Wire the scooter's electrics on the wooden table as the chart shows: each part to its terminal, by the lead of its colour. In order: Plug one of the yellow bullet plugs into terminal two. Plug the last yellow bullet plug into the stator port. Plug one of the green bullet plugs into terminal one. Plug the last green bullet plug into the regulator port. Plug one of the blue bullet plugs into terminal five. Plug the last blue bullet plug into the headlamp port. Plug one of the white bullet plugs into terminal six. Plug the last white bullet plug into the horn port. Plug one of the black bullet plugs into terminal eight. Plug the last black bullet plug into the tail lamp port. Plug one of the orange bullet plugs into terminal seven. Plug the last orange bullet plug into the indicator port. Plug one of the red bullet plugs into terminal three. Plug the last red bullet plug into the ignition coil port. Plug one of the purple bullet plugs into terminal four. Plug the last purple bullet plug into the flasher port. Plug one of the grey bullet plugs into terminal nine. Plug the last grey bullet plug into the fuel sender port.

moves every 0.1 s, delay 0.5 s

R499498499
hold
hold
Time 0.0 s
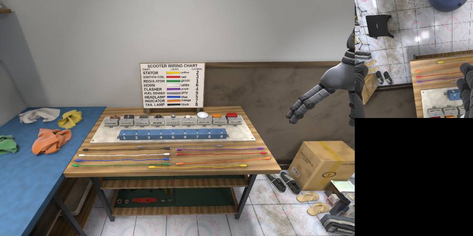C534 R620577362500600499401500516152t500408677i515590678m485590678e660468262 E509534

R498499499
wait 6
R499497499
R499494499e502498501
R498490499e502493501
R498486499e502489501
R498482499e502486501
R499478499e501482501
R499474499e500479500
R498472499e500479500
R498474499e501480500
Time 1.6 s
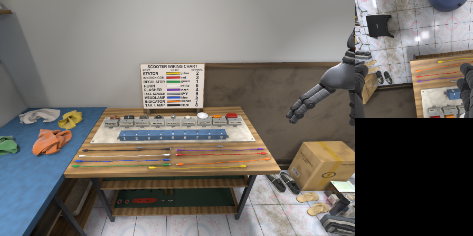C534 R620577362500600499401500516152t500408677i515590678m485590678e660468261 E509534

R499477499e501481501
R499480499e502482502
R499478499e502481501
R498478499e502481501
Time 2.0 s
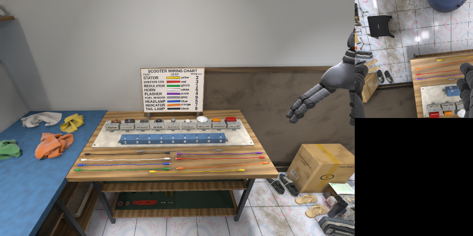C534 R620577362500600499401500516152t500408677i515590678m485590678e660467261 E509534

R498477499e502481501
R498476499e502481501
R499477499e502481501
R499477498e501481501
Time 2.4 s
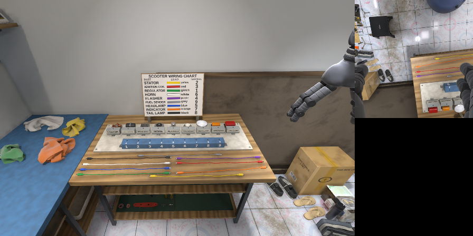C534 R620576362500600499401500516152t500408677i515590678m485590678e660466261 E509534

R498478498e501481501
R498478499e502482501
R498479499e502482502
R499478499e502481501
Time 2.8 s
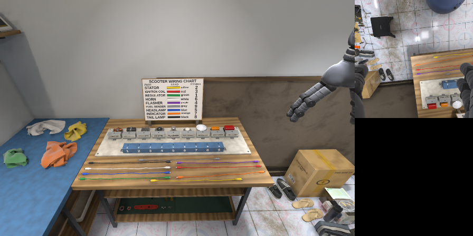C534 R620576362500600499401500516152t500408677i515590678m485590678e660467261 E509534

R499476499e501480501
R498477499e502481501
R498478499e502481501
R498477499e502481501
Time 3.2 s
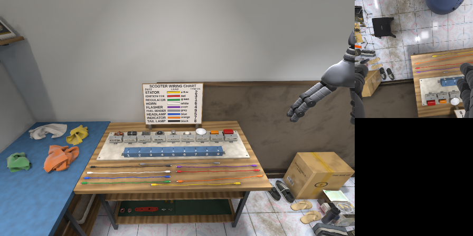C534 R620576362500600499401500516152t500408677i515590678m485590678e659467261 E509534

R498477499e502481501
R498477499e502481501
R499477499e501480501
R498477499e501481501
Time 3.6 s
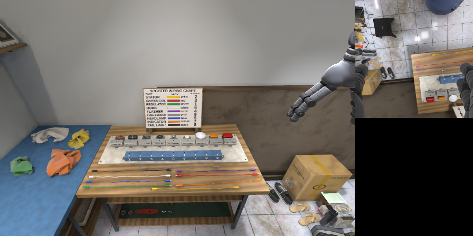C534 R620576362500600499401500516152t500408677i515590678m485590678e659467261 E509534

R498478498e502482501
R498478498e502482501
R499478499e502482501
R498480499e502483502
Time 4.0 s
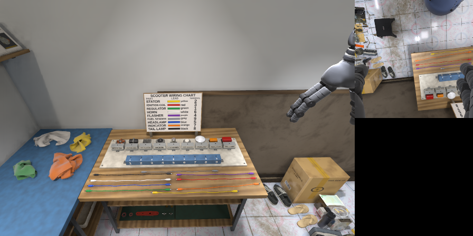C534 R620576362500600499401500516152t500408677i515590678m485590678e659466261 E509534

R498483499e503484503
R498487499e503488503
R498492499e503494502
hold
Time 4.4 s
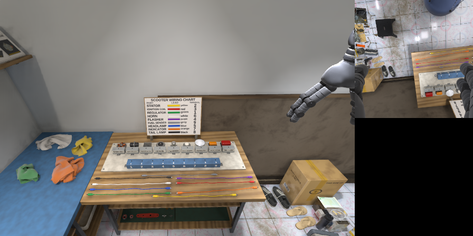C534 R620576362500600499401500516152t500408677i515590678m485590678e659467261 E509534

hold
hold
hold
hold
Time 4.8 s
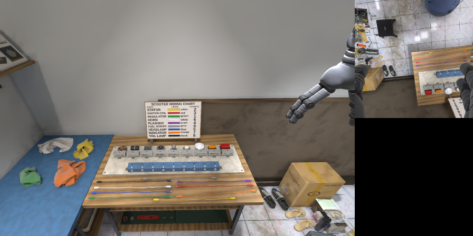C534 R620577362500600499401500516152t500408677i515590678m485590678e660467261 E509534

B499500504
B498500510
B497501516
R498498499 B496501521
B495501527
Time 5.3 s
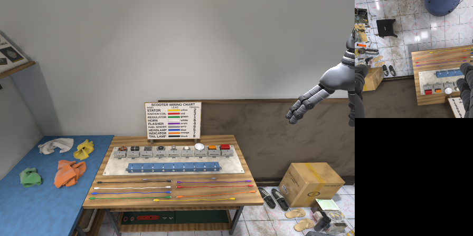C534 R620578362500600499401500516152t500408677i515590678m485590678e660468261 E509534

B494501534
B493501540
B492501545
B491502550
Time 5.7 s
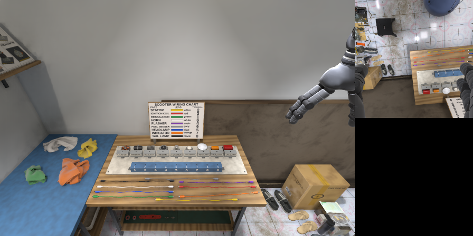C534 R620578362500600499401500516152t500408677i515590678m485590678e659468262 E509534

B490502555
B489502559
B488502564
B488502568
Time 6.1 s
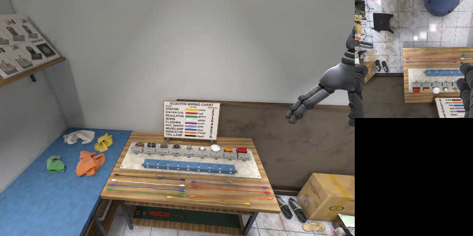C534 R620578362500600499401500516152t500408677i515590678m485590678e660468261 E509534

B487502573
B486502576
B485502578
B485502581
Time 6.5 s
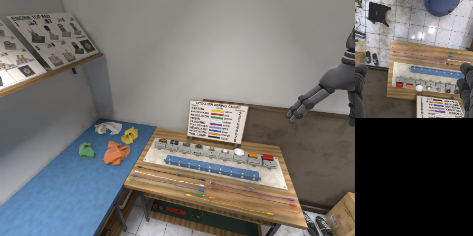C534 R620578362500600499401500516152t500408677i515590678m485590678e659467261 E509534

B485502583
B485502584
B484502587
B484502588
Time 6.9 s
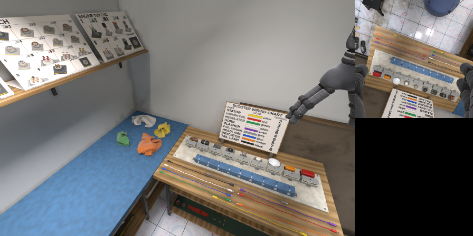C534 R620578362500600499401500516152t500408677i515590678m485590678e659467261 E509534

B484502587
B484502588
B484502587
B484503587
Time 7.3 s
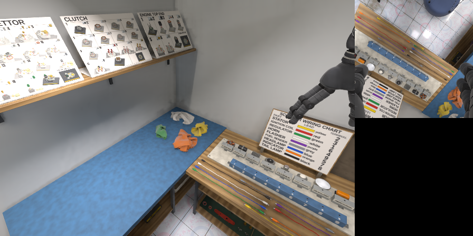C534 R620578362500600499401500516152t500408677i515590678m485590678e660467261 E509534

B484503585
B484502584
B485502581
B486502579
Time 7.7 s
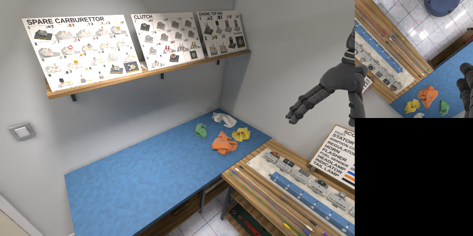C534 R620578362500600499401500516152t500408677i515590678m485590678e660467261 E509534

B486502576
B486502573
B487502569
B489501564
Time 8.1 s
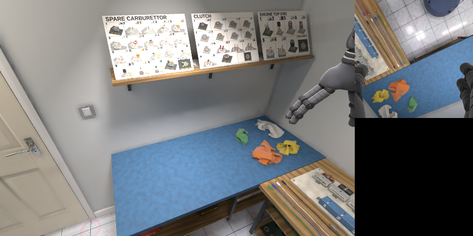C534 R620578362500600499401500516152t500408677i515590678m485590678e658467265 E509534

B489501560
B490502555
B491502551
B492501546
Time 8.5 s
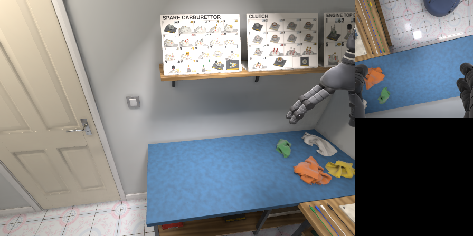C534 R620578362500600499401500516152t500408677i515590678m485590678e660467261 E509534

B492501540
B493501534
B495501528
B496501522
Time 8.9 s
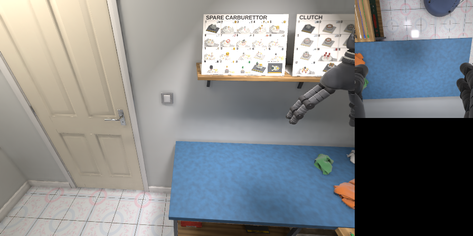C534 R620578362500600499401500516152t500408677i515590678m485590678e659467264 E509534

B497501516
B498500510
B499500505
hold
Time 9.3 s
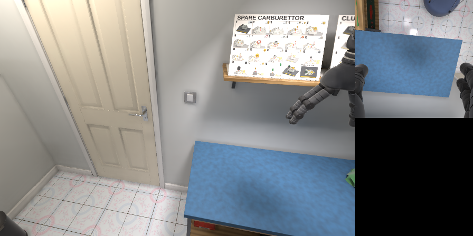C534 R620578362500600499401500516152t500408677i515590678m485590678e660467261 E509534

hold
hold
E499500
E487501
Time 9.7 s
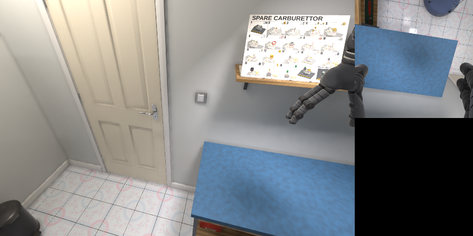C534 R620578362500600499401500516152t500408677i515590678m485590678e660468261 E509534

E464501
E434503
E404504
E377505
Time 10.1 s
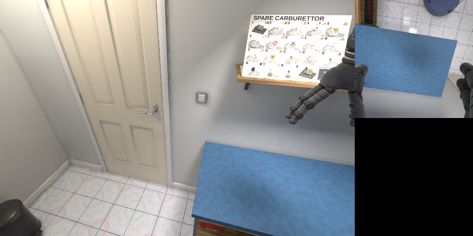C534 R620578362500600499401500516152t500408677i515590678m485590678e660468261 E509534

E356506
E341507
E334507
E336507
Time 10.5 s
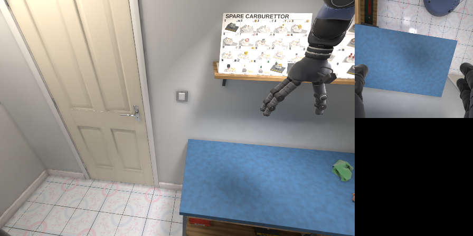C535 R596577380500600499400500500152t500408677i515590678m485590678e652467287 E500534

E346506
E363505
E387504
E417504
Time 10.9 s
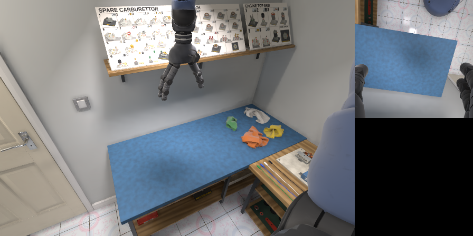C536 R492577406500600500418500442152t500408677i515590678m485590678e591467362 E465536

E450502
hold
hold
hold
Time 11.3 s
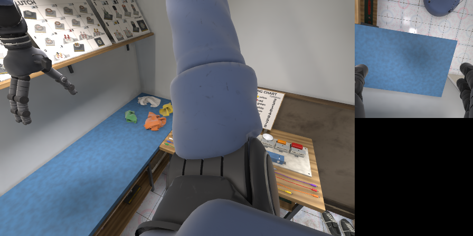C538 R386576363501600500470500405152t500408677i515590678m485590678e491466388 E427537

hold
hold
hold
R513517512497499494500t500503500i500497500m500497500
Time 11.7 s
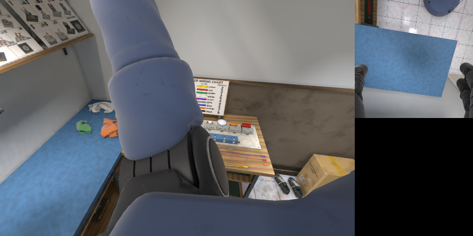C538 R359576334501600500492500400152t500408677i515590678m485590678e456466382 E414538

R525537527493499489500t500512500i500489500m500489500
R533550537492500486500i500488500m500488500
R535552540494501486500t500510499i500490499m500490499
R537551538496502486500t500507499i500490499m500490499e496530520
R538548535498503487500t500506500i500489500m500489500e495521512
R541546535501505487500t500506500i500488500m500488500e492506501
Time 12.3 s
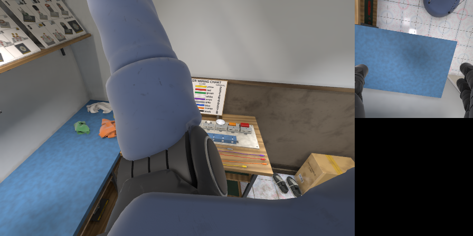C538 R360578335504600499493499400152t500409677i515589678m485589678e455467383 E414538

R545543537504507487500t500507500i500488500m500488500e488494491
R549541538507508487500t500508500i500488500m500488500e489500495
R550539539510509488500t500508500i500488500m500488500
R552538540513510489500t500508500i500488500m500488500e491511503
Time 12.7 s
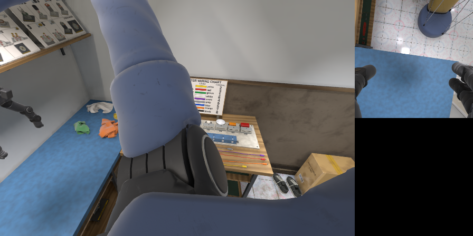C538 R375601351524596488491490401128t500423677i515574678m485574678e455480393 E414538

R554536541515511490500t500509500i500488495m500488495e487504497
R555533539518512491500t500509500i500488489m500488489e490506499
R556530537520513492500t500510500i500487483m500487483
R559527537521513493500t500510499i500489487m500489487
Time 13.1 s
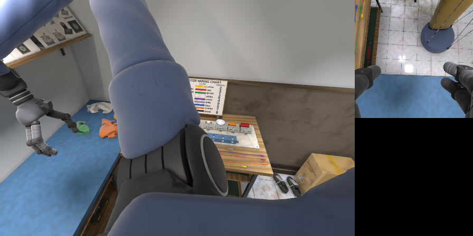C538 R391618365539591488481494402107t500431677i515561678m485561678e453481393 E414538

R560525538522512495500t500512492i500489493m500489493e497512506
R561524538522511496500t500512487i500490499m500490499e494505501
R561521537521511498500t500512484i500495500m500495500e501508505
R562520537520510500500t500511489i500495500m500495500e516513514
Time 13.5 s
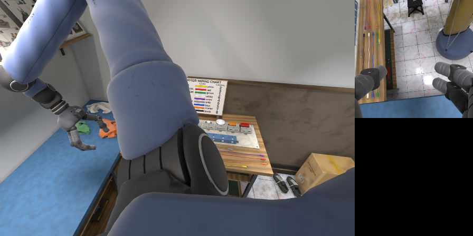C538 R417636385553585498465520409077t500443677i515542673m485542673e451484393 E414538

R564519537518508502500t500508495i500496500m500496500e527514519
R564516537515506505500t500506499e535510518
R565514536513504506500t500505500e538502514
R563512534509502508500t500507500e525490502
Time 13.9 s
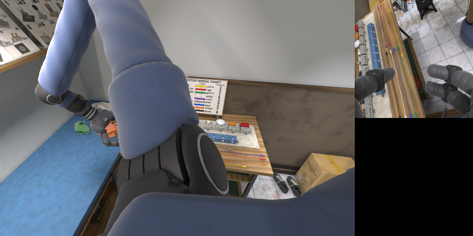C538 R442648402561578512452548427047t500458669i515528660m485528660e452489396 E414538

R561509532506500510500t500504499i500499499m500499499e526484498
R558506531503498511500t500503500i500499500m500499500e537483499
R556507530500497512500t500501499i500498499m500498499e546485501
R555506530497495513500t500500501i500500501m500500501e546485499
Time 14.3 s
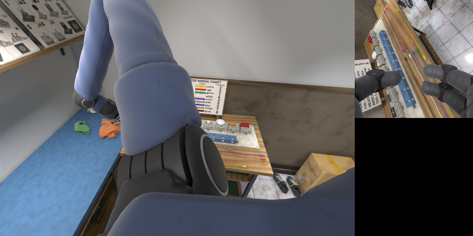C538 R466655417562575521444562446031t500469658i515523660m485523660e463492403 E414538

R555505530494494513500t500501500i500501500m500501500e546486498
R555504529493493514500e545490498
R556504529491491515500t500501500e545496499
R558503530488489516500e545504503
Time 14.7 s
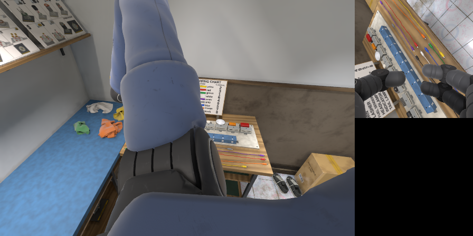C538 R495662433553580528434559454023t500476658i515521660m485521660e476486403 E414538

R557504531485488517500e544515509
R555504530483486519500e544527515
R546504524485486517500
R525501512491491510500
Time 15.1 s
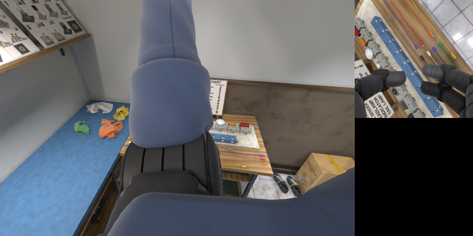C538 R517665446535591524428542445022t500477658i515522660m485522660e494479401 E414538

hold
hold
hold
hold
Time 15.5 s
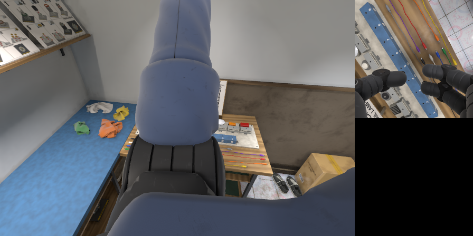C538 R537667458513599511431517429022t500477658i515522660m485522660e512482404 E414538

hold
R500500500
hold
hold
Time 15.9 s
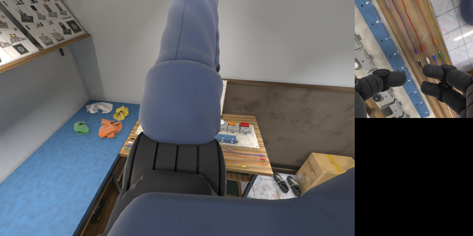C538 R546668462500600500438500421022t500477658i515522660m485522660e517487405 E414538

hold
R486511491500499500500t500498500i500501500m500501500
R472525483500497500500
R462535479500495500500
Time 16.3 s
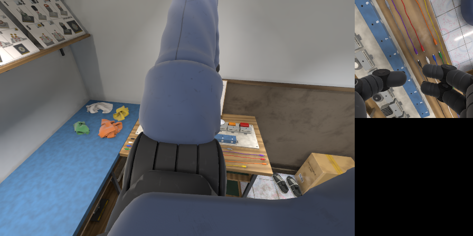C538 R546668462500600500438500421022t500477658i515522660m485522660e517487405 E414538

R460537479501495500500i500501500m500501500
R460538477500494500500
R460537476500493500500
R460536477500493500500
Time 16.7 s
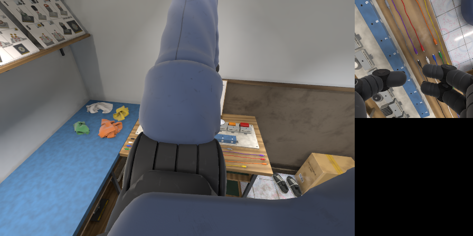C538 R543670461500600500439500421023t500477658i515522660m485522660e517487406 E414538

R461537477501493500500
R463539478501494500500
R465540480500495500500
R474539485500496500500
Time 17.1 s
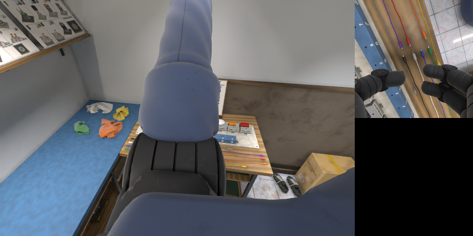C538 R527686452500600500445500417025t500475658i515523660m485523660e513496410 E414538

R484535490500497500500
R493521495501498501500
hold
hold
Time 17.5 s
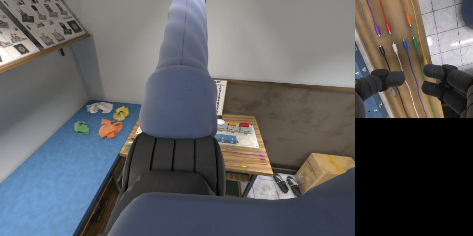C538 R511703443500600500454500411026t500475658i515523660m485523660e511508416 E414538

R501498498500500500500
R501499499
hold
hold
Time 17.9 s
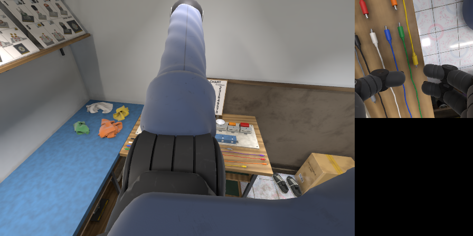C538 R503718439500600500458500409026t500475658i515523660m485523660e511522419 E414538

hold
R502497498
hold
hold
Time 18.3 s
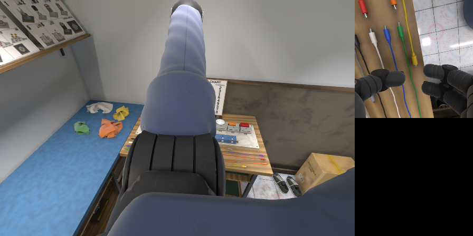C538 R503718439500600500458500409026t500475658i515523660m485523660e510522420 E414538

R501499499
hold
hold
R507519496500496500500
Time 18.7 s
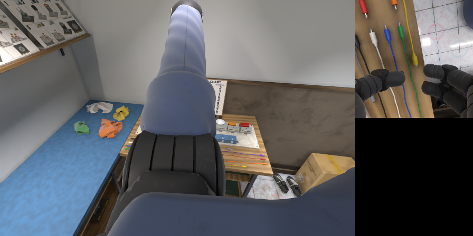C538 R503718439500600500458500409026t500475658i515523660m485523660e511522420 E414538

R513539492500493500500
R513549493500493500500
R508544496501494500500
R504529497
R501512498
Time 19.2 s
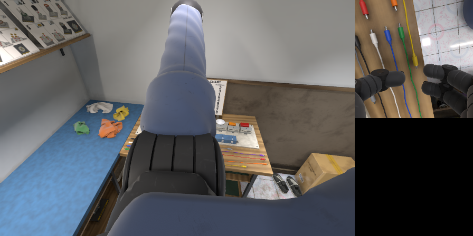C538 R503718439500600500459500409026t500475658i515523660m485523660e510522420 E414538

R500504497
Rt500499503
Rt500499503
Rt500499504i500501501m500501501
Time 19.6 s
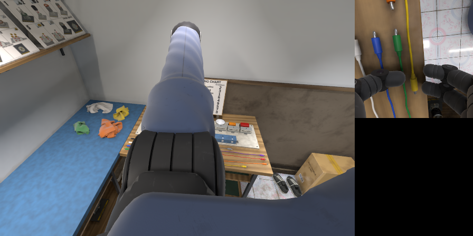C538 R508738437500600500468500405026t500475658i515523660m485523660e510539423 E414538

Rt500498503i500497501m500497501
R500501498t500498502i500496501m500496501
R499500498i500496501m500496501
R499500498i500495500m500495500
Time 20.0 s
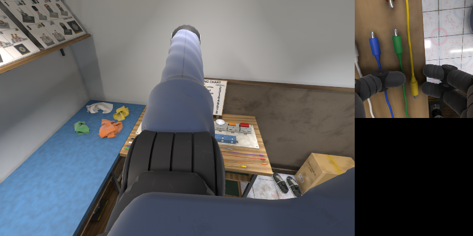C538 R508738438500600501468501405025t500476657i515523659m485523659e510542424 E414538

Ri500495500m500495500
Ri500495500m500495500
Ri500495500m500495500
Ri500495500m500495500
Ri500495500m500495500
Ri500495500m500495500
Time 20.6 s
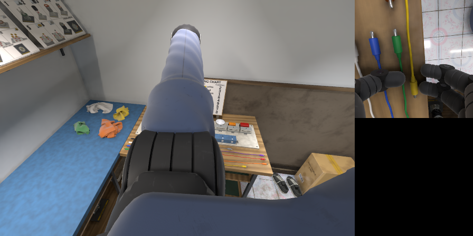C538 R508738437500600501468501405022t500475657i515519660m485519660e510541424 E414538

Ri500495500m500495500
Ri500495500m500495500
Ri500495500m500495500
Rt500504501i500499499m500499499
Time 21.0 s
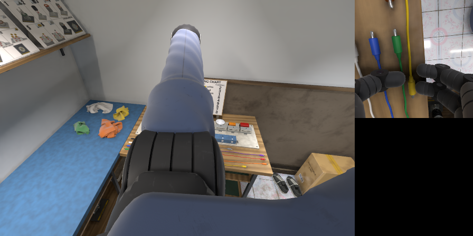C538 R508738437500600501468501405015t500475657i515513660m485513660e510541423 E414538

Rt500508500i500497498m500497498
Rt500511497i500495496m500494496
Rt500508498i500495498m500495497
Rt500506499m500495498
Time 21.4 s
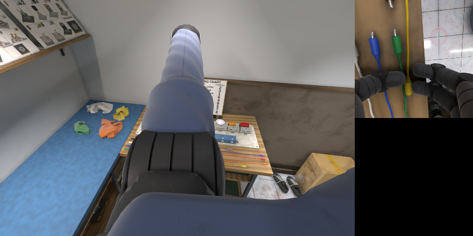C538 R508738437500600501468501405009t500476657i515507660m485507660e510541423 E414538

Rt500507499m500494498
Rt500508498i500497499
Ri500496499m500493497
Rt500509497i500496498m500492496
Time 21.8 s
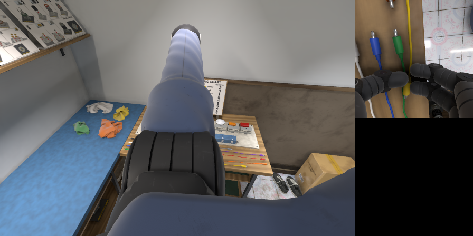C538 R508738437500600501468501405000t500481657i515503658m485504659e510541423 E414538

Ri500495498m500491496
Rt500510496
hold
Rt500511495i500495497m500490495
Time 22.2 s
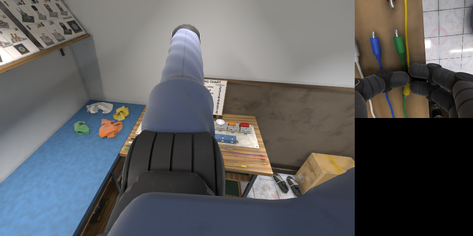C538 R508738437500600501468501405000t500481657i515501658m485504660e510541423 E414538

hold
hold
hold
hold
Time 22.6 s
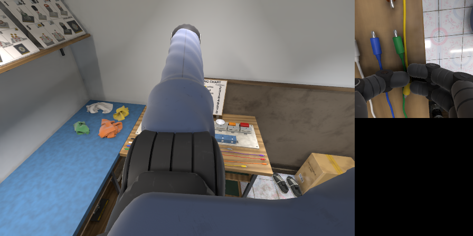C538 R508738437500600501468501405000t500482658i515499658m485504660e510541423 E414538

hold
R497477497502497500500
R493454497505493499500
R482441499510486497500
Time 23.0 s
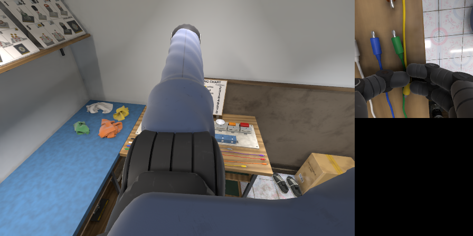C538 R508738437500600501468501405000t500482658i515498658m485504660e510541423 E414538

R471442496514480495500t500511494i500496497m500489494
R460447497518476492500
R453453498520473489500
R449457498522470485500
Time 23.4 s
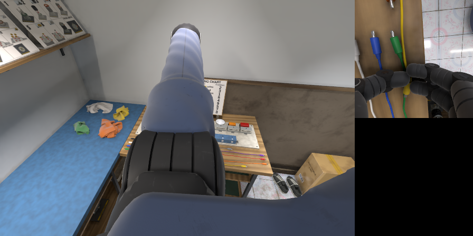C538 R507735436500600502469502405000t500483658i515498658m485505661e510538423 E414538

R451459501523469482500
R456461514524469478500
R467467529525471475500
R487482544525473472500
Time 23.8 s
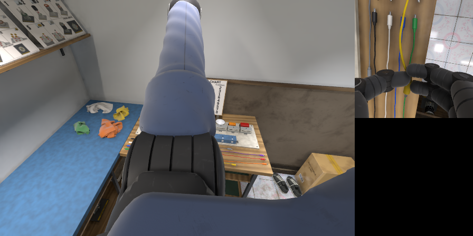C538 R496712437504598522496522402000t500483658i515498658m485505661e508518419 E414538

R507496555525475469500
R520505559525478467500
R524508559524481466500
R524511558522485467500
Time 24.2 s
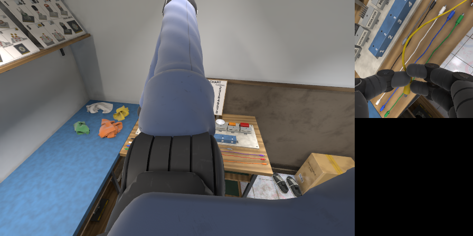C538 R476695440510584554545544423000t500483658i515498658m485505661e504518419 E414538

R524513556521489469500
R519519546517492474500
R515525535514495479500
R512528529511496483500
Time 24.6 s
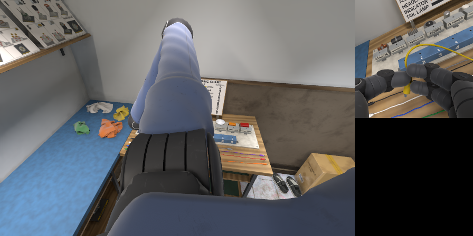C538 R476691463514556582586534461000t500483659i515498658m485505661e503540424 E414538

R510533521508497487500
R506534514506498492500
R503523506503499496500
R501506500
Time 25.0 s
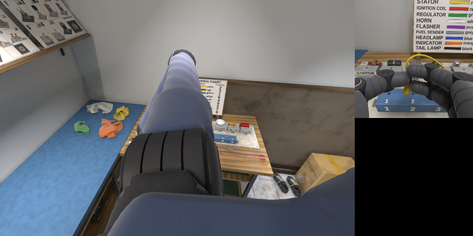C538 R485697486517526595599500483000t500483659i515498658m485505661e508567423 E414538

R501498497499499500500
hold
hold
hold
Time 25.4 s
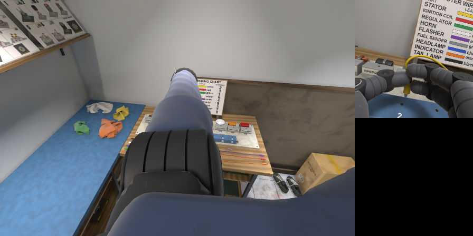C538 R488711498517510598597482485000t500483659i515498658m485505661e510585421 E414538

hold
R501497497
R501497496
R501497496
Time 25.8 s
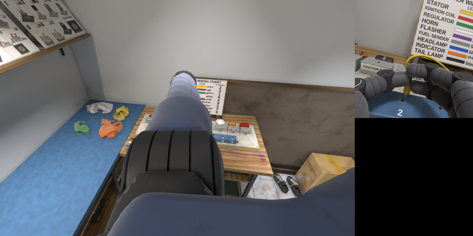C538 R489713499517509598597481485000t500483659i515498658m485505661e510586421 E414538

hold
hold
R500498495500500502500
R499498493501500503500
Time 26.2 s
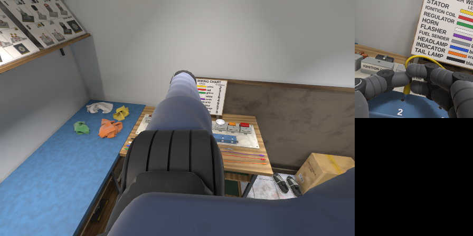C538 R488714499516509598597481486000t500483659i515498658m485505661e509586421 E414538

R500500496
R501502500
R502502502
R502502501
R502501499
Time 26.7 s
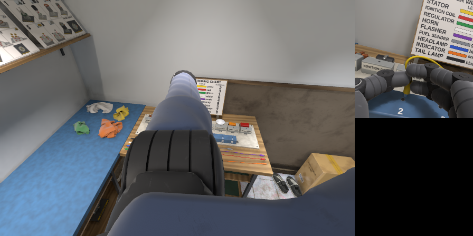C538 R488714498516510598597482486000t500483659i515498658m485505661e510586421 E414538

R501501498
hold
hold
hold
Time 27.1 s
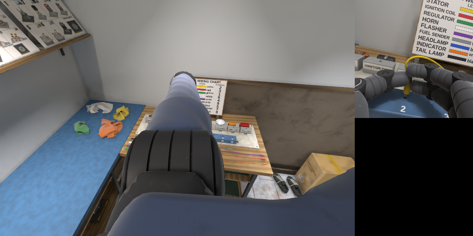C538 R488715498516509598598484485000t500483659i515498658m485505661e509587420 E414538

R501499497
R501500497
R501503497
R501506496
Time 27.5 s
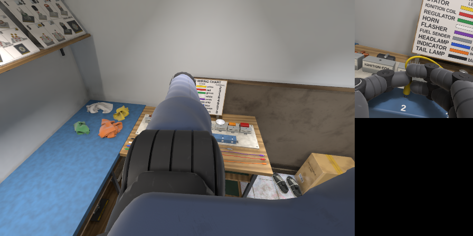C538 R488716499516509598598484486000t500483659i515498658m485505661e509588421 E414538

R501509496
R502510496
R502510495
R501510494499500500500
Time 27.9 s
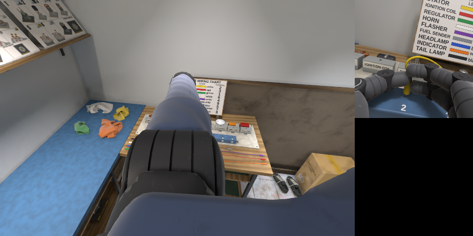C538 R488716499516509598598484486000t500483659i515498658m485505661e509588421 E414538

R501507496
hold
hold
R501502497t500509494i500499498m500491494
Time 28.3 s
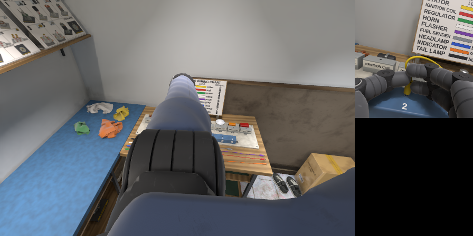C538 R488717500516508598598484485000t500483659i515498658m485505661e508589421 E414538

R501498496t500502497i500511501m500503497
R500494488t500493501i500518502m500512499
R498490478500501500500t500489501i500523503m500518500
R497487472500501500500t500488501i500519502m500517501e507511497
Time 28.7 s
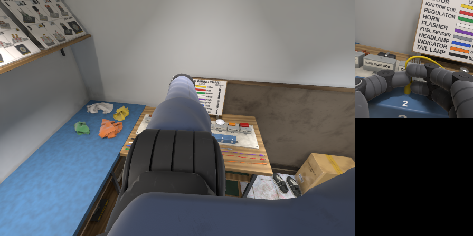C538 R488718500516509598598485486000t500483659i515498658m485505661e508590421 E414538

R498485472t500494500e508514497
R500482475495500501500t500499500i500505500m500504500e505493501
R504478479488501502500t500501500e497461509
R504474481484501502500
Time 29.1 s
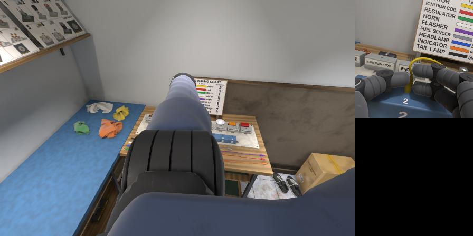C538 R487717496516510598598484486009t500480658i515511659m485512659e509588420 E414538

R504474481483501502500
R507478481482501502500
R512483481480501503500
R516487482478500503500e483423498
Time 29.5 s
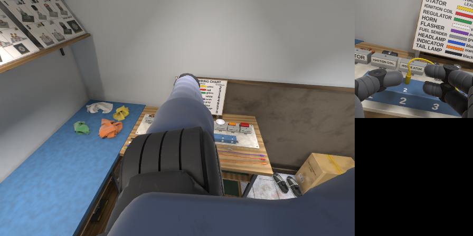C538 R487711486515517597598485487031t500472659i515525660m485526660e513589420 E414538

R518488483478500503500e488428494
R520489482476500504500e492433491
R526489480472500504500e488432487
R530489477467499505500e486437485
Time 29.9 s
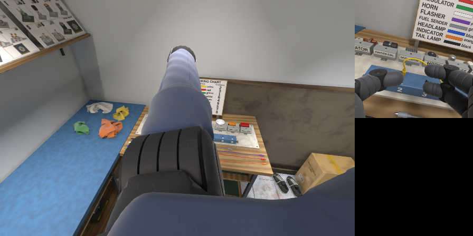C538 R489704480515537592598485490030t500473659i515526660m485526660e507561424 E414538

R533489474465498505500
R537488472465497505500
R541489469466497505500
R546488466470496504500
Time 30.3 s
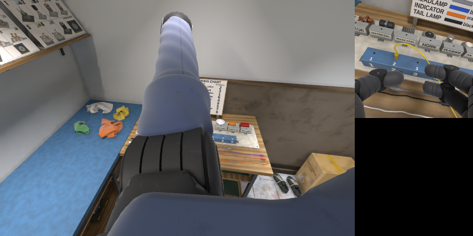C538 R497701471513567573599487494030t500473659i515526660m485526660e502531422 E414538

R549489462475496504500
R551493460482495503500
R549499461487495502500
R538513469491496501500
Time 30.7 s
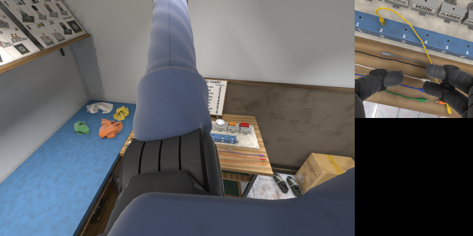C538 R509698461508591541600491500030t500473659i515526660m485526660e497508416 E414538

R524524480495497501500
R512520490
R504507496499500500500
hold
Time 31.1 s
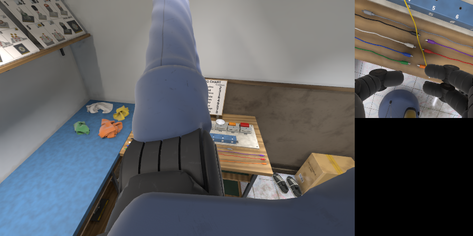C538 R531695443502600506600498509030t500473659i515526660m485526660e497504414 E414538

hold
R503521498500492500500t500502499i500499499m500499499
R505544500500483500500t500506497i500495498m500496498
R506557500500476500500t500502500i500499500m500499500
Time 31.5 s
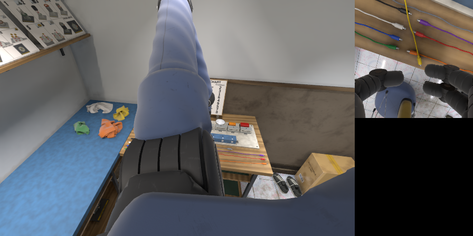C538 R540703436500600500599500512030t500473659i515526660m485526660e500514418 E414538

R506557501501474500500t500505499i500496499m500496499
R504553499502479500500t500500501i500499501m500498501
R503545498502486500500t500502499i500497499m500498499
R501528498501493500500t500498501i500501501m500501501
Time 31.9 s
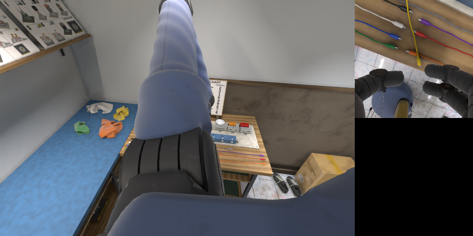C538 R541709436500600499598500520029t500474658i515525660m485525660e501517420 E414538

R501513498t500502499i500498499m500498499
Rt500499501i500500501m500500501
R499501499m500501502
Ri500501501
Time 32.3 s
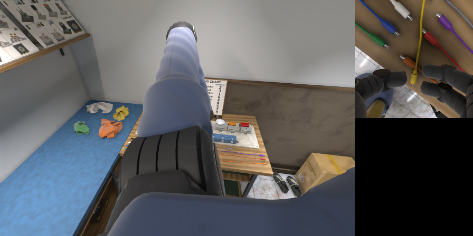C538 R542732436500600499586500550021t500478658i515522659m485522659e506539423 E414538

Rm500502503
hold
hold
Rm500502503
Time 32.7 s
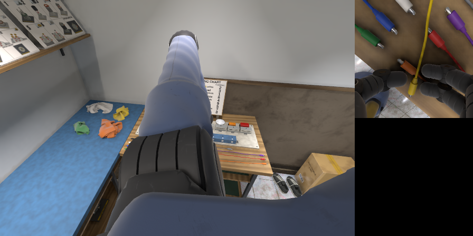C538 R543738437501600500584500554020t500478658i515521660m485521658e508547424 E414538

hold
Rt500502500i500498500m500501503
R499500498t500505500i500495500m500497502
R500500497m500496501
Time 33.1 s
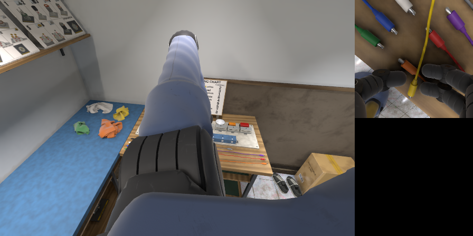C538 R543738437501600500584499554021t500477658i515521660m485520659e508547424 E414538

R500500496t500504500i500495500m500499501
Rt500503500i500495500m500501500
Rt500503500i500495500
Rt500503500i500495500
R500500498t500499500i500495500m500501501
Rt500498500i500494500
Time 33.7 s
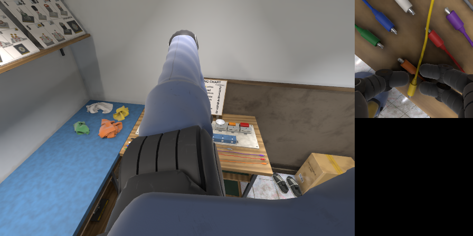C538 R543738437501600500584499554014t500482658i515517660m485519660e508546424 E414538

Rt500499500i500499500
Rt500504498i500498498m500499500
Rt500508496i500495497m500496499
Rt500511494i500492495m500493497
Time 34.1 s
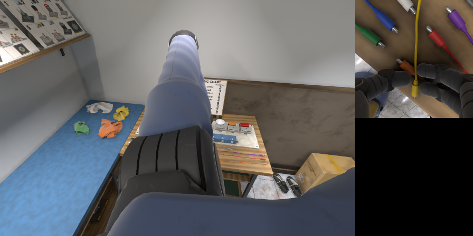C538 R543738436501600500584499554010t500484659i515513660m485520659e508546424 E414538

Ri500492496
Rt500508496m500494498
Rm500496499
Ri500492496
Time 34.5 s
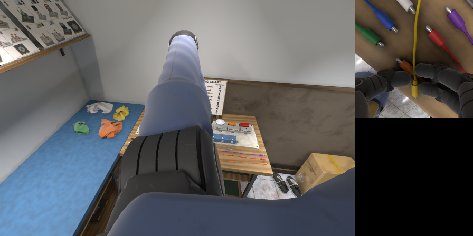C538 R543738436501600500584500554009t500484658i515511660m485519659e508547424 E414538

Rt500508496i500491496m500496499
hold
hold
hold
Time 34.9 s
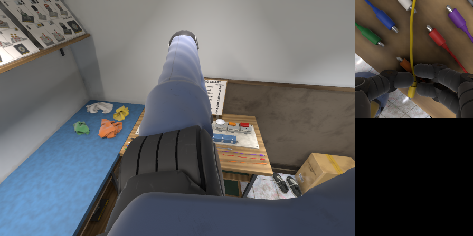C538 R543738436500600500584500554001t500489656i515509659m485514657e508547424 E414538

R500475499502498500500
R500450499504496500500
R500435499506493499500t500507496i500491496m500496499
R499433497508490500500t500508496i500491496m500495499
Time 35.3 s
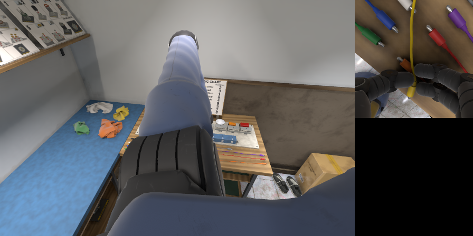C538 R543738436500600500584500554000t500489657i515509659m485514658e509547424 E414538

R497433500511487501500m500495498e484450489
R493436506512486501500t500509495i500491496
R480449518513486503500i500491496m500494498
R468463531514486504500
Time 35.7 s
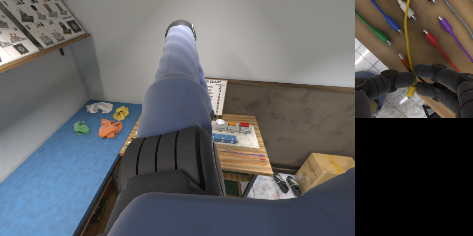C538 R543725435501600504582497557000t500489657i515509659m485514658e505538422 E414538

R459481539514487506500
R455492543515488508500
R454499544515490510500
R454500544516493511500
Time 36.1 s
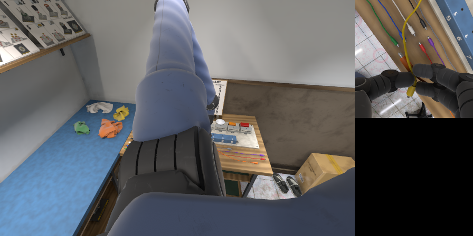C538 R540698438498598520570487570000t500490657i515507659m485513658e497515418 E414538

R454500544516497512500
R453500542515500513500
R452500543515504513500
R452500543515508513500
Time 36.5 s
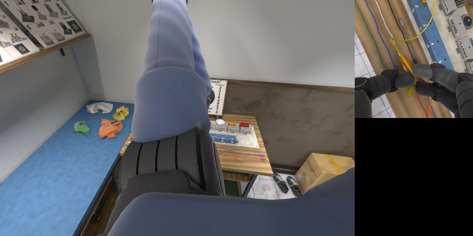C538 R525691453486592535559479578000t500490658i515507660m485513659e496508416 E414538

R452500544515512514500
R452501544515516514500
R451501543515519512500
R450501543515521511500
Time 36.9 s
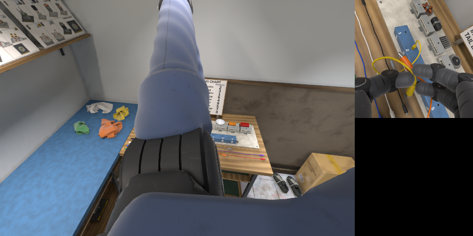C538 R502691475469578555559471575000t500490658i515507660m485513659e501515418 E414538

R450500543514522510500
R450500543514523509500
R451500542514522507500
R453503540513521505500
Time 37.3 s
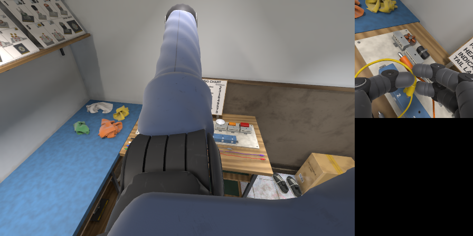C538 R481692495468558575577470556000t500490658i515507660m485513659e506525421 E414538

R461510537511518504500
R470519531509515503500
R478526527508513502500
R488535522506510502500
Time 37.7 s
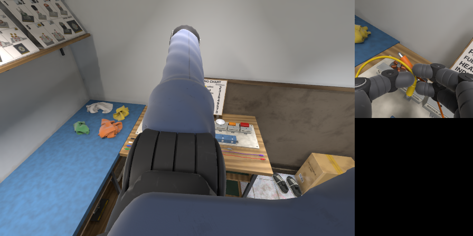C538 R461692514487538592594474524000t500490658i515507660m485513659e510542423 E414538

R496540517505507502500
R500527508
hold
R502497498501500500500
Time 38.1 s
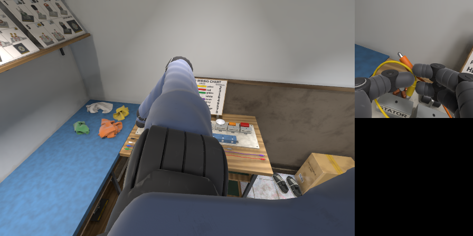C538 R446698530508524597597477497000t500490658i515507660m485513659e505571423 E414538

Rt500507496i500493497m500497498
Rt500507497
hold
Rt500507496
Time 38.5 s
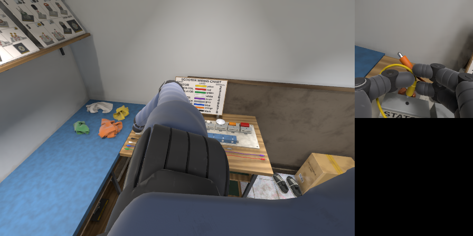C538 R444711537516519597597479488000t500490658i515507660m485513659e497596417 E414538

R501499500
R501499500
R501499500
hold
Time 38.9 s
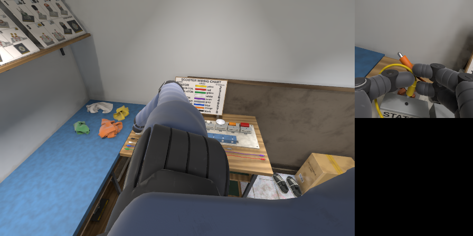C538 R444711537516519597597479488000t500490658i515507660m485513659e496597418 E414538

hold
hold
R501500494499500498500
R500502490499499496500
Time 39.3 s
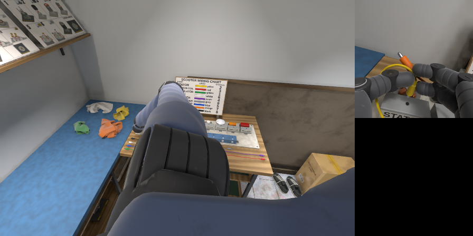C538 R444712537516519597597479488000t500490658i515507660m485513659e496597417 E414538

R501504494
R502504500
R503505503
R503504503
R502503501
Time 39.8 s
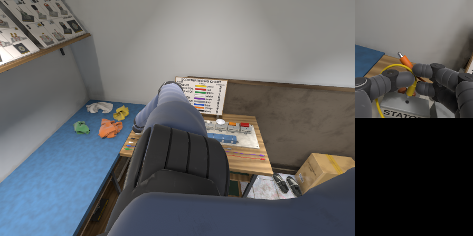C538 R444713536516519597597477488000t500490658i515507660m485513659e496597417 E414538

R501502498
Rt500504498i500495498m500498500
Rt500502499i500497499m500500501
Rm500499500
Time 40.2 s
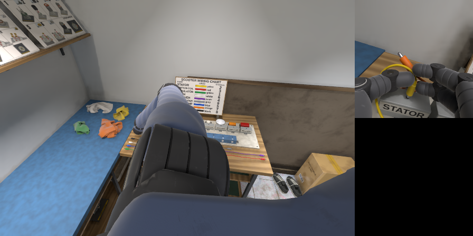C538 R444715536516519597596475489000t500490658i515507660m485513659e495600417 E414538

Rt500503498i500496498
Rt500504498m500498499
Ri500495498
Rt500505497i500495497
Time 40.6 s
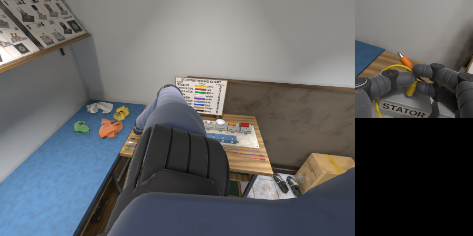C538 R444716537516519597596476489000t500490658i515507660m485514659e494601416 E414538

hold
R501503498t500506497i500494497m500497499
R501506498
R501508497t500506496i500493496m500496498
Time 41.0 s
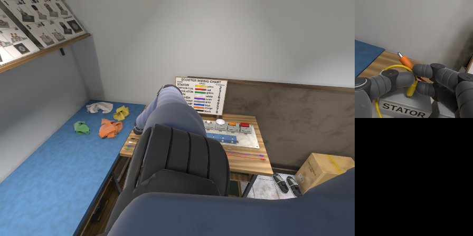C538 R444716537516519597596476489000t500490659i515507660m485514659e494601416 E414538

R501509497
R501509498t500507496i500492496m500495498
R502506500
Rt500508495m500494498
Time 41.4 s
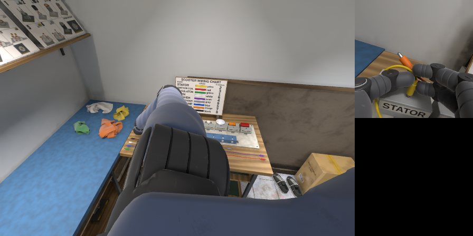C538 R444717537516519597596476489000t500490659i515507660m485514659e494601416 E414538

R501503499
Rt500509494i500491495m500493497
hold
hold
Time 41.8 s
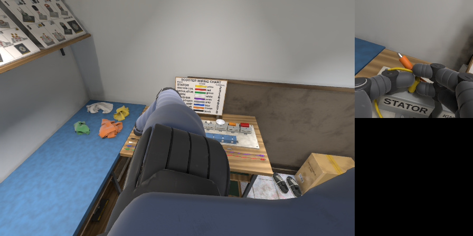C538 R444719537516519597596476489000t500490658i515507660m485514659e493604416 E414538

R502504500t500510494i500490495m500492497
R502506502
R502506504
R502506503
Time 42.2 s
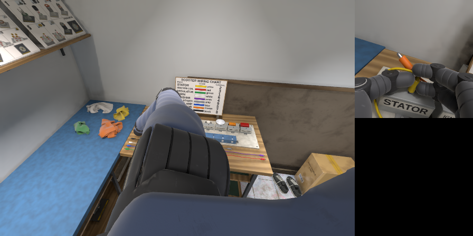C538 R444719538516519597596476489000t500490658i515507660m485514659e493604416 E414538

R503506501
R502506497
R501506495
R499506494
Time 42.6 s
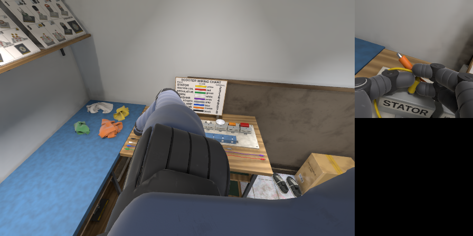C538 R444719539516519597596476489000t500490658i515506660m485514658e492605416 E414538

R499507493
R500507492
R501508495
R501508498
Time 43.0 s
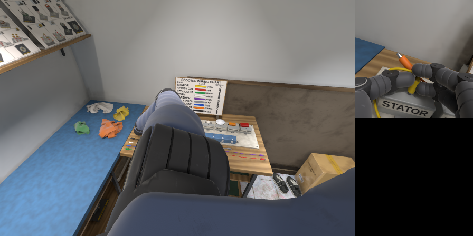C538 R445719539516519597596476489000t500490658i515506660m485514658e492605416 E414538

R500508498
hold
hold
R501499498
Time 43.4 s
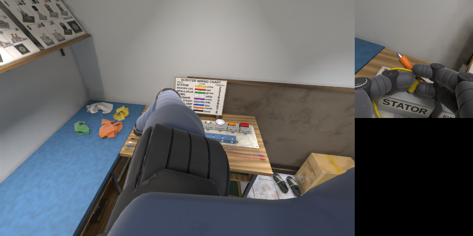C538 R444719538516519597596476489000t500490658i515507660m485514659e492605416 E414538

R501490498
R501488498500500498500
R501488498501500497500
R500489497501500497500
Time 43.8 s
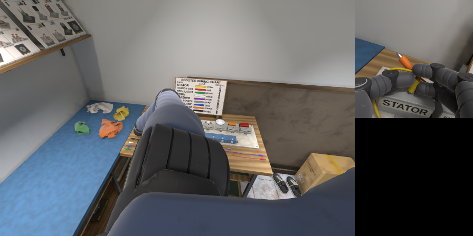C538 R444719539516519597596476489000t500490658i515507660m485514659e492605416 E414538

R500491497500499496500t500507496i500493496m500495498
R499492497499499496500
R499494497499500497500
R500496498500500498500
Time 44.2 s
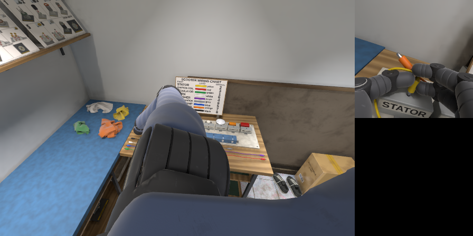C538 R445718537516520597596474489000t500490658i515506661m485514659e494602416 E414538

hold
hold
hold
hold
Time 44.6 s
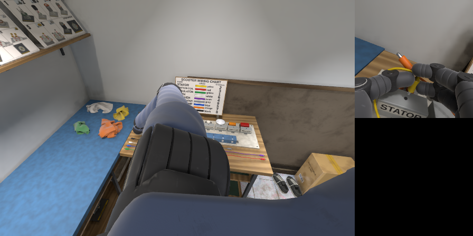C538 R444714537516519597594468490000t500490659i515506661m485514659e494599417 E414538

hold
hold
R501497498
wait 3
R500501496500500499500
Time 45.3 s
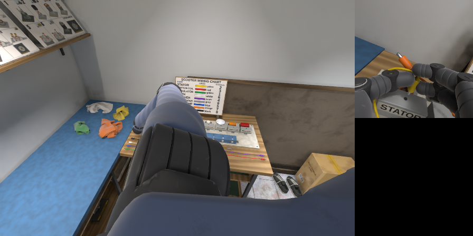C538 R444714536517519597594467490000t500490659i515506661m485514659e494599417 E414538

R498503494499499497500
R499505497
R502505502
R503505503
R503504503
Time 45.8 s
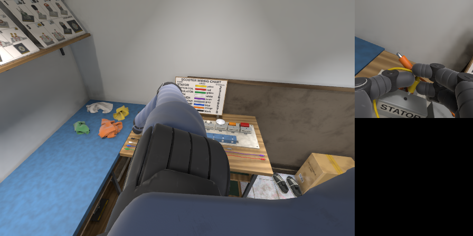C538 R444714536517519597594467490000t500490659i515506661m485514659e494598417 E414538

R502502501
R501501499
R501501498t500508495i500492495m500494497
Rt500509494i500491495m500493497
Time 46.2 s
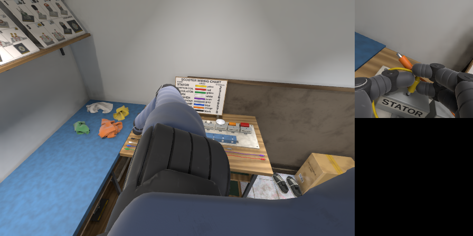C538 R444717536516519597593464491000t500490659i515506661m485514659e493600416 E414538

Rt500510493i500490494m500492496
hold
hold
hold
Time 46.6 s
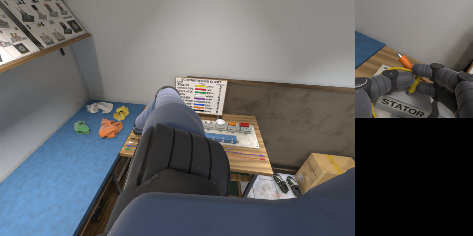C538 R444718537516519597593464491000t500490659i515506661m485514659e492602416 E414538

hold
R501503498
R501508498
R501511497
R501512496500500500500
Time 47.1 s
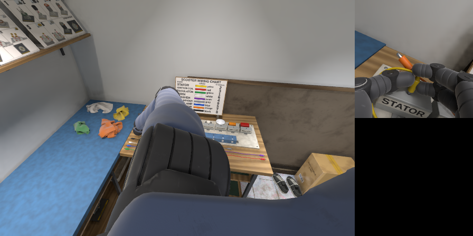C538 R444718537516519597593464492000t500490658i515506661m485514659e492603416 E414538

R500513495
hold
R500512495
hold
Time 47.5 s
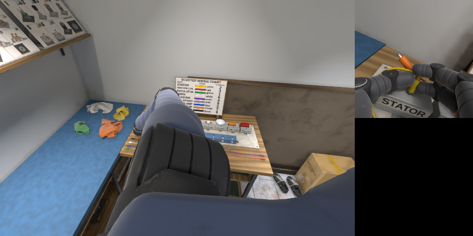C538 R444719538516519597593465491000t500490658i515506661m485514659e491604416 E414538

hold
hold
R501510496
R501508498
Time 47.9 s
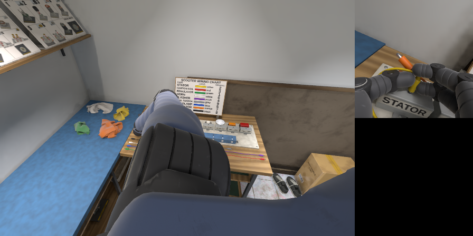C538 R443720539517519597593465491000t500490658i515507660m485514659e490606416 E414538

R501509500
R502509501
R502509497
R502509494
R501509493
R499509491
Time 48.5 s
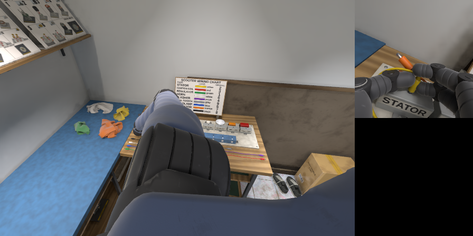C538 R443720539517519597593465491000t500491658i515507660m485515659e490606416 E414538

R499509490
R500510490
R502507495
R502507498
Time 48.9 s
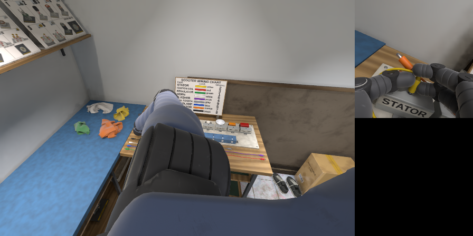C538 R444720539517519597593465491000t500491658i515507660m485515658e490606416 E414538

hold
hold
R502503498i500490495
R501498495t500503497i500497497m500496498
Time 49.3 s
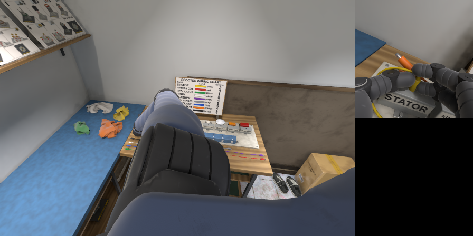C538 R443720537517519597593465491000t500491658i515507660m485515659e490605415 E414538

R498490479t500492501i500509500m500504500
R495481460500501501500t500485501i500517500m500509500
R494474450497503510500t500485502i500517500m500510501
R494469451493505519500t500491500i500510500m500506500
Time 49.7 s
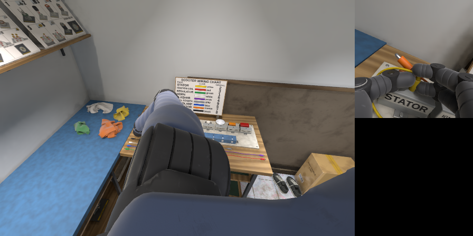C538 R443720538516519597593465491000t500491658i515507660m485515659e490606416 E414538

R494468458490507524500m500502500
R493471463489510526500
R493474467488512528500
R493476467486515529500
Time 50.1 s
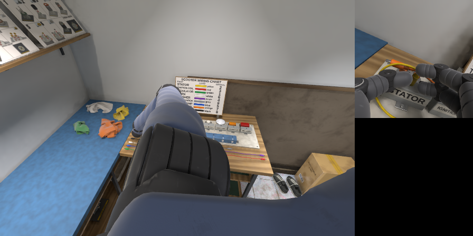C538 R443719531516520597593465491006t500486658i515512660m485517659e494599416 E414538

R492476466485517530500
R489479464484521530500
R486482463483524531500
R482488463482527530500
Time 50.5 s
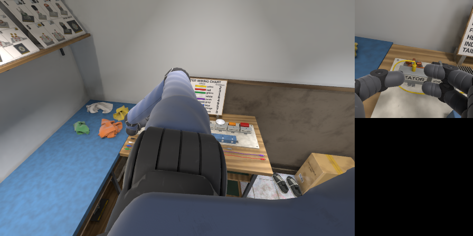C538 R439706511515537592599496486028t500474658i515524660m485524660e503582422 E414538

R479493464481529528500
R478498465480531526500
R476501467480532524500
R474505466479534521500
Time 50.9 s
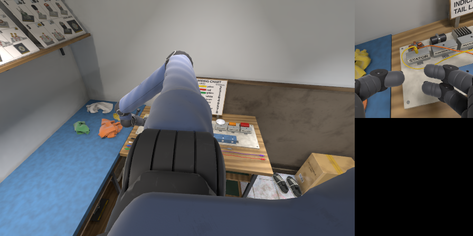C538 R435698496513561578586532461028t500474658i515525660m485524660e505564424 E414538

R474508465479535519500
R474516466479536515500
R476527469479536512500
R482538476480533509500e488553494
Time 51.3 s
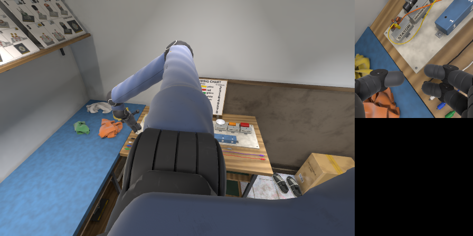C538 R427696481510583555545546423028t500474658i515525660m485524660e505556424 E414538

R492543488484527506500
R498532495490517504500
R501515497496507502500
hold
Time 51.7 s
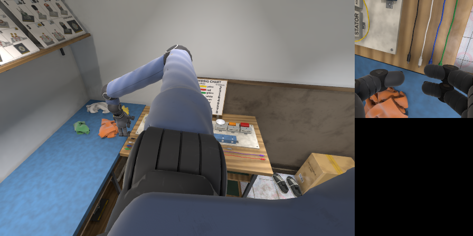C538 R417700468506595529496530405028t500474658i515525660m485524660e503563424 E414538

hold
R502500498
R507517494
R511534489
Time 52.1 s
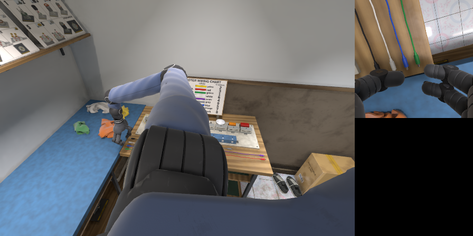C538 R411718459502600501450501413028t500474658i515525660m485524660e500581421 E414538

R511542490500501501500
R508538494
R504526496
R502512497
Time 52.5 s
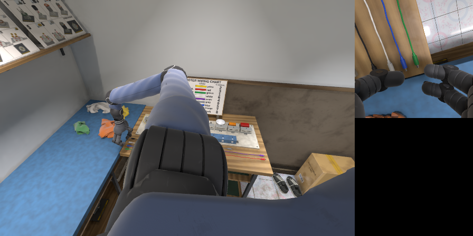C538 R410718459501600500449501414028t500474658i515525660m485524660e499581422 E414538

hold
R501498499
hold
hold
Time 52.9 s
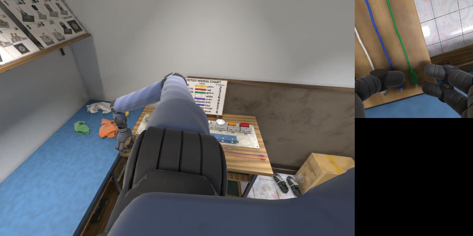C538 R414735456500600500449500414028t500474658i515525660m485524660e499590420 E414538

hold
hold
hold
hold
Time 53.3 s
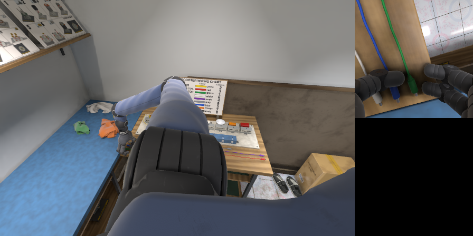C538 R414738455500600500449500414028t500474658i515525660m485524660e499592419 E414538

hold
R502498498t500507500i500495500m500496500
hold
R502498498i500495500m500496500
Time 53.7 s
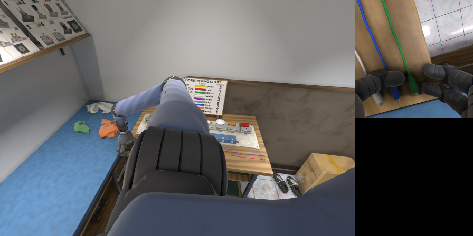C538 R414738456500600500449500414028t500474658i515525660m485524660e499592419 E414538

Rt500503500i500495500m500496500
Ri500495500m500496500
Rt500502500i500495500m500496500
Rt500503500i500495500m500496500
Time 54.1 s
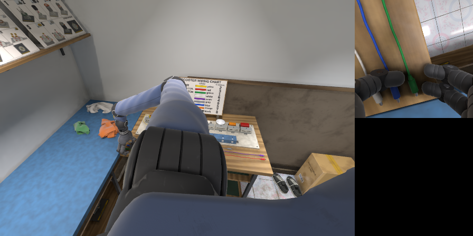C538 R414738455500600500449500414025t500476658i515524660m485523660e499592419 E414538

Rt500504500i500495500m500496500
Rt500504500i500495500m500495500
Rt500504500i500495500m500495500
Rt500499500i500495500m500501500
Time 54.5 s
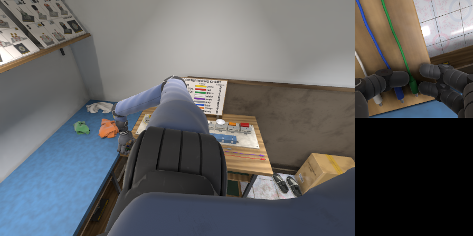C538 R415738455500600500449500414014t500481659i515517660m485518660e499592419 E414538

Ri500495500
Ri500495500m500501500
Rt500502499i500499499m500498499
Rt500504498i500500498m500496499
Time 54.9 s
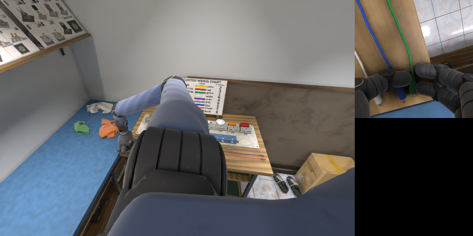C538 R415738455500600500449500414006t500485659i515512660m485514660e499592419 E414538

Ri500500499
hold
Rt500504499
Rt500504498i500498499m500497499
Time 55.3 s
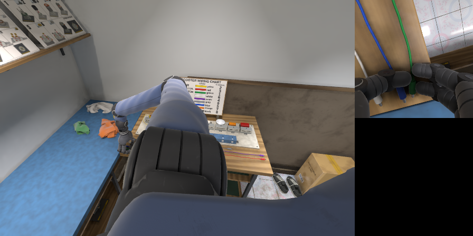C538 R415738455500600500449500414003t500484659i515505660m485514660e499592419 E414538

Rt500505498i500497499m500496499
Ri500497498m500495498
Rt500506497i500496498
Rm500495498
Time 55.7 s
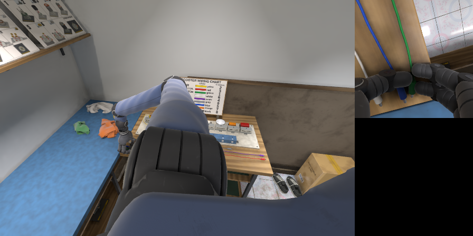C538 R415738455500600500449500414001t500486658i515506660m485512660e499592419 E414538

Rt500506497i500496498m500494498
Rt500507496i500496498m500494497
hold
Ri500496498m500493497
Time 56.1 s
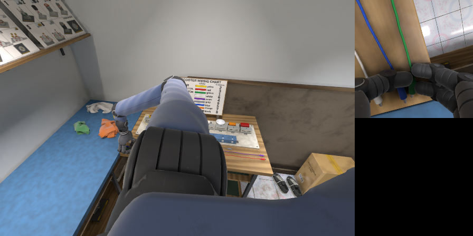C538 R415738455500600500449500414000t500487659i515505660m485512660e499592419 E414538

Ri500495498
hold
Rt500508495i500495497
R501494499501499500500m500493497
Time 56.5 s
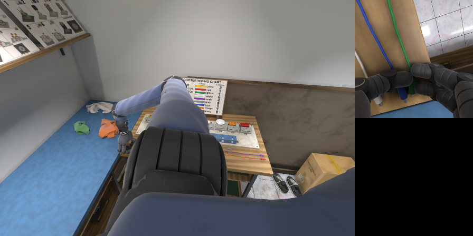C538 R415738455500600500449500414000t500487659i515505659m485512660e499592419 E414538

R501474501503496499500
R500452504507491498500t500509495i500495497m500492497
R497439512513482496500
R495438521519473493500t500510494i500494496m500491496
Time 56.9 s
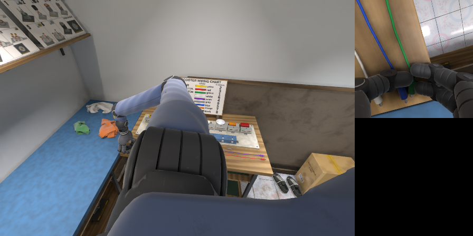C538 R415738455500600500449500414000t500487659i515504660m485511660e499592419 E414538

R498445532523468488500t500511493i500493495m500490495
R506455536524466484500
R522468534525466480500i500493496
R537477529525467477500
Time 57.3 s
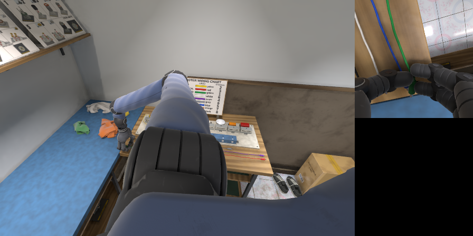C538 R415729456501600505455505411000t500487659i515504659m485511660e501583421 E414538

R547486522524469473500
R551489518524471470500
R552493516524474468500
R554494517524477466500
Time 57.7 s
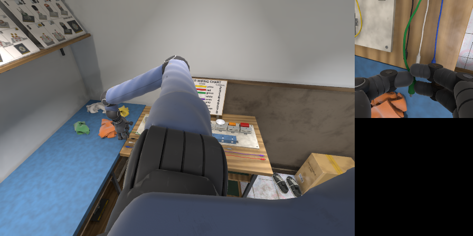C538 R414706470507593537500537407000t500488659i515503659m485511660e502570424 E414538

R557497519523481463500
R559499521523485461500
R556512523522489462500
R551526524519492466500
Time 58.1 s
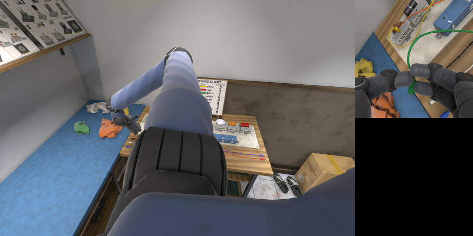C538 R429699480512574566550553431000t500488659i515503659m485511660e504562424 E414538

R535537521514496476500
R518540516509498485500
R506528507505499493500
R502510500
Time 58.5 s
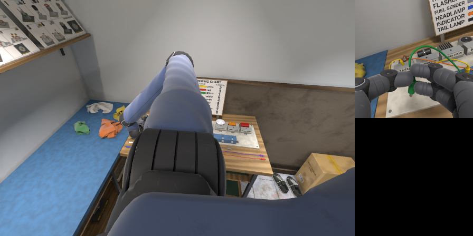C538 R455696491516536592592528473000t500488659i515503659m485511660e506568424 E414538

R502500497
hold
hold
hold
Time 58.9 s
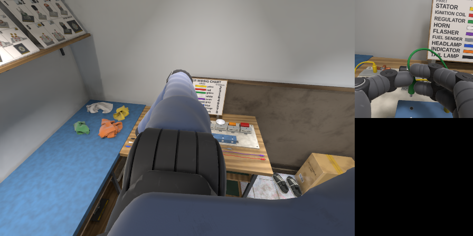C538 R469709501517510598598496483000t500488659i515503659m485511660e504587420 E414538

hold
hold
hold
R502498497
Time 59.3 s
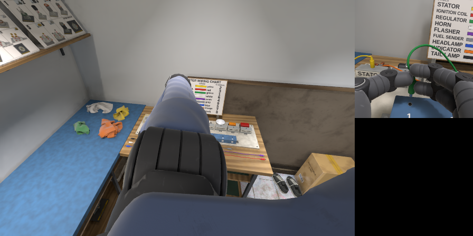C538 R469712502517508598599494484000t500488659i515503659m485511660e504590420 E414538

hold
R501498497
R500500493
R500502488
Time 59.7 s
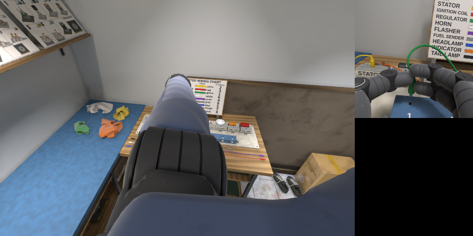C538 R469712502517509598599494484000t500488659i515503659m485511660e504590420 E414538

R501504491
R502504499
R503504503
R502503503500500500500
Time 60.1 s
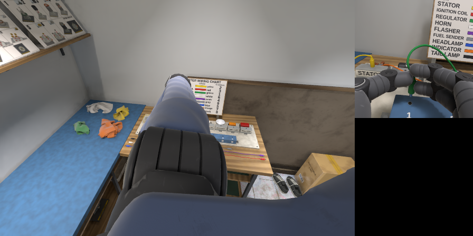C538 R469712502517509598599494484000t500487659i515503659m485511660e504590420 E414538

R502502501
R501501499
R501501497
hold
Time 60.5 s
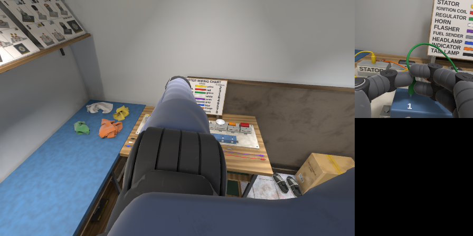C538 R469715500517509598599494484000t500487659i515503659m485511660e504592419 E414538

hold
hold
hold
R501503497
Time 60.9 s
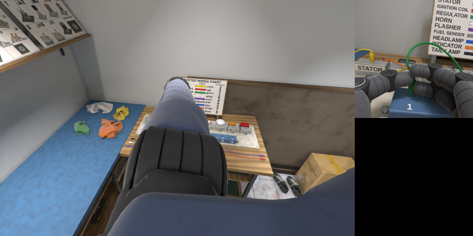C538 R470717501517508598599494484000t500487659i515503659m485511660e502593419 E414538

R501507496
R501509496
R502510496
R502508499
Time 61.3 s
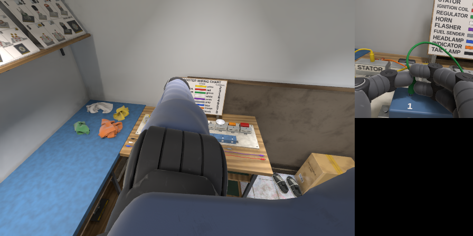C538 R469717501517509598599494484000t500487659i515503659m485511660e502593419 E414538

R502506500
R502506500
hold
hold
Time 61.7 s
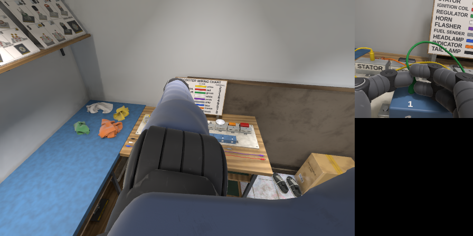C538 R469718502517508598599494484000t500487659i515503659m485511660e502595419 E414538

R502502498t500510494i500496497m500492496
R501498495t500501497i500505499m500500498
R500494484t500492499i500516501m500508500
R498490472t500489501i500518502m500511501e506507498
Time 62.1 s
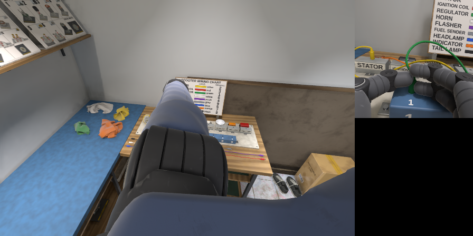C538 R469719503517508598599494484000t500488659i515503659m485511659e501595420 E414538

R497484465500500500500t500490501i500514502m500510502e509510497
R499475465493500499500t500495501m500505501e510493502
R503466467485500497500t500499500e508465509
R506464470481500497500
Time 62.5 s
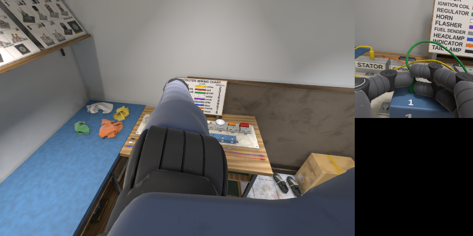C538 R469718502517509598599494484000t500487659i515504658m485512659e501594420 E414538

R511473473481499497500
R516482475480499497500
R518486476479498497500
R519487476478497497500
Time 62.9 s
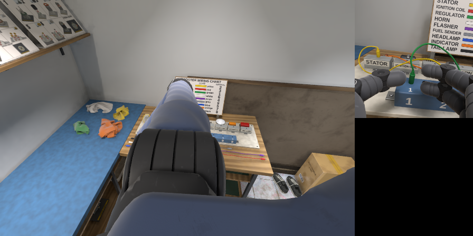C538 R468713489515514598599493486023t500476659i515521660m485522660e507593419 E414538

R520488475476496497500e499424496
R522489474473495498500e502426492
R523489474472495498500
R527488472469493499500
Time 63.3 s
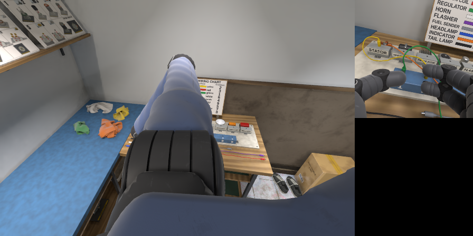C538 R472703478514540591598485491023t500476659i515522660m485522660e507565424 E414538

R529488469466491500500
R532488466464490501500
R536491462463489502500
R534500465466489503500
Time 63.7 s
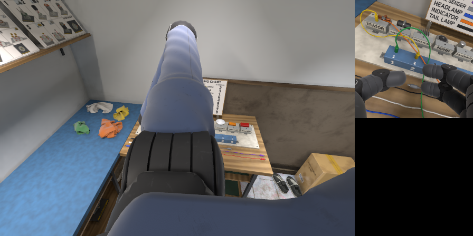C538 R481700468512566574598480502023t500477659i515522660m485522660e507535422 E414538

R526515474472491504500
R515522485480494503500
R507514493490497502500
hold
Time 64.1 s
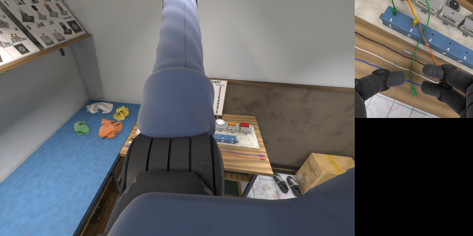C538 R491698457508589545597482519023t500477659i515522660m485522660e505508416 E414538

hold
hold
hold
R499521505500499500500
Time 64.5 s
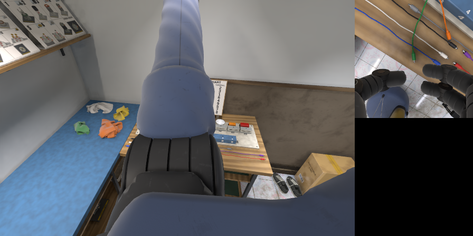C538 R503702443501600503593499537023t500477659i515522660m485522660e505508416 E414538

R498544510
R497557511500498500500
R496555511500498500500
R497552506
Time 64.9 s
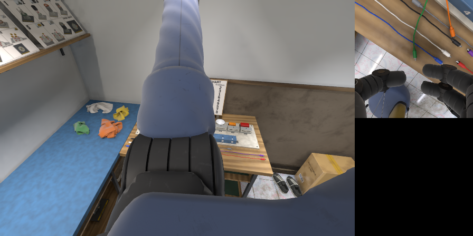C538 R503703442500600500593500538023t500477659i515522660m485522660e506508416 E414538

R498544503501499500500
R500528500
R501512499
R501502499
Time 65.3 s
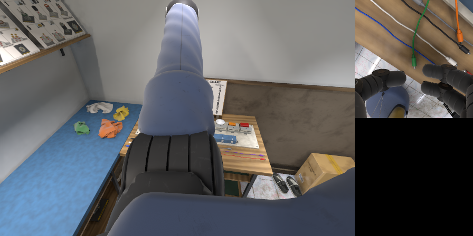C538 R502718446500600499592500539023t500477659i515522660m485522660e507524421 E414538

hold
R500501499
hold
Rt500505500i500496500m500496500
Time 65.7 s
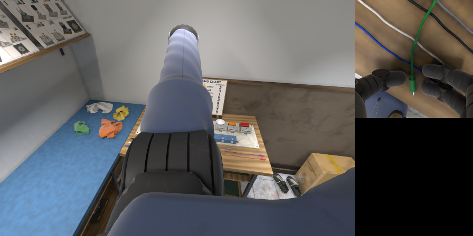C538 R501738448500600498591501541023t500477659i515522660m485522660e508542423 E414538

R500500500t500506500i500495500m500495500
R500499501
Rt500503500i500496500m500496500
Rt500502500i500496500m500496500
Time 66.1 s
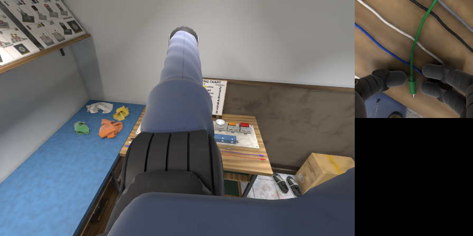C538 R501738449500600499591500541023t500477659i515522660m485522660e508543424 E414538

Rt500503500i500496500m500496500
Rt500503500i500496500m500496500
Rt500504500i500496500m500496500
R500499499t500504500i500496500m500496500
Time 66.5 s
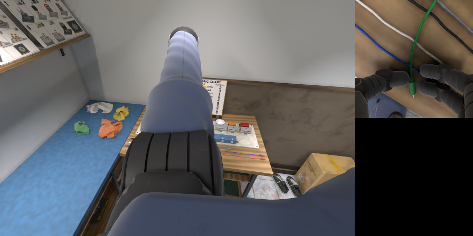C538 R501738449500600499591500541014t500482658i515518660m485518660e508543424 E414538

Rt500498500i500496500m500501500
Ri500496500
Rt500498500i500495500
hold
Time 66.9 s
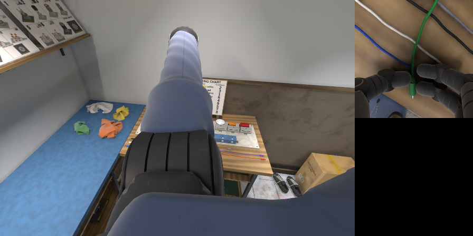C538 R501738449500600499591500541006t500485658i515513659m485514660e508543423 E414538

Ri500496500
Rt500502499i500499499m500499499
Rt500504498i500499499m500498499
hold
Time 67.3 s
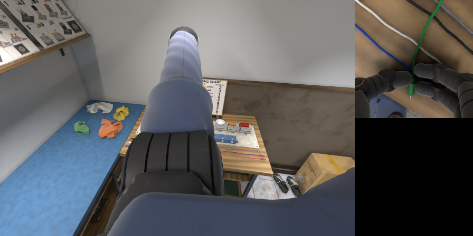C538 R501738449500600499591500541004t500485658i515509660m485513660e508543423 E414538

Rt500503499
Rm500498500
hold
hold
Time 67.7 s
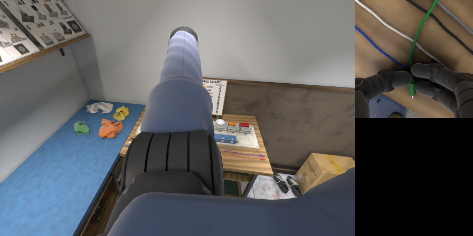C538 R501738449500600499591500541003t500485658i515505660m485514659e508543423 E414538

Rm500497499
Ri500498499
hold
R500499500
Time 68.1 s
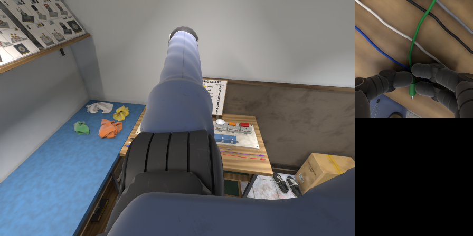C538 R501738449500600499591500541001t500486658i515506659m485513659e508543423 E414538

hold
hold
hold
hold
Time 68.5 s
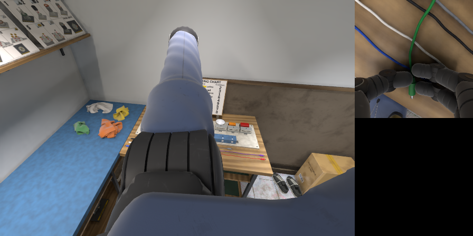C538 R501738449500600499591500541000t500486658i515506659m485513660e508543423 E414538

R500476498502501500500
R500452498505502499500
R501436499509504498500t500503499e498445491
R501435497512506498500
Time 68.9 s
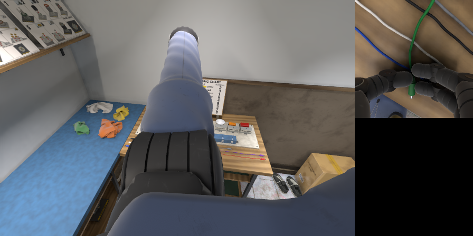C538 R501738449500600499591500541000t500486658i515506659m485512659e508543423 E414538

R500435500516507499500t500504498i500497499m500497499
R499438506518508499500
R498448522520509499500t500504498i500496498m500496499
R496462540522509499500t500505498i500496498
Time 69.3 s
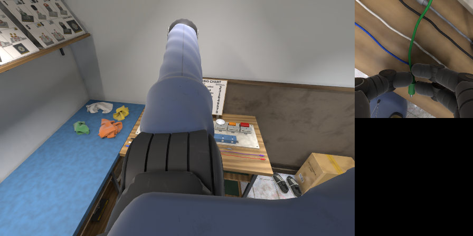C538 R501729449501600503592498540000t500486658i515506659m485512659e507534422 E414538

R496480553523510500500t500506497i500496498m500495498
R495494560524510501500t500504498i500497499m500497499
R494501562525509502500t500502499i500498499m500498499
R494502562526508503500
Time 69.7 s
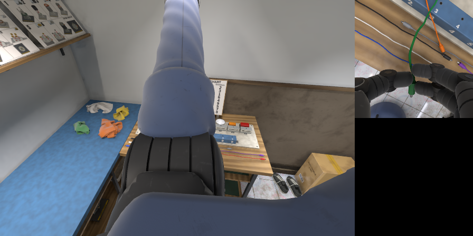C538 R501702451504597525595489529000t500487658i515505660m485512659e506508416 E414538

R495502561526508503500
R494503561526507504500
R495505561524506504500
R496509560523505504500
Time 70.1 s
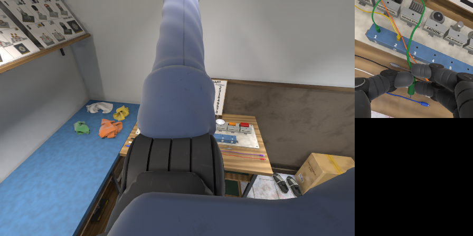C538 R499691469509587549598483513000t500488658i515505659m485511660e506507416 E414538

R498521556521504504500
R499534549518503503500
R502542535513502502500
R503541521508501502500
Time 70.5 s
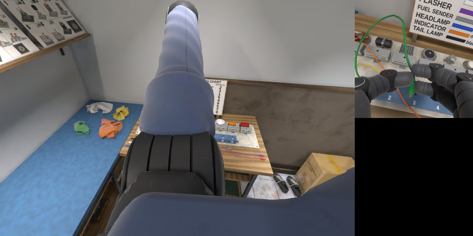C538 R496692499513562577599487494000t500488658i515505660m485512660e507525421 E414538

R504525508504500501500
R503507501
R502499499501499500500
hold
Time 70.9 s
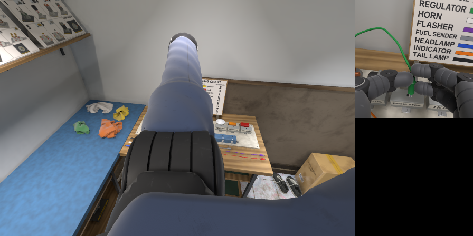C538 R494698521516541590599494486000t500488658i515505660m485512660e508553424 E414538

hold
R501499499
hold
hold
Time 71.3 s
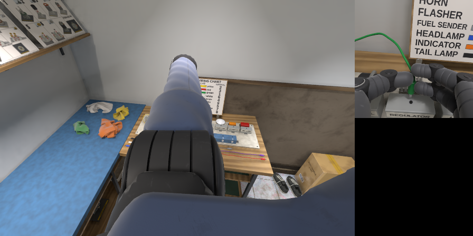C538 R494712529516533593599497484000t500488658i515505660m485512660e509569423 E414538

hold
hold
R499501497500499496500
R498504495499498493500
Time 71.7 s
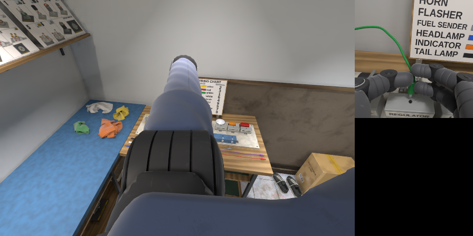C538 R495712530516532593599497484000t500488658i515505660m485512660e509570423 E414538

R500506497499498495500
R502504501
R502505502
R501504502
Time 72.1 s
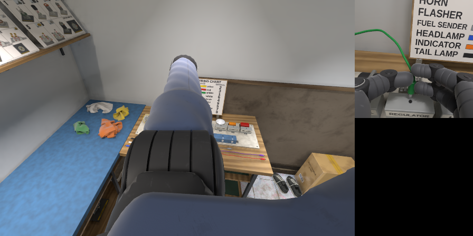C538 R495712530516532593599497484000t500488658i515505660m485512660e509570423 E414538

R501503500
R501502499t500503499m500497499
R501502498t500504498i500497499
Rm500496499
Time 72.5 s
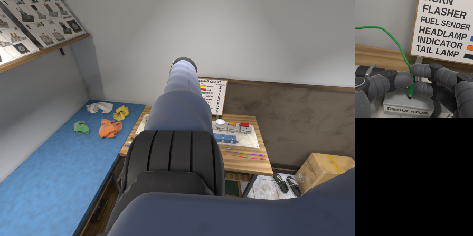C538 R494715529516532593599490487000t500488658i515505660m485512660e509573423 E414538

Ri500497498m500496498
Rt500505497i500496498m500495498
Rt500506497
Rm500494498
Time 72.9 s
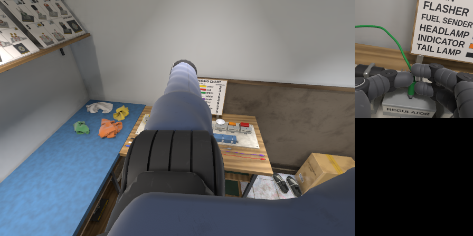C538 R494716530516532593599491487000t500488658i515504660m485512660e509575423 E414538

Rt500507496i500496497
Ri500495497m500493497
hold
R500500494t500508496i500494497m500492497
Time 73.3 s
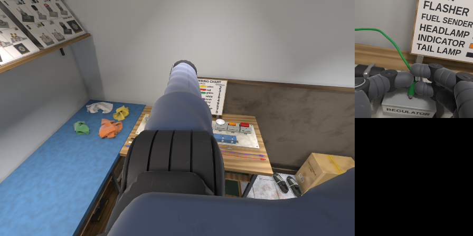C538 R494717531516532593599491487000t500488658i515504660m485512660e509575423 E414538

R499500491500500499500
R500500491t500509494i500494496m500491496
Rt500510493i500493495
R501504495m500490495
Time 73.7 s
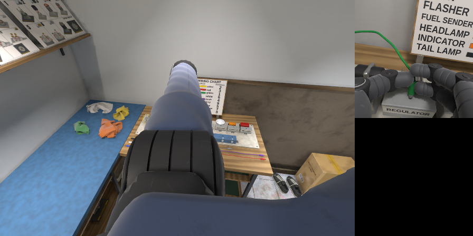C538 R494717531516532593599491487000t500488658i515503660m485512660e509575423 E414538

R501508495t500511493i500492495
R501511494
R501513493
R500514491
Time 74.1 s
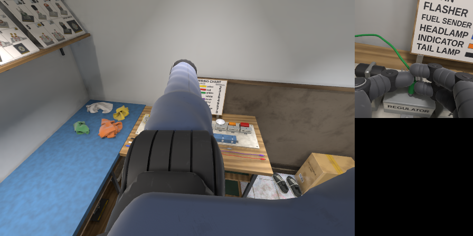C538 R494716529516532593599490487000t500489659i515503660m485511661e509574423 E414538

R500514488
R500514488
hold
hold
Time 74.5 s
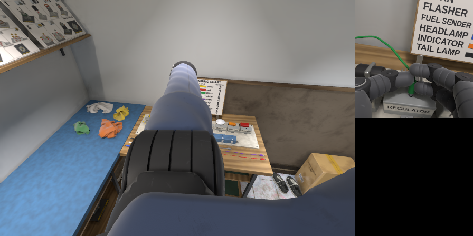C538 R494717530516531594599490486000t500489659i515502660m485512661e509576423 E414538

hold
R501511491
R501510493
R502510495
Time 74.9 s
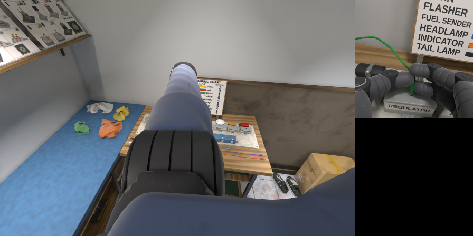C538 R494717530516531594599490486000t500489659i515502660m485512661e509577424 E414538

R502510496
R502510494
R502510491
R500510489
R498510488
R499511486
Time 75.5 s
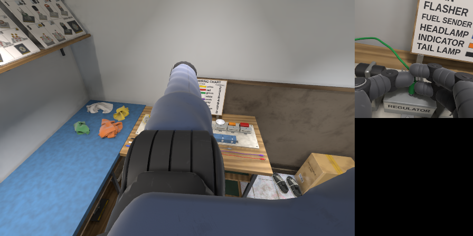C538 R494717530516531594599490486000t500489659i515502660m485512661e509577424 E414538

R500511486
R501511490
R502509496
hold
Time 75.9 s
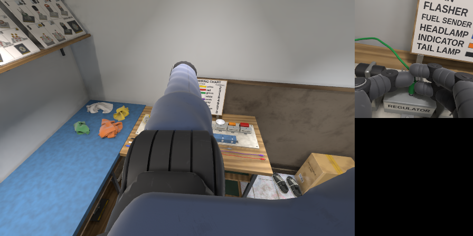C538 R494717530516531594599490486000t500489659i515502660m485512661e509576423 E414538

hold
R501504497m500489494
R500498495t500504496i500500498m500495496
R497487478t500492499i500514500m500507498
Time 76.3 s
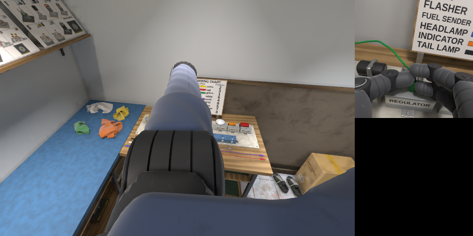C538 R493718528516531594599490486000t500489659i515502660m485512661e509577423 E414538

R493475457499500500500t500483500i500522500m500513498
R491464443495500501500t500483501i500522501m500515500
R491460440490501503500
R490459441485502505500t500496500
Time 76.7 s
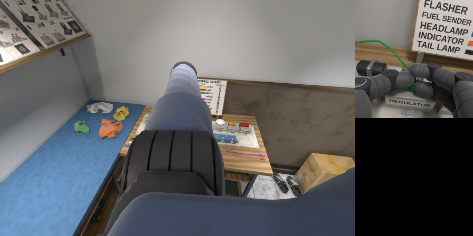C538 R493718528516532593599490487000t500489659i515502660m485512661e509577423 E414538

R490459445482502505500e502433496
R491456454481502505500
R493452462481502505500
R494448471481502505500
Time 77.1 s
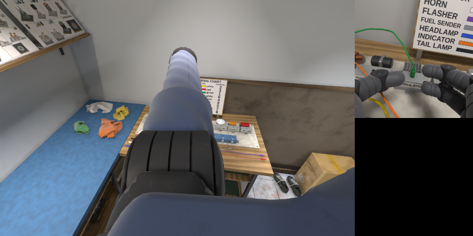C538 R491708509515537592599490488029t500473659i515524660m485525660e509562423 E414538

R493444478481502505500
R493439483481502504500e513430473
R493434485481502504500
R494433487482502504500
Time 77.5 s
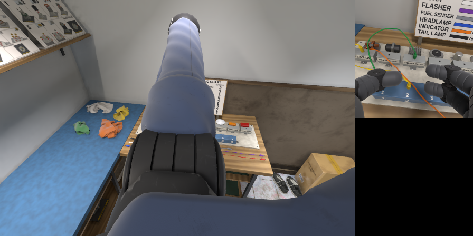C538 R486691488513559579599495488034t500471659i515527660m485528660e509532422 E414538

R495438488485502504500
R496451491489501503500
R498474495
hold
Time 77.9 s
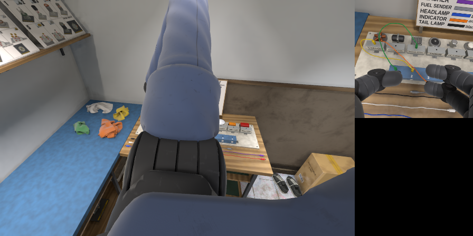C538 R483669479511578561599498486034t500471659i515527660m485528660e512500412 E414538

hold
hold
R516514493497494497500t500506500i500495500m500495500
R531530486493486494500
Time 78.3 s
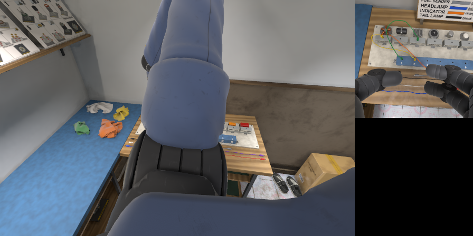C538 R481648475508588547599500484034t500471659i515527660m485528660e518476399 E414538

R540541484489479493500t500501500i500500501m500499500
R543544484487474492500t500503498i500498499m500498499
R544546484486470492500t500501500i500498500m500498500
R543546484485467493500t500501499i500497499m500497499
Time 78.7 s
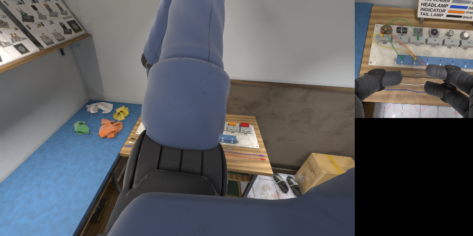C538 R481647474508589545599499485034t500471659i515527660m485527660e519475398 E414538

R543545484485465494500t500500501i500499501m500499501
R542545484485465496500t500502499i500498499m500498499
R542546484486467498500t500500501i500500501m500500501e496546522
R539547485488471499500
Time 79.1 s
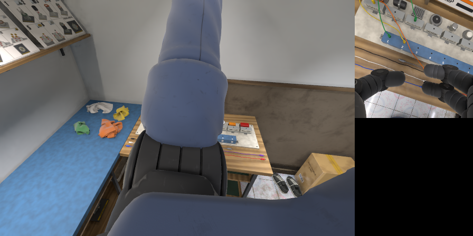C538 R497665468506595532597488519025t500476658i515524660m485524660e518481402 E414538

R529546488491477500500
R519541492494483501500
R509525496497491501500
hold
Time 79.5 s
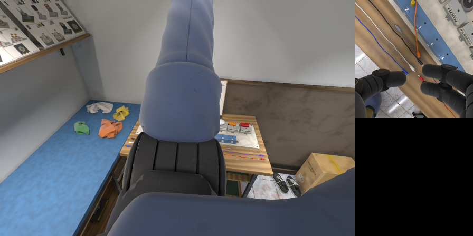C538 R515685461502599512574490566022t500477658i515521660m485521660e515493409 E414538

R500498498
hold
hold
hold
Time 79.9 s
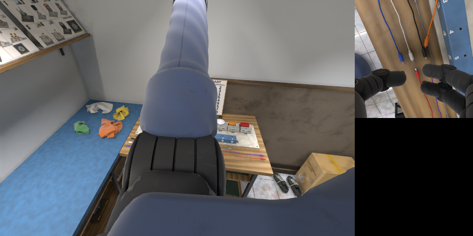C538 R526704457500600499550500586023t500477659i515522661m485522661e513511416 E414538

R500499501
R500499501
hold
hold
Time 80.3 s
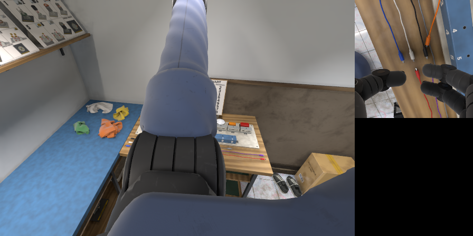C538 R526705457500600500550500587023t500477659i515522661m485522661e513514417 E414538

hold
R492517491503497499500
R485536483505495497500
R482548479507493496500
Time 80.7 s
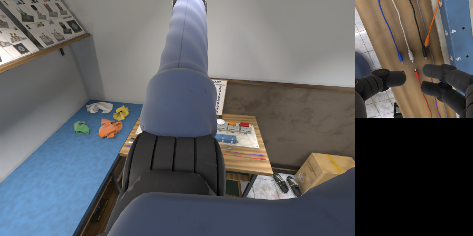C538 R526705457500600500550500587023t500477659i515522661m485522661e513514417 E414538

R483548481508493496500
R487547486507494497500
R493542493505496498500
R499528496
R500513498
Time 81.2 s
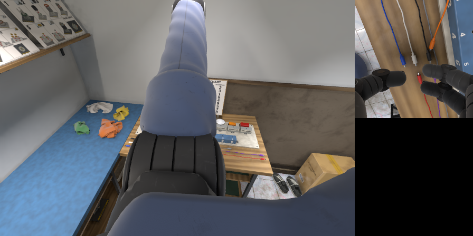C538 R523712454502600503547497588023t500477659i515522661m485522661e512519419 E414538

R500503499
R500500498
R499498491
R498498482
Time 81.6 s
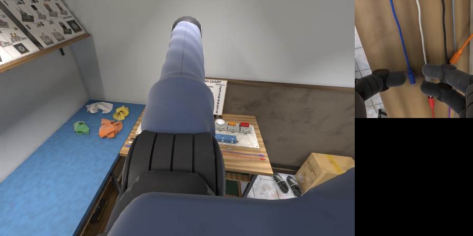C538 R518733449505599512539487591023t500477659i515522661m485522661e511537422 E414538

R497498477
R497499479
R499500487496500501500
R500501497493500503500
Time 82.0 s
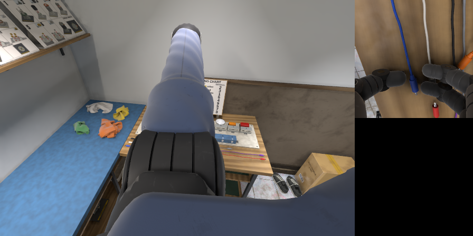C538 R518736449506599513538486591023t500477659i515522661m485522661e511541423 E414538

R500502504491500504500
R499503506492499504500
R498501504495499502500
R499501501498500501500i500500499
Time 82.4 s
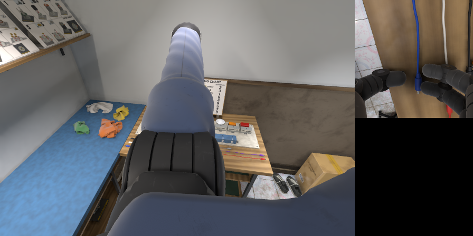C538 R517736442505599513538486591023t500477659i515522661m485522661e511540423 E414538

Rm500501500
Ri500501500
hold
hold
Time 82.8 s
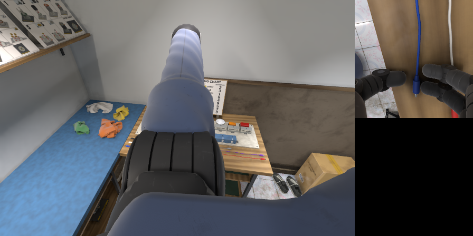C538 R516738442501600502538498592023t500477659i515522661m485522660e511541423 E414538

hold
hold
R501500499t500505500i500496500m500496500
R501499499
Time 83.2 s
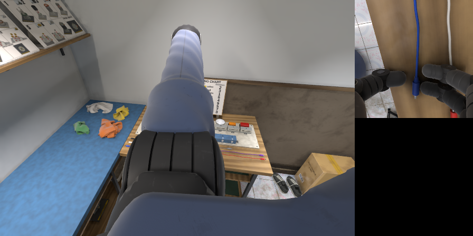C538 R516738442500600500538500592022t500477659i515522660m485521660e511542423 E414538

R501499498i500495500m500496500
Rt500503500i500495500m500496500
Rt500503500i500496500m500496500
Ri500496500m500496500
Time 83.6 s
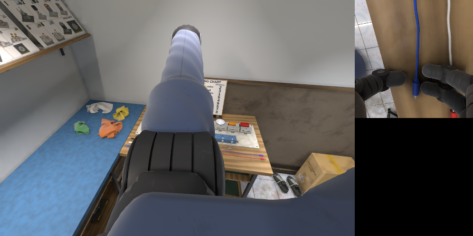C538 R516738442500600500538500592022t500477658i515522660m485521660e511542423 E414538

Rt500503500i500496500m500496500
Rt500504500i500496500m500496500
Ri500496500m500496500
Rt500498500i500496500m500501500
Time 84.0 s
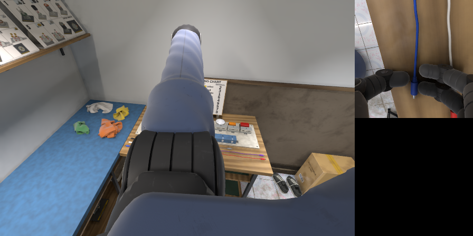C538 R516738442500600500538500592012t500482658i515516660m485517660e511542423 E414538

Ri500495500
Ri500495500
Ri500495500
Rt500502500i500499500m500499500
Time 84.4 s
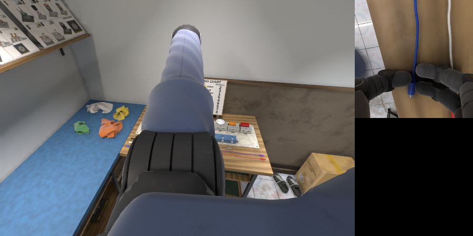C538 R516738442500600500538500592004t500485658i515511660m485513660e511542423 E414538

Rt500507497i500497497m500495498
Rt500510495i500495496m500493497
Rt500506497i500497498m500495498
hold
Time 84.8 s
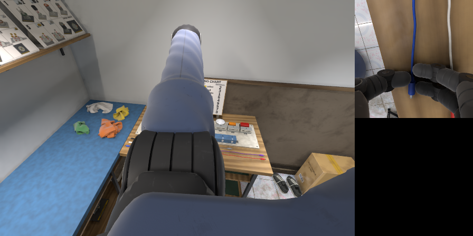C538 R516738442500600500538500592004t500484658i515507660m485513660e511542423 E414538

Rt500504499m500496499
hold
Rt500504498
hold
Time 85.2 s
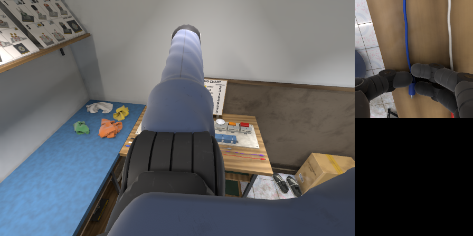C538 R516738442500600500538500592000t500487657i515505659m485512659e511542423 E414538

hold
hold
R501499499
R501499498
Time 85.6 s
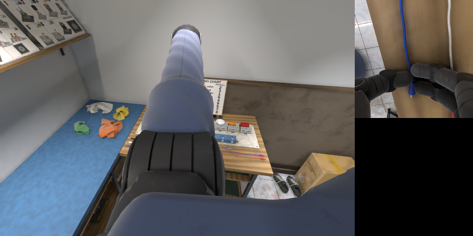C538 R516738442500600500538500592000t500487658i515505659m485512660e511542423 E414538

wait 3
R503478500501508500500e504485498
R505458500501519500500e507465495
R510452502502532500500t500505498i500496499m500495498e505462494
R516461502503542500500t500506497i500496498m500494497e505470494
R520468505503546499500t500507496i500495497m500493497e508477494
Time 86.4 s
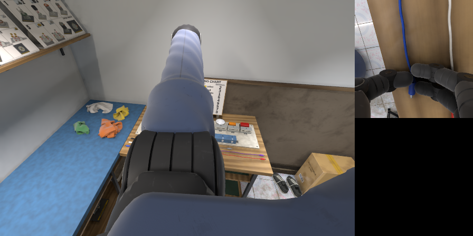C538 R516738442500600500538500592000t500487658i515505659m485512660e511542423 E414538

R522474506504547499500t500508495i500494496m500492496
R524478507506547499500t500509495i500493496m500491496
R525479507507546498500t500510494i500493496m500491495
R526478509510545496500i500493496
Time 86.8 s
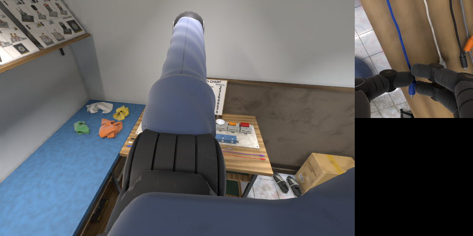C538 R518725442501600502561498579000t500487658i515504659m485512660e513529421 E414538

R526478512514544494500t500510494m500491496
R524476521521540490500
R519476530526532486500i500493496e500508503
R508480536531517483500e496524508
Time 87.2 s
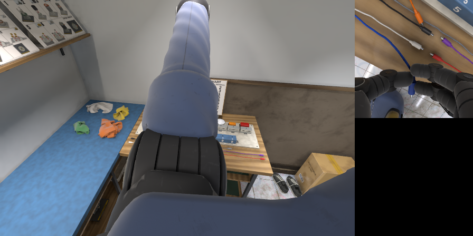C538 R527713445505600508597493522000t500487658i515504659m485512660e516518418 E414538

R500485538534504481500
R495491536534493481500m500491495
R493494535534485483500i500493496
R493500531532482485500t500511494
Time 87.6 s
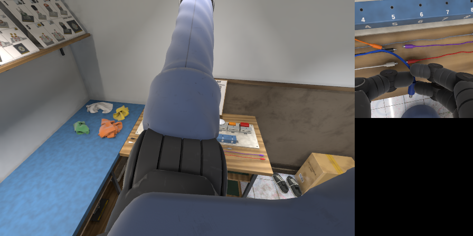C538 R538704452522595520590489458000t500488658i515503659m485511660e518512416 E414538

R495508525529481488500
R497514522526482492500
R499517520524482493500m500490495
R500526518522484494500
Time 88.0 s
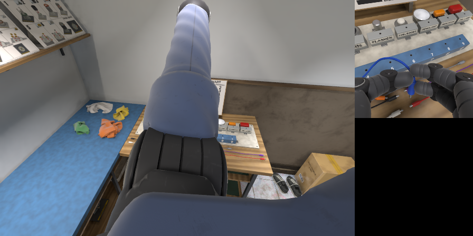C538 R541697469545570556582493443000t500488658i515503659m485511660e516524420 E414538

R502537516519486496500i500492496
R502533510513490497500m500491496
R501516502
R501502497
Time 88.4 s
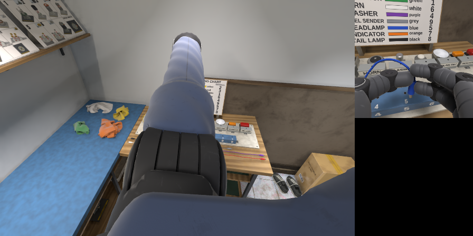C538 R539698482535535587593499463000t500488659i515503659m485511660e512552424 E414538

R501498495501499500500t500510494i500494496m500492496
Rt500506496i500496498m500494498
Rt500505497i500497499m500495498
hold
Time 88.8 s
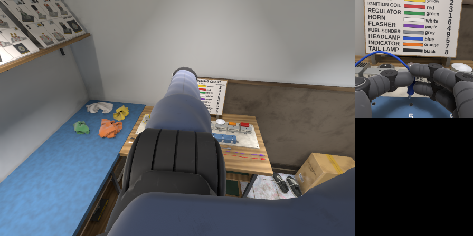C538 R538711490518511598598500482000t500488659i515503659m485510660e510585421 E414538

hold
hold
R500497494
hold
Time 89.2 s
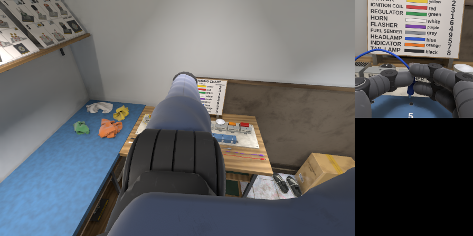C538 R538711490516509598599500484000t500488659i515503659m485511660e511587420 E414538

hold
hold
R500501495499500494500
R499504493498500489500t500504498i500498499m500496499
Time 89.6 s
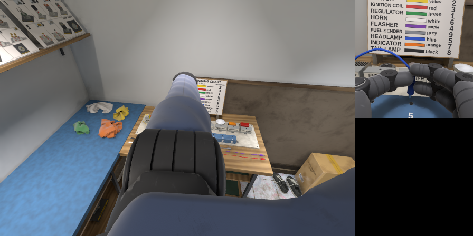C538 R538712490516509598599500484000t500488659i515503660m485511660e511587420 E414538

R500506496499500492500
R501505501m500496498
R501504503
R501504501
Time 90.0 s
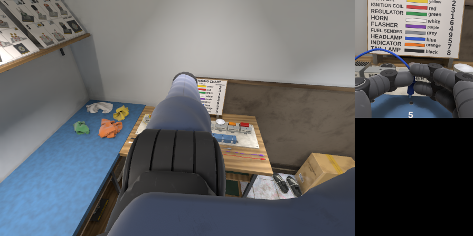C538 R538711490516509598599500484000t500488659i515503660m485511660e511587420 E414538

R501503499
R500503496500500500500t500505497i500497498
R501503495m500495498
R501503496t500506497
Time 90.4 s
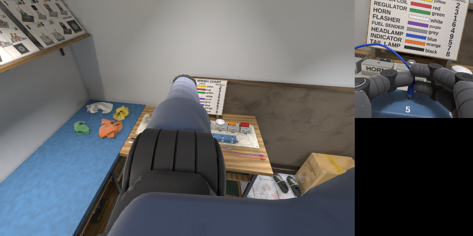C538 R538714490517509598598489484000t500487659i515503660m485511661e510590420 E414538

Rt500505497i500497498
Rt500506497
Rt500506496i500496497m500494497
Rm500493497
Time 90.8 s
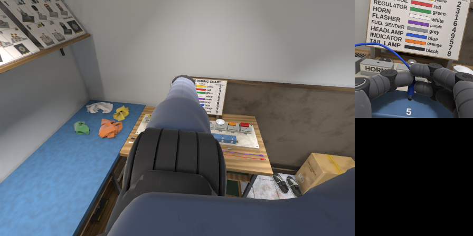C538 R538715492517508598598489484000t500488659i515503660m485511661e509591420 E414538

Rt500507496i500495497
R501500494
R500499492
R500499492t500508495i500495497m500492496
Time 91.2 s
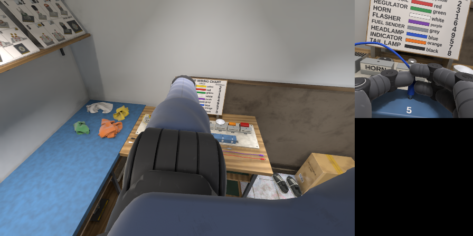C538 R538716492517509598598489484000t500488659i515503660m485511661e509591420 E414538

R500500493500500500500t500509494i500494496m500491495
R501502494
R501506494t500510494
R501509494t500510493i500493496m500490495
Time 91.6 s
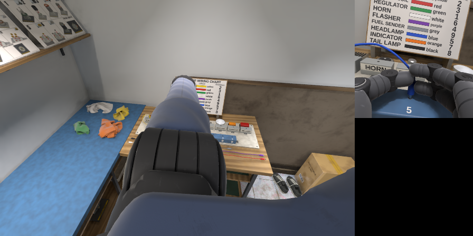C538 R538716492517509598598489484000t500488659i515502660m485511661e509591420 E414538

R500511493t500511493
R500512491i500493495
R500512489
R500512489
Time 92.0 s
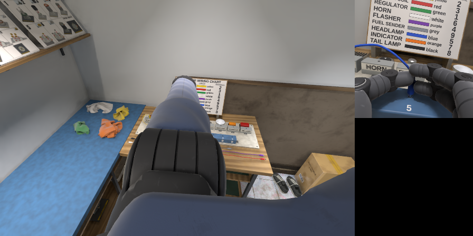C538 R538716491517509598598489484000t500488659i515502660m485511661e510591419 E414538

R500511490
hold
hold
R501503495
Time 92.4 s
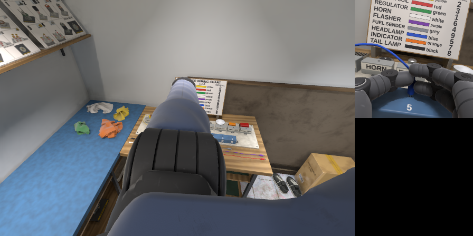C538 R538717492516508598598489484000t500488660i515502660m485511661e510593420 E414538

R501499496t500504495i500502497m500496496
R500498495t500494499i500514500m500506499
R500497492t500488501i500519501m500511499
R500496490t500487502i500518502m500512500
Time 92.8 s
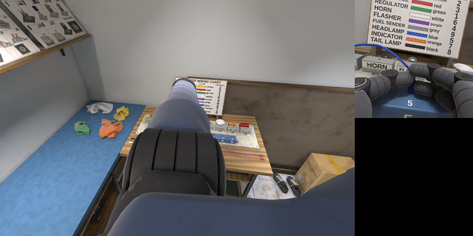C538 R538717491516508598598489484000t500489659i515502660m485511661e510594420 E414538

R500495490t500490501i500510501m500507501e497504499
R499494491t500497499i500504500e496506498
R498496491t500500499
R500497492
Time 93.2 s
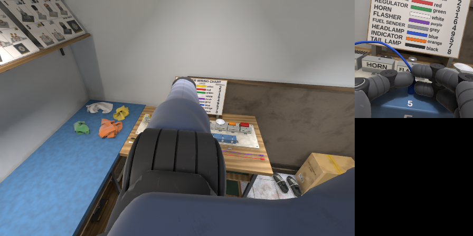C538 R538717490517509598598489484003t500486658i515509659m485513659e510593419 E414538

R500497492t500501500
R500496492
R500496491
R500496491
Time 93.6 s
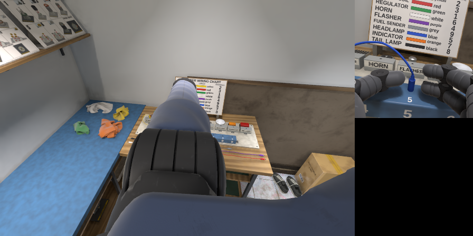C538 R537716487517509598598489485025t500475659i515522660m485523660e510594419 E414538

R499497490500500500500
R499496490e506500499
R499496490e509501499
R500495491e508501499
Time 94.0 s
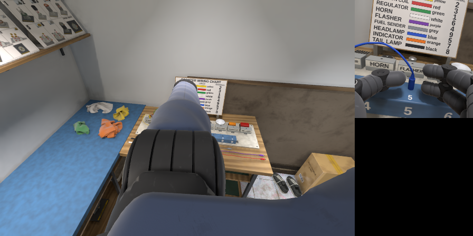C538 R537715485517509598598489484024t500476659i515523660m485523660e511595418 E414538

R499495491e507501499
R499497489e510500500
R499498487500500500500e513499499
R499496488e514497500
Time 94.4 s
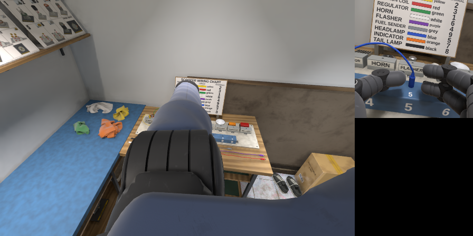C538 R537715483517510598598489484024t500476659i515523660m485523660e513596418 E414538

R499494489e514495500
R499491490e513493500
R494484487498500504500e500477506
R487476482494500508500e480453514
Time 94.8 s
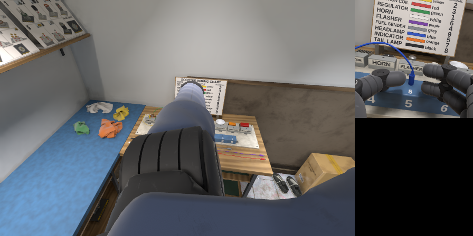C538 R536715481517510598598490484024t500476659i515523660m485523660e518597417 E414538

R482470478491501510500
R481471477490502510500
R478477481489503510500
R476485487489504509500
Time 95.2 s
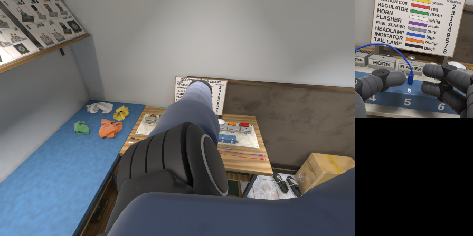C538 R536713479517511598598489484024t500476659i515523660m485523660e527595416 E414538

R474490489489504509500
R475492490489503510500
R474491491488503511500
R467490490483506514500e462442494
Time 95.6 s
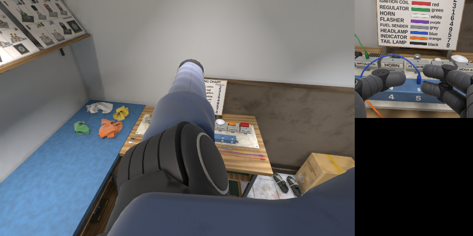C538 R530704473516525596599501484024t500476659i515523660m485523660e517574422 E414538

R458489489478509517500
R452488489475511519500
R449488489473514519500
R447489490471516520500
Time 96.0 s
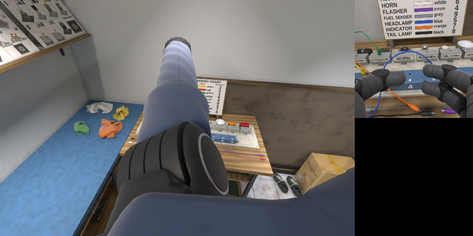C538 R519701469515541590597512478024t500476659i515523660m485523660e503553424 E414538

R447489491470517518500e493453486
R446488490469518516500e503466490
R444489490470519514500e510481495
R440493489471520512500e514499501
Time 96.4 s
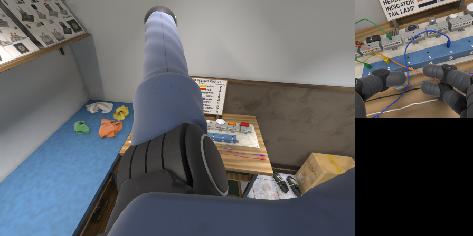C538 R504698465514564575590524463024t500476659i515523660m485523660e487527420 E414538

R447504491474518508500
R462519493479514505500
R479523496486510503500
R492512499494505502500
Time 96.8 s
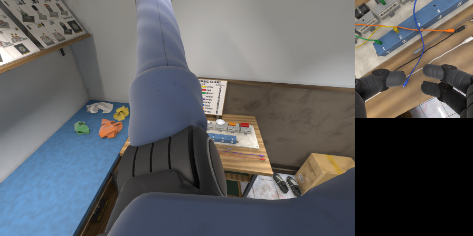C538 R481697460508591541570524433024t500476659i515523660m485523660e483507415 E414538

hold
hold
hold
hold
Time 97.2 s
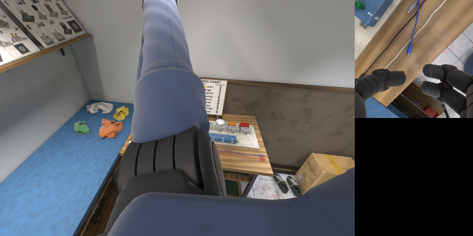C538 R458701454502600502547501412024t500476659i515523660m485523660e489511417 E414538

hold
R502500501
R502500501
hold
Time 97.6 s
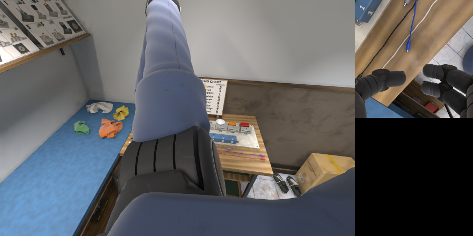C538 R456703454500600499545499411024t500476659i515523660m485523660e490516418 E414538

hold
R507514502500510500500t500497500i500502500m500502500
R512531506500520500500i500503500m500503500
R515539508500527500500
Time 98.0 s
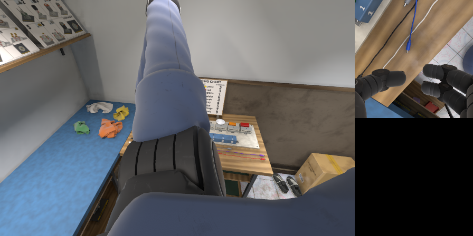C538 R457703455500600499545499411024t500476659i515523660m485523660e491516418 E414538

R513536509501530500500
R512536507501531500500
R510536505501529500500
R508537502501523500500
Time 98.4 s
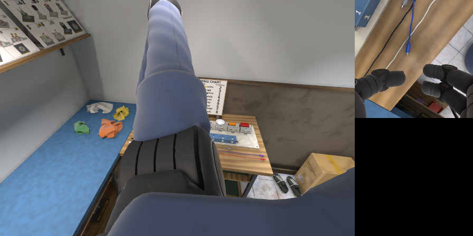C538 R459708456501600499536499407026t500475659i515524660m485524661e492519419 E414538

R506535501501515501500
R503524500501507501500
R502511500501502500500
R500502499
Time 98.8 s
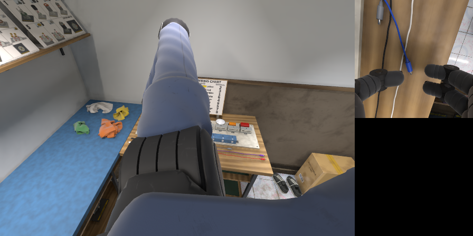C538 R463725459500600499494499400030t500473659i515525660m485526661e499536422 E414538

Rt500499501
Rt500498501
Rt500499502
Rt500504501i500496500m500495499
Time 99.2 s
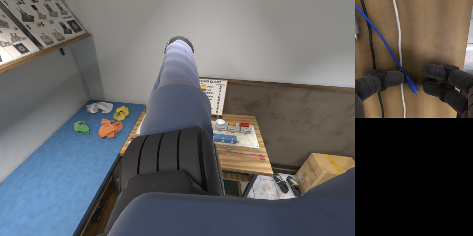C538 R465738460500600499474499403029t500474658i515526660m485526661e504552424 E414538

R500499499i500495500
Rt500499501i500495500m500495500
R499499498i500495500m500495500
Ri500495500m500495500
Ri500495500m500495500
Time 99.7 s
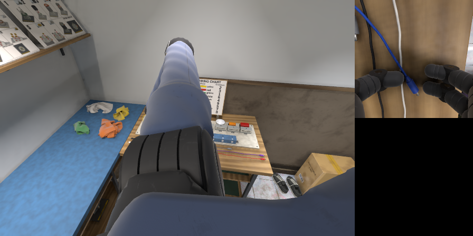C538 R465738461500600500474500403030t500473657i515526660m485526661e505553424 E414538

Ri500495500m500495500
Ri500495500m500495500
Ri500495500m500495500
Ri500495500m500495500
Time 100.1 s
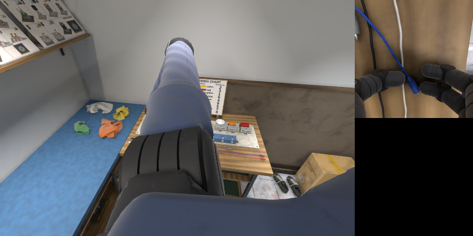C538 R465738461500600500474500403023t500475657i515521660m485521660e505553424 E414538

Ri500495500m500495500
Ri500495500m500495500
Ri500495500m500495500
Ri500495500m500495500
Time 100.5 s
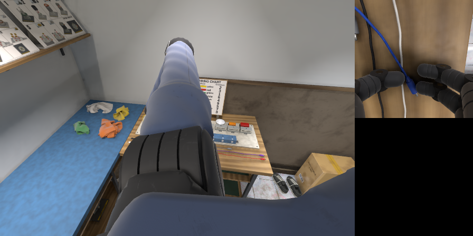C538 R465738460500600500474500403017t500475657i515514660m485514660e505553424 E414538

Rt500507500i500497498m500497498
Rt500508500i500497498m500497498
Ri500499499
Rt500504500i500499500
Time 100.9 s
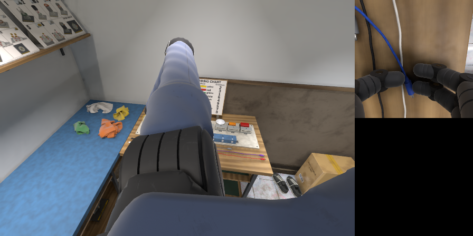C538 R465738460500600500474500403011t500475657i515508660m485508660e505553424 E414538

Rt500504500i500498500m500497500
Rt500505499m500497499
Ri500497499m500496499
Rt500506498i500497499m500495498
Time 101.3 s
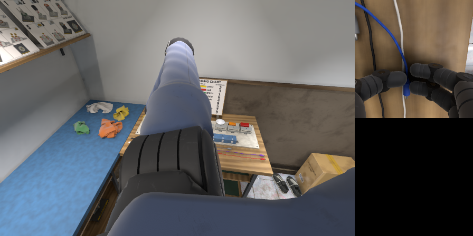C538 R465738461500600500474500403002t500479657i515503659m485504659e505553424 E414538

Ri500497499
Rt500507498m500495498
Rt500508497i500497498
hold
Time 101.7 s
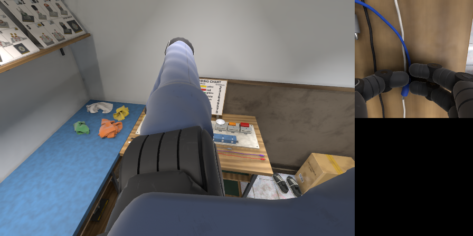C538 R465738461500600500474500403000t500481658i515502659m485503660e505553424 E414538

Rt500508496i500497498m500493497
hold
Rt500509496i500497498m500493496
hold
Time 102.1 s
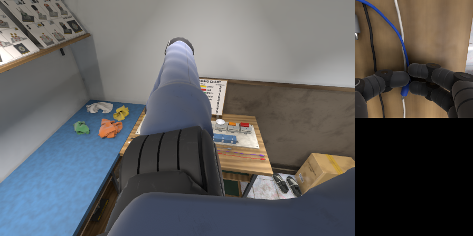C538 R465738461500600500474500403000t500481658i515500659m485503660e505553424 E414538

Rt500510495i500496498m500492496
hold
hold
R501476497501498500500t500511494i500496497m500491495
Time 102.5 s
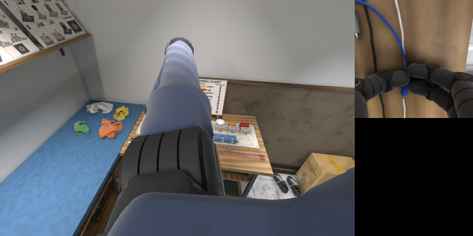C538 R465738461500600500474500403000t500482658i515499658m485503660e505553424 E414538

R501451497503495500500
R499434499506491499500
R501432497508487497500t500510495i500499499m500491495
R505432499510484496500t500511494i500498498m500490494e476435485
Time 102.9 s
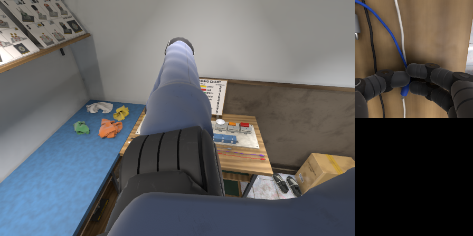C538 R465738461500600500474500403000t500482658i515498658m485503660e505553424 E414538

R512437501511483495500e477441483
R527448508512481494500
R544463514513480493500
R557481518513479491500
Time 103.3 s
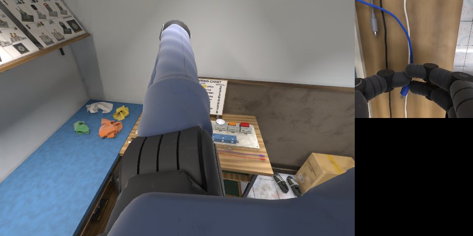C538 R465722460500600505481505402000t500483658i515497657m485504660e499534422 E414538

R561494519514479490500
R563500520515478488500e492516505
R563501519516478486500e493523508
R563501519516479484500e497529510
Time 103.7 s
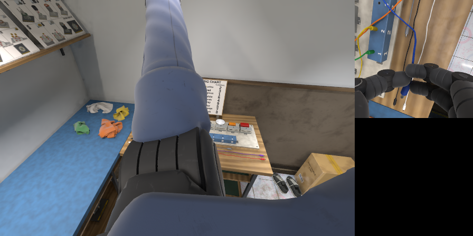C538 R470696463504597523507522403000t500484659i515497657m485504661e490506415 E414538

R563501519516479483500e501534512
R564502519516480482500
R564501519516481480500
R564502519516483479500
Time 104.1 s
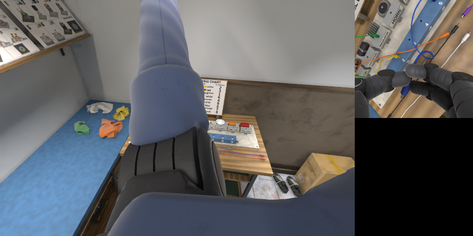C538 R491691470507591540536535414000t500484659i515497657m485504661e486504413 E414538

R563502520516484479500
R564503519515485478500
R564503519514487478500
R564502520514489478500
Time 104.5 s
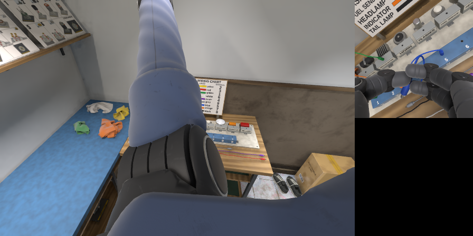C538 R521691481511576564572538443000t500484659i515497657m485504661e485514417 E414538

R564503520513491479500
R563504520512492480500
R562507521511493481500
R556519522510495482500
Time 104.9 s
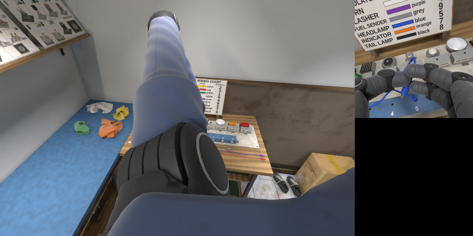C538 R547691490514557581593521470000t500484659i515497657m485504661e491533422 E414538

R546532523509497484500
R529542520507498489500
R514543515505499493500
R504528508
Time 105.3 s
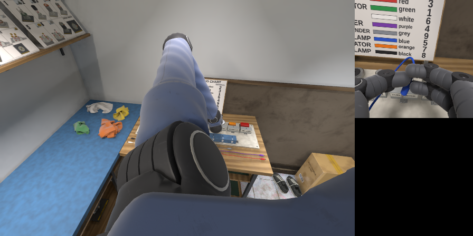C538 R573692500515537592599495486000t500484659i515497657m485504661e504551424 E414538

hold
hold
R498499498t500508496i500499500m500492496
Rt500505497i500502501m500494497
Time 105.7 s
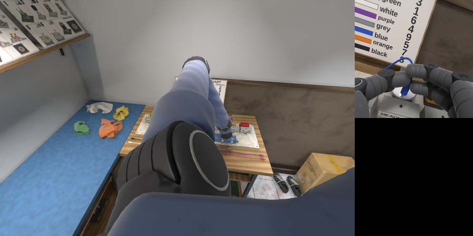C538 R592704510516522596596474490000t500484659i515497657m485504661e524574421 E414538

hold
hold
R498499499
hold
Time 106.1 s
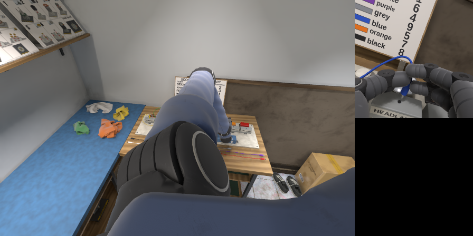C538 R593711512516519597595471490000t500484659i515497657m485504661e529581419 E414538

hold
hold
hold
hold
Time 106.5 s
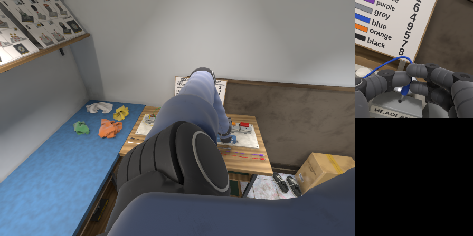C538 R593712513516520597595472490000t500484659i515499658m485504661e529582419 E414538

hold
R499499498500500498500
R498501497500499497500
R499503499
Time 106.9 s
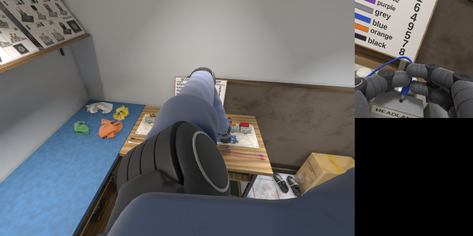C538 R593712513516520597595472490000t500484659i515499658m485504661e529582419 E414538

R501504502500500499500
R501504503
R501504503
R500504501
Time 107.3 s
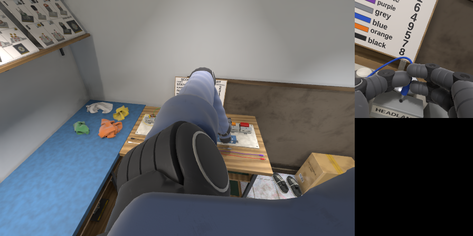C538 R593712512516520597595471490000t500484659i515499658m485504661e529582419 E414538

R500503499t500503498i500501501m500496498
hold
hold
R499501494
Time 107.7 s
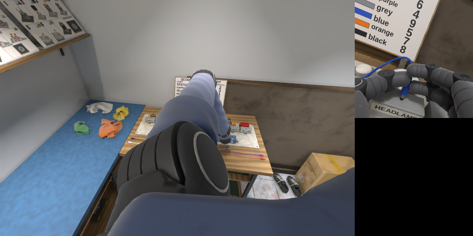C538 R593714513516519597594469490000t500484659i515499658m485504661e530584418 E414538

R498500490
R498500491
R499502494
R500505496t500504498
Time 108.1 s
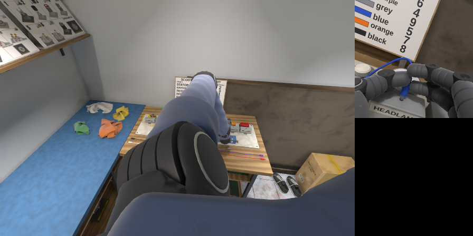C538 R593715515516519597594469490000t500484659i515499658m485504660e531586418 E414538

R500508496
R500511496t500505497i500499499m500493497
R500512496
R501512493
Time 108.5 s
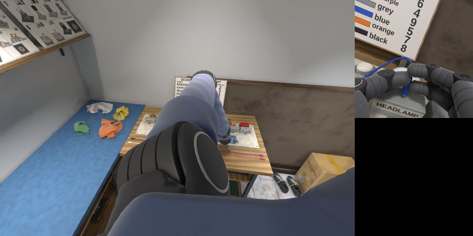C538 R593715512516519597594469490000t500484659i515499658m485505661e531585418 E414538

R501512490t500505496i500498499m500491495
R502512490
Rt500506496i500498499m500490495
hold
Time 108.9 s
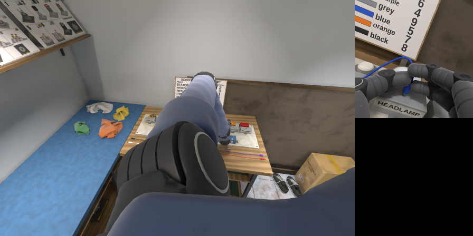C538 R593716513516519597594469490000t500485659i515500658m485506661e532586418 E414538

Rt500507496i500497499m500489495
R502507495t500507495i500498499m500489494
R501503497t500503497i500504500m500496496
R499498496t500496499i500513502m500507498
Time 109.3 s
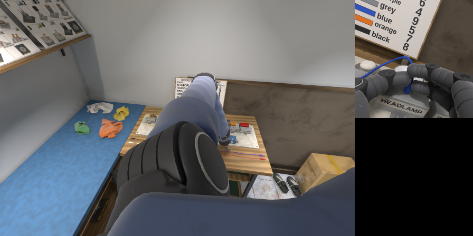C538 R592717513516519597595469490000t500485659i515499658m485507662e532587419 E414538

R496490479t500491501i500518502m500512498
R492481458498500500500t500490502i500522503m500514499
R490472450491499501500t500494501m500512501
R490468451482499501500i500508501m500506501
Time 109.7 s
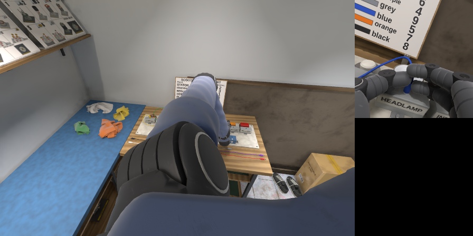C538 R592717512516519597595469490000t500485659i515498657m485507662e532587418 E414538

R491467453475499501500
R490467454469498502500
R486469456465497502500
R476473459463495501500
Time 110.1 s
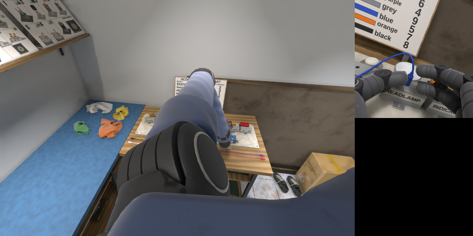C538 R590714502516521596595469491016t500478659i515516659m485517659e527580419 E414538

R467478463462492501500e450461497
R455486471462488500500e454469495
R446494478463485498500
R439501484467480497500
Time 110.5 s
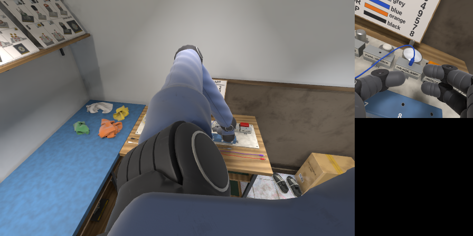C538 R587702483515551585595470502025t500475659i515523660m485523660e511557424 E414538

R438504487472475498500
R436506488478471498500
R438508488483469499500
R442518487488469499500e481505497
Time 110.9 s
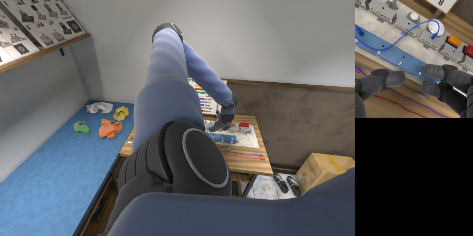C538 R574695467508587549594477526025t500475659i515523660m485523660e490539423 E414538

R450530488492471500500e493514501
R467540493495476500500e520517507
R485542496496482501500e543517511
R497528498498490501500e535512508
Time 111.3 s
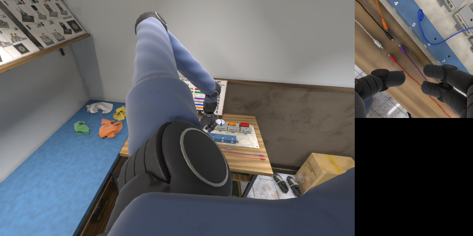C538 R548697460502599514577490562025t500475659i515523660m485523660e477531419 E414538

R500509498
R499498498
hold
hold
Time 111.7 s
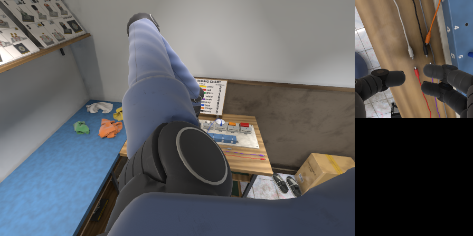C538 R528709456501600501545499589025t500475659i515523660m485523660e474532420 E414538

hold
R503499500
R504499499
hold
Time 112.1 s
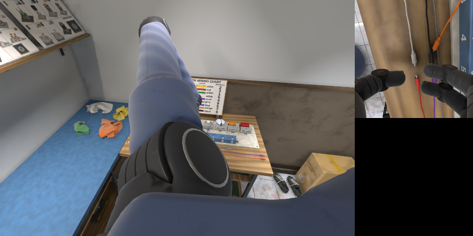C538 R526717455500600499537501593025t500475659i515523660m485523660e480535421 E414538

hold
hold
R490515501505501498500
R482533502510503496500
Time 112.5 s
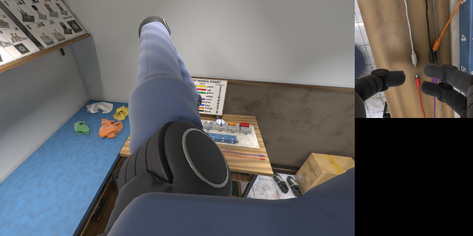C538 R526717455500600499537501593025t500475659i515523660m485523660e481535421 E414538

R483542503510504496500
R491539503508503497500
R497526502505501498500
R499512500
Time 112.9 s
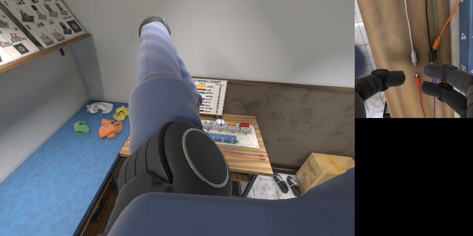C538 R527717455500600499537501593025t500475659i515523660m485523660e481535421 E414538

R500502500
R500499497
R499499492
R498499486
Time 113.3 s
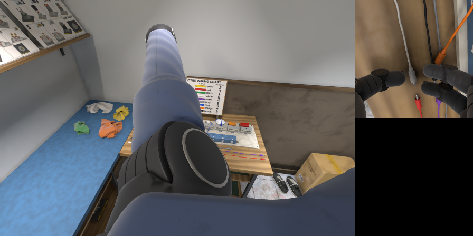C538 R521733457505599511541488591025t500475659i515523660m485523660e488542423 E414538

R499499484
R499499485
R499500491497500502500
R500500498493500504500
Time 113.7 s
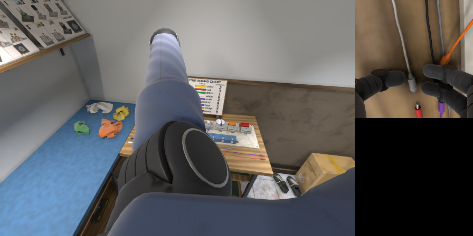C538 R520736457506599513541486590025t500475659i515523660m485523660e490545423 E414538

R501502504491500504500
R501503507492500504500
R500502504495500503500
R500500501498500501500
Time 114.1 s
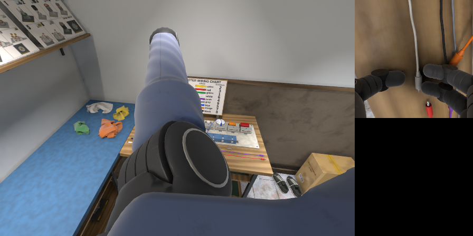C538 R520736452506599513541486590025t500475659i515523660m485523660e490544423 E414538

hold
hold
R500500499t500505500i500496500m500496500
Rt500506500i500495500m500495500
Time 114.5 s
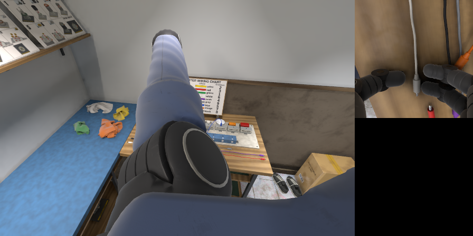C538 R519738453501600502541498591025t500475659i515523660m485523660e493546424 E414538

Ri500495500
Rt500503500i500495500m500495500
Rt500502500i500495500m500496500
Rt500503500i500496500m500496500
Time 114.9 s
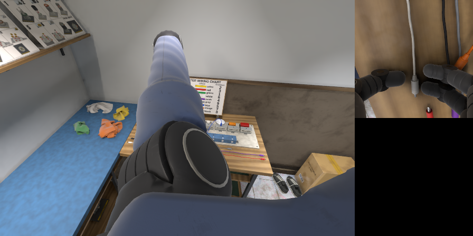C538 R519738453500600500541500591025t500476659i515523660m485523660e493547424 E414538

Rt500503500i500496500m500496500
Rt500503501i500496501m500496501
Rt500500501i500496501m500499501
Rt500498500i500495500m500501500
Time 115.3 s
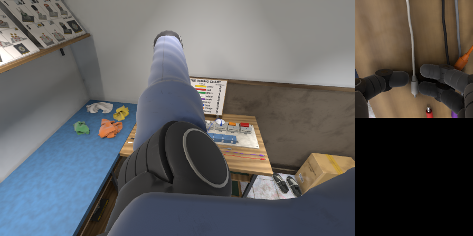C538 R519738453500600500541500591015t500481658i515519660m485518660e493547424 E414538

Rt500500499i500498500m500499500
Rt500504498i500498499m500497499
Rt500508496i500496497m500493497
Rt500511495i500493496m500491496
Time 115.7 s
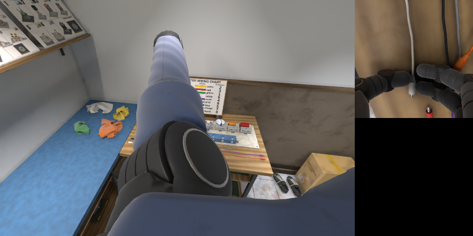C538 R519738453500600500541500591006t500484658i515513660m485513660e493547424 E414538

hold
Rt500508496
Ri500496498m500492497
Rm500491497
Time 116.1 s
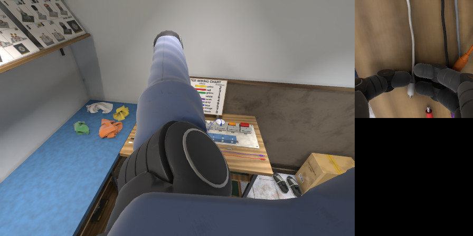C538 R519738453500600500541500591004t500485658i515509660m485512660e493547424 E414538

Rm500492497
R501496499t500508495i500495497m500491496
R503477498503502500500t500509495m500490496
R507457497507506499500t500508496i500496498m500491497
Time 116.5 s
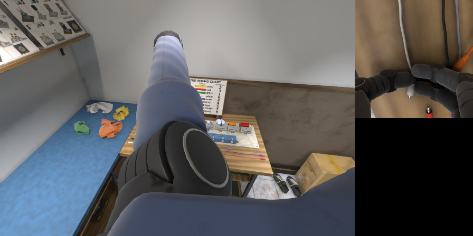C538 R519738453500600500541500591000t500488657i515506658m485511659e493547424 E414538

R519448494515512499500t500505498i500499500m500494498
R533451490522517499500t500504498
R543461489527520501500t500502499i500500501m500496498
R547470490529522503500m500496499
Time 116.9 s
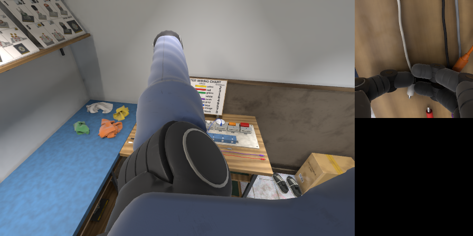C538 R519738453500600500541500591000t500488657i515506658m485511659e493547424 E414538

R549476493530522505500
R547477497532520507500i500499499
R542476506534519509500
R534475521537519512500
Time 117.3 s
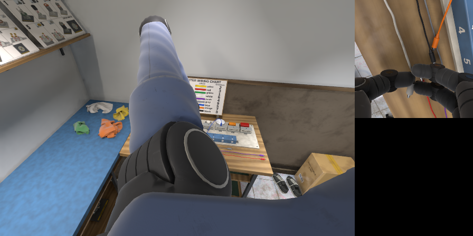C538 R527719452504598520555481582000t500488658i515506659m485511660e481533421 E414538

R523478529534516513500
R511487526525510510500
R503493521518506507500e515519502
R500495519515505506500e514517502
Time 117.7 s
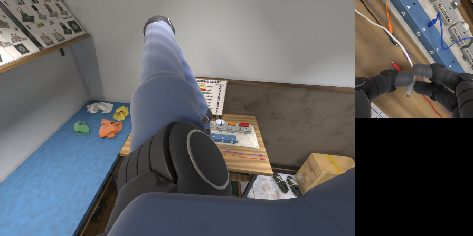C538 R543708451509585552575460552000t500488658i515507660m485511661e487535422 E414538

R500495519514504505500e516515501
R499495519514504505500e520515501
R500500519514504506500e521523501
R499505521513503506500e523530501
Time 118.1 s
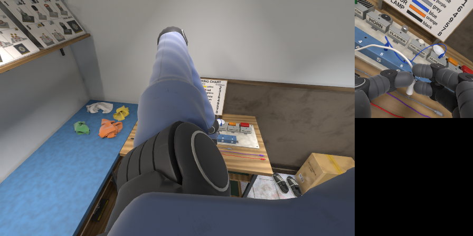C538 R555698462514553584591460510000t500488658i515506659m485511661e498544424 E414538

R499511520513503506500e525542499
R500510522513503506500e524547496
R498515520513502507500e524554495
R499522520512502506500e524551493
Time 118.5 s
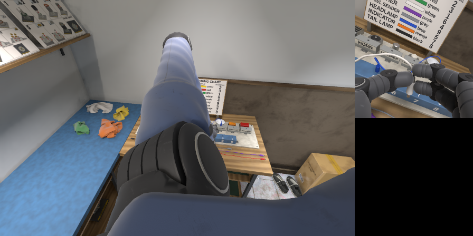C538 R555696470515536592594467497000t500488658i515506659m485511661e503549424 E414538

R504534518511502504500
R504527510507501503500
R500510501503500501500
R500499496
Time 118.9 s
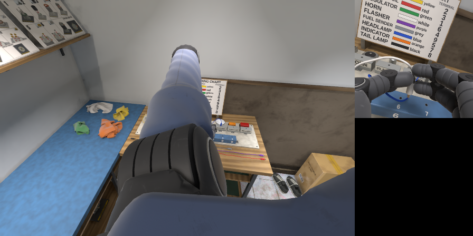C538 R555699480516521596597477489000t500488658i515506659m485511661e512562424 E414538

hold
hold
hold
hold
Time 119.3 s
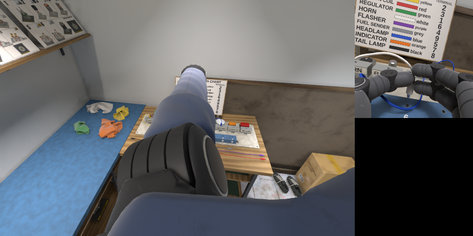C538 R555710487517510598598485485000t500488658i515506659m485510661e520580421 E414538

R499496496
hold
hold
hold
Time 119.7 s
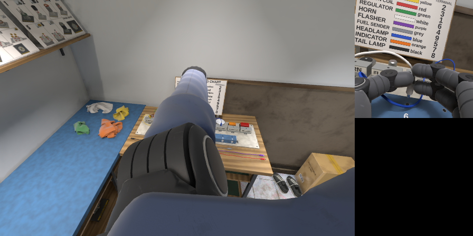C538 R555711488516509598598486485000t500488658i515506659m485510661e521581421 E414538

R500501500
R501505503
R501507502
R500506499
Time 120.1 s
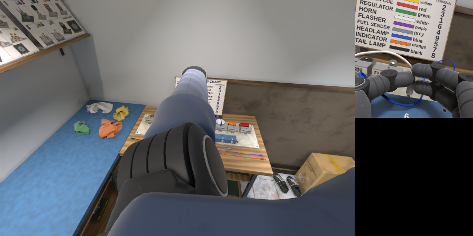C538 R555711487516509598598486485000t500488658i515506659m485510661e521581420 E414538

R499503497
R501499496
R505498491
R509498485
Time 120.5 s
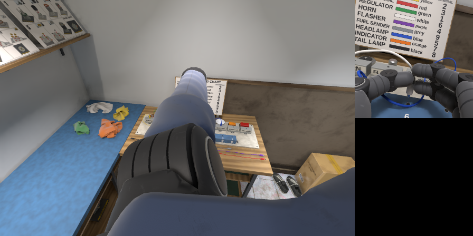C538 R555713489517508598598486485000t500488658i515506659m485510661e520582420 E414538

R512498482
R511497482
R507497488
R501496495
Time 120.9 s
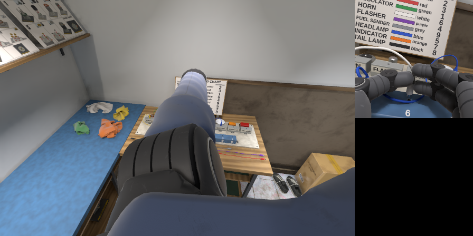C538 R555715488516509598598486485000t500488658i515506659m485510661e520584420 E414538

R494491502
R489486506
R487487509
R488491508
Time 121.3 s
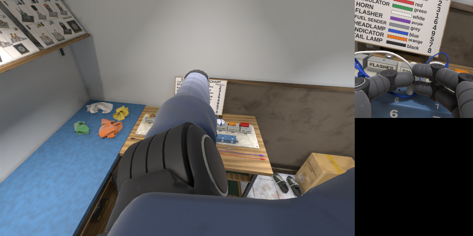C538 R560715482516509598598486485000t500488658i515506659m485510661e523585419 E414538

R492494504
hold
hold
hold
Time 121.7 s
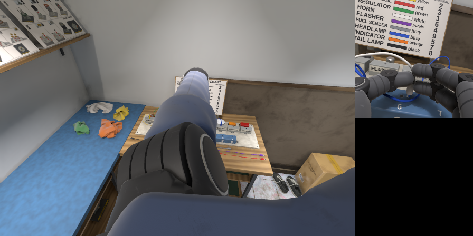C538 R557712485516509598598486485000t500488658i515506659m485510661e523583420 E414538

hold
hold
R499497496
hold
hold
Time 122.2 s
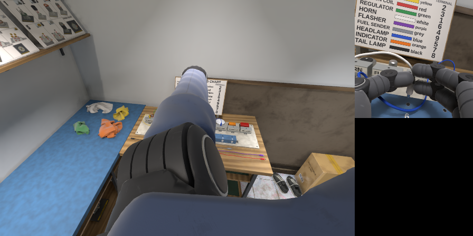C538 R555711487517509598598486485000t500488658i515506659m485510661e521581421 E414538

hold
R500500492500500499500
R500503489
R501504492500500499500
R501504500
R501504503
R501503502
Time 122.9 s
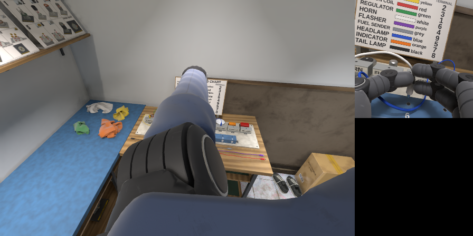C538 R555711487516509598598486485000t500488658i515506659m485510661e521581421 E414538

R500502499
R500501497
R500500496
hold
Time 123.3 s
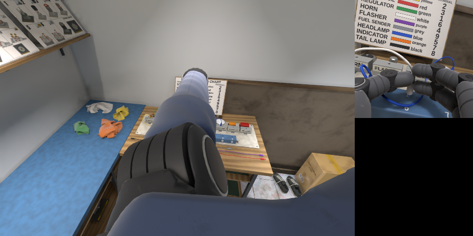C538 R555713486516509598598484485000t500488658i515506659m485510661e522583420 E414538

hold
hold
R500500497
R500503497500501499500
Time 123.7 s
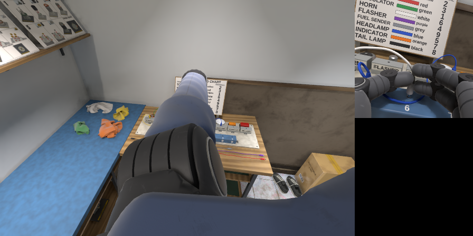C538 R555715487516509598598484485000t500488658i515506659m485511661e521585420 E414538

R500506496
R501508495
R501509495
R501507496
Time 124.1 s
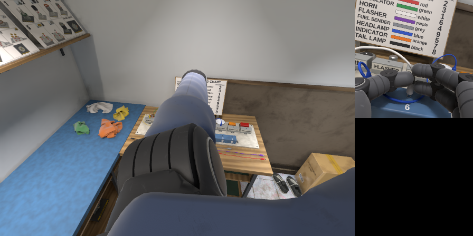C538 R555715487516509598598484485000t500488658i515506659m485511661e521585420 E414538

R501506496
hold
hold
hold
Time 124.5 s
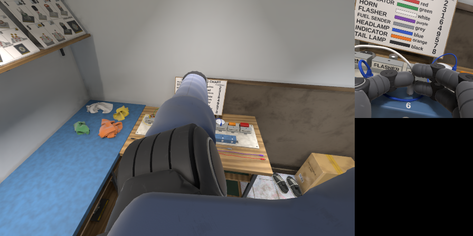C538 R555717488517508598597483485000t500488658i515506659m485511661e521587420 E414538

R501502496t500501499i500501500m500497498
R501497495t500496500i500507501m500503499
R500495490t500490500i500513501m500509499
R498492484500500500500t500489501i500514501m500511500
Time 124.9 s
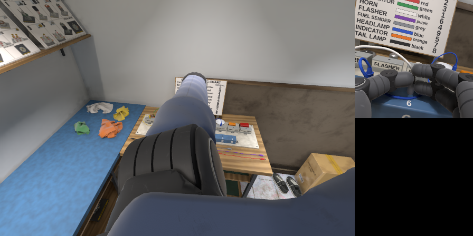C538 R555718488517508598597484485000t500488658i515506659m485511661e521587420 E414538

R498489481t500491500
R497489481t500495500m500504500e505503499
R497490481500500501500t500499500e507506496
R496491481e511507495
R496489482500501502500e511501499
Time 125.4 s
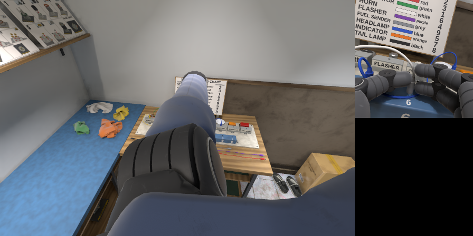C538 R555717486517509598597484485007t500484658i515513660m485514660e522586419 E414538

R490481482496501505500e494483505
R484474481492501509500
R480470481491502511500
R480474484491503510500
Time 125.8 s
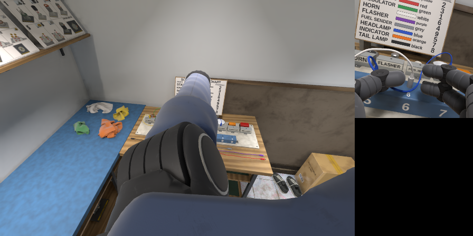C538 R554714479517510598598484485024t500475658i515522661m485522660e525585419 E414538

R478483489491503510500
R476489493491504510500
R475492493491504510500
R475492493490503509500e464463499
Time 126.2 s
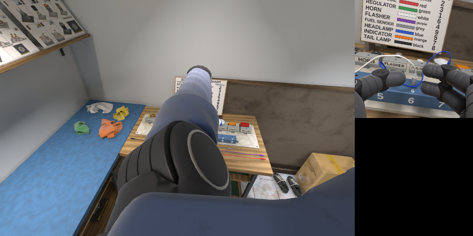C538 R549708472516519597598491485024t500476659i515522661m485522660e522577421 E414538

R476492494489503510500e468462497
R467491495485506514500e465453494
R458491494480510518500e460444490
R452489494477512520500e459440487
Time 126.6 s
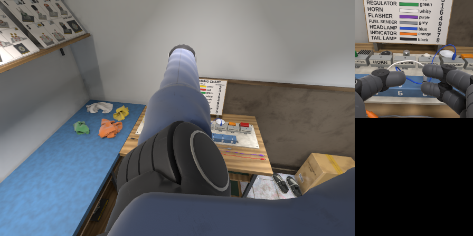C538 R542702469516533593598503482024t500476659i515522661m485522660e506558424 E414538

R448489494474514521500e465441484
R446489494472517521500e474445482
R446490495471519519500e485453483
R447489495471520517500e496463487
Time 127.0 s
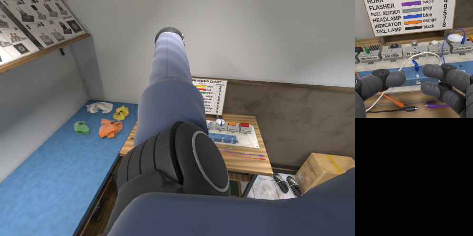C538 R530700466515549586595516474024t500476659i515522661m485522660e493541423 E414538

R444490495472520515500e505475492
R440493495472521512500e511489498
R443501495473520509500e516508506
R456516497478517506500
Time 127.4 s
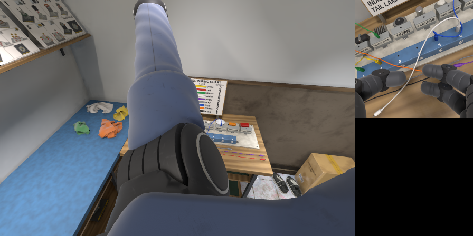C538 R512698464512575565583528452024t500476659i515522661m485522660e479517417 E414538

R474525497485512504500
R490516499492506502500
R498503499
hold
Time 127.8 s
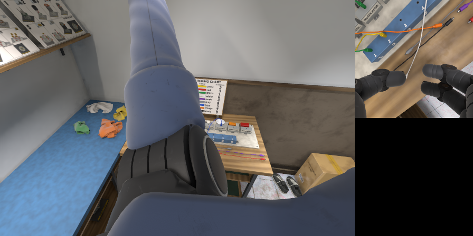C538 R484695460504597523554517418024t500476659i515522661m485522660e478503412 E414538

R501497498
hold
hold
R502500501
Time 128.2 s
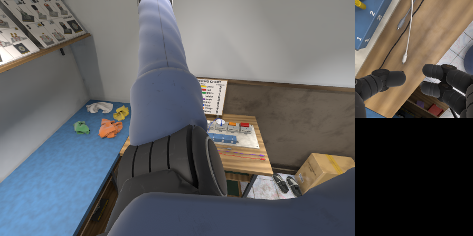C538 R471703458500600500538500407024t500476659i515522661m485522660e485512416 E414538

R502500502
R502500501
hold
hold
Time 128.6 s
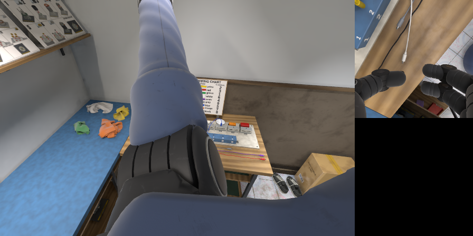C538 R470703458500600499538499407024t500476659i515522661m485522660e485512416 E414538

hold
R500519504501506500500
R500541508501512500500
R501555510500517500500
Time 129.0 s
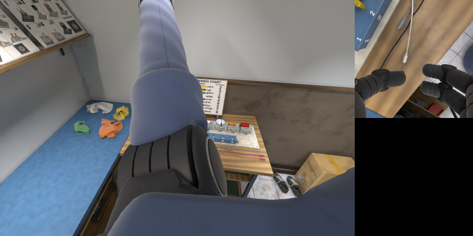C538 R471703459500600499538499407024t500476659i515522661m485522660e485513416 E414538

R500555510501519500500
R501552506501516500500
R501544502501510500500
R500528500502505500500
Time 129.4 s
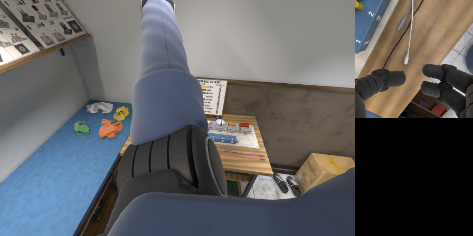C538 R471709461500600500532500405024t500476659i515522661m485522660e486516418 E414538

R500512499
hold
hold
hold
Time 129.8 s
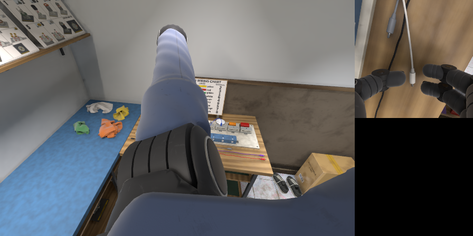C538 R470732464500600499509499400024t500476659i515522661m485522660e497542423 E414538

Rt500505500i500496500m500496500
Rt500506500i500495500m500495500
Ri500495500m500495500
Rt500503500i500495500m500495500
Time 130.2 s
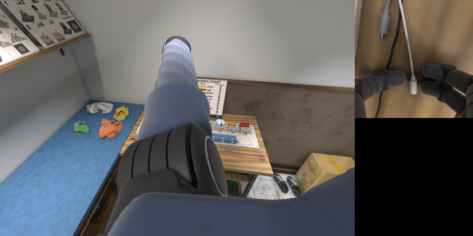C538 R470738464500600500507500400024t500476659i515522660m485522660e502551424 E414538

Rt500503500i500495500m500495500
Rt500503500i500495500m500495500
Rt500504500i500495500m500495500
Rt500504500i500495500m500495500
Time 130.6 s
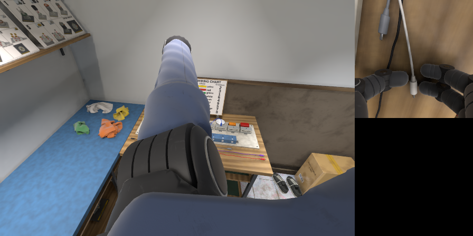C538 R470738464500600501507501400015t500481659i515518660m485518660e502552424 E414538

Rt500499500i500495500m500501500
Rt500501498i500499499m500498498
Rt500507496i500496497m500494497
Rt500511494i500494496m500490496
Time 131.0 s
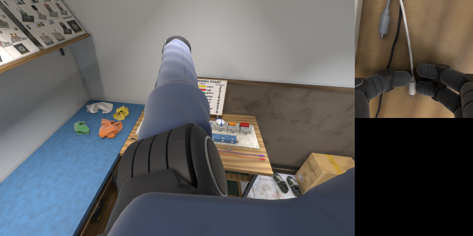C538 R470738464500600501507501400007t500484659i515513660m485514660e502552424 E414538

Rt500510494i500493496
Rt500510495m500490496
hold
Ri500495498
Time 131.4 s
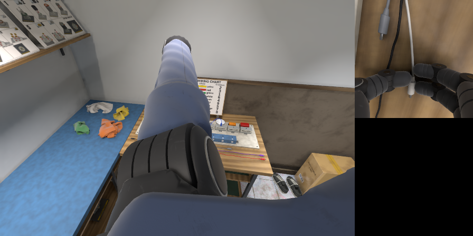C538 R470738464500600501507501400003t500485658i515509660m485512660e502552424 E414538

Rt500510494m500489495
hold
hold
R501498498
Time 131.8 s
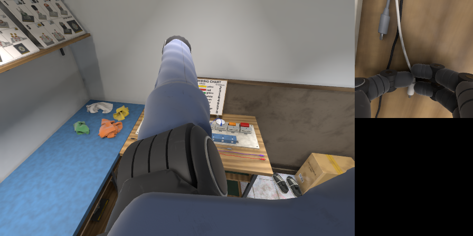C538 R470738464500600501507501400000t500488658i515505658m485511660e502551424 E414538

hold
hold
hold
R500476498502494500500
R501454498504488500500e483457497
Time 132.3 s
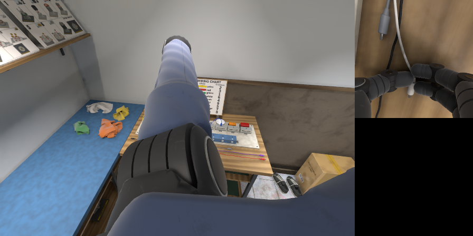C538 R470738464500600501507501400000t500488658i515505658m485511660e502551424 E414538

R499441498508478499500
R501442496512468498500
R503443498516461498500
R504446499517458499500
R510452505518458499500
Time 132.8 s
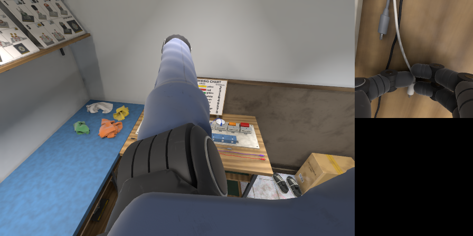C538 R470735463500600502510501400000t500488658i515505658m485511660e500547423 E414538

R518457515520458499500e481476489
R527469525522460499500
R533483533524464500500
R540494539527469499500
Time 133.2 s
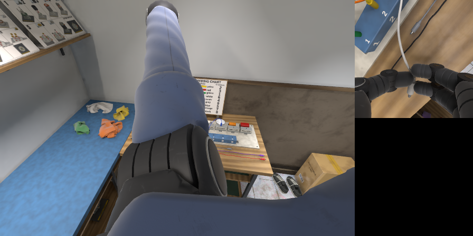C538 R470711464498598519551517415000t500488658i515505658m485511660e488520419 E414538

R545500545532474498500
R547503547535483496500
R548504547536494492500
R544504544533504489500
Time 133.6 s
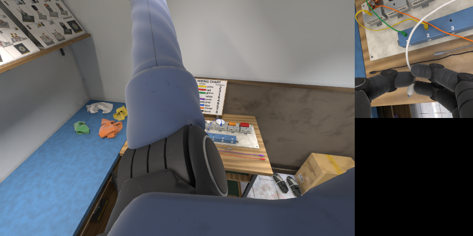C538 R475694469485591538586531460000t500488658i515505658m485511660e479507414 E414538

R538506540529511488500
R534508538525515487500
R527513533520516487500
R520519528515515488500
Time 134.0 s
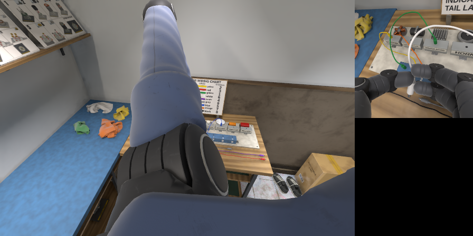C538 R490691487468573561594531513000t500488658i515505658m485511660e489524420 E414538

R517524525512515488500
R513531523510514489500
R508540519507512492500
R505535512505508495500
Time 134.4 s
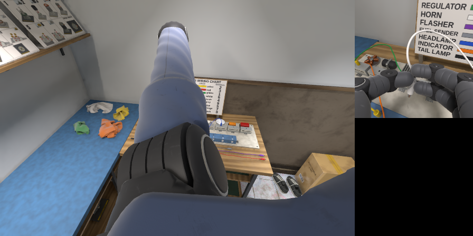C538 R509693509486541590599505514000t500488658i515504658m485511660e500541423 E414538

R503517504502504498500
hold
hold
hold
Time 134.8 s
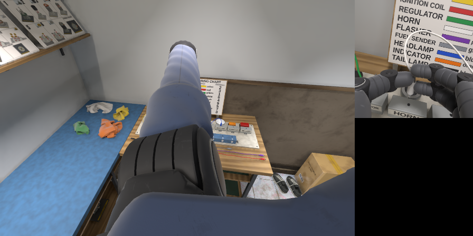C538 R517703521509524597599487495000t500488658i515504658m485511660e509559424 E414538

hold
hold
R501501500
hold
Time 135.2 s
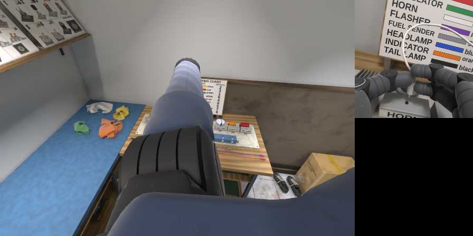C538 R518712524516519597598482487000t500488658i515504658m485511660e513573422 E414538

hold
hold
R500499495501501501500
R499501493501501503500
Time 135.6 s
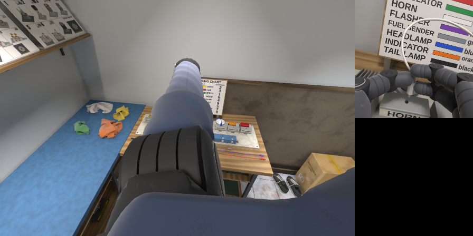C538 R519712525516520597598482487000t500488658i515504658m485511660e513573422 E414538

R500504496
R501504501
R502505503
R502504503
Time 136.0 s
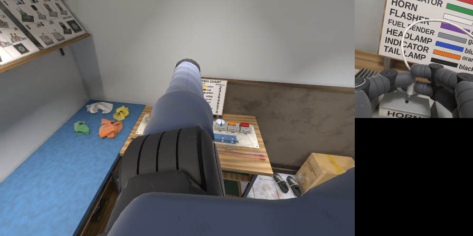C538 R519712525516520597598483487000t500488658i515504658m485511660e513574422 E414538

R502503501
R501502499
hold
hold
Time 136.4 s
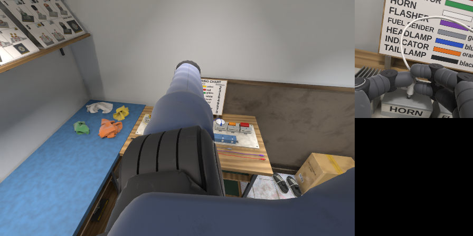C538 R518714524517519597598485486000t500488658i515504658m485511660e514576422 E414538

hold
hold
R500500497
R500501495
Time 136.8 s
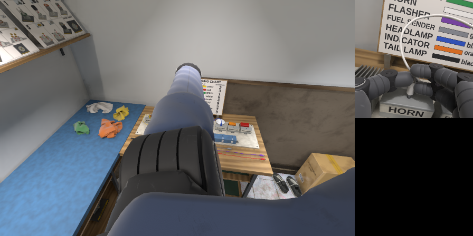C538 R519716525517519597598485486000t500488658i515504658m485511660e514578422 E414538

R500504495
R501507496
R501510496
R501511496
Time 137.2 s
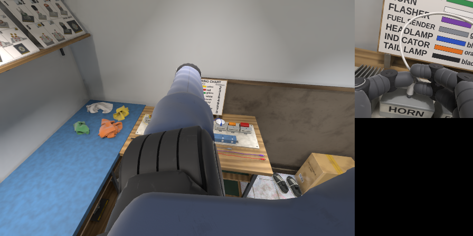C538 R519716525517519597598485486000t500488658i515504658m485511660e514578422 E414538

R501511495
R500507495
Rt500508496i500498499m500491496
Rt500505497i500500501m500493497
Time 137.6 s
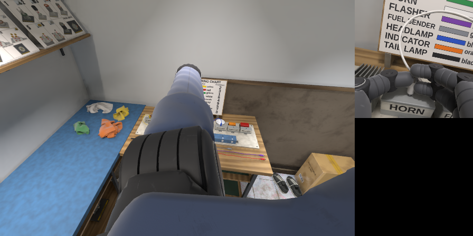C538 R518717525517519597598485486000t500488658i515504658m485511660e514579422 E414538

Rt500503498i500502501m500495498
hold
hold
hold
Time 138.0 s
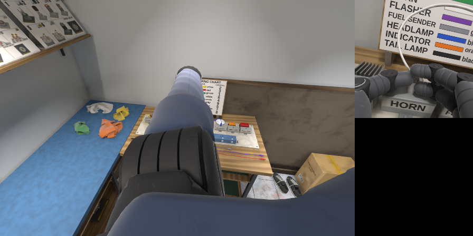C538 R518718525517519597598485486000t500488658i515504658m485511660e515581422 E414538

hold
Rt500505497i500499500m500493497
hold
hold
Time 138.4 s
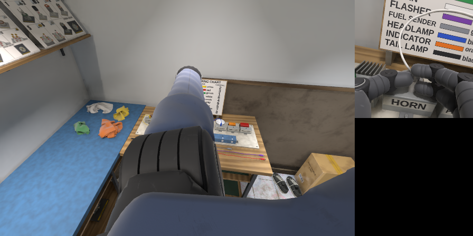C538 R518719524517519597598485486000t500488659i515505658m485512661e515581422 E414538

R502503498t500506497i500498500m500491497
R502499499t500504497i500501500m500494497
R501494496t500497499i500508501m500501498
R497487480t500490501i500516502m500509499
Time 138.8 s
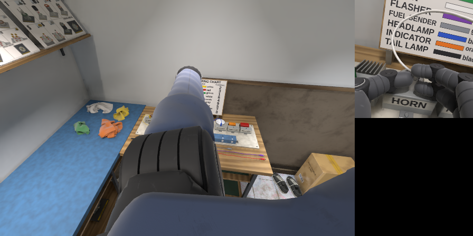C538 R518719524517519597598485486000t500488659i515505658m485512661e515581422 E414538

R494479461499500501500t500489500i500517502m500511499
R493475457491500501500i500511501
R494475463482499501500
R493476468476499501500t500499500
R495478471473499501500
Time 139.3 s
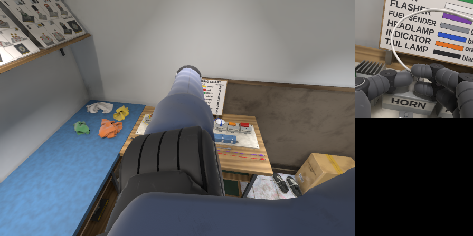C538 R518719524517520597598485486000t500487659i515505658m485512661e515580422 E414538

R496478474471498501500
R497479475469497501500
R498479473467495499500
R499478471466491498500
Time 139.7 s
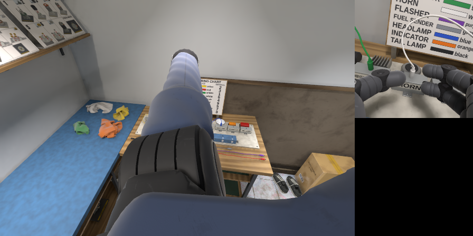C538 R515711507515532593598485489024t500476658i515522660m485522660e509560424 E414538

R502479468465486498500
R509483464464480496500
R518489463466472495500
R527500466472465496500
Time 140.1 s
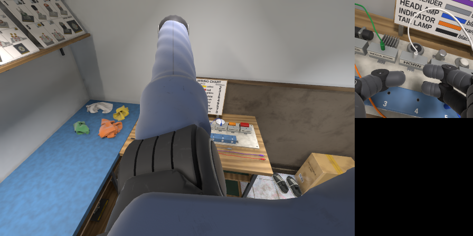C538 R514703496512566574599484499025t500476659i515523660m485523660e497531422 E414538

R532514471478461497500
R530529477484458498500
R523538484489459499500
R513543491493464500500
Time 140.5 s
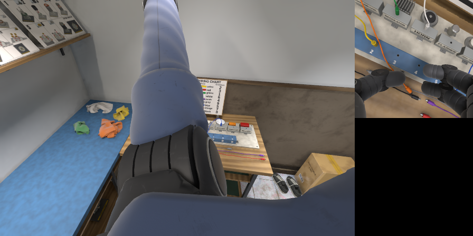C538 R515697482506593537595484525025t500476659i515523660m485523660e488512417 E414538

R506537495496473500500
R502519497499487500500
hold
hold
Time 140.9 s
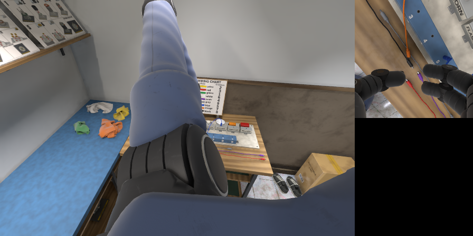C538 R526702469501600507566494575025t500476659i515523660m485523660e487520419 E414538

R501498499500500500500
hold
hold
R501516496503495491500
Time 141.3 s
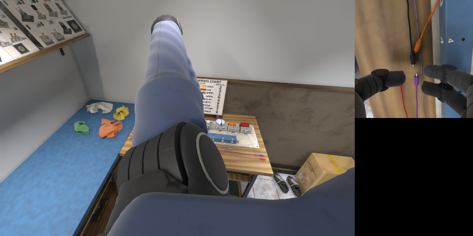C538 R529717466500600499532501595025t500476659i515523660m485523660e492534421 E414538

R503531493506489482500
R505538494506488480500
R507537497504490483500
R507528499503494489500
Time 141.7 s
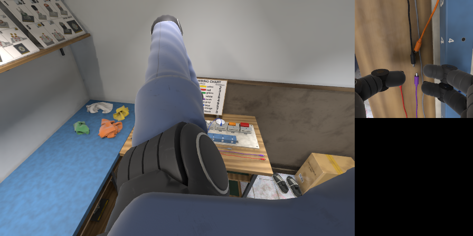C538 R529717466500600499532500595025t500476659i515523660m485523660e493534422 E414538

R505514499
R502503499501500498500
R501501499i500501501
R499500492i500501501
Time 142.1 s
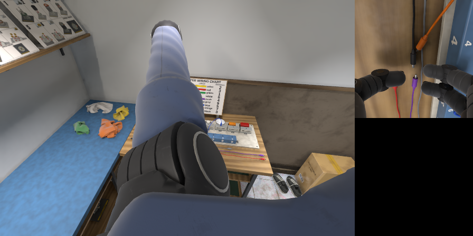C538 R531728465518598506520490598025t500476659i515523660m485523660e493540423 E414538

R497499482
R495498476
R495498473
R495498473
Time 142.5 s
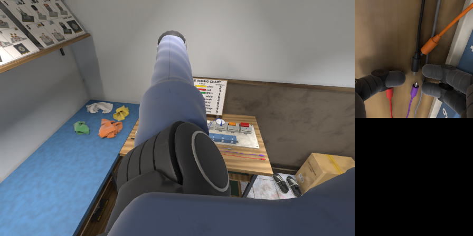C538 R532736465526596510513486598024t500476659i515522659m485523660e497547424 E414538

R495499474
R497499483
R500498493
R500483500499506506500
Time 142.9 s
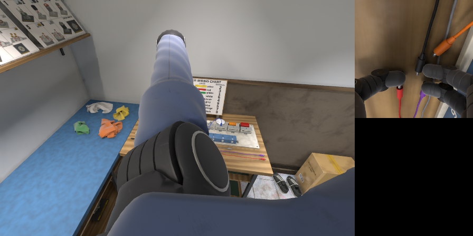C538 R531736459527596510514486598025t500476659i515523660m485523660e496546423 E414538

R499464502499513513500
R496454505497520519500
R494457507495523521500
R495471506496517516500
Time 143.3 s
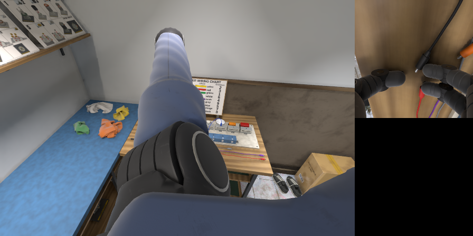C538 R529736450527596510514486598025t500476659i515523660m485523660e495544424 E414538

R499487503498508508500
hold
hold
hold
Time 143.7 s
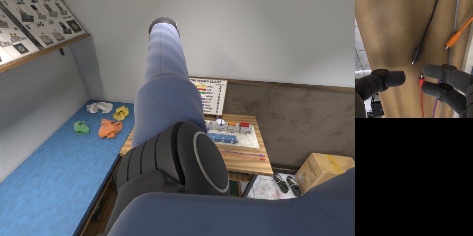C538 R528725450514599505532491594025t500476659i515523660m485523660e490534422 E414538

hold
hold
R501497498
R501497498
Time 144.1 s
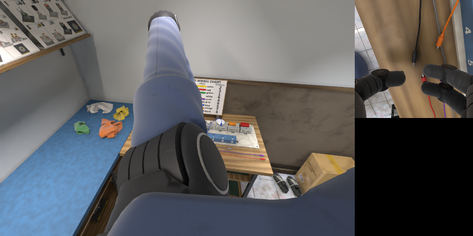C538 R526718452500600500547500588025t500476659i515523660m485523660e490530421 E414538

hold
hold
R496510505500510500500
R492522510500521500500
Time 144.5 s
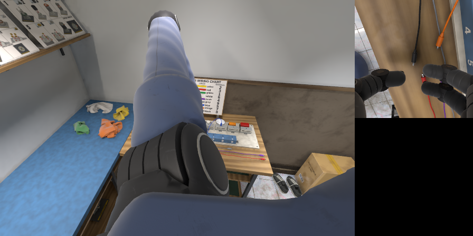C538 R526718452500600500547500588025t500476659i515523660m485523660e490530421 E414538

R492528510500526500500
R493527508500526500500
R495528505500522500500
R497528503500515500500
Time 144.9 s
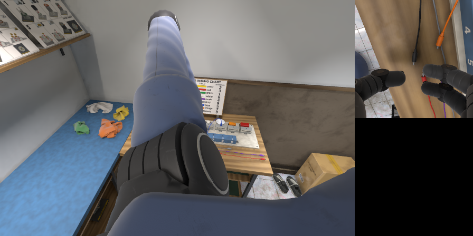C538 R526718452500600500547500588025t500476659i515523660m485523660e490530421 E414538

R499521500501508500500
R500510499
R500502499
hold
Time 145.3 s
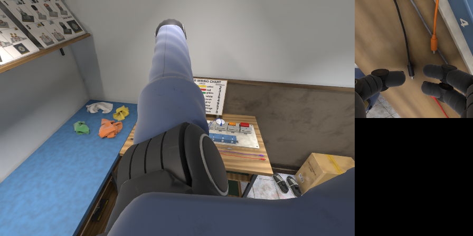C538 R522729456500600499574501567025t500476659i515523660m485523660e497538423 E414538

Rm500500501
hold
hold
hold
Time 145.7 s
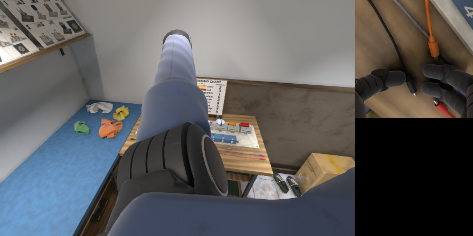C538 R521738457500600500583500556025t500476659i515522660m485523660e502546423 E414538

Rm500500501
hold
Rt500502500i500499501m500499501
R500500499t500505500i500495500m500495500
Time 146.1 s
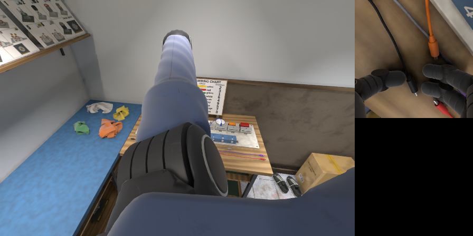C538 R522738457500600500583500556025t500476659i515522660m485523660e502546424 E414538

hold
R499500499t500504500i500495500m500495500
Rt500503500i500496500m500496500
Rt500503500i500496500m500496500
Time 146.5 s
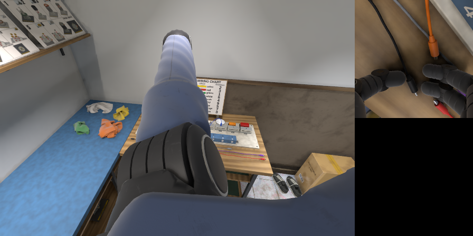C538 R522738457500600500583500556024t500476659i515522660m485523660e502546424 E414538

Rt500503500i500496500m500496500
Rt500503501i500496501m500496501
Rt500498501i500496501m500501501
R501500499t500497500i500495500
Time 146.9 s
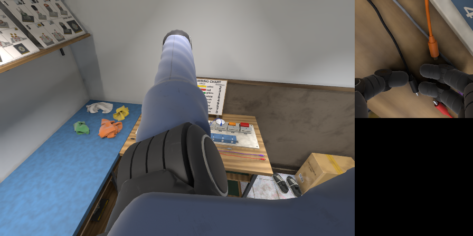C538 R521738458500600500583500556016t500480658i515518660m485519659e502546424 E414538

Ri500495500
Rt500504498i500499499m500497499
Rt500509497i500497498m500494498
Rt500512494i500495496m500491496
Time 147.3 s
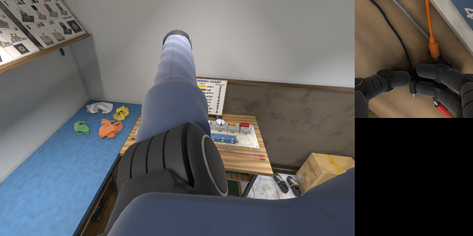C538 R521738458500600500583500556008t500484658i515513660m485514660e502546424 E414538

Ri500494497
Rt500509496m500491497
R500499499500500500500
hold
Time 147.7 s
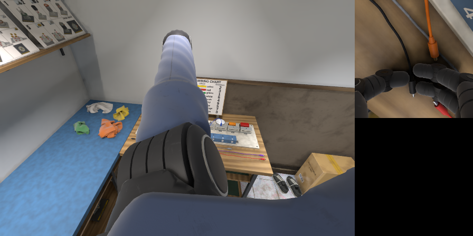C538 R521738458500600500583500556006t500482658i515508659m485514659e502546424 E414538

Rt500509495i500495497m500490496
hold
hold
hold
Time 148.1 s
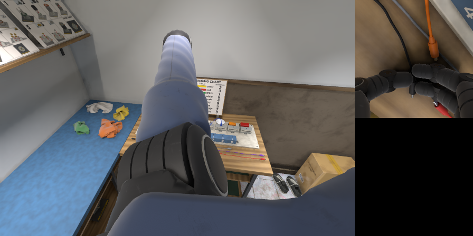C538 R521738458500600500583500556000t500487657i515506658m485513659e502546424 E414538

hold
hold
hold
R502478497502504500500
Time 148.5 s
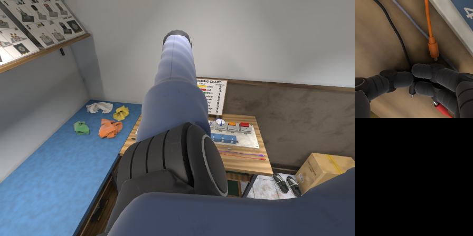C538 R521738458500600500583500556000t500488657i515506658m485513659e502546424 E414538

R507457494505509499500
R518448488510519497500t500508496i500495498
R531453480515529496500t500509495i500494497
R541463475518535494500
R546473473519536492500t500510495m500489496
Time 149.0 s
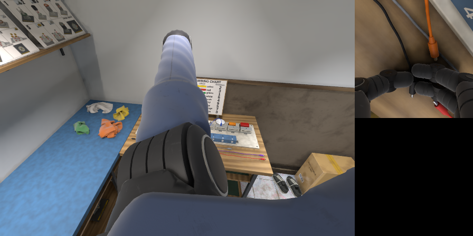C538 R521738457500600500583500555000t500488657i515506658m485513659e502546424 E414538

R547480472521536490500
R549481472523534488500
R549480476523529486500
R548480482523522485500
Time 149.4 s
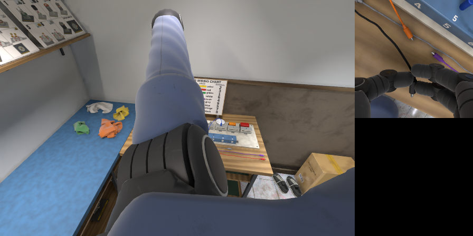C538 R531718452508598516596489524000t500488658i515505658m485512660e494529421 E414538

R548481498525514484500
R547482517527506484500
R542484534529496485500
R536488545529488487500
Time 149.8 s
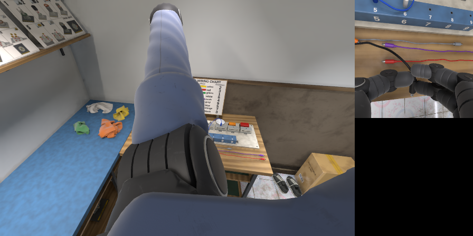C538 R551708442534587535592476470000t500488658i515504658m485512661e492525421 E414538

R532492550529481491500
R530495551528476494500
R528507547526474497500
R525521542523475500500
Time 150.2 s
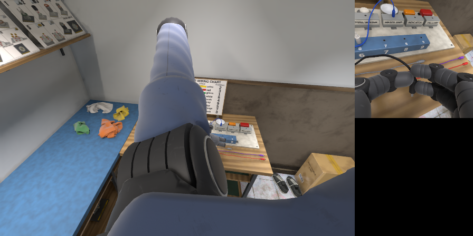C538 R571700445556562555580475446000t500488659i515504658m485512661e498536423 E414538

R519533532517480501500
R511538522511487501500e523552487
R503528510506493500500e511533491
Re501516496
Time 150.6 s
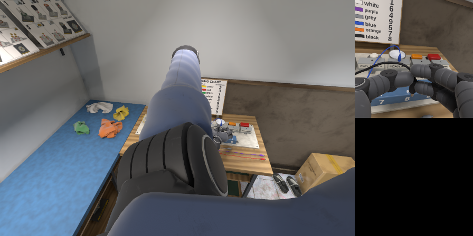C538 R583696468541529587591485462000t500488659i515504658m485512661e511560424 E414538

hold
R498498497i500496498m500490495
Rt500506497i500499500m500493497
Rt500505497
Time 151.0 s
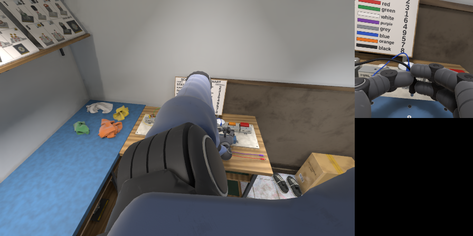C538 R589710482518509598598492482000t500488659i515504658m485512661e525586418 E414538

R500500495500500503500
R499503490501500506500
R499505492501500505500
R501505498
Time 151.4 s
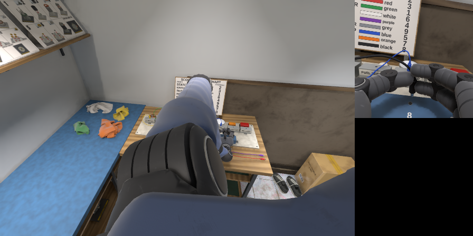C538 R589712482517509598598492484000t500488659i515504658m485512661e527589418 E414538

R501504503
R500505504
R500504501
R499503499500501500500
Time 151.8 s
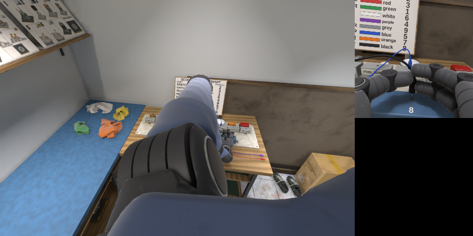C538 R589713480516509598599497484000t500487659i515505659m485512661e527590418 E414538

R500501498t500507496i500497498m500492496
Rt500508495i500496498m500491496
Rt500509494i500495497m500490495
Rt500510494i500495497m500489495
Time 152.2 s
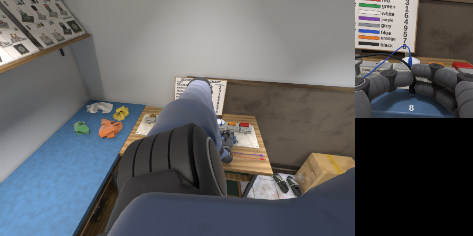C538 R589716482516509598599498484000t500487659i515505659m485512661e527592417 E414538

R500500498t500511493i500494496m500488494
hold
hold
hold
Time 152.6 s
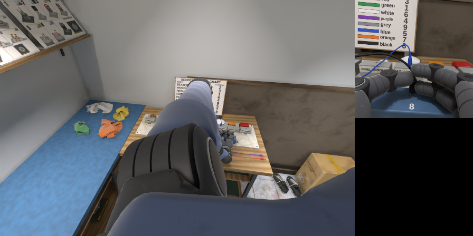C538 R589717482517509598599498484000t500488659i515504659m485512661e527593417 E414538

hold
hold
hold
R500503498
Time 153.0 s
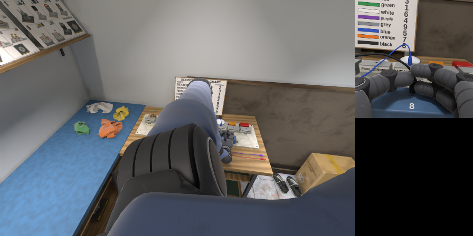C538 R589717482517509598599498484000t500488659i515504659m485512661e527593417 E414538

R500506498
R499509497
R499510497
R499508498
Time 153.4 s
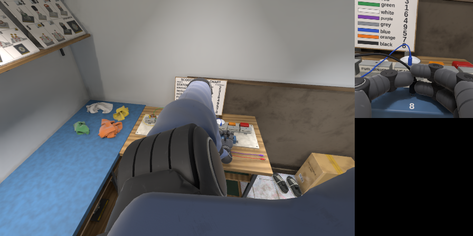C538 R589717482517509598599498484000t500488659i515504659m485512660e527593417 E414538

R500507498
hold
hold
hold
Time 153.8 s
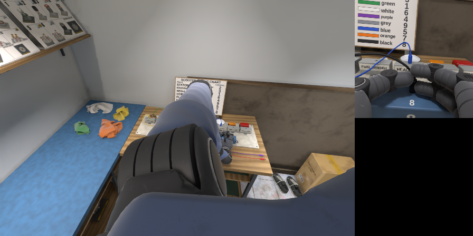C538 R589718483516509598599498484000t500488659i515504658m485512660e527595417 E414538

hold
hold
hold
R500502498t500510494i500496497m500489495
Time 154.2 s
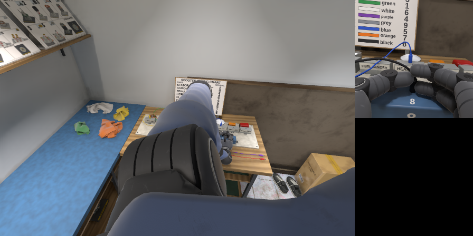C538 R589719483516509598599498484000t500488658i515503658m485512660e527596418 E414538

R500499497t500504496i500503499m500495497
R498495489501500500500t500494500i500513501m500505499
R497492478t500489500i500517502m500509499e508501498
R496488472t500489500i500515502m500510499e510500498
R496487474i500508501m500506500e511499498
R496490483500500500500t500498500e504500499
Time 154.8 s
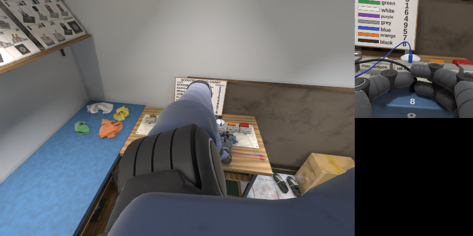C538 R589719483516509598599498484000t500488659i515504658m485512661e527595418 E414538

R497493491499500500500e495500501
R496495496499500501500e490500502
R497495496499500501500e488497503
R498494495498500500500
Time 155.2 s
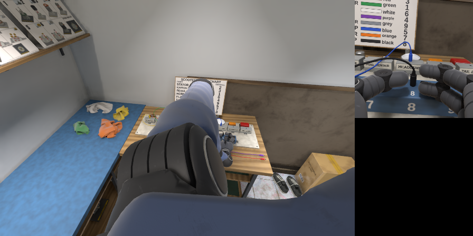C538 R588717474517510598599498484019t500478658i515519660m485520659e529593416 E414538

R499493495498500500500
R498493495498500500500
R497495495498500500500
R496496494498500501500
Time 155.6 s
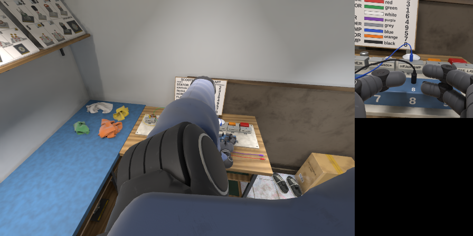C538 R587714471516511598599498484023t500476658i515522660m485522659e530591417 E414538

R496496494498500501500
R497495495498500500500
R498494495498501500500
R500493495498501501500
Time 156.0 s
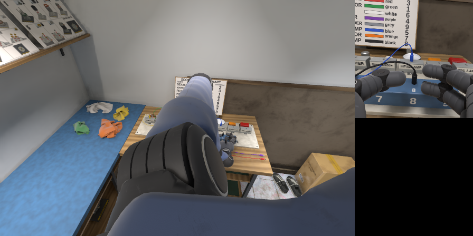C538 R586712470516514598599498484023t500476658i515522660m485522659e527588418 E414538

R500494494498500501500
R496496494498500500500
R495497495498500500500
R497496495498500500500e488494502
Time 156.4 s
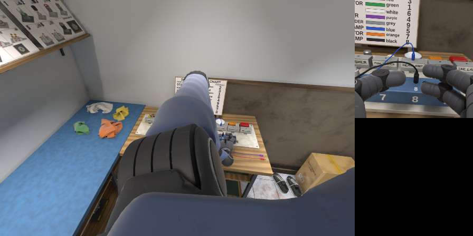C538 R585712469516517597599499484023t500476658i515522660m485522659e523585419 E414538

R497496494497500501500
R500494495
R500494495498501501500
R501495495497501501500
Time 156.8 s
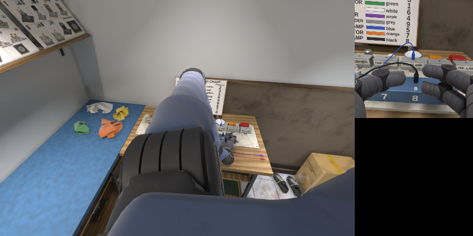C538 R585710468516521596599499484023t500476658i515522660m485522659e518583421 E414538

R500498495e492495500
R499498496497500500500e495493501
R501496496497500500500e497494501
R500496496497500501500e498497500
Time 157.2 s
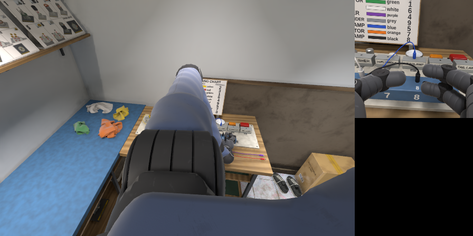C538 R584708467515524596599499484023t500476658i515522660m485522659e515579422 E414538

R498496496
R498494497498500501500
R495494497495500501500
R490492498492500502500
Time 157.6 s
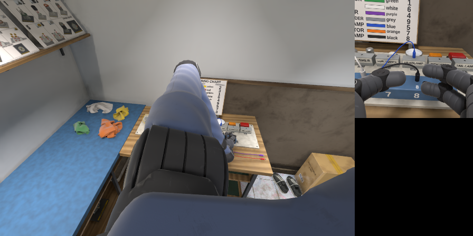C538 R584707466516527595599500483023t500476658i515522660m485522659e513574422 E414538

R486491498490499503500
R486492497489499504500
R485493498489499504500e511468499
R485493498489499504500e508467498
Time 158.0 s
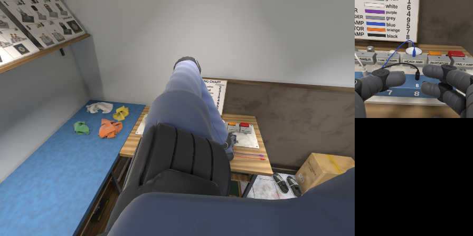C538 R583706465517531594598500483023t500476658i515522660m485522659e513571423 E414538

R484493498489499503500e508465497
R483493498488500504500e508464497
R476493498483501506500e507451494
R469491498477503508500e503439491
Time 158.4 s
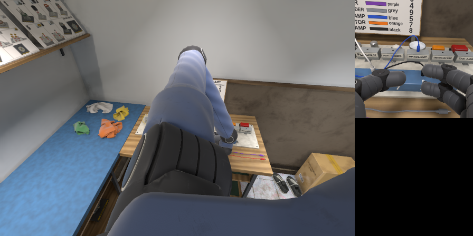C538 R579704464517542589598500482023t500476658i515522660m485522660e518559423 E414538

R464490498474504509500e502438488
R459490498472507511500e504444486
R454490498471511512500
R451489498471516512500
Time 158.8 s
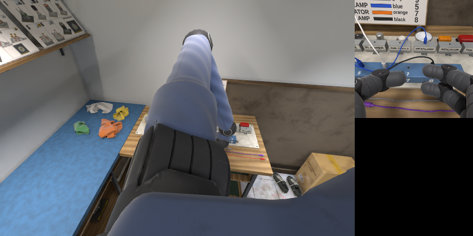C538 R572702463514557581598503481023t500476658i515522660m485522659e522544422 E414538

R445489497472522512500
R440489497475527512500
R439490496480531510500
R439492495485533507500e507506501
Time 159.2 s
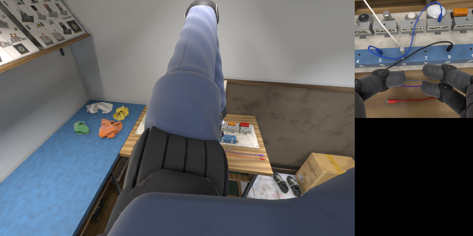C538 R557700461509582556596508473023t500476658i515522660m485522660e524518417 E414538

R438495495490532504500e506514504
R444503495493529502500
R459518496495524501500
R477525498497516501500
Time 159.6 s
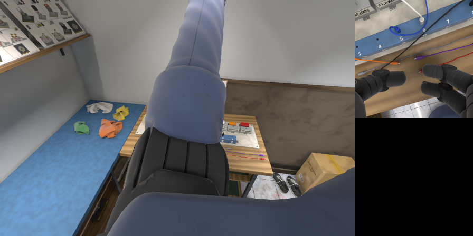C538 R534697459503598520582509443023t500476658i515522660m485522660e527505413 E414538

R490516498499507501500
R498503499500502500500
hold
hold
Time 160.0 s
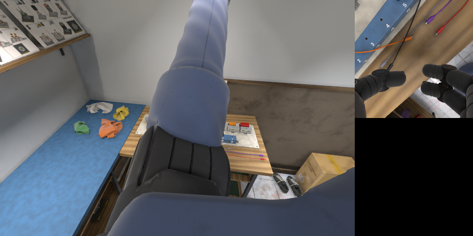C538 R509696457500600503547503412023t500476658i515522660m485522660e529508413 E414538

hold
R501499499
R501500500
hold
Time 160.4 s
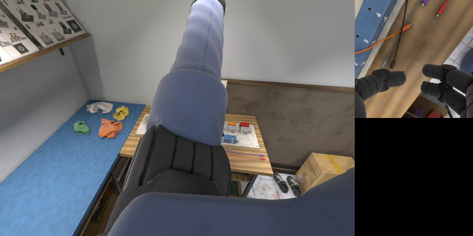C538 R503704456500600500533500406023t500476658i515522660m485522660e528515415 E414538

hold
hold
R493515506500513501500t500497500i500503500m500503500
R486532513500526501500
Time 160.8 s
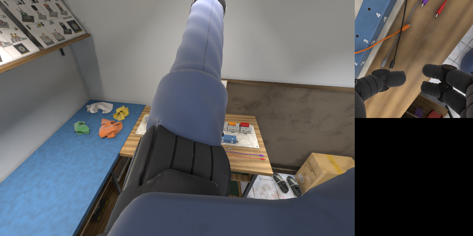C538 R503703457500600500533500406023t500476658i515522660m485522660e528515416 E414538

R483538515499533500500t500497500i500503500
R485534516500535500500
R486532513500536500500
R488533510500535500500
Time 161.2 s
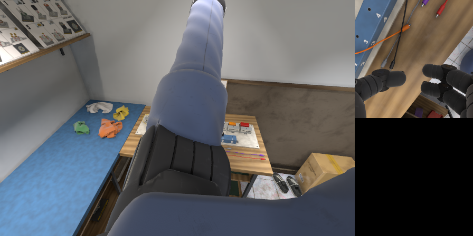C538 R503704457500600500533500406023t500476658i515522660m485522660e528515416 E414538

R490537508501530500500
R493539506501522500500
R496528503501512500500
R500513501
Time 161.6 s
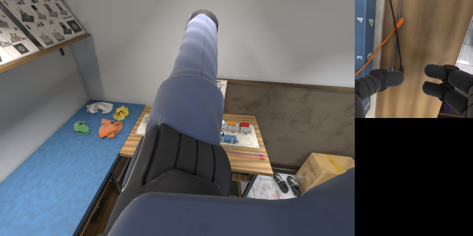C538 R498716462500600499496499400029t500473658i515525660m485525660e524531420 E414538

R501502499
R501499498
hold
Rt500500501
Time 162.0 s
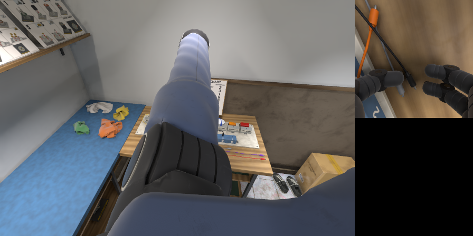C538 R492734467499600499448499414030t500473658i515526660m485525660e518548423 E414538

hold
Ri500500501
hold
Rt500501501i500499501m500499501
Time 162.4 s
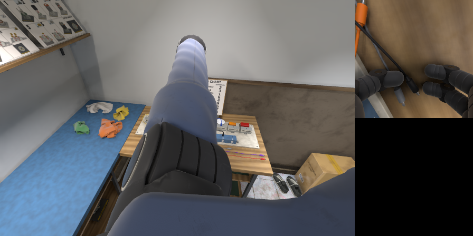C538 R492738468500600500445500416030t500473658i515525660m485525660e516551423 E414538

Rt500505500i500495500m500496500
Rm500495500
Rt500504500i500495500m500495500
Rt500503500i500495500m500495500
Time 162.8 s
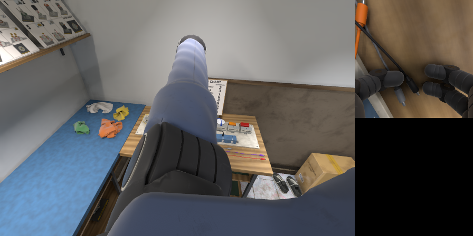C538 R492738468500600500445500416030t500473658i515526660m485525660e516551423 E414538

Rt500503500i500495500m500495500
Rt500503500i500495500m500495500
Rt500504500i500495500m500495500
Rt500504500i500495500m500495500
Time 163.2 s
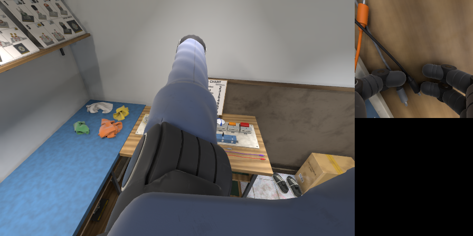C538 R492738468500600500445500416022t500477658i515521660m485521660e516551423 E414538

Rt500504500i500495500m500495500
Rt500504500i500495500m500495500
Rt500499500i500495500m500499500
Ri500495500m500501500
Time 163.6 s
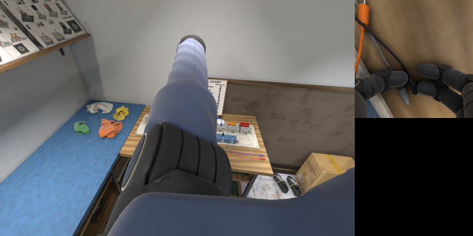C538 R492738468500600500445500416014t500479659i515516660m485516660e516551423 E414538

Ri500495500
Ri500495500
Rt500504499i500499499m500497499
Rt500505499
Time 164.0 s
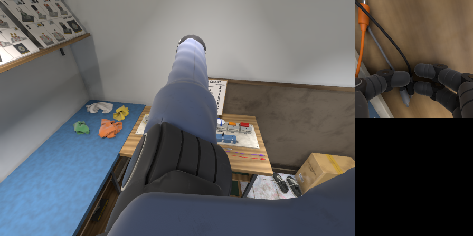C538 R492738468500600500445500416005t500483659i515510660m485511660e516551423 E414538

hold
Ri500499500m500497499
Rt500504499m500496499
Ri500498499
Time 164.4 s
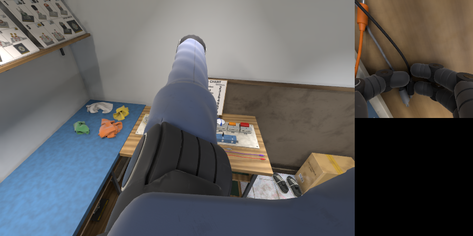C538 R492738468500600500445500416003t500482658i515504660m485511660e516551423 E414538

Rt500505498i500497498m500495498
Rt500505498
Rm500494498
Rt500506497i500497498
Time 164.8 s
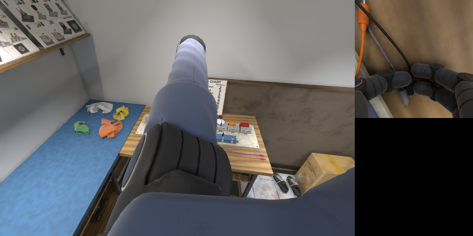C538 R492738468500600500445500416001t500484658i515505659m485510660e516551423 E414538

R500490499i500496498m500493497
R501468499502500500500
R501446499504500499500t500507496i500496498m500492496e523462494
R501435498506501498500t500506497i500497499m500493497
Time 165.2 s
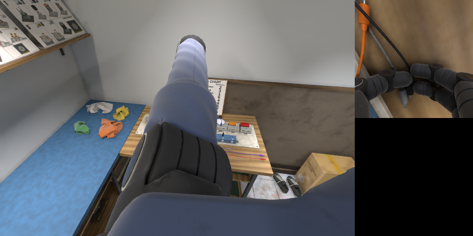C538 R492738468500600500445500416000t500485658i515504659m485510660e516551423 E414538

R502433497507501497500t500507496i500496498
R507433499509501495500t500509495i500495497m500492496
R516439502509500493500i500494497m500491496
R533453506509500491500t500510495
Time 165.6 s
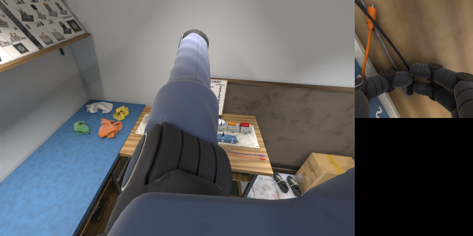C538 R493730467500600502445502416000t500486658i515503659m485509660e519546422 E414538

R549468510509499489500i500493496m500490495e506479492
R559485511508498487500t500511494e499492498
R563496511507496485500m500489495e491502503
R564500512506494483500e485507506
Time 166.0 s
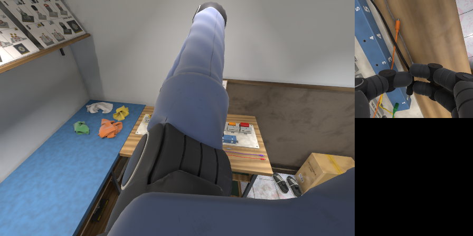C538 R494702468505599515445515418000t500486658i515503659m485509660e531524418 E414538

R564501512505492481500e483513508
R564500511504489479500e482516509
R564500511502486478500e481520510
R564501511501483477500
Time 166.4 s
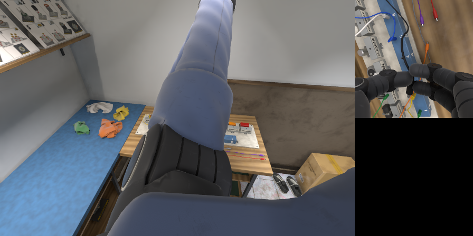C538 R515691473521594527451534420000t500487658i515502659m485509660e535512413 E414538

R565501511500481476500
R564501511500478475500
R566501511500476475500
R566501510499474474500
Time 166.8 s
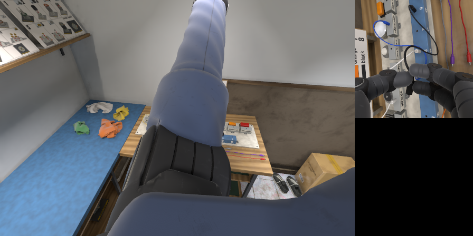C538 R543691478540584537474549417000t500487659i515502659m485509661e529513415 E414538

R567501510500472474500
R567501510501472475500
R567502509501472476500
R566501509502473477500
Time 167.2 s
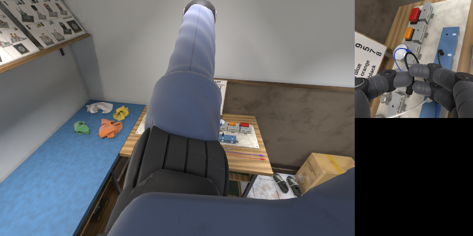C538 R570692484554568550517550415000t500487659i515502659m485509661e521521418 E414538

R564501509504474479500
R559502508504477481500
R554503507504480483500
R547509509505483486500e520582484
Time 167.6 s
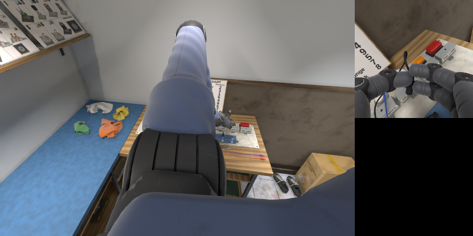C538 R598692490551549571563534431000t500487659i515502659m485509661e515538422 E414538

R540518510505486488500t500509495i500494497m500492495e526584479
R533526512505487489500t500506497i500496498m500494497
R527532512504490490500t500504498i500498499m500495498
R515541512504492493500
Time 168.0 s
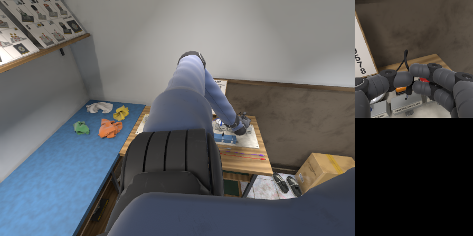C538 R623693495535533588590513459000t500487658i515502659m485508661e517566423 E414538

R506532508503496496500
hold
R498499500
Rt500504498m500496497
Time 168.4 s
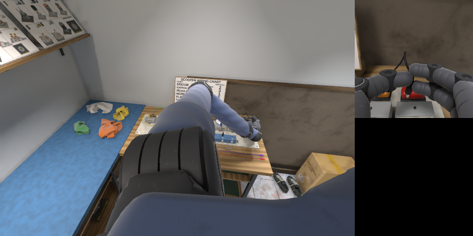C538 R640701501520523595598498480000t500487659i515502659m485508661e527597415 E414538

R499499499
hold
R499499499m500495498
R498498499
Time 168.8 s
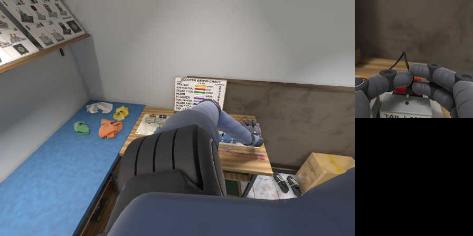C538 R642711504516519597599494485000t500486659i515502659m485508661e537614406 E414538

hold
R498497499
hold
hold
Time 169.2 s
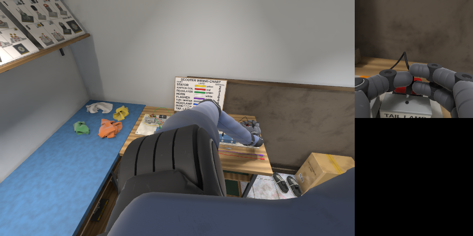C538 R642712505516519597599494484000t500486659i515502659m485509661e537614406 E414538

hold
R497500496499498492500
R495503494498497485500
R496505496498498489500
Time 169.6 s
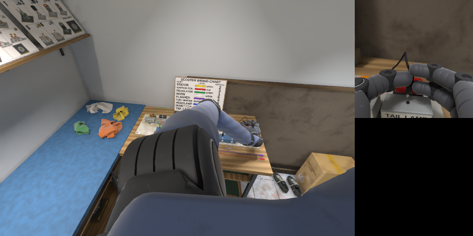C538 R642712505516519597599494484000t500486659i515502659m485508661e537614406 E414538

R499504501
R500504504
R500504503
R500503501
R499503499
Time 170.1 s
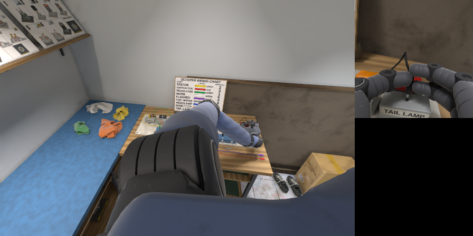C538 R641713504516519597598483487000t500486659i515502659m485508661e536616406 E414538

hold
hold
hold
R499501495
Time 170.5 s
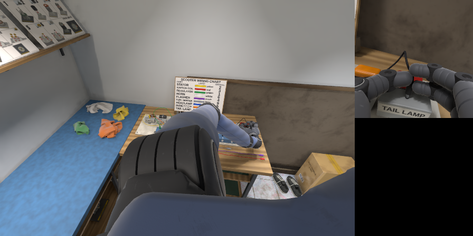C538 R641715505516520597597480488000t500486659i515502659m485508661e537618404 E414538

R498500493
R498500494
R499501496
R500504496
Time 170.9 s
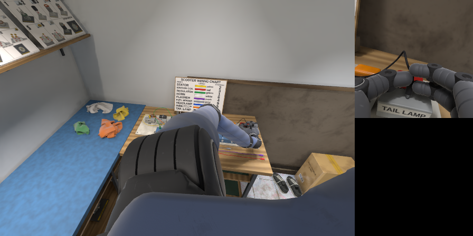C538 R641715506516520597597480488000t500486659i515502659m485508661e538619404 E414538

R500508496
R500511495
R500513494500500500500
R500513492
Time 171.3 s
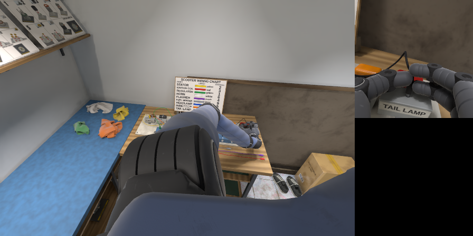C538 R641715505516520597597480488000t500486659i515502659m485509661e537618404 E414538

R500513490
R500513489
hold
hold
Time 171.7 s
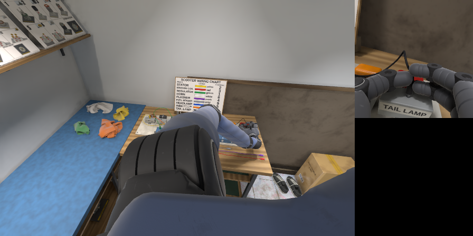C538 R641716506516519597597480488000t500486659i515502659m485509661e538620404 E414538

hold
R502511492
R502509494
R502509496
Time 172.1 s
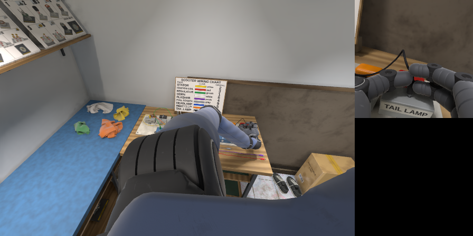C538 R641716506516518597597480488000t500487659i515502659m485509661e539620404 E414538

R502509496
R502509494
R502509491t500505497i500497499m500493497
R500509489
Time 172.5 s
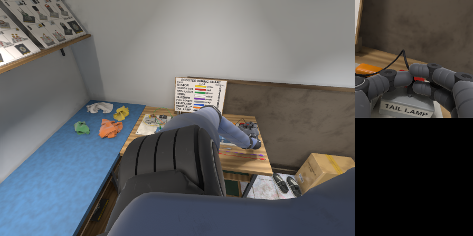C538 R641716506516518597597480488000t500487659i515502659m485509661e539620404 E414538

R498509488t500507496i500497498
R499510487t500505497i500498499m500494497
R501510487
R502511490499501500500
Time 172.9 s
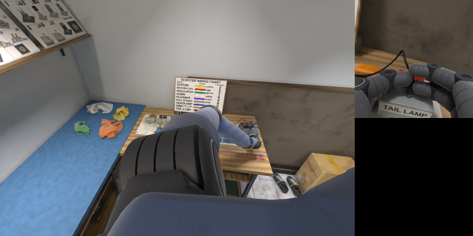C538 R641716506516519597597480488000t500486659i515502659m485509661e539620404 E414538

R503512494
hold
Rt500506496i500498498m500493496
hold
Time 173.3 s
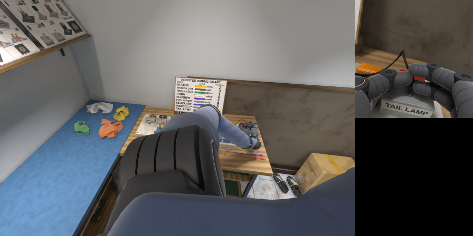C538 R640716505516518597597480488000t500487660i515501660m485509662e538620404 E414538

Rt500507495i500497498m500492496
R502509493
R500500496t500508495i500496498m500491496
R499491498
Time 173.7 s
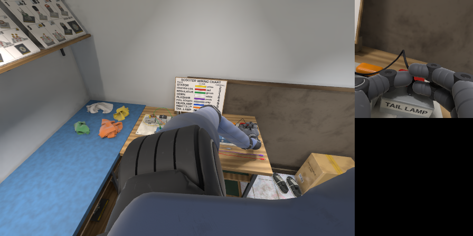C538 R641716505516518597597479488000t500486660i515501660m485509661e539620404 E414538

R500488499500501503500t500509494i500495497m500490495
R500486499500501505500t500510494
R500489497500502506500
R500489498501502507500t500507496i500498498m500493496
R501492499500502507500
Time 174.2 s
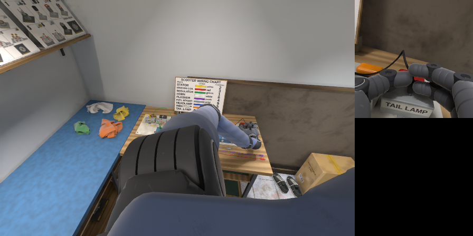C538 R640716505516519597597480488000t500486660i515501660m485509662e537619404 E414538

R502494499500501506500
hold
R500497499500500501500
hold
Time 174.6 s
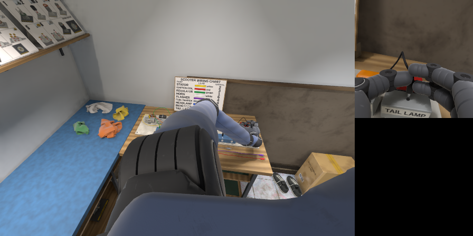C538 R640712504517520596598487485000t500486660i515501660m485509662e535614407 E414538

hold
hold
hold
hold
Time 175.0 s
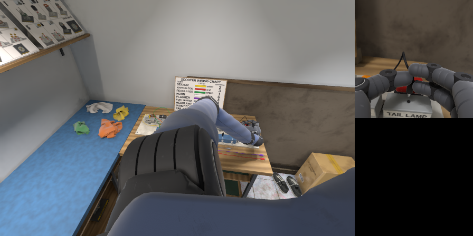C538 R641710504517521596599494484000t500486660i515501660m485509662e535612408 E414538

R499497499
hold
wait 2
R497505499499499493500
R496512499498497487500
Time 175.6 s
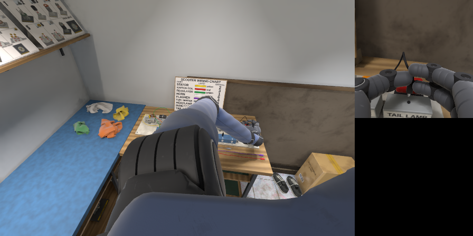C538 R641710504517522596599494484000t500486660i515501659m485509662e535612408 E414538

R497512500498498490500i500497498
R499508502t500508495i500496498m500492496
R500504504t500507495i500497498
R500504503t500506496m500493497
R499504500t500508495m500492496
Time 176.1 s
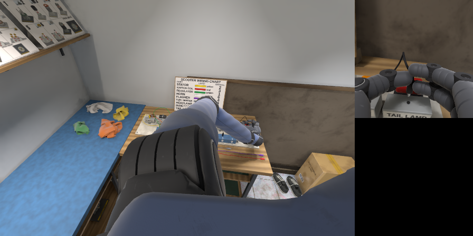C538 R641711504517522596598490485000t500486660i515501659m485509662e535612408 E414538

R499505499t500509495i500496498m500491496
R499505498500500500500t500510494i500495497m500490495
Rt500511493i500494496
Rm500489494
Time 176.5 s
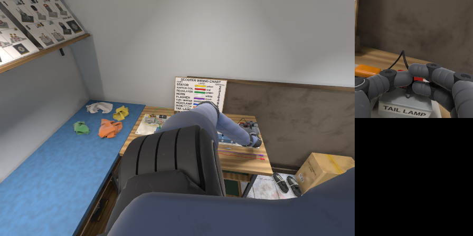C538 R641715505517522596597482487000t500486660i515501659m485508661e536617405 E414538

Rt500512492i500493495m500488494
R499503496
R498501492
R497500488
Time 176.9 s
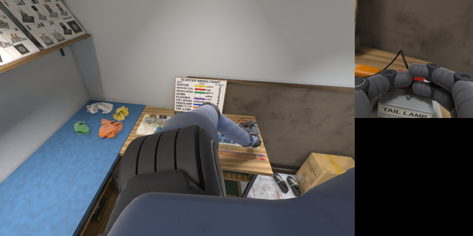C538 R641716507517522596597481487000t500487660i515501660m485509661e537618405 E414538

R498500489
R499501492
R499505494
R499510495
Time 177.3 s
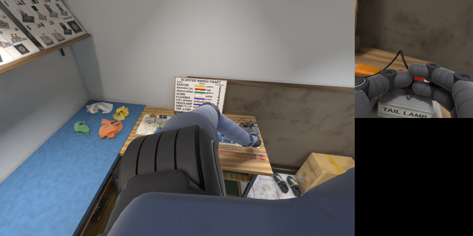C538 R641716507517522596597481487000t500487660i515501659m485509661e537618405 E414538

R499513494
R500515492
R500515490
R499515488
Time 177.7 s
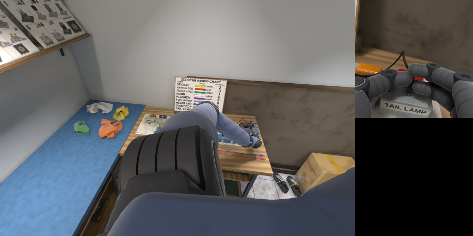C538 R641715504517521596597481487000t500487660i515501660m485509662e536617405 E414538

hold
hold
hold
R500502494
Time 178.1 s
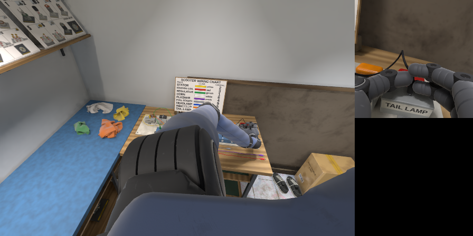C538 R641716505516521596597481488000t500487660i515501660m485509662e537619405 E414538

R499492498499501502500
R500489501500501504500
R500488502502502506500
R501490501502502507500
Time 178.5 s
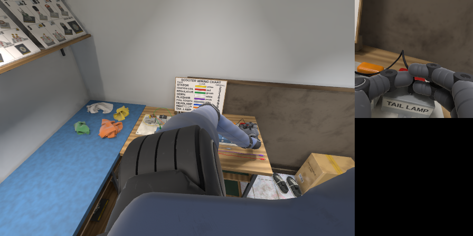C538 R640716505516520597597480488000t500487660i515501660m485509662e538619406 E414538

R501493500502502508500t500509494i500496497m500490494
R502495500502501507500t500506496i500498498m500492496
R502497501502501507500
hold
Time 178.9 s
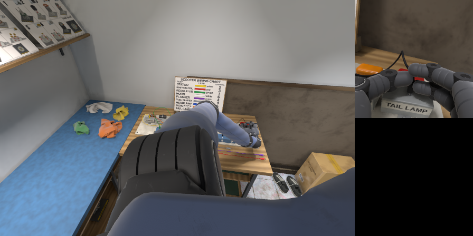C538 R640715504517522596598483487000t500487660i515501660m485509662e535616406 E414538

R500498500
hold
hold
R498499496499499494500
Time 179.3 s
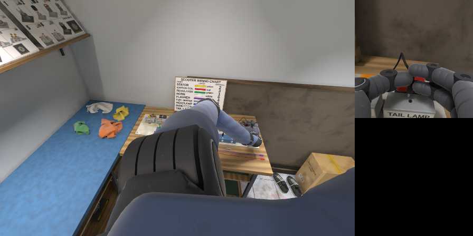C538 R641712505517520596599495484000t500487660i515501660m485509662e537614407 E414538

R497501494498498489500
R498504497498499491500
R499505502
R500505504
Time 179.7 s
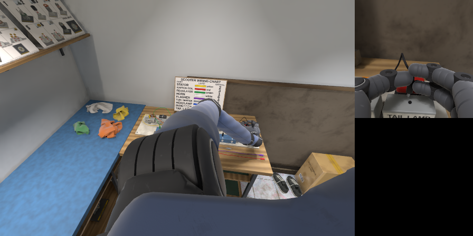C538 R641713505517520596599498483000t500487660i515501660m485509662e537614406 E414538

R500504503
R499504501t500508495i500497498m500492496
R499504499i500496497m500491495
Rt500510494i500495497m500490495
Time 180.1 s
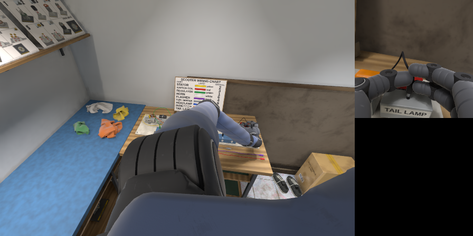C538 R641714504518521596598487485000t500487660i515501660m485509662e536615406 E414538

Rt500511493i500494496m500489494
Rm500488494
Rt500512492i500493495
R498503497
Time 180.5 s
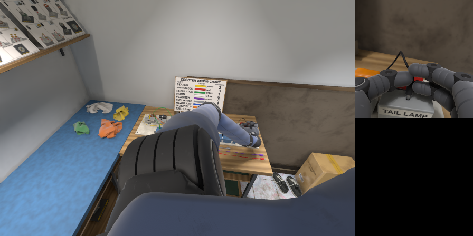C538 R641716506517521596598487485000t500487660i515501659m485509661e538617405 E414538

R498501493
R497500488501500501500
hold
R498502494
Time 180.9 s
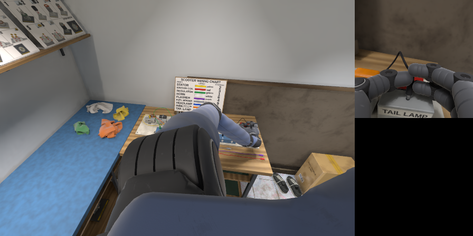C538 R642716507517521596598487485000t500487660i515501659m485509661e538618405 E414538

R499506495
R499510494
R499514494
R499517493
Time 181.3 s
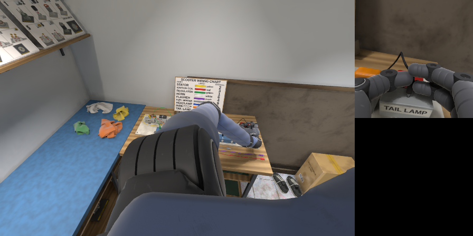C538 R641715504517520596598488485000t500487660i515500659m485509662e537617405 E414538

R499518490
R499518488
hold
hold
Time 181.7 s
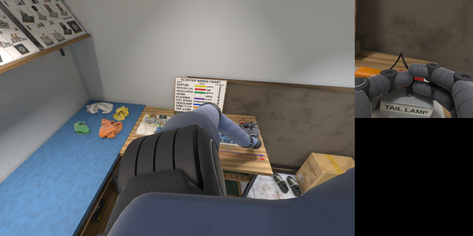C538 R641716505517520597598487485000t500487660i515500659m485509662e538618405 E414538

hold
R499503494
R499491499
R499488501500501502500
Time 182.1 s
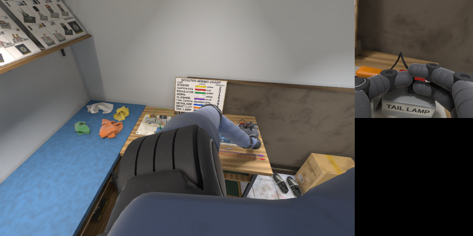C538 R641716506517519597598487486000t500487660i515500659m485510662e540619405 E414538

R499487502501500503500
R499490500501501504500
R500491499501501504500t500510493i500495496m500488494
R501494500501501504500t500507495i500497498m500491495
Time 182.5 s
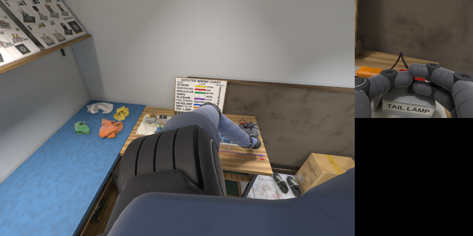C538 R641716505517520596598487485000t500487660i515500659m485510662e538618405 E414538

R501497500501501504500t500506496i500498499m500492496
R500498500
R500498500500500501500
hold
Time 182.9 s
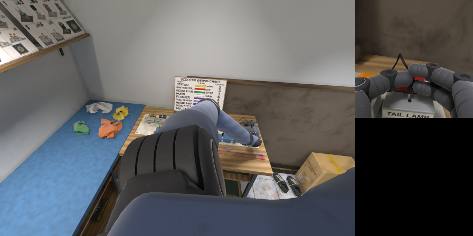C538 R640713505517520596598492484000t500487660i515500659m485509662e536614406 E414538

hold
R498498497504499496500
R498498495508499493500
R499500493509499492500i500498498
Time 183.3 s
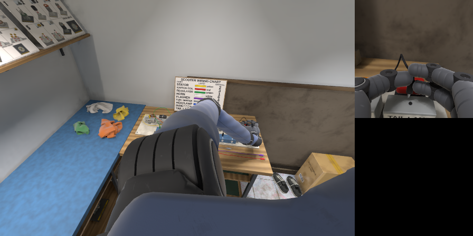C538 R641712506517520596598497483000t500487660i515500660m485509662e537613407 E414538

R499498495509499492500t500508495i500497498m500491496e516527480
R499498496506499494500t500509494i500496497m500490495
Rt500510493i500495496m500489494
Rt500509494i500496497m500490495
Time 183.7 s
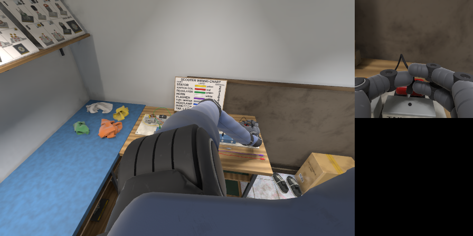C538 R641712505517517597599494484000t500487660i515500660m485509662e538614406 E414538

Rt500506496i500498499m500492496
R499499498501500500500
R498500495
R498502493i500498498
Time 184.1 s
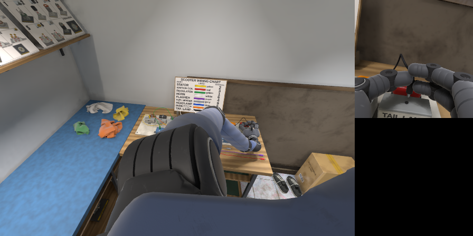C538 R641712504517506598598487484000t500487660i515500659m485509662e542621401 E414538

R498503497
R500505502
R501505504
R501504503
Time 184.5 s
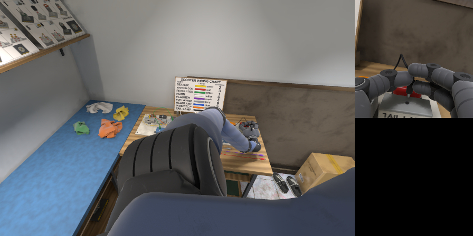C538 R641712504517505598598487484000t500487660i515500660m485509662e543621401 E414538

R499503502t500508495i500497498m500491496
R499503500m500490495
R499503499t500510494i500496497
Rt500511493i500495496m500489494
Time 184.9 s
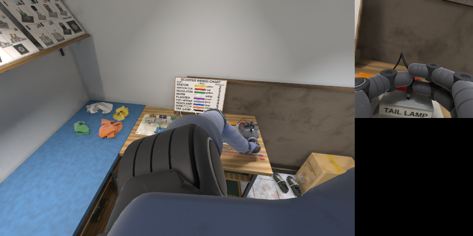C538 R641715504517505598598487484000t500487660i515500659m485509662e543623399 E414538

Rt500512492i500494496m500488494
hold
R499502498
R499501495
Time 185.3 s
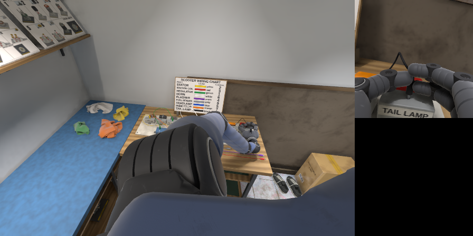C538 R641716505516505599598487484000t500487660i515500659m485509661e545625398 E414538

R498499493500500501500
R498500493
R498501495
R499504495
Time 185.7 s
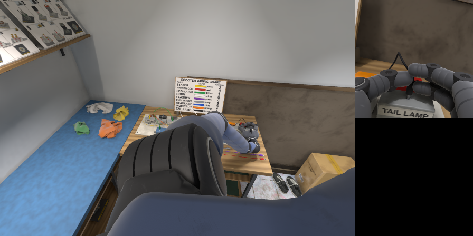C538 R641716505516505598598487484000t500487660i515500659m485509661e545625398 E414538

R500507495
R500509494
R501512493
R501512494
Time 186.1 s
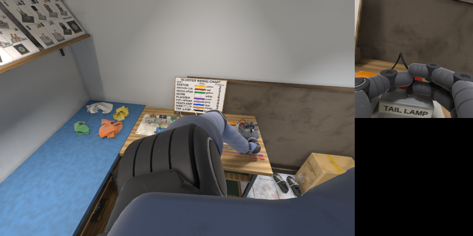C538 R641716503516506598598487484000t500487660i515500659m485509662e544624399 E414538

R501509495
R501509495499501500500
hold
hold
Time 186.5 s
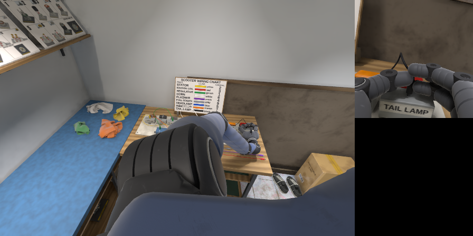C538 R641716504516505599598487485000t500487660i515500659m485509662e545626398 E414538

R500504497t500510493i500496496m500490494
R498498495t500502496i500506499m500499496
R495492477t500492500i500518500m500509498
R492485457499501500500t500489500i500519501m500512499
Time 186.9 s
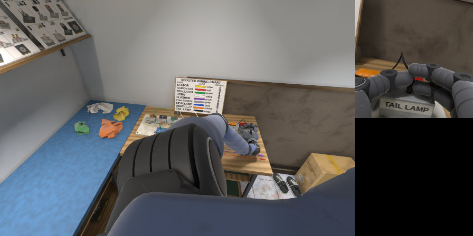C538 R642717504516505599598487484000t500487660i515500659m485509662e546627398 E414538

R489476448496505500500t500490500i500516502m500512500e475466526
R488470451494509499500t500495499i500508501m500506500
R488468455491512499500m500502500
R488469457489514500500i500501500
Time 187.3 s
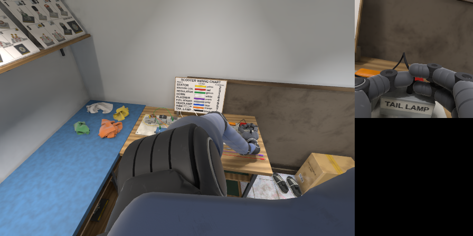C538 R641717502517506598598487484000t500487659i515503658m485510660e545626398 E414538

R485469460488516500500
R479473464488516501500
R472477470487515502500
R465482477486515504500
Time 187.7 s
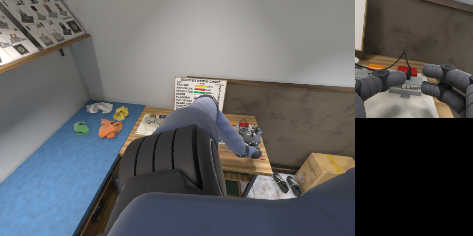C538 R637708481526513596596485476023t500476658i515522660m485522660e534610409 E414538

R456488487485515505500
R449493495484514506500
R442497501482513508500
R437499504481511511500
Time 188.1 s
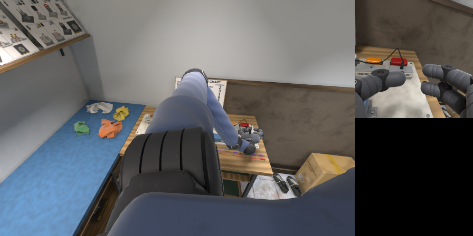C538 R630698465545529584589481459024t500476658i515522660m485522660e521584420 E414538

R435499506480507513500
R436499505480502514500
R436499506480496514500
R436500505481491515500
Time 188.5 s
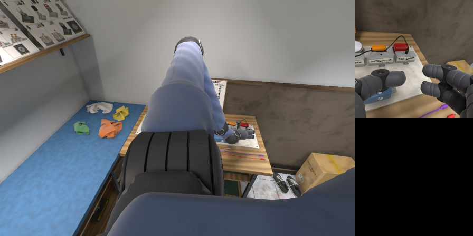C538 R612694460558548566581476446024t500476658i515522660m485522660e514552424 E414538

R437500505481485515500
R437500504481481514500
R437500504481477513500
R437501505482474512500
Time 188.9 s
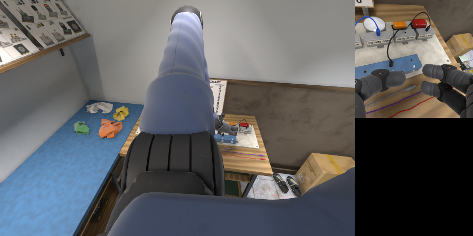C538 R586696462552573545581475446024t500476658i515522660m485522660e511527421 E414538

R438502506483473511500
R438504505484473510500
R442514505485474508500
R449526504486476506500
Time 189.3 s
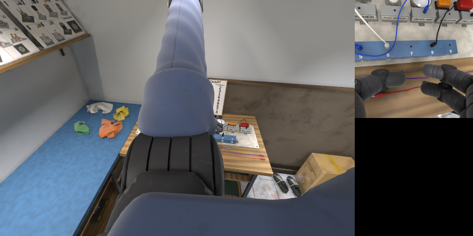C538 R559697464529590531594479472024t500476658i515522660m485522660e509513418 E414538

R466537502488479505500
R484541501491484503500
R496529499495491502500
hold
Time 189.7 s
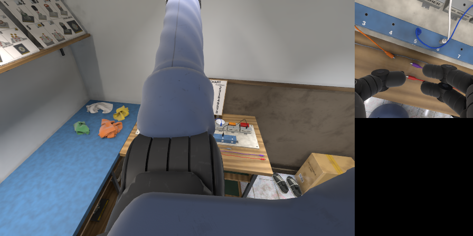C538 R533700467507599515599491514024t500476658i515522660m485522660e507510417 E414538

hold
hold
R500498499500500500500
hold
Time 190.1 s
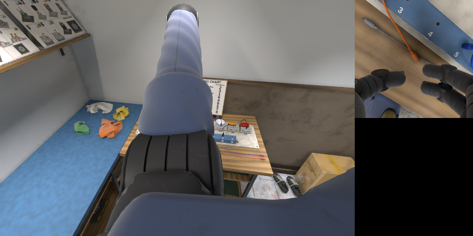C538 R520716467500600499591500541024t500476658i515522660m485522660e507525420 E414538

R499509501498499497500
R497527503495498490500
R496540502494498486500
R499542500495499486500
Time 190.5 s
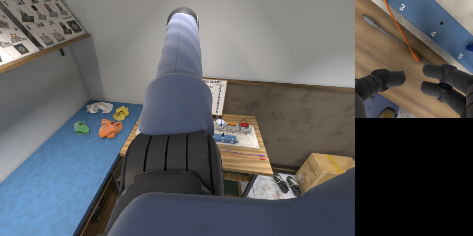C538 R520717467500600499591501542024t500476658i515522660m485522660e507528421 E414538

R502533498497499490500
R503519497
R503507497500500498500
hold
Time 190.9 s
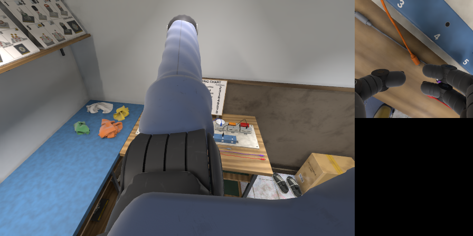C538 R519724469508599494590495544024t500476658i515522660m485522660e507534423 E414538

R499500497
R494499491
R490499485
R488498483
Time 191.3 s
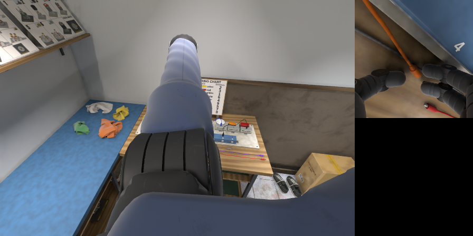C538 R520737467520598490588487545024t500476658i515522660m485522660e508550423 E414538

R488498484
R486498485
R484498485
R484498485
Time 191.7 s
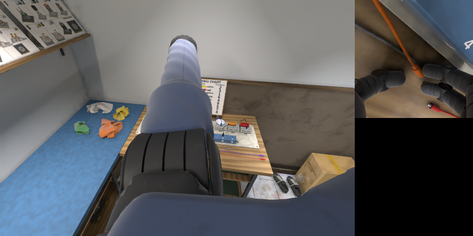C538 R519737466520597490588487545024t500476658i515522660m485522660e508551424 E414538

R487498487
R493499493
R500489497501500502500
R503470501503501507500
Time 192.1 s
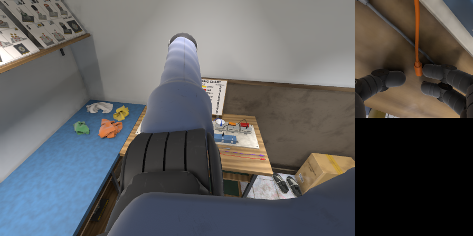C538 R513737459520598490588486545024t500476658i515522660m485522660e508549424 E414538

R504456506505502511500e500455495
R506454510507502514500
R506464510506502514500
R505480507
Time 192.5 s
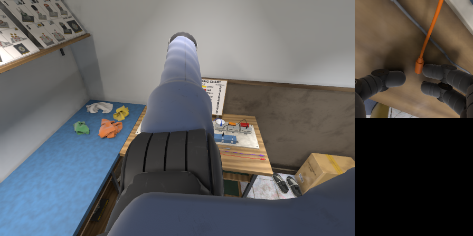C538 R508737455520598490588487545024t500476658i515522660m485522660e508548424 E414538

hold
hold
hold
hold
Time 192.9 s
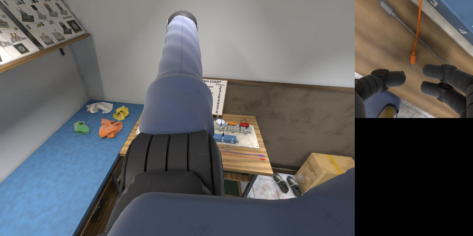C538 R509720459505600498591497542024t500476658i515522660m485522660e507530422 E414538

hold
R501498497
hold
hold
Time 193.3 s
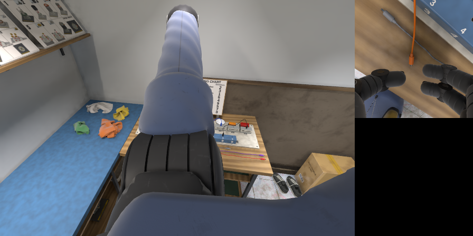C538 R510718460500600499591500541024t500476658i515522660m485522660e507526421 E414538

R501498499
R501498499
R501500499501501501500
R497514503509504503500
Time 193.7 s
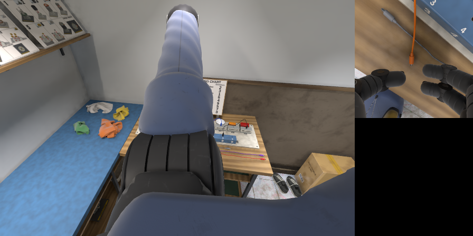C538 R510718460500600499591500541024t500476658i515522660m485522660e507526421 E414538

R494530507517508506500
R493538508518508507500
R496537508514507506500
R497526506509504503500
R499513503
R500502501
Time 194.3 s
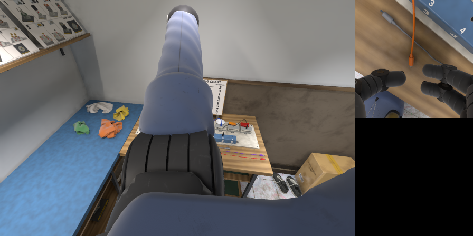C538 R509720461498600504592500539024t500476658i515522660m485522660e508527421 E414538

hold
hold
hold
hold
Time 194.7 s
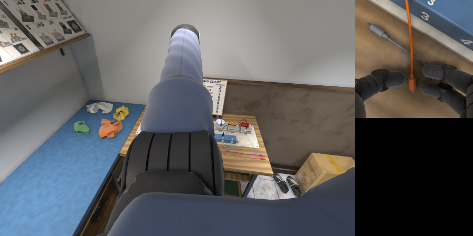C538 R507734464492597522595500531024t500476658i515522660m485522660e510542423 E414538

hold
R500499500
R500500500
hold
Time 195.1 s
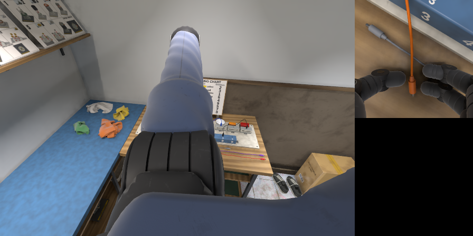C538 R507736465492597525595500530024t500476658i515522660m485522660e510543423 E414538

hold
R501498499
hold
Rt500505500i500495500m500496500
R501499498
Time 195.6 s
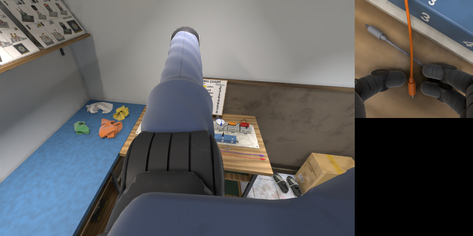C538 R506736465492597525595500530024t500476658i515522660m485522660e510544423 E414538

R501499497i500495500m500495500
Rt500503500i500495500m500495500
Ri500495500
Rt500503500i500495500m500496500
Rt500504500i500495500m500495500
Rt500499500i500495500m500501500
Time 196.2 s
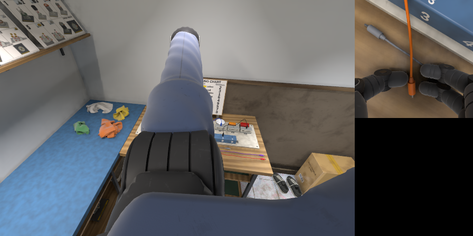C538 R507737465492597525595500530016t500480658i515518660m485519660e510544423 E414538

Ri500495500m500501500
Ri500495500
Ri500495500
Rt500501500i500499500
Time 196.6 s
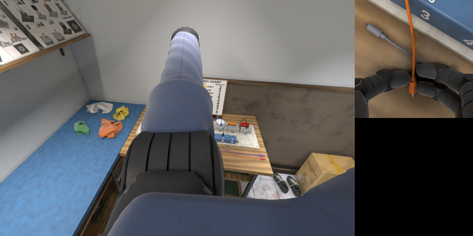C538 R507737465492597525595500530008t500483658i515513660m485514660e510544423 E414538

Rt500505498i500498498m500497499
Rt500507497i500497497m500496498
hold
Rm500496498
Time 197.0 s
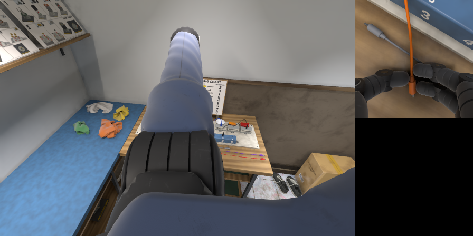C538 R507737465492597525595500530007t500481658i515507660m485514660e510544423 E414538

Rm500495498
Rt500505498i500497498
hold
Ri500496498m500495498
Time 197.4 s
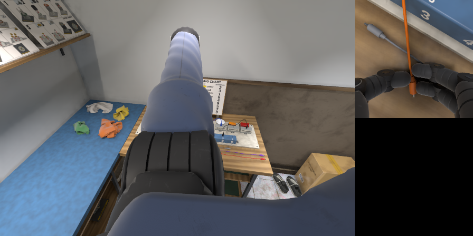C538 R507737465492597525595500530003t500484658i515505659m485514660e510544423 E414538

Rt500505498
Rm500494498
Rt500506497i500496498
R503491496
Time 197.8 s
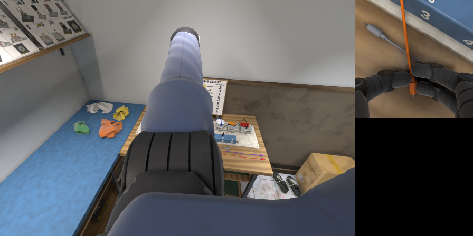C538 R507737465492597525595500530003t500484658i515505659m485514660e510544423 E414538

R509474491i500495498m500493497
R516461485501502500500t500507497
R522458479502505500500i500495497
R525464475503509500500t500509496i500494497m500491496
R528468473504514498500t500509495i500493496
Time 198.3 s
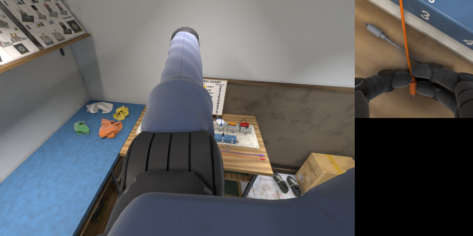C538 R507736465492597525595500530002t500485658i515505659m485514660e510544423 E414538

R530472471505518497500t500510495i500492496m500490495
R531475469505521496500
R530475469506522496500e502484496
R528472470506523495500m500489495e503483495
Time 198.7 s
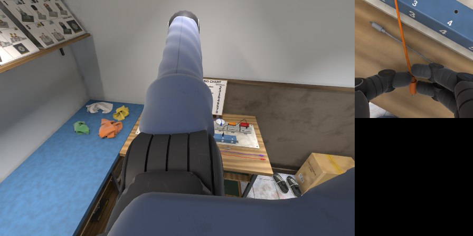C538 R514721458494596527597499526001t500485658i515504659m485514660e508530422 E414538

R524469471506523494500
R521464472506523493500
R515461474506521493500
R511457478506518493500
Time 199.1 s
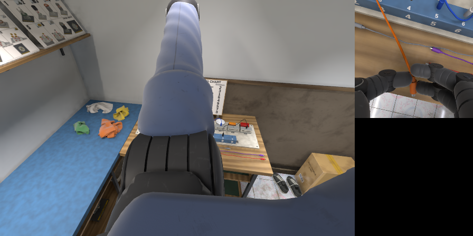C538 R527710446506594534600494498000t500486658i515504659m485514660e507519419 E414538

R506455481505515494500
R501453484505511495500
R497452489505507496500
R492452494505503496500
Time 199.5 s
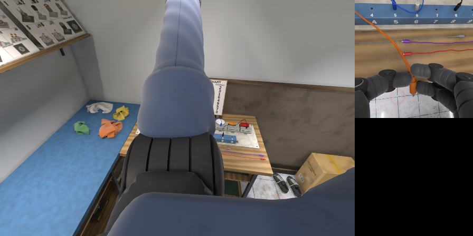C538 R537696434525589538593488465000t500486658i515504660m485513661e507509416 E414538

R487453500505499498500
R482455506506496499500
R478457512506492500500
R475461515505489501500
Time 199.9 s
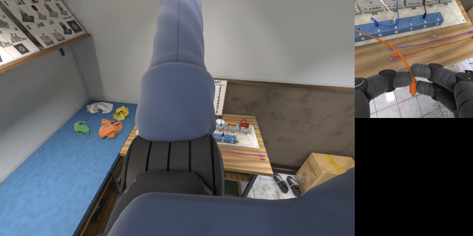C538 R539677427538584539584486447000t500486658i515504660m485513661e505496411 E414538

R474464519504488502500
R473466521504487503500
R473467523504486504500
R473469523503486504500
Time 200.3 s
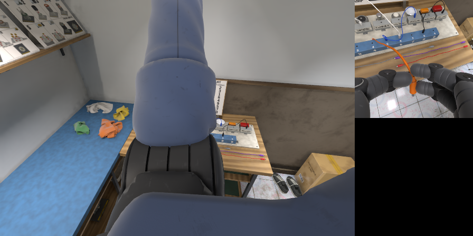C538 R533658428539580547585489448000t500486658i515504660m485513661e502479402 E414538

R472469523502487504500
R472470522502488504500
R479476517502491503500
R490487508501496502500
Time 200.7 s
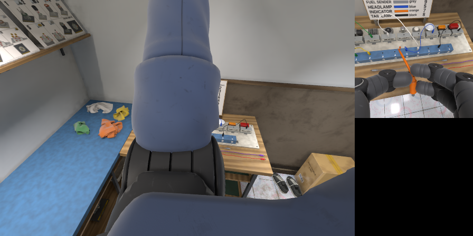C538 R521643437527577557593494464000t500486658i515504660m485513661e504465391 E414538

hold
hold
hold
hold
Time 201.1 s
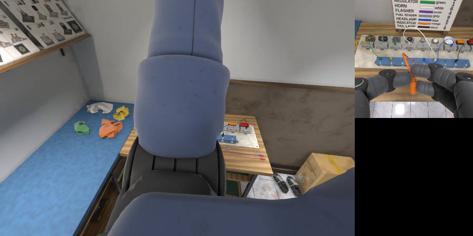C538 R508631448513577563598499481000t500486658i515504660m485513661e512454381 E414538

hold
R501498497
hold
hold
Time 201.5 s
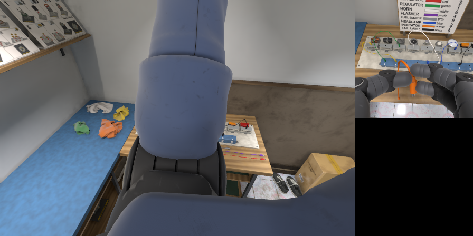C538 R507629449511577563599500483000t500486658i515504660m485513661e514452379 E414538

hold
hold
hold
hold
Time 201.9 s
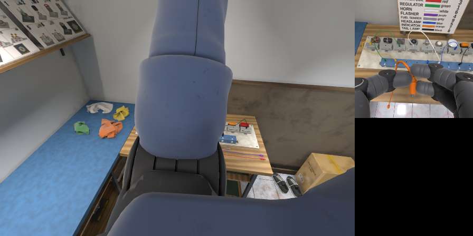C538 R507629449511577564599500483000t500486658i515504660m485513661e515452378 E414538

hold
hold
hold
hold
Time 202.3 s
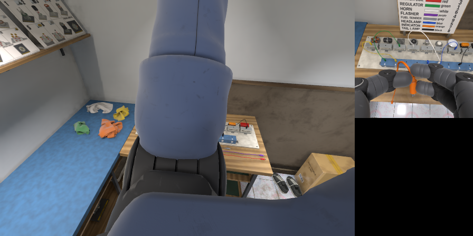C538 R507629449511577564599500483000t500486658i515504660m485513661e515452378 E414538

hold
hold
hold
hold
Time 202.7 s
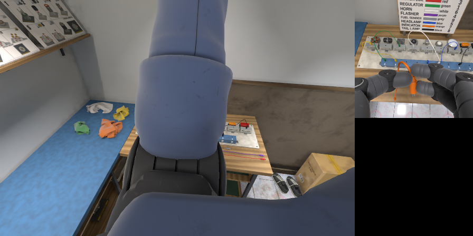C538 R507629449511577564599500483000t500486658i515504660m485513661e515452378 E414538

hold
hold
hold
hold
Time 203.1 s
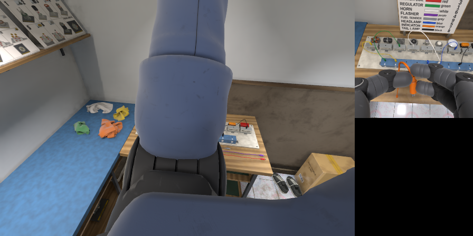C538 R507629449511577564599500483000t500486658i515504660m485513661e515452378 E414538

hold
hold
hold
hold
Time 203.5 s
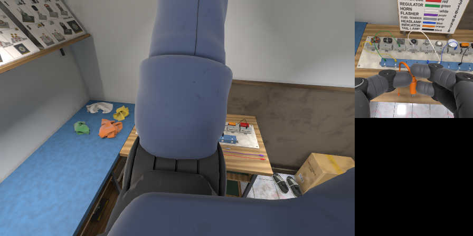C538 R507629449511577564599500483000t500486658i515504660m485513661e515452378 E414538

hold
hold
hold
hold
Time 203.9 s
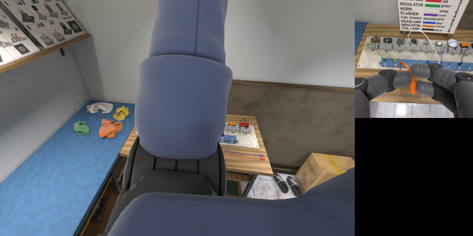C538 R507629449511577564599500483000t500486658i515504660m485513661e515452378 E414538

hold
hold
hold
hold
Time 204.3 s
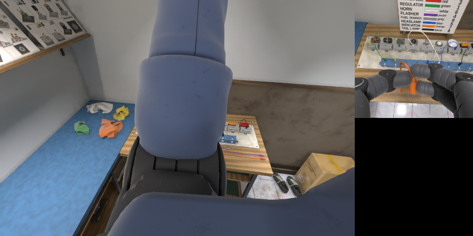C538 R507629449511577564599500483000t500486658i515504660m485513661e515452378 E414538

hold
hold
hold
hold
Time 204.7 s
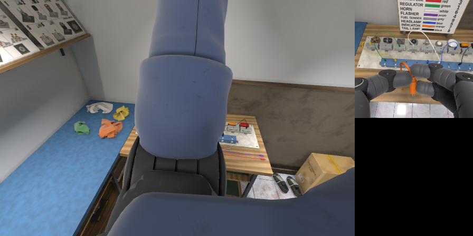C538 R507629449511577564599500483000t500486658i515503660m485513661e515452378 E414538

R500519499500507500500
R499540500501515500500
R500553502501520499500
R504553505502523499500
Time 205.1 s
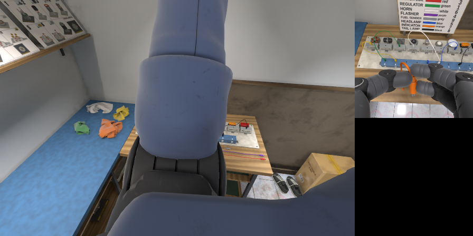C538 R507629449511577564599500483000t500486658i515503660m485513661e515452378 E414538

R511551507503525499500
R518548508504525498500
R525543511505523496500
R529540513506521495500
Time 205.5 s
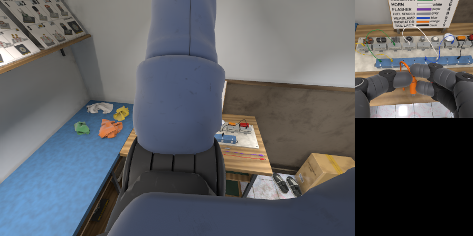C538 R507637450517576562596501473000t500486658i515503660m485513661e507460388 E414538

R533537515507516494500
R537535516508511493500
R541530517509504491500
R544525517510497489500
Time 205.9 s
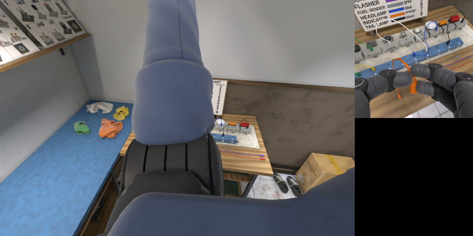C538 R514662453541573554579501439000t500486658i515503660m485513661e497485405 E414538

R548520515512490488500
R550516515513485488500
R551514515515480489500
R551514516516477490500
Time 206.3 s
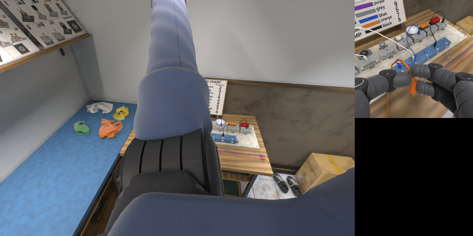C538 R528677460558564551565501424000t500486658i515503660m485513661e496510416 E414538

R549518516516475491500
R545523517516475492500
R538531516516476494500
R530538516514478496500
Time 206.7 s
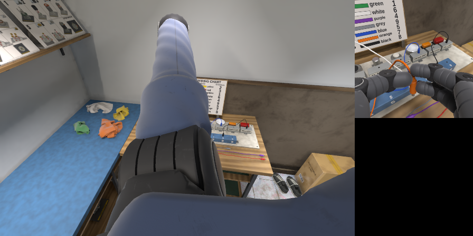C538 R548685468558544569576501435000t500486658i515503660m485513661e499533422 E414538

R520539513510485497500
R509533510506492499500e510531493
R502524505502496500500e500516497
R499510499
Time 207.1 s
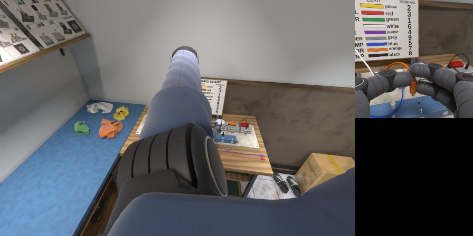C538 R566693477534521592594502465000t500486658i515503660m485513661e510561424 E414538

hold
R498498496
hold
hold
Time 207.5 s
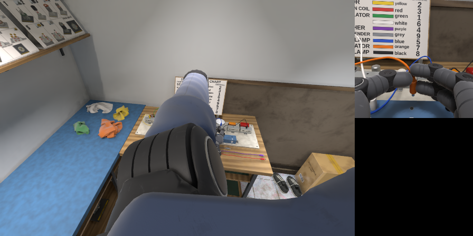C538 R572709485517508598598502482000t500486658i515503660m485513661e522585419 E414538

hold
hold
R499497496
R498497496
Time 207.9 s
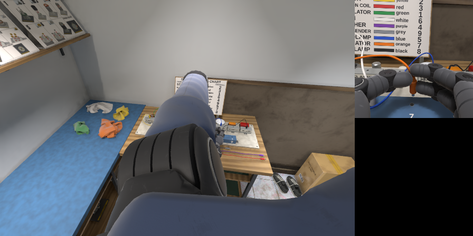C538 R573711485516509598599502483000t500486658i515503660m485513661e522586419 E414538

hold
hold
hold
R500501491501500501500
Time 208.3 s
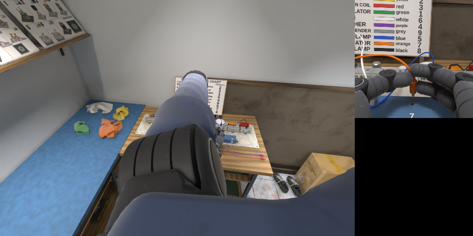C538 R572711485516509598599502484000t500486658i515503660m485513661e522585419 E414538

R500504487501501503500
R501505491
R500504500
R500504503
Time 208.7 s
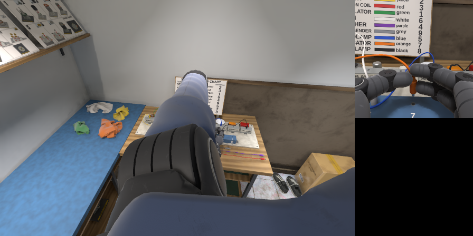C538 R572711485516509598599502483000t500486658i515503659m485513661e522585420 E414538

R500504503
R500503499
R500502497
hold
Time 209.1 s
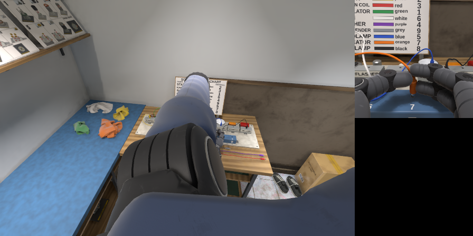C538 R572713482517509598598505483000t500486658i515503659m485513661e524587419 E414538

hold
hold
hold
hold
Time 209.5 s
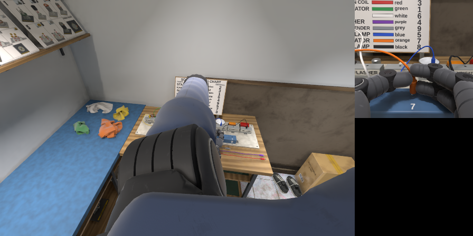C538 R572716484517509598598505483000t500486658i515503659m485513661e523589418 E414538

hold
hold
R500499497
R500503497500500501500
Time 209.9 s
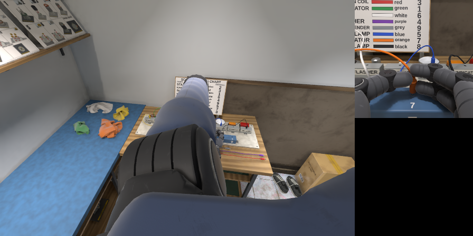C538 R572716484517509598598505483000t500486658i515503659m485513661e523590418 E414538

R500506496
R499508496500500500500
R500509496
R501509497
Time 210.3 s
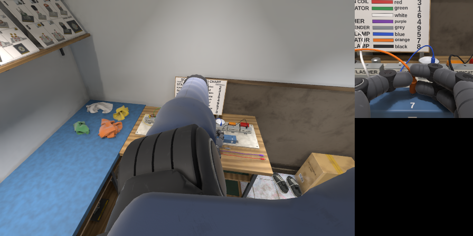C538 R572716484517509598598505483000t500486658i515503659m485513661e523590418 E414538

R501509499
hold
hold
hold
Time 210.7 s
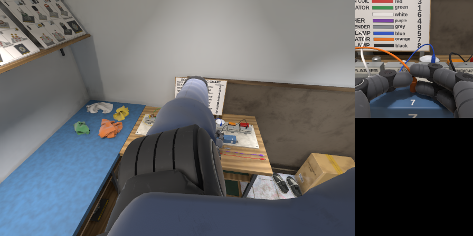C538 R572718485516509598598505483000t500486658i515503659m485513661e523591419 E414538

hold
hold
hold
R501506501
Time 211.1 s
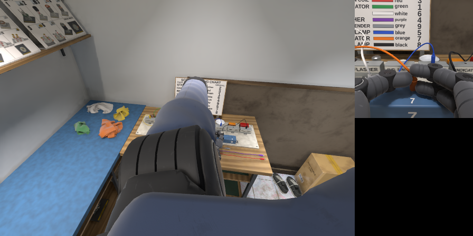C538 R573718485516509598598505483000t500486657i515503659m485513661e522592420 E414538

R501505503
R501505504
R501505504
R501504500
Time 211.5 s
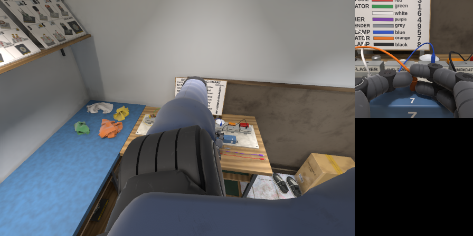C538 R573718485516510598598505483000t500486657i515503659m485513661e522592420 E414538

R501502496
R499502495
R498502494
R498503493
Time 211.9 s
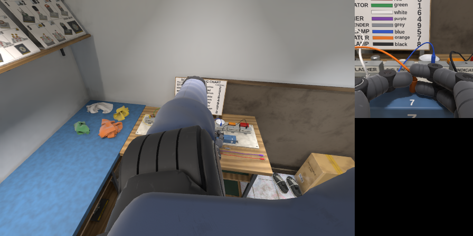C538 R573718486516510598598505483000t500486657i515503659m485513660e521591420 E414538

R499503492
R500503495
R501504498
hold
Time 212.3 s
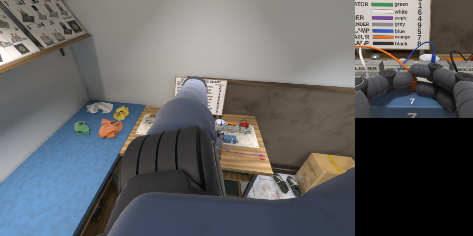C538 R573719485516510598598504483000t500486658i515503660m485513660e522592419 E414538

hold
R500501497t500510495i500493496
R500498496t500506496i500499497m500494496
R499496490t500497500i500511500m500503498
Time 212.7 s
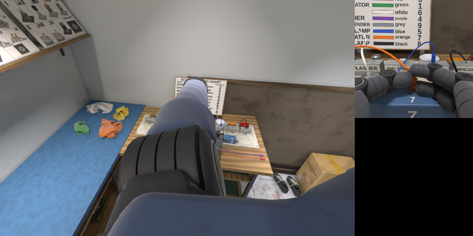C538 R573719484516510598599504483000t500486658i515503659m485513661e522592418 E414538

R498493482t500490502i500512499m500508499
R497491478t500489502i500517500m500510500e509504497
R498490477t500493500i500515499e510507496
R497490479i500508501m500503501e512506496
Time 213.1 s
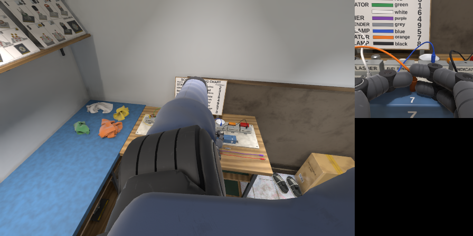C538 R573719484516510598598504483000t500486658i515503660m485513661e522592419 E414538

R496489481499502501500e508498499
R493484483493507503500i500499500e490477507
R489477484488512505500m500499500e468455515
R487473484485514506500i500499500e454439517
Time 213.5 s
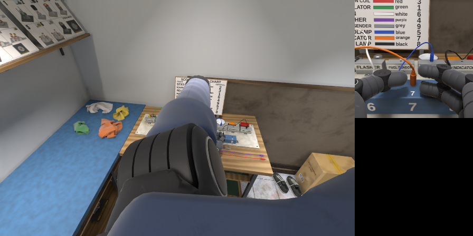C538 R572717479517510598598505483017t500478659i515515659m485520660e525590417 E414538

R485475484484515507500
R481480487483516509500
R476484491481517510500
R473487493480518512500
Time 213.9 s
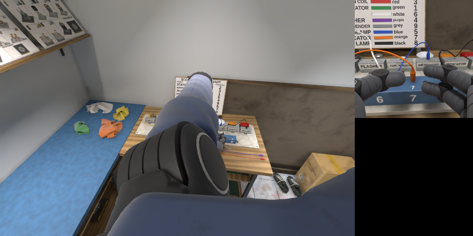C538 R569712471522518596597507476025t500476658i515523660m485523661e527586418 E414538

R469489494479520516500
R466490494478522520500
R462489494478524524500
R458488493478525529500
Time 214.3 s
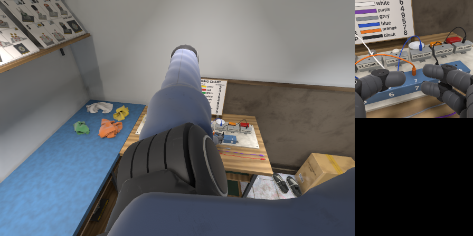C538 R564704465538541583589509454024t500476658i515522660m485522660e510560424 E414538

R452487492479524532500
R448487491480522533500
R443487490482518529500
R441487489485512523500
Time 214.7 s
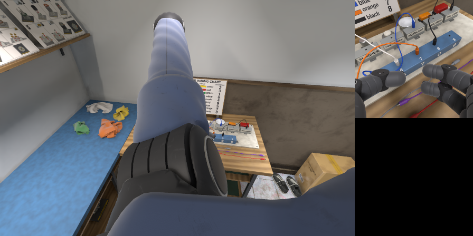C538 R552701462545571554569512428024t500476658i515522660m485522660e495532422 E414538

R439490488489506517500
R439494487491501511500e502498499
R448506489493498506500
R463521492495497504500
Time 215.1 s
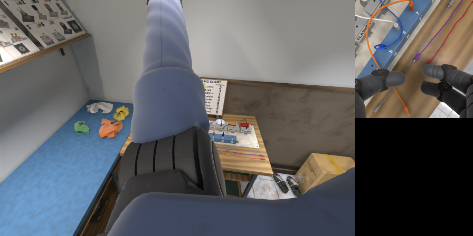C538 R531698458520596520534512407024t500476658i515522660m485522660e492510416 E414538

R481523495
R494511499
hold
hold
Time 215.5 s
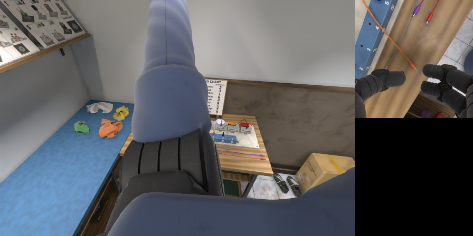C538 R504695453502600504526504403024t500476658i515522660m485522660e494503414 E414538

hold
R500499498
hold
R502501501
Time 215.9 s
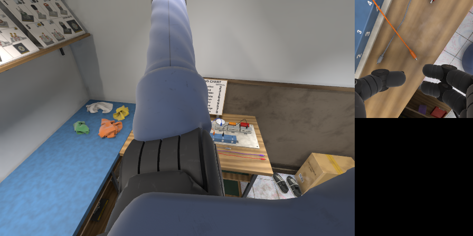C538 R497703451499600501528501404024t500476658i515522660m485522660e496509416 E414538

hold
hold
R500498498500500500500
hold
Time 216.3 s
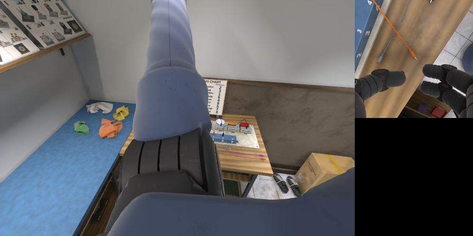C538 R497703451499600501528501404024t500476658i515522660m485522660e496509416 E414538

R502503500500498500500
R505523503500488500500
R507543506500477499500
R509553508500470499500
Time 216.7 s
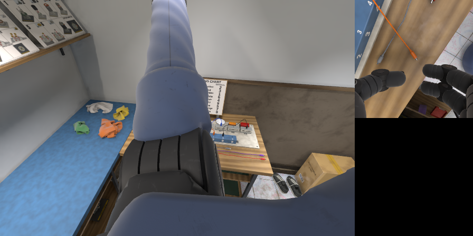C538 R497703452499600501528501404024t500476658i515522660m485522660e496510416 E414538

R508553508500469500500
R506550504501474500500
R503543501501482500500
R502527499
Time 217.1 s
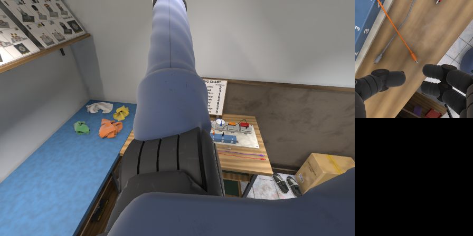C538 R498707453499600501535501406024t500476658i515522660m485522660e496514418 E414538

R501512499501498500500
hold
hold
Rm500501500
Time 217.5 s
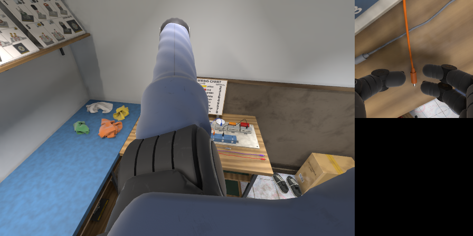C538 R501732455500600499572499431024t500476658i515522660m485522660e500536422 E414538

Rm500499500
Rt500505500i500495500m500495500
hold
Rm500495500
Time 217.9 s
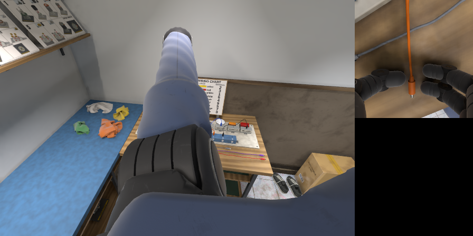C538 R501738456500600499575499434024t500476658i515522660m485522660e503544424 E414538

Rt500503500i500496500m500495500
R500499499i500496500m500495500
Rt500503500i500496500m500495500
Rt500503500i500496500m500495500
Rt500504501i500496501m500496501
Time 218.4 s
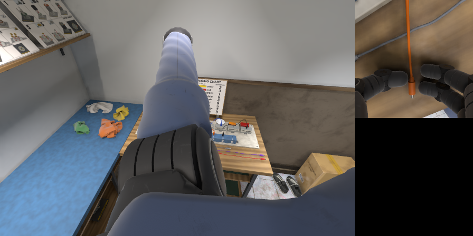C538 R501738456501600499575499434015t500480658i515518660m485518660e503544424 E414538

Rt500499500i500496500m500501500
Rt500498500i500495500
Rt500501500i500500499m500499500
Rt500506498i500498499m500495499
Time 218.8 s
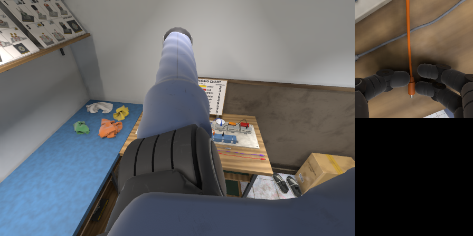C538 R501738456500600499575499434008t500483658i515514659m485512660e503544424 E414538

Rt500510496i500496497m500492497
Rt500511494i500493496m500490495
hold
Rt500509495i500495498
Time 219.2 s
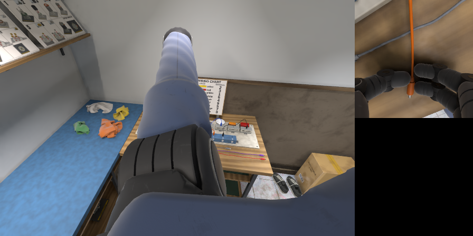C538 R501738456500600499575499434005t500483658i515509660m485512660e503544424 E414538

Rm500490496
hold
Rt500509495i500495498m500489496
R500484499502499500500
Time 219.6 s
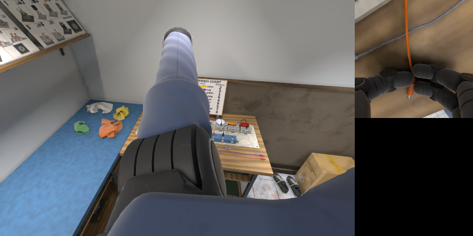C538 R501738456500600499575499434000t500487658i515507658m485510660e503544424 E414538

R500461499503498500500
R501441498505497499500
R501434497508495498500
R503433498511494498500t500510494i500495497m500489494
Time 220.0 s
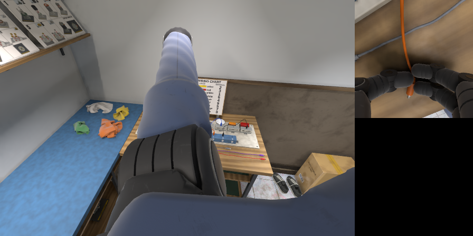C538 R501738456500600499575499434000t500488658i515506658m485510660e503544424 E414538

R508434500513493497500
R522444506514492496500
R539458513515491495500t500510494e486479491
R553476519516491495500
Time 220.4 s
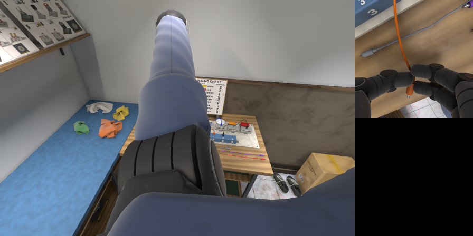C538 R501724455501600504577502436000t500488658i515505658m485510661e497530421 E414538

R560490523517491494500
R563499523517491493500
R564501522518491491500
R564502521519491490500
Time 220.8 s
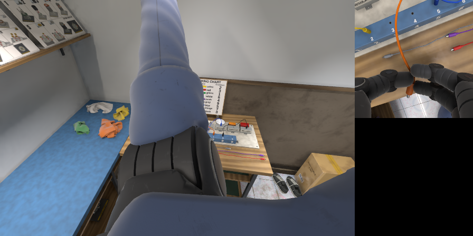C538 R507695458504597526584510447000t500488658i515504658m485510661e488505415 E414538

R564502522520491490500
R565502522520492490500
R565502522520492489500
R564503522519493488500
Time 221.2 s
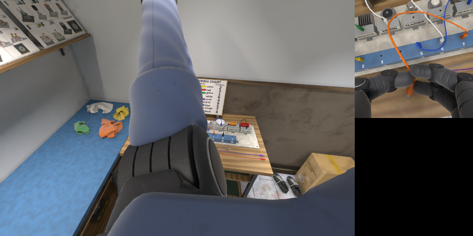C538 R532691468508587548591513462000t500488658i515504658m485510661e487508415 E414538

R564503523519494489500
R565502523518495489500
R564503522517495488500
R563503522516496488500
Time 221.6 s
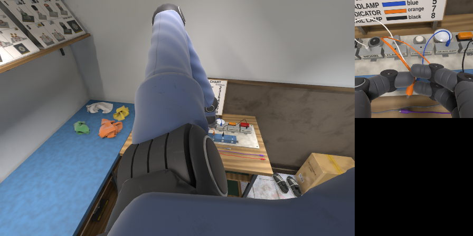C538 R554691478512572568596508475000t500488658i515504658m485510661e495525421 E414538

R562505523515497490500
R558514524514498491500
R551527525513498491500
R536538523510499492500
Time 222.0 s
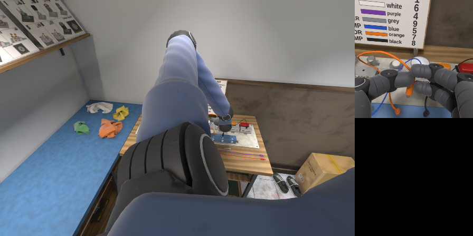C538 R584692490514548586599496486000t500488658i515504658m485510661e506547424 E414538

R520545519507501495500
R507535512504501497500
R501516503
R499501499
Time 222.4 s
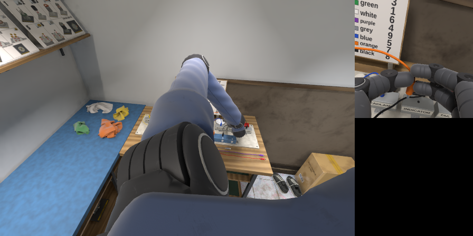C538 R606694500515530594598486489000t500488658i515504657m485510661e521569422 E414538

hold
R500499498500501500500
hold
R499501497
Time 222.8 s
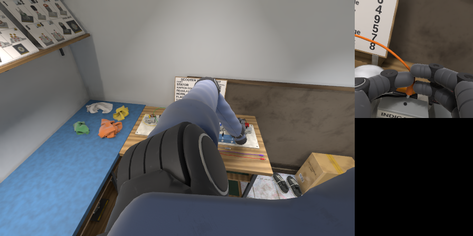C538 R616711509515519597597480489000t500488658i515504657m485510661e534591415 E414538

R497503493500500502500
R498504494
R499504499501500501500
R500504502
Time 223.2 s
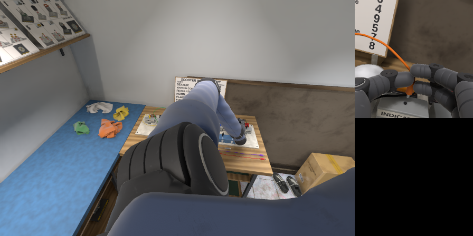C538 R617711509516519597597479488000t500488658i515504657m485510661e535592415 E414538

R501504503
R500503503
R499503500
R499502498
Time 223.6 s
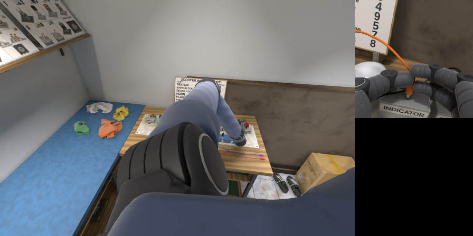C538 R616713507516519597597481488000t500488658i515504657m485510661e535593415 E414538

hold
hold
R499500495
R498500492
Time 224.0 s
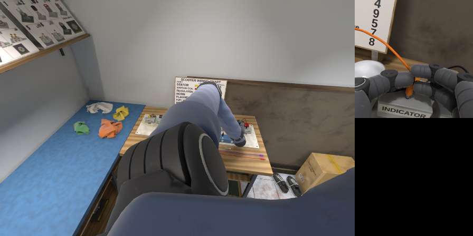C538 R617716509516518597597481488000t500488658i515504657m485510661e537596414 E414538

R498500493
hold
R499504496t500507496i500498499m500491496
R500508496t500505498i500500501m500493497
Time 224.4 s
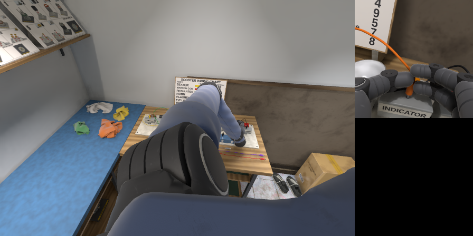C538 R617716509516519597597481488000t500489658i515504657m485510661e537596414 E414538

R500510495t500502499i500502501m500494498
R500511494
R500512493
R500510493
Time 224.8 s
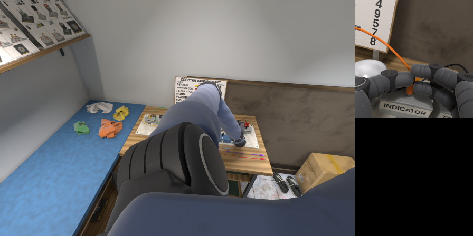C538 R616716508516518597597481488000t500489658i515504658m485510661e536596414 E414538

Rt500503498i500499500
Rt500504498m500493497
Rm500492496
Ri500499500
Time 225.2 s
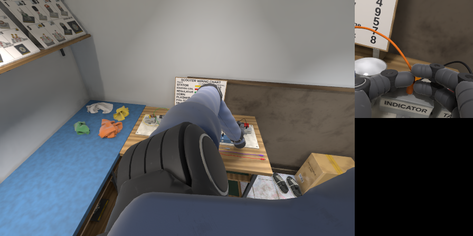C538 R617717508516518597597481488000t500488659i515505658m485510662e538598414 E414538

Rt500505497i500498500
R500508494
R500504496t500501498i500503500m500497497
R499499494t500492499i500512501m500506498
R496490476t500487501i500518501m500512498
R492481456498500501500t500487502m500513499
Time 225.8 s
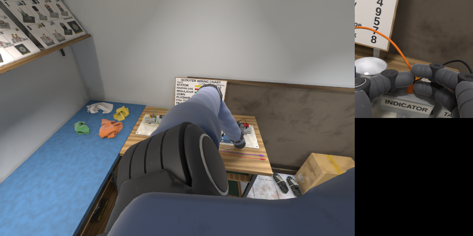C538 R616717508515518597597481488000t500489659i515505658m485511662e538598414 E414538

R490472449491500503500t500492501i500509501m500508501
R490469451484501505500t500497500m500503501
R491467455479501507500t500500499
R491468457475502509500
R489468459472502511500
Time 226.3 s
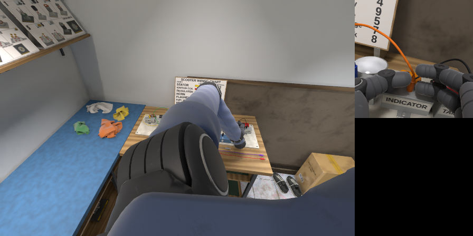C538 R615716504516519597597481488011t500482658i515515659m485516660e536595414 E414538

R478472462470505514500
R465476465467508517500
R453483472467513519500
R444491481467520520500
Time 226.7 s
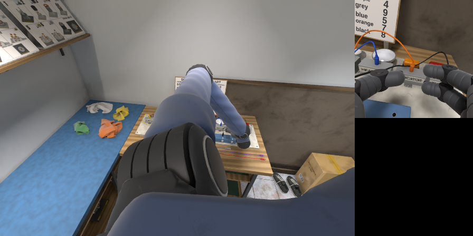C538 R612706483516539591598486489027t500474659i515523660m485523661e525576421 E414538

R440498488470527520500
R440500492474534518500
R442502493478539515500
R444502494482543512500e489479496
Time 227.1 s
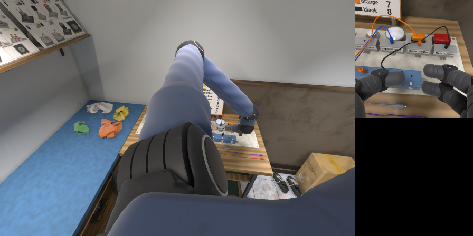C538 R605697468513570570599497485026t500475658i515524660m485523661e512553424 E414538

R446503493486545509500
R447504493490546506500
R447510493492547505500
R450520493493547503500
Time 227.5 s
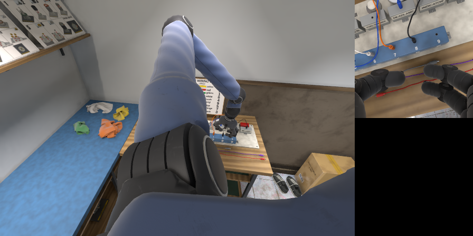C538 R579696459505596528583512445026t500475658i515524660m485523661e502532422 E414538

R460532494495543502500
R476542496496537501500
R490539497497526500500
R497521498499512500500
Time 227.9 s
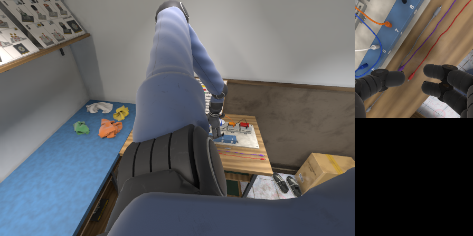C538 R556698456501600507530507405026t500475658i515524660m485523661e497522420 E414538

hold
R500496498501500500500
R500497498
R504507498
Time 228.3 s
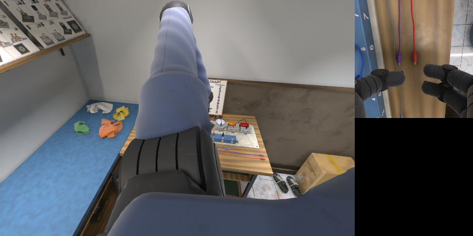C538 R540709454500600500474500404026t500475658i515524660m485523661e503525421 E414538

R511527495
R514542492501499500500
R511546493
R506536496
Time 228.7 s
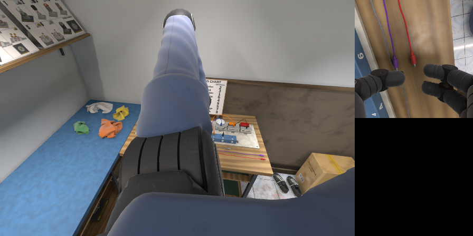C538 R539717453499600499458498409026t500475658i515524660m485523661e504529421 E414538

R502520497
R500507498
R500501498501500499500
hold
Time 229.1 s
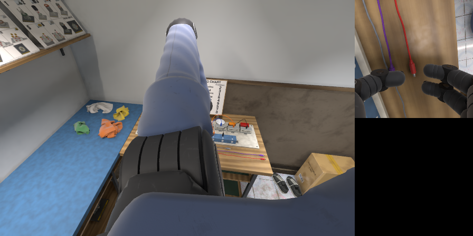C538 R542727452500600499458499409026t500475658i515524660m485523661e507539423 E414538

hold
hold
Rm500501500
hold
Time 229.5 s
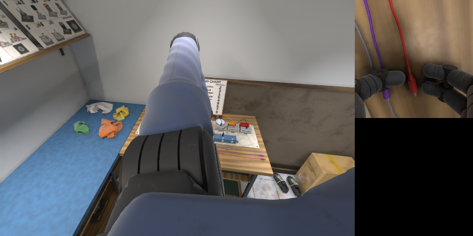C538 R543738451499600499458499409026t500475658i515524660m485523660e510548423 E414538

Rt500504500i500496500m500496500
Rt500505500i500495500m500495500
Ri500495500m500495500
Rt500503500i500495500m500495500
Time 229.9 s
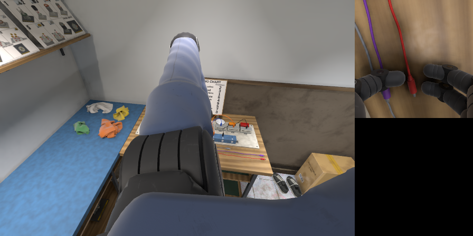C538 R544738451500600500459500409026t500475658i515524660m485523660e510548424 E414538

Rt500503500i500495500m500495500
Ri500495500m500495500
Rt500503500i500495500m500495500
Rt500504500i500495500m500495500
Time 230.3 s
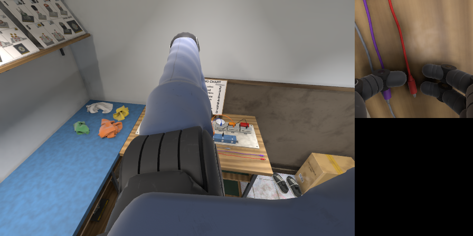C538 R544738451500600500458500409020t500478658i515521660m485521660e510548424 E414538

Rt500504500i500495500m500495500
Rt500499500i500495500m500501500
Ri500495500m500501500
Rt500498500i500495500
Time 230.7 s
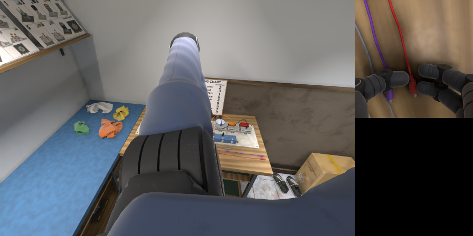C538 R544738451500600500458500409011t500482658i515515660m485515660e510548424 E414538

Ri500495500
Rt500503499i500499499m500498499
Rt500508497i500497498m500495498
Rt500511495i500495496m500491496
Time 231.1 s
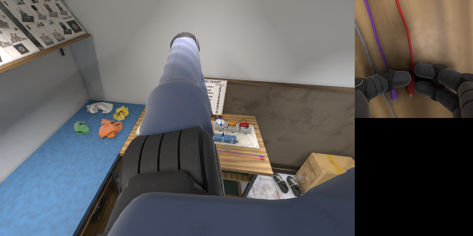C538 R544738451500600500459500409004t500484659i515510660m485512660e510548424 E414538

Rt500511495i500493496m500491496
Rt500508496i500494497
Rt500505498i500497499m500494498
Rt500504498i500498499m500495498
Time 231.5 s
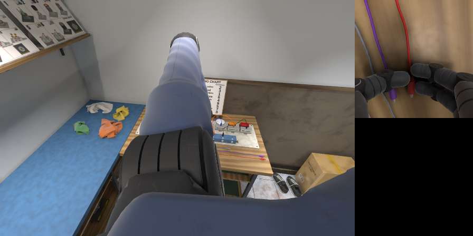C538 R544738451500600500458500409003t500483658i515504660m485512660e510548424 E414538

hold
hold
R498476498501496500500
R493454495501491500500
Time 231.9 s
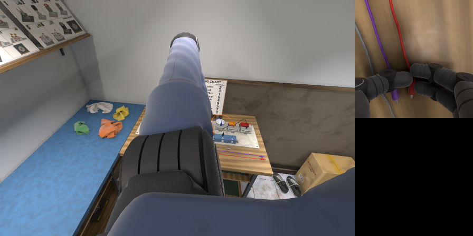C538 R543738451500600500459500409000t500487658i515503659m485511660e510548424 E414538

R482443490502482499500t500505498m500494498
R471448481502474499500t500506497i500496498m500493497
R460455477503467498500t500507496i500495497m500492496
R453463474504463498500t500509496i500494497m500491496
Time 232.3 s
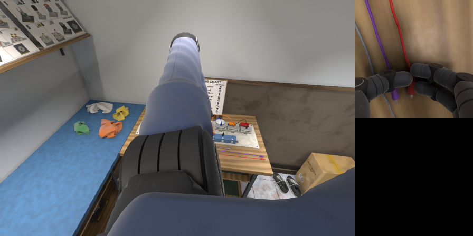C538 R544738451500600500459500409000t500486658i515504659m485511660e510548424 E414538

R451467473505461496500t500510494i500493496m500490495
R451468472506461495500t500511494i500493496
R450468471508461493500m500489495e470469487
R450468471510461491500i500493496
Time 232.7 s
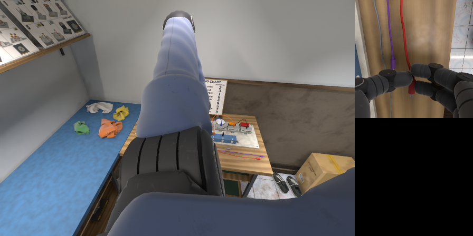C538 R536718447501600503482503402000t500486658i515504659m485511660e502528421 E414538

R451468480514464489500
R454469494517468488500
R472480521520473486500e475502496
R493493546523477485500e481523506
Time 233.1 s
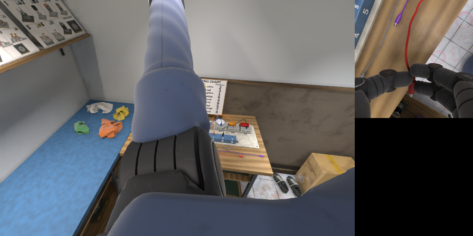C538 R516703436502599512537510408000t500487658i515503659m485511660e492509416 E414538

R507503559526482485500
R513506561528487485500
R514507554527491487500
R513505548526494489500
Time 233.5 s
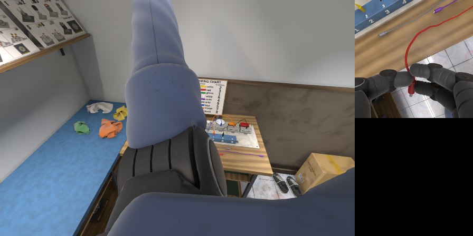C538 R496690430506594533581515443000t500487659i515503659m485511661e479497410 E414538

R511504543525497491500e538568522
R511505540523498492500e544571519
R511507539521499493500e552572515
R511510537520499494500
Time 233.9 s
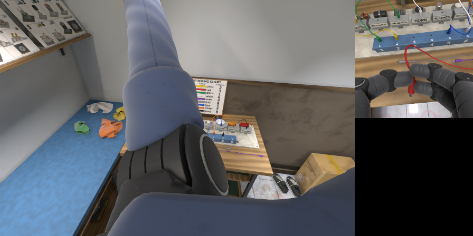C538 R495689452511575565596509473000t500487658i515502659m485511661e475510414 E414538

R511517533519500495500
R510521529517500496500
R510525526516500496500
R509526520513500497500
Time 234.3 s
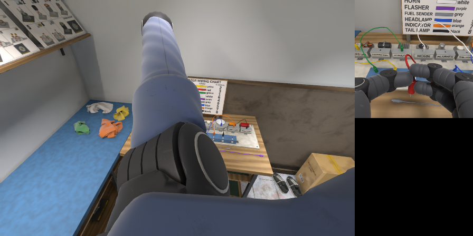C538 R499691472515548587598502482000t500487658i515502659m485511661e486534422 E414538

R508528513509500498500
R506527509506499499500
R505519504504499500500
R504507499
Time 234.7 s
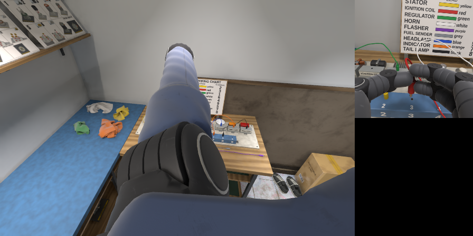C538 R501697487517524596599497484000t500487658i515502659m485511661e507562424 E414538

hold
Rt500509495i500494497m500491495
Rt500506497i500497498m500493497
Rt500505497m500494497
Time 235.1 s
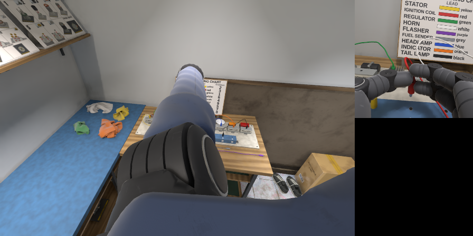C538 R503709496518509598598495483000t500487658i515502659m485511661e517580421 E414538

Ri500497498
R502496497
hold
hold
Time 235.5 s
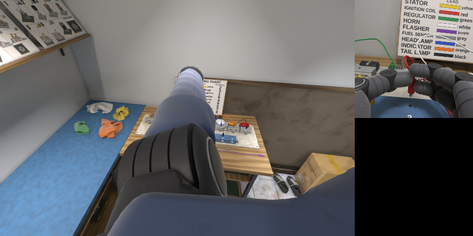C538 R504711496517508598599496483000t500487659i515502659m485511661e516581421 E414538

R501497496
R500501492500500502500
R500505488
R501506492501501502500
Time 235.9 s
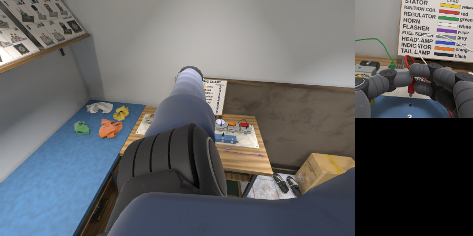C538 R504711496517508598599496484000t500487659i515503660m485511661e516581421 E414538

R502504499
R502503503500500500500
R502503503
R501502501
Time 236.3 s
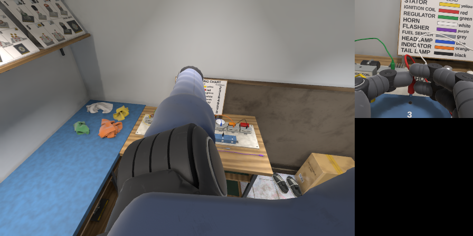C538 R504712495516509598599497484000t500487659i515503660m485511661e517581421 E414538

R501501498
hold
Rt500507496m500492496
Rt500508496i500495497
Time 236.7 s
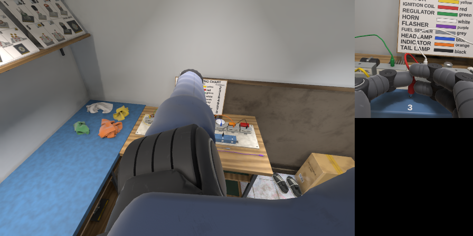C538 R504716495517508598599498483000t500487659i515503660m485511661e517584420 E414538

Rt500509495m500491495
Rt500510494i500494496m500490495
Rt500511493i500493495m500489494
hold
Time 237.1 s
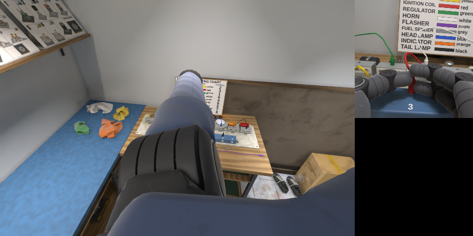C538 R504717496517508598599498483000t500486659i515503660m485511661e516585420 E414538

hold
hold
hold
R501501497
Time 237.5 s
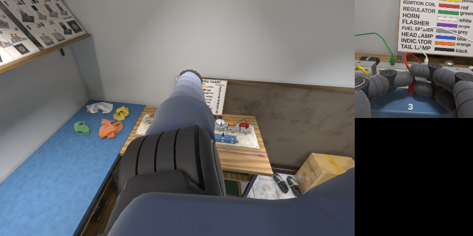C538 R504717496517508598599498483000t500487659i515502659m485511661e516585420 E414538

R501505496
R501508496
R502509496
R502508497
R502505498t500510494i500494496m500490495
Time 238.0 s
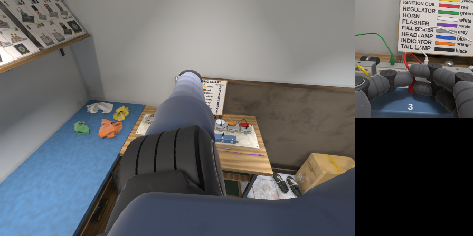C538 R504717496517508598599498483000t500487659i515502659m485511661e516585420 E414538

hold
hold
Rt500511493i500493495m500489494
hold
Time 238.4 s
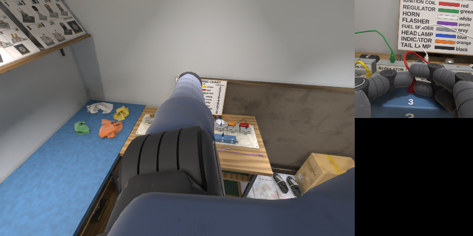C538 R504719496517508598599498483000t500487659i515502659m485511661e515587421 E414538

hold
R502501497t500511494i500493496
R501497495t500505496i500500498m500495496
R499493487t500496499i500512501m500505499
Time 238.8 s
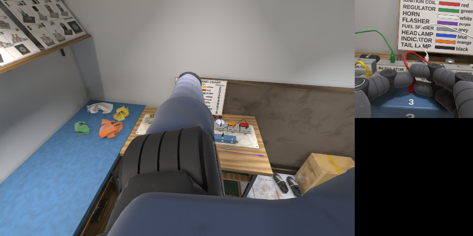C538 R504719497517508598599498483000t500487659i515502659m485511661e515587421 E414538

R497490477t500490500i500519501m500511499
R497487471t500489501i500518501m500511500
R498486472t500493501i500510501e514506497
R501484478498500499500i500504500e509500499
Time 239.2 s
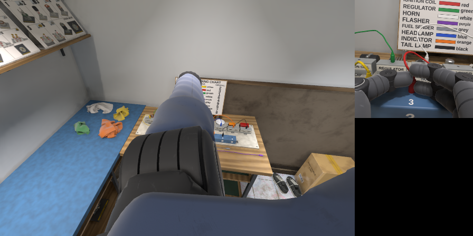C538 R504719496517509598599498483000t500487659i515502659m485511661e515587421 E414538

R503484484495500498500t500500499m500501500e505492501
R503483487494500497500e501487502
R503483488494500497500e497487502
R503482488495500497500
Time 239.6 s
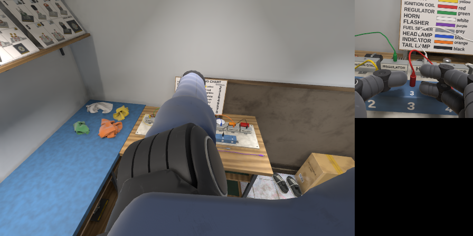C538 R503716488517509598599498484018t500478659i515518660m485520660e519586419 E414538

R503483487495500497500
R505484486494500497500
R510486487492500497500
R516489487490499496500
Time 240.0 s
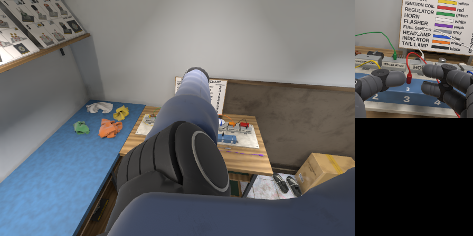C538 R503710481516517597599494485024t500476658i515522660m485523660e523582420 E414538

R518490487488499495500e447448506
R518491486488499495500e453451501
R521490486487499496500e455451499
R523490486486498496500e449452496
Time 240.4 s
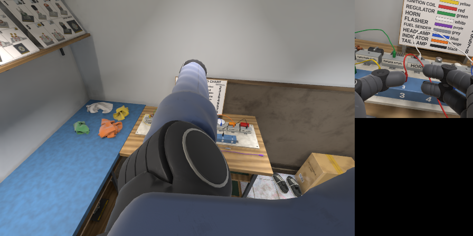C538 R505705476515526595599489487024t500476658i515522660m485523660e519574422 E414538

R522492486484497495500e446461492
R522492487484496495500e448465491
R522492487483496495500e458474490
R522493488483496496500e470478492
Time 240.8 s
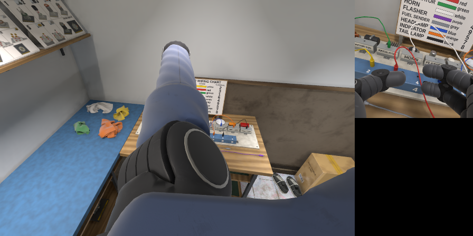C538 R511703472515537592598482491024t500476658i515522660m485523660e501556424 E414538

R524493487482495496500e478482493
R528493486480493496500e489484495
R530493484478491496500e499486497
R531491484478490497500e504489499
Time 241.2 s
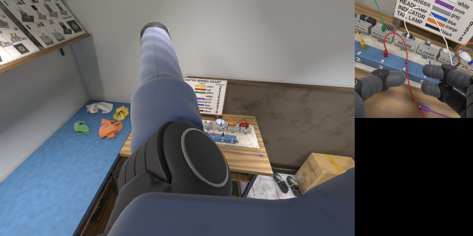C538 R522700466514555582596474502024t500476658i515522660m485523660e482539422 E414538

R538491481474487497500
R547491477469484498500
R553491473467483499500
R556495472468483501500
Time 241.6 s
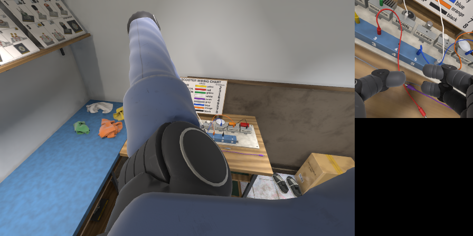C538 R532698460512574566594469517024t500476658i515522660m485523660e472531419 E414538

R547507477474485502500e541527511
R534522483480488503500e549523510
R518523490488493502500e538514506
hold
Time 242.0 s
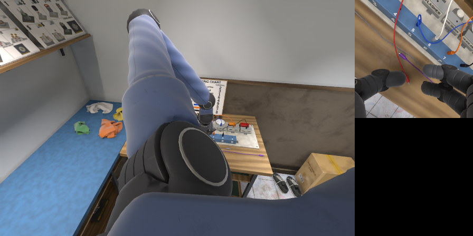C538 R546696453507591540588475541024t500476658i515522660m485523660e472529419 E414538

R501500498
hold
hold
hold
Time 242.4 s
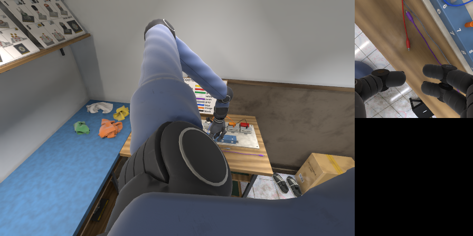C538 R565701442500600502576499566024t500476658i515522660m485523660e485537422 E414538

R501500500
R500501501
R499500501
hold
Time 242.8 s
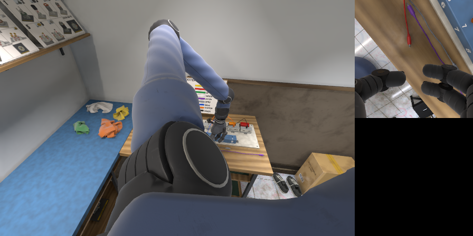C538 R565702441500600500575500566024t500476658i515522660m485523660e490538423 E414538

hold
hold
R492514504
R483530510500499500500
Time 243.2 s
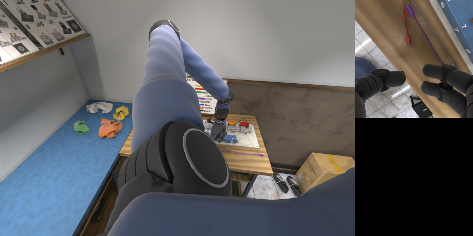C538 R565702442500600500575500566024t500476658i515522660m485523660e490538422 E414538

R479538513500498500500
R479539513500497500500
R479540512
R481540510501498500500
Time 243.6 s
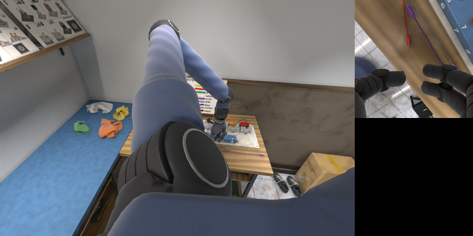C538 R565703442501600500575500566024t500476658i515522660m485523660e490538423 E414538

R487538507
R493534503501499500500
R497523500
R499511499
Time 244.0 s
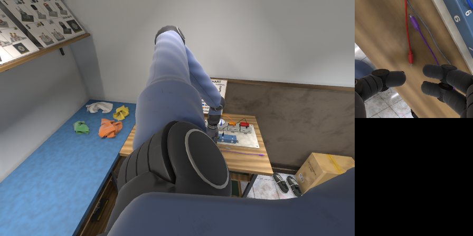C538 R556720448500600499573501568024t500476658i515522660m485523660e495543423 E414538

hold
Rm500500501
Ri500500501
Rt500500501
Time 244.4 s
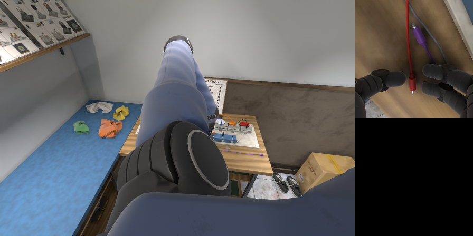C538 R551734451499600499572501570024t500476658i515522660m485523660e503551424 E414538

Rt500504501i500497501m500497501
Ri500496501m500496501
R500500498t500504500i500495500m500496500
Rt500503500i500495500m500495500
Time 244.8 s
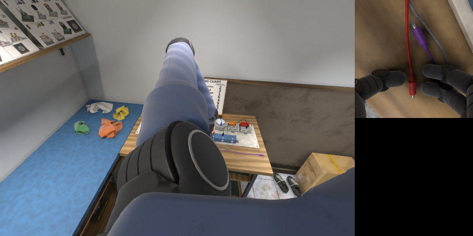C538 R551737451500600500572500570024t500476658i515522659m485522659e505553424 E414538

Rt500503500i500495500m500495500
Rt500503500i500496500
Rt500503500i500496500m500496500
Rt500503501i500496501m500496501
Rt500504501i500496501m500496501
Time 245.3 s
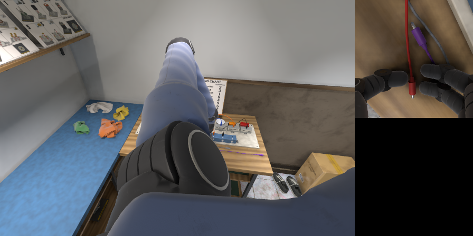C538 R551737451500600500572500570016t500480659i515519660m485519660e505553424 E414538

Rt500499500i500496500m500501500
Ri500495500
Ri500495500
Ri500496501m500501501
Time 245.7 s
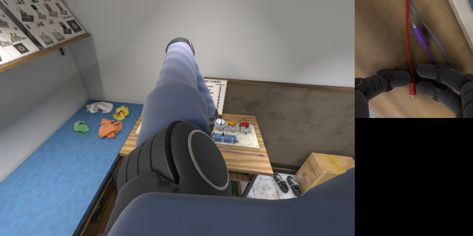C538 R551737451500600500572500570009t500483658i515514659m485514659e505553424 E414538

Rt500500501i500499501
Rt500505499i500499499m500498500
Rt500509496i500495497m500494498
Rt500511494i500493495m500491496
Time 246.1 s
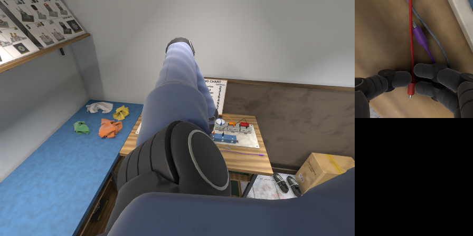C538 R551737451500600500572500570004t500484658i515508660m485513659e505553424 E414538

Ri500492496
Rt500509495
hold
Rm500492497
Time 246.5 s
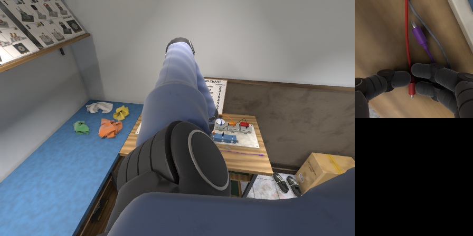C538 R551737451500600500572500570002t500485658i515505660m485513659e505553424 E414538

Rt500509495
hold
R500495499
R500474498503500499500
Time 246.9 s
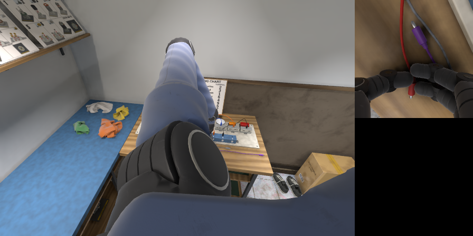C538 R551737451500600500572500570000t500487657i515504659m485512659e505553424 E414538

R500451498506500499500t500508496
R499435497512501498500t500507496i500494497m500493497
R499432496517502498500t500508496m500492497
R495432500521502497500t500509495i500493496m500491496
R490437506524503497500t500510494i500492495e464466490
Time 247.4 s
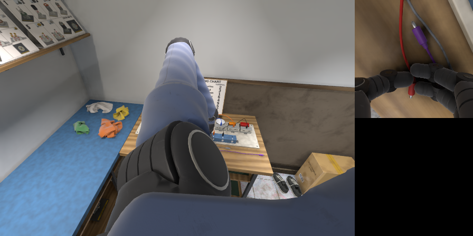C538 R551737451500600500572500570000t500488658i515504659m485512659e505553424 E414538

R477451519526503497500e469471490
R464468531527504498500e480479492
R455486539527505499500
R452497542526506500500
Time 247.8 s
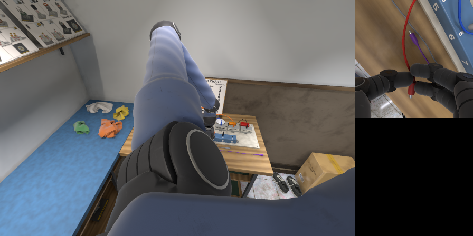C538 R551713450503599517572487568000t500488658i515504659m485512660e488536422 E414538

R451501544525507502500
R451501543524507504500
R450501543523508506500
R449501544521509508500
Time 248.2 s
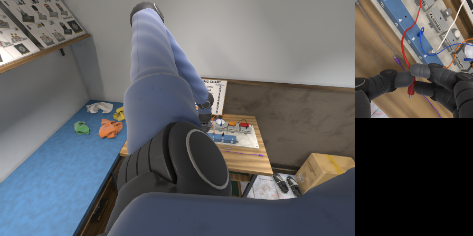C538 R542692460508586550574461555000t500488658i515503659m485511660e475523418 E414538

R449501545518509511500
R450501545516509513500
R450501545514508514500
R450501545512508515500
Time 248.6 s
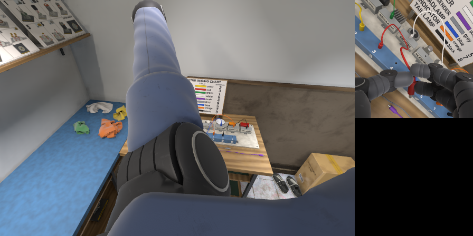C538 R522692479512564576579448532000t500488658i515503659m485511660e479523419 E414538

R450502545509507515500
R452504545508506515500
R458514544507505515500
R467527541506504514500
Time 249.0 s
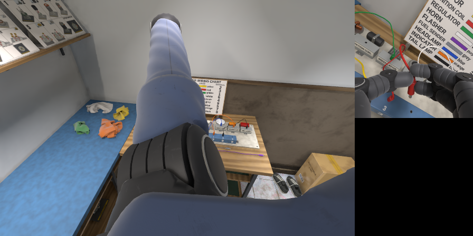C538 R500693498514545588589455508000t500488658i515503659m485511660e493534422 E414538

R480538533504503510500
R493543523503501507500
R500531511
R502512502501499502500
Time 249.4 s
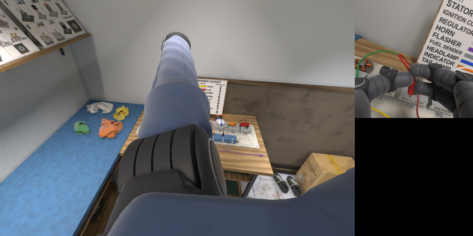C538 R479694518516536592597475493000t500488658i515503659m485511660e503551424 E414538

hold
Rt500508496i500494497m500493497
Rt500505497i500497498m500495498
R502499499500499500500m500496498
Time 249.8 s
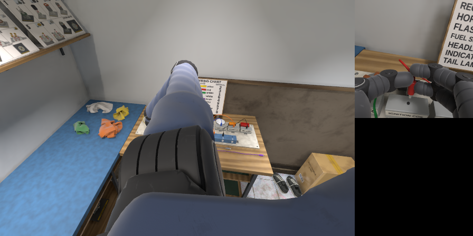C538 R469709533517533593598489486000t500488658i515503659m485511660e511578422 E414538

Rt500505497i500497498
Rm500495498
hold
hold
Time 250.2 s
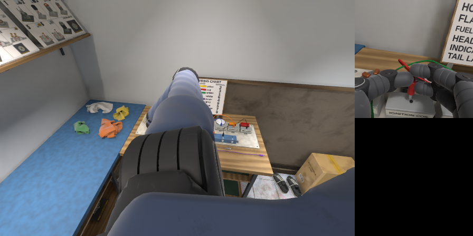C538 R469713534516533593599491486000t500488658i515503659m485511660e512583421 E414538

R503500497501501502500
R504503495501501503500
R504505497
R503504501
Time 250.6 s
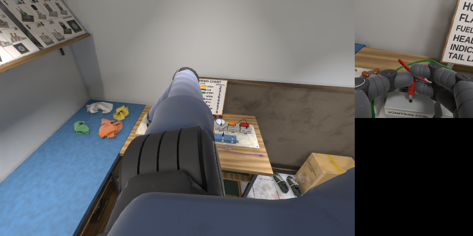C538 R469713534515533593599491487000t500488658i515503660m485512660e512582421 E414538

R502504502
R502504501
R502503500
R502502498i500496498
R502501498500500500500t500507496i500495497m500494497
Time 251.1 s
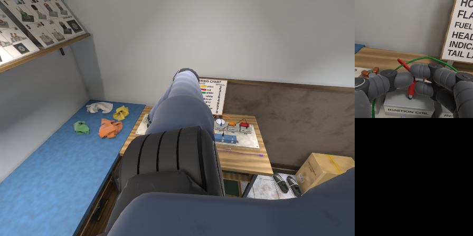C538 R470714533515533593599493486000t500488658i515503660m485512660e513584421 E414538

Rt500508496m500493497
Rt500509495i500494496m500492496
Ri500493496m500491496
R502500496t500510494i500492495m500490495
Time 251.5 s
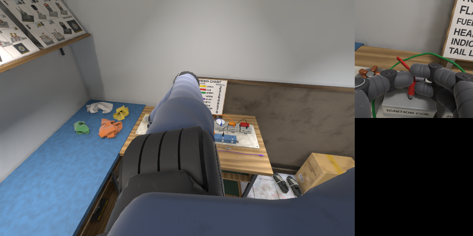C538 R470717535515533593599494486000t500488658i515503660m485512660e513587420 E414538

R501498492
R500497489
Rt500511494
R501498495t500510494m500492496
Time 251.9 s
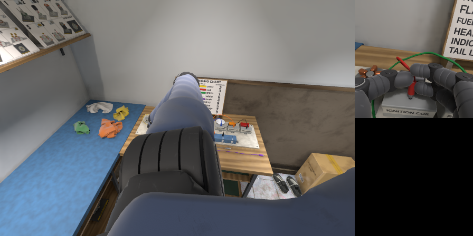C538 R470717535516533593599494486000t500488658i515503660m485512660e513588420 E414538

Rm500491496
R501499496t500511493
R501503496
R502507495i500491495
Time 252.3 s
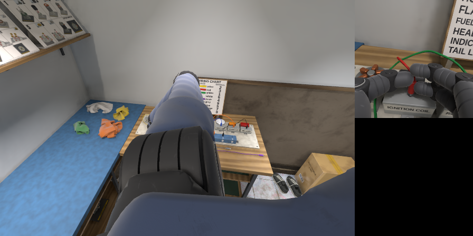C538 R470717533516533593599494486000t500488658i515503660m485511660e513586420 E414538

R502509495m500490495
R502510495
R502510493
R502510492
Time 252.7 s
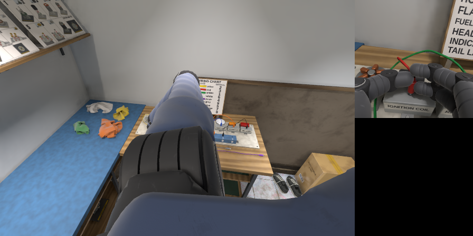C538 R470716532516532593599493486000t500488659i515503660m485511660e513586420 E414538

hold
R502506494
hold
hold
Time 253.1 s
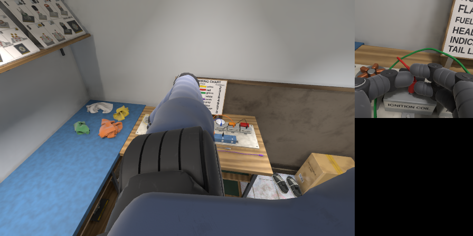C538 R469718533516532593599494485000t500488659i515503660m485511660e513589421 E414538

R502503497t500511493i500492495m500490495
R501498496t500504496i500500497m500497497
R499489480t500493499i500514500m500507499
R496478461499500501500t500486501i500522500m500513499
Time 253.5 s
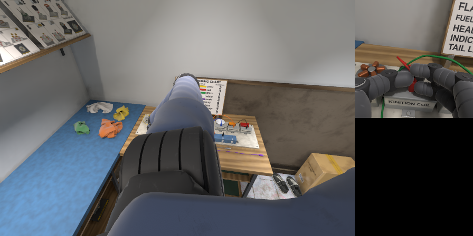C538 R469719532516532593599494485000t500488659i515503660m485511660e513589420 E414538

R494469451498502507500t500486501i500521501m500514500
R492466451496505513500t500491501i500512501m500509501
R492469454493508517500
R493472459492510519500t500500499i500501500
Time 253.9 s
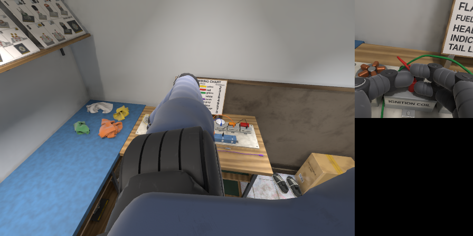C538 R469718532516533593599494486000t500488659i515503660m485511661e513588420 E414538

R496475462491511520500
R503476461490513522500
R512476459489516524500
R525480461487519526500
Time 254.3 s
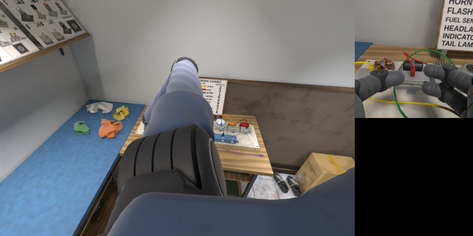C538 R467710516514536592599500485027t500474660i515524660m485524660e509569423 E414538

R541487467485523528500
R553494475484527529500
R559499481483529529500
R559501485482530527500
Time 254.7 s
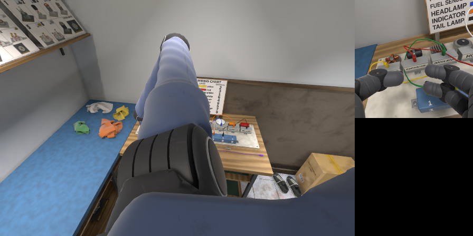C538 R466699497513552584590529468030t500473659i515526660m485526660e499546424 E414538

R558502485481532525500
R559502485481534523500
R560501484481535520500
R561502484481535517500
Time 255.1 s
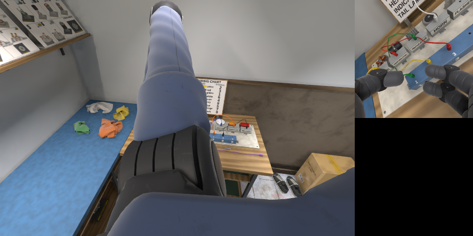C538 R481695484512572569558551437030t500473659i515526660m485526660e493521420 E414538

R562504484482535514500
R560512485483533511500
R554524486484530508500
R541534490486526506500
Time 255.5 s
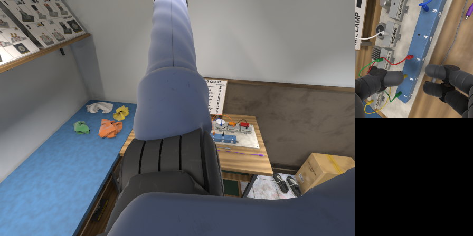C538 R505697477508589544502544410030t500473659i515526660m485526660e498510416 E414538

R523541494489521504500
R509535497492514501500
R501518498
R500502498
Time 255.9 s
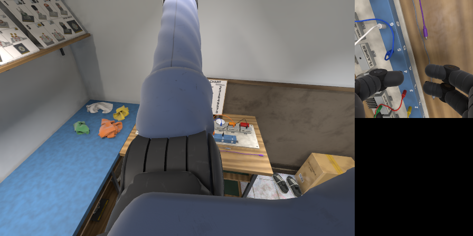C538 R529700470504598517450517415030t500473659i515526660m485526660e506512417 E414538

R500497498501500500500
hold
hold
R503518491501498500500
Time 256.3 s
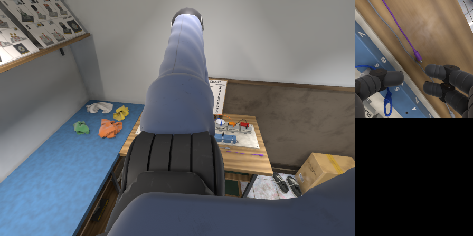C538 R540716466500600500425500434030t500473659i515526660m485526660e511530421 E414538

R506537482501496500500
R506547481501495500500
R504541489501496500500
R502528494
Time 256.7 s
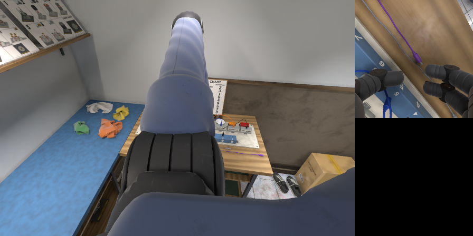C538 R541717466500600499424500435030t500473659i515526660m485526660e512531422 E414538

R501512497
R500502498
hold
hold
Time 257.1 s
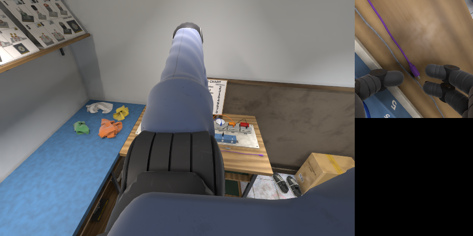C538 R542730462500600500428500431030t500473659i515526660m485526660e512542423 E414538

Rt500499502
Rt500503501i500496500m500496500
Rt500504501i500495500m500495500
R501500497t500501501i500495500m500495500
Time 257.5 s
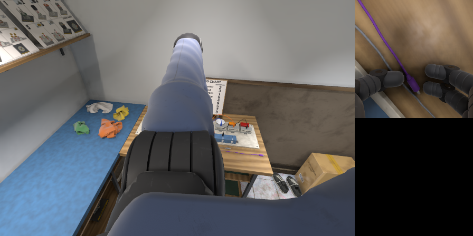C538 R543738461500600501429501430030t500473658i515526660m485526660e513549423 E414538

Rt500499501i500495500m500495500
R500500497i500495500m500495500
Rt500498501i500495500m500495500
Ri500495500m500495500
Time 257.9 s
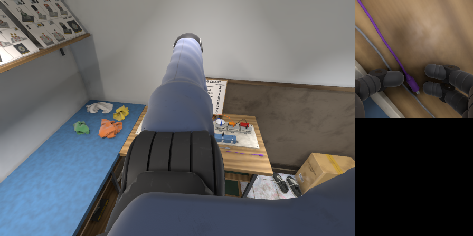C538 R543737461501600501429501430029t500474658i515525660m485525660e513549424 E414538

Ri500495500m500495500
Ri500495500m500495500
Ri500495500m500495500
Ri500495500m500495500
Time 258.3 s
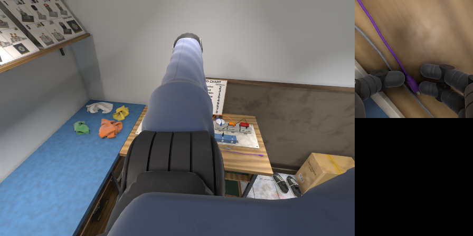C538 R543737460500600501429501430022t500474658i515519660m485519660e513549424 E414538

Ri500495500m500495500
Ri500495500m500495500
Ri500495500m500498500
Rt500505500i500499499m500498499
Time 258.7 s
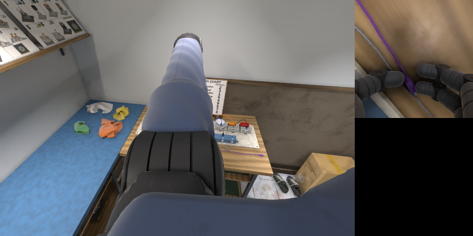C538 R543737460500600501429501430016t500474658i515513660m485513660e513549424 E414538

Rt500508499i500498498m500497498
Ri500499499
Ri500498500m500497499
Rt500504500i500498500m500496499
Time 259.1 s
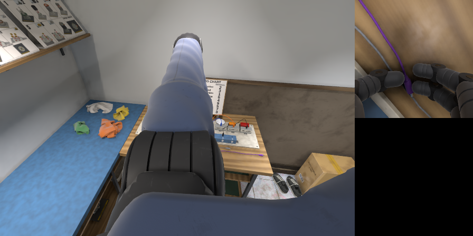C538 R543737460500600501429501430011t500474658i515507660m485508661e513549424 E414538

Rt500505499i500498499
Rt500506499i500498499m500495498
Rt500506498i500497499m500494497
Rt500507498
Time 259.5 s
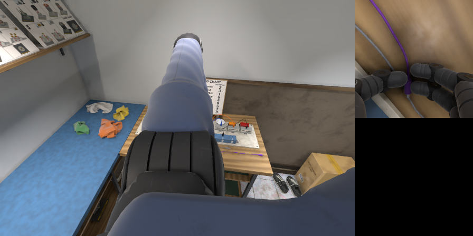C538 R543738460500600501429501430004t500479657i515504659m485506660e513549424 E414538

Ri500497499m500493497
Rt500508497i500497499
hold
Rt500509496i500496498m500492496
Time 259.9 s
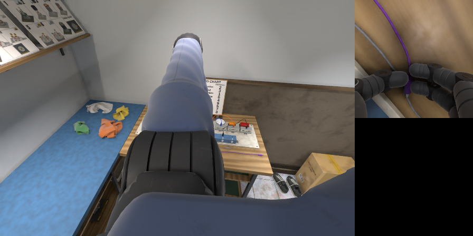C538 R543737460500600501429501430001t500480658i515502658m485505660e513549424 E414538

hold
Rt500510496m500491496
hold
R498497498499499501500t500511495i500496498m500491495
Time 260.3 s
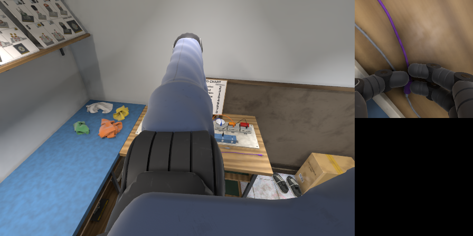C538 R543737460500600501429501430000t500481658i515500658m485505660e513549424 E414538

R497477496500495501500
R496454493501488500500t500512494i500495497m500490494
R491439485502477499500
R484439475502466499500
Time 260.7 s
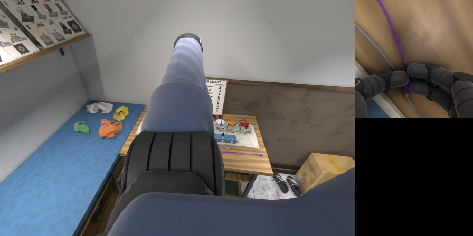C538 R543737460501600501429501430000t500481658i515499658m485505660e513549424 E414538

R478444467503459498500
R475451463503456497500
R474455462504454496500
R475457463505454495500
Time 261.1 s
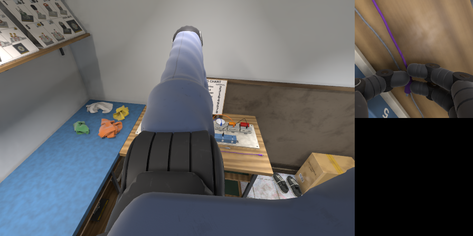C538 R542728459500600502435501424000t500482659i515499658m485505661e512539422 E414538

R475458462507455493500
R474457461509456491500
R473455465512457488500e469465481
R473457476515459486500e469472483
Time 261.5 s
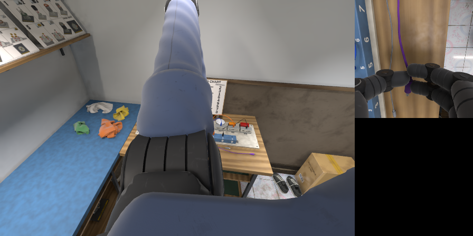C538 R534705447501600507486507401000t500482659i515499658m485505661e505514418 E414538

R483478509518464484500e478498497
R496501543522470483500e490527513
R504517562525476482500
R507522564528482482500t500512493m500489494
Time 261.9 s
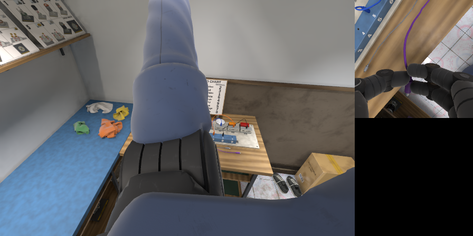C538 R523687431504598519551515415000t500482659i515499659m485505661e494495410 E414538

R508521559529487484500
R507518553529491485500
R506517548527495488500e533577523
R505517544525497490500e535580519
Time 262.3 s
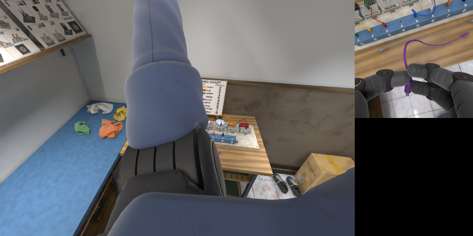C538 R516677436508588547590514458000t500482659i515499658m485505661e484491409 E414538

R506518541523498492500e534581515
R506523537521499493500e539584509
R507528533519500494500
R504532528517500495500
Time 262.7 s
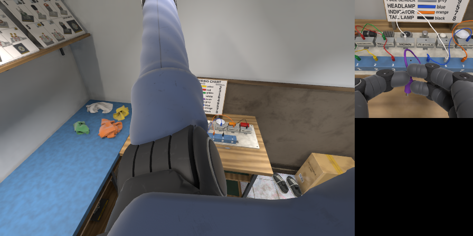C538 R518684458513565574598503481000t500482659i515499658m485505661e489516417 E414538

R505534525515500496500
R505543519512500497500
R504535511509500498500
R502516502
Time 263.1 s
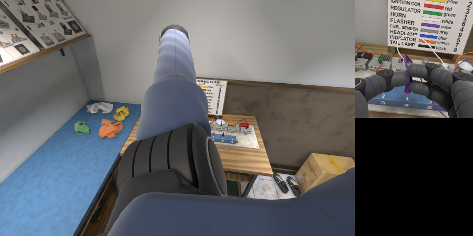C538 R521693480516533593599493486000t500482659i515499658m485505661e502546424 E414538

hold
hold
hold
hold
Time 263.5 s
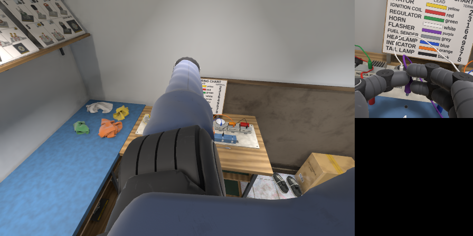C538 R521707492517513598598489484000t500482659i515498658m485505661e513575422 E414538

hold
R501497495
R501496494500500500500
hold
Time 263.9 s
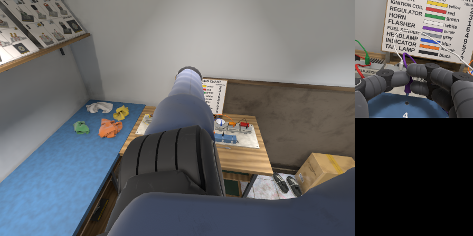C538 R522712493517509598598489484000t500482659i515498658m485505661e515582421 E414538

hold
hold
R501500492500500501500
R501502489501500502500
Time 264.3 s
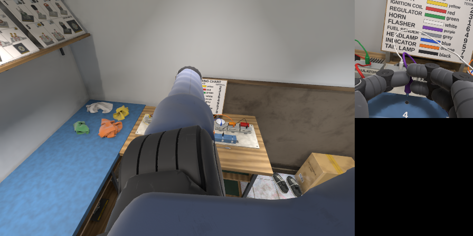C538 R522712493517509598598489484000t500482659i515498658m485505661e515581421 E414538

R501504493
R502504499
R501503503
R501503502
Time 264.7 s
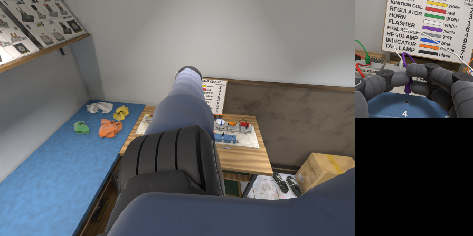C538 R522711492516510598598489485000t500482659i515498658m485505661e515581421 E414538

R501502500
R501501497
hold
R501500497
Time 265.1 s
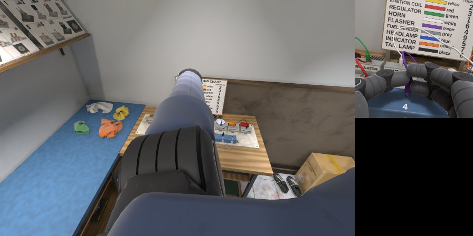C538 R522714492516509598598491484000t500482659i515498658m485505661e516584421 E414538

hold
hold
hold
R501499497500501501500
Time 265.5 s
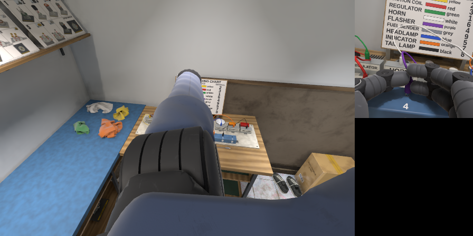C538 R522716493516509598598491485000t500482659i515499658m485505661e515585421 E414538

R501502497
R501506497
R501508496
R501510495
R501507497
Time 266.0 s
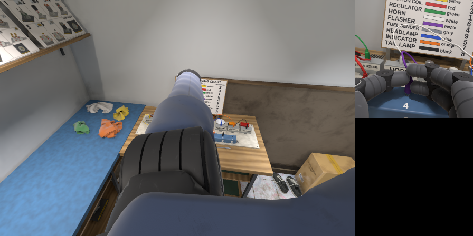C538 R522716493516509598598491485000t500482659i515499658m485505661e515584421 E414538

hold
R502506498
hold
hold
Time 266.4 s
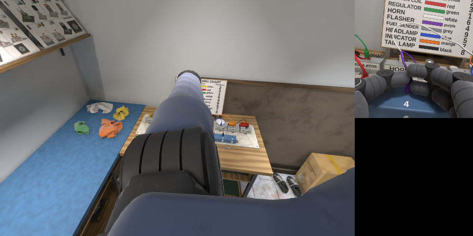C538 R522718493517509598598492484000t500482659i515499658m485505661e515586421 E414538

hold
R501502497i500496497
R500498496t500508495i500503499m500495496
R499495490t500500497i500515501m500507498
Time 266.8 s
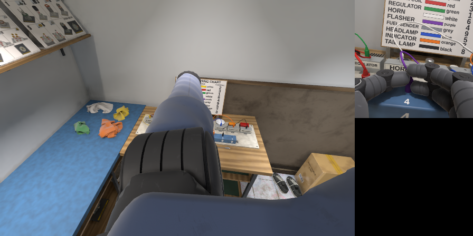C538 R522718494517509598598492484000t500482659i515498658m485506661e515586422 E414538

R499492483t500494500i500522502m500512499
R499490477t500493500i500519502m500514499
R498489477m500512501e509509497
R498490477t500498500m500506501e511513496
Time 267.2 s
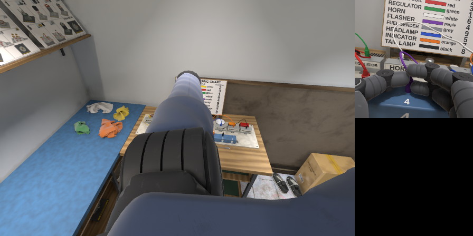C538 R522718494517510598598492484000t500482659i515498658m485506661e514586422 E414538

R498488480498500500500e504501499
R501485481492500501500
R502479484488500501500
R504476484486500501500
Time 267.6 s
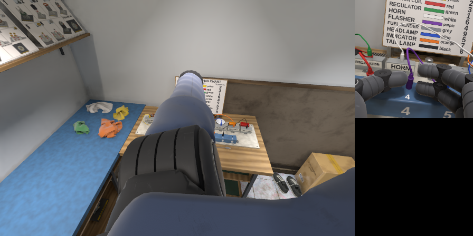C538 R521716487517510598598492484017t500478659i515518660m485516659e518586419 E414538

R505477483485501501500
R506479484484501501500
R510484486483500501500
R514488487482499502500
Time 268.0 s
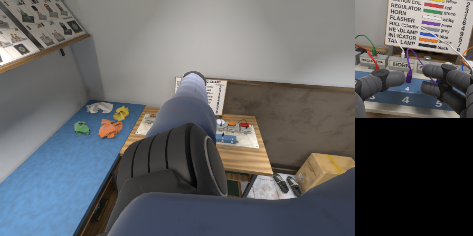C538 R520714481516514598599492485024t500476658i515522660m485522660e518584421 E414538

R516490488481499502500
R516491489481499501500
R517491489480499501500
R523491488475497501500e479467493
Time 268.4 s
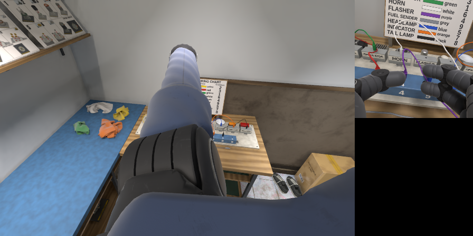C538 R523705475516535592599490487024t500476659i515522660m485522660e507556424 E414538

R530490486469495502500e486471493
R536489484466493502500
R543489481465488500500
R547489479465484499500
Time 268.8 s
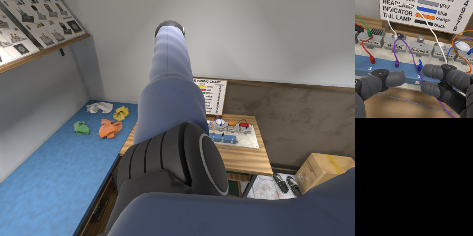C538 R529702471515554583599489490024t500476659i515522660m485522660e494537423 E414538

R552489476468478498500
R556489473473473499500
R559492471480470499500
R558497471487471500500
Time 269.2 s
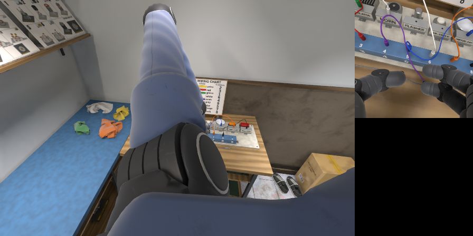C538 R541700464510584554599488500024t500476659i515522660m485522660e486524420 E414538

R545512476492476501500
R530525484495481501500
R515521492498489500500
hold
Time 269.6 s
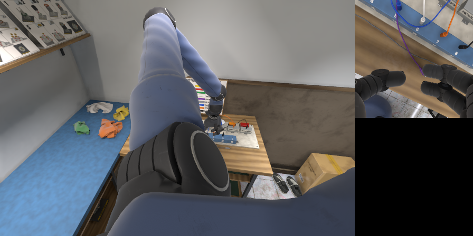C538 R561696454503599514594492534024t500476659i515522660m485522660e487529421 E414538

R499499498
hold
hold
hold
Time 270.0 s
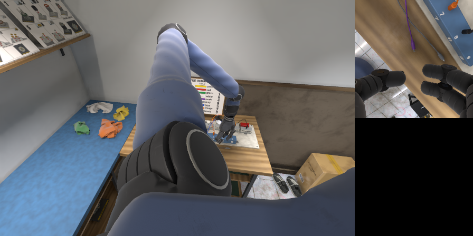C538 R580701444500600500575500566024t500476659i515522660m485522660e498542424 E414538

R500499500
R499499501
R499499501
hold
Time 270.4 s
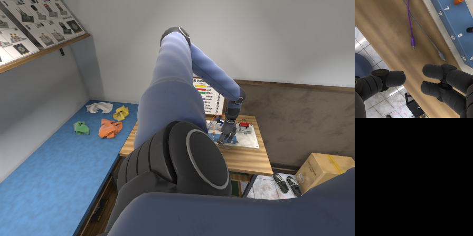C538 R581703443500600500573500569024t500476659i515522660m485522660e500544424 E414538

hold
R493514504500499500500
R486530510500498500500
R482539514500497500500
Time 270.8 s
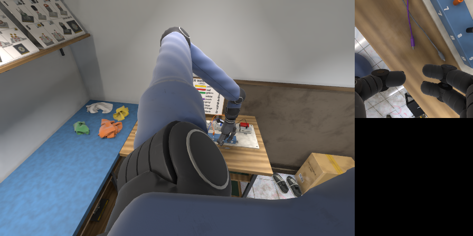C538 R581703444500600500573500568024t500476659i515522660m485522660e500544424 E414538

R482539515500497500500
R483540513500497500500
R485539511500497500500
R489538507501498499500
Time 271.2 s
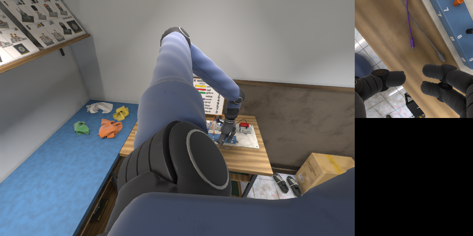C538 R580705445500600500573500569024t500476659i515522660m485522660e501545424 E414538

R493534504
R497522501501499500500
R500510499
R500502499
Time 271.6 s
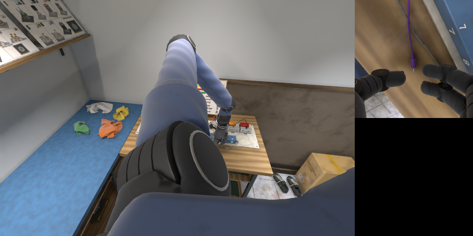C538 R572723451500600499570501572024t500476659i515522660m485522660e507552424 E414538

Ri500501502
Ri500502502
hold
Rt500505500i500498502m500496500
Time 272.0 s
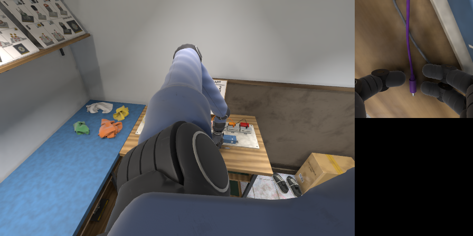C538 R569737453500600499568501573024t500476659i515522660m485522660e513560423 E414538

Ri500497501m500495500
R499500498t500505500i500496501
R498500498t500503500i500501501m500495500
Rt500503500m500495500
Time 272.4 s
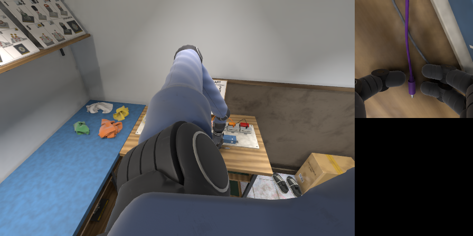C538 R570738454500600500568500574023t500476659i515521659m485522660e513560424 E414538

Rt500503500m500495500
Rt500503500m500495500
Rt500504500m500495500
Rt500501499i500499500m500499499
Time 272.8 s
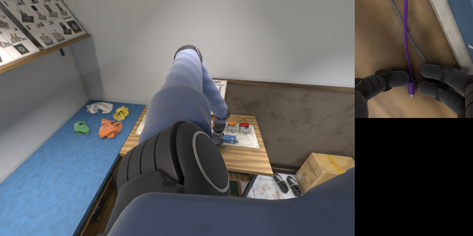C538 R570738454500600500568500574015t500481658i515520659m485517660e513560424 E414538

Rt500505497i500495499m500496498
Rt500509494i500492497m500492495
Rt500509494i500492497
Rt500508495i500494498m500491496
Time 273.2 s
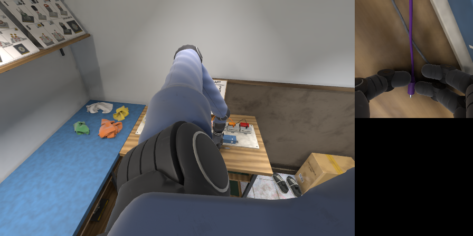C538 R570738454500600500568500573010t500484659i515521659m485512660e513560424 E414538

Rt500508495
Ri500497500
Rt500509495m500490496
Rt500506497i500500501m500492498
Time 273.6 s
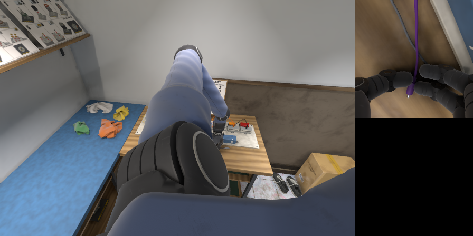C538 R569738454500600500568500574004t500487657i515516657m485511659e513560424 E414538

Rt500504499i500503502m500494499
Rt500504498i500502501
Rt500506497i500499500m500493497
Rt500507496m500492497
Rt500508495i500497499m500491496
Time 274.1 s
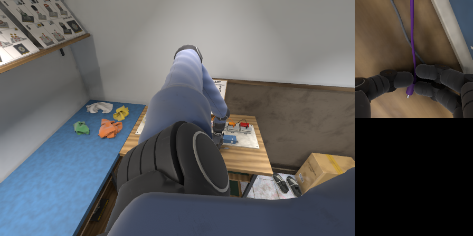C538 R569738454500600500568500574001t500488657i515512657m485511659e513560424 E414538

Rt500509495i500497499m500490496
Rt500510494i500497498m500489495
hold
Ri500497499m500488495
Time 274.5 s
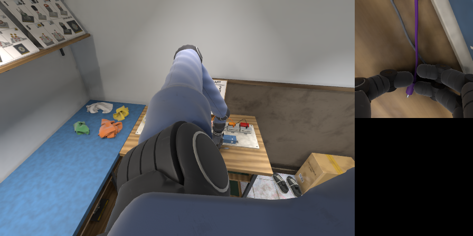C538 R569738454500600500568500574002t500488658i515513658m485511660e513560424 E414538

hold
hold
R500484498502501500500
R500461498504502499500
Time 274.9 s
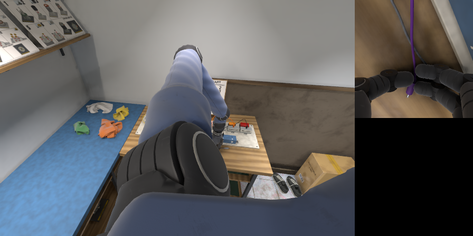C538 R569738454500600500568500574000t500488658i515510657m485511660e513560424 E414538

R500441499508504499500
R499433497513507499500
R498431499517510499500
R496433504520512499500
R491444519523513500500
R483461537525513501500
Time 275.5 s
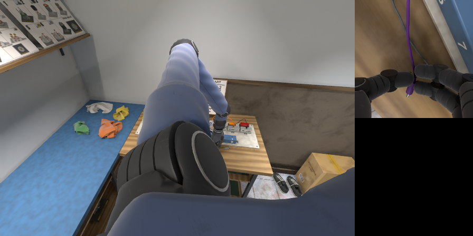C538 R569731453501600502569498573000t500488658i515510657m485511660e508554423 E414538

R477479551527513502500
R474494558528513503500
R473501559528512505500
R472503559529511505500
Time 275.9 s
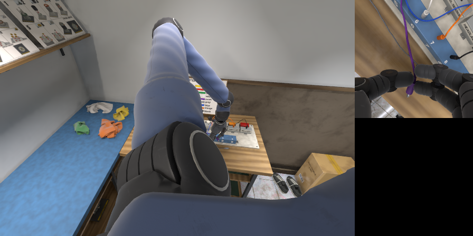C538 R569703455505597525577481560000t500488658i515510657m485511660e493536423 E414538

R473504559528510506500
R472505560527508506500
R476514558525507506500
R480528554522506506500
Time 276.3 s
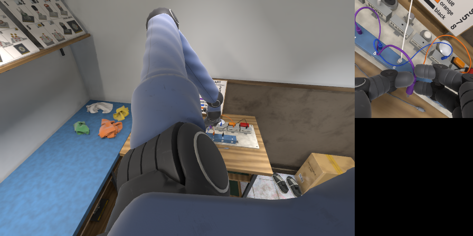C538 R559692478511578561588464530000t500488658i515510657m485511660e489528421 E414538

R488539543517504505500
R496545529512502503500
R500535515507501501500
R501515504
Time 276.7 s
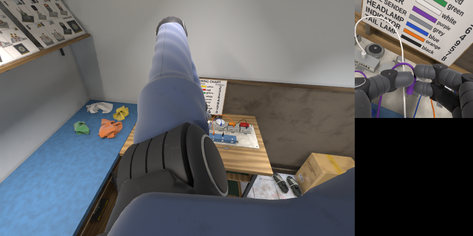C538 R547694505514551585594466505000t500488658i515509657m485511660e497535423 E414538

hold
hold
hold
hold
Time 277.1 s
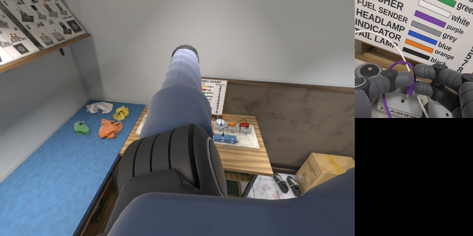C538 R543711521516534593596472494000t500488658i515509657m485511660e510560423 E414538

hold
R501500500
hold
hold
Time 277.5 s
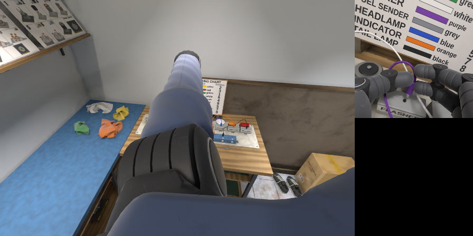C538 R543712522516533593596472493000t500488658i515509657m485511660e513565423 E414538

R500498498501500501500
R498500497501501502500
R498502495501501504500
R499503498
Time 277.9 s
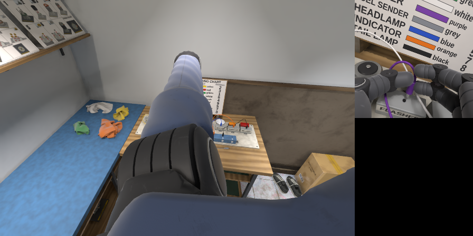C538 R543713522516533593596472493000t500488658i515509657m485511660e513566423 E414538

R501504501
R501504502
R502505502
R501504500
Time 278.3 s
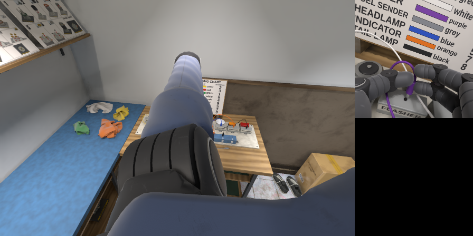C538 R542713522516532593596474492000t500488658i515509657m485511660e513567423 E414538

R500502499
R500501498t500511494i500498499m500488495
hold
hold
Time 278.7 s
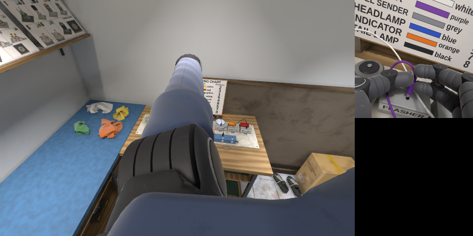C538 R543715522516532593597476492000t500488658i515509657m485511660e514569423 E414538

hold
hold
R500499493
R499497488
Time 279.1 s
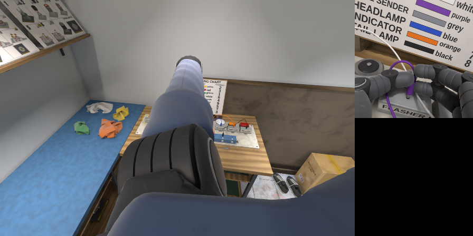C538 R543717523515532593597476492000t500489659i515509657m485511661e515571423 E414538

R499498489i500497499m500486494
hold
hold
Rt500511492m500486493
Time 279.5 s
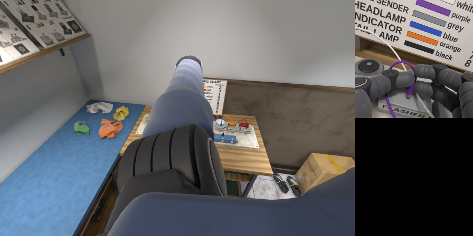C538 R543717523515532593597476492000t500489659i515509657m485511661e515571423 E414538

R500504496
R500508496
R500510495
R500511495
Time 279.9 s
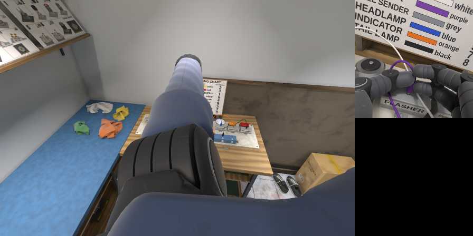C538 R542716520515532594597476492000t500490659i515508657m485510661e514569423 E414538

R500511493
R500508493
R501508493
hold
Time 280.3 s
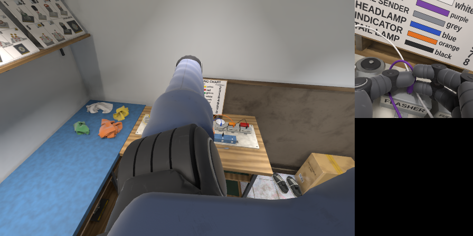C538 R542717521515531594597476492000t500490659i515508657m485510661e515570423 E414538

R501508493
hold
R501507494499501500500
R500503496t500505495i500502500m500492495
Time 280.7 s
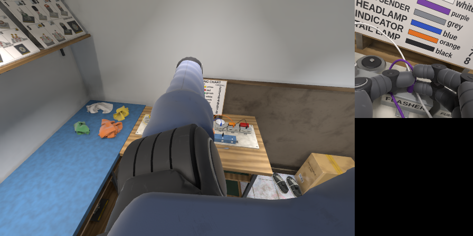C538 R542718521515531594597476492000t500490659i515508657m485511661e515572423 E414538

R499497495t500494498i500509502m500503497
R496487478t500486501i500514503m500511499
R492476458498500500500t500485502i500513503m500512500
R490468450491500501500t500491501
R490466450484499501500t500497499i500503501
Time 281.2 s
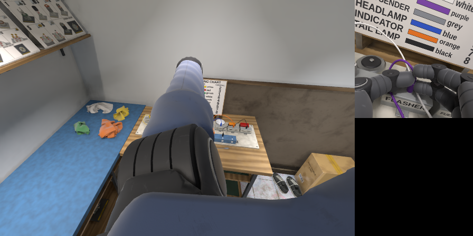C538 R542718521516531594597475492000t500490659i515508657m485511661e515572423 E414538

R493467452477499501500t500500499m500501500
R495470454473498501500e469433493
R500471456470497501500
R515475455466494500500
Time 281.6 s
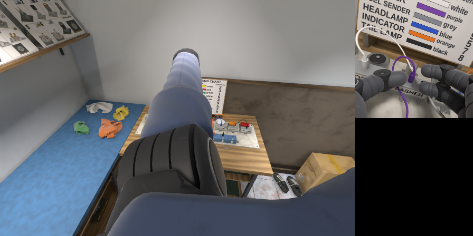C538 R540714511516534593597475492019t500478660i515520659m485519660e511563423 E414538

R531479457463491499500
R547488465463486499500
R559497476465481498500
R566503482470475497500
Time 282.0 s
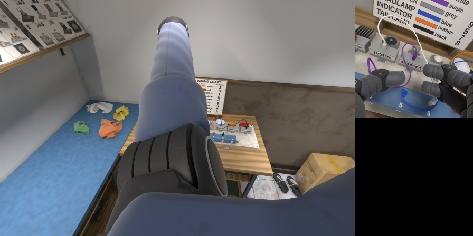C538 R537701491514559580597476501025t500476659i515523660m485523660e499535423 E414538

R568505484475470497500
R568506482481466498500
R566508482487464499500
R561518483491465500500
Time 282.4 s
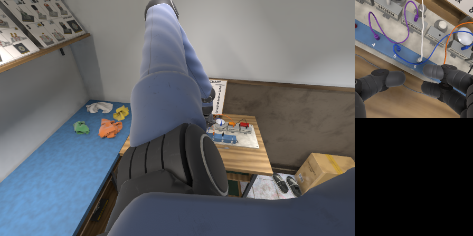C538 R549694474508590544595480524025t500476659i515523660m485523660e489520420 E414538

R552530485494468500500
R533541489496473500500
R515542494498480500500
R503527498500489500500
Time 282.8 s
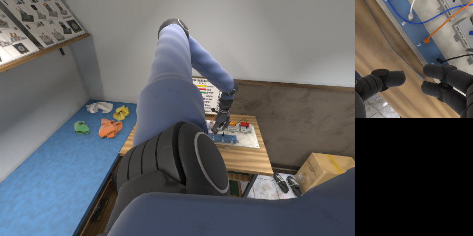C538 R579697464502600508570493571025t500476659i515523660m485523660e498537422 E414538

R499509499
hold
hold
hold
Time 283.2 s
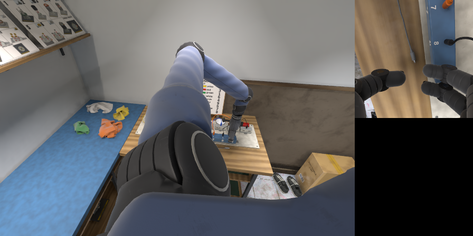C538 R597712459499600499533501594025t500476659i515523660m485523660e515557423 E414538

hold
hold
R499498499
hold
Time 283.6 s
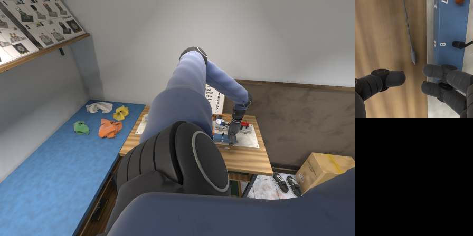C538 R597716459500600499527501596025t500476659i515523660m485523660e518562423 E414538

hold
hold
R503496499499519497500t500496500i500504500m500504500
R507494499499538495500t500488501i500512501m500512501
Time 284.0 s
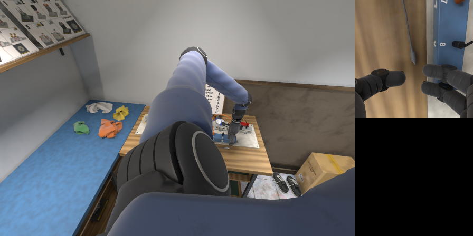C538 R597717459500600499527501596025t500476659i515523660m485523660e518562423 E414538

R507494499499546494500t500486507i500520513m500520513
R506496498500546493500t500483516i500517516m500517516
R505497499501546493500i500510511m500510511
R506498499502546492500i500504504m500504504
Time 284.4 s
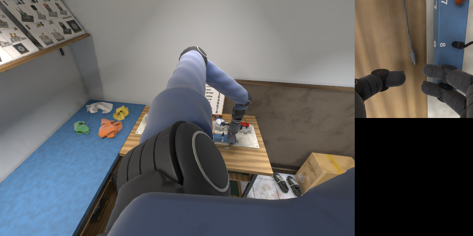C538 R597716459500600499530501595025t500476659i515523660m485523660e518562423 E414538

R506500499502546492500t500497502
R505502499503545492500t500499500i500501501
R504505498505545491500
R504509499505542491500
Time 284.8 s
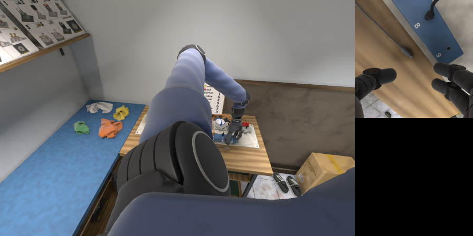C538 R601715459507600496583496556064t500457671i515544674m485544674e516560423 E414538

R503523499503527494500
R503535499501510498500
R501530498501502499500
R501516499
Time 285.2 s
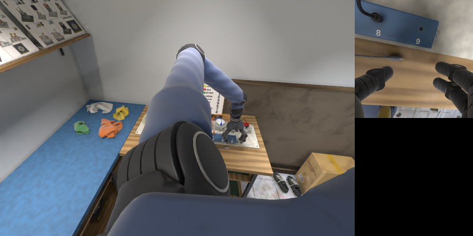C538 R604716459515599493598485491071t500453676i515546676m485546676e516559423 E414538

hold
R498499497
R497498493
R497499487
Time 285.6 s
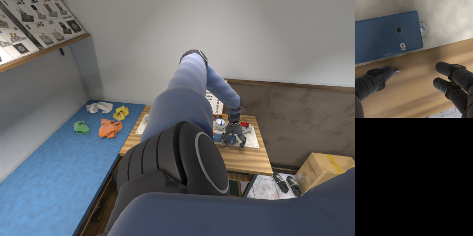C538 R605727459518598490589479459071t500453675i515546677m485546676e519564423 E414538

R497499485
R497499484
R497498484
R497498486
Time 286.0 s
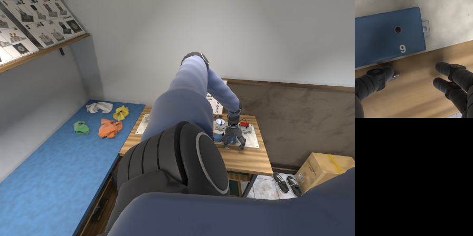C538 R605730458519598491589479459071t500453675i515546677m485546676e520567422 E414538

R498498491
R499497496
R500488498
R500480499
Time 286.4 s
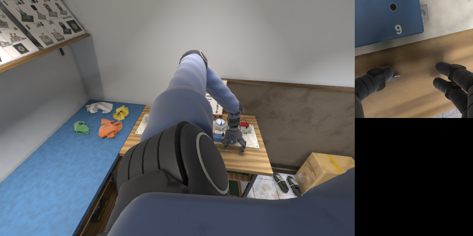C538 R604730452519598491589479459071t500453675i515546677m485546676e519565423 E414538

R499483499
hold
hold
hold
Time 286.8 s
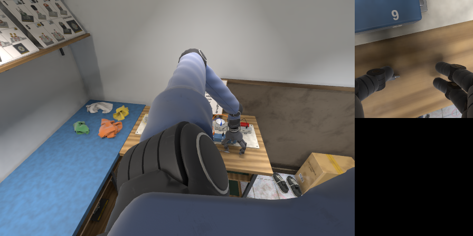C538 R604729450519598492589479459071t500453675i515546677m485546676e518564423 E414538

R496496500498483503500t500506492i500491487m500491487
R493493500496467507500t500511486i500488483m500487484
R492491500495460508500t500511485i500489486m500489487
R493493499496460507500t500508491i500490495m500490495
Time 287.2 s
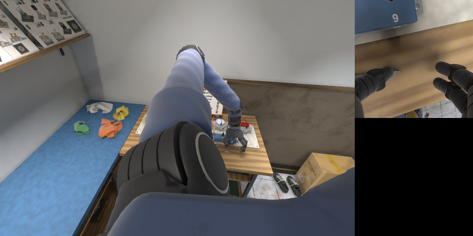C538 R604724450519598492589479459071t500453675i515546677m485546676e516560423 E414538

R494494500497460507500i500490499m500491499
R495494500498460507500t500503499i500495500m500494500
R495494500498460507500t500504500i500495500m500495500
R494494500499460506500t500506500i500496500m500496500
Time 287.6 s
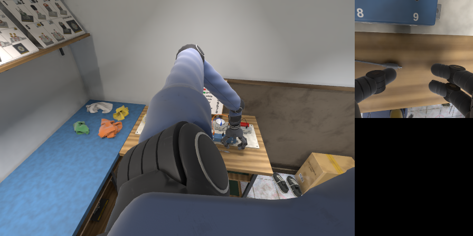C538 R602723450516599493598484489050t500462665i515535663m485534663e515559423 E414538

R494494500500460506500t500507500
R493494500500460506500t500504499i500498499m500498499
R492493499501459505500t500502500i500499500
R492492500501462505500t500501499i500497499m500497499
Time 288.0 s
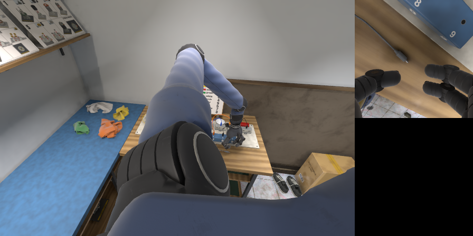C538 R599721450509599496588494547034t500469658i515526660m485525660e515559423 E414538

R495494500501477503500t500505498i500494498m500495498
Rt500501500i500499500m500499500
R499499499500499501500t500500501i500502501m500502501
hold
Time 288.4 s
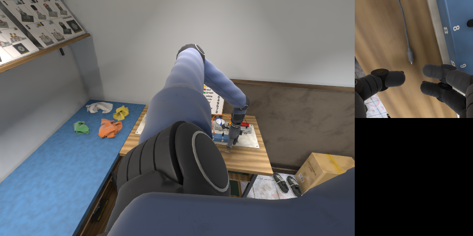C538 R596719451503600498546500589024t500475658i515522660m485521660e516559423 E414538

R500498498500500500500
R500498499i500501500
R498501499i500501500m500501500
R491517500500501500500
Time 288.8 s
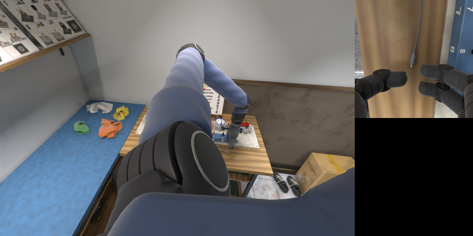C538 R594717451500600500520500598018t500478657i515519659m485519659e515559423 E414538

R484534501500503499500
R484543501501503499500
R489540501501502499500
R495527499
R498511499
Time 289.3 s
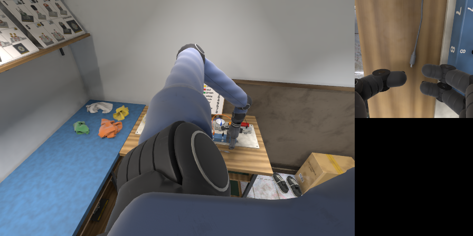C538 R594718451499600500519501598021t500477658i515521660m485521660e516559423 E414538

R499502499
hold
Rm500500501
hold
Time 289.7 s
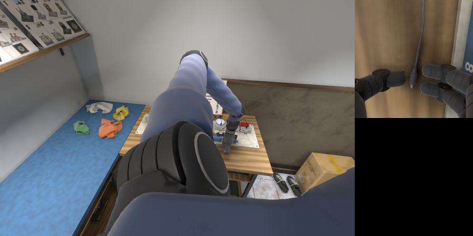C538 R589734452500600499523501597022t500477658i515521660m485521660e520566422 E414538

Rt500504501i500497501m500497501
R498499500i500496501m500496501
R497499499t500504500i500495500m500495500
Rt500504500i500495500m500495500
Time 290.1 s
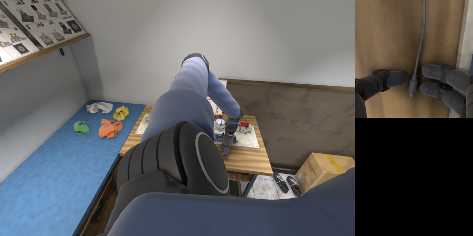C538 R589737452500600500523500597022t500477658i515521660m485521660e521568422 E414538

Ri500495500m500495500
Rt500503500i500495500m500495500
Rt500503500i500495500m500495500
Rt500504500i500495500m500495500
Rt500498500i500495500m500501500
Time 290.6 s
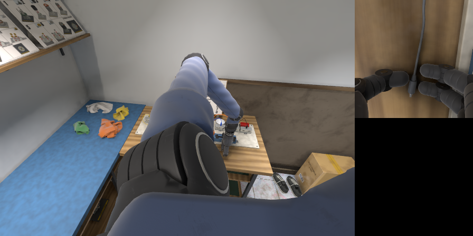C538 R589737452501600500523500597015t500481659i515518660m485518660e521568422 E414538

Rt500498500i500495500
Ri500495500
Ri500495500
R499499499t500503499i500499499m500498499
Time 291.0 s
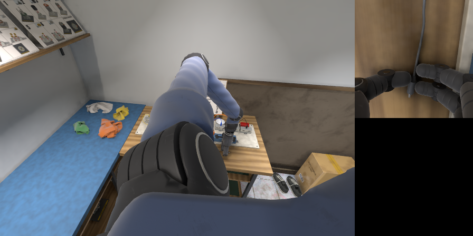C538 R588737452501600500523500597006t500484658i515513660m485513660e521568422 E414538

Rt500507497i500497498m500495498
Rt500511495i500494496m500492496
Rt500510495i500493496m500491496
Rt500508496m500492497
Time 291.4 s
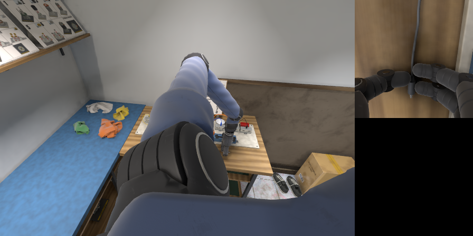C538 R588737452501600500523500597004t500484658i515507660m485513660e521567422 E414538

Rt500505497i500497498m500494498
Rt500504498i500498499m500495499
hold
hold
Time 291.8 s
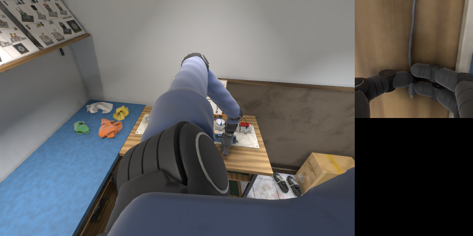C538 R588737452500600500523500597000t500487657i515505659m485512659e520568422 E414538

hold
R501478497501504500500
R504456493501509500500
R511447481502518500500t500505497i500497498m500494497
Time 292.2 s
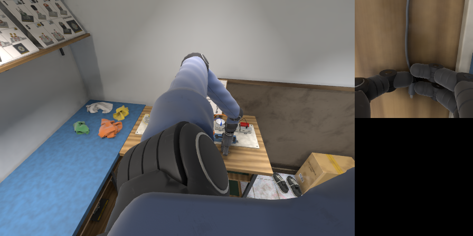C538 R588737452501600500523500597000t500487658i515504659m485512660e520567422 E414538

R518453468503527501500t500506497i500496498m500493497
R526461458505534501500t500507496i500495497m500492496
R531469453507537502500t500508496i500494497
R533475450510538503500t500509495i500493497m500491496
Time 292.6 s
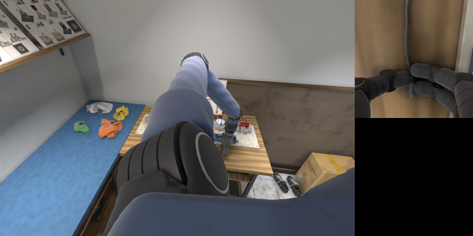C538 R588737452500600500523500597000t500487658i515504659m485512660e519565423 E414538

R533476453513538504500t500510494i500493496m500490495
R530472473518537505500t500511494
R523471499523533506500i500493496m500490495
R510477527528527506500
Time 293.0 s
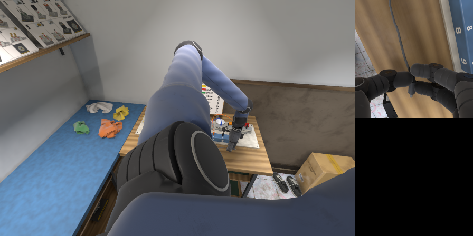C538 R594717443501600505552495585000t500487658i515504659m485512660e513556424 E414538

R498486546533522506500
R492491556538517505500
R491493556541512503500
R492494556542508501500
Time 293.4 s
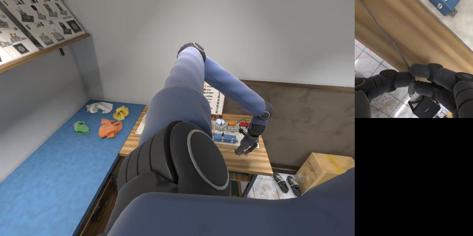C538 R608704425504597524592487537000t500487658i515503659m485511660e517558423 E414538

R492498555541505500500
R493506543533503499500
R495514530524501498500
R495517524519501499500
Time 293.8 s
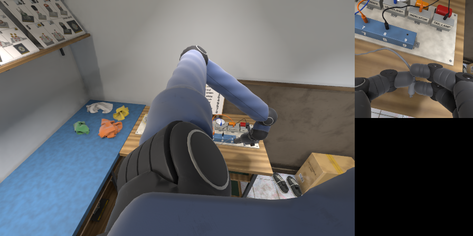C538 R610697440509582557599487502000t500488658i515503659m485511660e519562423 E414538

R496521522517501499500e521524491
R498528519514501499500e529530487
R499532513510501499500e533533485
R502520506e522523489
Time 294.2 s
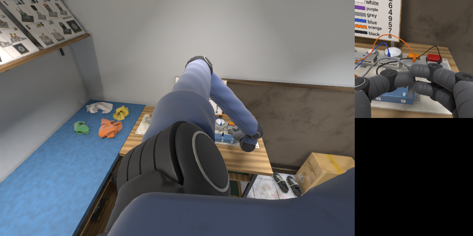C538 R607695465515540590599493486000t500488659i515503659m485511660e525572421 E414538

R501506501502501499500e509510495
Rm500490495
Rt500508496i500495498m500492497
Rt500505497i500497499m500494498
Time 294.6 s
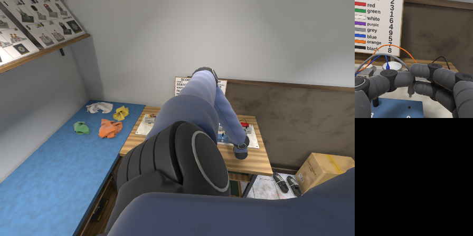C538 R606706477516513598599496485000t500488659i515503659m485511660e533583418 E414538

hold
Rt500506496i500497498
hold
hold
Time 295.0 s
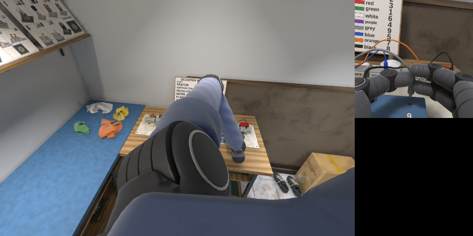C538 R606711479517508598599496483000t500488659i515503659m485511660e538588415 E414538

R498501496500500499500
R498504493500500498500
R499506496500500498500
R500505501
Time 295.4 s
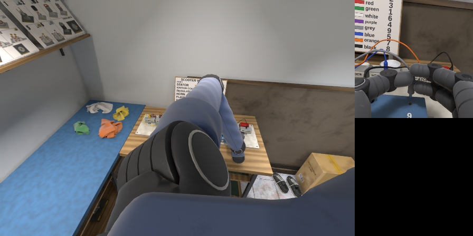C538 R607711479517508598598496483000t500487659i515502660m485511661e538588415 E414538

R500505504
R500505504
R500503503
R499502500
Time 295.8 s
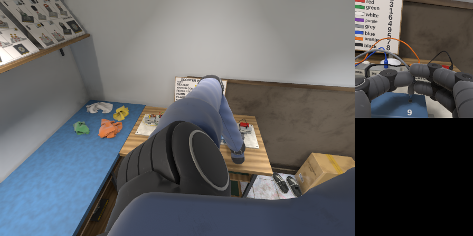C538 R606713478517508598598495483000t500487659i515502660m485511661e538589415 E414538

R499502499t500507496m500493497
R499501499t500508495i500495497m500492496
Rt500509495m500491496
Rt500510494i500494496m500490495
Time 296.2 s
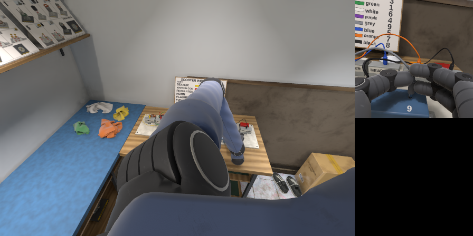C538 R607716479517508598598494483000t500487659i515502660m485511661e540592414 E414538

Rt500511493i500493495
R499500498500500500500t500512493m500489495
hold
hold
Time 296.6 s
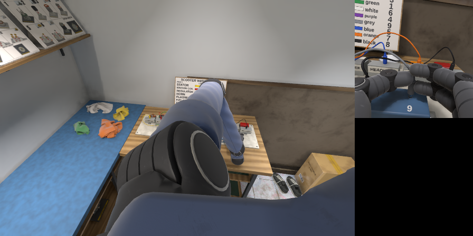C538 R607716480517508598598494483000t500487659i515503660m485511661e540592414 E414538

hold
R499500498
R499500497
R499503497
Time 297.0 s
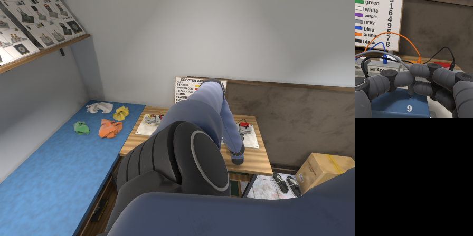C538 R607716480517508598598493483000t500488659i515502659m485511660e540592414 E414538

R499507497
R499509497
R499510496
R500510497
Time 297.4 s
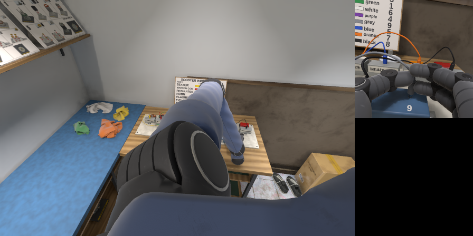C538 R607716480517508598598493483000t500488659i515502660m485511661e540592414 E414538

R500507497
hold
hold
Rt500513491i500491494m500487493
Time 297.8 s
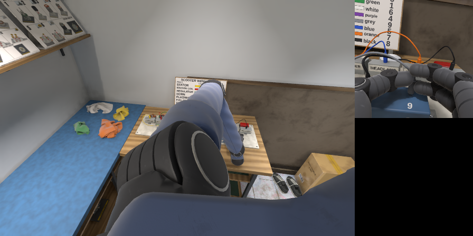C538 R607717480517508598598493484000t500488659i515502660m485511661e540594414 E414538

Rt500517488i500488492m500484491
Rt500518488i500487492e507507496
Rm500483491
R500504498t500516489i500490493m500485492e509506495
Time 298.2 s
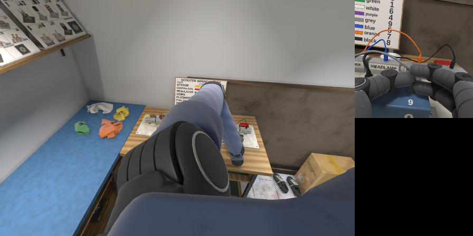C538 R607718480517508598598493484000t500488659i515502659m485511661e541595414 E414538

R499501499t500506494i500501497m500495495
R498495490t500494498i500515500m500506498
R494487469500500501500t500488501i500519501m500511500
R490478458500500504500t500487502i500520502m500511501
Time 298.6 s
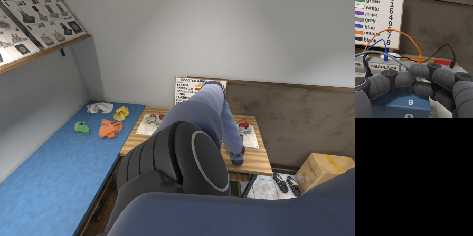C538 R607718480517508598598493483000t500488659i515502659m485511661e542595414 E414538

R486474467501501508500t500493501i500510501m500507501
R484475481502501512500t500498499i500503500m500502500
R485478486501501514500
R485480488501501514500
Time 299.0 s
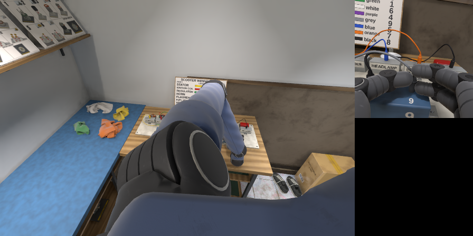C538 R606717476517509598598494483004t500485658i515509658m485514659e541593413 E414538

R485485492501501512500
R484492495500501510500
R484495497499502509500
R484495497499502509500
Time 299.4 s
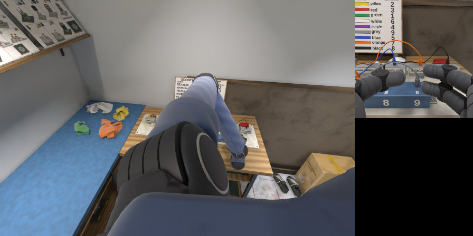C538 R601708464517511598598507482025t500476659i515523660m485522660e533587417 E414538

R485494497500501509500
R484495497500501509500
R484495497499501509500
R485494497499501509500
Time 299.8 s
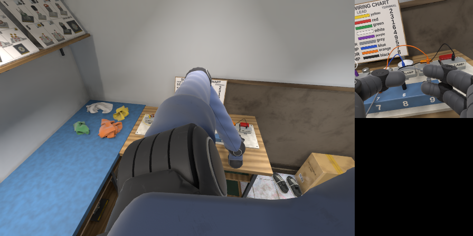C538 R595703461517515597595524480024t500476658i515523660m485522660e525582420 E414538

R484495496499501510500e490494503
R485495496497502509500e493491502
R484494497496502509500e493490502
R485494497496502509500
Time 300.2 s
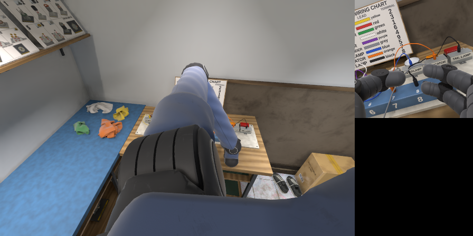C538 R589702461517517597591535477024t500476658i515523660m485522660e521578421 E414538

R486495496496502509500
R486494497496502509500
R486495497496501509500
R485495497496501508500
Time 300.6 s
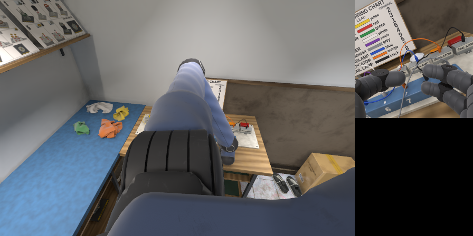C538 R582701460517523596584547473024t500476658i515523660m485522660e517573422 E414538

R485495497496502508500
R485496497496502509500
R479494497491503511500
R471493497484504513500e498442499
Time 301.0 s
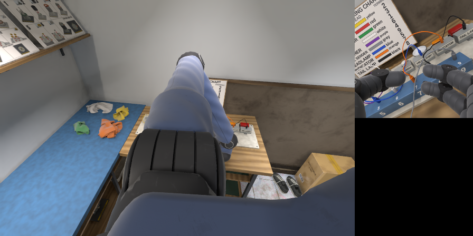C538 R576700460518531593576555467024t500476658i515523660m485522660e516567423 E414538

R468490498481506514500e495432496
R466491497479507514500e493434493
R464492498475506512500e495434489
R463491499472506511500e497435486
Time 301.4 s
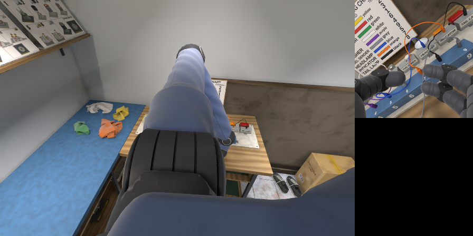C538 R570700459516539590568562461024t500476658i515523660m485522660e516559423 E414538

R464491500470506510500
R463493499470505509500
R462495499470504507500
R462496500470503506500
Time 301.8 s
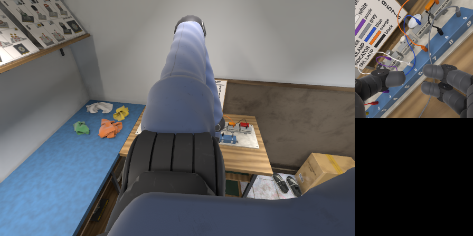C538 R556698458513565575551561439024t500476658i515522660m485522660e514534422 E414538

R467508501470503506500
R473522501471503505500
R483522500480501504500
R493509501
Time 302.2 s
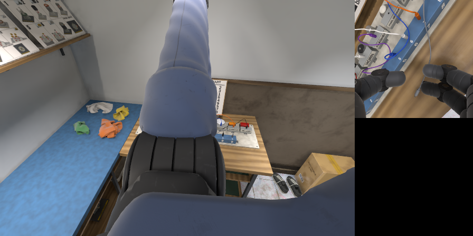C538 R540696457507590543538537415024t500476658i515522660m485522660e513510416 E414538

R499499499498500501500
hold
hold
hold
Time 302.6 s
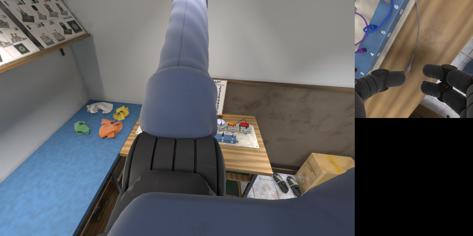C538 R527702457501600503533503405024t500476658i515522660m485522660e513509416 E414538

hold
R501501501
R502501500
hold
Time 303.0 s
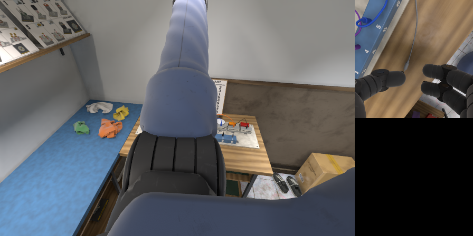C538 R526703456500600499533499405024t500476658i515522660m485522660e513512417 E414538

hold
R500498499
hold
R498507500500503500500
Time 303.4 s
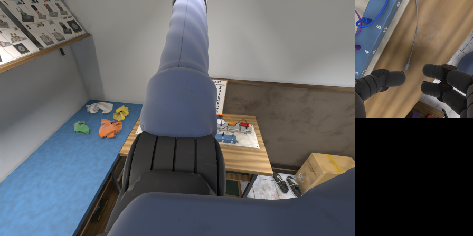C538 R526703456500600499533499405024t500476658i515522660m485522660e513512417 E414538

R494526501501510500500
R490544501501517499500
R489553502500523499500
R489553502501523500500
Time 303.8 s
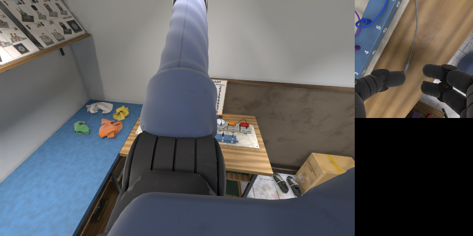C538 R526703456500600499533499405024t500476658i515522660m485522660e513512417 E414538

R493549500501517500500
R496540499501511500500
R498523499
R500509498
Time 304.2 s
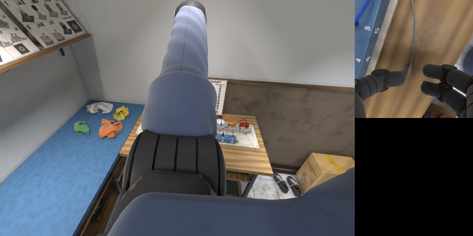C538 R524714458500600500519500402024t500476658i515522660m485522660e514522420 E414538

hold
hold
Rt500501501i500500501
hold
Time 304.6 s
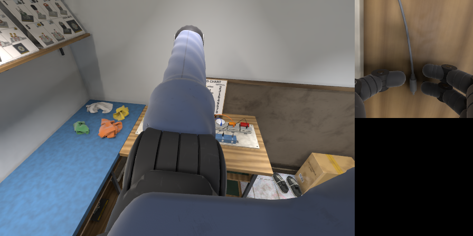C538 R520737458500600499492499400024t500476658i515522660m485522660e514542423 E414538

Rt500506501i500496501m500496501
R500500499t500505500
R499500499t500504500i500495500m500495500
Rt500503500i500495500m500495500
Ri500495500m500495500
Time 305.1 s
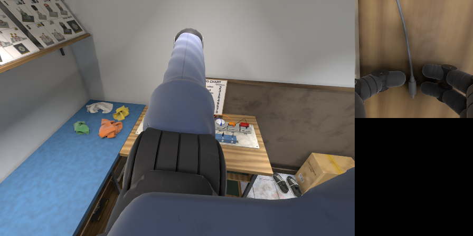C538 R520738458500600500492500400024t500476658i515522660m485522660e514545423 E414538

Rt500503500i500495500m500495500
Rt500503500i500495500m500495500
Rt500503500i500496500m500495500
Rt500499500i500496500m500501500
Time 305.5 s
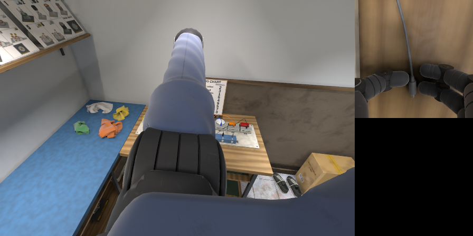C538 R520738458500600500492500400014t500481658i515518660m485517660e513545423 E414538

Rt500498500i500496500
Rt500503499i500499499m500498499
Rt500507497i500497498m500494498
Rt500511494i500494496m500490496
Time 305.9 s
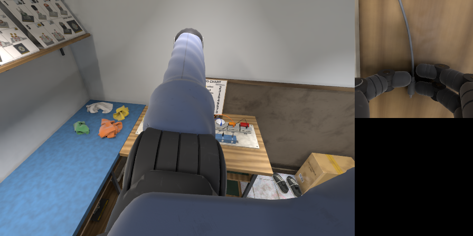C538 R520738458500600500492500400006t500484658i515512660m485512660e514545423 E414538

Rt500509495
Rt500509495
Ri500496498m500491496
Ri500496498m500490496
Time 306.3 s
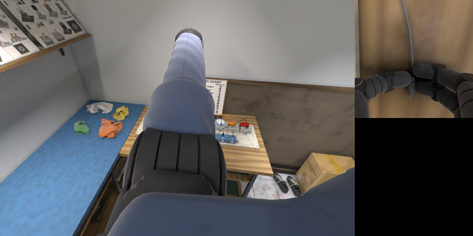C538 R520738458500600500492500400004t500484658i515508659m485512659e514545423 E414538

Rt500509495
hold
hold
R500477499502498499500
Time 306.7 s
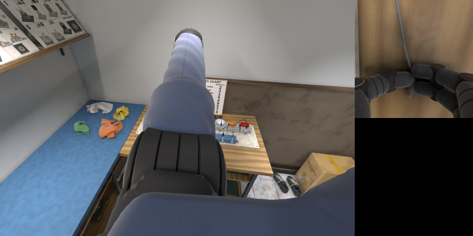C538 R520738458500600500492500400000t500487657i515506657m485511659e514545423 E414538

R500454499504495499500
R500439498509489498500
R501437497512483496500e503445489
R502436499515478494500
R504439503517476492500
R514449513518474489500
R525460526519473486500
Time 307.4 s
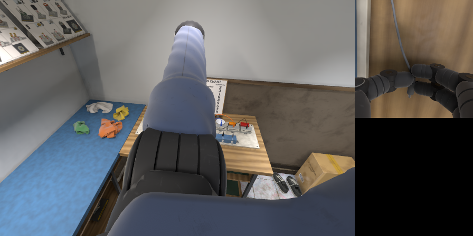C538 R520729458501600503496503400000t500488658i515505658m485511660e514535421 E414538

R534478537520473484500
R539492542520473481500
R542500544521474478500
R542502545521476477500
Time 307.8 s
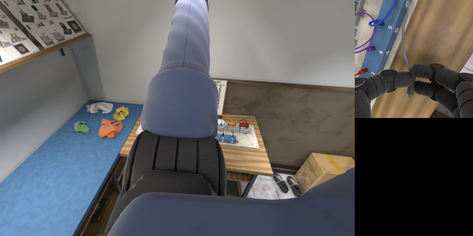C538 R520706459504598522522520405000t500488658i515505658m485511660e514510416 E414538

R543503544520478475500
R543503544520480474500
R542506544519483474500
R541511544517486475500
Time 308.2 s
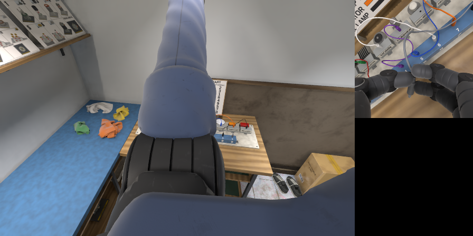C538 R532691472509586550562534429000t500488658i515505658m485511660e510508416 E414538

R536523542515489477500
R528535538513492480500
R518542528510495485500
R509540518507497491500
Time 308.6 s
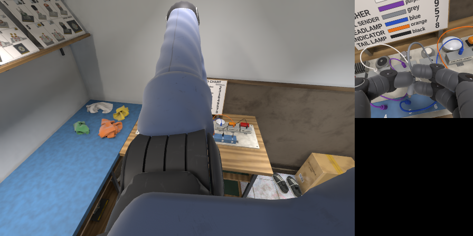C538 R551692494514561578593519469000t500488658i515505658m485511660e507526421 E414538

R503525508
R501509501
hold
Rt500507496i500498499m500492497
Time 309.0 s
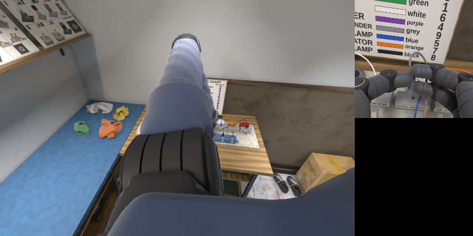C538 R565700513516539591599491487000t500488658i515505657m485511660e512553424 E414538

R500500499t500504498i500500501m500494498
hold
R500499499500500499500
hold
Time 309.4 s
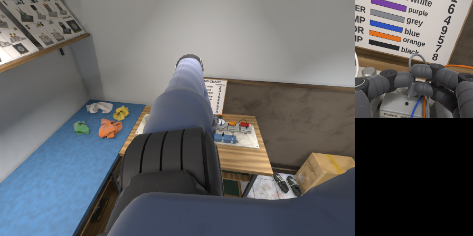C538 R568711518516532593598484489000t500488658i515505657m485511660e515569422 E414538

hold
R499501496500501502500
R498505494501501503500
R499507496
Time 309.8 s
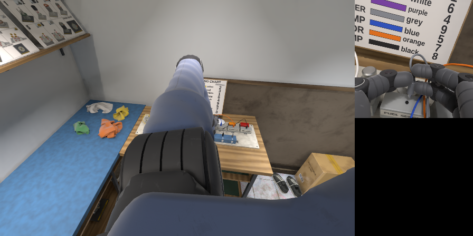C538 R568712518516532593598484489000t500487658i515506659m485511660e515570423 E414538

R501506500
R501504503
R501504502
R500504500
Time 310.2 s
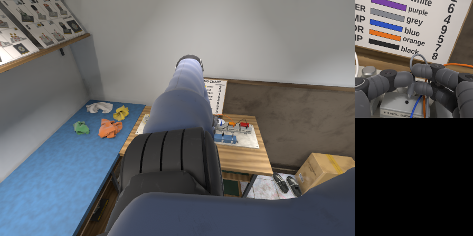C538 R568712518516533593598484488000t500487658i515506659m485511660e515570423 E414538

R500503499
Rt500505497i500498499m500493497
Rt500506497m500492497
Rt500507496i500497498
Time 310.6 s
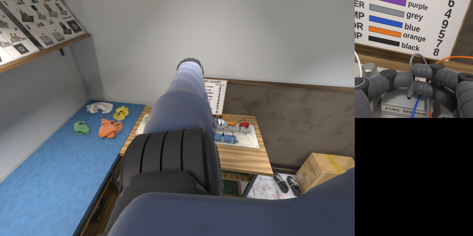C538 R568715518516532593598486488000t500487658i515506659m485511660e516573422 E414538

Rt500509495i500496497m500491496
R500500497t500510494i500494497m500489495
R499499492t500510494
R498497488t500510494
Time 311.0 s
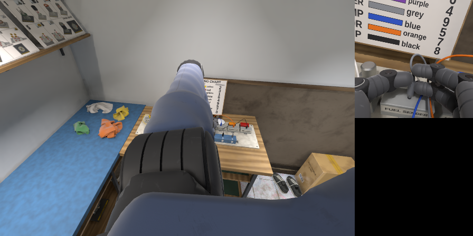C538 R568716518516532593598486488000t500487658i515506659m485511660e516575422 E414538

R498498490t500511493i500495497m500488494
Rt500510494i500496498m500489495
R500500495t500508496i500497499m500491496
R500501495
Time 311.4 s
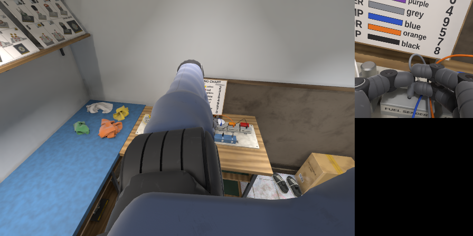C538 R568716518516532593598486488000t500488658i515505658m485511660e516574422 E414538

R500504495t500506496i500499499m500492496
R500508495t500504498i500500499m500494498
R500511495
R500512494
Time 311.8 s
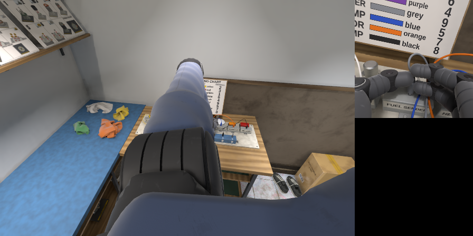C538 R567715516516532593598486488000t500488659i515504658m485510661e516573422 E414538

R500511492
R500509492
R501505495t500505496m500492496
hold
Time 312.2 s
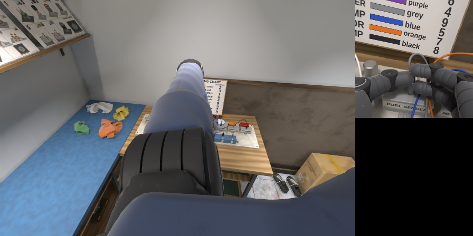C538 R567716516516532593598486488000t500488660i515504659m485511661e516574422 E414538

Rt500506495i500498500m500491495
hold
Rm500491496
R500502497t500497503i500510508m500503504
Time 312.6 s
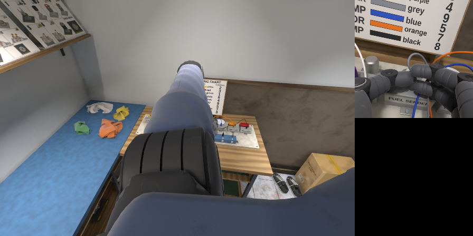C538 R567718516517533593598486487000t500488660i515505658m485511662e517575423 E414538

R499497495t500472515i500535518m500528514
R496487478t500458517i500546518m500539514
R494477460501499500500t500460510i500539509m500542509
R493474456498495501500t500477502i500527503m500527503
R495476462496491501500
R497479467495489501500m500506500
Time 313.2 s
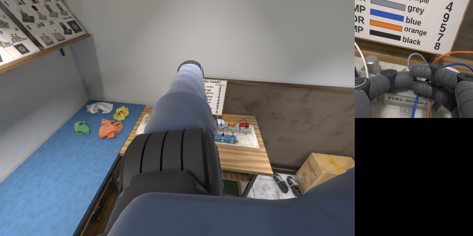C538 R567718515517533593598486487000t500487660i515505660m485512663e516575423 E414538

R498480470494489500500t500498500i500502500m500501500
R497480472493488500500t500498500
R497480473492486501500
R497479473492486501500
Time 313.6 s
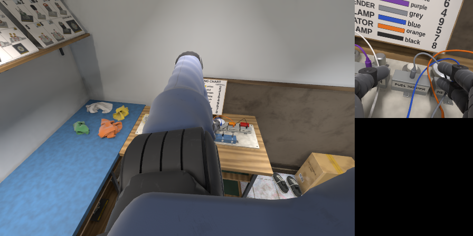C538 R565713503516534593598486489084t500445677i515550677m485553678e514565423 E414538

R496475471492484500500
R493463467488480498500
R490449465484476497500
R485439471483476497500e483458499
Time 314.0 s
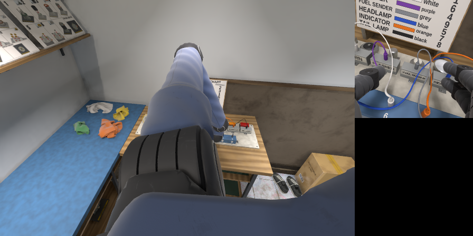C538 R562704489501543590599486506100t500438677i515560678m485561678e514558424 E414538

R483435479484480496500
R482433485485486495500
R482434487485493495500
R482436488487501497500
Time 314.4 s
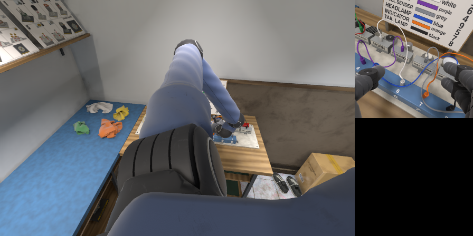C538 R560694476484556581595487528100t500438676i515560678m485561678e512553423 E414538

R483438489489508497500
R483439488491514498500
R482439488492519499500e441450469
R482440487493522500500e438457465
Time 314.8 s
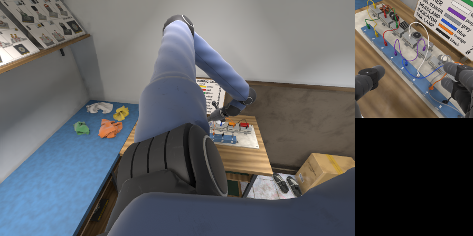C538 R553669466470574559583491555100t500438676i515560678m485561678e500530422 E414538

R482439488494524501500e436461461
R482438488495526501500e436465457
R482436487496527501500e434470453
R483438487497524501500e442477455
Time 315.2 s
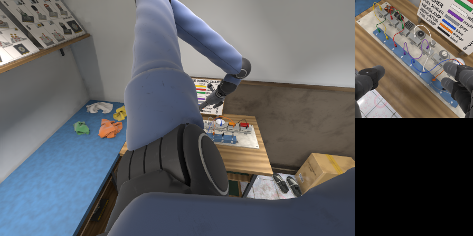C538 R546643461478584550588495547100t500438676i515560678m485561678e480505413 E414538

R486444488498520501500e453483460
R492461492499513500500
R497482496
R501496499499501500500
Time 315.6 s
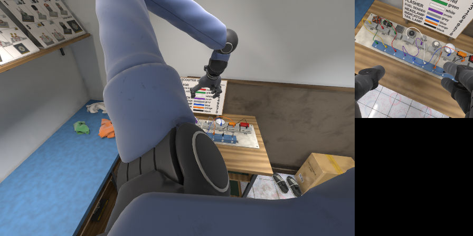C538 R540618457494588548599499514100t500438676i515560678m485561678e454486396 E414538

hold
hold
hold
R500497497
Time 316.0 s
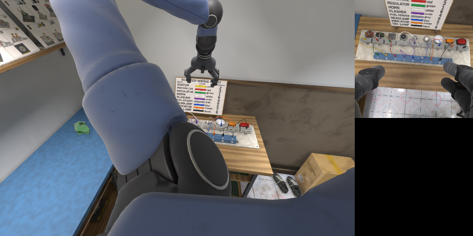C538 R534597453506588546599501486100t500438676i515560678m485561678e435477379 E414538

hold
hold
hold
hold
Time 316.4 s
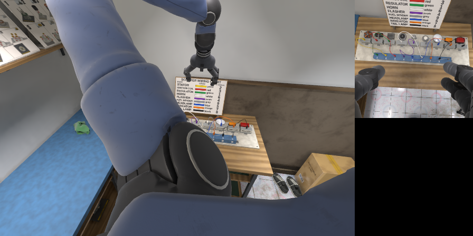C538 R533596453507589545599500484100t500438676i515560678m485561678e433477378 E414538

hold
hold
hold
hold
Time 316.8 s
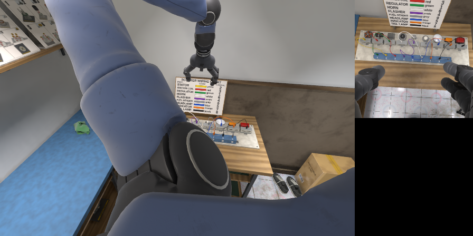C538 R533595453507589545599500484100t500438676i515560678m485561678e433477378 E414538

hold
hold
hold
hold
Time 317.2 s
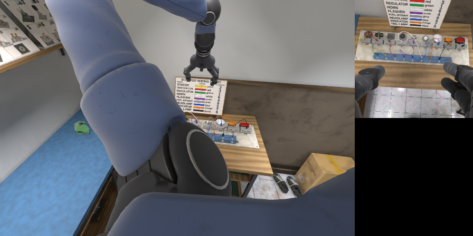C538 R533596453507589545599500484100t500438676i515560678m485561678e433477378 E414538

hold
hold
hold
hold
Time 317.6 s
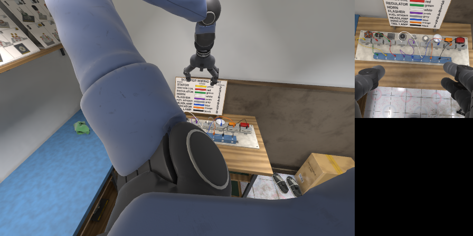C538 R533595453507589545599500484100t500438676i515560678m485561678e433477378 E414538

done
